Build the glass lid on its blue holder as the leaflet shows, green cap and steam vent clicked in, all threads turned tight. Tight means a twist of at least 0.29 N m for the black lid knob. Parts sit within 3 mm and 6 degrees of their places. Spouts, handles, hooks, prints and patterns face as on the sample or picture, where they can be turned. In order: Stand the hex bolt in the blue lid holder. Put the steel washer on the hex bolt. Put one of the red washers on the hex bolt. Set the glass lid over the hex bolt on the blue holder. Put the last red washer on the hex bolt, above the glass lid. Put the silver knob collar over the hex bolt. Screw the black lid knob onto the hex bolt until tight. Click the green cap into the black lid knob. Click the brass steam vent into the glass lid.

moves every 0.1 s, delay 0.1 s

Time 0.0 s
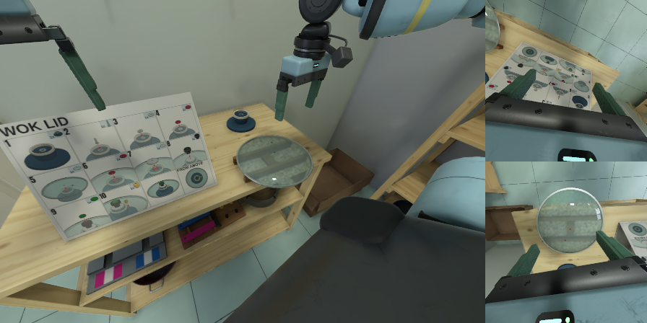C544 R537554353500600500420500440110e603498313 L437529300500600500420500441110e413498231 E464544

hold
R500500501501501500500 L498502496500502500500
R500499501501503501500 L495504489500505500500
R500498502501504501500 L490509478500507500500
R500498503502504501500 L485514466500508500500
R500498504502504501500 L482517459500507500500
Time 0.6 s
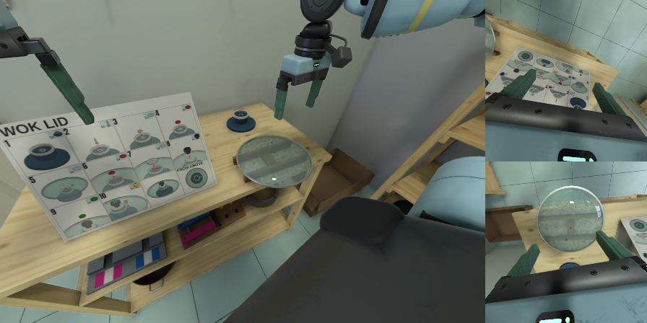C544 R537554353499600502418500443110e604498313 L434532293499600500415499447110e408500226 E464544

R500498504501504501500 L480518455500506499500e467511458
R501498505501503501500 L480518454499506499500
R501498505501503501500 L480518454499505500500
R501498504500503501500 L480519455500505500500
R501498504500503500500 L480519455500504500500e480517453
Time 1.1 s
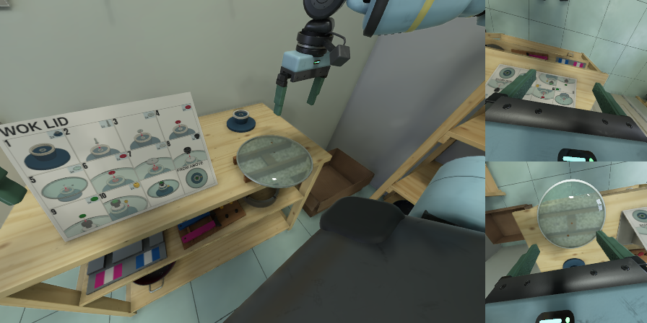C544 R537553356497600504414499449110e604498313 L423542268500600501410500457110e391507204 E464544

R501498504500502500500 L480519454499504500500e485516454
R501498504501502500500 L480518454499504500500e488519454
R501499504501502500500 L480518455499504500500e490522451
R500499504500502500500 L480518455499504500500e494522449
R501499504500502501500 L480518455499504500500e498523448
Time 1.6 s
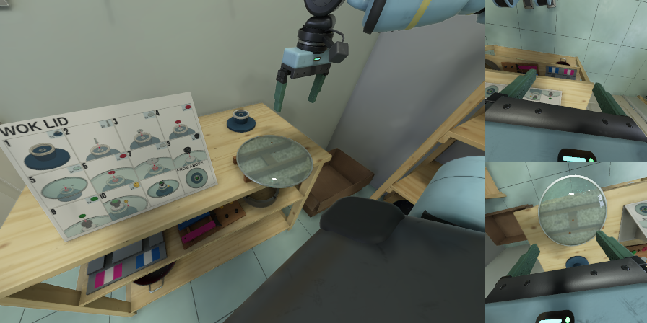C544 R538552358496600505412499453110e604498313 L412552243500600501407500465110e383517177 E464544

R501499504500502501500 L480518455500503500500e503524449
R501499503500502500500 L482516460500503500500
R501499503500502500500 L485514467499503500500
L489511475499502500500
R501500502500501500500 L492507483
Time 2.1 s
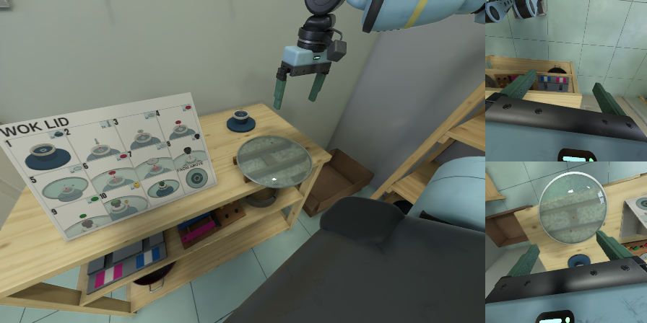C544 R538551360496600505410498456110e603498313 L403561221500600500405500470110e385530152 E464544

L495504489500501500500
L497502494
hold
L500500500
hold
hold
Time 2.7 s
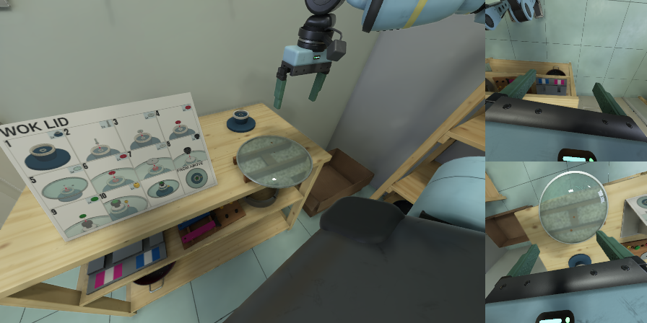C544 R538551360496600505410499457110e603498313 L401563217500600500404500471110e387534145 E464544

B501500501
B506498509
B515495522
B526491536
B536489549
B543487559
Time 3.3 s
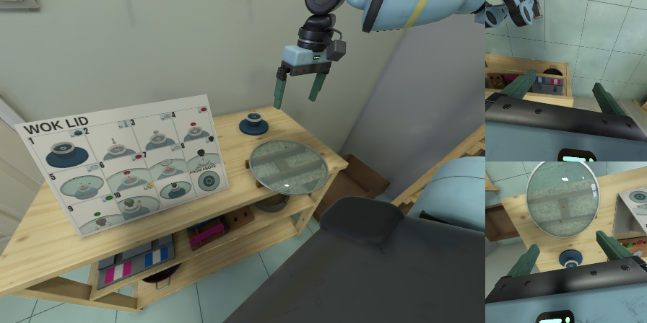C544 R538551361496600506410499456110e606498310 L401563217500600501404500471110e386534146 E464544

B548486567
B551485570
B551485571
B549486569
B545487564
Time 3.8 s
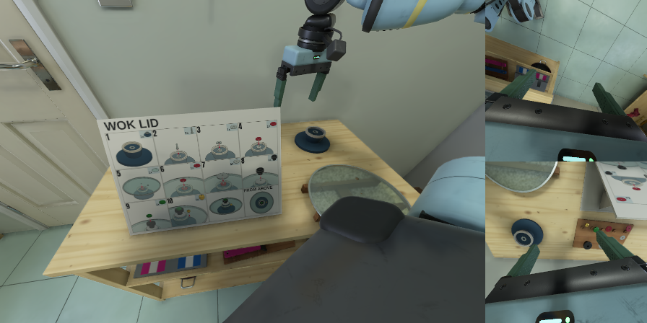C544 R538551360496600505410499457110e607498308 L401563217500600500404500471110e386533146 E464544

B540488556
B532490545
B522493532
B512496518
hold
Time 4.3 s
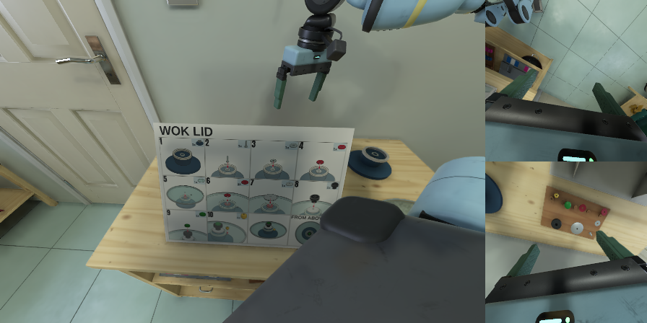C544 R538551360496600505410499457110e604498311 L401563217500600500404500471110e387533145 E464544

hold
hold
hold
hold
hold
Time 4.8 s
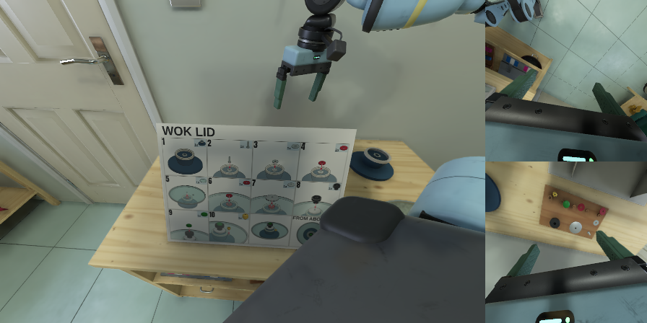C544 R538551360496600505410499457110e603498313 L401563217500600500404500471110e387533145 E464544

hold
R498502496500504500500
R495505492499508500500
R490509486498514499500
R487512481497518499500
R486513479497520499500
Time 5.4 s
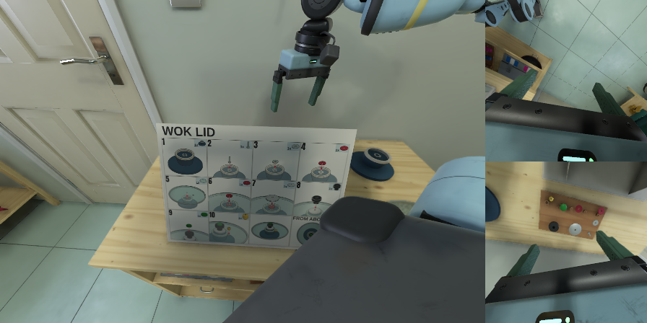C544 R536553357497600504405498468110e602497313 L401563217500600500404500471110e386533145 E464544

R487513479498520499500
R489511482499516499500
R492508487499512499500
R494505492499508500500
R496503495499505500500
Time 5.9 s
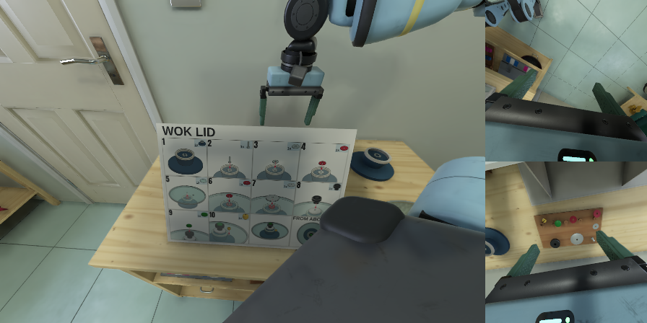C544 R530560347500600501400500500110e598492312 L401563217500600500404500471110e387534145 E464544

R498501497499503500500
hold
R500500500500501500500
hold
hold
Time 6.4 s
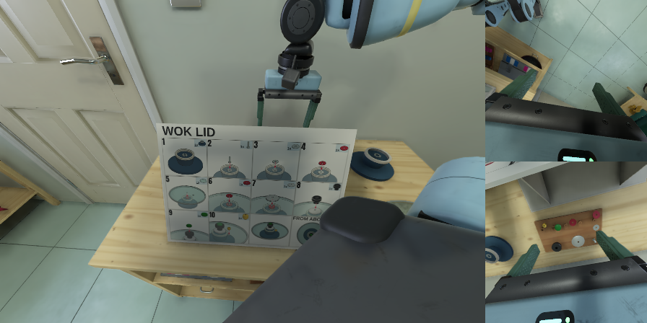C544 R529560345500600500400500506110e597491312 L401563217500600500404500471110e387533145 E464544

hold
hold
R500506506500500500460
R500514514500500500460
R499523524500500500460
R498530532500500500460
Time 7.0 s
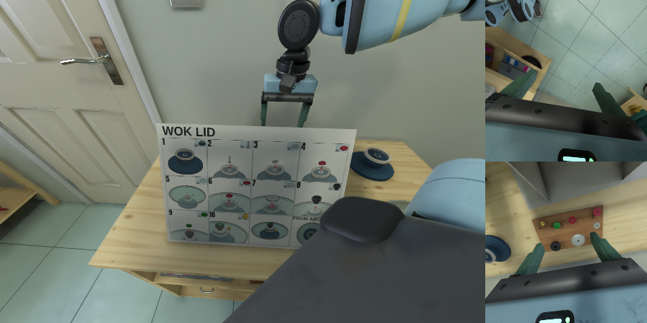C544 R528565349500600500400500506081e595493313 L401563217500600500404500471110e387534145 E464544

R498534536500500500460
R498535538500500500463
R498535538
R499534536
R499529531
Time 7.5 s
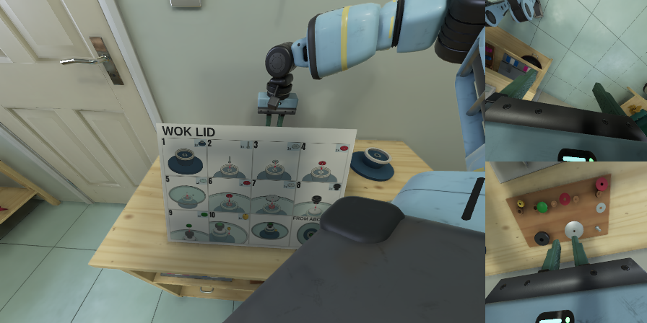C544 R528583369501600499400501506023e585501324 L401563217500600500404500471110e387533145 E464544

R498523525
R499516517500500501500
R499510511
R499506506
R500503503
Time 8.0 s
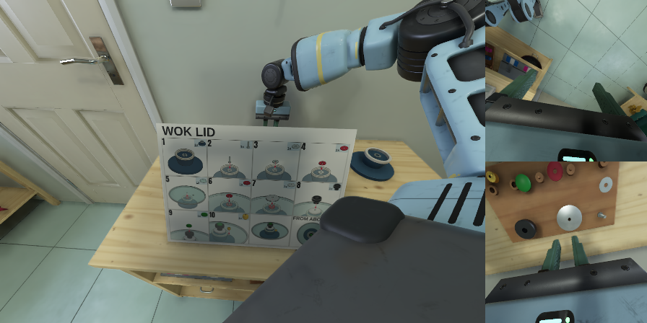C544 R527593380500600499400500506023e578510330 L401563217500600500404500471110e387533145 E464544

hold
hold
R500500500
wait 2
B502505503
B505514507
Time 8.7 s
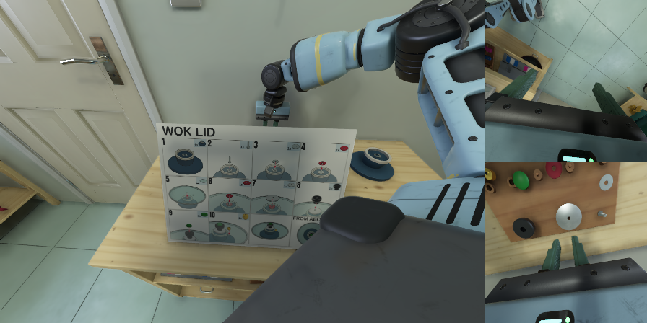C544 R527594381500600500400500506023e578510330 L401563217500600500404500471110e386534145 E464544

B507522511
B509525513
B508523513
B506517510
B503508505
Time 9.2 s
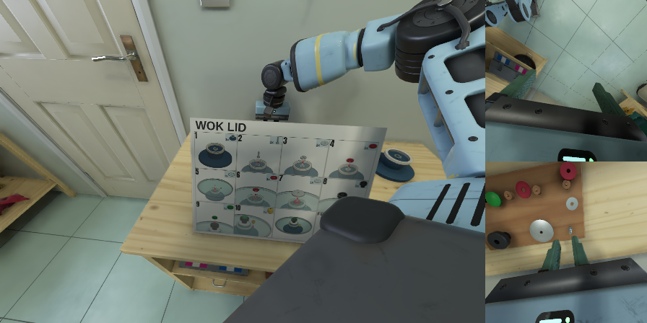C544 R527594381500600500400500506023e580510330 L401563217500600500404500471110e388533146 E464544

hold
hold
hold
hold
hold
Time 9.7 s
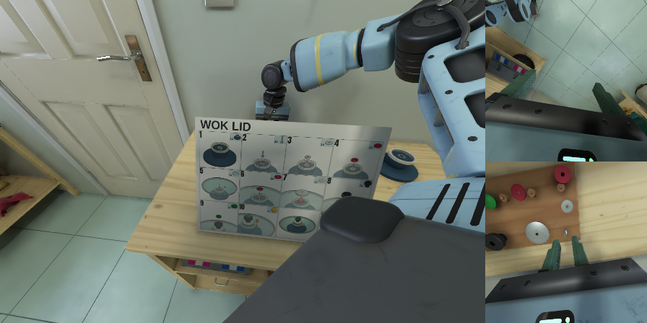C544 R527594381500600500400500506023e578510330 L401563217500600500404500471110e386533145 E464544

hold
hold
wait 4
R500506498
R500512495
R501518496
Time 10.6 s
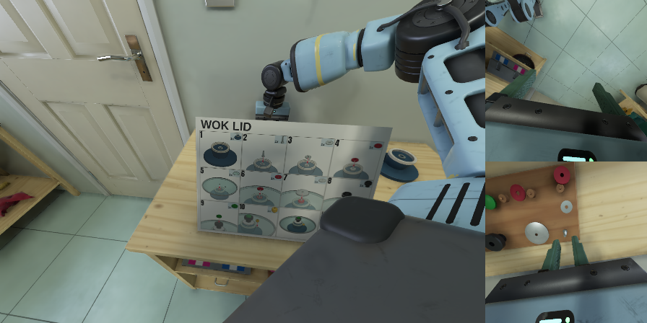C544 R527595380500600500400500506023e578510330 L401563217500600500404500471110e387534145 E464544

R500521499
R500514500
hold
hold
R500500500
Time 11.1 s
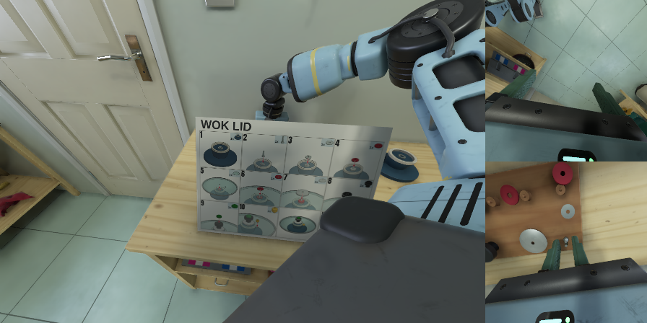C544 R527602379500600500400500506023e577513331 L401563217500600500404500471110e387533145 E464544

hold
R500501500
R500502500
R500504500
R500504501
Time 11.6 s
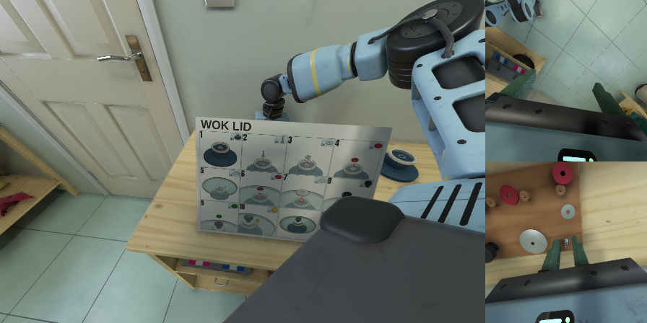C544 R527603379500600500400500506023e577513332 L401563217500600500404500471110e387534145 E464544

R499504500
R499504500
R500504500
R500504500
R500504500
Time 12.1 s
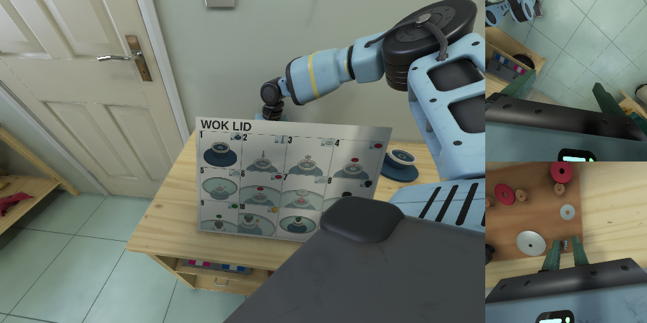C544 R527605379500600500400500506023e577514332 L401563217500600500404500471110e387533145 E464544

R500504500
R500503500
hold
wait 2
R501501501
R502502503
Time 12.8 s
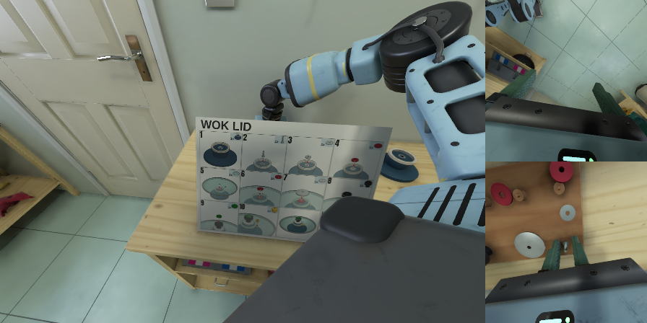C544 R527606379500600500400500506023e576515332 L401563217500600500404500471110e387533145 E464544

R502503504
R501503504
R500503502
R500500500
hold
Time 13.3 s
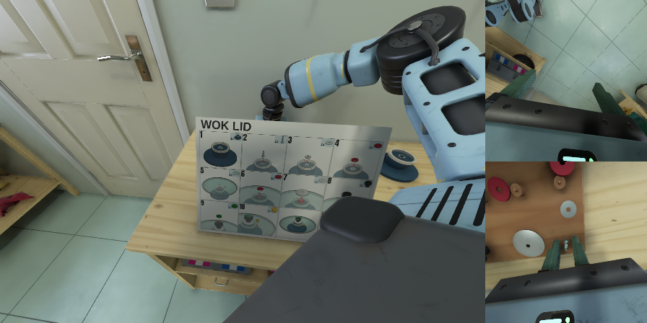C544 R528607381500600500400500506023e576516333 L401563217500600500404500471110e387534145 E464544

hold
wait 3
R500491501
R500484501501500500477
R500487500
hold
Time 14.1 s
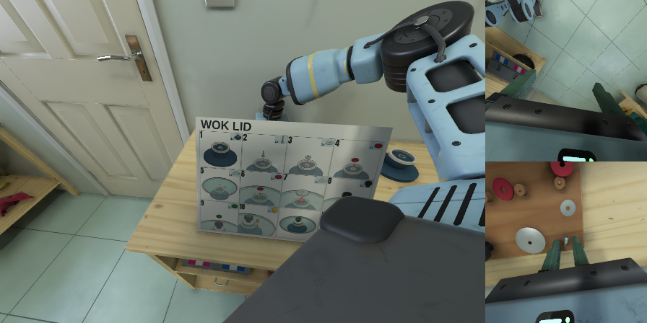C544 R528604381500600500400500506023e577515332 L401563217500600500404500471110e387533145 E464544

hold
hold
hold
R500491500
R502481499
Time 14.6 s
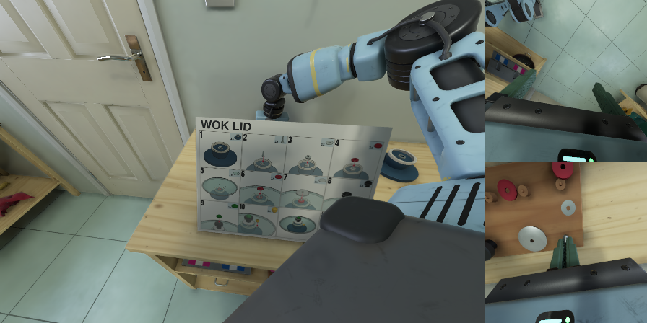C544 R528602381500600500400500506004e577514332 L401563217500600500404500471110e387533145 E464544

R511470497
R523465495
R536468493
R546476490
R550484489
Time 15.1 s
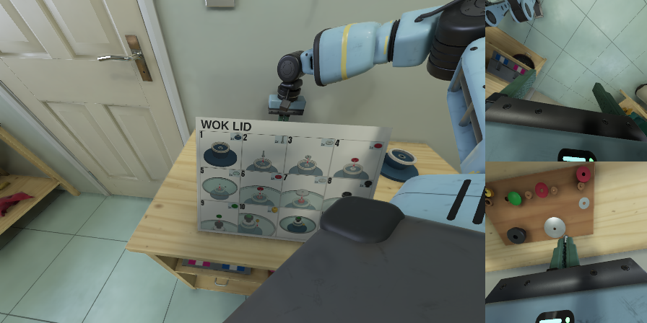C544 R540586378499600501400499506004e589508326 L401563217500600500404500471110e387534145 E464544

R552488489500500499500
R553491489e544512477
R552492489e541517477
R543494491499501499500e535526482
R533496493
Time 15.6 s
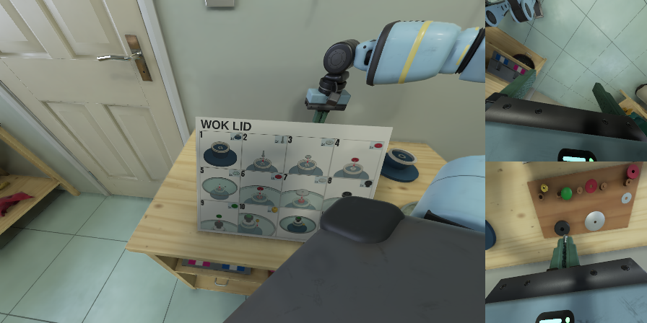C544 R567580372499600501400499506004e615514314 L401563217500600500404500471110e387534145 E464544

R529497494
R528496494e517512486
R530496493e512491483
R532495493500500499500e510479479
R534494493e509479478
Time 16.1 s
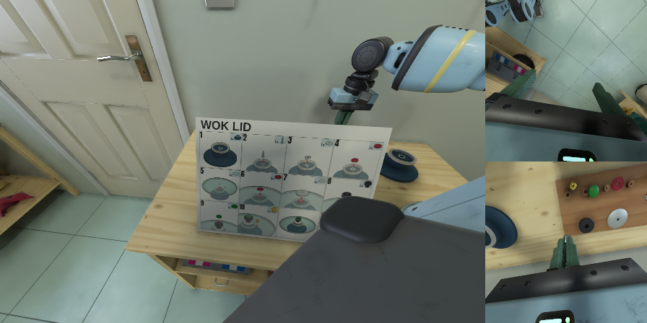C544 R583579369500600500400500506004e626522306 L401563217500600500404500471110e387534145 E464544

R541494491e510479474
R548493489
R552492488500500500500
R552492489
R552494489
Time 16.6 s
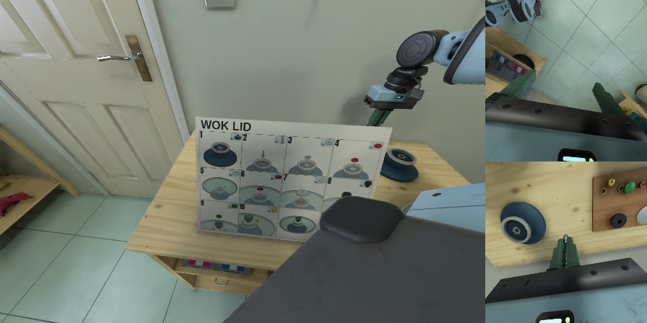C544 R608575363500600501400500506004e631511292 L401563217500600500404500471110e387534145 E464544

R552496489
R551500489
R548505489
R538514492
R526521495
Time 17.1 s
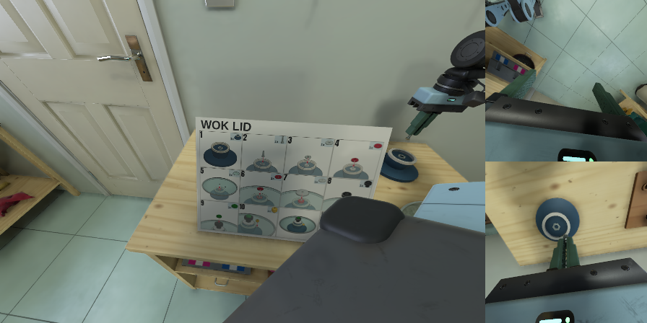C544 R636575358500600501400500507004e635509281 L401563217500600500404500471110e387534145 E464544

R513521497
R505516499
R501510500
R500505500
hold
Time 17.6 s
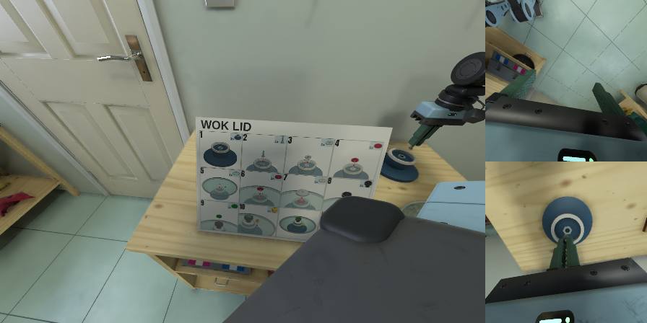C544 R641584356501600500400500506004e637512281 L401563217500600500404500471110e387534145 E464544

hold
R499500500
hold
hold
hold
R500503500500497500500
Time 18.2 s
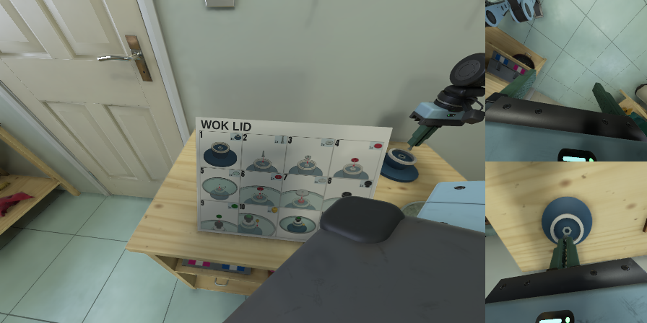C544 R641584356500600500400500506004e637512281 L401563217500600500404500471110e387534145 E464544

R499506500500494501500
R498509500500493501500
R498510499499492500500
R498508499499493500500
R499505500500496500500
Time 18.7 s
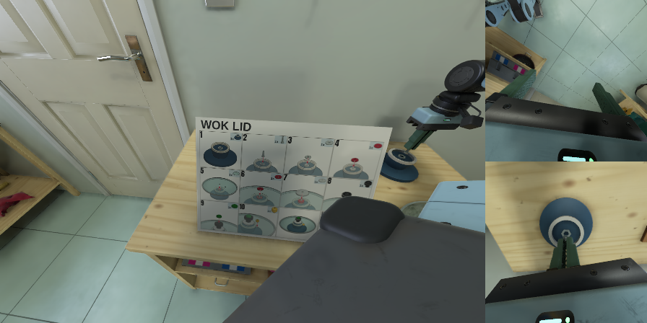C544 R640588356500600500400500495004e637514282 L401563217500600500404500471110e387534145 E464544

R500503500500498500500
R500502500500498500500
hold
hold
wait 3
R501502499
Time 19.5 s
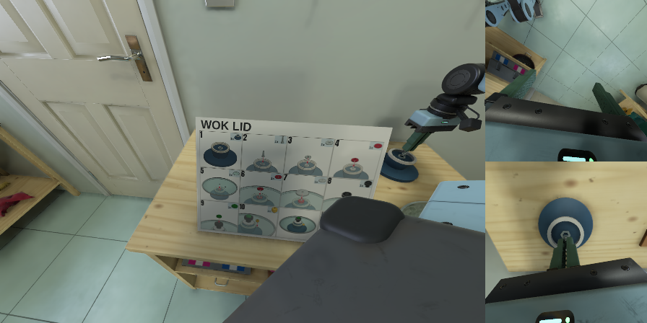C544 R640589356500600500400500491004e637514282 L401563217500600500404500471110e387534145 E464544

R501504499
R500504500
R500503500
R500503500
R500503500
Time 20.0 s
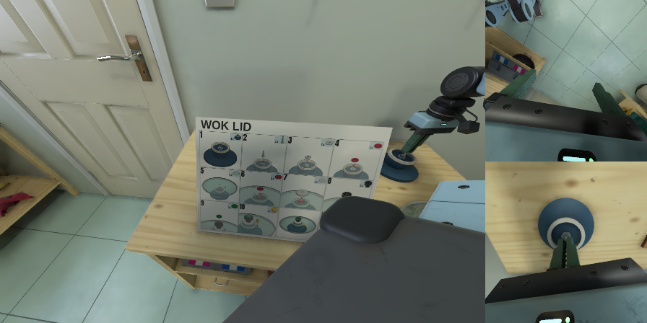C544 R641591356500600500400500491004e637515282 L401563217500600500404500471110e387534145 E464544

R500503500
R500502500
hold
hold
R500502500500500500510
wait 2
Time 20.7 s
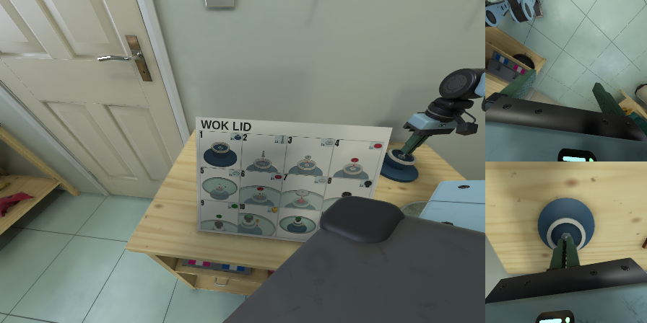C544 R641592356500600500400500491004e637515282 L401563217500600500404500471110e387534145 E464544

R500500500
hold
hold
hold
hold
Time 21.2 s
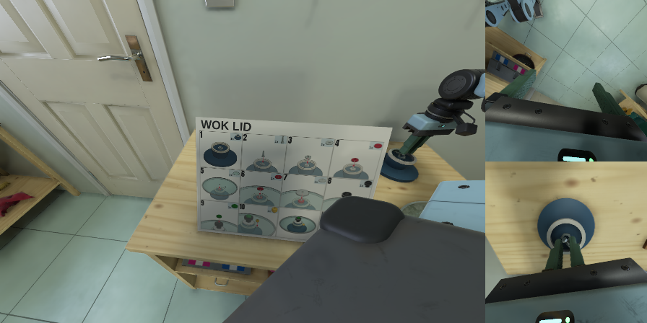C544 R640592356500600500400500491014e637515282 L401563217500600500404500471110e387534145 E464544

R500499500500498500512
R500499500500495500500
R501499500500491500500
R502498499500487500500
R502498499500486500500
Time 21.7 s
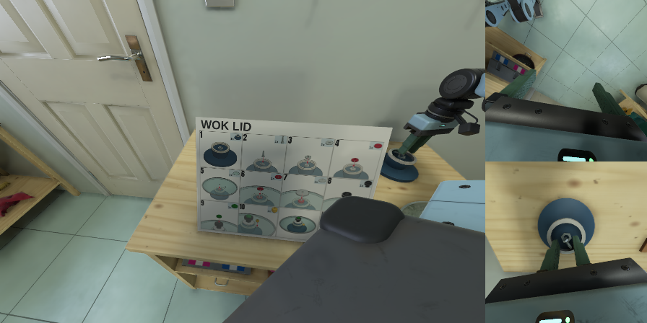C544 R641592356500600500401500483026e637515282 L401563217500600500404500471110e387534145 E464544

R501498499500486500500
R501498499500488500500
R501498499500491500500
R501499500500494500500
R500500500500496500500
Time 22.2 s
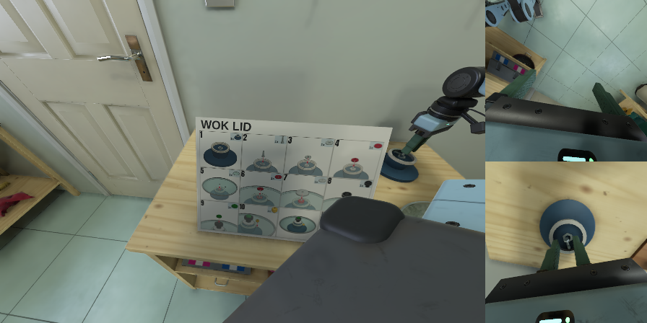C544 R641591355500600500408500461026e638516281 L401563217500600500404500471110e387534145 E464544

R500500500500497500500
hold
hold
hold
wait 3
R499505502500501500496
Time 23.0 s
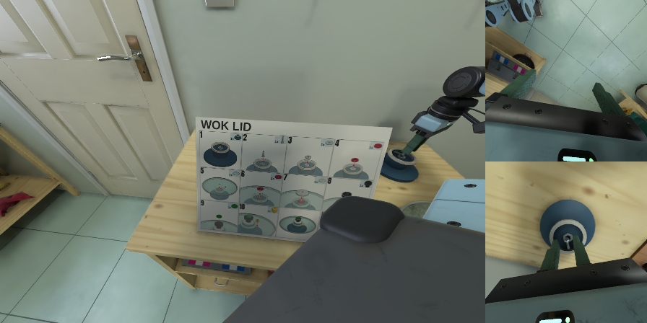C544 R641591355500600500410500456026e638516281 L401563217500600500404500471110e387534145 E464544

R498509504500503500500
R498510503
R499509501
R500506500
R500503500
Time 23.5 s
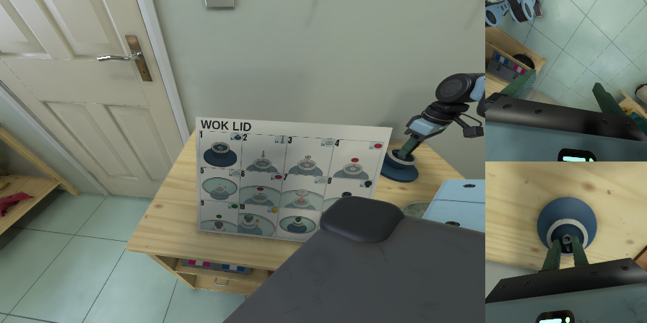C544 R641595356500600500409500459022e638517283 L401563217500600500404500471110e387534145 E464544

hold
hold
R500500500500500500485
hold
hold
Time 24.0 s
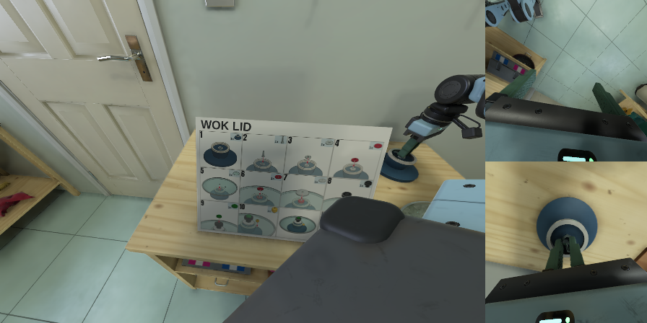C544 R641595356500600500409500459010e638518283 L401563217500600500404500471110e387534145 E464544

hold
hold
R500500500500500500497
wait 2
R500492500
R501483500500498500500
R503477496500491500500
R506477492500482501500
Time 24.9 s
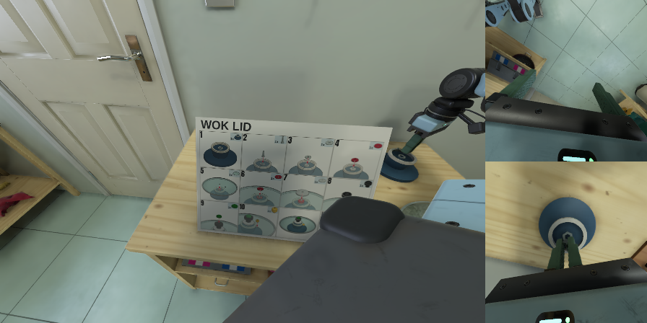C544 R641591356500600500410500456009e638517282 L401563217500600500404500471110e387534145 E464544

R512487484500476502500
R518499478500474502500
R520507475500473501500
R520510475501473501500
R519511476501473502500
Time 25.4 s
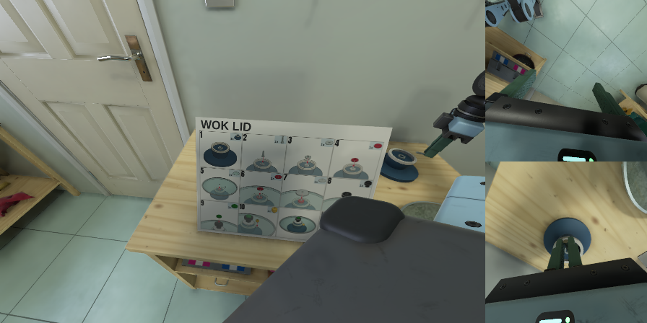C544 R649588346498600500440498420009e640515273 L401563217500600500404500471110e386534145 E464544

R520511476500473502500
R520512476500473501500
R519513476501473501500
R516517479501473502500
R513521484501475502500
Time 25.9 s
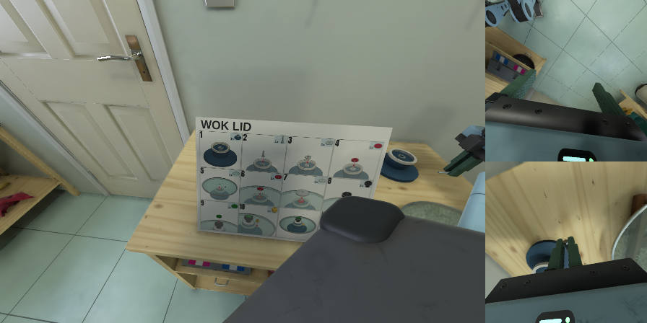C544 R660595333495600499487499401009e643519262 L401563217500600500404500471110e387534145 E464544

R509522491501480501500
R504519496501485500500
R500515499500492500500
R500512500
R500508500500500500500
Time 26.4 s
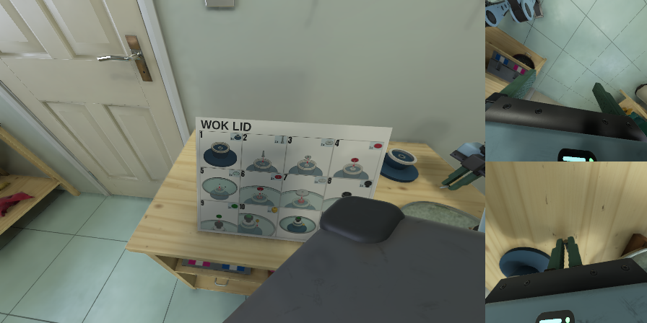C544 R663605329493600499515500401009e645524260 L401563217500600500404500471110e387534145 E464544

R500504500
hold
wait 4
R500501500
R500503500
R500504500
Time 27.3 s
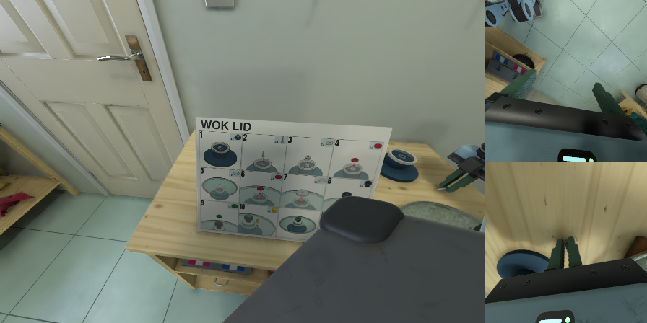C544 R663607329493600499515500401009e645525261 L401563217500600500404500471110e387534145 E464544

R500503500
R500503500
R500503500
R500504500
R500504500
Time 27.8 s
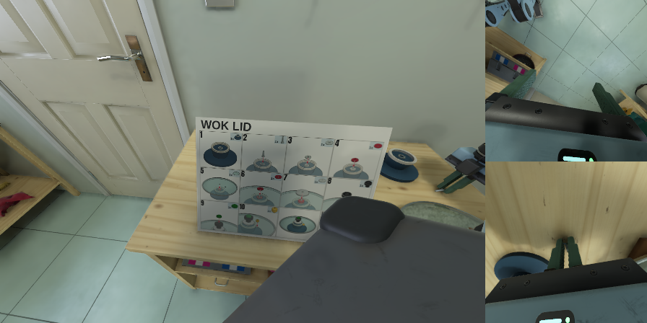C544 R663609329493600499515500401009e645526261 L401563217500600500404500471110e387534145 E464544

R500500500
hold
hold
hold
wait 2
R500500500500500500513
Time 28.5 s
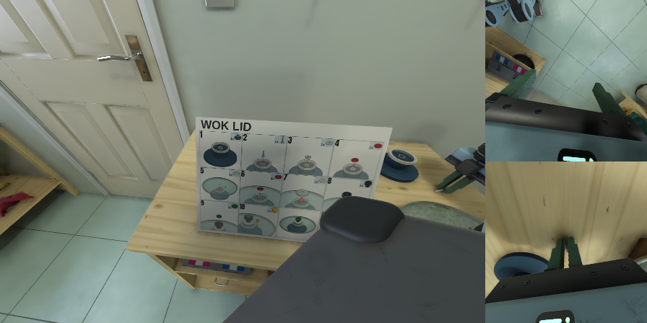C544 R663609329493600499515500401009e645526261 L401563217500600500404500471110e387534145 E464544

hold
hold
hold
hold
hold
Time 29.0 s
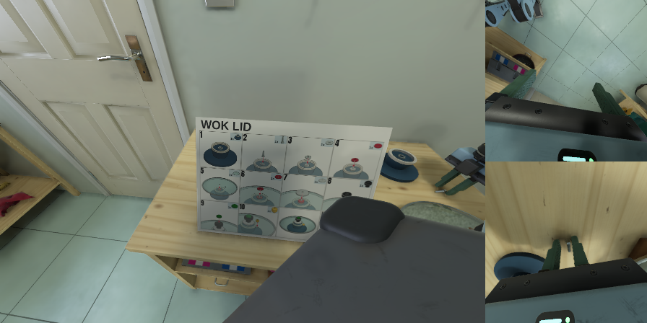C544 R663609329493600499515500401022e645526261 L401563217500600500404500471110e387534145 E464544

hold
hold
hold
hold
R500494500501500499500
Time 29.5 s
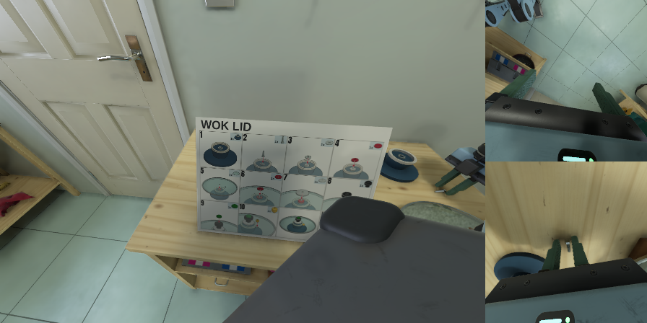C544 R663609329493600499515500401022e645526261 L401563217500600500404500471110e387534145 E464544

R501490500501500495500
R501492500501501486500
R499497500501502477500
R498498500502503473500
R498497500503502471500e492478509
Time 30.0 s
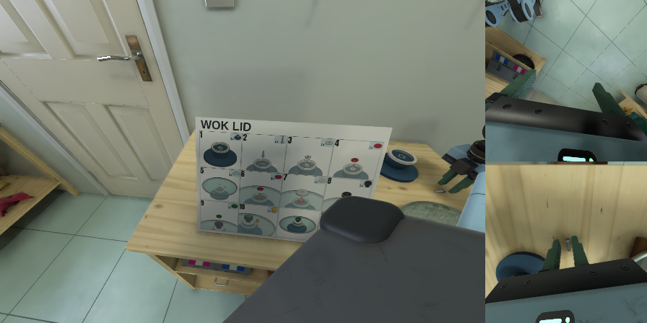C544 R663606329519598501513498401022e643519260 L401563217500600500404500471110e387534145 E464544

R498497499504502471500
R498496500504502472500
R498496501504502476500
R498496501503501481500
R499497500502501487500e500505510
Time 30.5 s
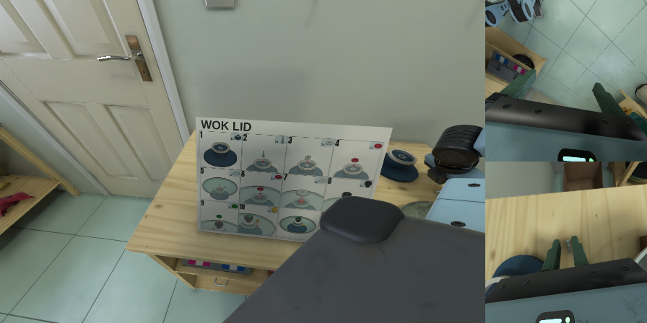C544 R661604328562578506510499400022e639510268 L401563217500600500404500471110e387533145 E464544

R500499500502501492500
R500501500501500496500
R501502499
hold
hold
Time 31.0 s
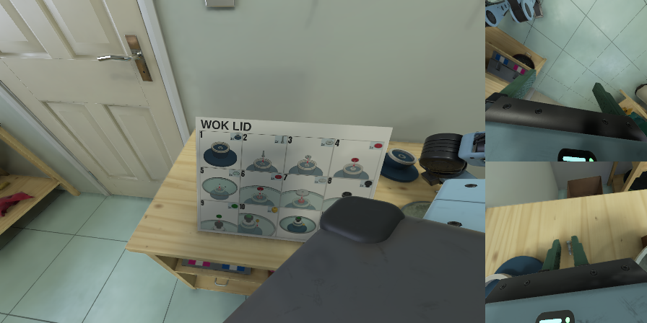C544 R661604328570571507509500400022e639512271 L401563217500600500404500471110e387533145 E464544

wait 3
R497505499500502498495
R494509498500503496500
hold
R499501500500501499500
hold
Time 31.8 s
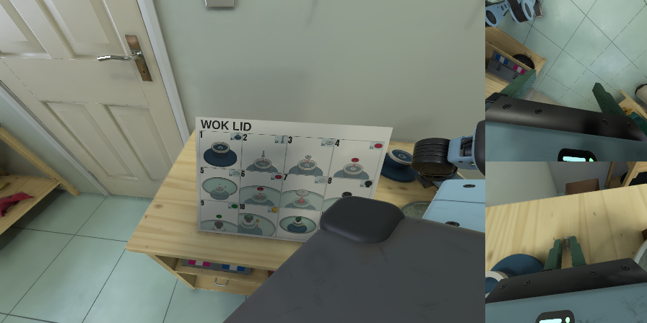C544 R659606327573568505507500400017e639514274 L401563217500600500404500471110e387533145 E464544

hold
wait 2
R500501500
R500503500
R500504500
R500504500
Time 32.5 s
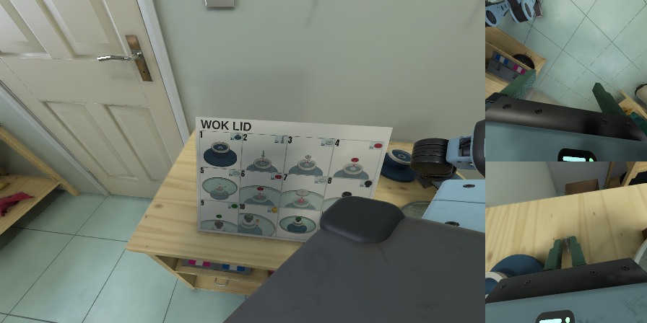C544 R659607328573568504506500400017e639514275 L401563217500600500404500471110e387533145 E464544

R500503500
R500503499
R500504499
R500504500
R500503500
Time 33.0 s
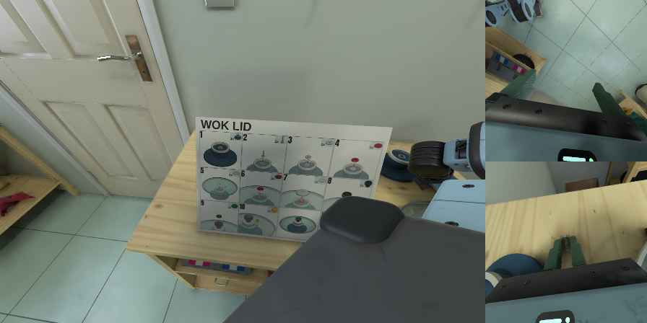C544 R659609327573568504506500400017e639515276 L401563217500600500404500471110e387533145 E464544

R500500500
hold
hold
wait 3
R500500500500500500483
hold
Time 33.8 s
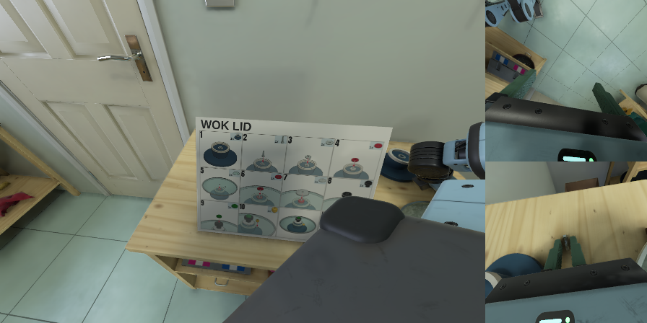C544 R659609327573568504506500400017e639515276 L401563217500600500404500471110e387533145 E464544

hold
hold
hold
R500491500
R500484500501500502500
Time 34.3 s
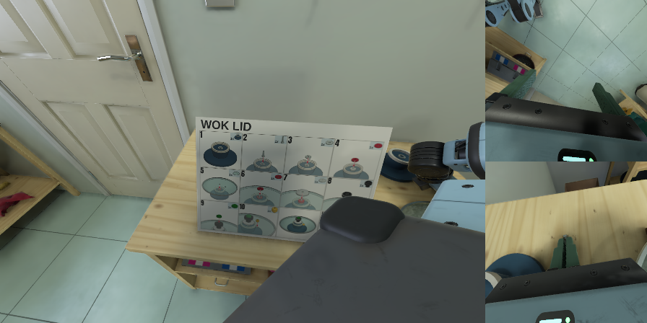C544 R659608327573568504506500400003e639515276 L401563217500600500404500471110e386533145 E464544

R501488500506500510500
R501498500510501519500
R501502500512502525500e504496459
R500503500512503527500
R500503499511504528500
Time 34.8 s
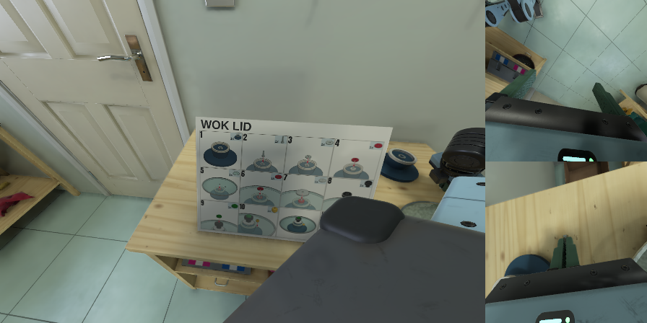C544 R659605328550585514501516401003e640510262 L401563217500600500404500471110e387533145 E464544

R500501500510504528500e504511468
R499500500509504529500
R498500499507504529500
R498499499506504529500e508537478
R498499499505505530500
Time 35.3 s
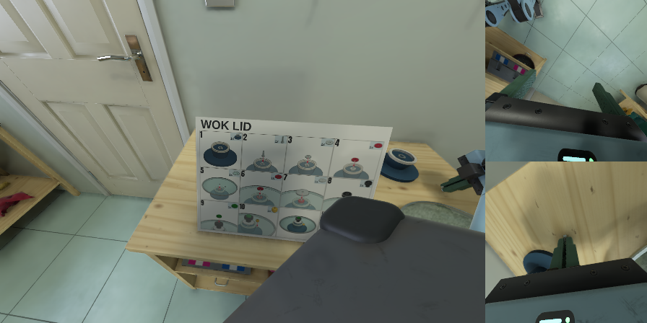C544 R660605328502596527480527406003e643518245 L401563217500600500404500471110e387533145 E464544

R498498499504504530500
R498497499502504530500
R498496499501504530500
R499496499500503529500
R499496499500502525500
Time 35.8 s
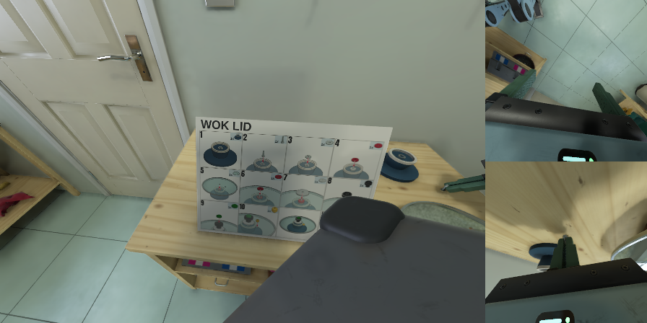C544 R659604327453582534459514410003e646539244 L401563217500600500404500471110e387533145 E464544

R499497499499501520500
R500499499499500513500
R500502499499500507500
R500504500
R500504500
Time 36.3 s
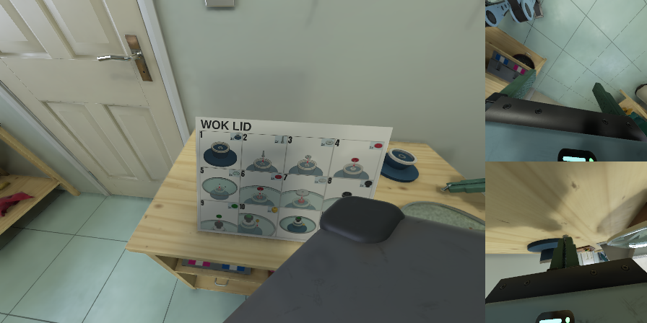C544 R659603327433567533456500410003e647548252 L401563217500600500404500471110e387533145 E464544

R500502500500500500500
hold
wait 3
R500501500
R500502500
R500503500
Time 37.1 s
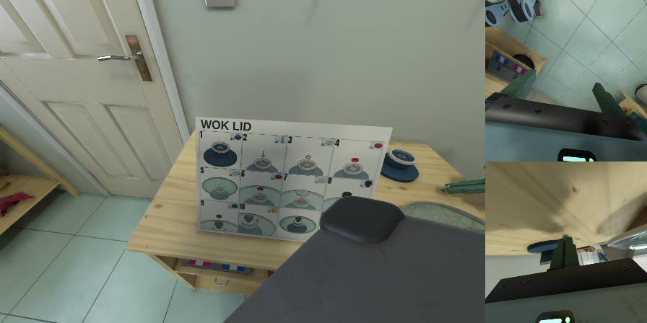C544 R659604327433566533456500410003e647549252 L401563217500600500404500471110e387533145 E464544

R500504500
R500504500
R500503500
R500503500
R500504500
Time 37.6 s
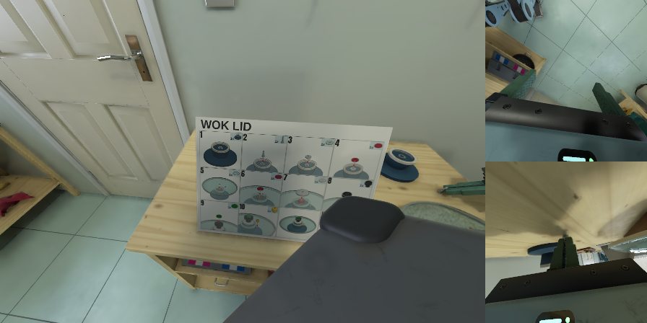C544 R659606327433567533456500410003e647550252 L401563217500600500404500471110e387533145 E464544

R500504500
R500503500
R500500500
hold
hold
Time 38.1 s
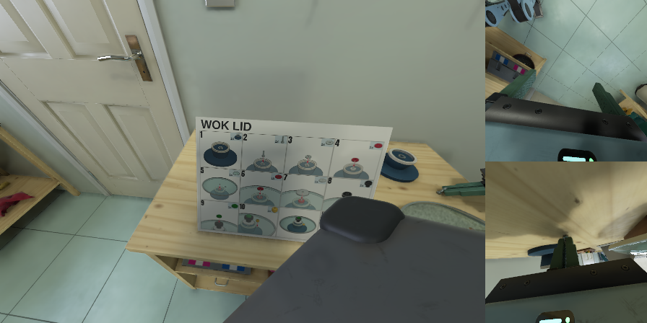C544 R659607327433566533456500410003e646551253 L401563217500600500404500471110e387533145 E464544

hold
hold
hold
R500500500499501500517
hold
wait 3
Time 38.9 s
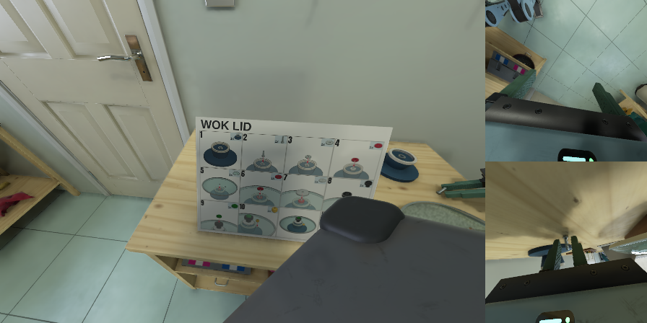C544 R659607327433567533455500411020e646550252 L401563217500600500404500471110e387533145 E464544

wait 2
R500499500
R503492498
R505485497499500499500
R503488499494501490500
R499495501489501481500
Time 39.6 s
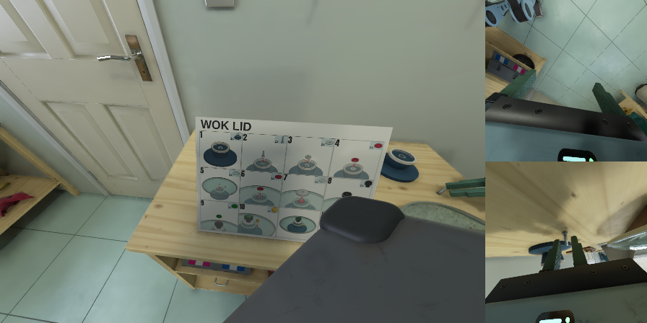C544 R660604326434567533455499411020e647549252 L401563217500600500404500471110e387533145 E464544

R497497502486502476500
R496496503486502475500
R496496503486502475500
R497496502486503475503
R497496502488503478500
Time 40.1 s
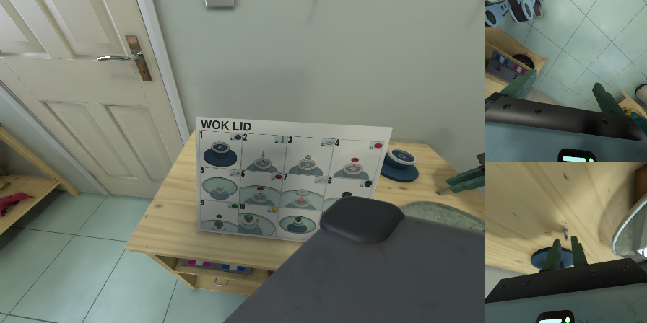C544 R659601327470594515451498413020e646527251 L401563217500600500404500471110e387533145 E464544

R497496501491502483500
R499498501494501488500
R501501500496501493500
R501502500498500497500
R500503500
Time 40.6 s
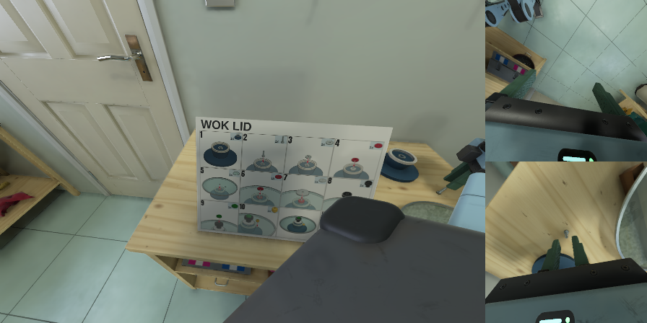C544 R658600327499600500448499415023e642514258 L401563217500600500404500471110e387533145 E464544

hold
hold
hold
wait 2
R500505499
R500511498501500499500
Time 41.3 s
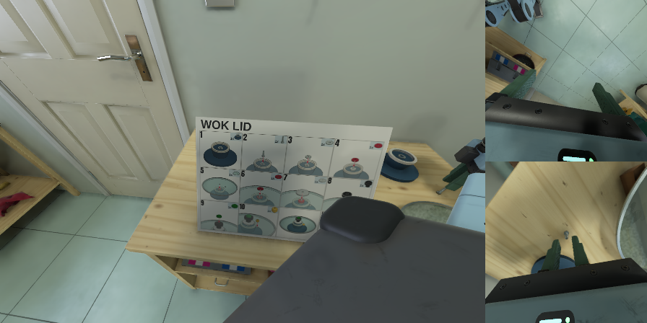C544 R658600327499600500449499414023e642514259 L401563217500600500404500471110e387533145 E464544

R500516499
R500518500
R500512501
R500504500
hold
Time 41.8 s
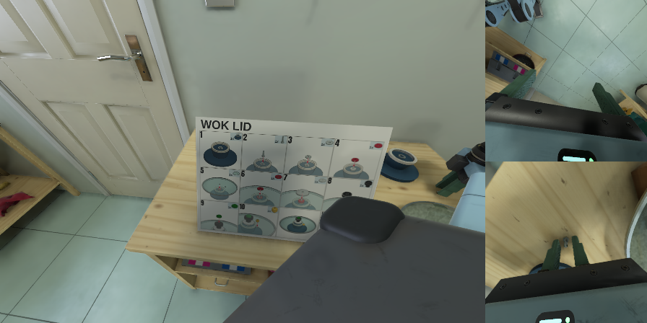C544 R658608327500600500449500414023e643517260 L401563217500600500404500471110e386533145 E464544

hold
hold
R500502500
R500503500
R500504500
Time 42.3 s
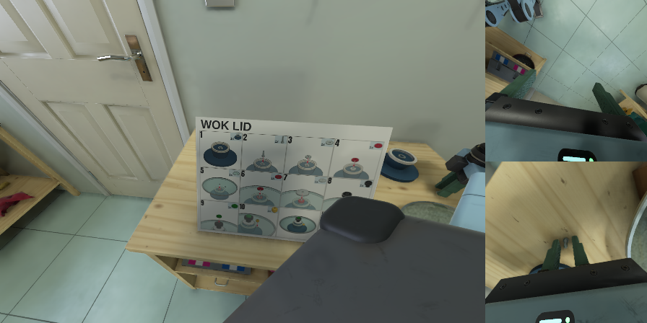C544 R658608327500600500449501414023e643517260 L401563217500600500404500471110e387533145 E464544

R500504500
R500504500
R500503500
R500503500
R500504500
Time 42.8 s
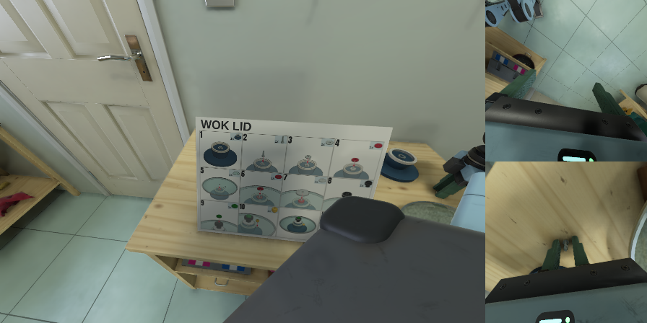C544 R658610327500600500449501414023e643517261 L401563217500600500404500471110e387533145 E464544

R500500500
hold
hold
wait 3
R500496501499500500492
R499492501
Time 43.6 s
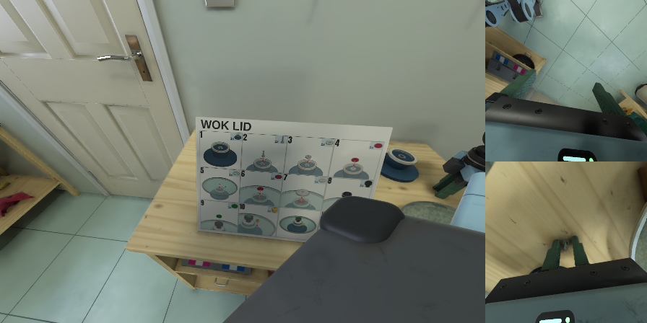C544 R658610327500600500449501414023e643517261 L401563217500600500404500471110e387533145 E464544

R499492501
R499494501
R500497501
R500498500
hold
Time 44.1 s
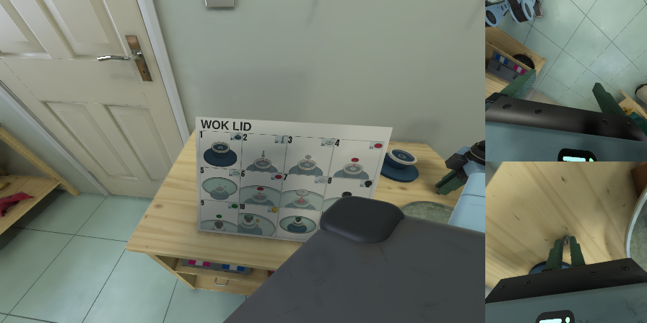C544 R658607327500600500449500414015e643516261 L401563217500600500404500471110e387533145 E464544

hold
R500500500500500500485
hold
hold
hold
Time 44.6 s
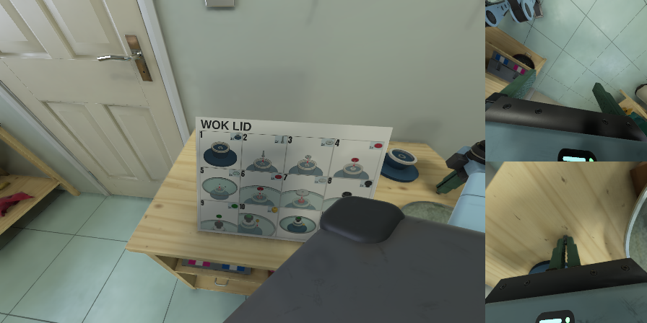C544 R658607327500600500449500414005e642516261 L401563217500600500404500471110e387533145 E464544

hold
hold
R500493500
R499484501500501500500
R496473505500502501500
R492467512500504501500
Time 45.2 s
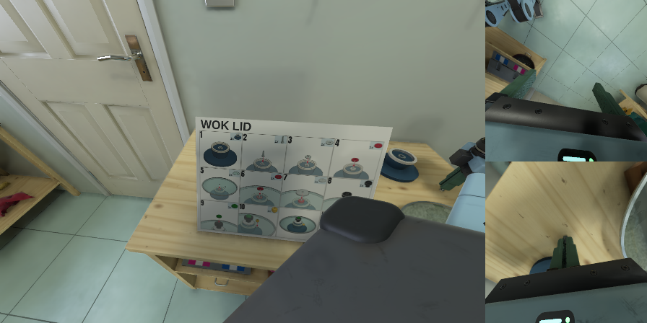C544 R657602328500600500448500415004e642515260 L401563217500600500404500471110e387533145 E464544

R487468522500505500500
R481473531500505500500
R478476536500505500500
R478479537500505500500
R479482535500505500500
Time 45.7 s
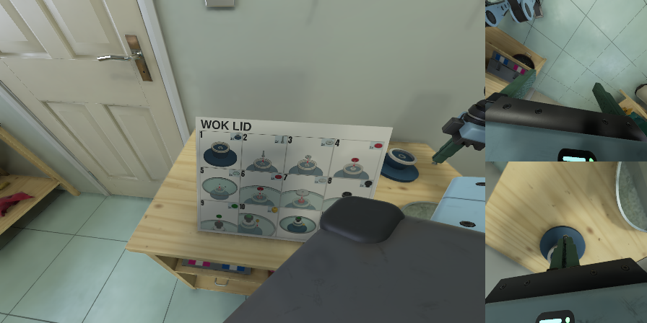C544 R648586343500600500440500420004e640511268 L401563217500600500404500471110e387533145 E464544

R480486533500505500500
R485498524500504500500
R491511515501503500500
R496514507
R499511502500501500500
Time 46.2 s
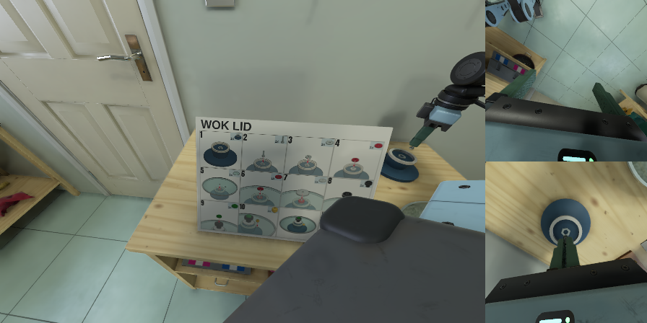C544 R640584356500600500434500425004e637513280 L401563217500600500404500471110e387533145 E464544

R500507500
R500505500
hold
hold
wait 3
R500504500501502500500
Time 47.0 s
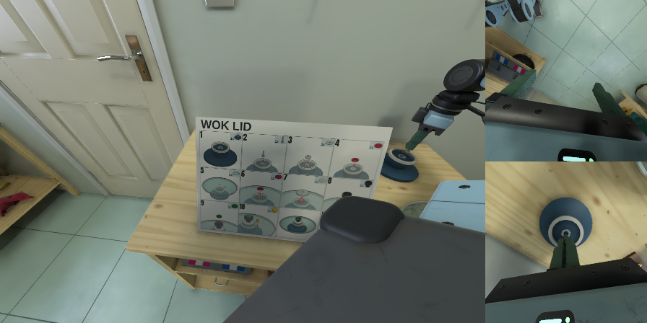C544 R640587356500600499434500425004e637514282 L401563217500600500404500471110e387533145 E464544

R500508500501503500500
R500508500500503500500
R500506500500503500500
R500504500500502500500
R500502500500501500500
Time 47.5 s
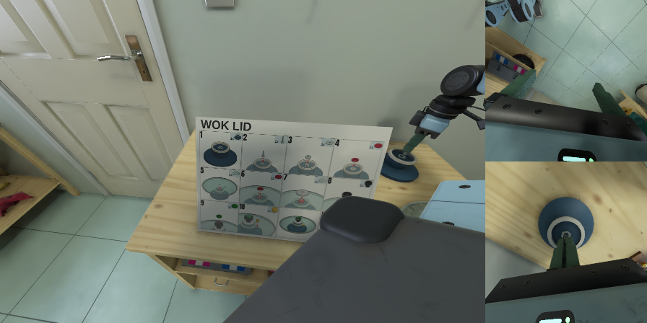C544 R640590356500600500430500428004e637515282 L401563217500600500404500471110e387533145 E464544

hold
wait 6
R500501500
R499502499
R499502499
R500502500
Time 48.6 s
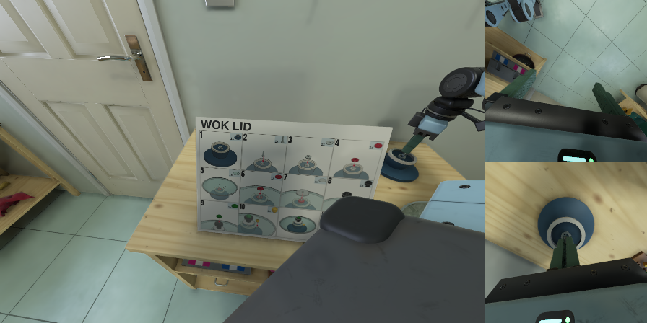C544 R640591356500600500430500429004e637515282 L401563217500600500404500471110e387533145 E464544

hold
R500502500
R500502500
R500502500
R500502500
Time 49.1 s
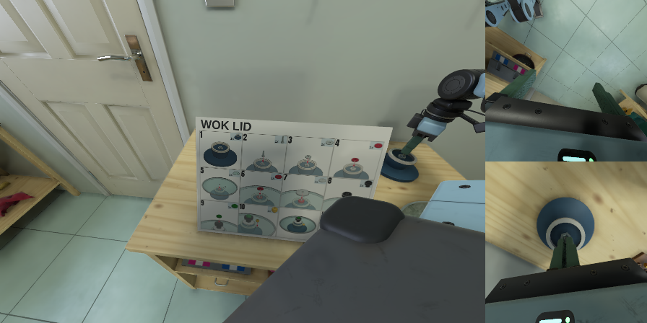C544 R640592356500600500430500429004e637515282 L401563217500600500404500471110e387533145 E464544

R500502500
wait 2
R500500500
R500498500
R500498501
hold
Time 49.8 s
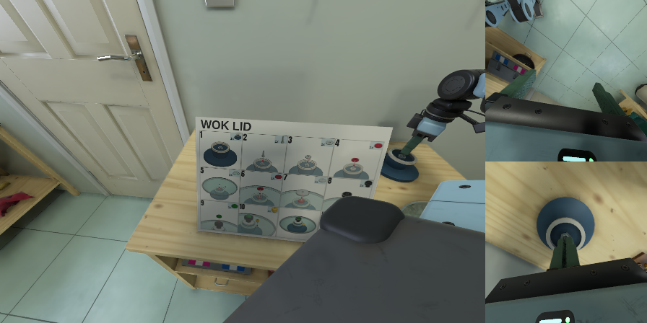C544 R640592356500600500430500429004e637515282 L401563217500600500404500471110e387533145 E464544

hold
R500501500
R500502500
R500502500
R500502500
R500502500
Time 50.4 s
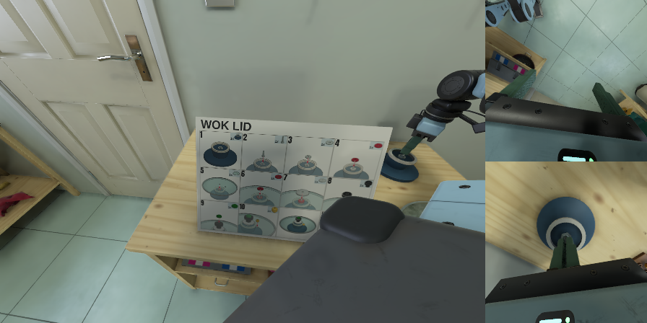C544 R640593356500600500430500429004e637516282 L401563217500600500404500471110e387533145 E464544

R500503500
hold
R500502500
hold
hold
R500501500
R500502500
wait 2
R500502500500500500510
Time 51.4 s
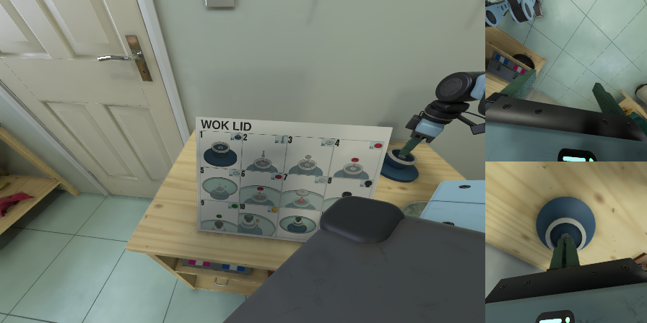C544 R640594356500600500430500429004e638516283 L401563217500600500404500471110e387533145 E464544

R500501500
hold
hold
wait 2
R500493500
R500487500
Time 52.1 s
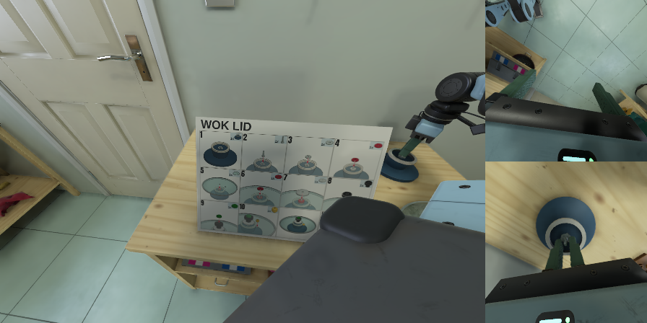C544 R640594356500600500430500429014e637516283 L401563217500600500404500471110e387533145 E464544

R500487500
R500490500
R500494500
R500497500
hold
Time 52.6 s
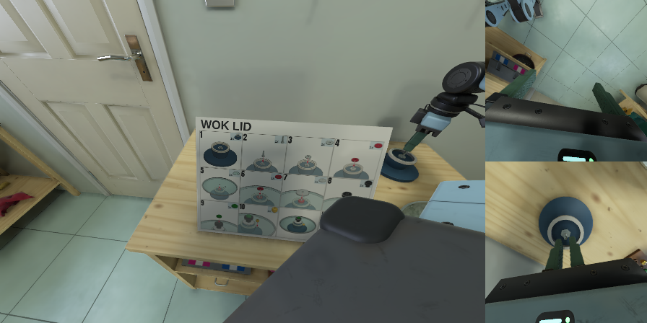C544 R640588356500600500430500429014e637514282 L401563217500600500404500471110e387533145 E464544

hold
hold
R500498500 L500498500
R500493500e501495499 L500493500e499499502
R501486500e502487499 L500485500e499495503
R500479500e502481499 L500479499e499489503
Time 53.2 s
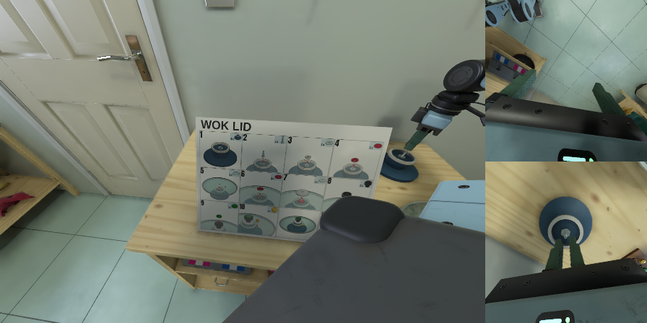C544 R640587356500600500430500429014e637514281 L401562217500600501404500471110e386534146 E464544

R500475500e502480498 L500475499e499487505
R500474500500500501500e502480498 L500474500500500501500e498487506
R500476500e502480498 L500476501e499486505
R500478500e502480499 L500478500e499485504
R500478500e501481499 L500478500e500485503
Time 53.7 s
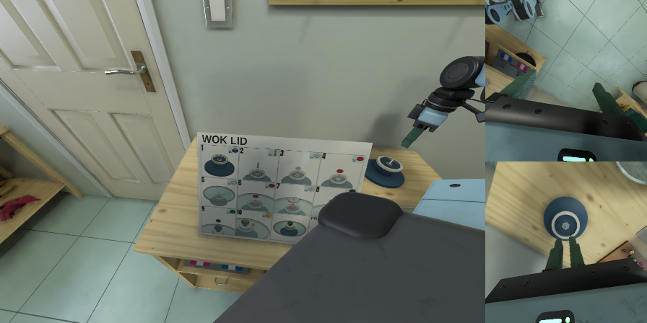C544 R638586359499600501430500429014e636516283 L399561220499600501404500471110e383539151 E464544

R500481500e501483499 L500481500e500487503
R500482500e502484499 L500482500e500488503
R500480501e502482499 L500480500e500484502
R500479500e502481500 L500479500e501480500
R500483500e502481500 L500483500e502479498
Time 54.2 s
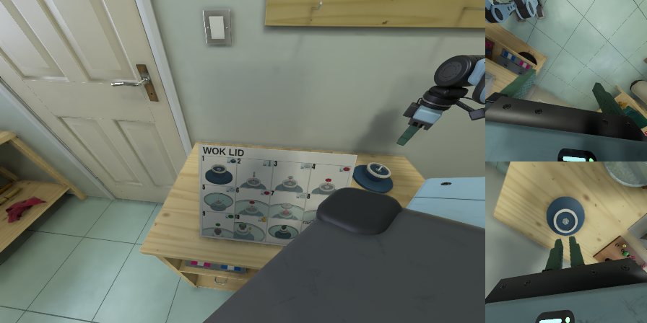C544 R636586362499600501430500429014e635517286 L397561222499600501404500471110e381543155 E464544

R500490500500500499500e501486501 L500491501e502484497
Re500494501 L500498501500500499500
hold
hold
hold
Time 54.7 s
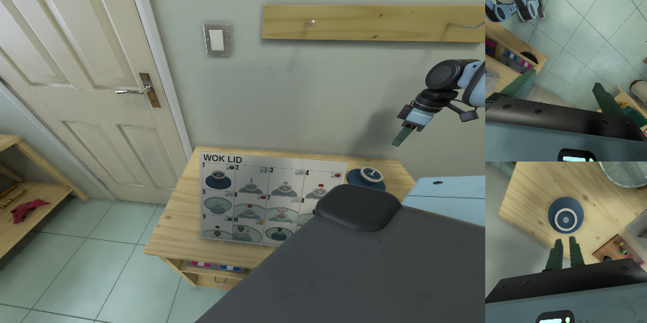C544 R635589363500600500430500429014e635518288 L396564224500600501404500471110e381543156 E464544

hold
hold
B502503500
B505508499
B508513498
B510518497
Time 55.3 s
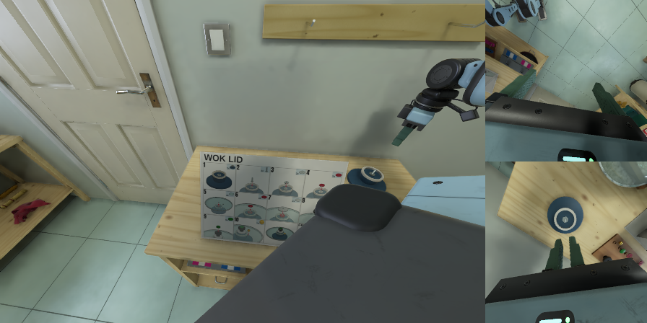C544 R634589363500600500430500429014e634518287 L396563224500600501404500471110e380543156 E464544

B512522497
B515526497
B517529496
B519532495
B520534495
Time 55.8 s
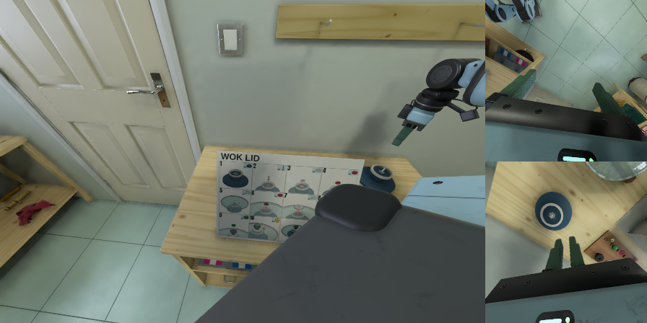C544 R635588363500600501430500429014e634518287 L396563224500600501404500471110e381543156 E464544

B521535495
B521536495
B521536495
B521536495
B520535495
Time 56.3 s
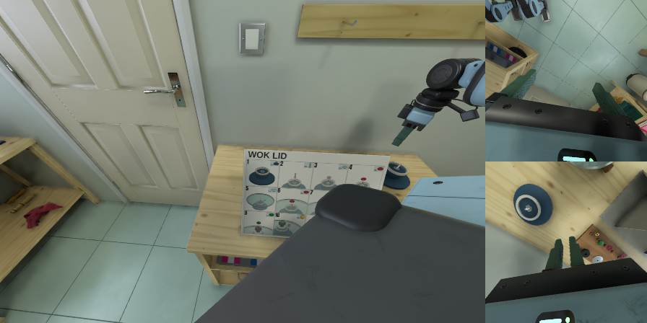C544 R635588363500600501430500429014e635518287 L396563224500600501404500471110e381543156 E464544

B519533496
B518530496
B516527496
B514524496
B512520497
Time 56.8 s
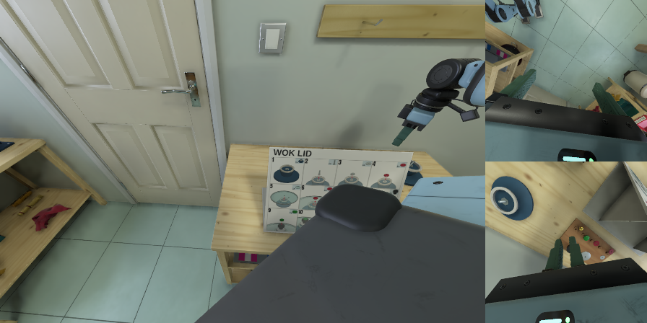C544 R635588363500600501430500429014e635518287 L396563224500600501404500471110e381543156 E464544

B509516498
B506511499
B504506499
hold
hold
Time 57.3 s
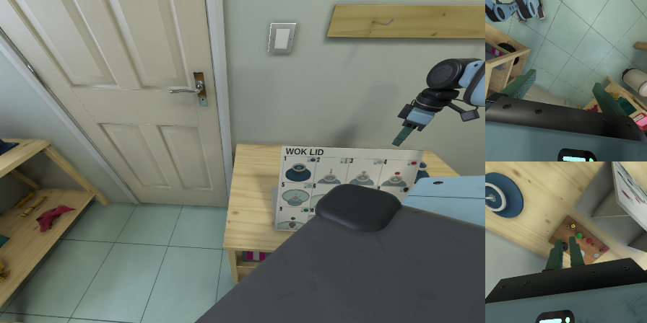C544 R635588363500600501430500429014e635518288 L396563224500600501404500471110e381543156 E464544

hold
hold
hold
hold
hold
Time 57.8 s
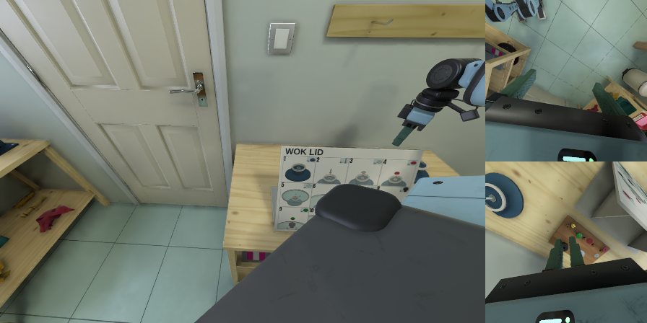C544 R635588363500600501430500429014e635518287 L396563224500600501404500471110e381543156 E464544

hold
Re497494501
Re494487503
Re492484504
R499500500e491483505
Re490484506
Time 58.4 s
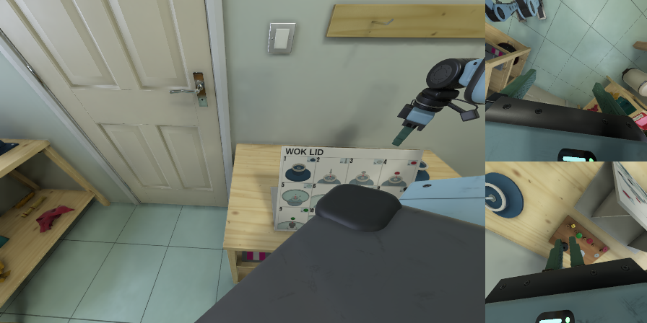C544 R635588363500600500430500429014e632514288 L396563224500600501404500471110e381543156 E464544

Re489484506
R500500501e488485507
R500500501e488485507
Re490488506
hold
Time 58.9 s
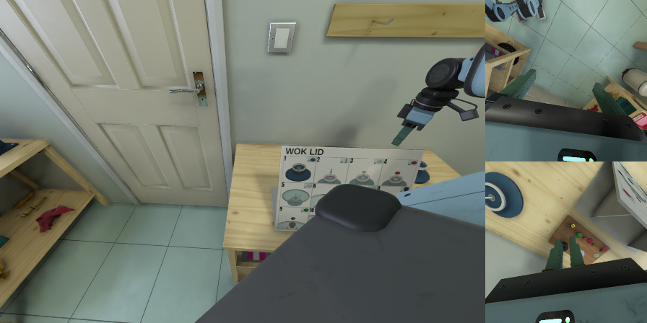C544 R635588363500600500429500429014e626505292 L396563224500600501404500471110e381543156 E464544

hold
R498500500500499500524
R492503502
R485508505500500500500
R474514509
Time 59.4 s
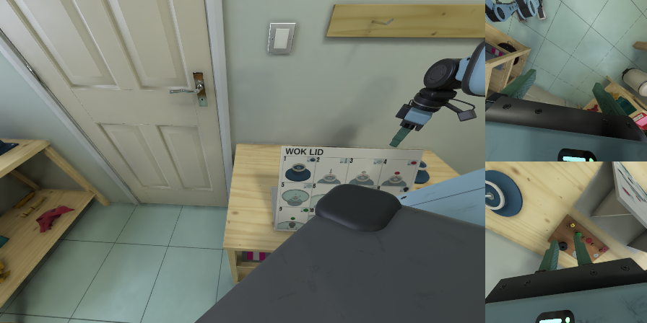C544 R633589364500600501430501428037e625503293 L396563224500600501404500471110e381543156 E464544

R465518513
R460520514e491507520
R457522514e490509522
R457522515e491513523
R456522515
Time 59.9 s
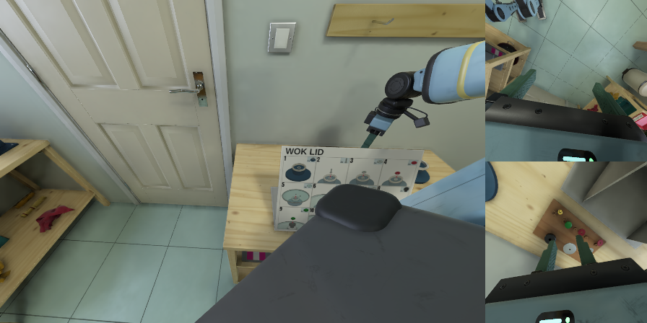C544 R614598370500600500430500429038e621507302 L396563224500600501404500471110e381543156 E464544

R456522515
R457521514
R460521514500501500500e487520523
R463521513e484518523
R466524512e483518522
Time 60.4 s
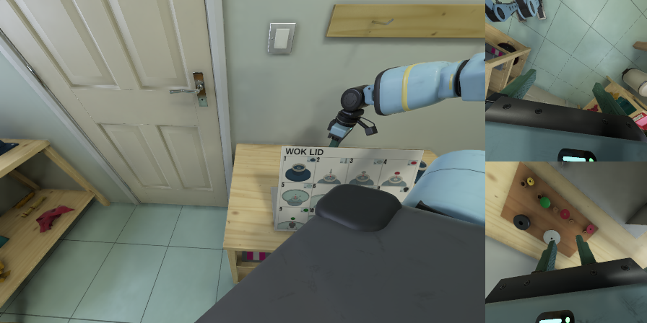C544 R590610378500600500430500429038e615518315 L396563224500600501404500471110e381543156 E464544

R469527511e480516521
R475529508e480515519
R484530506e484515515
R492525503
R496519501
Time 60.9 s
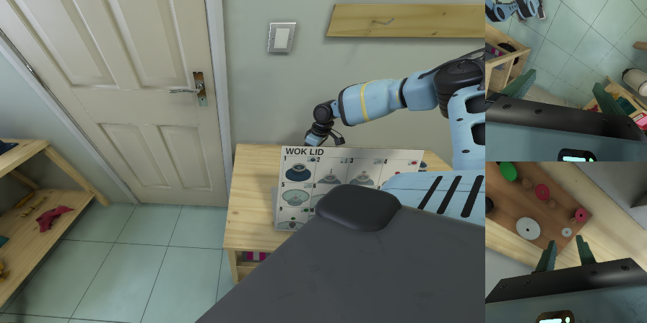C544 R576625383500600500430500429038e605527326 L396563224500600501404500471110e381543156 E464544

R499512500
R500506501
R500503501
hold
hold
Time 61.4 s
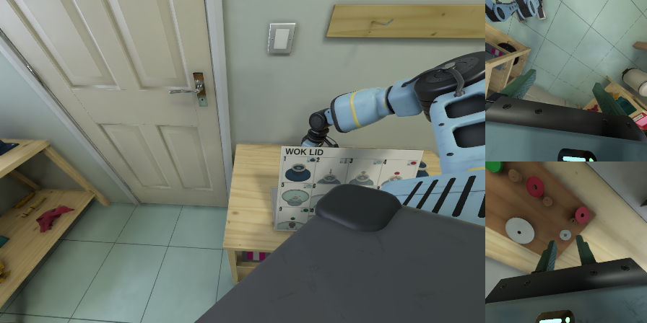C544 R575632383500600500430500429038e602530329 L396563224500600501404500471110e381543156 E464544

hold
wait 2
R500504499500500500493
R501508499
R501513500
R501515500
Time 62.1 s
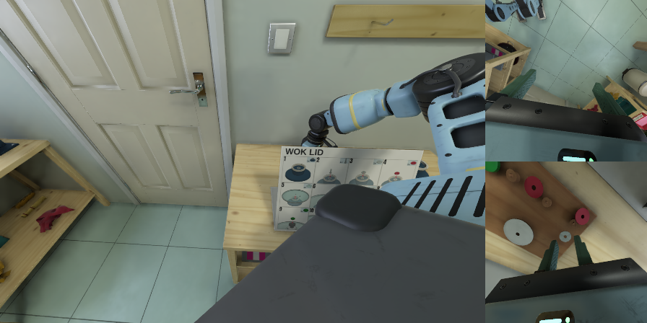C544 R575634383500600500430500429031e602530329 L396563224500600501404500471110e381543156 E464544

R501510500
hold
hold
hold
R500502500
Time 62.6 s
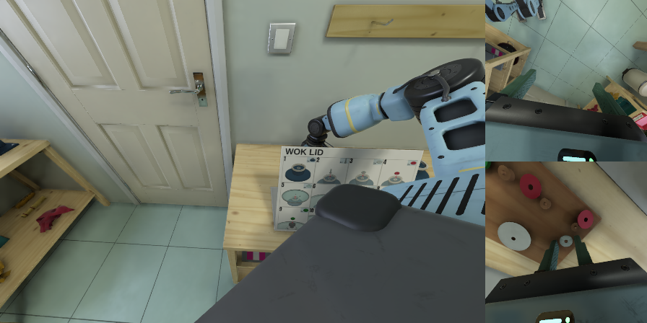C544 R575638383500600500430500429031e600532330 L396563224500600501404500471110e381543156 E464544

R500504500
R499504500
R499504500
R500500500
hold
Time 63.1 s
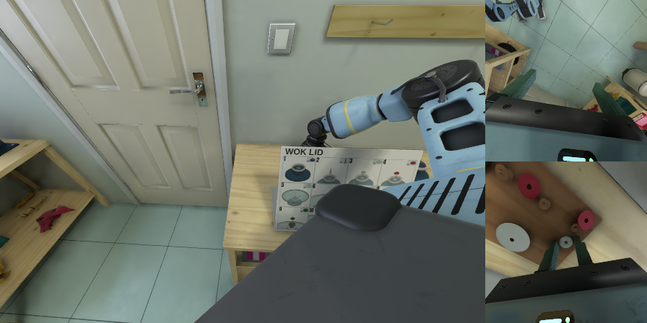C544 R575639383500600500430500429031e600533331 L396563224500600501404500471110e381543156 E464544

hold
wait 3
R500500501
R500500501499501500488
hold
R500501501500500500500
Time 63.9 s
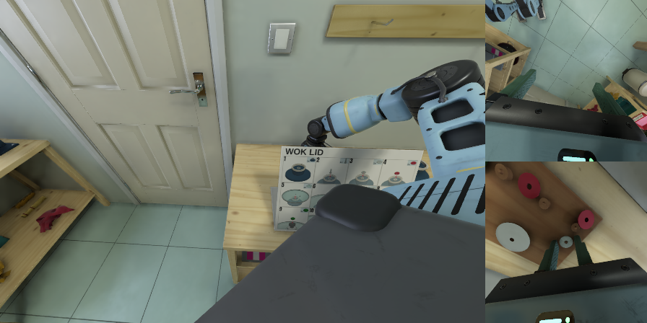C544 R575639383500600500429500429031e600533331 L396563224500600501404500471110e381543156 E464544

hold
R500501500
R500501500500500500496
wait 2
R501492501
R503484504
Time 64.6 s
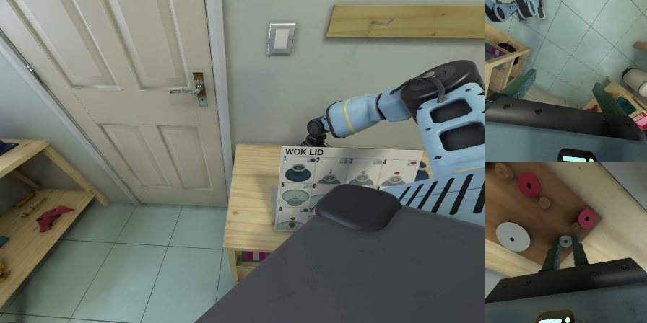C544 R575639384500600500429500429022e599533331 L396563224500600501404500471110e381543156 E464544

R511477514
R519474525
R523472532
R524473532500500500500
R520477527500500501500
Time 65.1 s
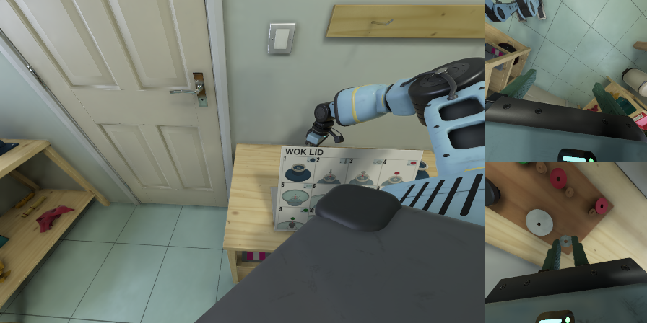C544 R583626394500600500429500429022e601532330 L396563224500600501404500471110e381543156 E464544

R515482522
R511487516
R507492510
R504495506
R503498503
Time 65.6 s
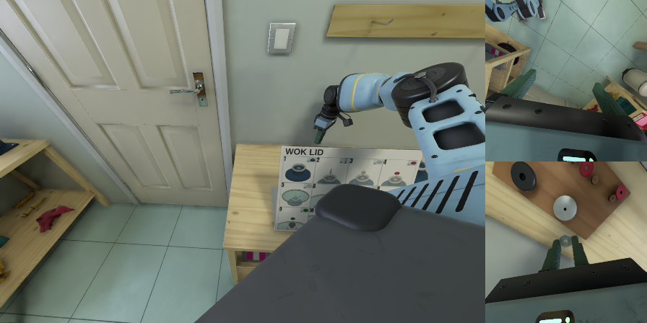C544 R590617405500600500429500429022e596535333 L396563224500600501404500471110e381543156 E464544

hold
hold
hold
B500499498
B498494493
B496488485
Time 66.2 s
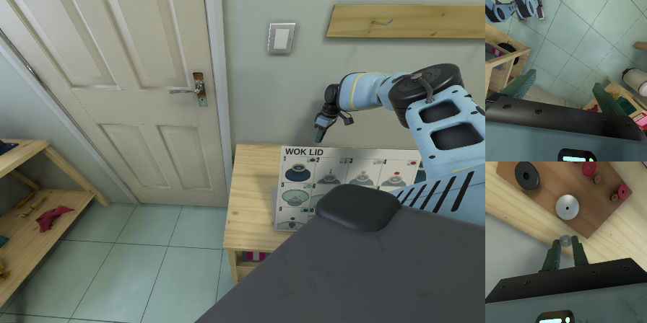C544 R591617405500600500429500429022e595535333 L396563224500600501404500471110e381543156 E464544

B495482478
B493476471
B492472466
B490469462
B489467459
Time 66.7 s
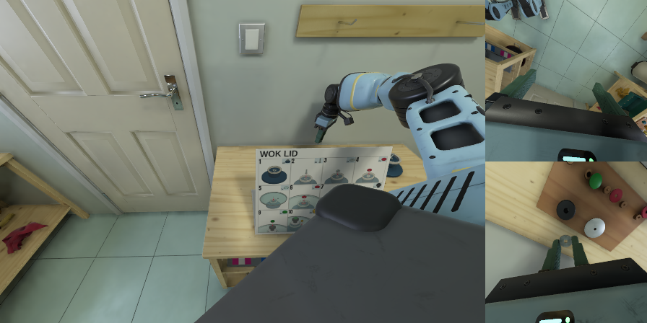C544 R591617405500600500429500429022e595535333 L396563224500600501404500471110e381543156 E464544

B489466458
B490467458
B490468460
B491470463
B492474467
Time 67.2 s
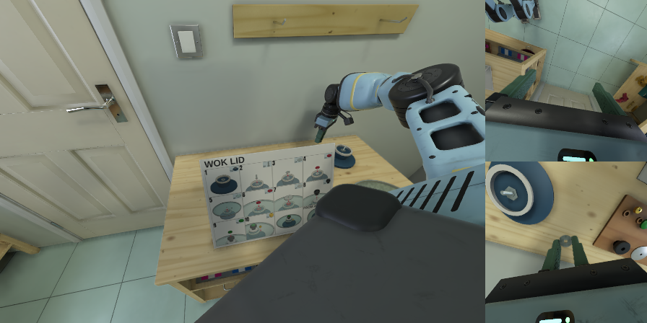C544 R591617405500600500429500429022e595535333 L396563224500600501404500471110e381543156 E464544

B493479473
B495484480
B497489487
hold
hold
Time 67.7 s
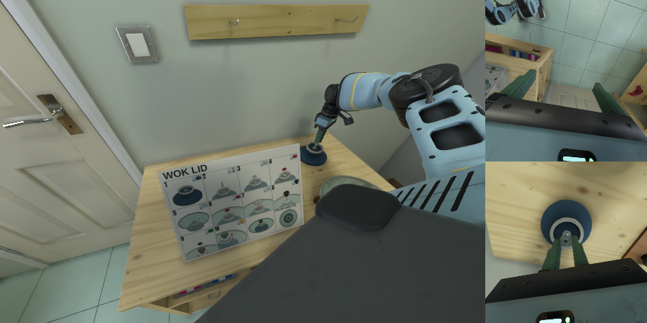C544 R591617405499600500429500429022e595535333 L396563224500600501404500471110e381543156 E464544

hold
hold
hold
hold
hold
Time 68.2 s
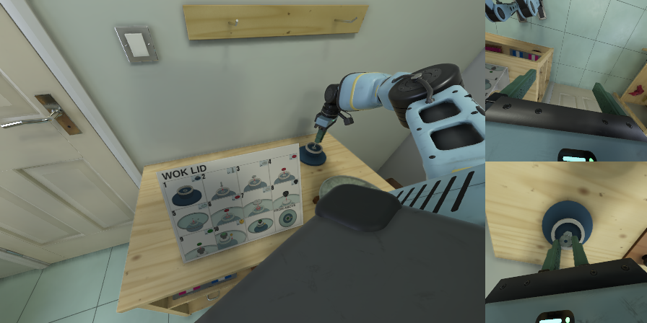C544 R591617405500600500429500429022e595535333 L396563224500600501404500471110e381543156 E464544

hold
hold
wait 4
R499501500
R498503501
R497504501
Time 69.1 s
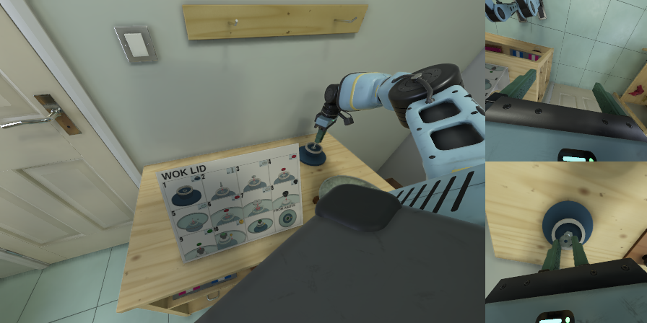C544 R591617405500600500429500429022e595535333 L396563224500600501404500471110e381543156 E464544

R497504501
R497504501
R497505501
R497505501
R497505501
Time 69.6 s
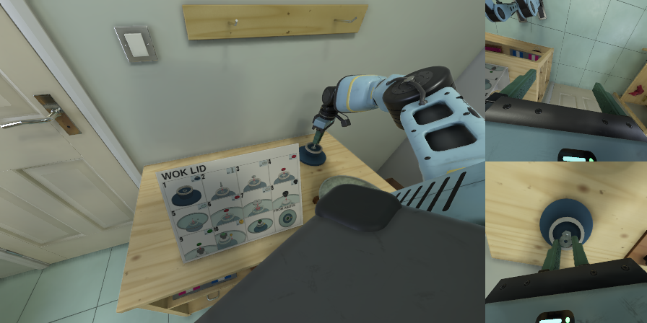C544 R589619406500600500429500429022e593537334 L396563224500600501404500471110e381543156 E464544

R498504501
R500505501
R500505500
R500505500
R500505500
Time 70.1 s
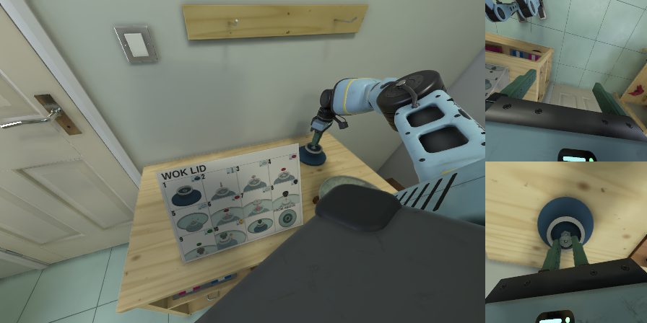C544 R589622406500600500429500429022e592538335 L396563224500600501404500471110e381543156 E464544

R500505500
R500505500
R500505500
R500505500
R500505500
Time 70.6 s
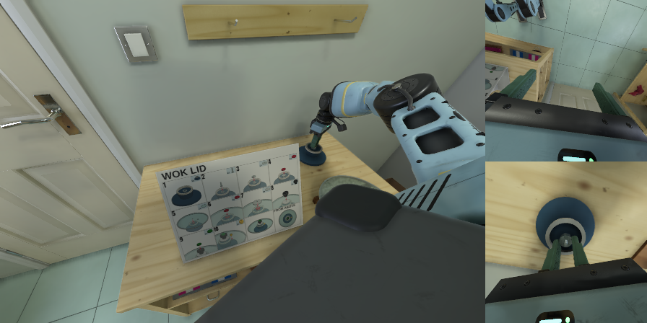C544 R589625406500600500429500429022e591540335 L396563224500600501404500471110e381543156 E464544

R500504500
R500504500
R500505500
R500505500
R500500500
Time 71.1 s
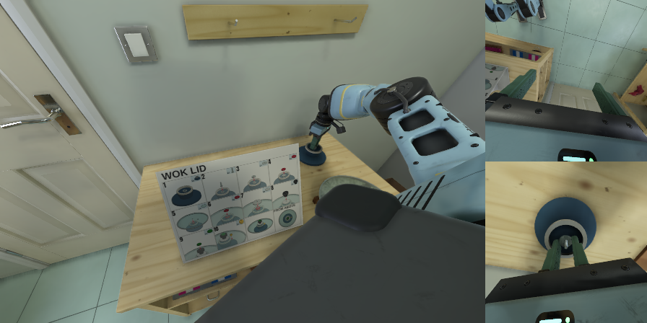C544 R589627406500600500429500429022e590542336 L396563224500600501404500471110e381543156 E464544

hold
hold
hold
hold
hold
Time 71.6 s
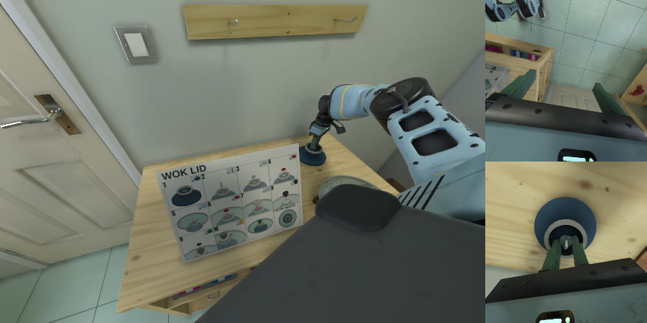C544 R589627406500600500429500429022e590542335 L396563224500600501404500471110e381543156 E464544

R500500500500500500511
hold
hold
hold
R500491501
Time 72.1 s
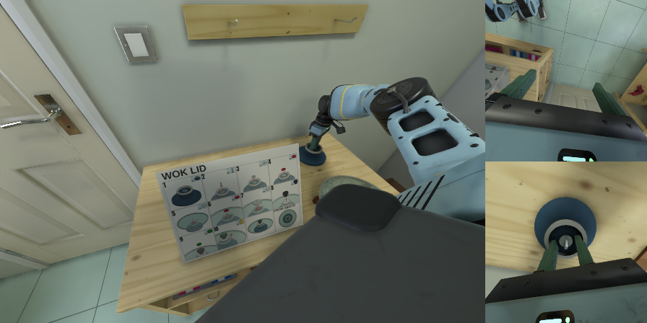C544 R589627406500600500429500429033e590542335 L396563224500600501404500471110e381543156 E464544

R499482500500499500500
R496475498500492500500
R492472495500484500500
R481477489500478500500
R469485483500474500500
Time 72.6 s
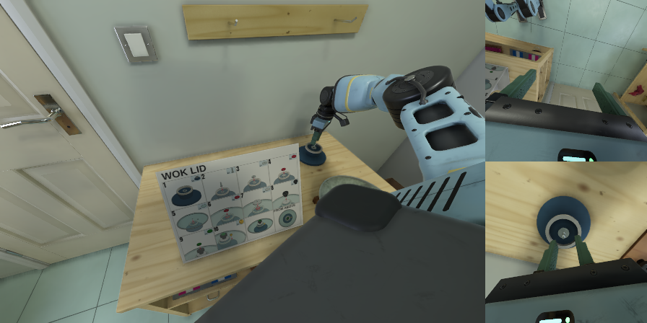C544 R587617405500600500438500421033e594535334 L396563224500600501404500471110e381543156 E464544

R460492479500474500500
R456497476500476500509
R456500476500479500500
R458502477500481500500
R464503480500484500500
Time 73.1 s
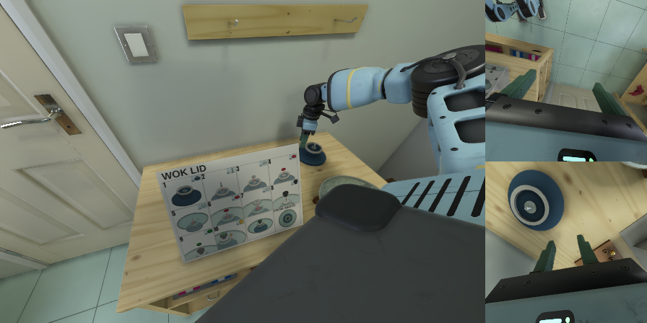C544 R566613394500600500480500402042e597527331 L396563224500600501404500471110e381543156 E464544

R471503485500487500500
R480502490500491500500
R487501492499494500500
R493501496
R496501498500499500500
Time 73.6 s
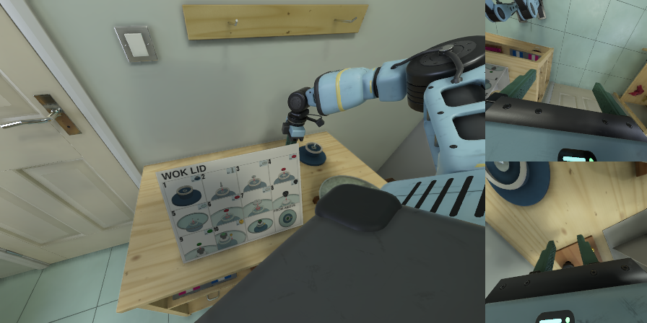C544 R551614386500600500502500400042e594525332 L396563224500600501404500471110e381543156 E464544

hold
hold
hold
B499498503
B497494511
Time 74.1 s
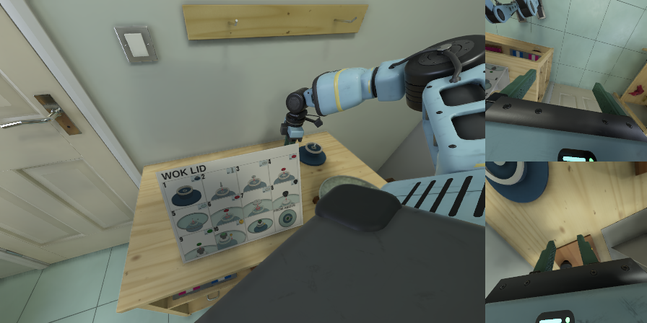C544 R550615385500600500503500400042e593524332 L396563224500600501404500471110e381543156 E464544

B494487524
B492480536
B490474546
B488470552
B486467557
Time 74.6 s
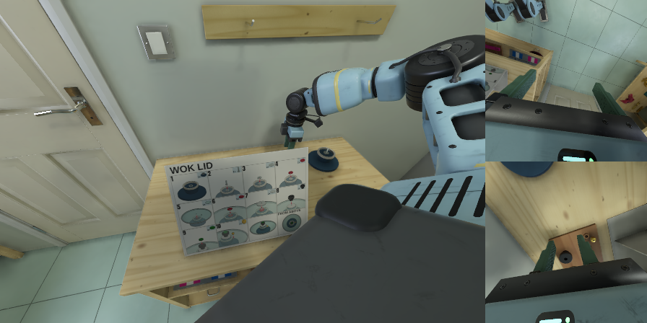C544 R550615385500600500503500400042e594524330 L396563224500600501404500471110e378543159 E464544

B486466560
B487466560
B488468556
B489472549
B491477541
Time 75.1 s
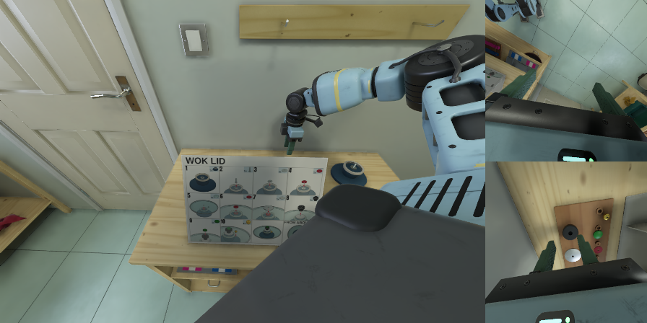C544 R550615385500600500503500400042e594524330 L396563224500600501404500471110e378543158 E464544

B493483531
B495490519
hold
hold
hold
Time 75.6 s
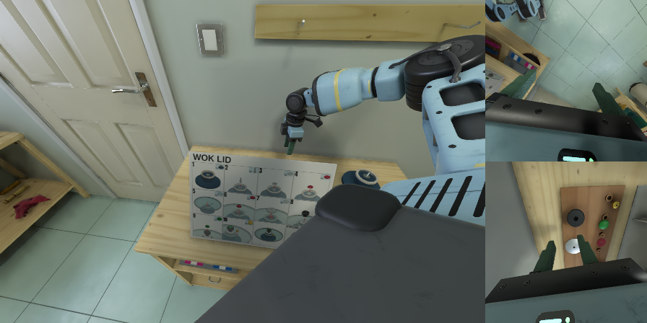C544 R550615385500600500503500400042e593524332 L396563224500600501404500471110e381543156 E464544

hold
hold
R494502497500496500500
R486505492500491500500
R477509487500485500500
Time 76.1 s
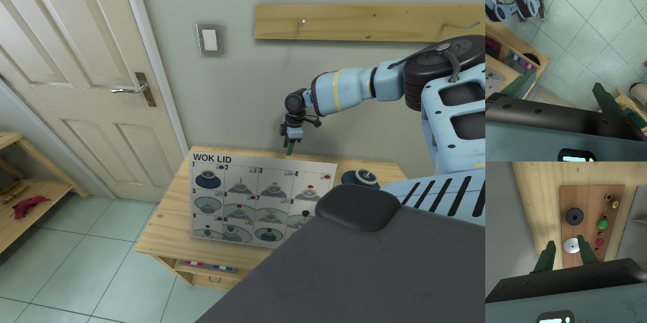C544 R548615384500600500508500400042e593524332 L396563224500600501404500471110e381543156 E464544

R469512482500479500500
R463513480500476500500
R461515478500475500500
R460515477500475500500
R460515477500475500500
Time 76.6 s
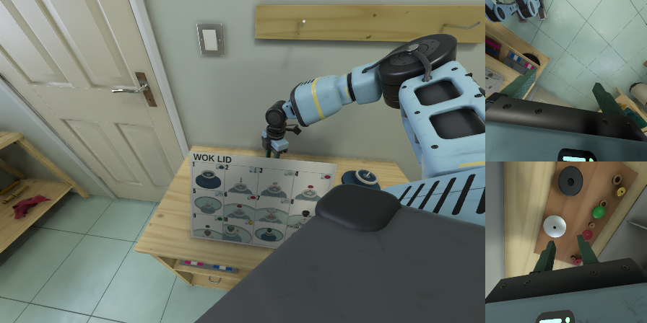C544 R530622373501600500548500412042e583525335 L396563224500600501404500471110e381543156 E464544

R461514478500475500500
R465513480500477500500
R471511483500481501500
R478508487499486501500e485507503
R486506492499491500500e494509502
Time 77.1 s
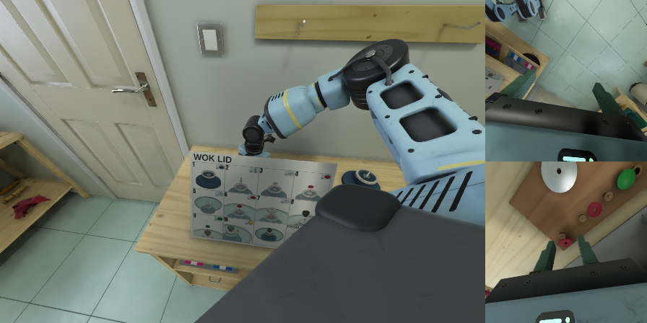C544 R512629362500600500579500439042e568527339 L396563224500600501404500471110e381543156 E464544

R493505496500495500500e497509502
R497505499e500506501
hold
R501502500500500500500
hold
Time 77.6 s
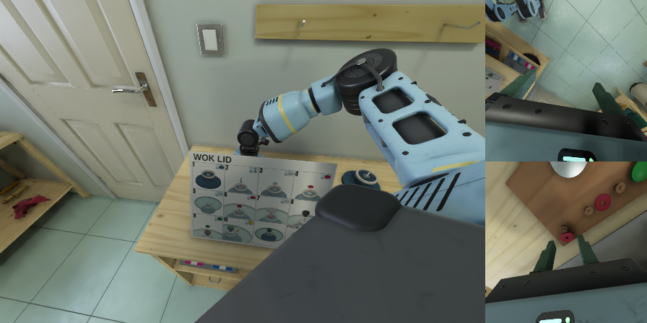C544 R508632361501600500583499445042e566530339 L396563224500600501404500471110e381543156 E464544

hold
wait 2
R499507498500499500495
R499513496500499501500
R499514497
R500511499
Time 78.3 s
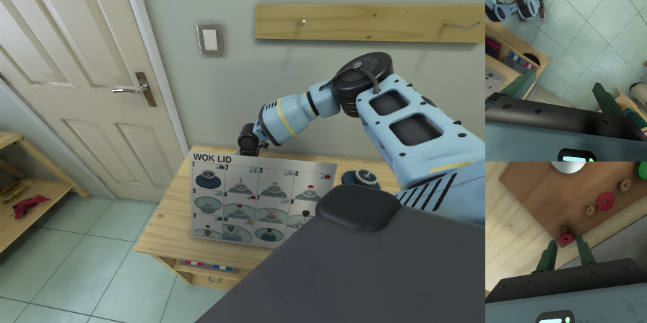C544 R508635360500600500584500446037e565532340 L396563224500600501404500471110e381543156 E464544

R500507499
R500504500
R500502500
hold
R500500500500500500486
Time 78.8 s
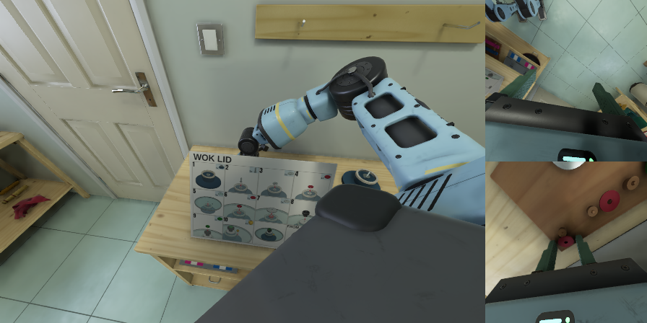C544 R508638360500600500584500446037e564534340 L396563224500600501404500471110e381543156 E464544

hold
hold
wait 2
R500500499500500500496
hold
R500500500
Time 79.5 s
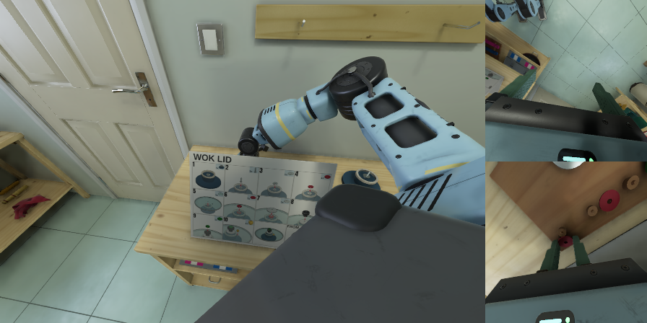C544 R508638359500600500584500446026e564534340 L396563224500600501404500471110e381543156 E464544

hold
R500499500
R500493500
R500485501500501501500
R500479504497508505500
R501476509493515509500
R504475518491518512500
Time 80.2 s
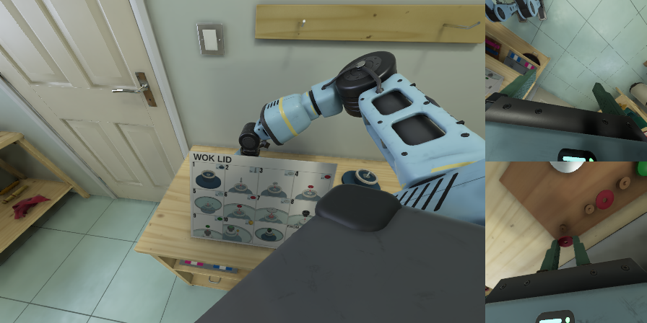C544 R508632360497600498581502442026e568531340 L396563224500600501404500471110e381543156 E464544

R507475526490519512500
R508477531490518511500
R508481532490516510500
R507486527492513507500
R505490521494509505500
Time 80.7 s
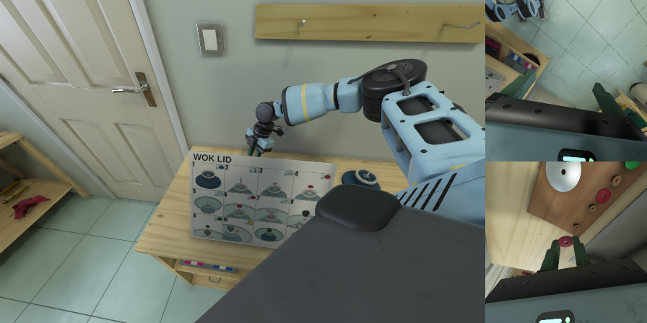C544 R511619374473595486556503417026e580535338 L396563224500600501404500471110e381543156 E464544

R503492515496506503500
R502495509497504502500
R501497505
R501499503500501501500
hold
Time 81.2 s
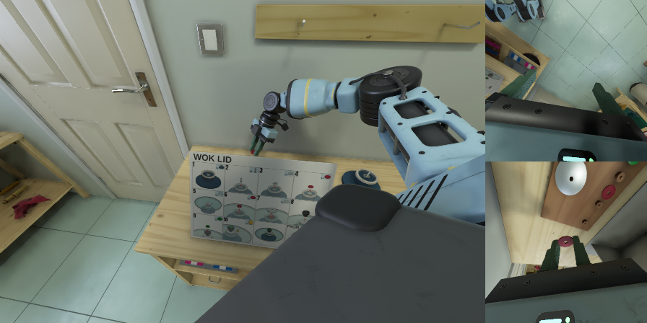C544 R513616382466592482546500411026e580537338 L396563224500600501404500471110e381543156 E464544

hold
hold
B499499497
B495494488
B489487475
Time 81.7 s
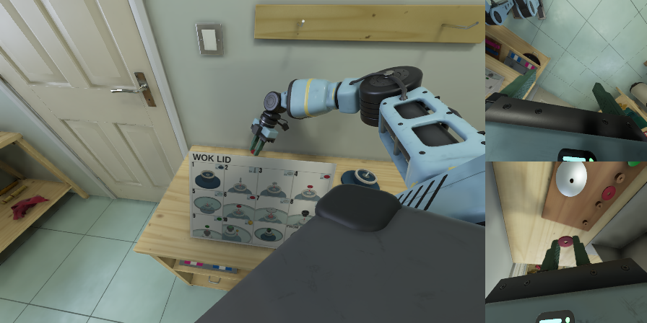C544 R513616382466592482546500411026e580537339 L396563224500600501404500471110e381543155 E464544

B484480463
B479475453
B475472446
B473470441
B472468439
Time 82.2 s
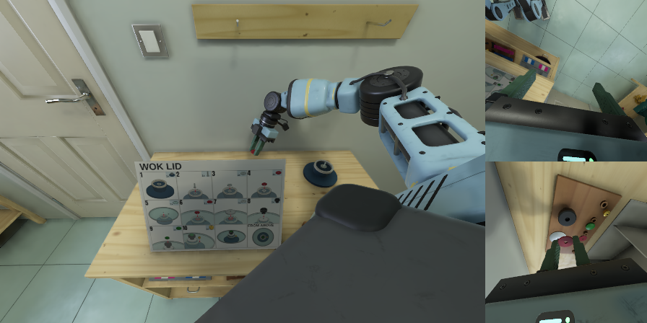C544 R513616382466592482546500411026e575537339 L396563224500600501404500471110e380543153 E464544

B473469440
B475471444
B478475451
B482479460
B487485471
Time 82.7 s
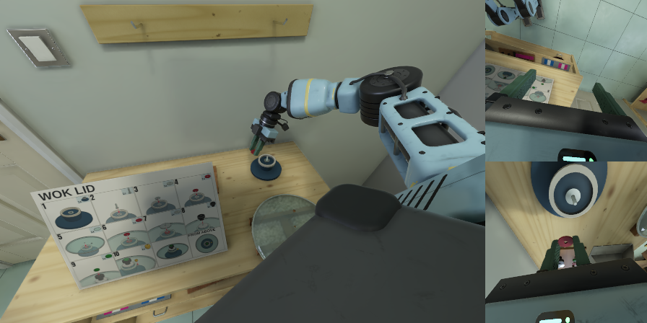C544 R513616382465592482546500411026e576537339 L396563224500600501404500471110e380543154 E464544

B493491483
hold
hold
hold
hold
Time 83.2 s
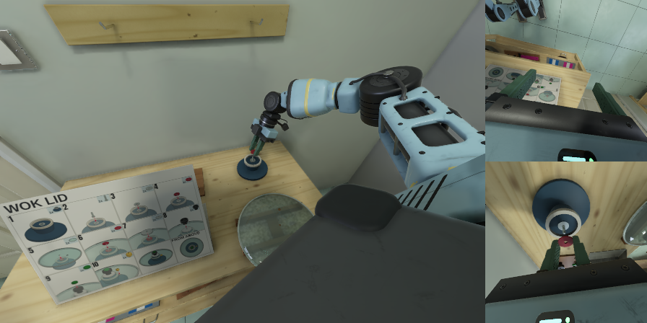C544 R513616382466592482546500411026e580537338 L396563224500600501404500471110e381543156 E464544

hold
hold
hold
hold
hold
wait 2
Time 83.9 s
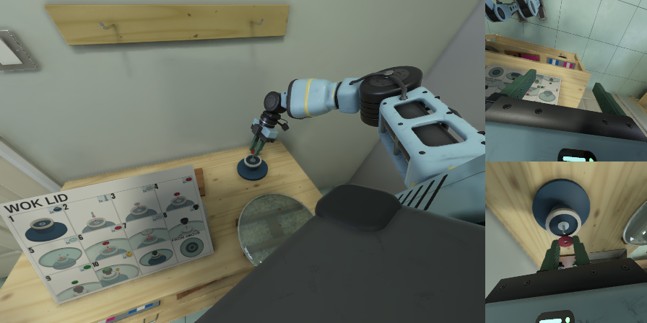C544 R513616382465592482546500411026e580537338 L396563224500600501404500471110e381543156 E464544

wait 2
R500502500
R499504500
R498505500
R498505500
R499505500
R499505500
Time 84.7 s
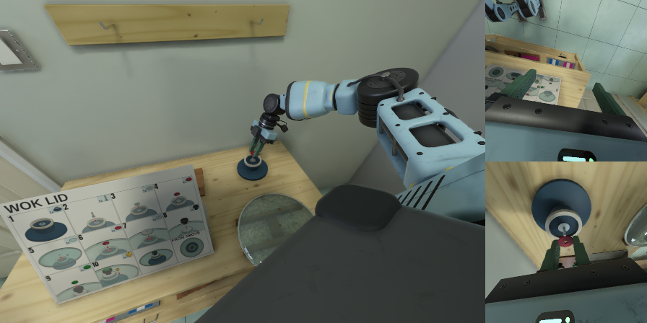C544 R513618382466592482546500411026e579538339 L396563224500600501404500471110e381543156 E464544

R499506500
R499506499
R499506499
R499505500
R499505501
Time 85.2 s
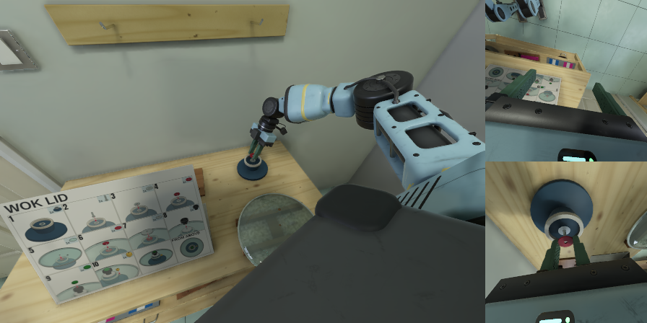C544 R512621382466592482546500411026e578539339 L396563224500600501404500471110e381543156 E464544

R500505500
R500506500
R500506500
R500505500
R500505500
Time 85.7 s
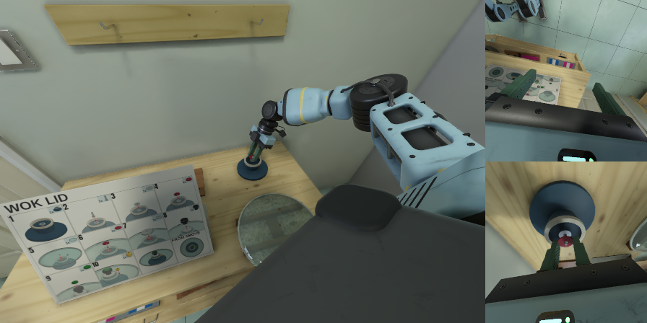C544 R512624382466592482546500411026e577541339 L396563224500600501404500471110e381543156 E464544

R500505500
R500506500
R500506500
R500506500
R500505500
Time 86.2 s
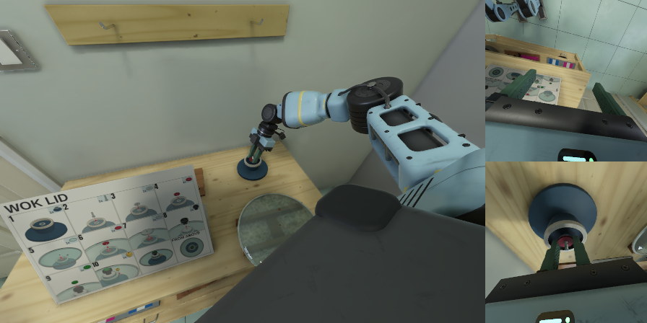C544 R512627382466592482546500411026e576542339 L396563224500600501404500471110e381543156 E464544

R500500500
hold
hold
hold
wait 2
R500500500500500500510
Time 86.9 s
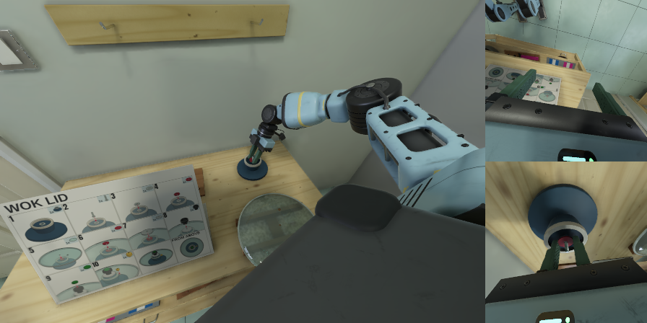C544 R512627382466592482546500411026e576543339 L396563224500600501404500471110e381543156 E464544

R499500500500500500509
hold
hold
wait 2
R500491500 L500500500500500500484
R501480500500501500500 L501500501500499500500
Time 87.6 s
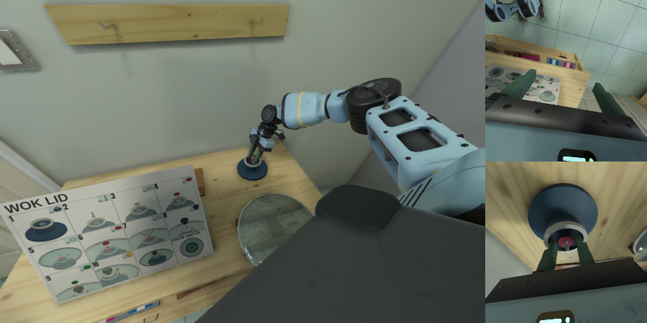C544 R512627382466592482546500411035e576543339 L396563224500600501404500471110e381543156 E464544

R502468498499505501500 L504502503500496499500
R504461496498510501500 L509505508500491498500
R508467492498513501500 L518509517502483497500
R512479488497513501500 L526513524503475495500
R514489486497512501500 L530516527503472494500
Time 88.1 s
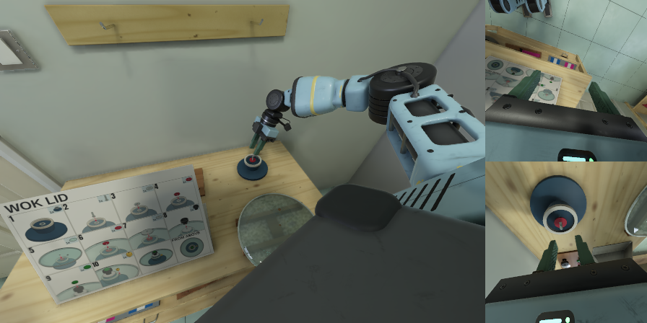C544 R514611380462591486534499406035e585534337 L400565228503600502410503457094e380544160 E464544

R514494485497511502540 L530516528502471494500
R513496484497511502500 L530515528502471494500
R514498484497511502500 L530515528502471494500e497505527
R514499485497510502500 L530515528502472493500e498505526
R515500485497510501500 L530515528502472492500e499508526
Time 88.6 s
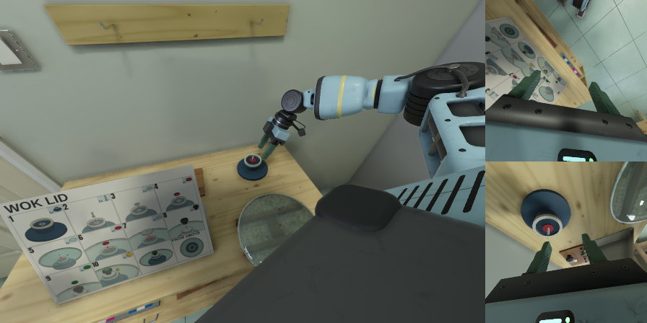C544 R521607372456589490512495401067e601533330 L417574243510599510446514417094e377548174 E464544

R515501484497511501500 L530516527501471492500e500508527
R516502483497511502500 L530516527500471492500
R516502484497511503500 L531515527500472491500
R516502483496511503500 L531515526500472490500
R516502482496511502500 L531515526500472490500
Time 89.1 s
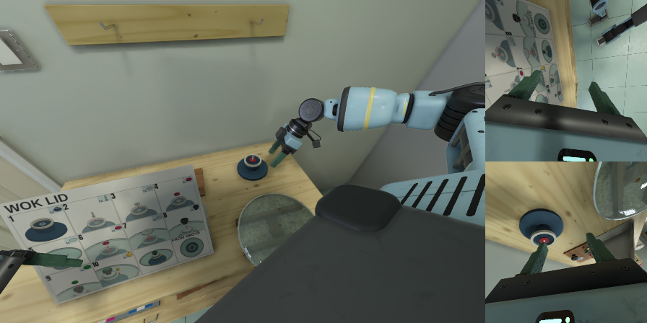C544 R529608363450587494492489401075e615539321 L433583258518597519498519402094e378553190 E464544

R516503482496512502500 L531515525499473490500
R517503482495512503500 L531515525499473490500
R518503481495512504500 L532516524499473489500
R520503479495513504500 L533515523499473488500
R521503477494514504500 L534515521498473488500
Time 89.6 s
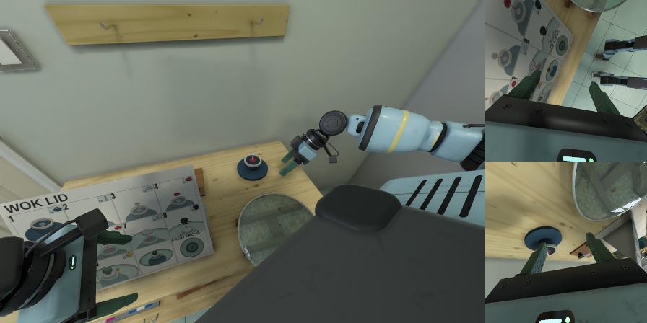C544 R538609352445583499471479407075e629552306 L451591272524593528551512415094e382562207 E464544

R522503475493515504500 L534515519498473488500e516518525
R524504474492516505500 L535515518498474487500
R526504471491517506500e514522444 L536515515497474486500
R528504467490518507500 L537516511497474486500
R531504464489520508500 L538515507498475486500
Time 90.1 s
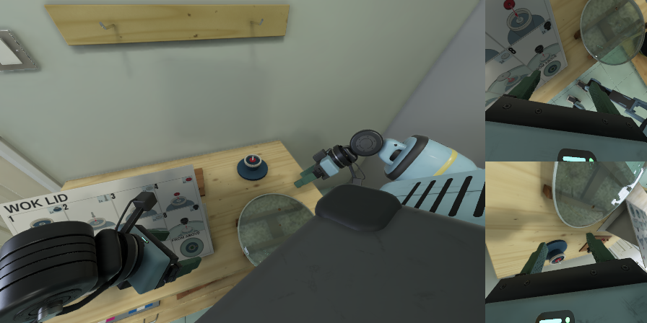C544 R551611338437578505448463423075e638568279 L470600283530588537586492450094e392573221 E464544

R532505463489521509500 L539515504498475485500
R531507462488520510500 L539516502497475485500
R527509463488519510500 L538518502497476484500
R518513470489516508500e488500448 L535521505498476484500
R507516478491512507500e490499466 L531524508498477484500
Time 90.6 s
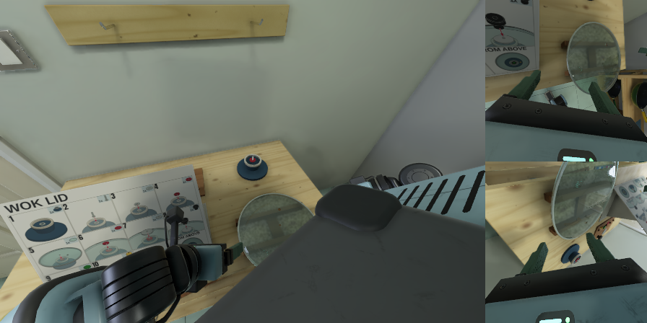C544 R567614319428568515433439457075e636575239 L491608286534581548593464495094e408592227 E464544

R497517488492509506500e492505482 L523523512498481485500
R490515497494508505500e494508496 L516521513498485488500
R488512502 L510516512499491493500
R489510503499502501500 L506512509
R492507502499501500500 L503507506500499499500
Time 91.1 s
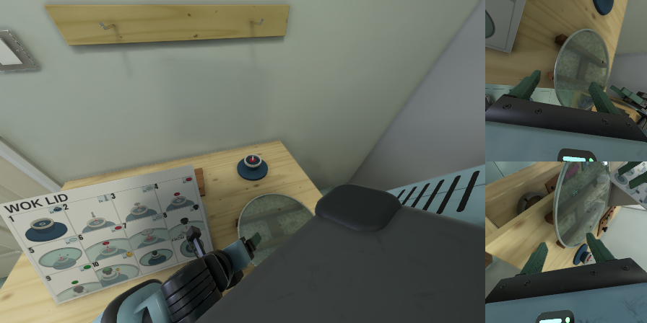C544 R566622313425563519434428477075e633578230 L503620292536575556578443525094e422607222 E464544

R496504501 L502504503
hold
hold
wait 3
R499500500 L501501501
R497501501 L502501502
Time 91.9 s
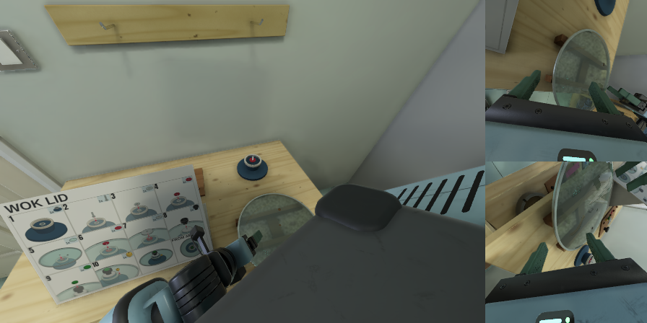C544 R564624314425563520434428478075e633579231 L504622293536574557577442526094e424608222 E464544

R496501502 L504502503
R496501502 L504502504
R496501502 L504502504
R495501502 L503502504
R495502502 L503502504
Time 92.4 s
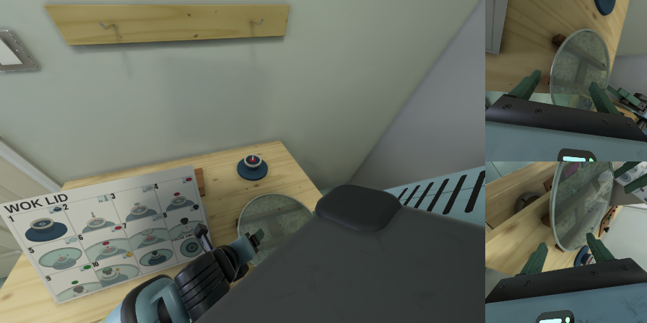C544 R562624314425563520434428478075e633580233 L506623295536574557577443526094e426608223 E464544

R496502502 L504502504
R497501502 L504502503
R496502501 L503503503
R496503501 L502504503
R496503501 L502504503
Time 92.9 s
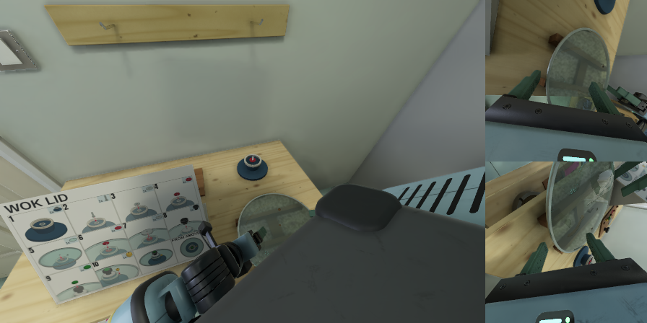C544 R559625315425563519434428478075e633581235 L508624297536574557578443526094e428608224 E464544

R496504501 L502504504
R496504501 L502504504
R496504501 L502504503e500498503
R496503501 L502504503
R496503502 L502504503
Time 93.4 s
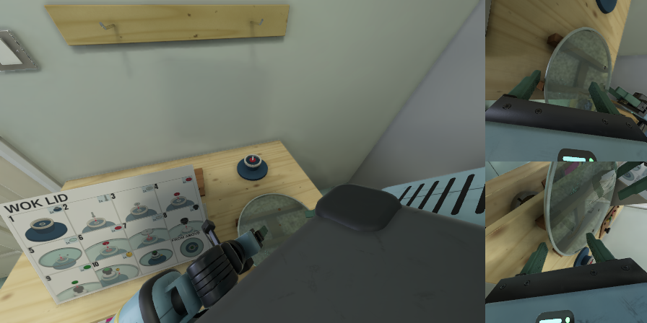C544 R557627316425563519434428478075e632582236 L509627299536574557578443526094e429608225 E464544

R496504501 L502504503
R496504501 L502504503
R496503501 L502504503
R496503501 L502504503
hold
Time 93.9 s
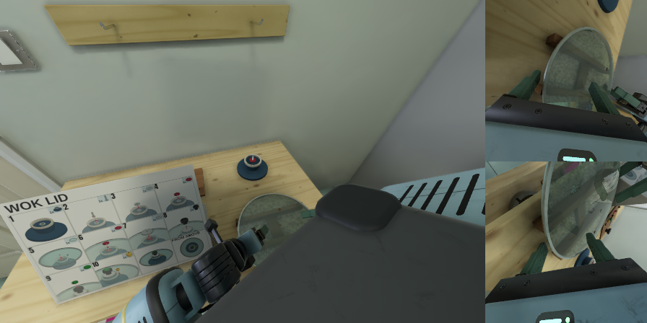C544 R555629316425563519434428478075e632584238 L510629301536574557578443526094e430608226 E464544

R499501500
hold
hold
R498500500500500500474 L502500501500500500474
R497500499 L503500501
hold
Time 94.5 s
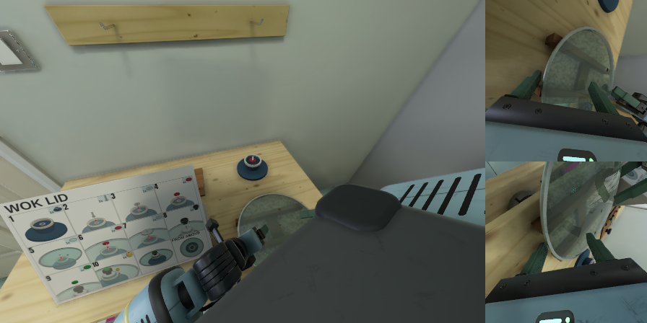C544 R554629317425563519434428478072e632584239 L511629301536574557577442526084e430608226 E464544

L501501500
R498498500 L502499500
R498497500 L502498500
R498495499 L502495500
R498493499 L503493500
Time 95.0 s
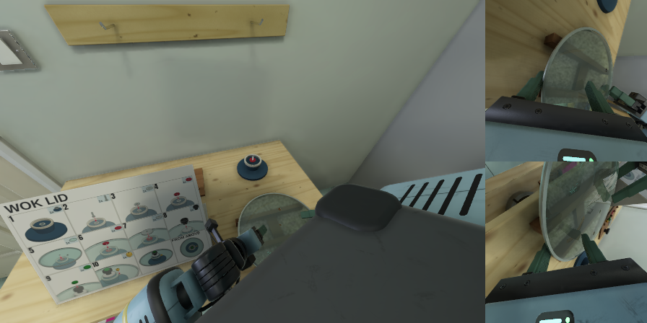C544 R554629316423561519436426478058e632585238 L511629301538573557576440526078e430609225 E464544

R498493499 L503493500
R498493499 L503493500
R498494500 L502494501
R498496500 L502496501
R498498499 L502498500
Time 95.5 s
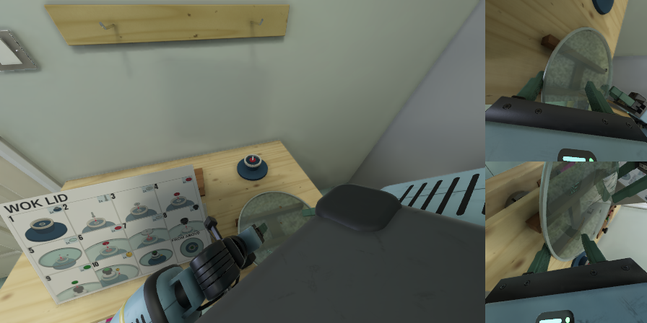C544 R554625316423561519436426478058e632583238 L511625301538573557576440526078e430608226 E464544

hold
R498499499
hold
hold
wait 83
R497495500501499497500 L503495500
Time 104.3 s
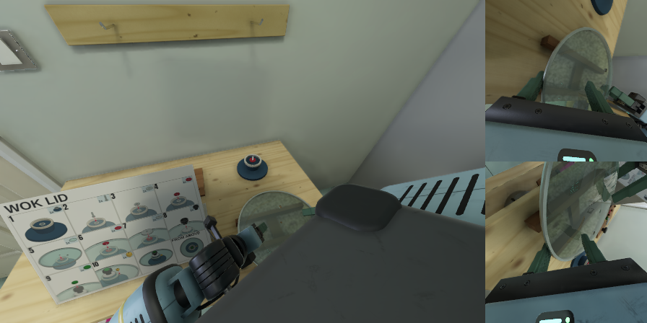C544 R554625316423561519436426479058e632583238 L511625301538573557576440526078e430608226 E464544

R497490500 L503490500500500504500
R497485501500498497500 L503486500500499504500
R497483502500498497500 L504484500
R498486501 L504486500500500504500
R498490500501499497500 L504490499500500504500
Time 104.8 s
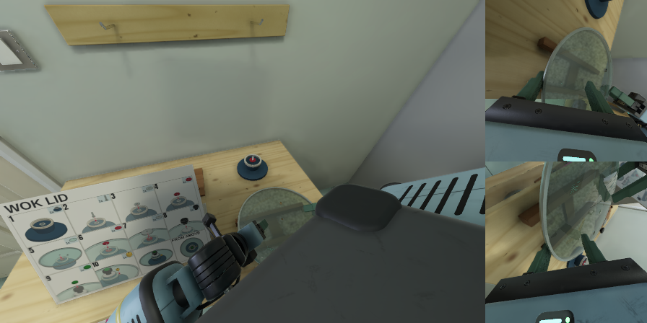C544 R553619317423561518436427477058e634582240 L511619301537573558575440528078e431607228 E464544

R498494499501499497500 L504494499
L504498499499500504500
hold
L503500500
hold
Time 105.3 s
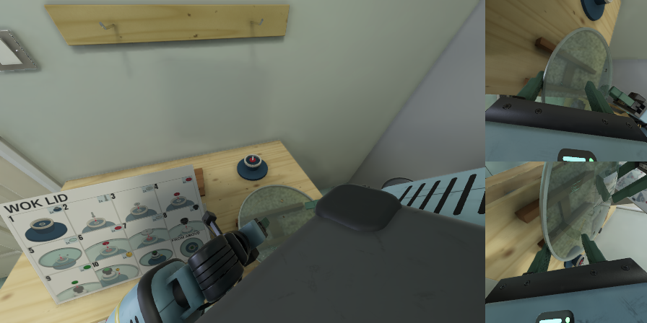C544 R554617318423561517437426476058e634581241 L511617301536573558575440529078e432607230 E464544

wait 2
B500499500
B498496501
B496492503
B495488504
B494484505
B492481506
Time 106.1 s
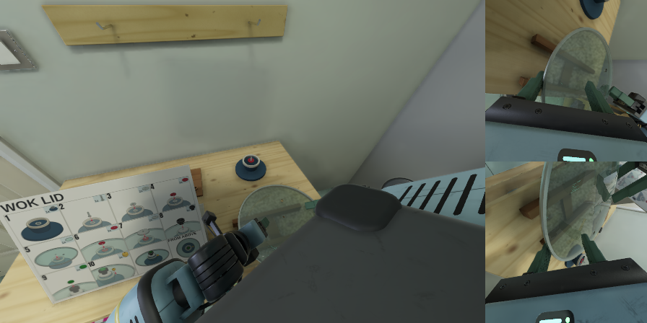C544 R554616318423561517437427476058e634581241 L511616301536573558575440529078e431607230 E464544

B490477507
B489474508
B488471509
B487469510
B486467511
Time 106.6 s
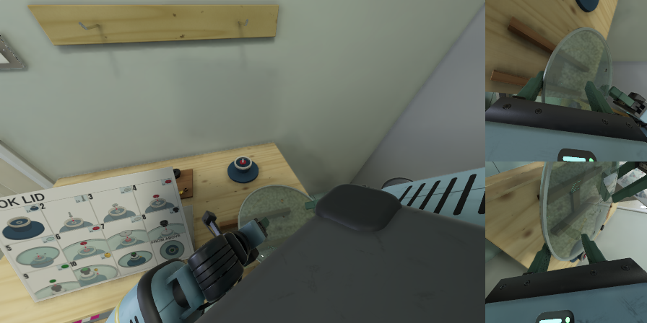C544 R554616318423561517437427476058e633581240 L511616301536573558575440529078e430607229 E464544

B485465512
B485463512
R498500499 B484463512
B484463512
B484462512
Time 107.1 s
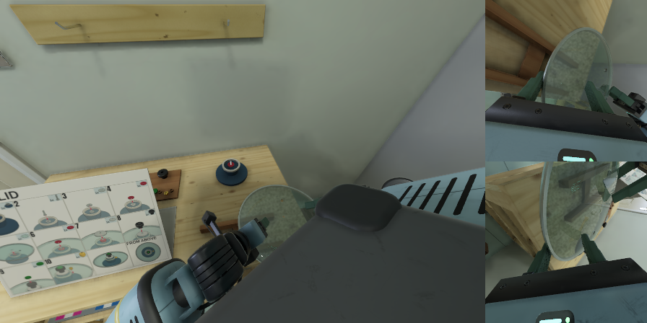C544 R554617318423561517437426476058e632581240 L511617301536573558575440529078e430607229 E464544

B485463512
B485464512
B485465511
B486467510
B487469510
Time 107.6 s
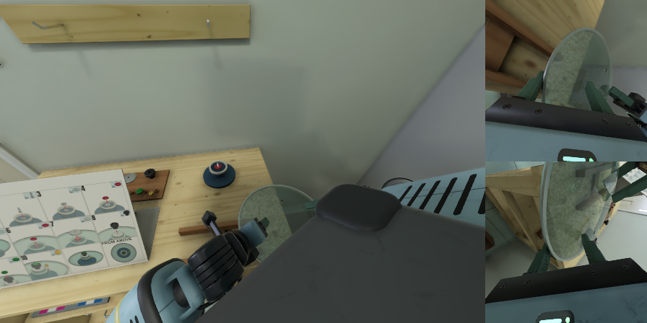C544 R554617318423561517437426476058e633581240 L511616301536573558575440529078e430607229 E464544

B488472509
B490475508
B491478507
B492481506
B493485505
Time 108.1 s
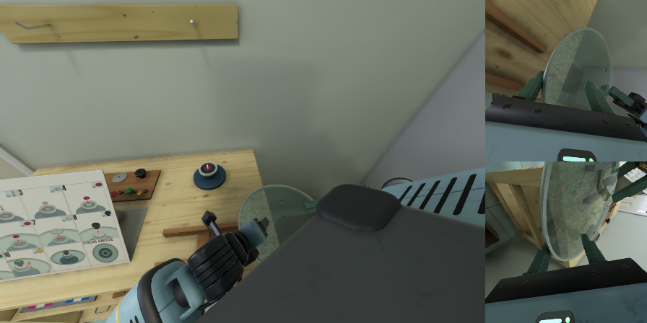C544 R554617318423561517437426476058e633581240 L511617301536573558575440529078e431607229 E464544

B495489504
B497493502
B499496501
hold
hold
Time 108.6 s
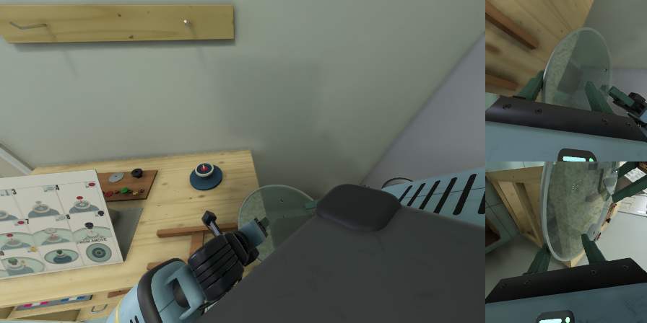C544 R554617318423561517437426476058e634581241 L511616301536573558575440529078e432607229 E464544

hold
hold
hold
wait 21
R493499503500499497500 L499499503
R488498507500498497500 L495499506500500504500
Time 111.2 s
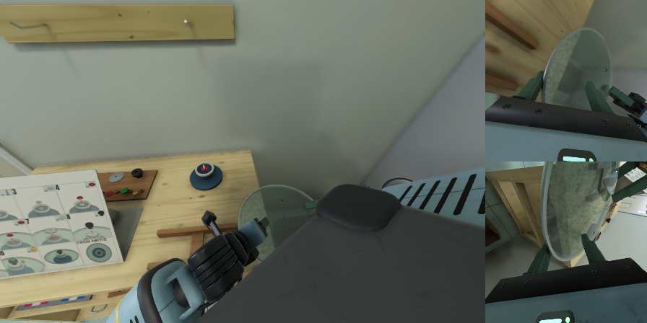C544 R554616318423561517437426476058e634581241 L511616301536573558574440529078e432607230 E464544

R482498513501497497500 L489498511500499504500
R476497518501497498500 L484497515500498504500
R500500500500500500500 L500500500500500500500
hold
hold
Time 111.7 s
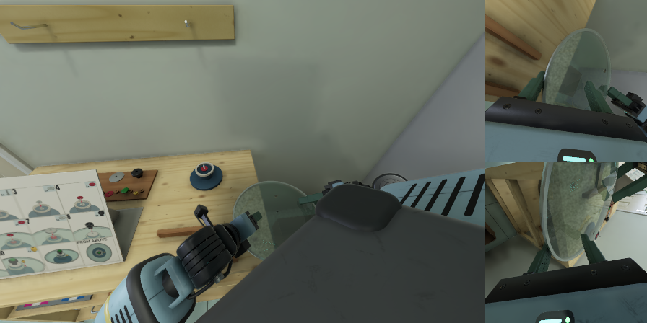C544 R550616321421560516438425476056e635583247 L507616304537572559573438530075e430606228 E464544

hold
hold
R499500500501500498490 L502500500500501503490
Re496507499
Re487521495
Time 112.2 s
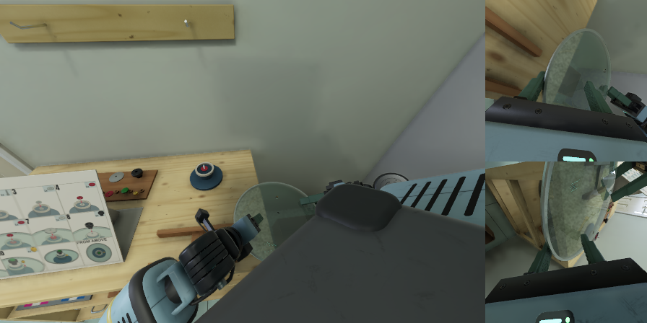C544 R550616321421559515439425475055e635583247 L508616303536571560572438531075e430607228 E464544

R499500499e480529493
R499501499500501497500e476532493
Re473533494
R499501499e471532496
Re469530498
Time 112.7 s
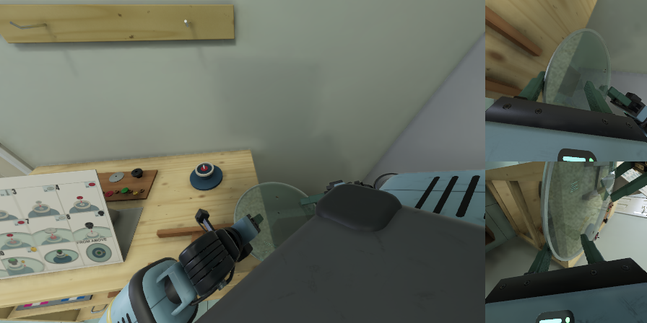C544 R551616321421559515439425475055e623598243 L508616303537571560572438530075e430607228 E464544

Re468529500
R498501499e468526502
Re479516502
L501499501
hold
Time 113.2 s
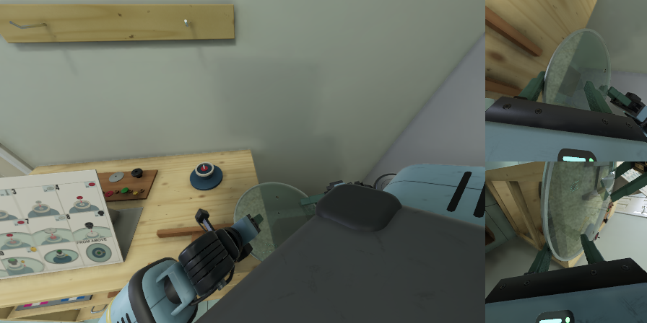C544 R551616321421559515439425475055e608612242 L508616303537572559572438530074e430607228 E464544

hold
R494500503501499497500 L497499503500499503500
R489499508 L493498507
R482499515500498497500 L486497513499498503500
R476499521500497497500 L481496517499497503500
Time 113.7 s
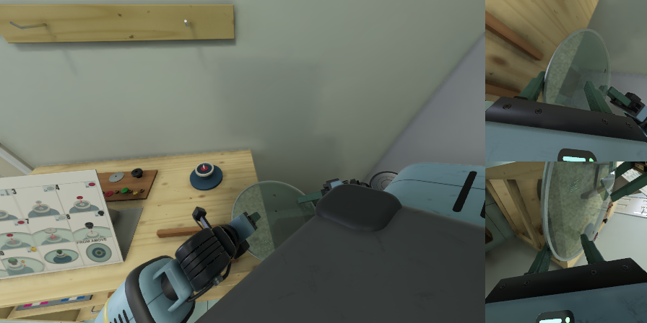C544 R548616324421559514439425475055e608613245 L505616305536572560572438531074e429606228 E464544

R471498525501496497500e494505542 L477496520500496503500
R468498528501496497500e491505546 L474496522500496503500
R466498529501496497500e490503548 L473495524500496503500
R466499529501496497500e488501547 L473496524500496503500
R466499529501496497500e485499545 L473496524500496503500
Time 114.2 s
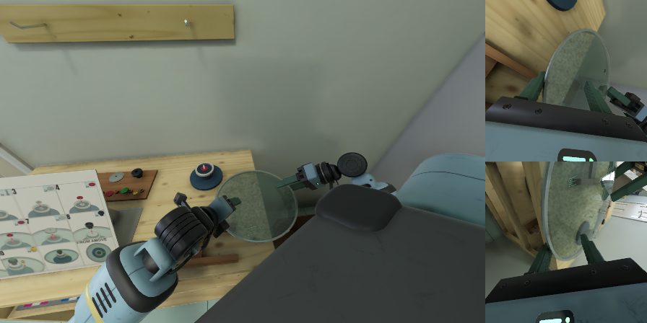C544 R532614338420559507442424471055e604615267 L491614317531572562569438537074e425603229 E464544

R466499529501496497500e482497544 L473496524500496503500
R466500528502496497500e480495542 L473496524500496503500
R466501528502496497500e478494540 L474497524501496503504
R466501528502496497500e476493539 L474497524501496503500
R466502528501496496500e473491537 L474497524500496503500
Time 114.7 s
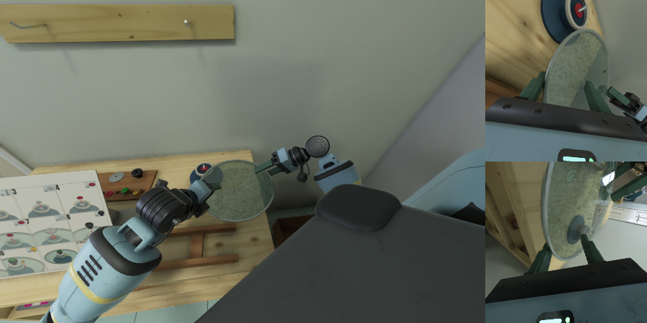C544 R514614354419559501445424466055e593614289 L475614329526572565566438542073e421598232 E464544

R466502528501496497500e471490535 L474497524500496503500
R465503528501496497500e470489533 L474498525500496503500
R465503527502496497500e468487531 L474498524500496502500
R465502527502495497500e466485530 L474497525501496502500
R465503527502495497500 L474497525501496502500
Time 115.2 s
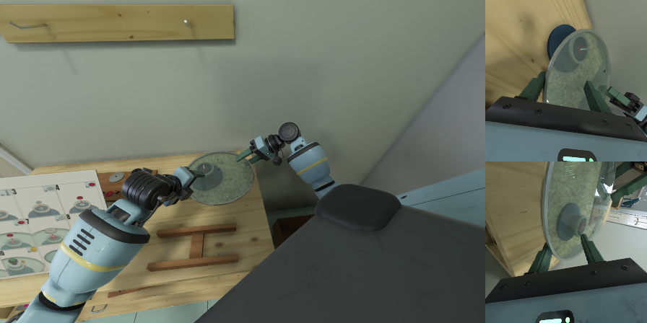C544 R496615370419559494447424462055e577609307 L459614342520572566563439548073e419593235 E464544

R465504525502495497500 L475498524500496502500
R468503522502496497500 L478497522500496502500
R473503518502496497500 L482497520501496502500
R479503513502497497500 L487497516
R484502508 L492496511500498502500
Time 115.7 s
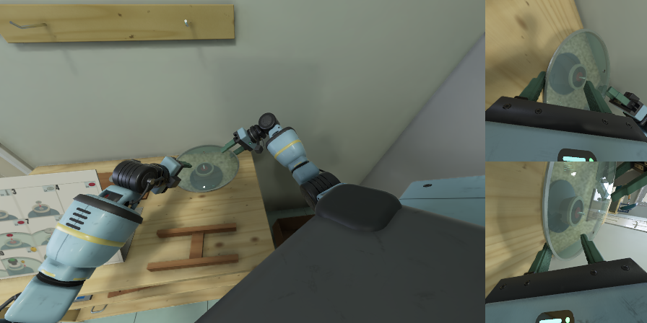C544 R482616384420559489450424459055e560599320 L446615353516572568560439552073e420588241 E464544

R489502503502498497500 L497496507
R493502501 L500496505
hold
L503496503
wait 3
R497508498503499497500 L503503503501499502500
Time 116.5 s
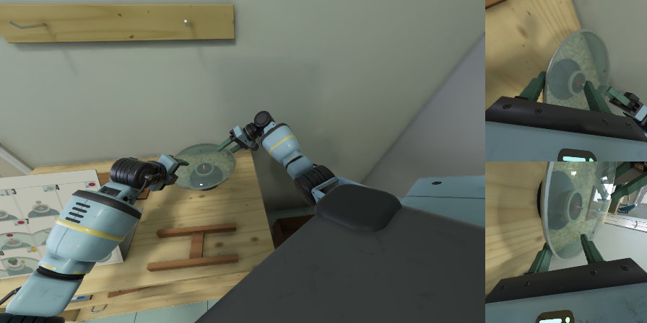C544 R479616386420559488450424458055e555595323 L443615355515572568559439553073e421586242 E464544

R497515498504499498500 L503510504502500503500
R498516498504499498500 L503511504502500503500
R498513498 L504508503502500502500
R498509497503499497500 L504504503502499502500
R498506497 L503501503
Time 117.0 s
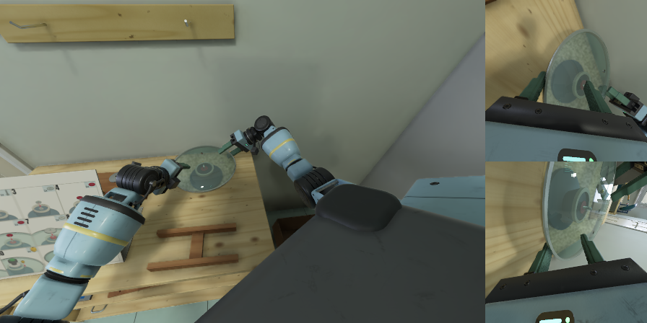C544 R479621387419558490451424456055e555596322 L444620355514571569560438551073e422589241 E464544

hold
R497503497
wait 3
R497503497 L503498502
R497505496 L503500502
R497507496 L503501501
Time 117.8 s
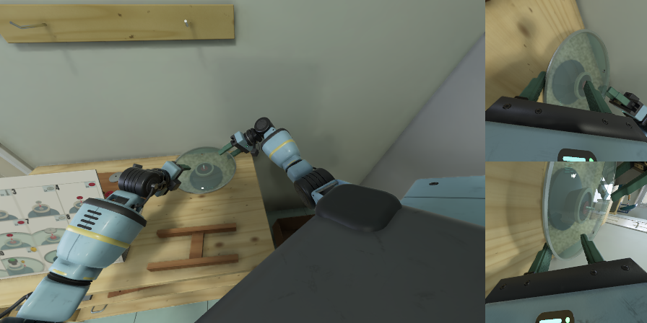C544 R479622387419558490451425456055e555597322 L444621355513570570560438550073e422589241 E464544

R497507496 L502502502
R497507497 L503502502
R497507497 L503502502
R497507497 L503502502
R497507497 L502502503
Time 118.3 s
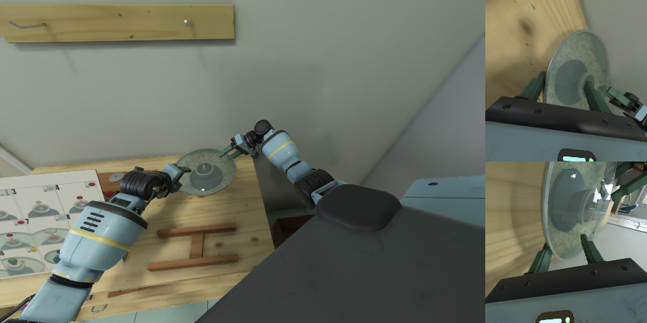C544 R479625386419558490451425456055e555597321 L444624355513570570560438550073e423590240 E464544

R498508497 L502502503
R498507497 L502501502
R497507497 L502501502
R497507497 L502502502
R498507497 L502502502
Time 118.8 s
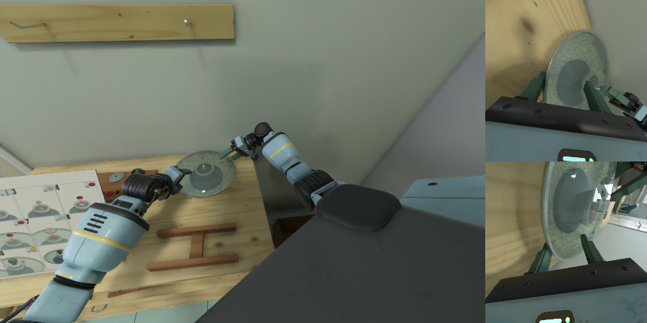C544 R479628386419558490451425456055e554598321 L444627355513570570560438550073e423591240 E464544

R498507497 L502502503
R498507498 L502502503
R500500500500500500500 L500500499500500500500
hold
R498499500502500498504
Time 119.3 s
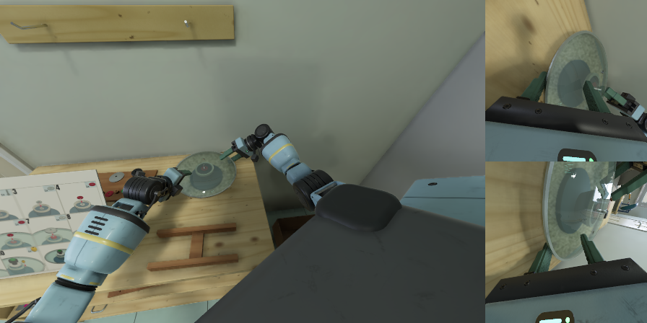C544 R480629387418557489452423457054e554598321 L443628355515568572558436550070e423592239 E464544

L501500500
hold
hold
R498500500502500498519 L501500500498500503519
hold
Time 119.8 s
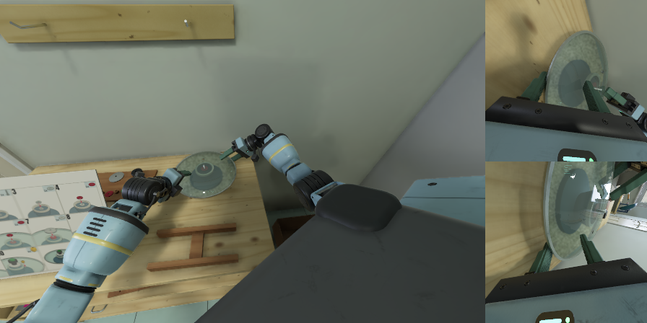C544 R480629386418557490452423457053e554598321 L443628355515568572558435549070e423592239 E464544

R500500500
hold
hold
hold
R507495501 L499493494
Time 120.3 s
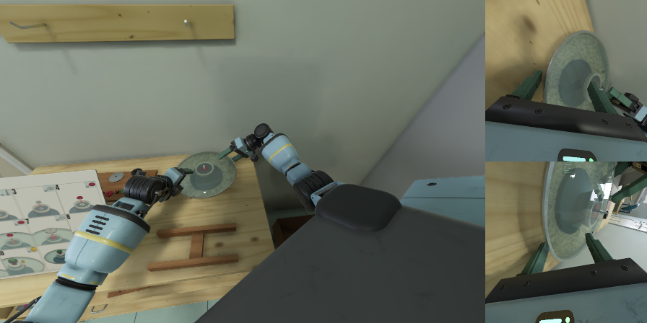C544 R479629386419558490451425456072e554598321 L444628355513570570560438550089e424592240 E464544

R515489502 L498486487500501501500
R523480500 L496479479500504507500
R528474497 L495472474499507514500
R522473490 L495465471498509516500
R512476484 L496462468498509516500
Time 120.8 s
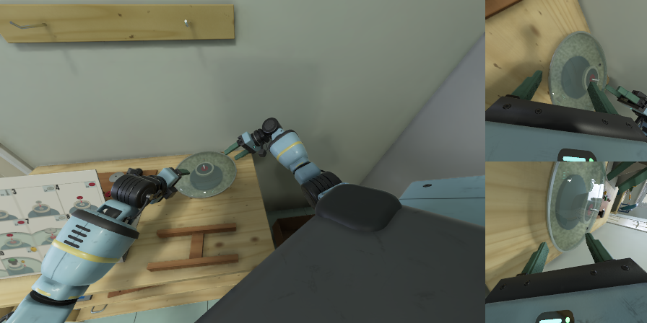C544 R488621386419558491451425456072e562599320 L442619346509571570569445547089e416591234 E464544

R504478480 L495460467498508514500
R500480478 L494459468497507513460
R497482476 L494459468496507512460
R495483475 L494460467496506510460
R492484474500500500500 L493460467496506509500
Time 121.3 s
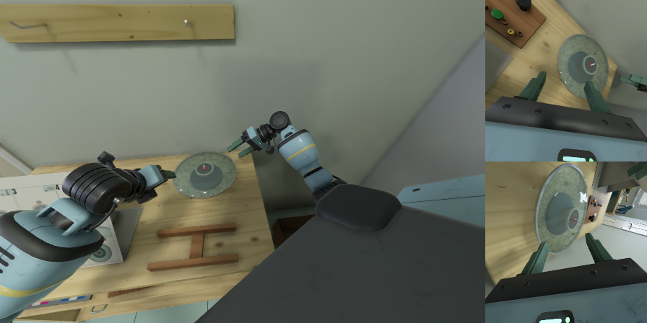C544 R491609375419558490451425456072e569603316 L439597329500575566587468538067e403582229 E464544

R490484473 L492460467496506509500e480472493
R489485472 L491460466496505509500
R488486471 L490461466495505508500
R487486471 L488462466495505507500
R486487471500500499500 L487462466495505507500
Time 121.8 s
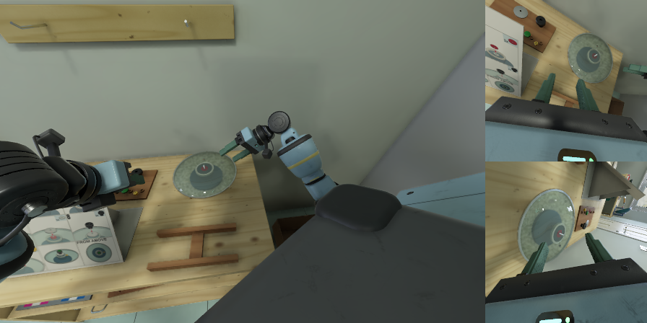C544 R485600359419558491451424456072e570607311 L435576310493579561594486530042e393568225 E464544

R486487470 L486463466494505507500e481459484
R486488470 L485465467493505506500e479449477
R488490474 L486470471494505504500e483457475
R490492479 L488477476495504503500e488467477
R492495485 L491485483497502503500e493479484
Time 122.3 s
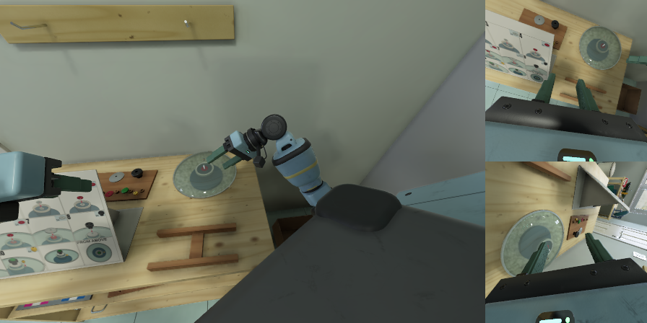C544 R478594343419558491451425456072e568610308 L427557292489584554598500522042e384547215 E464544

R495496491 L494490490498501502500
R497498495 L496495494498501501500
R499499497 L497497497
L499498499
R500500500
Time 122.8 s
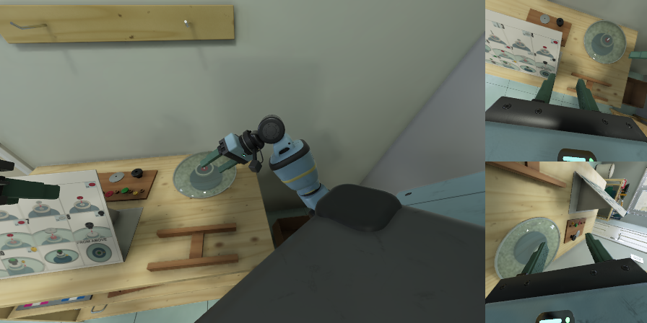C544 R476592338419558490451425456072e566611307 L424552286487585550598504519042e382541210 E464544

hold
hold
hold
B500501498
B500504494
B500507490
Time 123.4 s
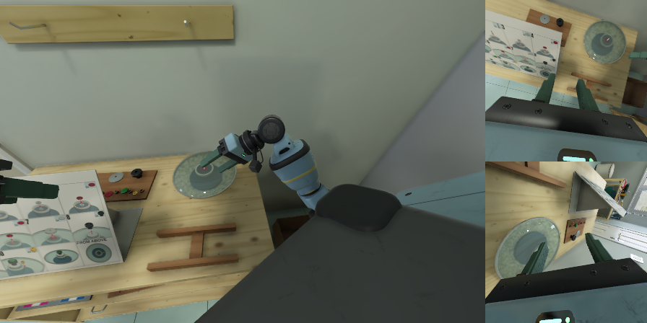C544 R476592338419558490451424456072e566611307 L424552286487585550598504519042e382541210 E464544

B499509486
B499512482
B499515478
B499517475
B499519471
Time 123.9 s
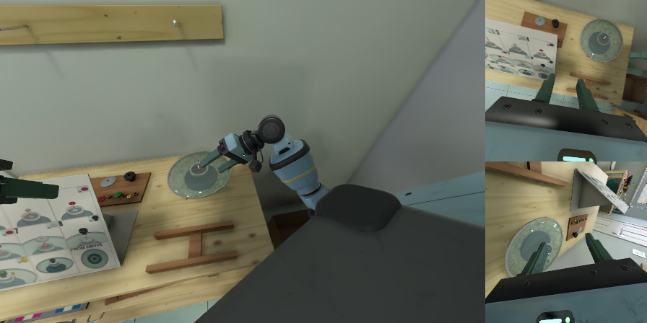C544 R476592338419558490451424456072e566611308 L424552286487585550598504519042e382541210 E464544

B499522467
B499524464
B499526461
B499528458
B499530455
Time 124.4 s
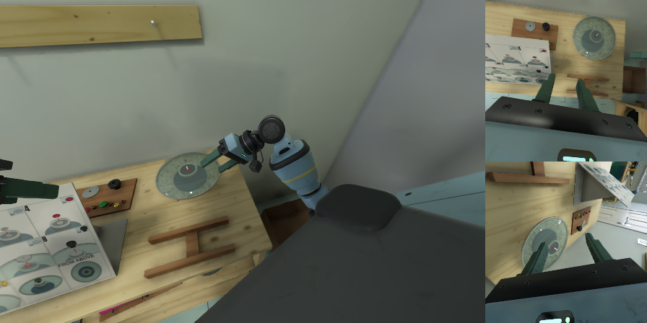C544 R476592338419558490451424456072e565611309 L424552286487585550598504519042e383541209 E464544

B499532453
B499534450
B499535448
B499535447
B499536445
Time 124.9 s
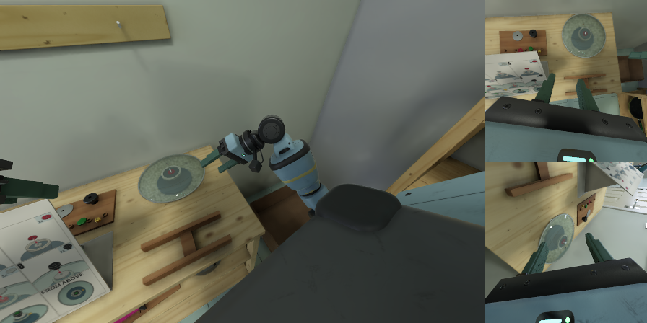C544 R476592338419558490451425456072e565611310 L424552286487585550598504519042e383541209 E464544

B499538443
B499539442
B499539442
B500539441
B500539441
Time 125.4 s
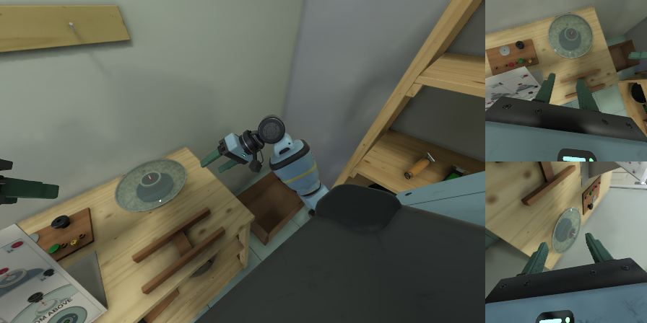C544 R476592338419558490451425456072e565611310 L424552286487585550598504519042e383541209 E464544

B499539442
B499539442
B499539442
B499538443
B499537444
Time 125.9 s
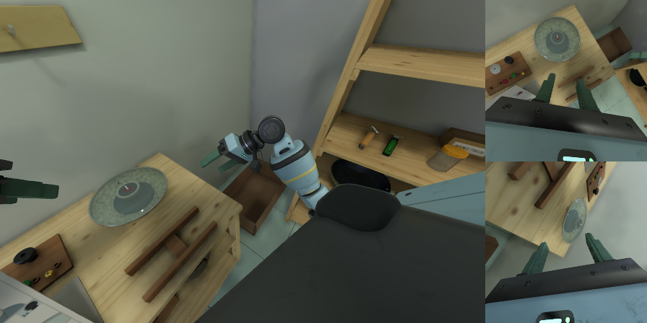C544 R476592338419558490451425456072e565611310 L424552286487585550598504519042e383541209 E464544

B499536446
B499535448
B499534449
B499532452
B499530455
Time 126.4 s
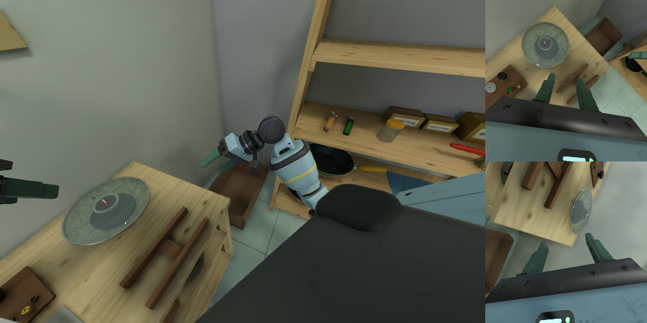C544 R476592338419558490451425456072e566611309 L424552286487585550598504519042e383541209 E464544

B499528458
B499527460
B499525463
B499522466
B499520470
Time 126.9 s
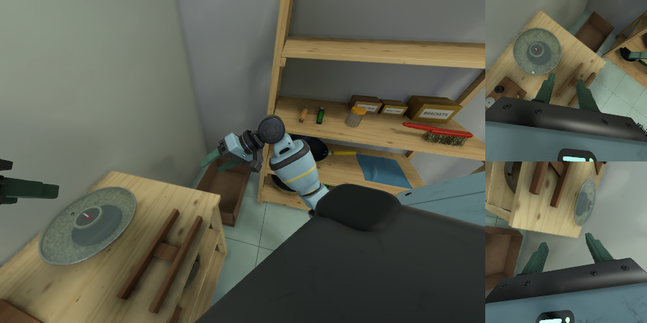C544 R476592338419558490451425456072e566611309 L424552286487585550598504519042e383541210 E464544

B499518474
B499515477
B499512481
B500510485
B500507489
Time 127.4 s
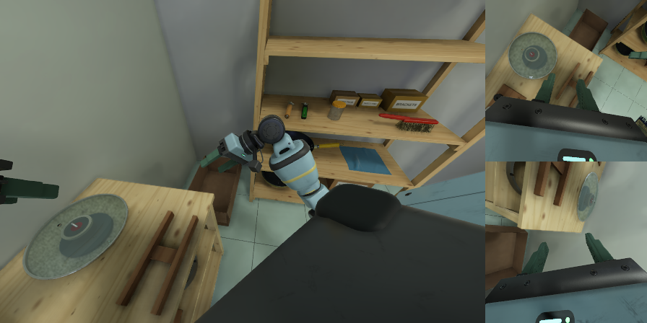C544 R476592338419558490451425456072e566611308 L424552286487585550598504519042e382541210 E464544

B500505493
hold
hold
hold
E501499
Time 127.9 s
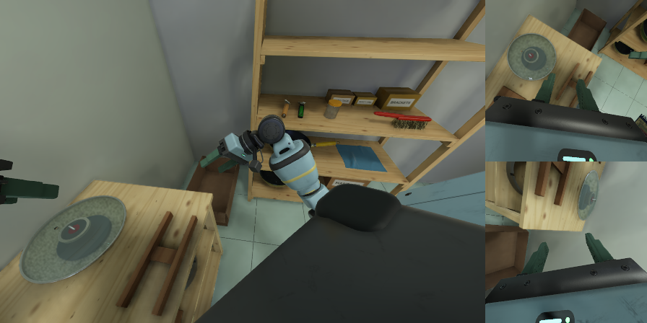C544 R476592338419558490451425456072e566611307 L424552286487585550598504519042e382541210 E464544

E513493
E538481
E571465
E603450
E627438
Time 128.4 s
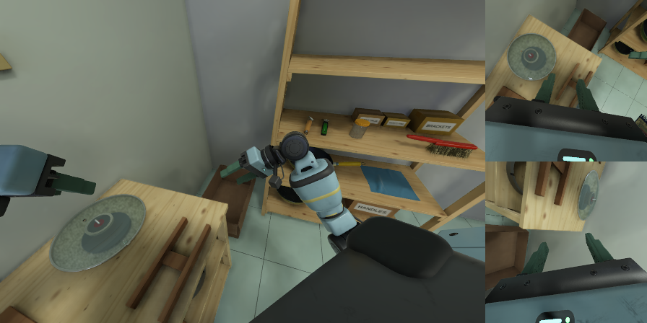C539 R496594340419558505444425466072e579613293 L436554299497585552600504500042e380543233 E474539

E642430
E647427
E639431
E620441
E592455
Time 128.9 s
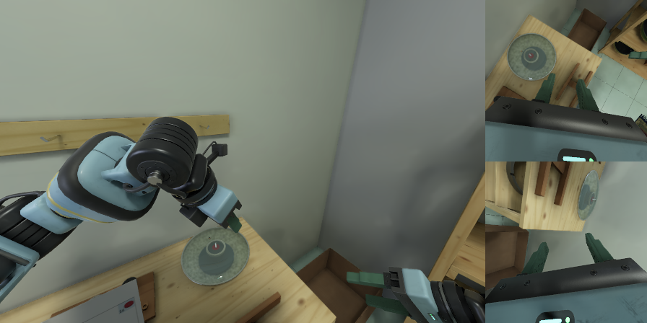C517 R574602312445558560436425514072e602621221 L501562324533585540573504432042e415551314 E518517

E558472
hold
hold
hold
hold
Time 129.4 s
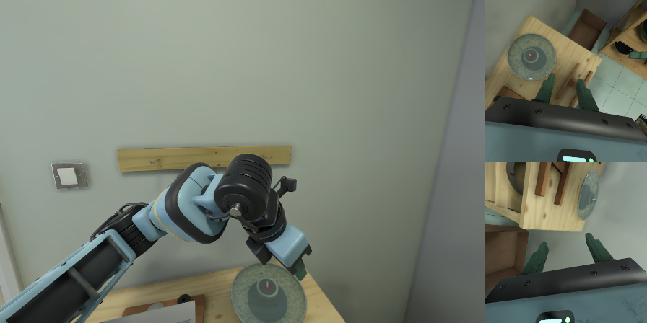C510 R593604291462558572442425530072e597624196 L526565321543585530552504415042e441554334 E533510

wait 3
Le496490499
Le490479498
Le487475497
Re498499498 Le487475496
Le487474495
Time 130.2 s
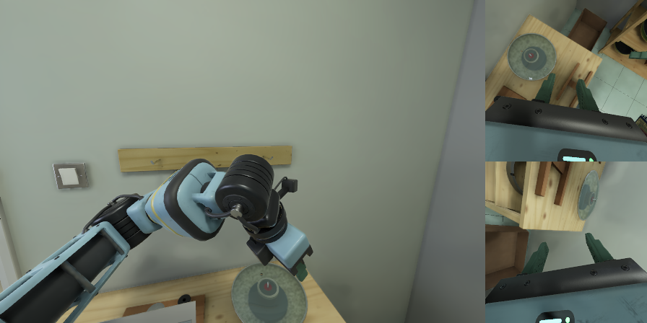C510 R593605291462558572442425530072e596624195 L527565321542585530552504415042e437547333 E533510

Le489475494
Le491475493
Le491477493
Le492477492
hold
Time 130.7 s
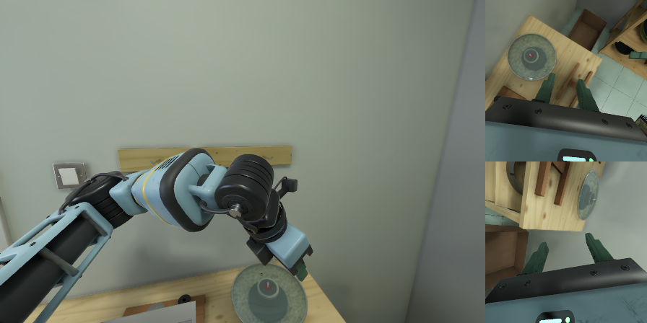C510 R593604291462558572442425530072e596624196 L527565321542585530552504415042e431533330 E533510

L500499500
hold
hold
hold
L494504504499501501500
L486509509498501503500
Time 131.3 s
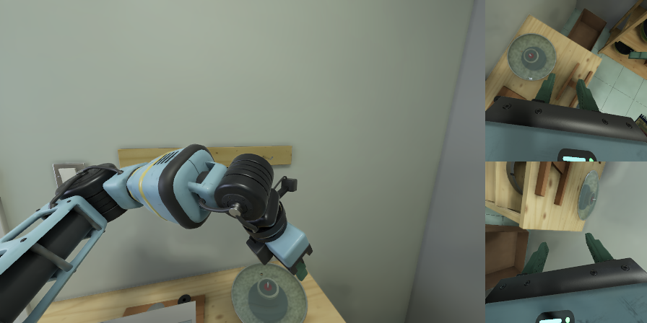C510 R593604291462558572442425530072e596624196 L526565321542586530552504415042e430530328 E533510

L475515515498502505500e476510499
L468520519497503506500e470512497
L463523521497503507500
L461524523497503507500
L460525523497503507500
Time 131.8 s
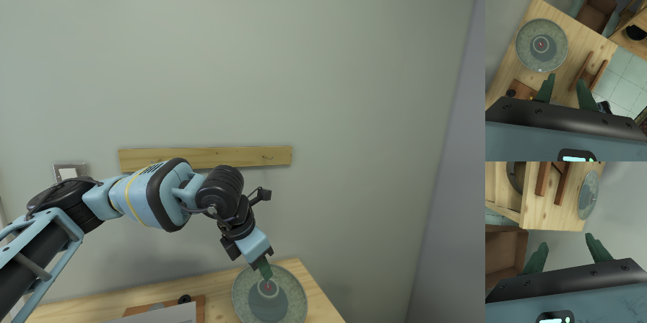C510 R593605291462558572442425530072e596624196 L510575331534591524548505412042e417536327 E533510

L460525522497503507500
L460525521497503507500
L460525521498504507500
L460526520498504507500
L460527518497503507500e478509487
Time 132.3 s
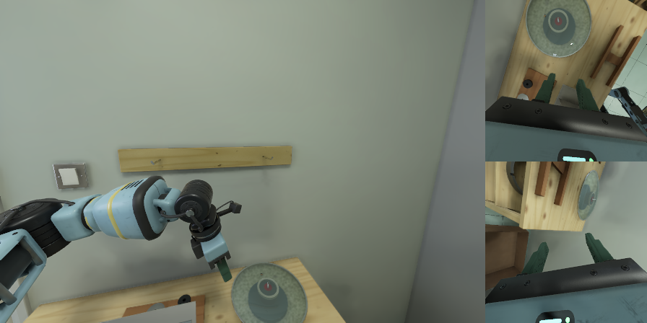C510 R593605291462558572442425530072e596624195 L488589343524596517541506409042e401546322 E533510

L460528515497503506500
L459529512497504506500
L458530508498504506500
L459531505498503506500
L460532500498503506500
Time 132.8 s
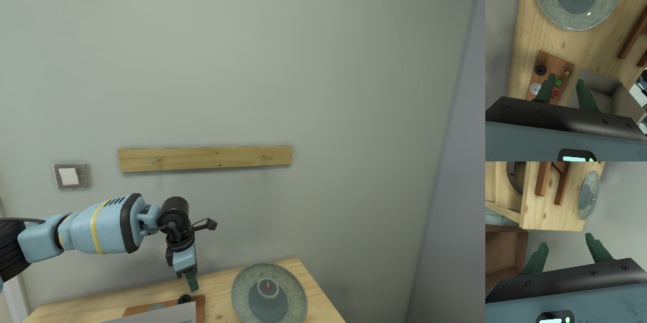C510 R593604291462558572442425530072e596624195 L465605349513599510534505406042e388553314 E533510

L461533496498504506500
L462533492498504506500
L463533491498504505500
L464535489497504505500
L468535489498503505500
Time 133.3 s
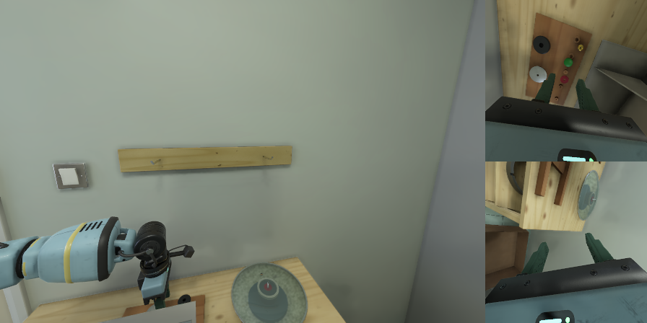C510 R593604291462558572442425530072e596624196 L444624346504600505526504404042e378558304 E533510

L475532491499503504500
L483527494499503503500
L491520497
L497514499500501501500
L499508500500500501500
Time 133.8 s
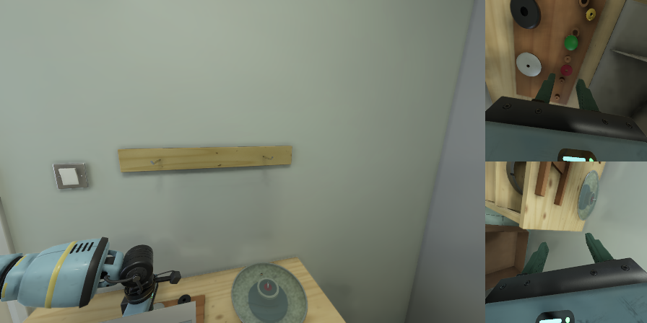C510 R593604291462558572442425530072e596624196 L434638342498600503522503402042e374559299 E533510

L499504500
L500502500
hold
hold
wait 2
L500506500499500500493
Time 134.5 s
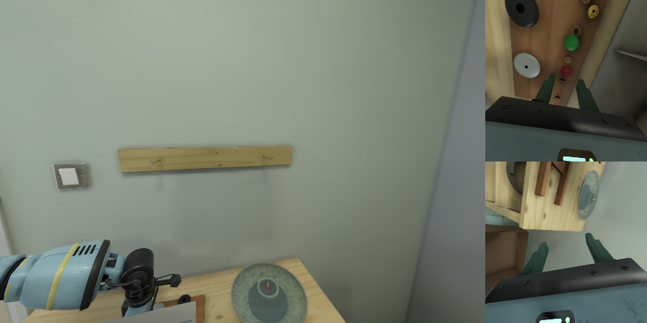C510 R593604291462558572442425530072e596624196 L434640342498600502522503402042e375559300 E533510

L500514500499500499500
L500521500498500498500
L500522500
L500514500499500499500
L500505500
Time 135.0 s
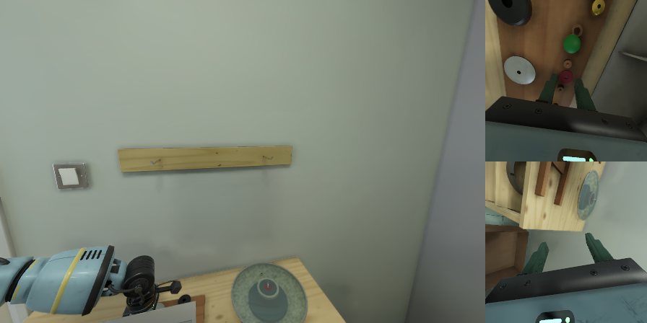C510 R593604291462558572442425530072e596624196 L434648342499600500522500402035e377561302 E533510

hold
hold
hold
L500501500
L500503500
L500505500
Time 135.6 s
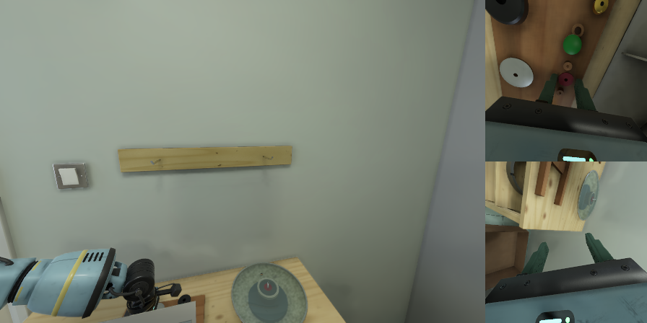C510 R593604291462558572442425530072e596624196 L434650342500600500522500402035e377561303 E533510

L500505500
L500500500
hold
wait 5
L500500501
L500501501501500500488
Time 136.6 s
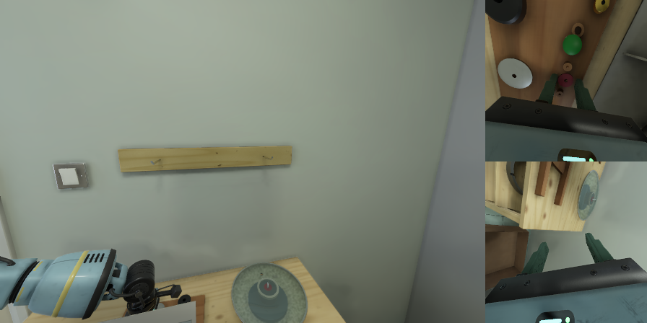C510 R593604291462558572442425530072e596624196 L434651342500600500522500402035e377561303 E533510

hold
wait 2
L499501500500500500494
hold
hold
L499492500
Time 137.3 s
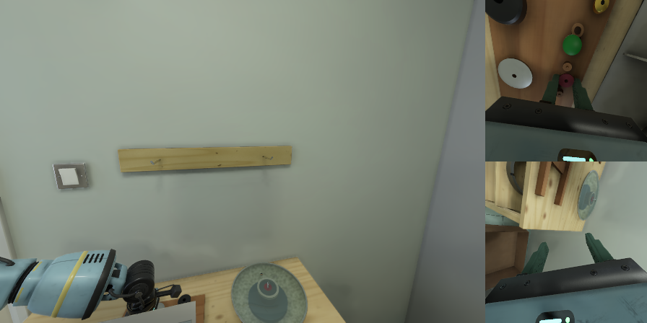C510 R593604291462558572442425530072e596624196 L434651343500600500522500402027e377561303 E533510

L501482501
L507470503500497500500
L514462505499494500500
L527465509499492500500
L538473513500491500500
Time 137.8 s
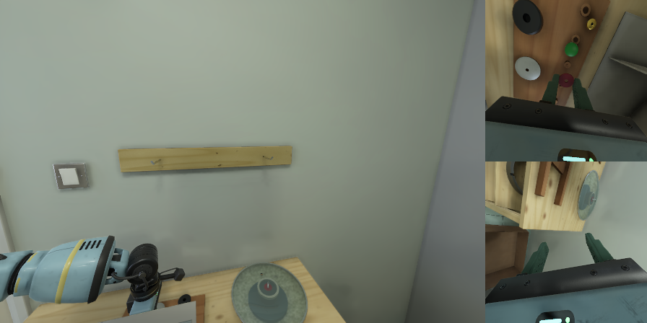C510 R593604291462558572442425530072e597624196 L438637344500600500528500404027e376559302 E533510

L545481517500491500500
L548486518500490500500
L548489517500490500500e540497532
L548490517501491500500
L548491518501491500500
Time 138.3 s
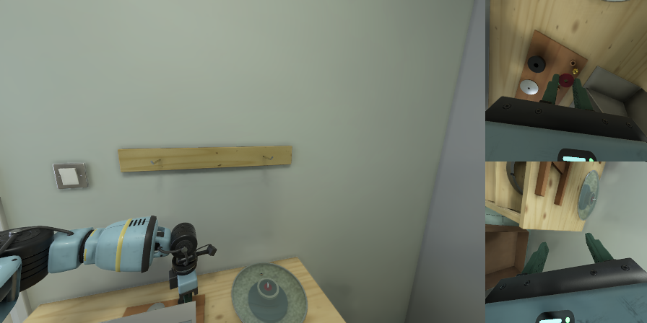C510 R593604291462558572442425530072e596624196 L463627353500600500545500411027e393559318 E533510

L549492517500490500500
L548492517500491500500
L548491518501491499500
L548491518501491500500e549495514
L548492517500491500500
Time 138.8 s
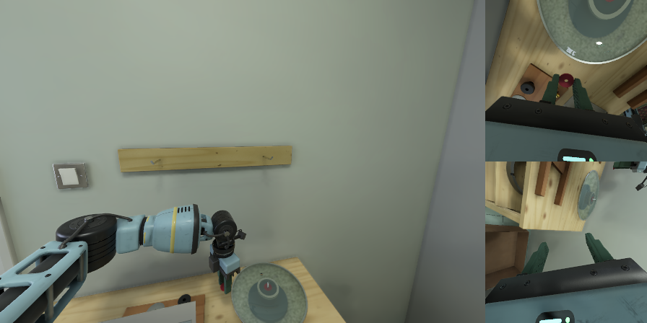C510 R593604291462558572442425530072e596624196 L490623363500600500560500420027e418559330 E533510

L548492517500490500500
L548495518501490500500
L548500517501491500500
L544506516501491499500
L533515512501493499500
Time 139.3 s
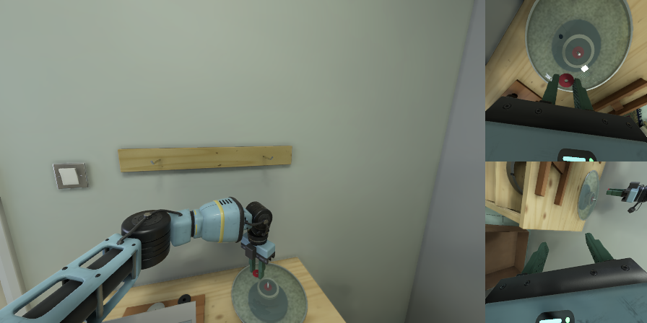C510 R593604291462558572442425530072e596624196 L517620373500600499574500432027e448558334 E533510

L520522508501494500500
L509522504501496500500
L503516502500498500500
L500510501500499500500
L500505500
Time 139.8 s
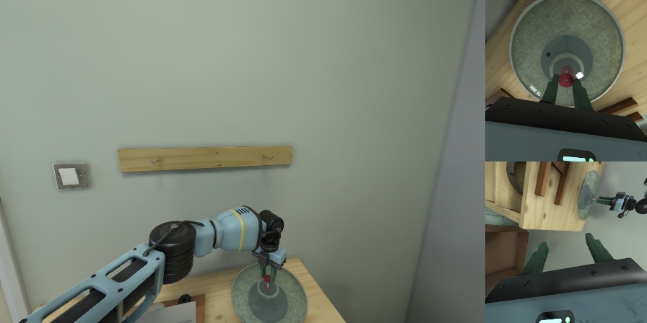C510 R593604291462558572442425530072e597624196 L525630376500600500579500439027e463564331 E533510

hold
hold
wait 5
L500501500
L500503501
L501504501
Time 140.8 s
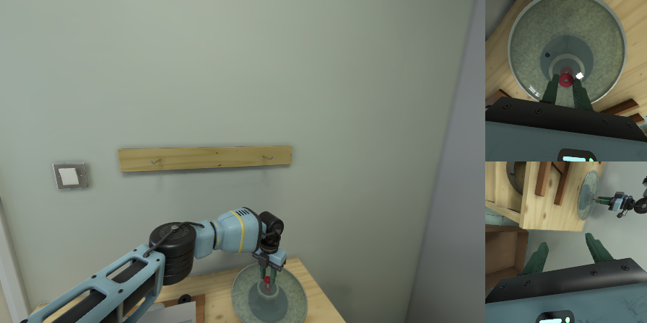C510 R593604291462558572442425530072e596624196 L525631376500600500579500439027e463564331 E533510

L501504501
L501504500
L500505500
L500505500
L500505500
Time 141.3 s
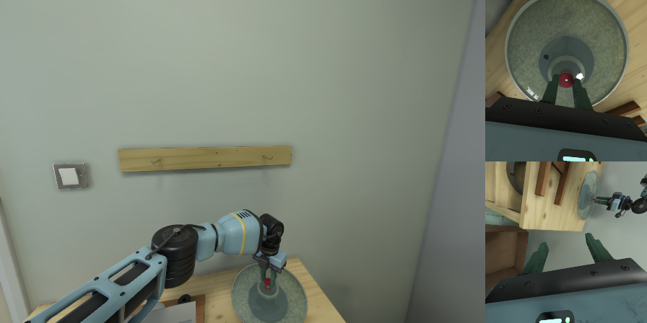C510 R593604291462558572442425530072e596624196 L525633376500600500579500439027e464566330 E533510

L500505500
L500505500
L500505500
L500505500
L500505500
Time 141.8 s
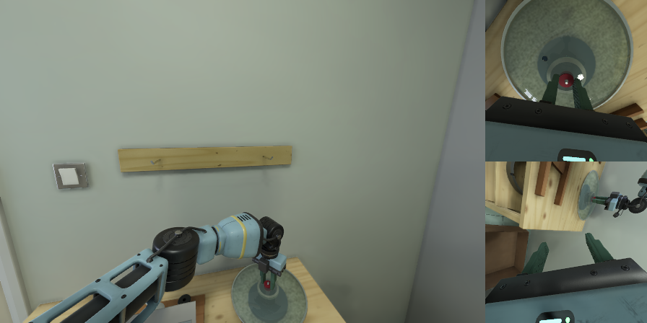C510 R593604291462558572442425530072e596624196 L525636376500600500579500439027e464567330 E533510

L500505500
L500504500
L500500500
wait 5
L500500500500500500540
L500500500500500500540
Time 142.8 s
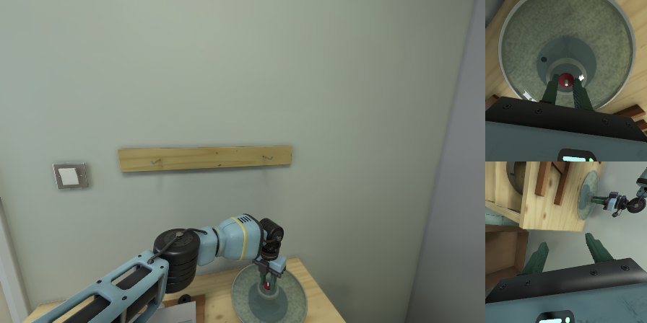C510 R593604291462558572442425530072e596624196 L525637376500600500579500439027e465568330 E533510

L500500500500500500540
L500500500500500500540
L500500500500500500531
hold
hold
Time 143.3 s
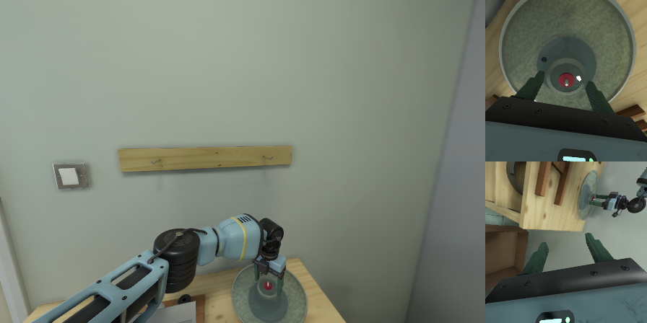C510 R593604291462558572442425530072e596624196 L525637376500600500579500439088e465568330 E533510

L500499500
L500497500
hold
hold
hold
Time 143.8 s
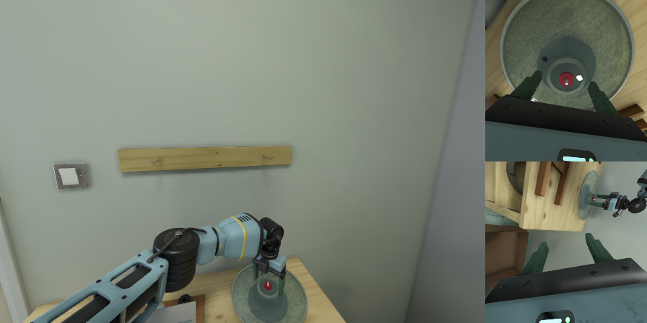C510 R593604291462558572442425530072e596624196 L525636376500600500579500439090e464567330 E533510

L500501500
L500503500
L500504500
L500504500
L500504500
L500504500500506500500
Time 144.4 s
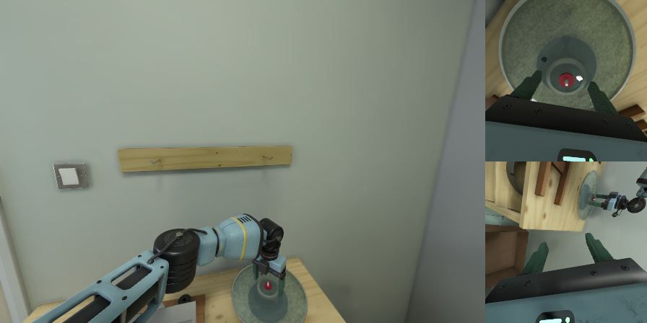C510 R593604291462558572442425530072e597624196 L525637376500600500579500439090e465568330 E533510

L500504500500514500500
L500504499500524500500
L500505499500534500500
L500504500500540501500
L500504499500541501500
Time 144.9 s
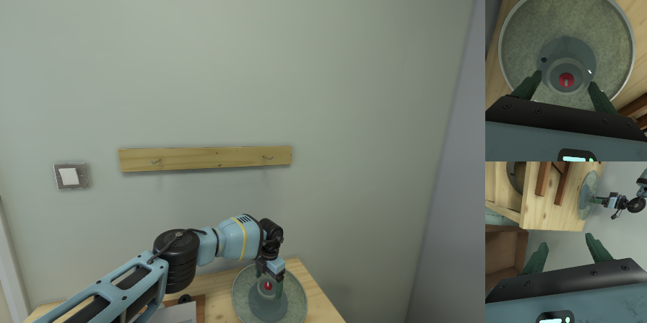C510 R593604291462558572442425530072e597624196 L525637376501600500554500416090e465568330 E533510

L500504500500541500500
L500504500500540500500
L500504499500540500500
L500504499500541500500
L500504500500536500500
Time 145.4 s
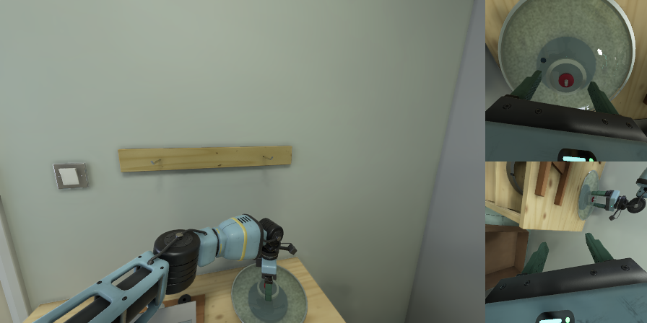C510 R593604291462558572442425530072e597624196 L525637376500600500480500402090e465568330 E533510

L500504500500527500500
L499504499500516500500
hold
hold
L500503500500500500500
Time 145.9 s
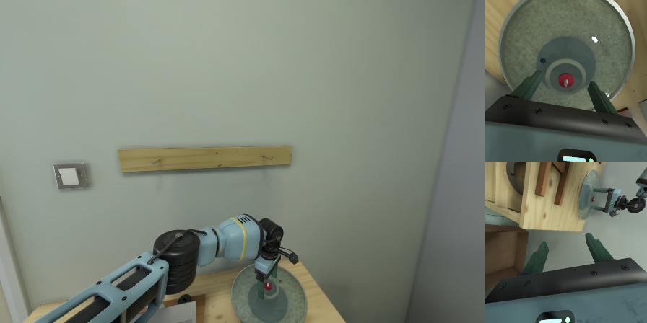C510 R593604291462558572442425530072e596624196 L525637376500600500441500419090e465568330 E533510

L500496500
L499485499
L494469499500499500500
L485462498500498500500
L470470497500497500500
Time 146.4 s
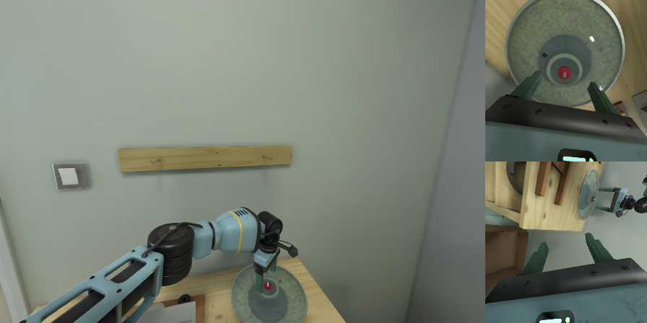C510 R593604291462558572442425530072e596624196 L523628376500600500442500419090e462565331 E533510

L456484495500497500500
L448494494500497500500
L447500494499497500481e445495499
L448505494499497500500
L448506494499496500500
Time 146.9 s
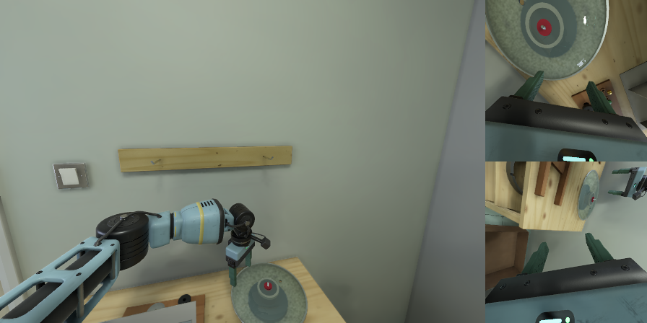C510 R593604291462558572442424530072e597624196 L498622373500600500446500416076e435559333 E533510

L447507493499496500500
L447506493500497500500
L448506494500497501500
L449506494500497501500
L448506494499497500500
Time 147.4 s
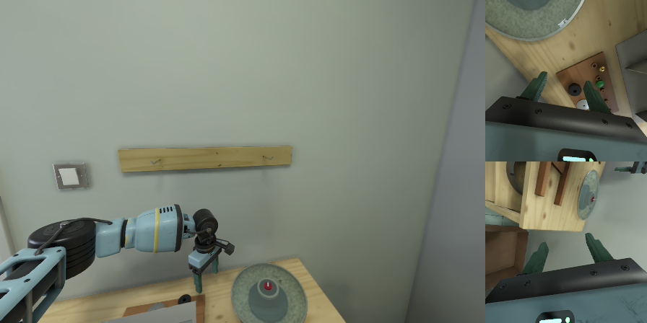C510 R593604291462558572442424530072e596624196 L469626369500600500452500412071e408560327 E533510

L448506494499497500500
L448507494500497500500
L449509494500496500500
L451514494500496500500
L455519495500497501500
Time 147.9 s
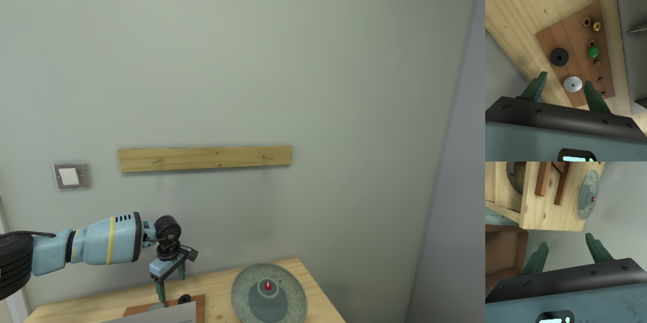C510 R593604291462558572442424530072e596624196 L441630366501600500458500409071e388560314 E533510

L466524496500498501500
L478526497500498500500
L489522499500498500500
L496515500
L500509500
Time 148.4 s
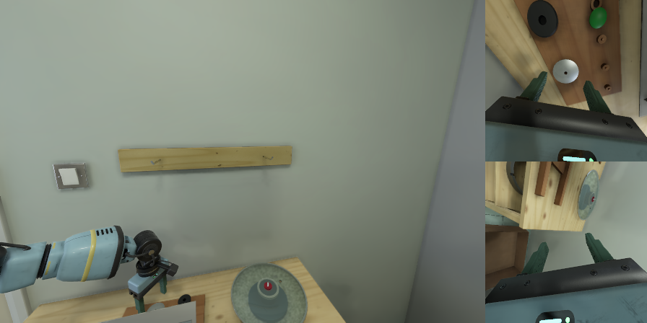C510 R593604291462558572442425530072e596624196 L427642364500600500462500408071e381561307 E533510

L500505500
L500502500
L500501500
hold
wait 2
L501507500500500500493
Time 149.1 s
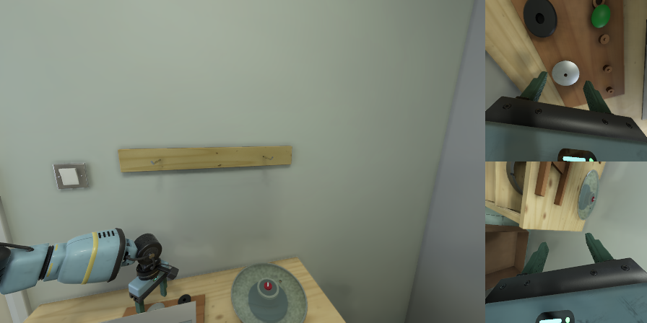C510 R593604291462558572442425530072e596624196 L427644364500600500462500408071e381562308 E533510

L501514500
L500515500
L501512501
L501507501
L500504500500499500500
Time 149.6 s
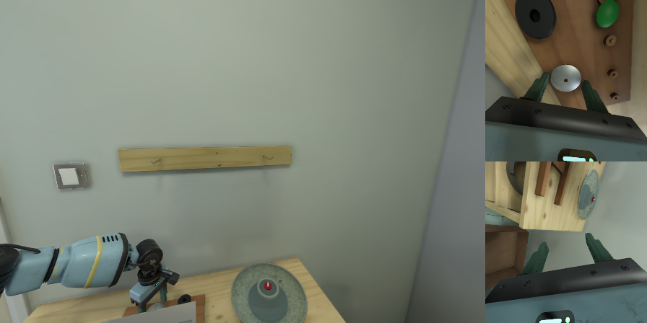C510 R593604291462558572442425530072e596624196 L428650364500600500462500408064e383563309 E533510

hold
hold
L500500500500500500488
hold
hold
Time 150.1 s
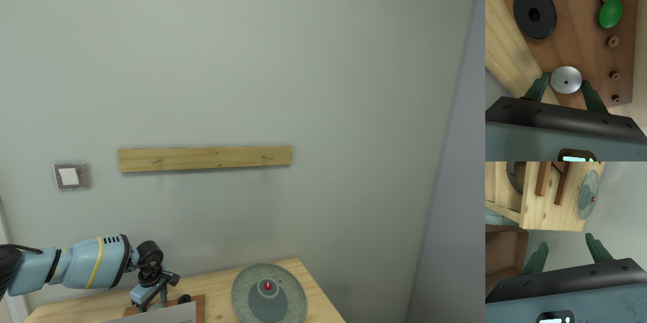C510 R593605291462558572442425530072e596624196 L428651364500600500462500407061e383563309 E533510

hold
hold
L500500500500500500496
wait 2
L500492500
L502481500500499500500
L509470501500495500500
L519465502500492500500
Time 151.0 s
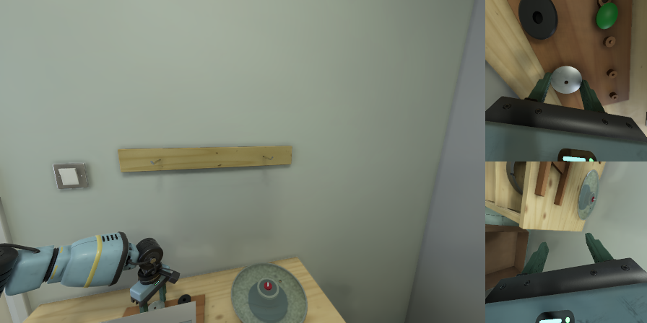C510 R593604291462558572442425530072e596624195 L428647364500600500463500407055e382562308 E533510

L533468504500491500500e512492513
L543475506499490500500e522495520
L548481507500489500500e527498523
L550488506500489500500
L551489506500490500500
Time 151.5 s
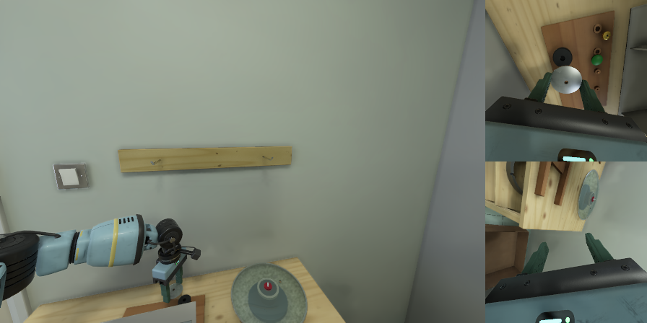C510 R593605291462558572442425530072e596624195 L446632367500600500480500402055e390560316 E533510

L551490506500490500500
L551491506500490500500
L551491506500490499500
L551491507501490499500
L551491507501490500500
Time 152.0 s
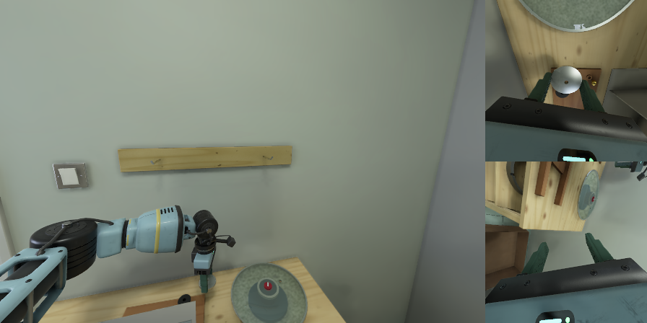C510 R593604291462558572442425530072e596624196 L474626370500600499500499400055e411560328 E533510

L551491506500489500500e547495512
L551490506500489500500
L550491506501490500500
L551494506501490500500
L550499506500490500500
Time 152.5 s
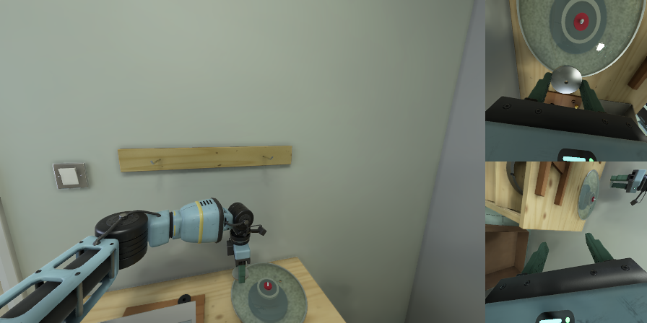C510 R593604291462558572442425530072e596624196 L503621374500600500520500402055e437558334 E533510

L547506506500490500500
L536515505501492499500
L522522503501494499500
L509521502501495500500
L503515501
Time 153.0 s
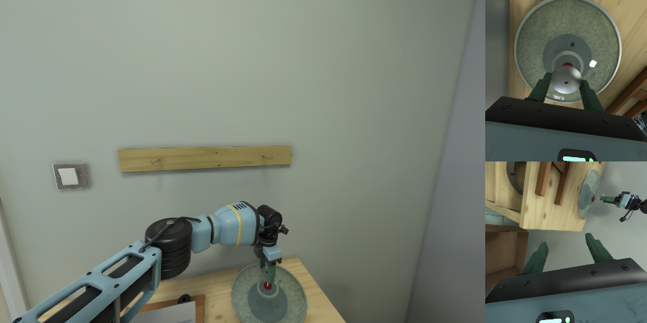C510 R593604291462558572442425530072e596624196 L524626376500600500536500407055e462562331 E533510

L500509500500499500500
L499505500
hold
L500501500
hold
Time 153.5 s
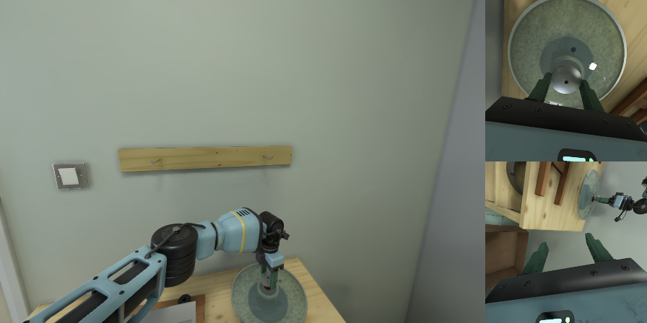C510 R593604291462558572442425530072e596624196 L525631376500600500539500408055e464565330 E533510

L500500500
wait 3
L500501500
L500503499
L500505499
L500505499
L500505499
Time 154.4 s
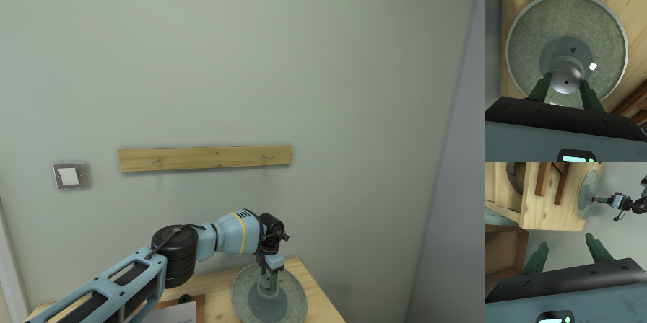C510 R593604291462558572442425530072e596624196 L525632376500600500539500408055e464566330 E533510

L500505500
L500506500
L500506500
L500505500
L500505500
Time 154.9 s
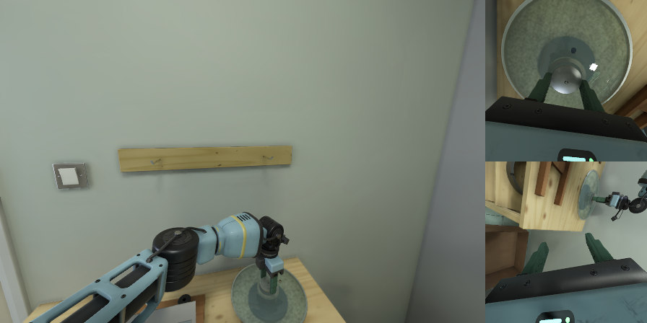C510 R593604291462558572442425530072e596624196 L525636376500600500539500408055e464567330 E533510

L500505500
hold
L500500500
hold
hold
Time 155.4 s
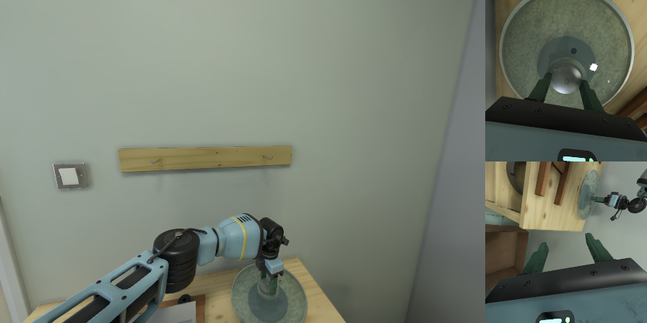C510 R593604291462558572442425530072e596624196 L525636376500600500539500408055e465568330 E533510

hold
hold
hold
L500500500500500500511
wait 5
L500491500
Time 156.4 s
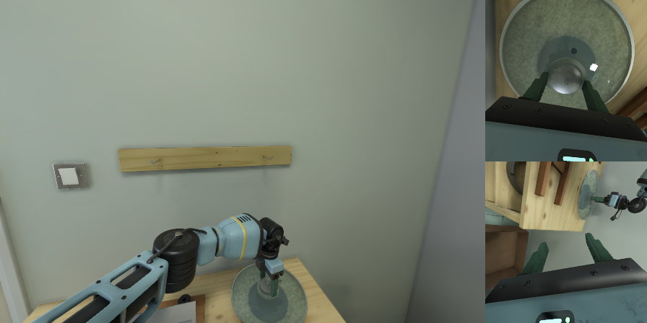C510 R593604291462558572442425530072e596624196 L525636376500600500539500408066e465568330 E533510

L500481500500498500500
L497473499500489500500
L491471499500479500500
L481475498500473500500
L472481497500471500500
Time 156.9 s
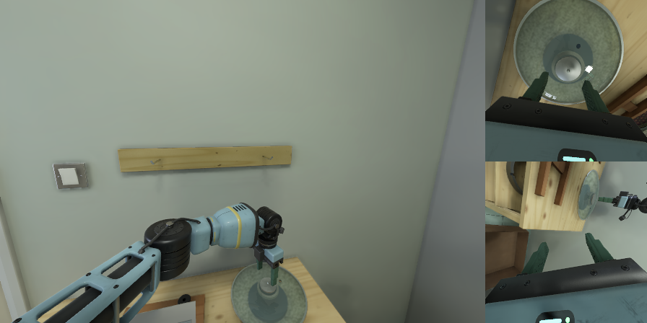C510 R593604291462558572442424530072e596624196 L522625376500600500558500418066e460562332 E533510

L466490497500471500500
L463497496499471500492
L463501496499471500500
L464502496500471500500
L463504495500470500500
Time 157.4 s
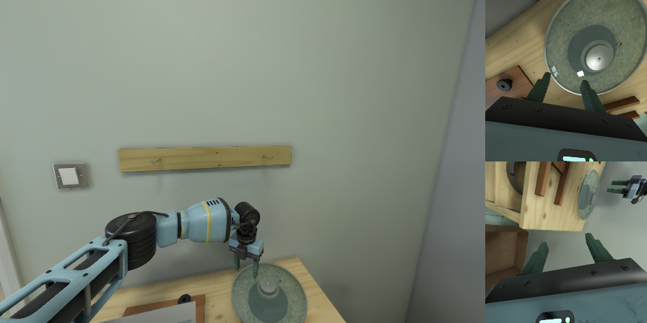C510 R593604291462558572442424530072e596624196 L503621374500600500592500461058e439559334 E533510

L463504495499470500500
L463504496499471500500
L463504497500471500500e466497492
L463504496500471500500
L464503496500471500500
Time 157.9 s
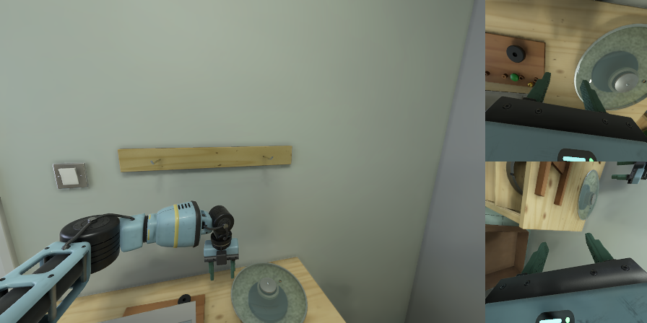C510 R593604291462558572442425530072e596624196 L483623371501600500599499517058e419559330 E533510

L463504496499471501500
L464504496499471501500
L463507496500470500500
L464509496500471500500
L468514496500471500500
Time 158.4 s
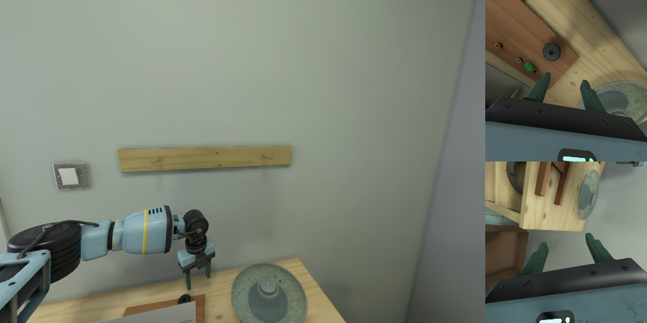C510 R593604291462558572442424530072e596624196 L462626369500600500574500567058e402560324 E533510

L473520497500472500500
L481523498500476500500
L489522499500480500500
L495517499500486500500
L498512500500492500500
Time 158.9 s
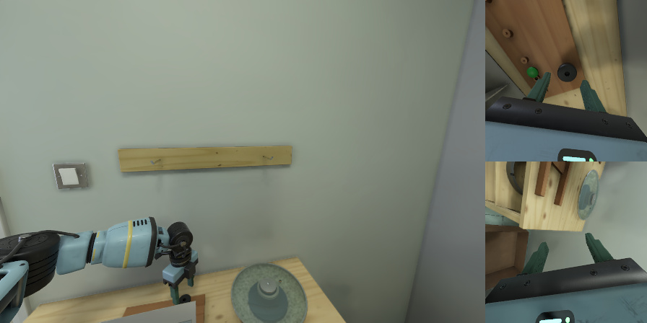C510 R593604291462558572442425530072e596624196 L451637368500600500537500593058e394562319 E533510

L500508500500496501500
L501504500
L500502500
hold
hold
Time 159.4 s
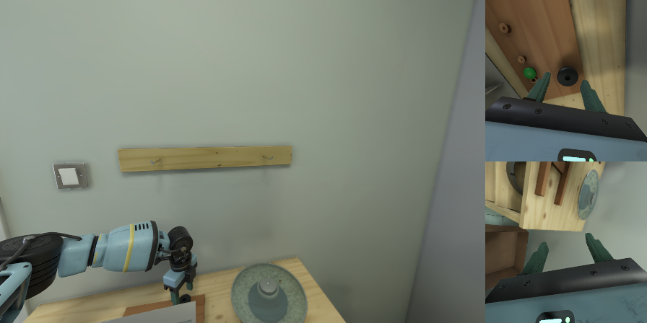C510 R593604291462558572442425530072e596624196 L451640367500600500532500595058e395564319 E533510

hold
hold
L501507502500501499491e504498503
L502514503e506501504
L501515502
L500513500
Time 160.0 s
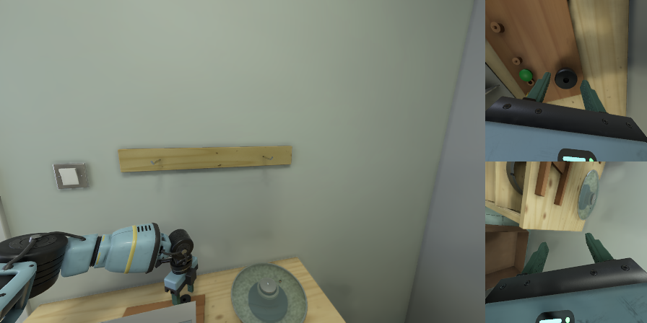C510 R593604291462558572442425530072e596624196 L452644368500600500533500595058e396564320 E533510

L500507500
L500504500
hold
hold
L500500500500500500488
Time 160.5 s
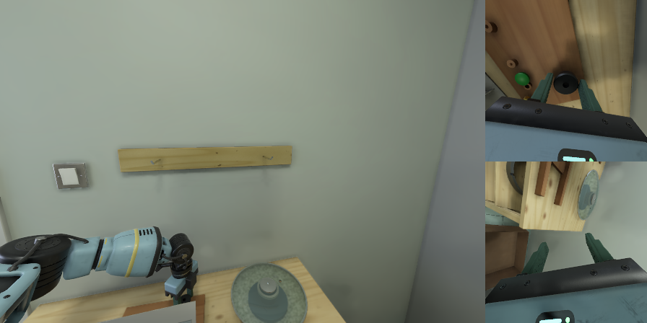C510 R593604291462558572442425530072e596624196 L452647368500600500533500595049e397565320 E533510

hold
hold
hold
L500500500500500500493
L500500500500500500504
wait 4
R500500500500500500492 L500491500
R499500501500499499500 L501481500500499500500
R495503505503496494500 L507470501500497500500
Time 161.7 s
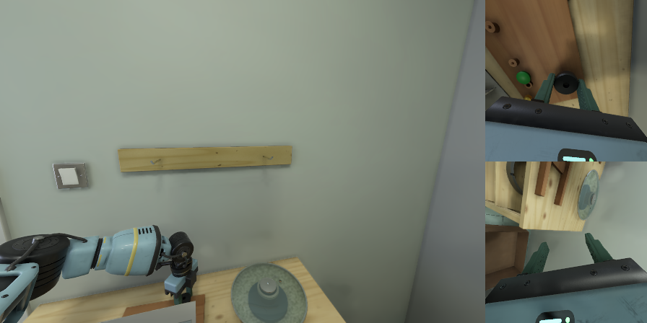C510 R593604291462558572442425530064e596624195 L452644368500600500532500595042e397565320 E533510

R490506509506492488500 L515464502500496500500
R484509514508487483500 L522469502499496500500
R481510518509485479500 L526478502499496500500
R479511519509484478500 L528485503500497500500
R479511519509484478500 L528489503500497500500
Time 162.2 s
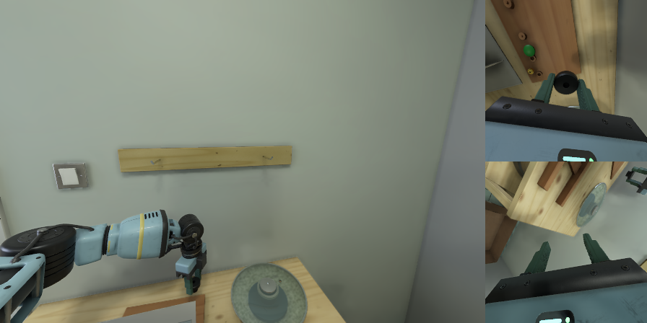C510 R585609298464559572418443506064e596624197 L462629369501600500526500597042e400561322 E533510

R479511518509484478500 L528491503500497500500e522495511
R479511518509484478500 L529492503500497500500
R479511519509484478500 L529493503500497500500
R479511519509483478500 L528493503500497500500
R479511519508483479500 L527493503501497500500
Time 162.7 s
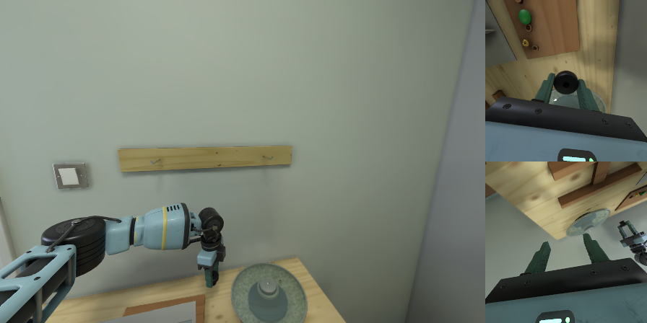C510 R573615308468561572406484471064e596623202 L478624371500600499520501598042e412560328 E533510

R479511518508484479500 L528493502501497500500
R479510518508484478500 L528493502500497500500
R479511518508483478500 L528493503500497499500
R479511519507483478500 L528493503500496499500
R479511519507483478500 L528493503500496500500
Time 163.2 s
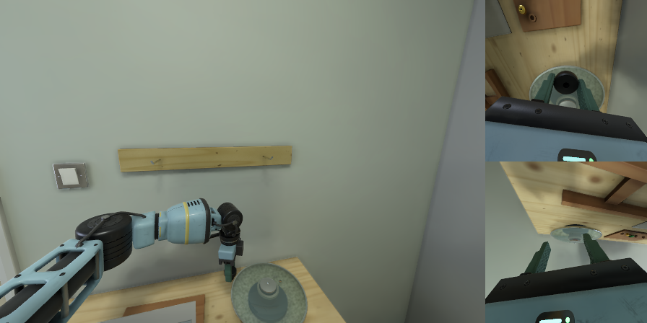C510 R561621318471562572422528444064e595620210 L493621373501600500514500599042e425559332 E533510

R479510518507483478500 L528493503500497500500
R480511518507483479500 L528494503500497500500
R479511519507483479500 L528494503501497500500
R479510519507483478500 L528494503501497500500
R479510518506483478500 L528495503500497500500
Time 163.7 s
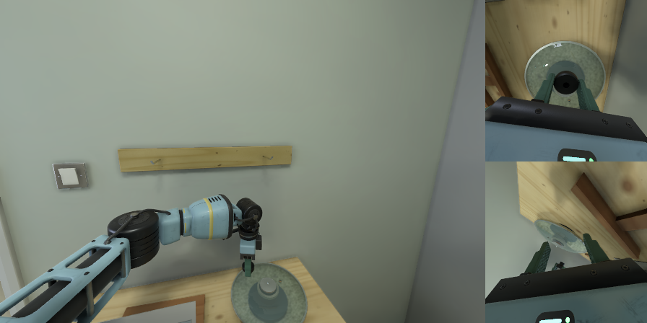C510 R549627328474564572463562431064e594616220 L509617374501600500508500600042e441558334 E533510

R479511518506483478500 L528498502500497500500
R479511518506483479500 L527504502500497500500
R480509517505483480500 L526510503500497500500
R485507513504487484500 L520519503501497500500
R491505509503492490500 L512525501501497500500
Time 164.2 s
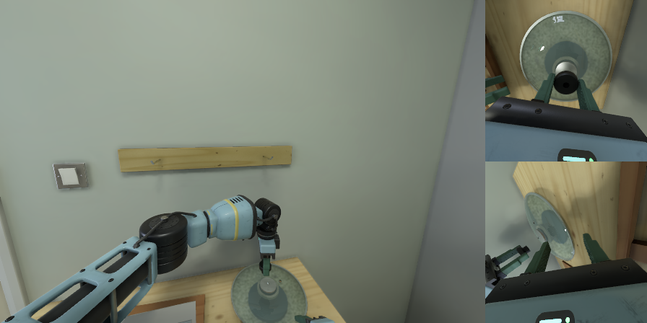C510 R538633338477565572513576436064e590610231 L523619376500600500502500600042e458559332 E533510

R495506507501496495500 L505520500
R496506508 L501510500
R497506506 L500505500
R499504503 L500503500
R500502501
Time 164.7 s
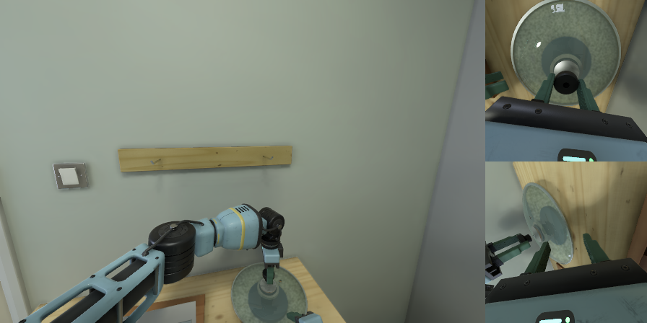C510 R536636342478566572521575438064e587608236 L526627376500600500500500600042e463563331 E533510

hold
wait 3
L499501501
L499503501
L499505501
L500505500
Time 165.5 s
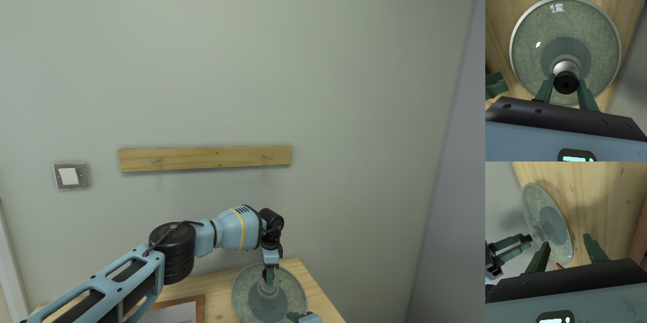C510 R536637342478566572521575438064e587608236 L525628376500600500500500600042e463564331 E533510

L500504500
L500504500
L500504500
L500504500
L500500500
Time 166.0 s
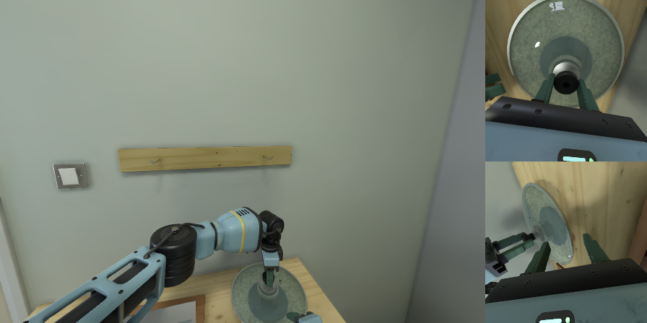C510 R536636342478566572521576438064e587608236 L525630376500600500500500600042e463565331 E533510

hold
hold
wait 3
R499501501 L499501500500523500500
R498502503 L499501500500546500500
R496504504 L499502500500555501500
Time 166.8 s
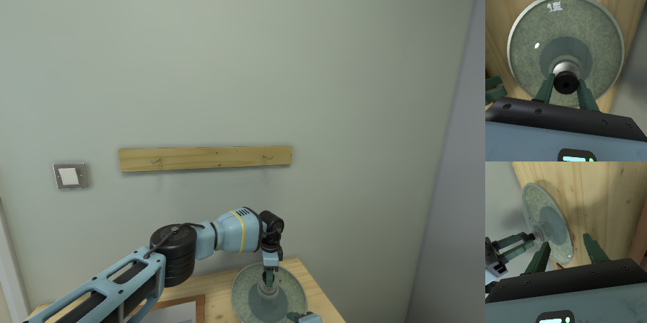C510 R535637342478566572521576438064e586608236 L525630376501600500513500599042e463565331 E533510

R495504505 L499502500500555501500
R495506507 L499502500500556501500
R495506508 L499502500500556500500
R495506507 L500502500500555500500
R496506506 L500502500500556501500
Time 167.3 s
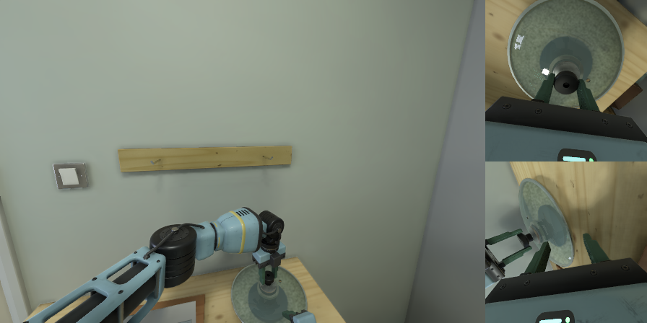C510 R533639345478565572521576438064e583608238 L525630376501600500593500538042e463565331 E533510

R497505505 L500502500500556501500
R498504505 L500502500500555500500
R498504505 L500502500500556500500
R498505505 L500502500500556500500
R498504504 L500502500499556500500
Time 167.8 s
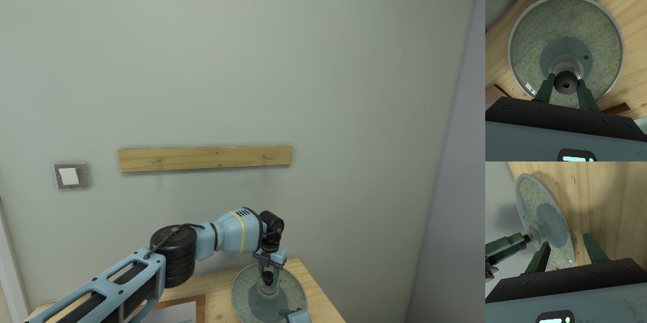C510 R531642348478566572521576438064e580608240 L525630376500600500578500438042e464566331 E533510

R499504504 L500502500499556500500
R499503504 L500502500500556500500
R499503503 L500501500500556500500
R499502502 L500502500500555500500
R500503502 L500502500500555500500
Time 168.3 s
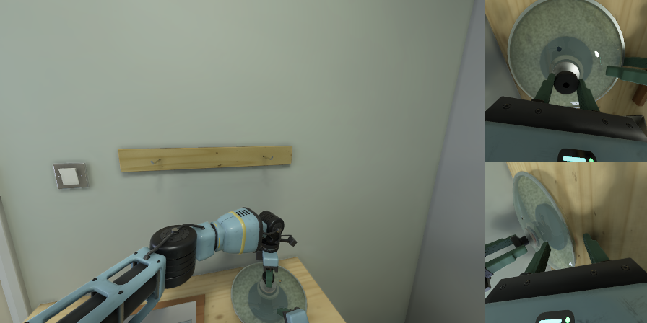C510 R531644350478565572521576438064e578608242 L525630376500600500484500401042e464566331 E533510

L500502499499556500500
R499503502 L500502499499556500500
R499503502 L500502499499556500500
L500502499499556500500
L500502499499556501500
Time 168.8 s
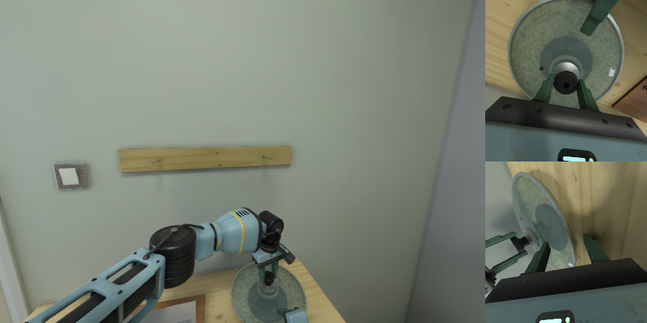C510 R531644351478565573521576439064e577608242 L525630376500600500406501465042e463566331 E533510

L500502499499556501500
L500502499499556500500
L499502499499552500500
L499502499499532500500
L499502499499511501500
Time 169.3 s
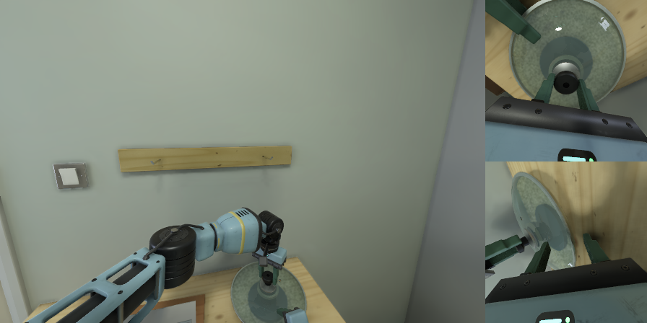C510 R531644351478565573521576439064e577608242 L525630376501600500422500563042e463566331 E533510

hold
hold
R499500502 L499501500499500501510
R500498502500500501500 L499500500499496500509
R500497503 L499500499500475500500
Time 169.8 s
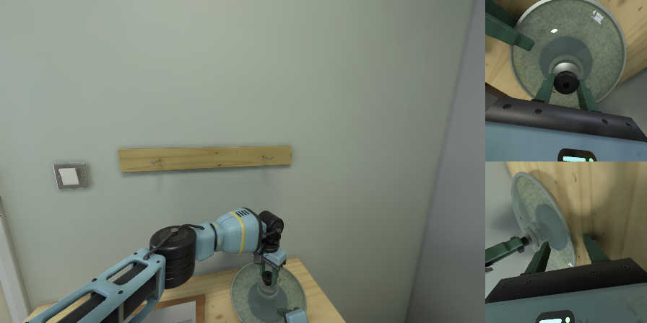C510 R531644351478565573521576438064e577608242 L525630376500600500429500571042e463566331 E533510

R500497502500500501500 L499500499500452501500
R500496500 L500500500499443501500e504497499
L501500500500441500500
R500499500 L500499500500441500500
R500499500500500501476 L499500500500441500500
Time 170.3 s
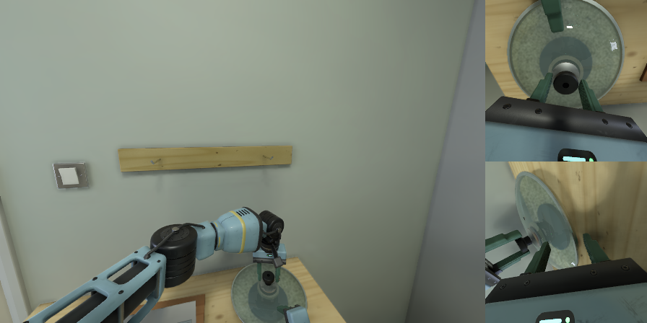C510 R531642351477564573520576439064e578607242 L525630376500600500400500498051e463565331 E533510

L500500500500441500500
R500500500500500500500 L500500500500441500500
L500500500500442500500
L500501500500442500500
R500501500499500500494 L500500500500441500500
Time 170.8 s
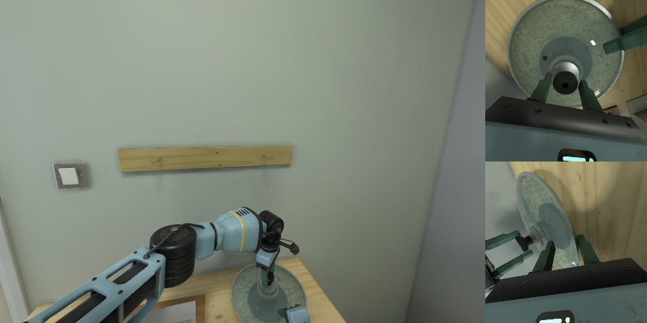C510 R531642351477564573519577439045e578607242 L525630376500600500459500409051e463565331 E533510

L500500500500441500500
L500500500500442500500
L500500500500442500500
L500500500500441500500
L500500500500441500500e502497501
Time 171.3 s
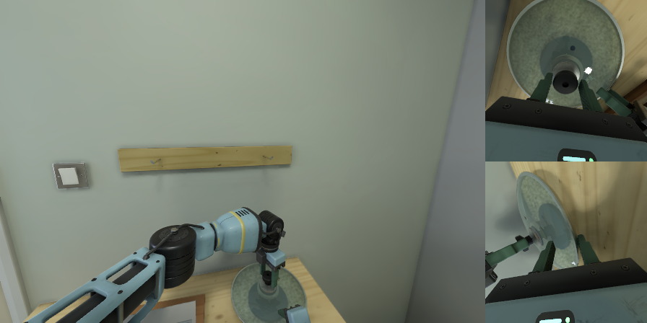C510 R531642351477564574519577439044e578607242 L525630376500600500563500422051e463566331 E533510

L500500500500441500500
L500500501500441500500
L500501500500442500500
L500500500500442501500
L500500500500441501500
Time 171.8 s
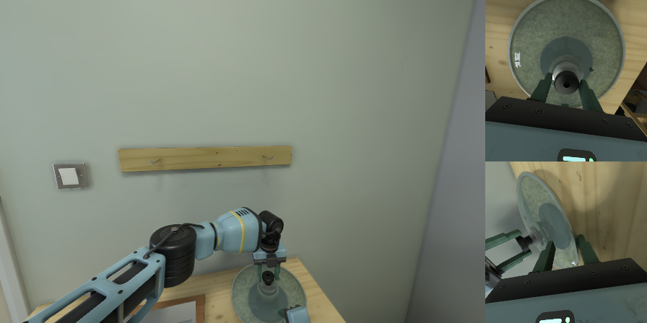C510 R531642351477564574519577439044e578608242 L525630376501600500597500523051e463565331 E533510

L500500500500441500500
L500501500500442500500
L500500501500441500500
L500500500500442500500
L500500500500446500486
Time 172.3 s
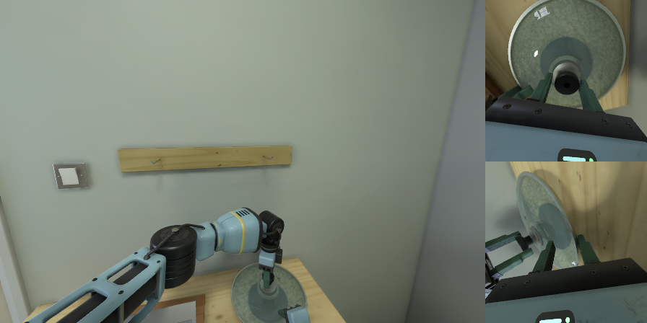C510 R531642351477564574519577439044e578608242 L525630376500600500522500598051e464566330 E533510

L500501500500466500500
L500500500500488500500
hold
hold
L500500500500500500493
L500500500500500500504
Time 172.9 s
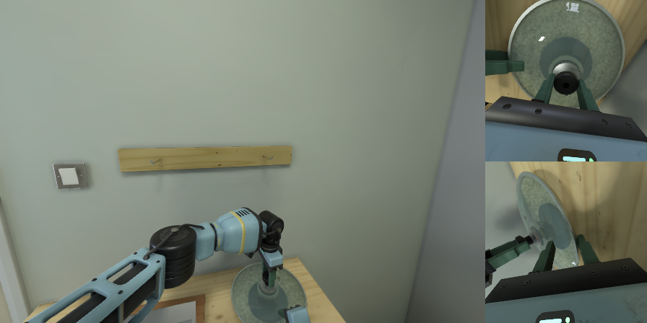C510 R531642351477564574519577439044e578608242 L525630376500600500470500595042e463566330 E533510

hold
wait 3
L500501500500524500500
L500502500500547500500
L500502500500555500500
L500502500500556500500
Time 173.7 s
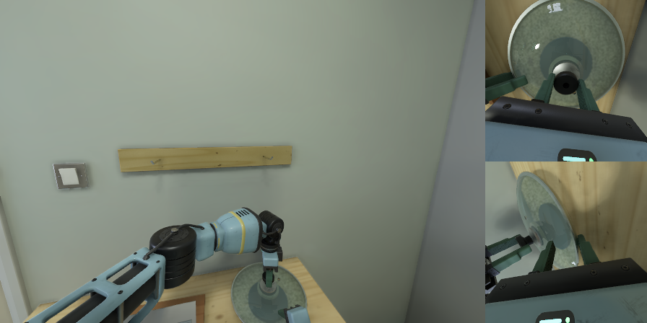C510 R531642351477564574519577439044e578608242 L525630376500600500515500599042e463566331 E533510

L500502500499556500500
L500502500499556500500
L500502500500556500500
L500502499500556500500
L500502499500556500500
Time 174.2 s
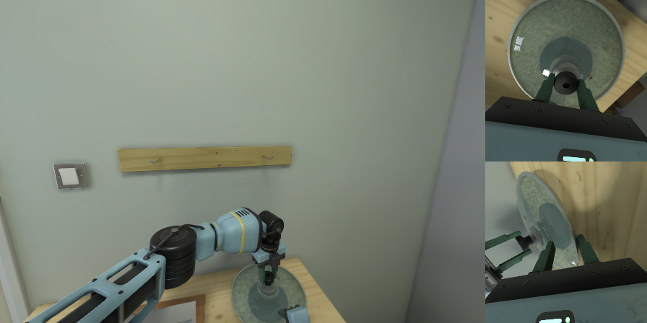C510 R531642351476564574519577439044e578608242 L525630376500600500594500535042e463566331 E533510

L500502499500556500500
L500502499499556500500
L500502499499556501500
L500502499499556501500
L499502499499556500500
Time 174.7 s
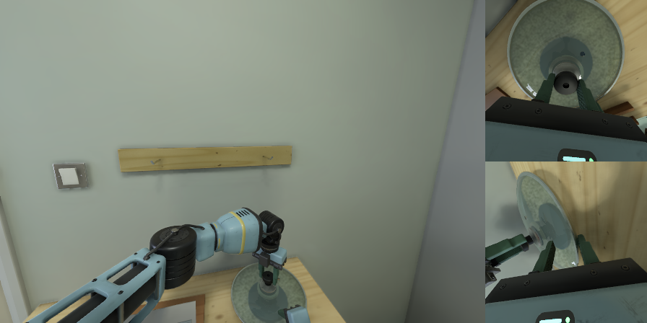C510 R531642351476564574519577439044e578608242 L525630376500600500576500435042e463566330 E533510

L499502499499556500500
L499502499500556500500e500497501
L499502500500555501500
L499502500499555501500
L499502500499556501500
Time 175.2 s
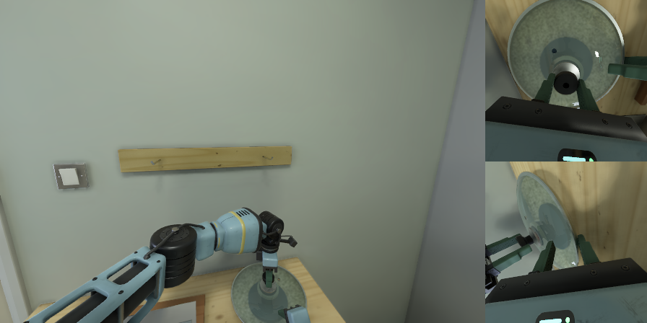C510 R531642351476564573519577439044e578608242 L525630376500600500481500402042e463565331 E533510

L499502500500556500500
L499502500500556500500
L499502500500556501500
L499502500500556501500
L499502500500556500500
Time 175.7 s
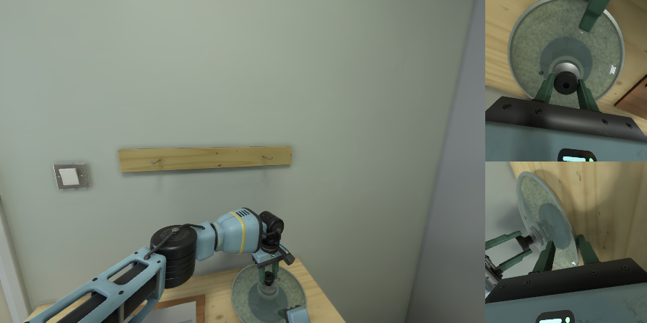C510 R531642351476564574519577439044e578608242 L525630376500600500405500469042e464566331 E533510

L499502500500556500500
L500502500500556501500
L500502500500555501500
L500502500500539500500
L500502500500517500500
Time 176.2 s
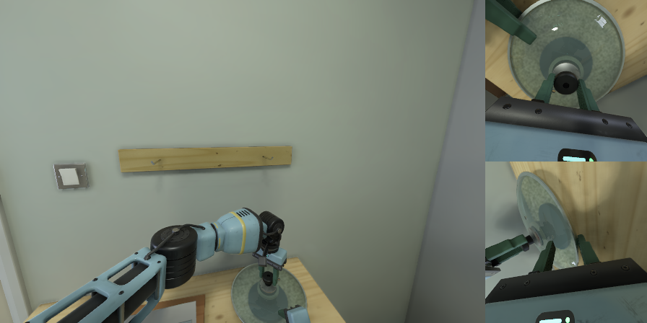C510 R531642351477564574519577439044e578608242 L525631376500600500424500565042e464566331 E533510

hold
hold
L500501500500500500510
L500500500500496500509
L500500500500476500500
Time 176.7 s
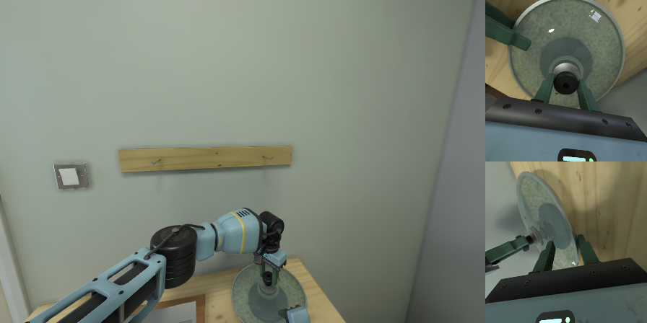C510 R531642351477564574519577439044e578608242 L525631376500600500429500571051e464566331 E533510

L500500501500455500500
L500500501500446500500
L500500500500444500500
L500500500500444500500
L500500500500444500500
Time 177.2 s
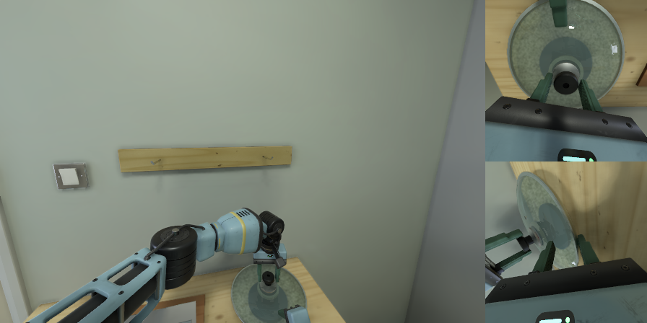C510 R531642351476564574519577439044e578608242 L525630376500600500400500491051e464566330 E533510

L500500500500444500500
L500501500500444500500e499497500
L500501501500445500500
L500500501500445500500
L500500500500444500500
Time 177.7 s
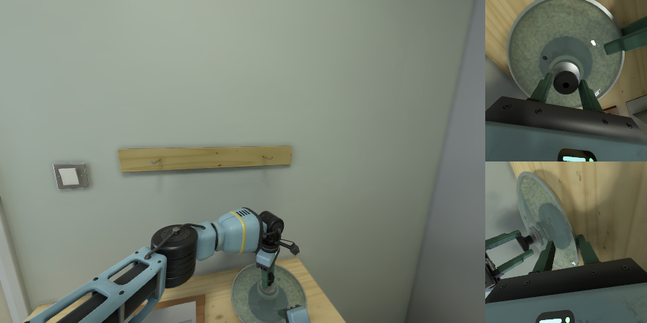C510 R531642351477564574519577439044e578608242 L525630376500600499460499409051e464565330 E533510

L500500500500444500500
L500500500500444500500
L500500500500444500500
L500500500500445500500
L500500500500445501500
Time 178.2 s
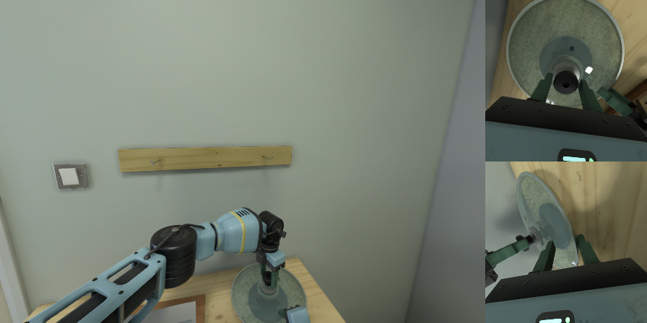C510 R531642351476564574519577439044e578608242 L525630376501600499561499420051e464566331 E533510

L500501500500444501500
L500501500500444500500
L500500500500444500500
L500500501500444500500
L500500500500445500500
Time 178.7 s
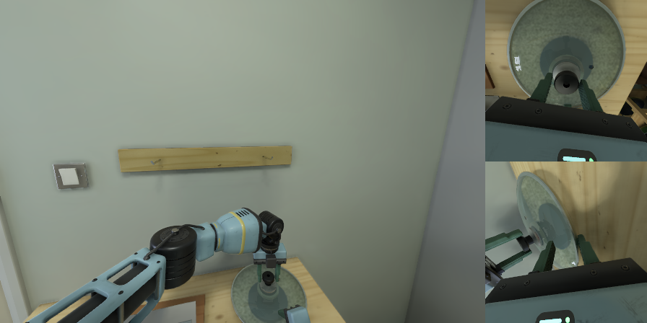C510 R531642351477564574519577439044e578608242 L525630376500600499599500514051e464566330 E533510

L500500500500444500500
L500500500500444501500
L500501500500444501500e500497499
L500500500500444500500
L500500501500445500500
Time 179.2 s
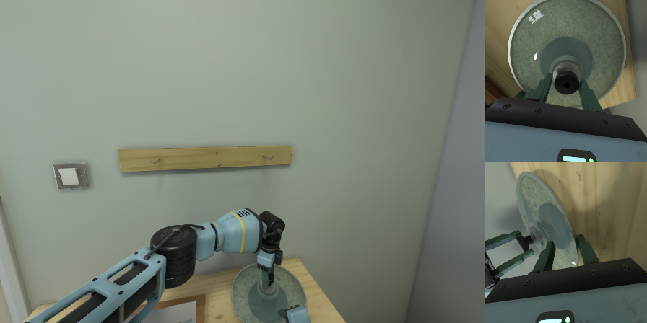C510 R531642351476564574519577439044e578608242 L525630376500600500536500593051e464566330 E533510

L500500501500445500486
L500500500500461500500
L500500500500484500500
hold
hold
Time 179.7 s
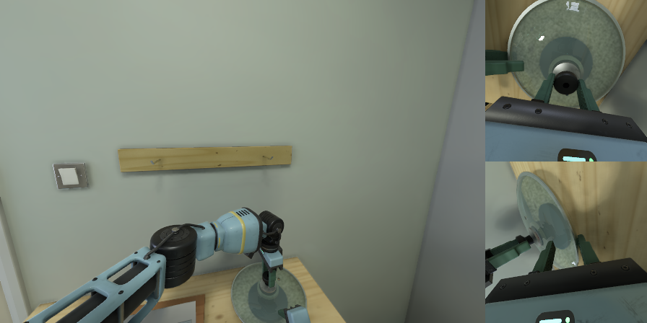C510 R531642351476564574519577439044e578608242 L525630376500600500470500595042e464566330 E533510

L500500500500500500493
L500500500500500500504
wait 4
L500501500500524500500
L500502500500547500500
L500502500500555500500
L500502500500556500500
L500502500500557500500
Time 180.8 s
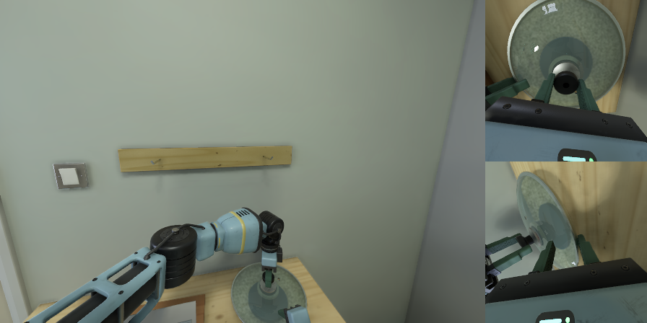C510 R531642351476564574519577439044e578608242 L525630376500600500525500597042e464566331 E533510

L500502500500558500500
L500502500500558500500
L500502500500556500500
L500502500500557500500
L500502500500558500500
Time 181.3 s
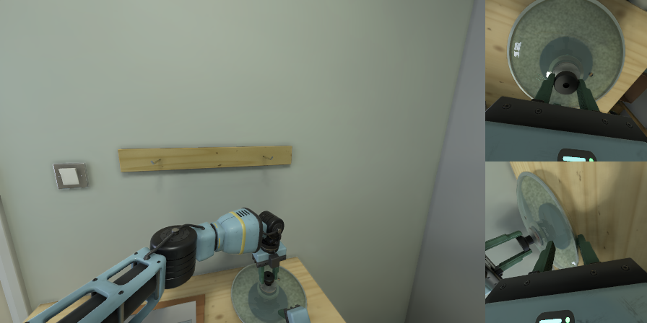C510 R531642351477564574519577439044e578608242 L525630376500600500597500523042e464566331 E533510

L500502500500559500500
L500502500499559500500
L500502500499558500500
L500502500500557500500
L500502500500557500500
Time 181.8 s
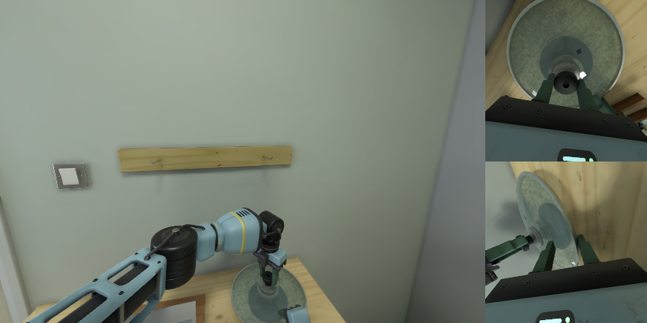C510 R531642351477564574519577439044e578608242 L525630376500600500564500423042e464566330 E533510

L500502500500558500500
L500502500500558500500
L499502500500558500500
L499502500500558500500
L500502500499557500500
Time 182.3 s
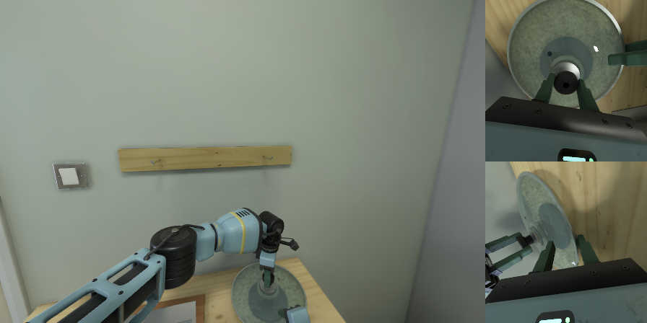C510 R531642351477564574519577439044e578608242 L525630376500600500461500408042e463566331 E533510

L500502500499557501500
L500502500500558500500
L499502500500558500500
L499502500500557500500
L500502500500557500500
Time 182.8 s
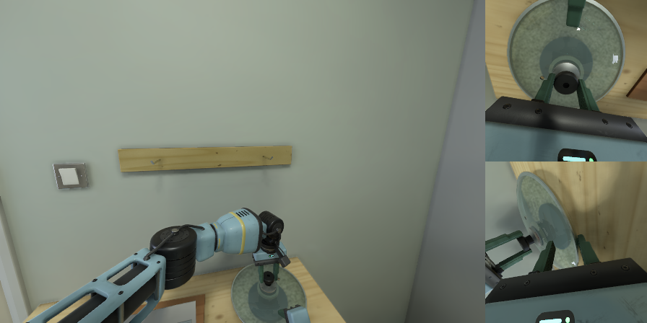C510 R531642351477564574519577439044e578608242 L525630376500600500400500492042e464566330 E533510

L500502500500558500500
L500502500500547500500
L500502500500524500500
hold
hold
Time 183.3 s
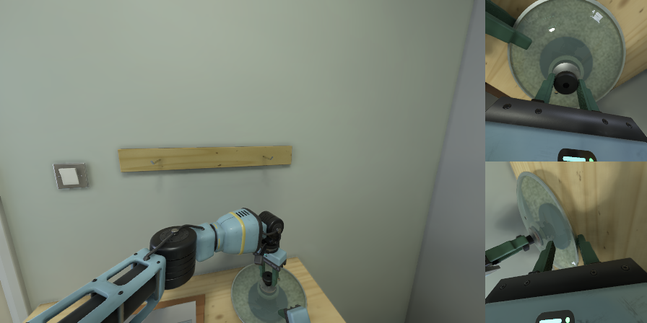C510 R531642351477564574519577439044e578608242 L525630376501600500429501570042e463566331 E533510

L500501500500500500510
L500500500500496500509
L500500500500476500500e501496501
L499500500500455500500
L500500500500445500500
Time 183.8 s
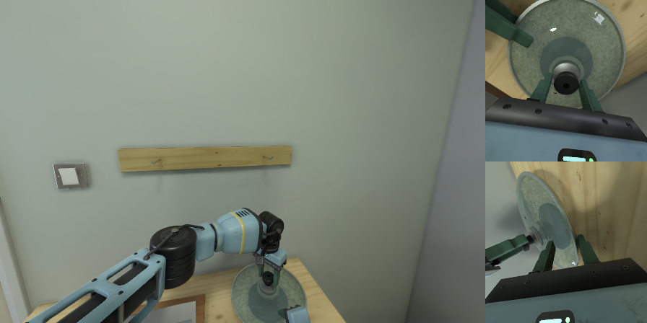C510 R531642351476564574519577439044e578608242 L525631376500600500420500559051e463566331 E533510

L500500500500444500500
L500500500500444500500
L500501501500444500500
L500501501500444500500
L500500500500445500500
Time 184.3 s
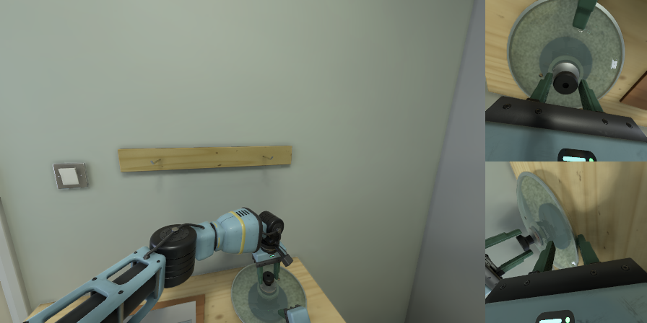C510 R531642351476564574519577439044e578608242 L525630376500600500409500459051e463566331 E533510

L500500500500444500500
L500500500500444500500
L500500500500445500500
L500500500500444500500
L500500500500444500500
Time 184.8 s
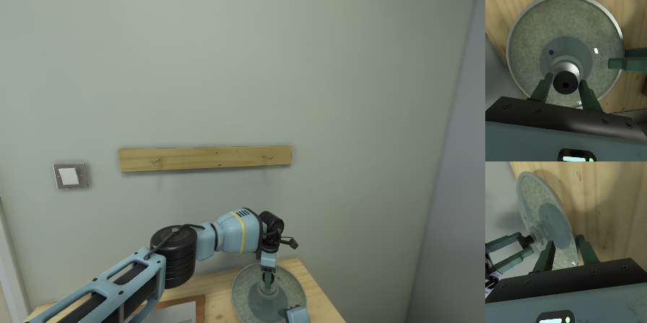C510 R531642351476564574519577439044e578608242 L525630376500600500490500400051e464566330 E533510

L500500500500444500500
L500501501500444500500
L500501501500445500500
L500500500500445500500e499496500
L500500500500444500500
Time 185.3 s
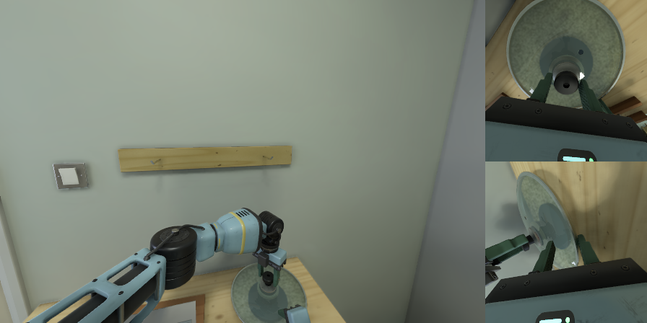C510 R531642351476564574519577439044e578608242 L525631376500600500582500443051e464566330 E533510

L500500500500444500500
L500501500500444500500
L500500500500444501500
L500500500500444500500
L500500500500444500500
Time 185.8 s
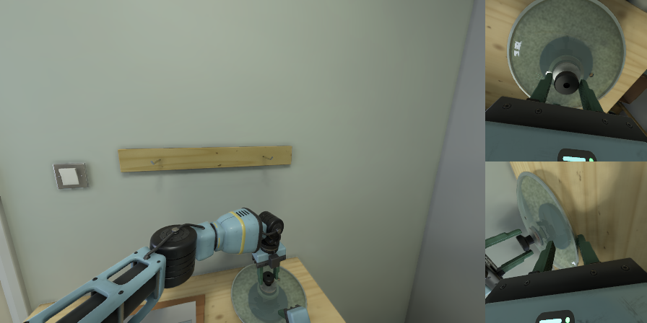C510 R531642351477564574519577439044e578608242 L525631376500600500590500544051e464566330 E533510

L499500501500444500500
L500500500500444500500
L500500500500444500500
L500500500500445500486
L500500500500461500500
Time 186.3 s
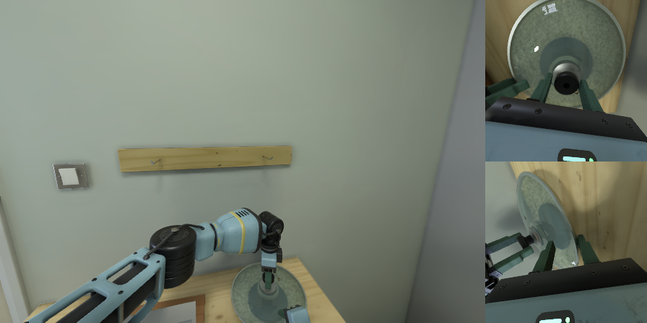C510 R531642351477564574519577439044e578608242 L525631376500600500505500600051e463566331 E533510

L500501500500484500500
hold
hold
L500501500499500500493
hold
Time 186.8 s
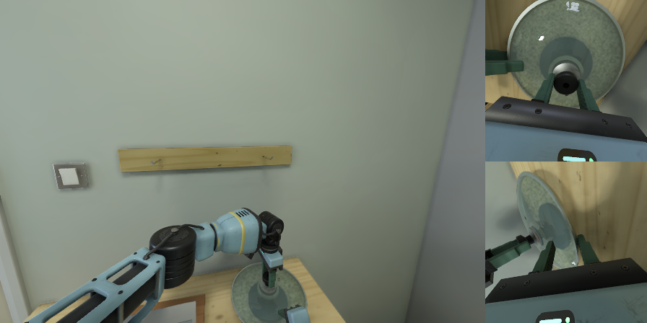C510 R531642351476564574519577439044e578608242 L525631376500600500470500595043e463566331 E533510

L500501500500500500504
hold
hold
hold
L500501500500524500500
L500502500500548500500
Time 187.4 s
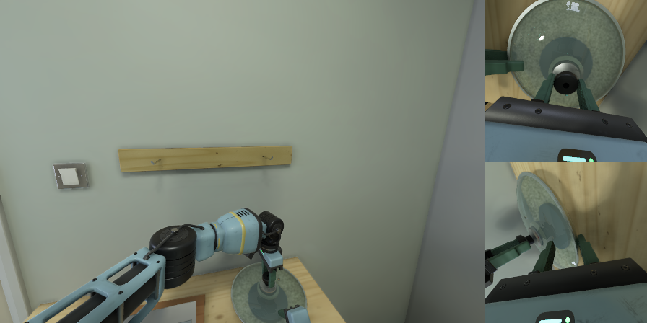C510 R531642351476564574519577439044e578608242 L525631376500600500470500595042e463566331 E533510

L500502500500555500500
L500502500500556500500
L500502500500556500500
L500502500500556501500
L500502500500556501500
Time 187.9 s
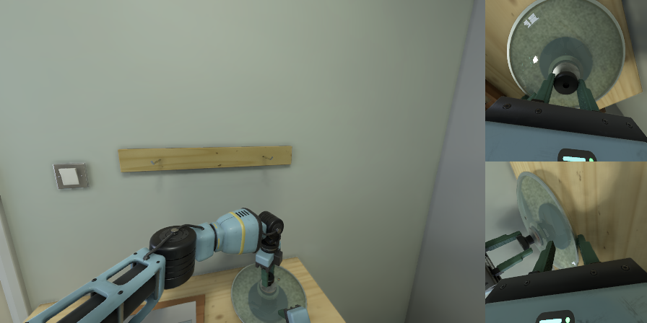C510 R531642351476564574519577439044e578608242 L525631376501600500563500577042e463566331 E533510

L500502500499556500500
L500502499499555500500
L500502499500555500500
L500502499500556500500
L500502499499556500500
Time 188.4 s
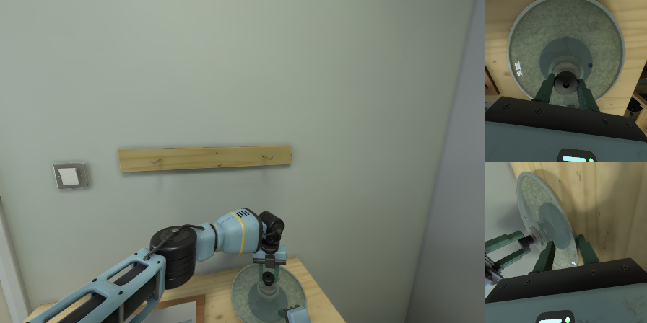C510 R531642351476563574519577440044e578608242 L525631376500600500599500483042e463566330 E533510

L499502500499556500500
L499502499499556500500
L499502499500556501500
L499502500500556501500
L499502500499556501500
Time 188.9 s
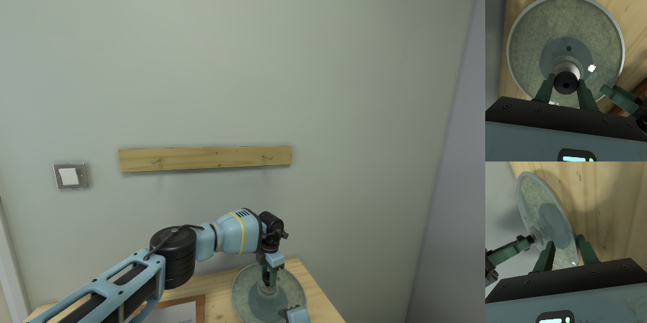C510 R531642351476563574519577440044e578608242 L525631376500600500533500406042e463566331 E533510

L499502500499556500500
L499502500500556500500
L499502500500556500500
L499502500500556501500
L499502500500556501500
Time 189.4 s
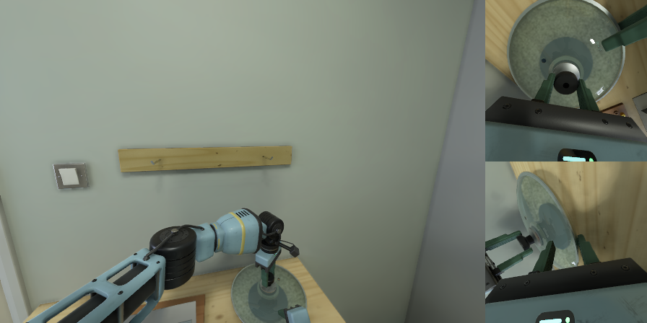C510 R531642351476564574519577439044e578608242 L525631376501600500433500425042e463566331 E533510

L499502500500556501500
L499502500499556500500
L499502500499556500500
L500502500500556500500
L500502500500555501500
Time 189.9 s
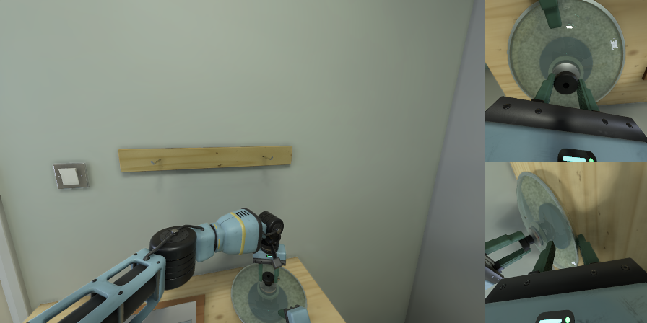C510 R531642351476564574519577439044e578608242 L525631376501600500402501522042e463566331 E533510

L500502500500539501500
L500502500500517500500
hold
hold
L500501500500499500510
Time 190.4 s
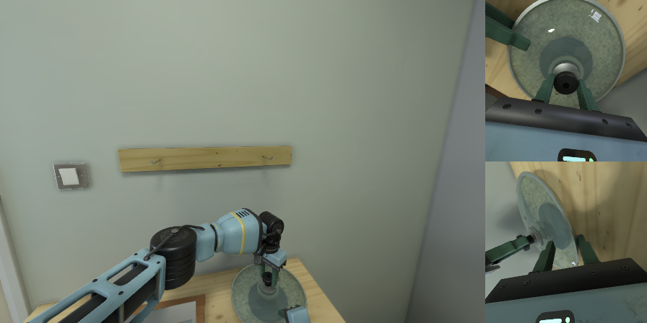C510 R531642351477564574519577439044e578608242 L525631376500600500430500571042e464566331 E533510

L500501500500496500509
L500500501500476500500e501496500
L500500501500455500500
L500499500500446500500
L500500500500444500500
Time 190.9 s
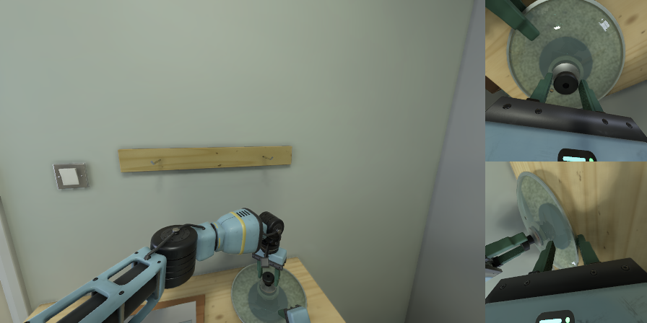C510 R531642351476564574519577439044e578608242 L525631376500600500409500542051e464566331 E533510

L500500501500444500500
L500500500500444500500
L500500500500444500500
L500500500500444500500
L500501500500444500500
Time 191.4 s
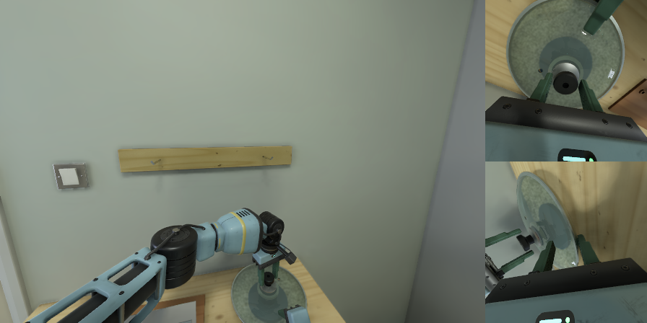C510 R531642351476564574519577439044e578608242 L525631376500600500419500442051e464566330 E533510

L500501500500444500500
L500500500500444500500
L500500500500444500500
L500500500500444500500
L500500501500444500500
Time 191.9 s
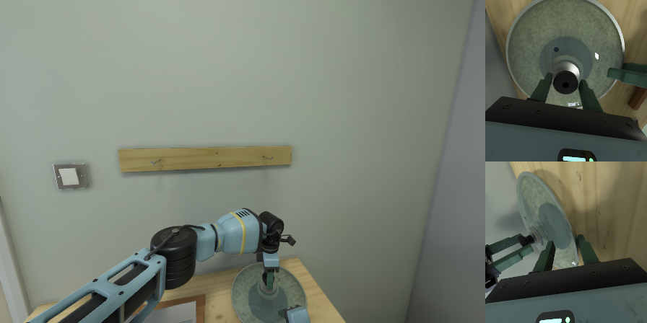C510 R531642351476564574519577439044e578608242 L525631376500600499512499401051e464566330 E533510

L500500501500444500500
L500501500500445500500e500497501
L500501500500445501500
L500500500500444501500
L500500500500444500500
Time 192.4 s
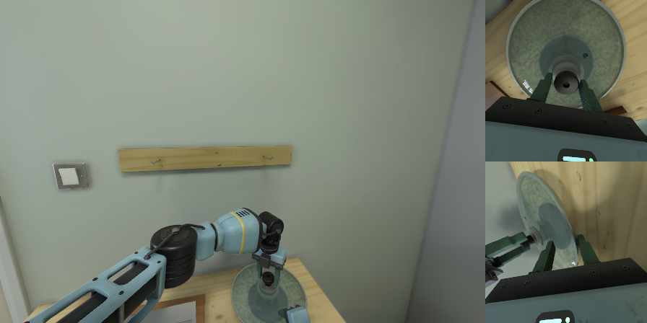C510 R531642351477563574519577440044e578608242 L525631376500600499592500462051e464566330 E533510

L500500500500444500500
L500500500500444500500
L500500500500444500500
L500500501500444500500
L500500501500444501500
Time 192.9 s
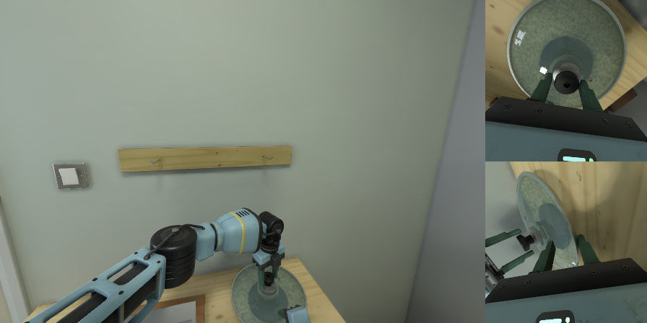C510 R531642351476564574519577439044e578608242 L525631376500600499578500562051e463566331 E533510

L500500500500445501500
L500501500500445500500
L500501500500445500485
L500500500500461500500
L500500500500483500500
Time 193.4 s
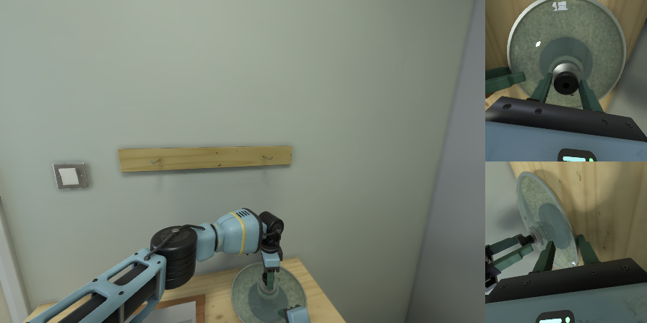C510 R531642351477564574519577439044e578608242 L525631376500600500484500599046e464566330 E533510

hold
hold
L500500500500501500493
L500500500500501500504
hold
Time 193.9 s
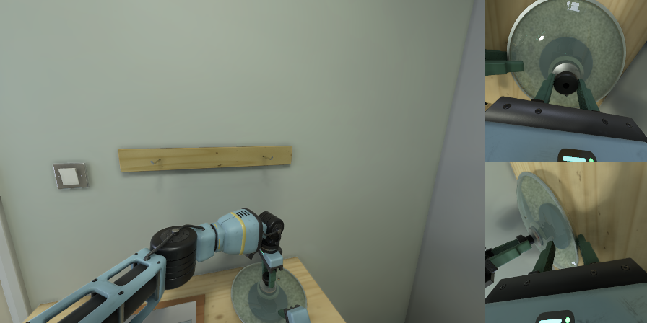C510 R531642351476564574519577439044e578608242 L525631376500600500470500595042e464566330 E533510

L500500500500500500500
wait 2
L500501500500523500500
L500501500500547500500
L500501500500556500500
L500501500500558500500
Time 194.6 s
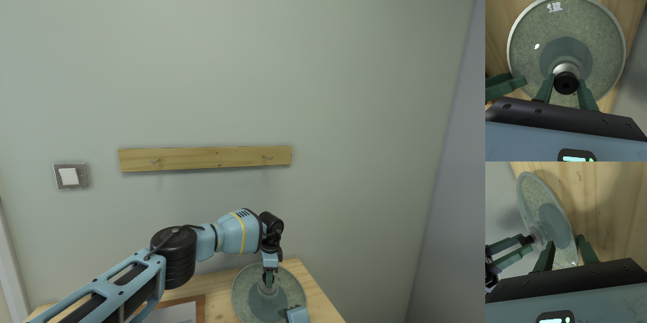C510 R531642351476563574519577440044e578608242 L525631376500600500515500599042e464566330 E533510

L500501500500559500500
L500501500500559500500
L500501500500559500500
L500501499500559500500
L500501499500559500500
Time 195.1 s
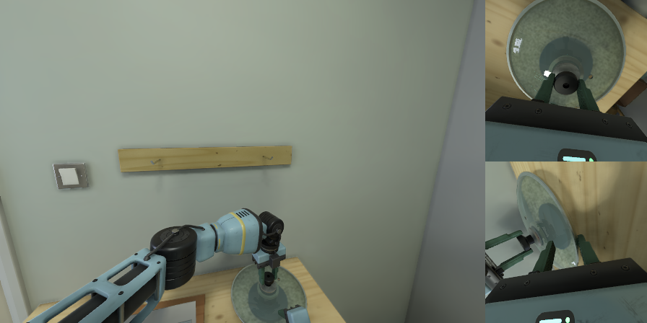C510 R531642351477563574519577440044e578608241 L525631376500600500595500530042e464566330 E533510

L500501499500557500500
L500501499500544500500
L500501499500528500500
R500500500500500500500 L500500500500499500500
hold
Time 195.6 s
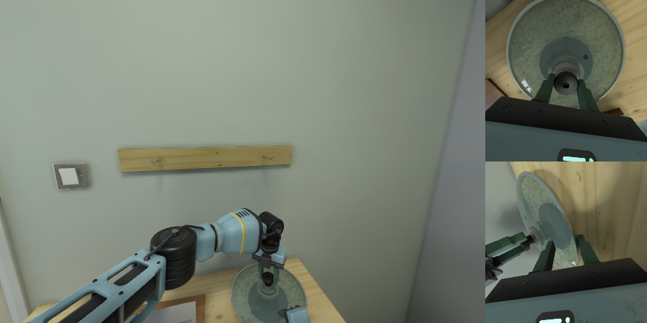C510 R531642351477563574519578440044e578608241 L525631376500600500590500456042e464566330 E533510

hold
hold
hold
L500501499500505500500
L500501499500511500500
L500501499500514500500
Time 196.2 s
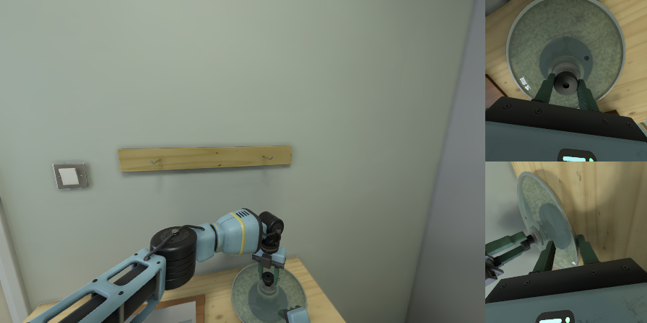C510 R531642351477563574519578440044e578608241 L525631376500600500591500459042e464567330 E533510

L500501499500515501500
L500501499500516501500
L500501499500516500500
L500501499500516500500
L500501499500515501500
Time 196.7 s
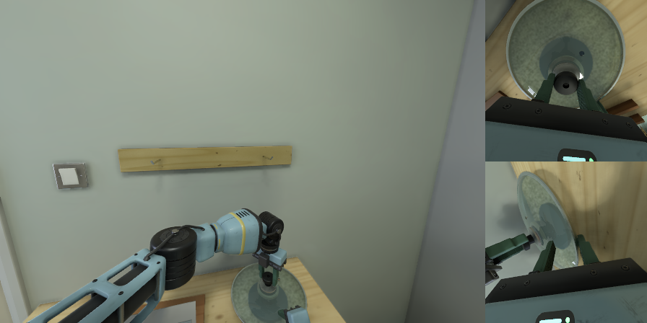C510 R531642351477563574519578440044e578608241 L525631376501600500577499437042e464567330 E533510

L500501499500512501500
L500501499500509500500
L500501499500507500500
L500501499500506501500
L500501499500507501500
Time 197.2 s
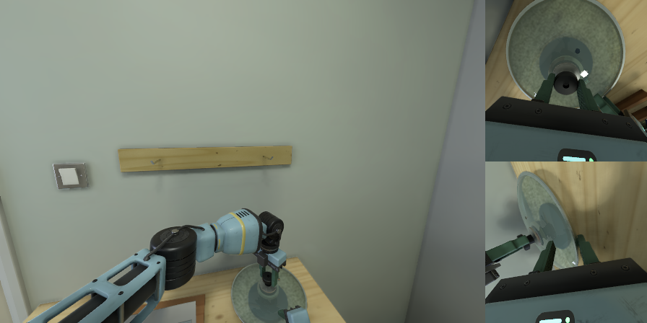C510 R531642351477563574519578440044e578608241 L525631376501600500567499425042e464567330 E533510

L500501499500507501500
L500501499500507500500
L500501499500507500500
L500501499500507501500
L500501499500507501500
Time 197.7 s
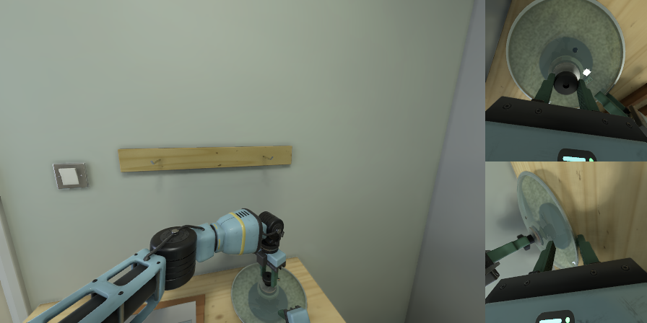C510 R531642351477563574519578440044e578608241 L525631376501600500559499420042e464567330 E533510

L500501499500507501500
L500501499500507500500
L500501499500507500500
L500501499500507501500
L500501499500507501500
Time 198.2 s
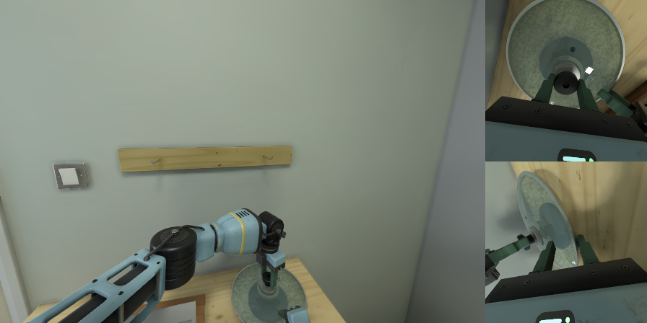C510 R531642351477563574519578440044e578608241 L525631376501600500552499414042e464567330 E533510

L500501499500507501500
L499501499500507501500
L499501499500507501500
L500501499500507501500
L500501499500507501500
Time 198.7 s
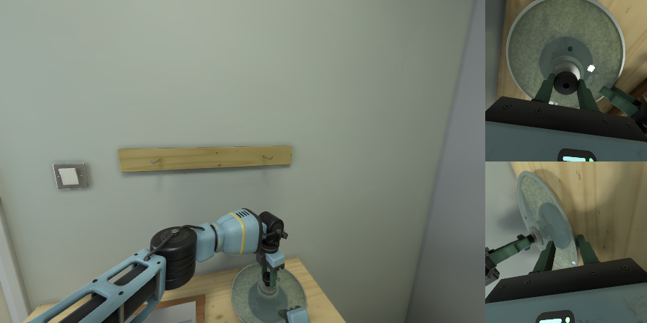C510 R530642351477563574518578440044e578608241 L525631376501600500544499410042e464567330 E533510

L500501499500507501500
L499501499500507501500
L499501499500507500500
L500501499500507501500
hold
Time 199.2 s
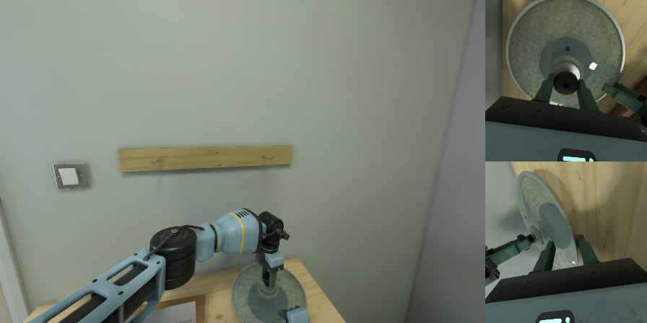C510 R530642351477563574519578440044e578608241 L525631376501600500536499407042e463567330 E533510

hold
L500501500500501500511
L500500500500499500500
hold
hold
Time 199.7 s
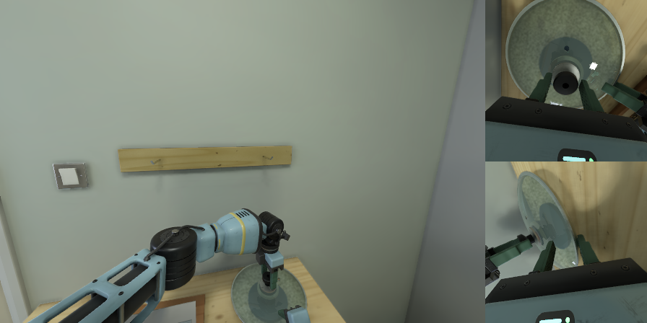C510 R531642351476563574519578440044e578608241 L525631376501600499536499407053e464567330 E533510

R501501500499499500500 L500500500500500500500
R502501501499498500500
R502501501499497500500
R503500501499496500500
R504500502499495499500
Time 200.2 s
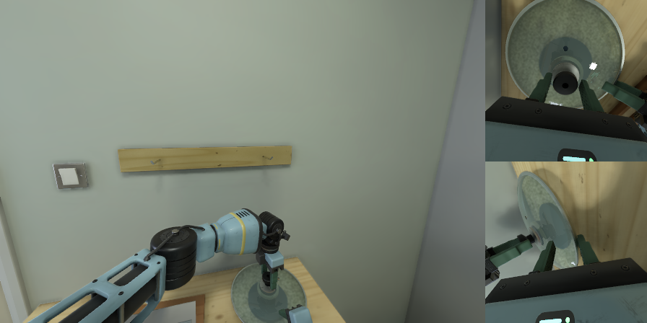C510 R532642351473563573521578441044e579607241 L525631376501600500536499407053e464567330 E533510

R504500502499494499500
R503500502499495500500
R502500502499496500500
R501500501
R500500501499498500500
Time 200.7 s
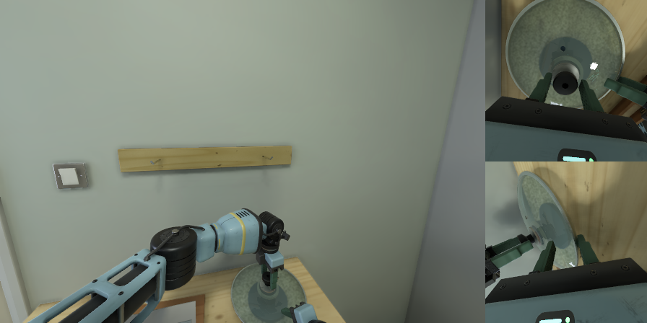C510 R534642352467563571527578443043e582604242 L525631376501600500536499407053e464567330 E533510

hold
hold
R499501500500500499500
hold
hold
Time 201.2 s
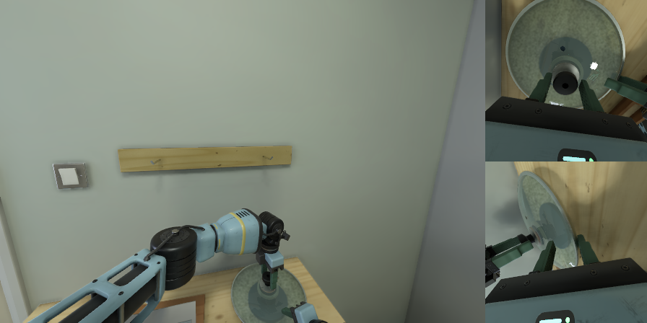C510 R534642352467563571527578444043e582604242 L525631376501600500536499407053e464567330 E533510

hold
L500491501
L497484500
L487486495500501500500
L474494490500503500500
L462503486500504500500
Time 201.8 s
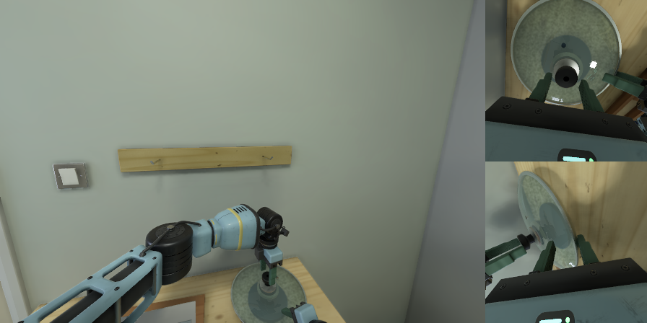C510 R534642352467563571527578444043e582604242 L523626375501600500536500407053e459564332 E533510

L456509483500505500500
L454512481500505500500
L454512481499505500486
L453512482499505500500
L453512482499505500500
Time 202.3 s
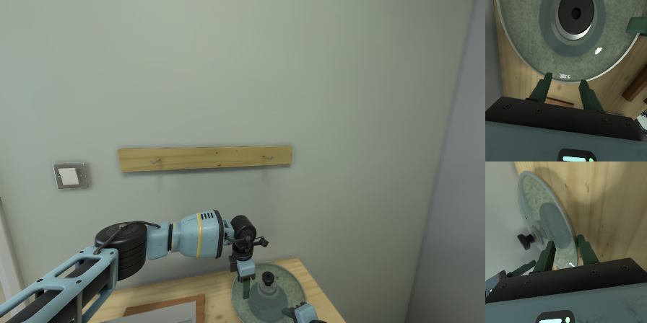C510 R534642352467562571527578444043e582604242 L500630366501600500527500404052e430565333 E533510

L454511482500505500500e455497488
L454511482500505501500
L454511482499504501500
L454512482499504500500
L454512482500505500500
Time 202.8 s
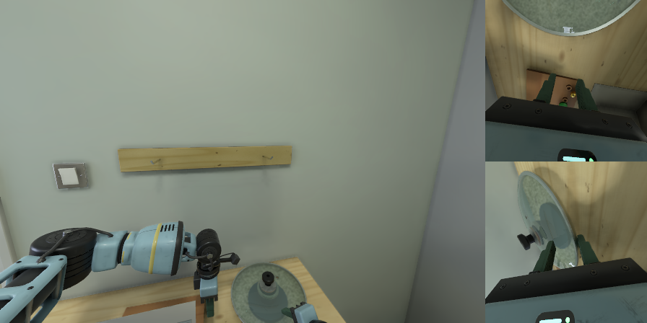C510 R534642352467562571527578444043e582604242 L474636356500600500518500402039e405565325 E533510

L456511483500505500500
L463509485499504500500
L471507489499503500500
L481506493500502501500
L489505496
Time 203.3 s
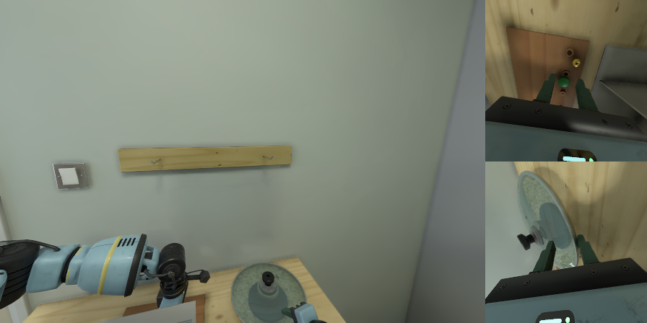C510 R534642352467562571527578444043e582604242 L453642347501600500510500401039e387563313 E533510

L495505498
L498504499
hold
hold
L500500501
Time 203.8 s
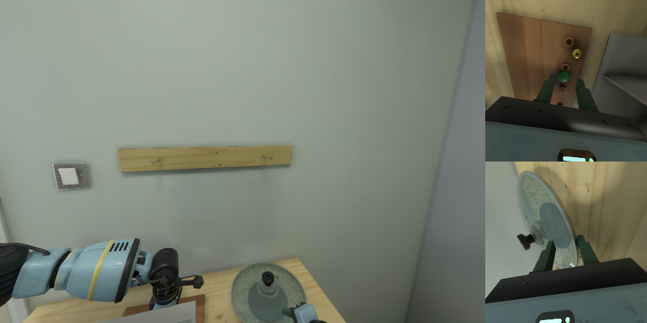C510 R534642352467562571527578444043e582604242 L450644346500600500510500400039e385563311 E533510

hold
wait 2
L498506502500501500494
L497511504500502499500
L498512504
L499510502
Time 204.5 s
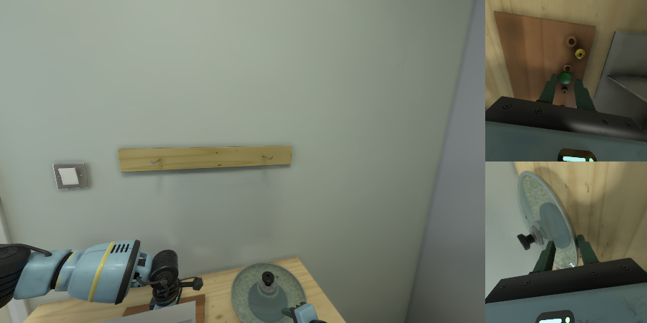C510 R534642352467562571527578444043e582604242 L449647347501600500508500400033e385564311 E533510

L500506500
L500503500
hold
hold
L500500500500500500488
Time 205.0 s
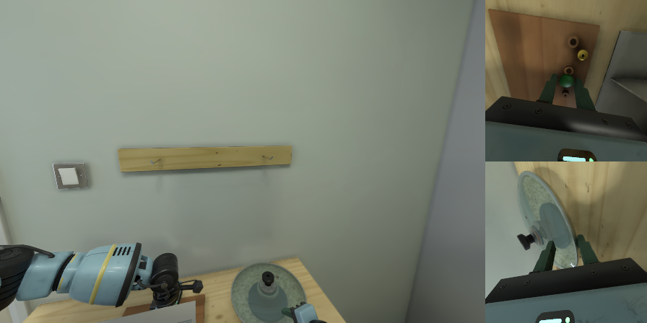C510 R534642352467562571527578444043e582604242 L449649347501600500508500400033e386565312 E533510

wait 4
L500500500500500500494
hold
hold
L500492500
L501482501
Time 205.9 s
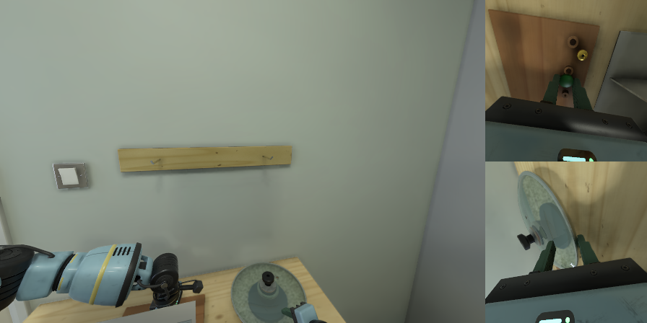C510 R534642352467562571527578444043e582604242 L449649347501600500508500400025e386565312 E533510

L506470503500499500500
L512462505499497501500
L524463509499496500500e514491513
L536469513500496500500e524494520
L542476516500496500500e534497525
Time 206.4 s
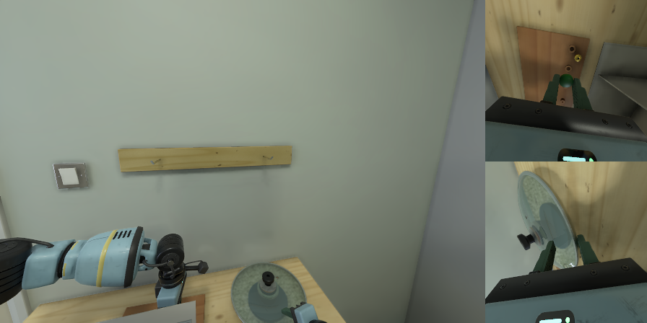C510 R534642352467563571527578444043e582604242 L455633350501600500511500401025e388561314 E533510

L545483516500496500500e538499525
L546484518500496500500
L546485518500496500500
L547486517501496500500
L547487517501496500500
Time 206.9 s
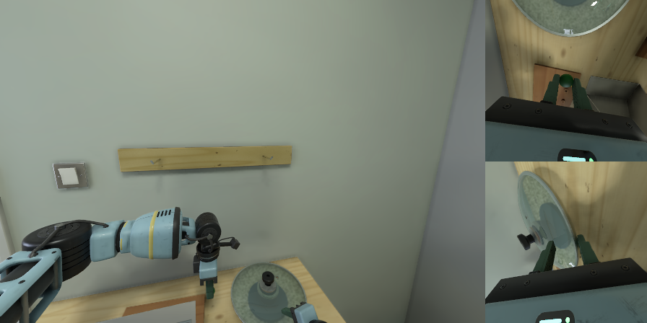C510 R534642352467562571527578444043e582604242 L479622359500600499519499402025e409560327 E533510

L547486518500496500500
L546486518500497500500
L546486517501497500500
L547488517501496499500
L546494517501496499500
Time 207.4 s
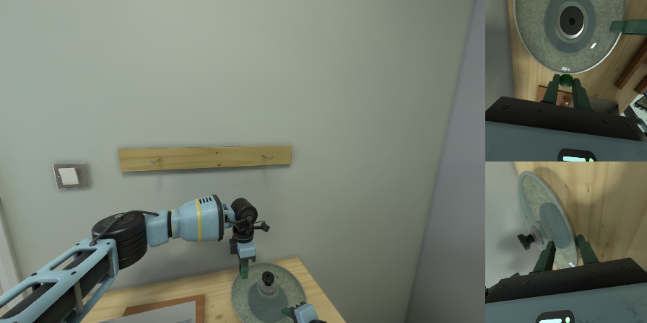C510 R534642352467563571527578444043e582604242 L505614368500600499526500403025e436559334 E533510

L543502517501496500500
L532514513501497500500
L518523508501498500500
L506522504500498500500
L501515501
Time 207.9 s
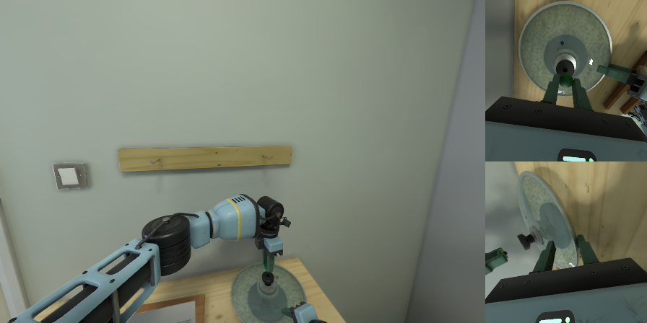C510 R534642352467562571527578444043e582604242 L525618376500600500532500405025e461561331 E533510

L500510500
L500506500
hold
hold
hold
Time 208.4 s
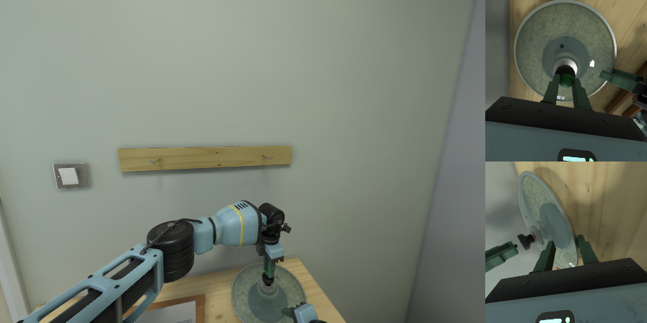C510 R534642352467562571527578444043e582604242 L525623376500600500533500406025e462563331 E533510

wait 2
L500501501
L500502502
L500504501
L499504501
L499504501
L499504501
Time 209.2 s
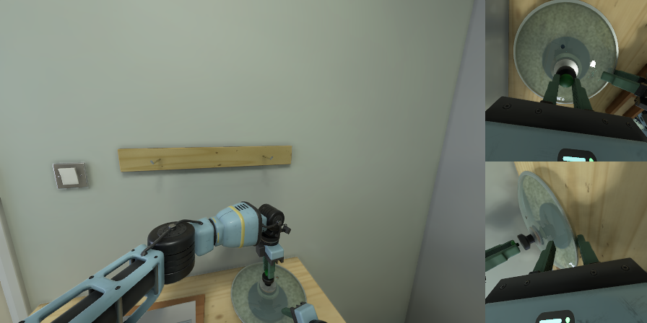C510 R534642352467562571527578444043e582604242 L525624376500600500533500406025e463564331 E533510

L500505500
L500505500
L500505500
L500505501
R500500500500500500500 L500500500
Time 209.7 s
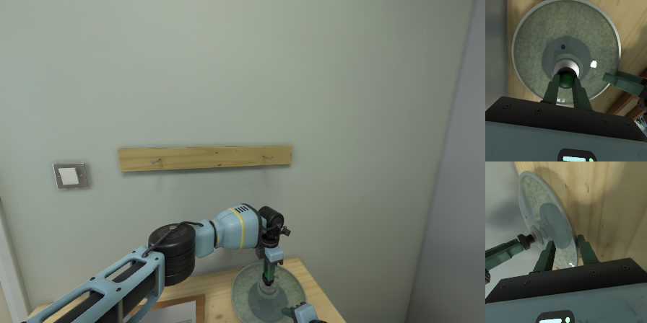C510 R534642352467563571527578444043e582604242 L525626376500600500533500406025e463565331 E533510

hold
hold
hold
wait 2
L500501501500500500510
L500501501500500500509
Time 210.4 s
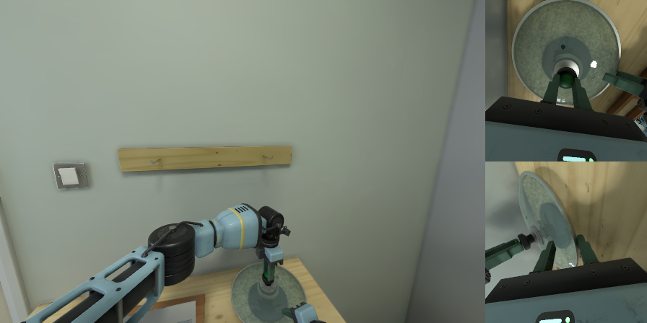C510 R534641352467562571527578444043e582604242 L525626376500600500533500406025e463565331 E533510

hold
hold
L500499500
L501494500
L501489500
L501491500
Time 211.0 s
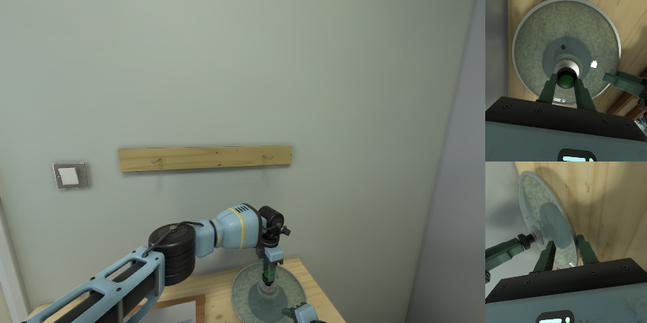C510 R534641352467562571527578444043e582604242 L525625376500600500533500406034e463564331 E533510

hold
R500501500499500500507
L500500500500500500466
hold
hold
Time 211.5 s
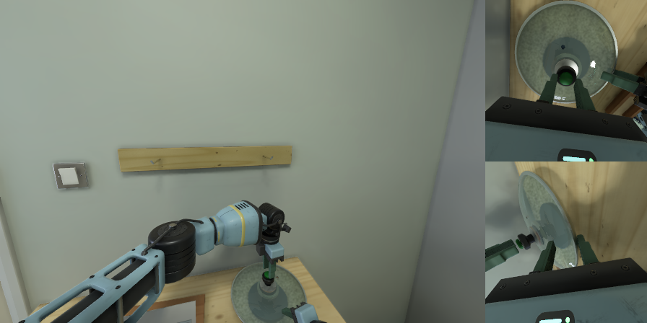C510 R534641352467562571527578444043e582604242 L525623376500600500533500406026e463563331 E533510

hold
hold
L500502500
L500504500
L500505500
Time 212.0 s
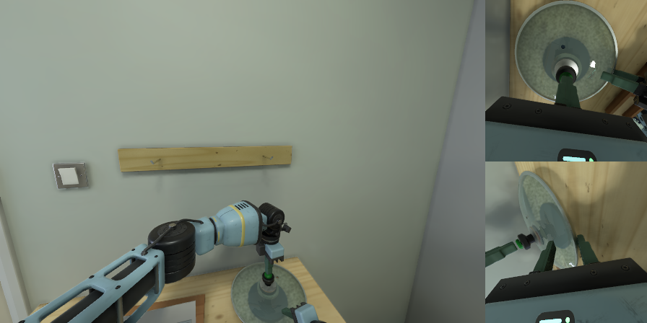C510 R534642352467562571527579444043e582604242 L525623376500600500533500406000e463563331 E533510

L500505501
L499506501
L499508500
L499510500
L499511500
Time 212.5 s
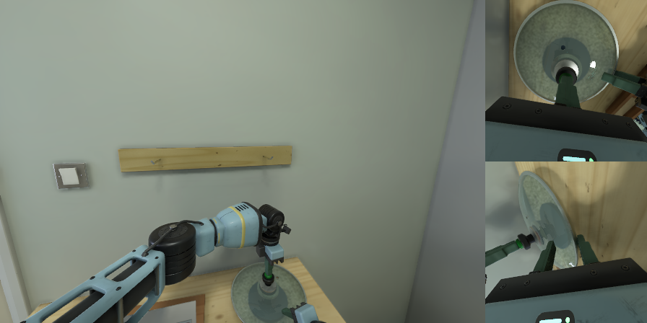C510 R534642352467562571527579444043e582604242 L526624377500600500533500406000e463564331 E533510

L499511501
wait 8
L499503501
L497496500500499500500
L486495494500496500500
R500500500 L473499486500493500500
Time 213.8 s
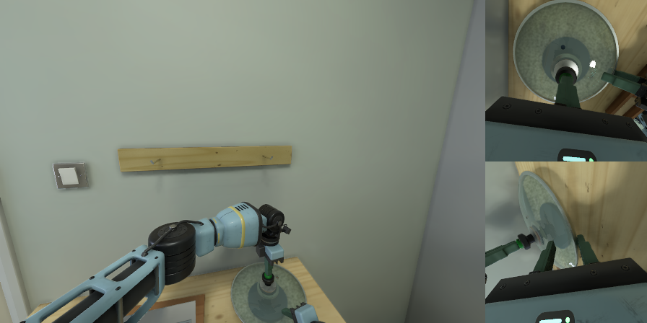C510 R534642352467562571527579445043e582604242 L525624376500600500534500406000e462564331 E533510

L462508482500490500500
L457513479500489500500
L456515478500488500500
L456515478500488500528
L456516478499489500500
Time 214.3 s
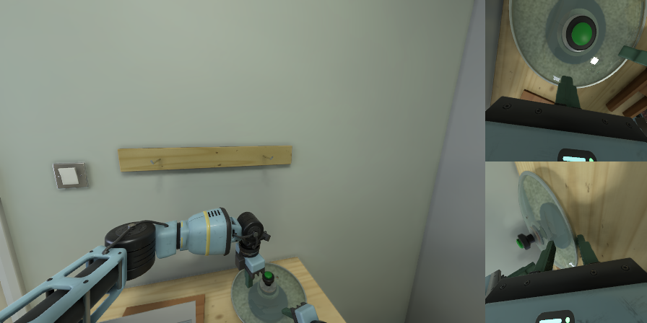C510 R534641352467562571527579444043e582604242 L505628367500600501550501414000e435565333 E533510

L456516479499489500500
L456515479499488500500
L457515478500488500500
L457515479500489500500e459497483
L458514480499490500500
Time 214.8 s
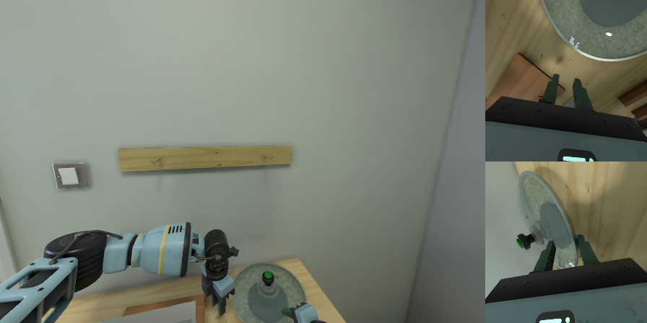C510 R534641352467562571527578444043e582604242 L481636354500600501568500427028e410568326 E533510

L465512483499491500500
L473510486500493501500
L482507491500495501500
L489506495500497500500
L495505498
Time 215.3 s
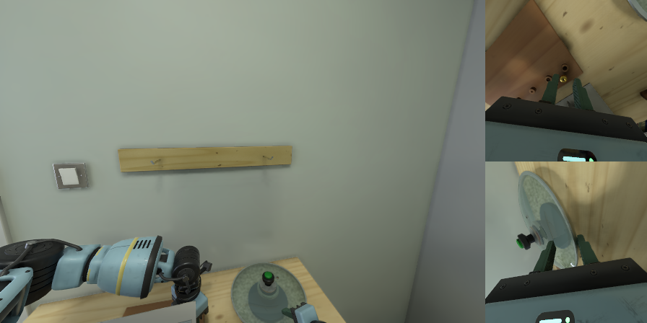C510 R534642352467562571527578444043e582604242 L464642346500600501579500438028e394566318 E533510

L499504499
L500502500
hold
hold
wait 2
L500506500499499500493
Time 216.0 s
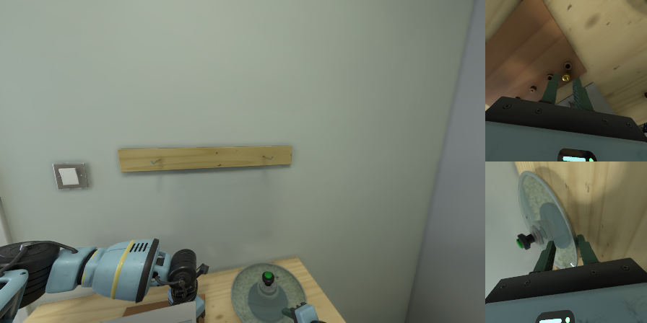C510 R534642352467562571527579444043e582604242 L462644345500600501579500439028e393567318 E533510

L499511499
L499511499
L500509499
L500506500
L499503500
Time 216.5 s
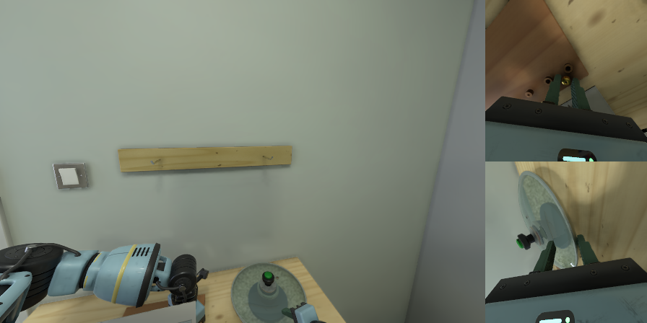C510 R534642352467562571527579444043e582604242 L462649345500600500580499440021e394568318 E533510

hold
hold
L500500500500500500488
hold
hold
hold
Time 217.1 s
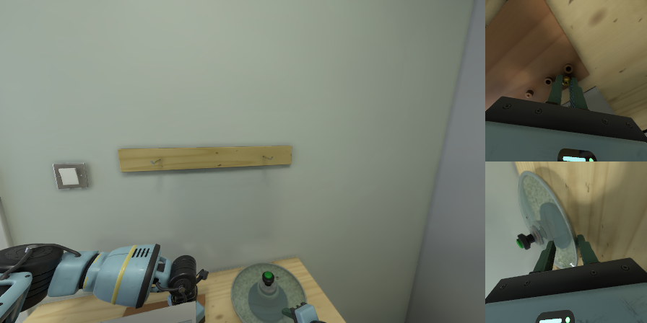C510 R534642352467562571527579444043e582604242 L462649345500600500580500440014e394568318 E533510

hold
L500500500500500500495
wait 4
L500492500
L503484501
L514482509500501500500
L526482517500502500500
L534482522500503501500e531498519
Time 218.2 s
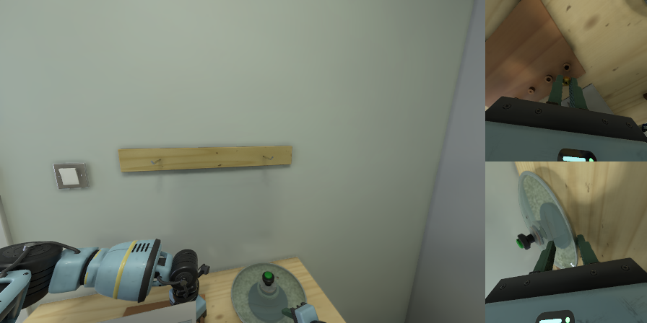C510 R534642352467562571527578444043e582604242 L465644347500600500579500439014e395567319 E533510

L538482525500503500500e537497520
L539483526500503500500
L539483525500502500500
L539483525501502500500
L539483525501503500500
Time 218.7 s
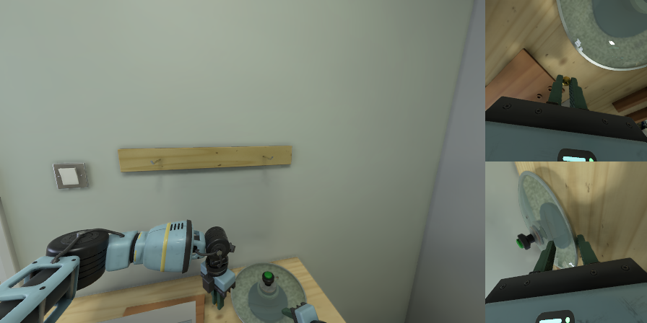C510 R534642352467562571527578444043e582604242 L485634360500600499576500435014e415567329 E533510

L539483525500503500500
L539482526500503500500
L537483525501503500500
L535484523
L529487519501502499500
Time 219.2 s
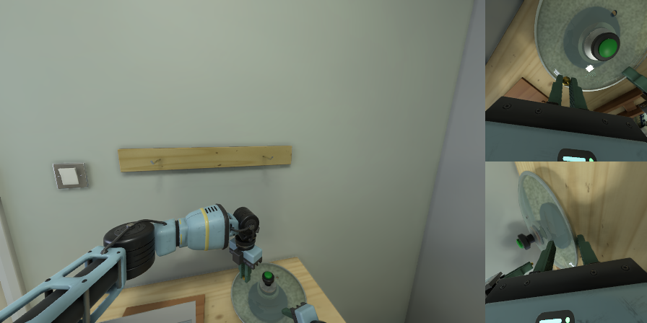C510 R534642352467562571527579444043e582604242 L506624373499600499572500431014e440564333 E533510

L523490516
L515493511500501500500
L510495507
L506497504
L504499502
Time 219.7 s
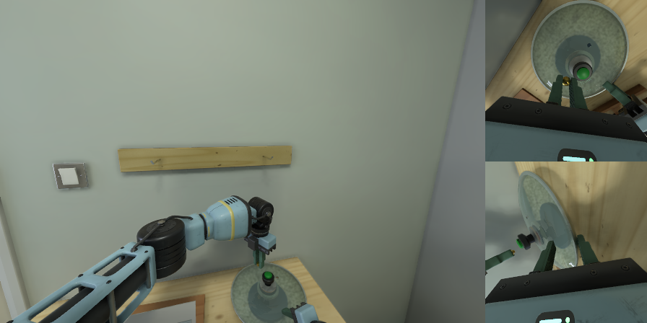C510 R534642352467562571527579444043e582604242 L517619381500600499571499429014e458562332 E533510

L501500502
L500500501
hold
hold
hold
R498500500 B501499500
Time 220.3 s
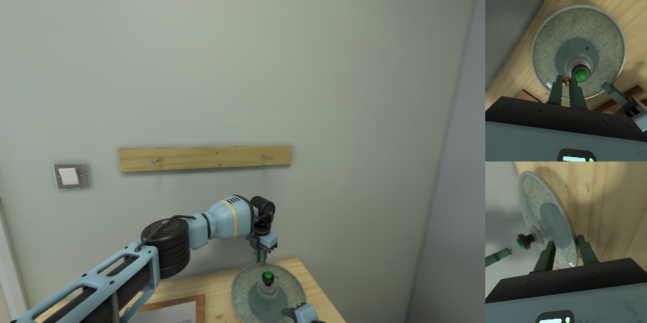C510 R534642352467562571527579444043e582604242 L518619382500600499571500429014e459562332 E533510

R496500500 B503497500
R493501499 B505496500
R491501499 B506494500
R489501499 B507492500
R488500498 B509491500
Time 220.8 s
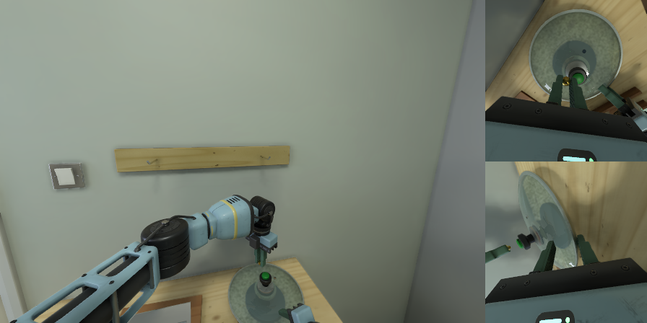C510 R531642351467562571527579444043e581605242 L518619381500600499571500429014e459562332 E533510

R486500497 B510491500
R486501498 B511490500
R485501498 B511490500
R486501498 B510490500
R487501499 B509490500
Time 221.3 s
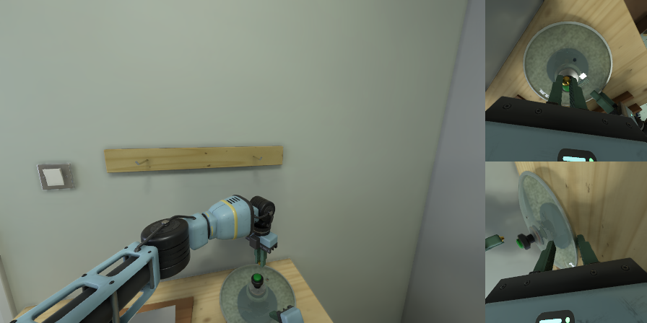C510 R523642350466562571527578444043e577607242 L518619382500600499571500429014e459562332 E533510

R488501499 B509491500
R490501499 B508493500
R492501499 B506494500
R494501500 B504495500
R496501500 B503497500
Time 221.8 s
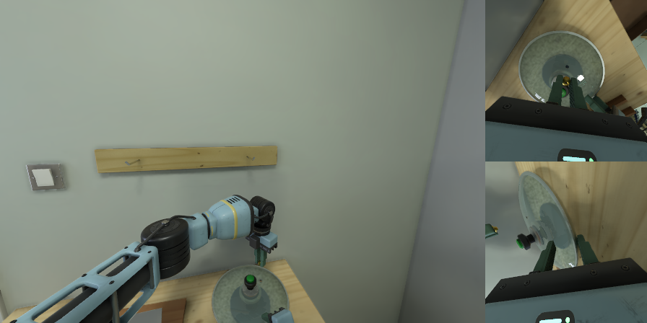C510 R518642348466562571527579445043e575608242 L518619381500600499571500429014e459562332 E533510

hold
hold
hold
hold
hold
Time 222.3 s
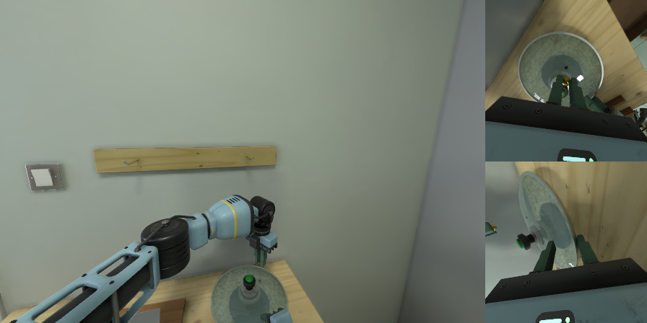C510 R517642348466562571527579445043e575608243 L518619382500600499571500429014e460562332 E533510

R500500500500500500500 L500508500
L500516499
R499500500500501500500 L500521499
R499500500499502500500 L500521499
R498500500499502500500 L500518499
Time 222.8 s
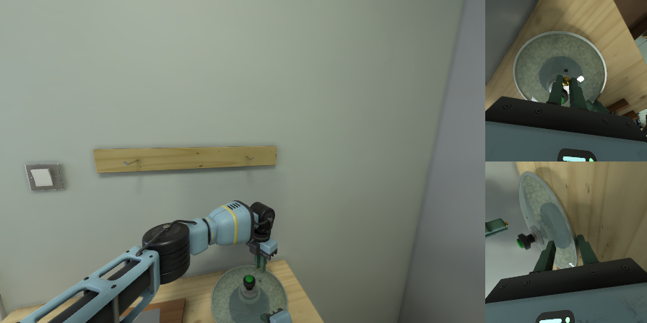C510 R517642348467561571527579445043e575608242 L518626381500600499571499429014e460565332 E533510

R499500500500502500500 L500512500
R499501500500502500500 L500507500
R499501500 L500504500
R499500500499501500500
hold
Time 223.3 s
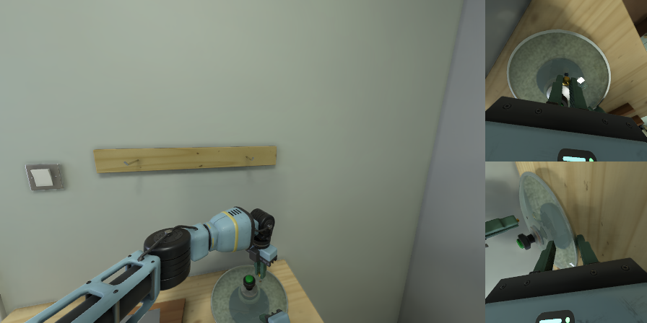C510 R516642348468561573525579444042e574609242 L518631381500600499571500429014e460568331 E533510

hold
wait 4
L500501500
L500504500
L500506500
L501506500
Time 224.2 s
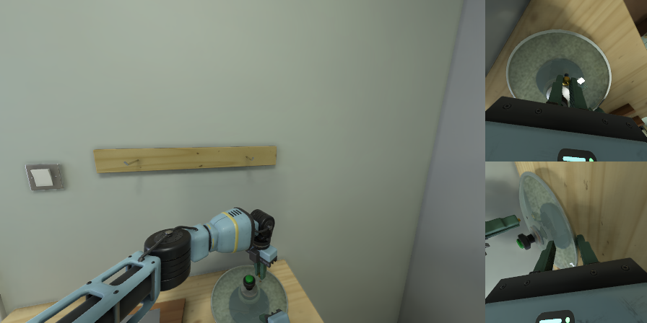C510 R516642348469561572525579444042e574609242 L518632381500600499571499429014e460568331 E533510

L501505500
L500506500
L500506500
L500506500
L500505500
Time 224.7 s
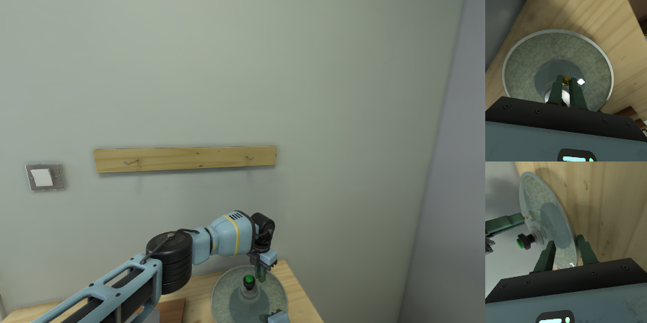C510 R516642348469561572525579444042e574609242 L519635381500600499571499429014e461570331 E533510

L500504500
L500504500
L500505500
R500500500500500500500 L500500500
hold
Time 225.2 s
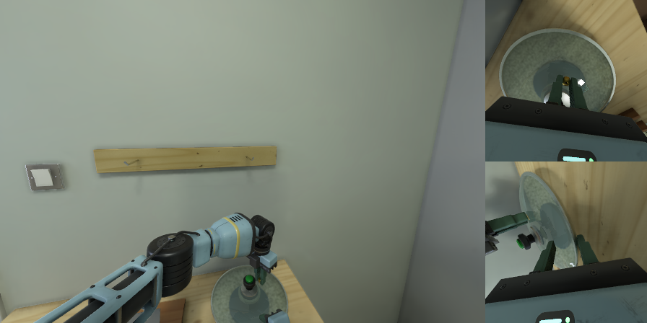C510 R516641348469561572525579444042e574609242 L519637381500600499571499429014e461571330 E533510

hold
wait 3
R500500500500500500504 L500500500500500500510
L500500500500500500508
R500501500499500500500
hold
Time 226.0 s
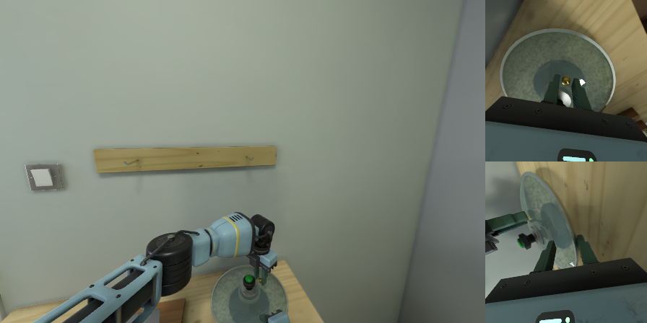C510 R516641348468561573525580445042e574610242 L519636381500600499571499429023e461570330 E533510

L500499500
L501493500
L501487500
L500490500
hold
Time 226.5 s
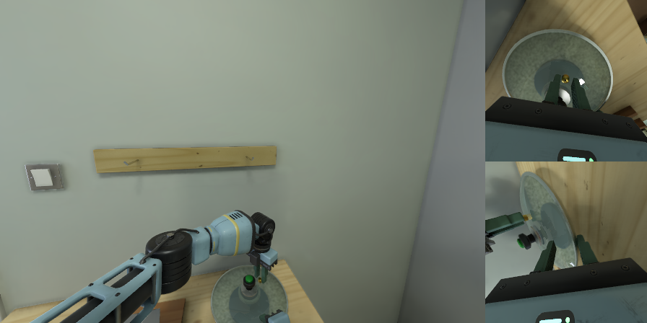C510 R516641348468561573525579445041e574610242 L519633381500600499571500429022e461569331 E533510

hold
hold
L500500500500500500478
hold
hold
hold
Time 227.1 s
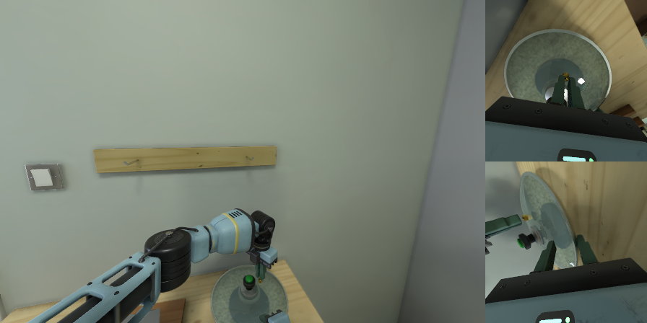C510 R516641348468561573525580445041e574610242 L519632380500600499571500429001e460569331 E533510

L500501501
L500503501
L500504500
L500505500
L500505500
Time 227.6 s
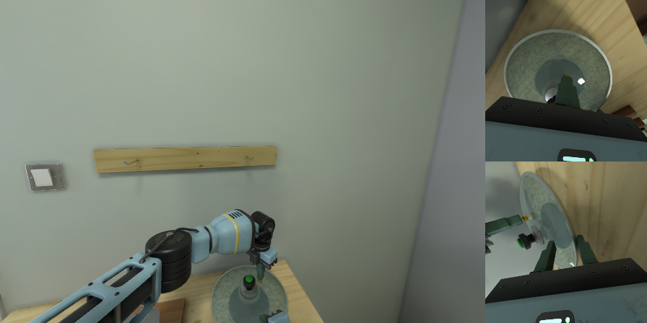C510 R516641348468561573525580445041e574610242 L519633381500600499571500429000e461569331 E533510

L500505500
L500505500
L500507500
L500509500
hold
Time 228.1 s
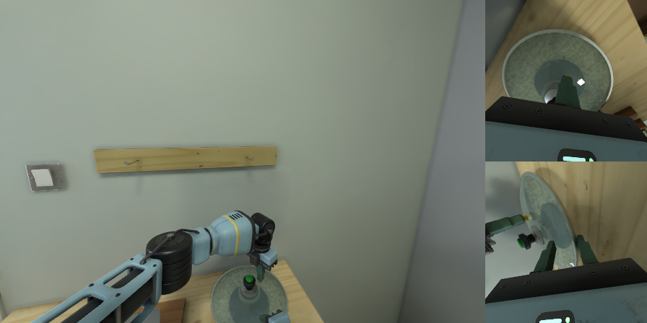C510 R516642348468561573524580445041e574610242 L519634381500600500571500429000e461570331 E533510

hold
hold
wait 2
L500499500
L500489500500500500540
L500472500500500500540
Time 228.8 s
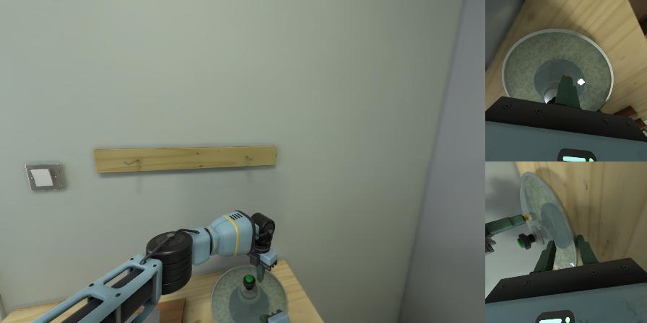C510 R516641347469561573525580445041e574610241 L519634380500600499571500429000e461570330 E533510

L500460500500500500540
L500461500500500500540
L500468500500500500540
L500477501500500500528
R500501500499500500519 L500485501
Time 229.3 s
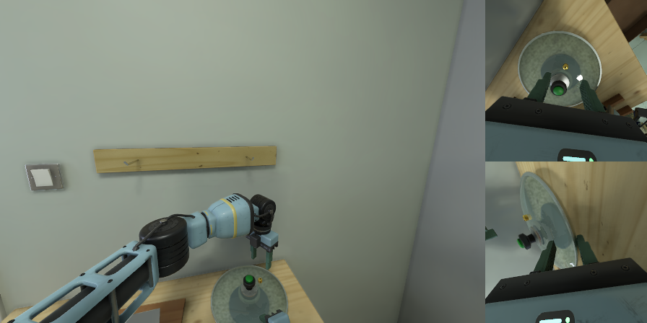C510 R516641348468561573525580445041e574610242 L519615381500600500571500429064e459561332 E533510

L500492500
R500500501 L500495500
L500498500
hold
hold
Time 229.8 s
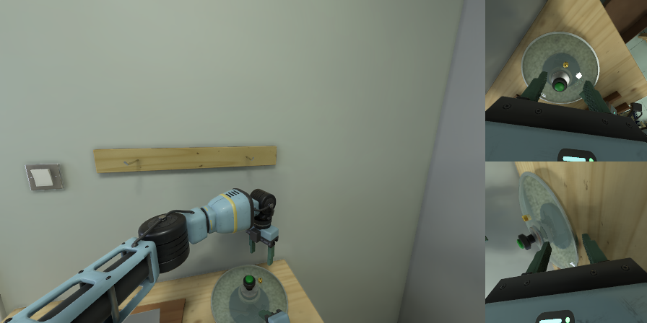C510 R516642348469561573525579444060e574610242 L519612381500600500571500429070e459559332 E533510

R500499499
R502495494
R505490489
R509484482
R511481477
R510482478
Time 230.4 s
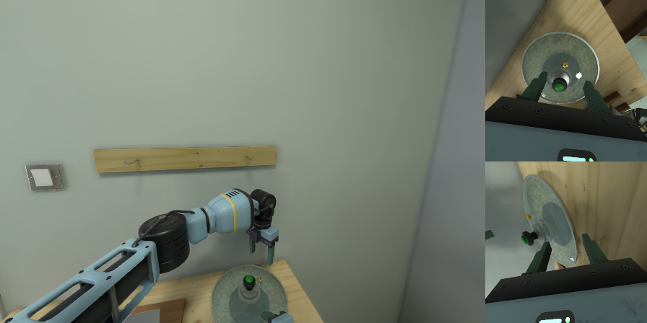C510 R518637343469561572525579444060e578610239 L519612381500600500571500429070e459559332 E533510

R507484482
R505489488
R504493492
R502496495
R501497498
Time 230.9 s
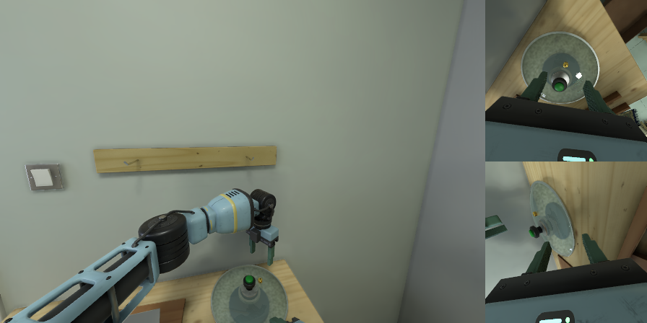C510 R522630334468561572525579444060e586610234 L519612381500600500571500429070e459559332 E533510

hold
R500500500
hold
hold
hold
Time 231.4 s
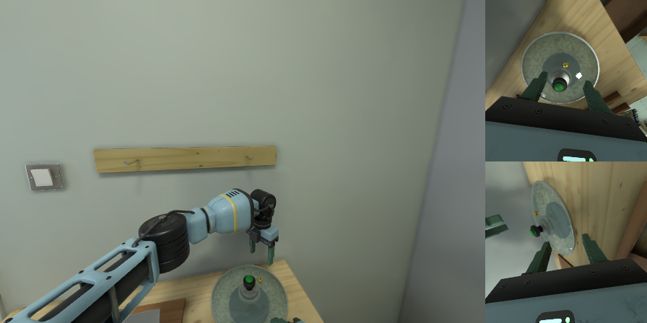C510 R522629333468561572525579444060e586610234 L519612381500600500571500429070e459559332 E533510

hold
hold
hold
hold
hold
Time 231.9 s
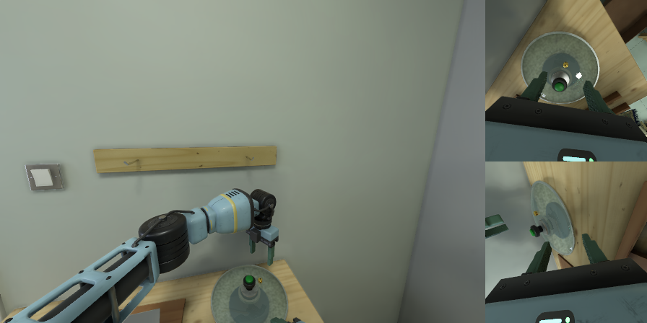C510 R522629333468561572525579444060e586610234 L519612381500600500571500429070e459559332 E533510

done
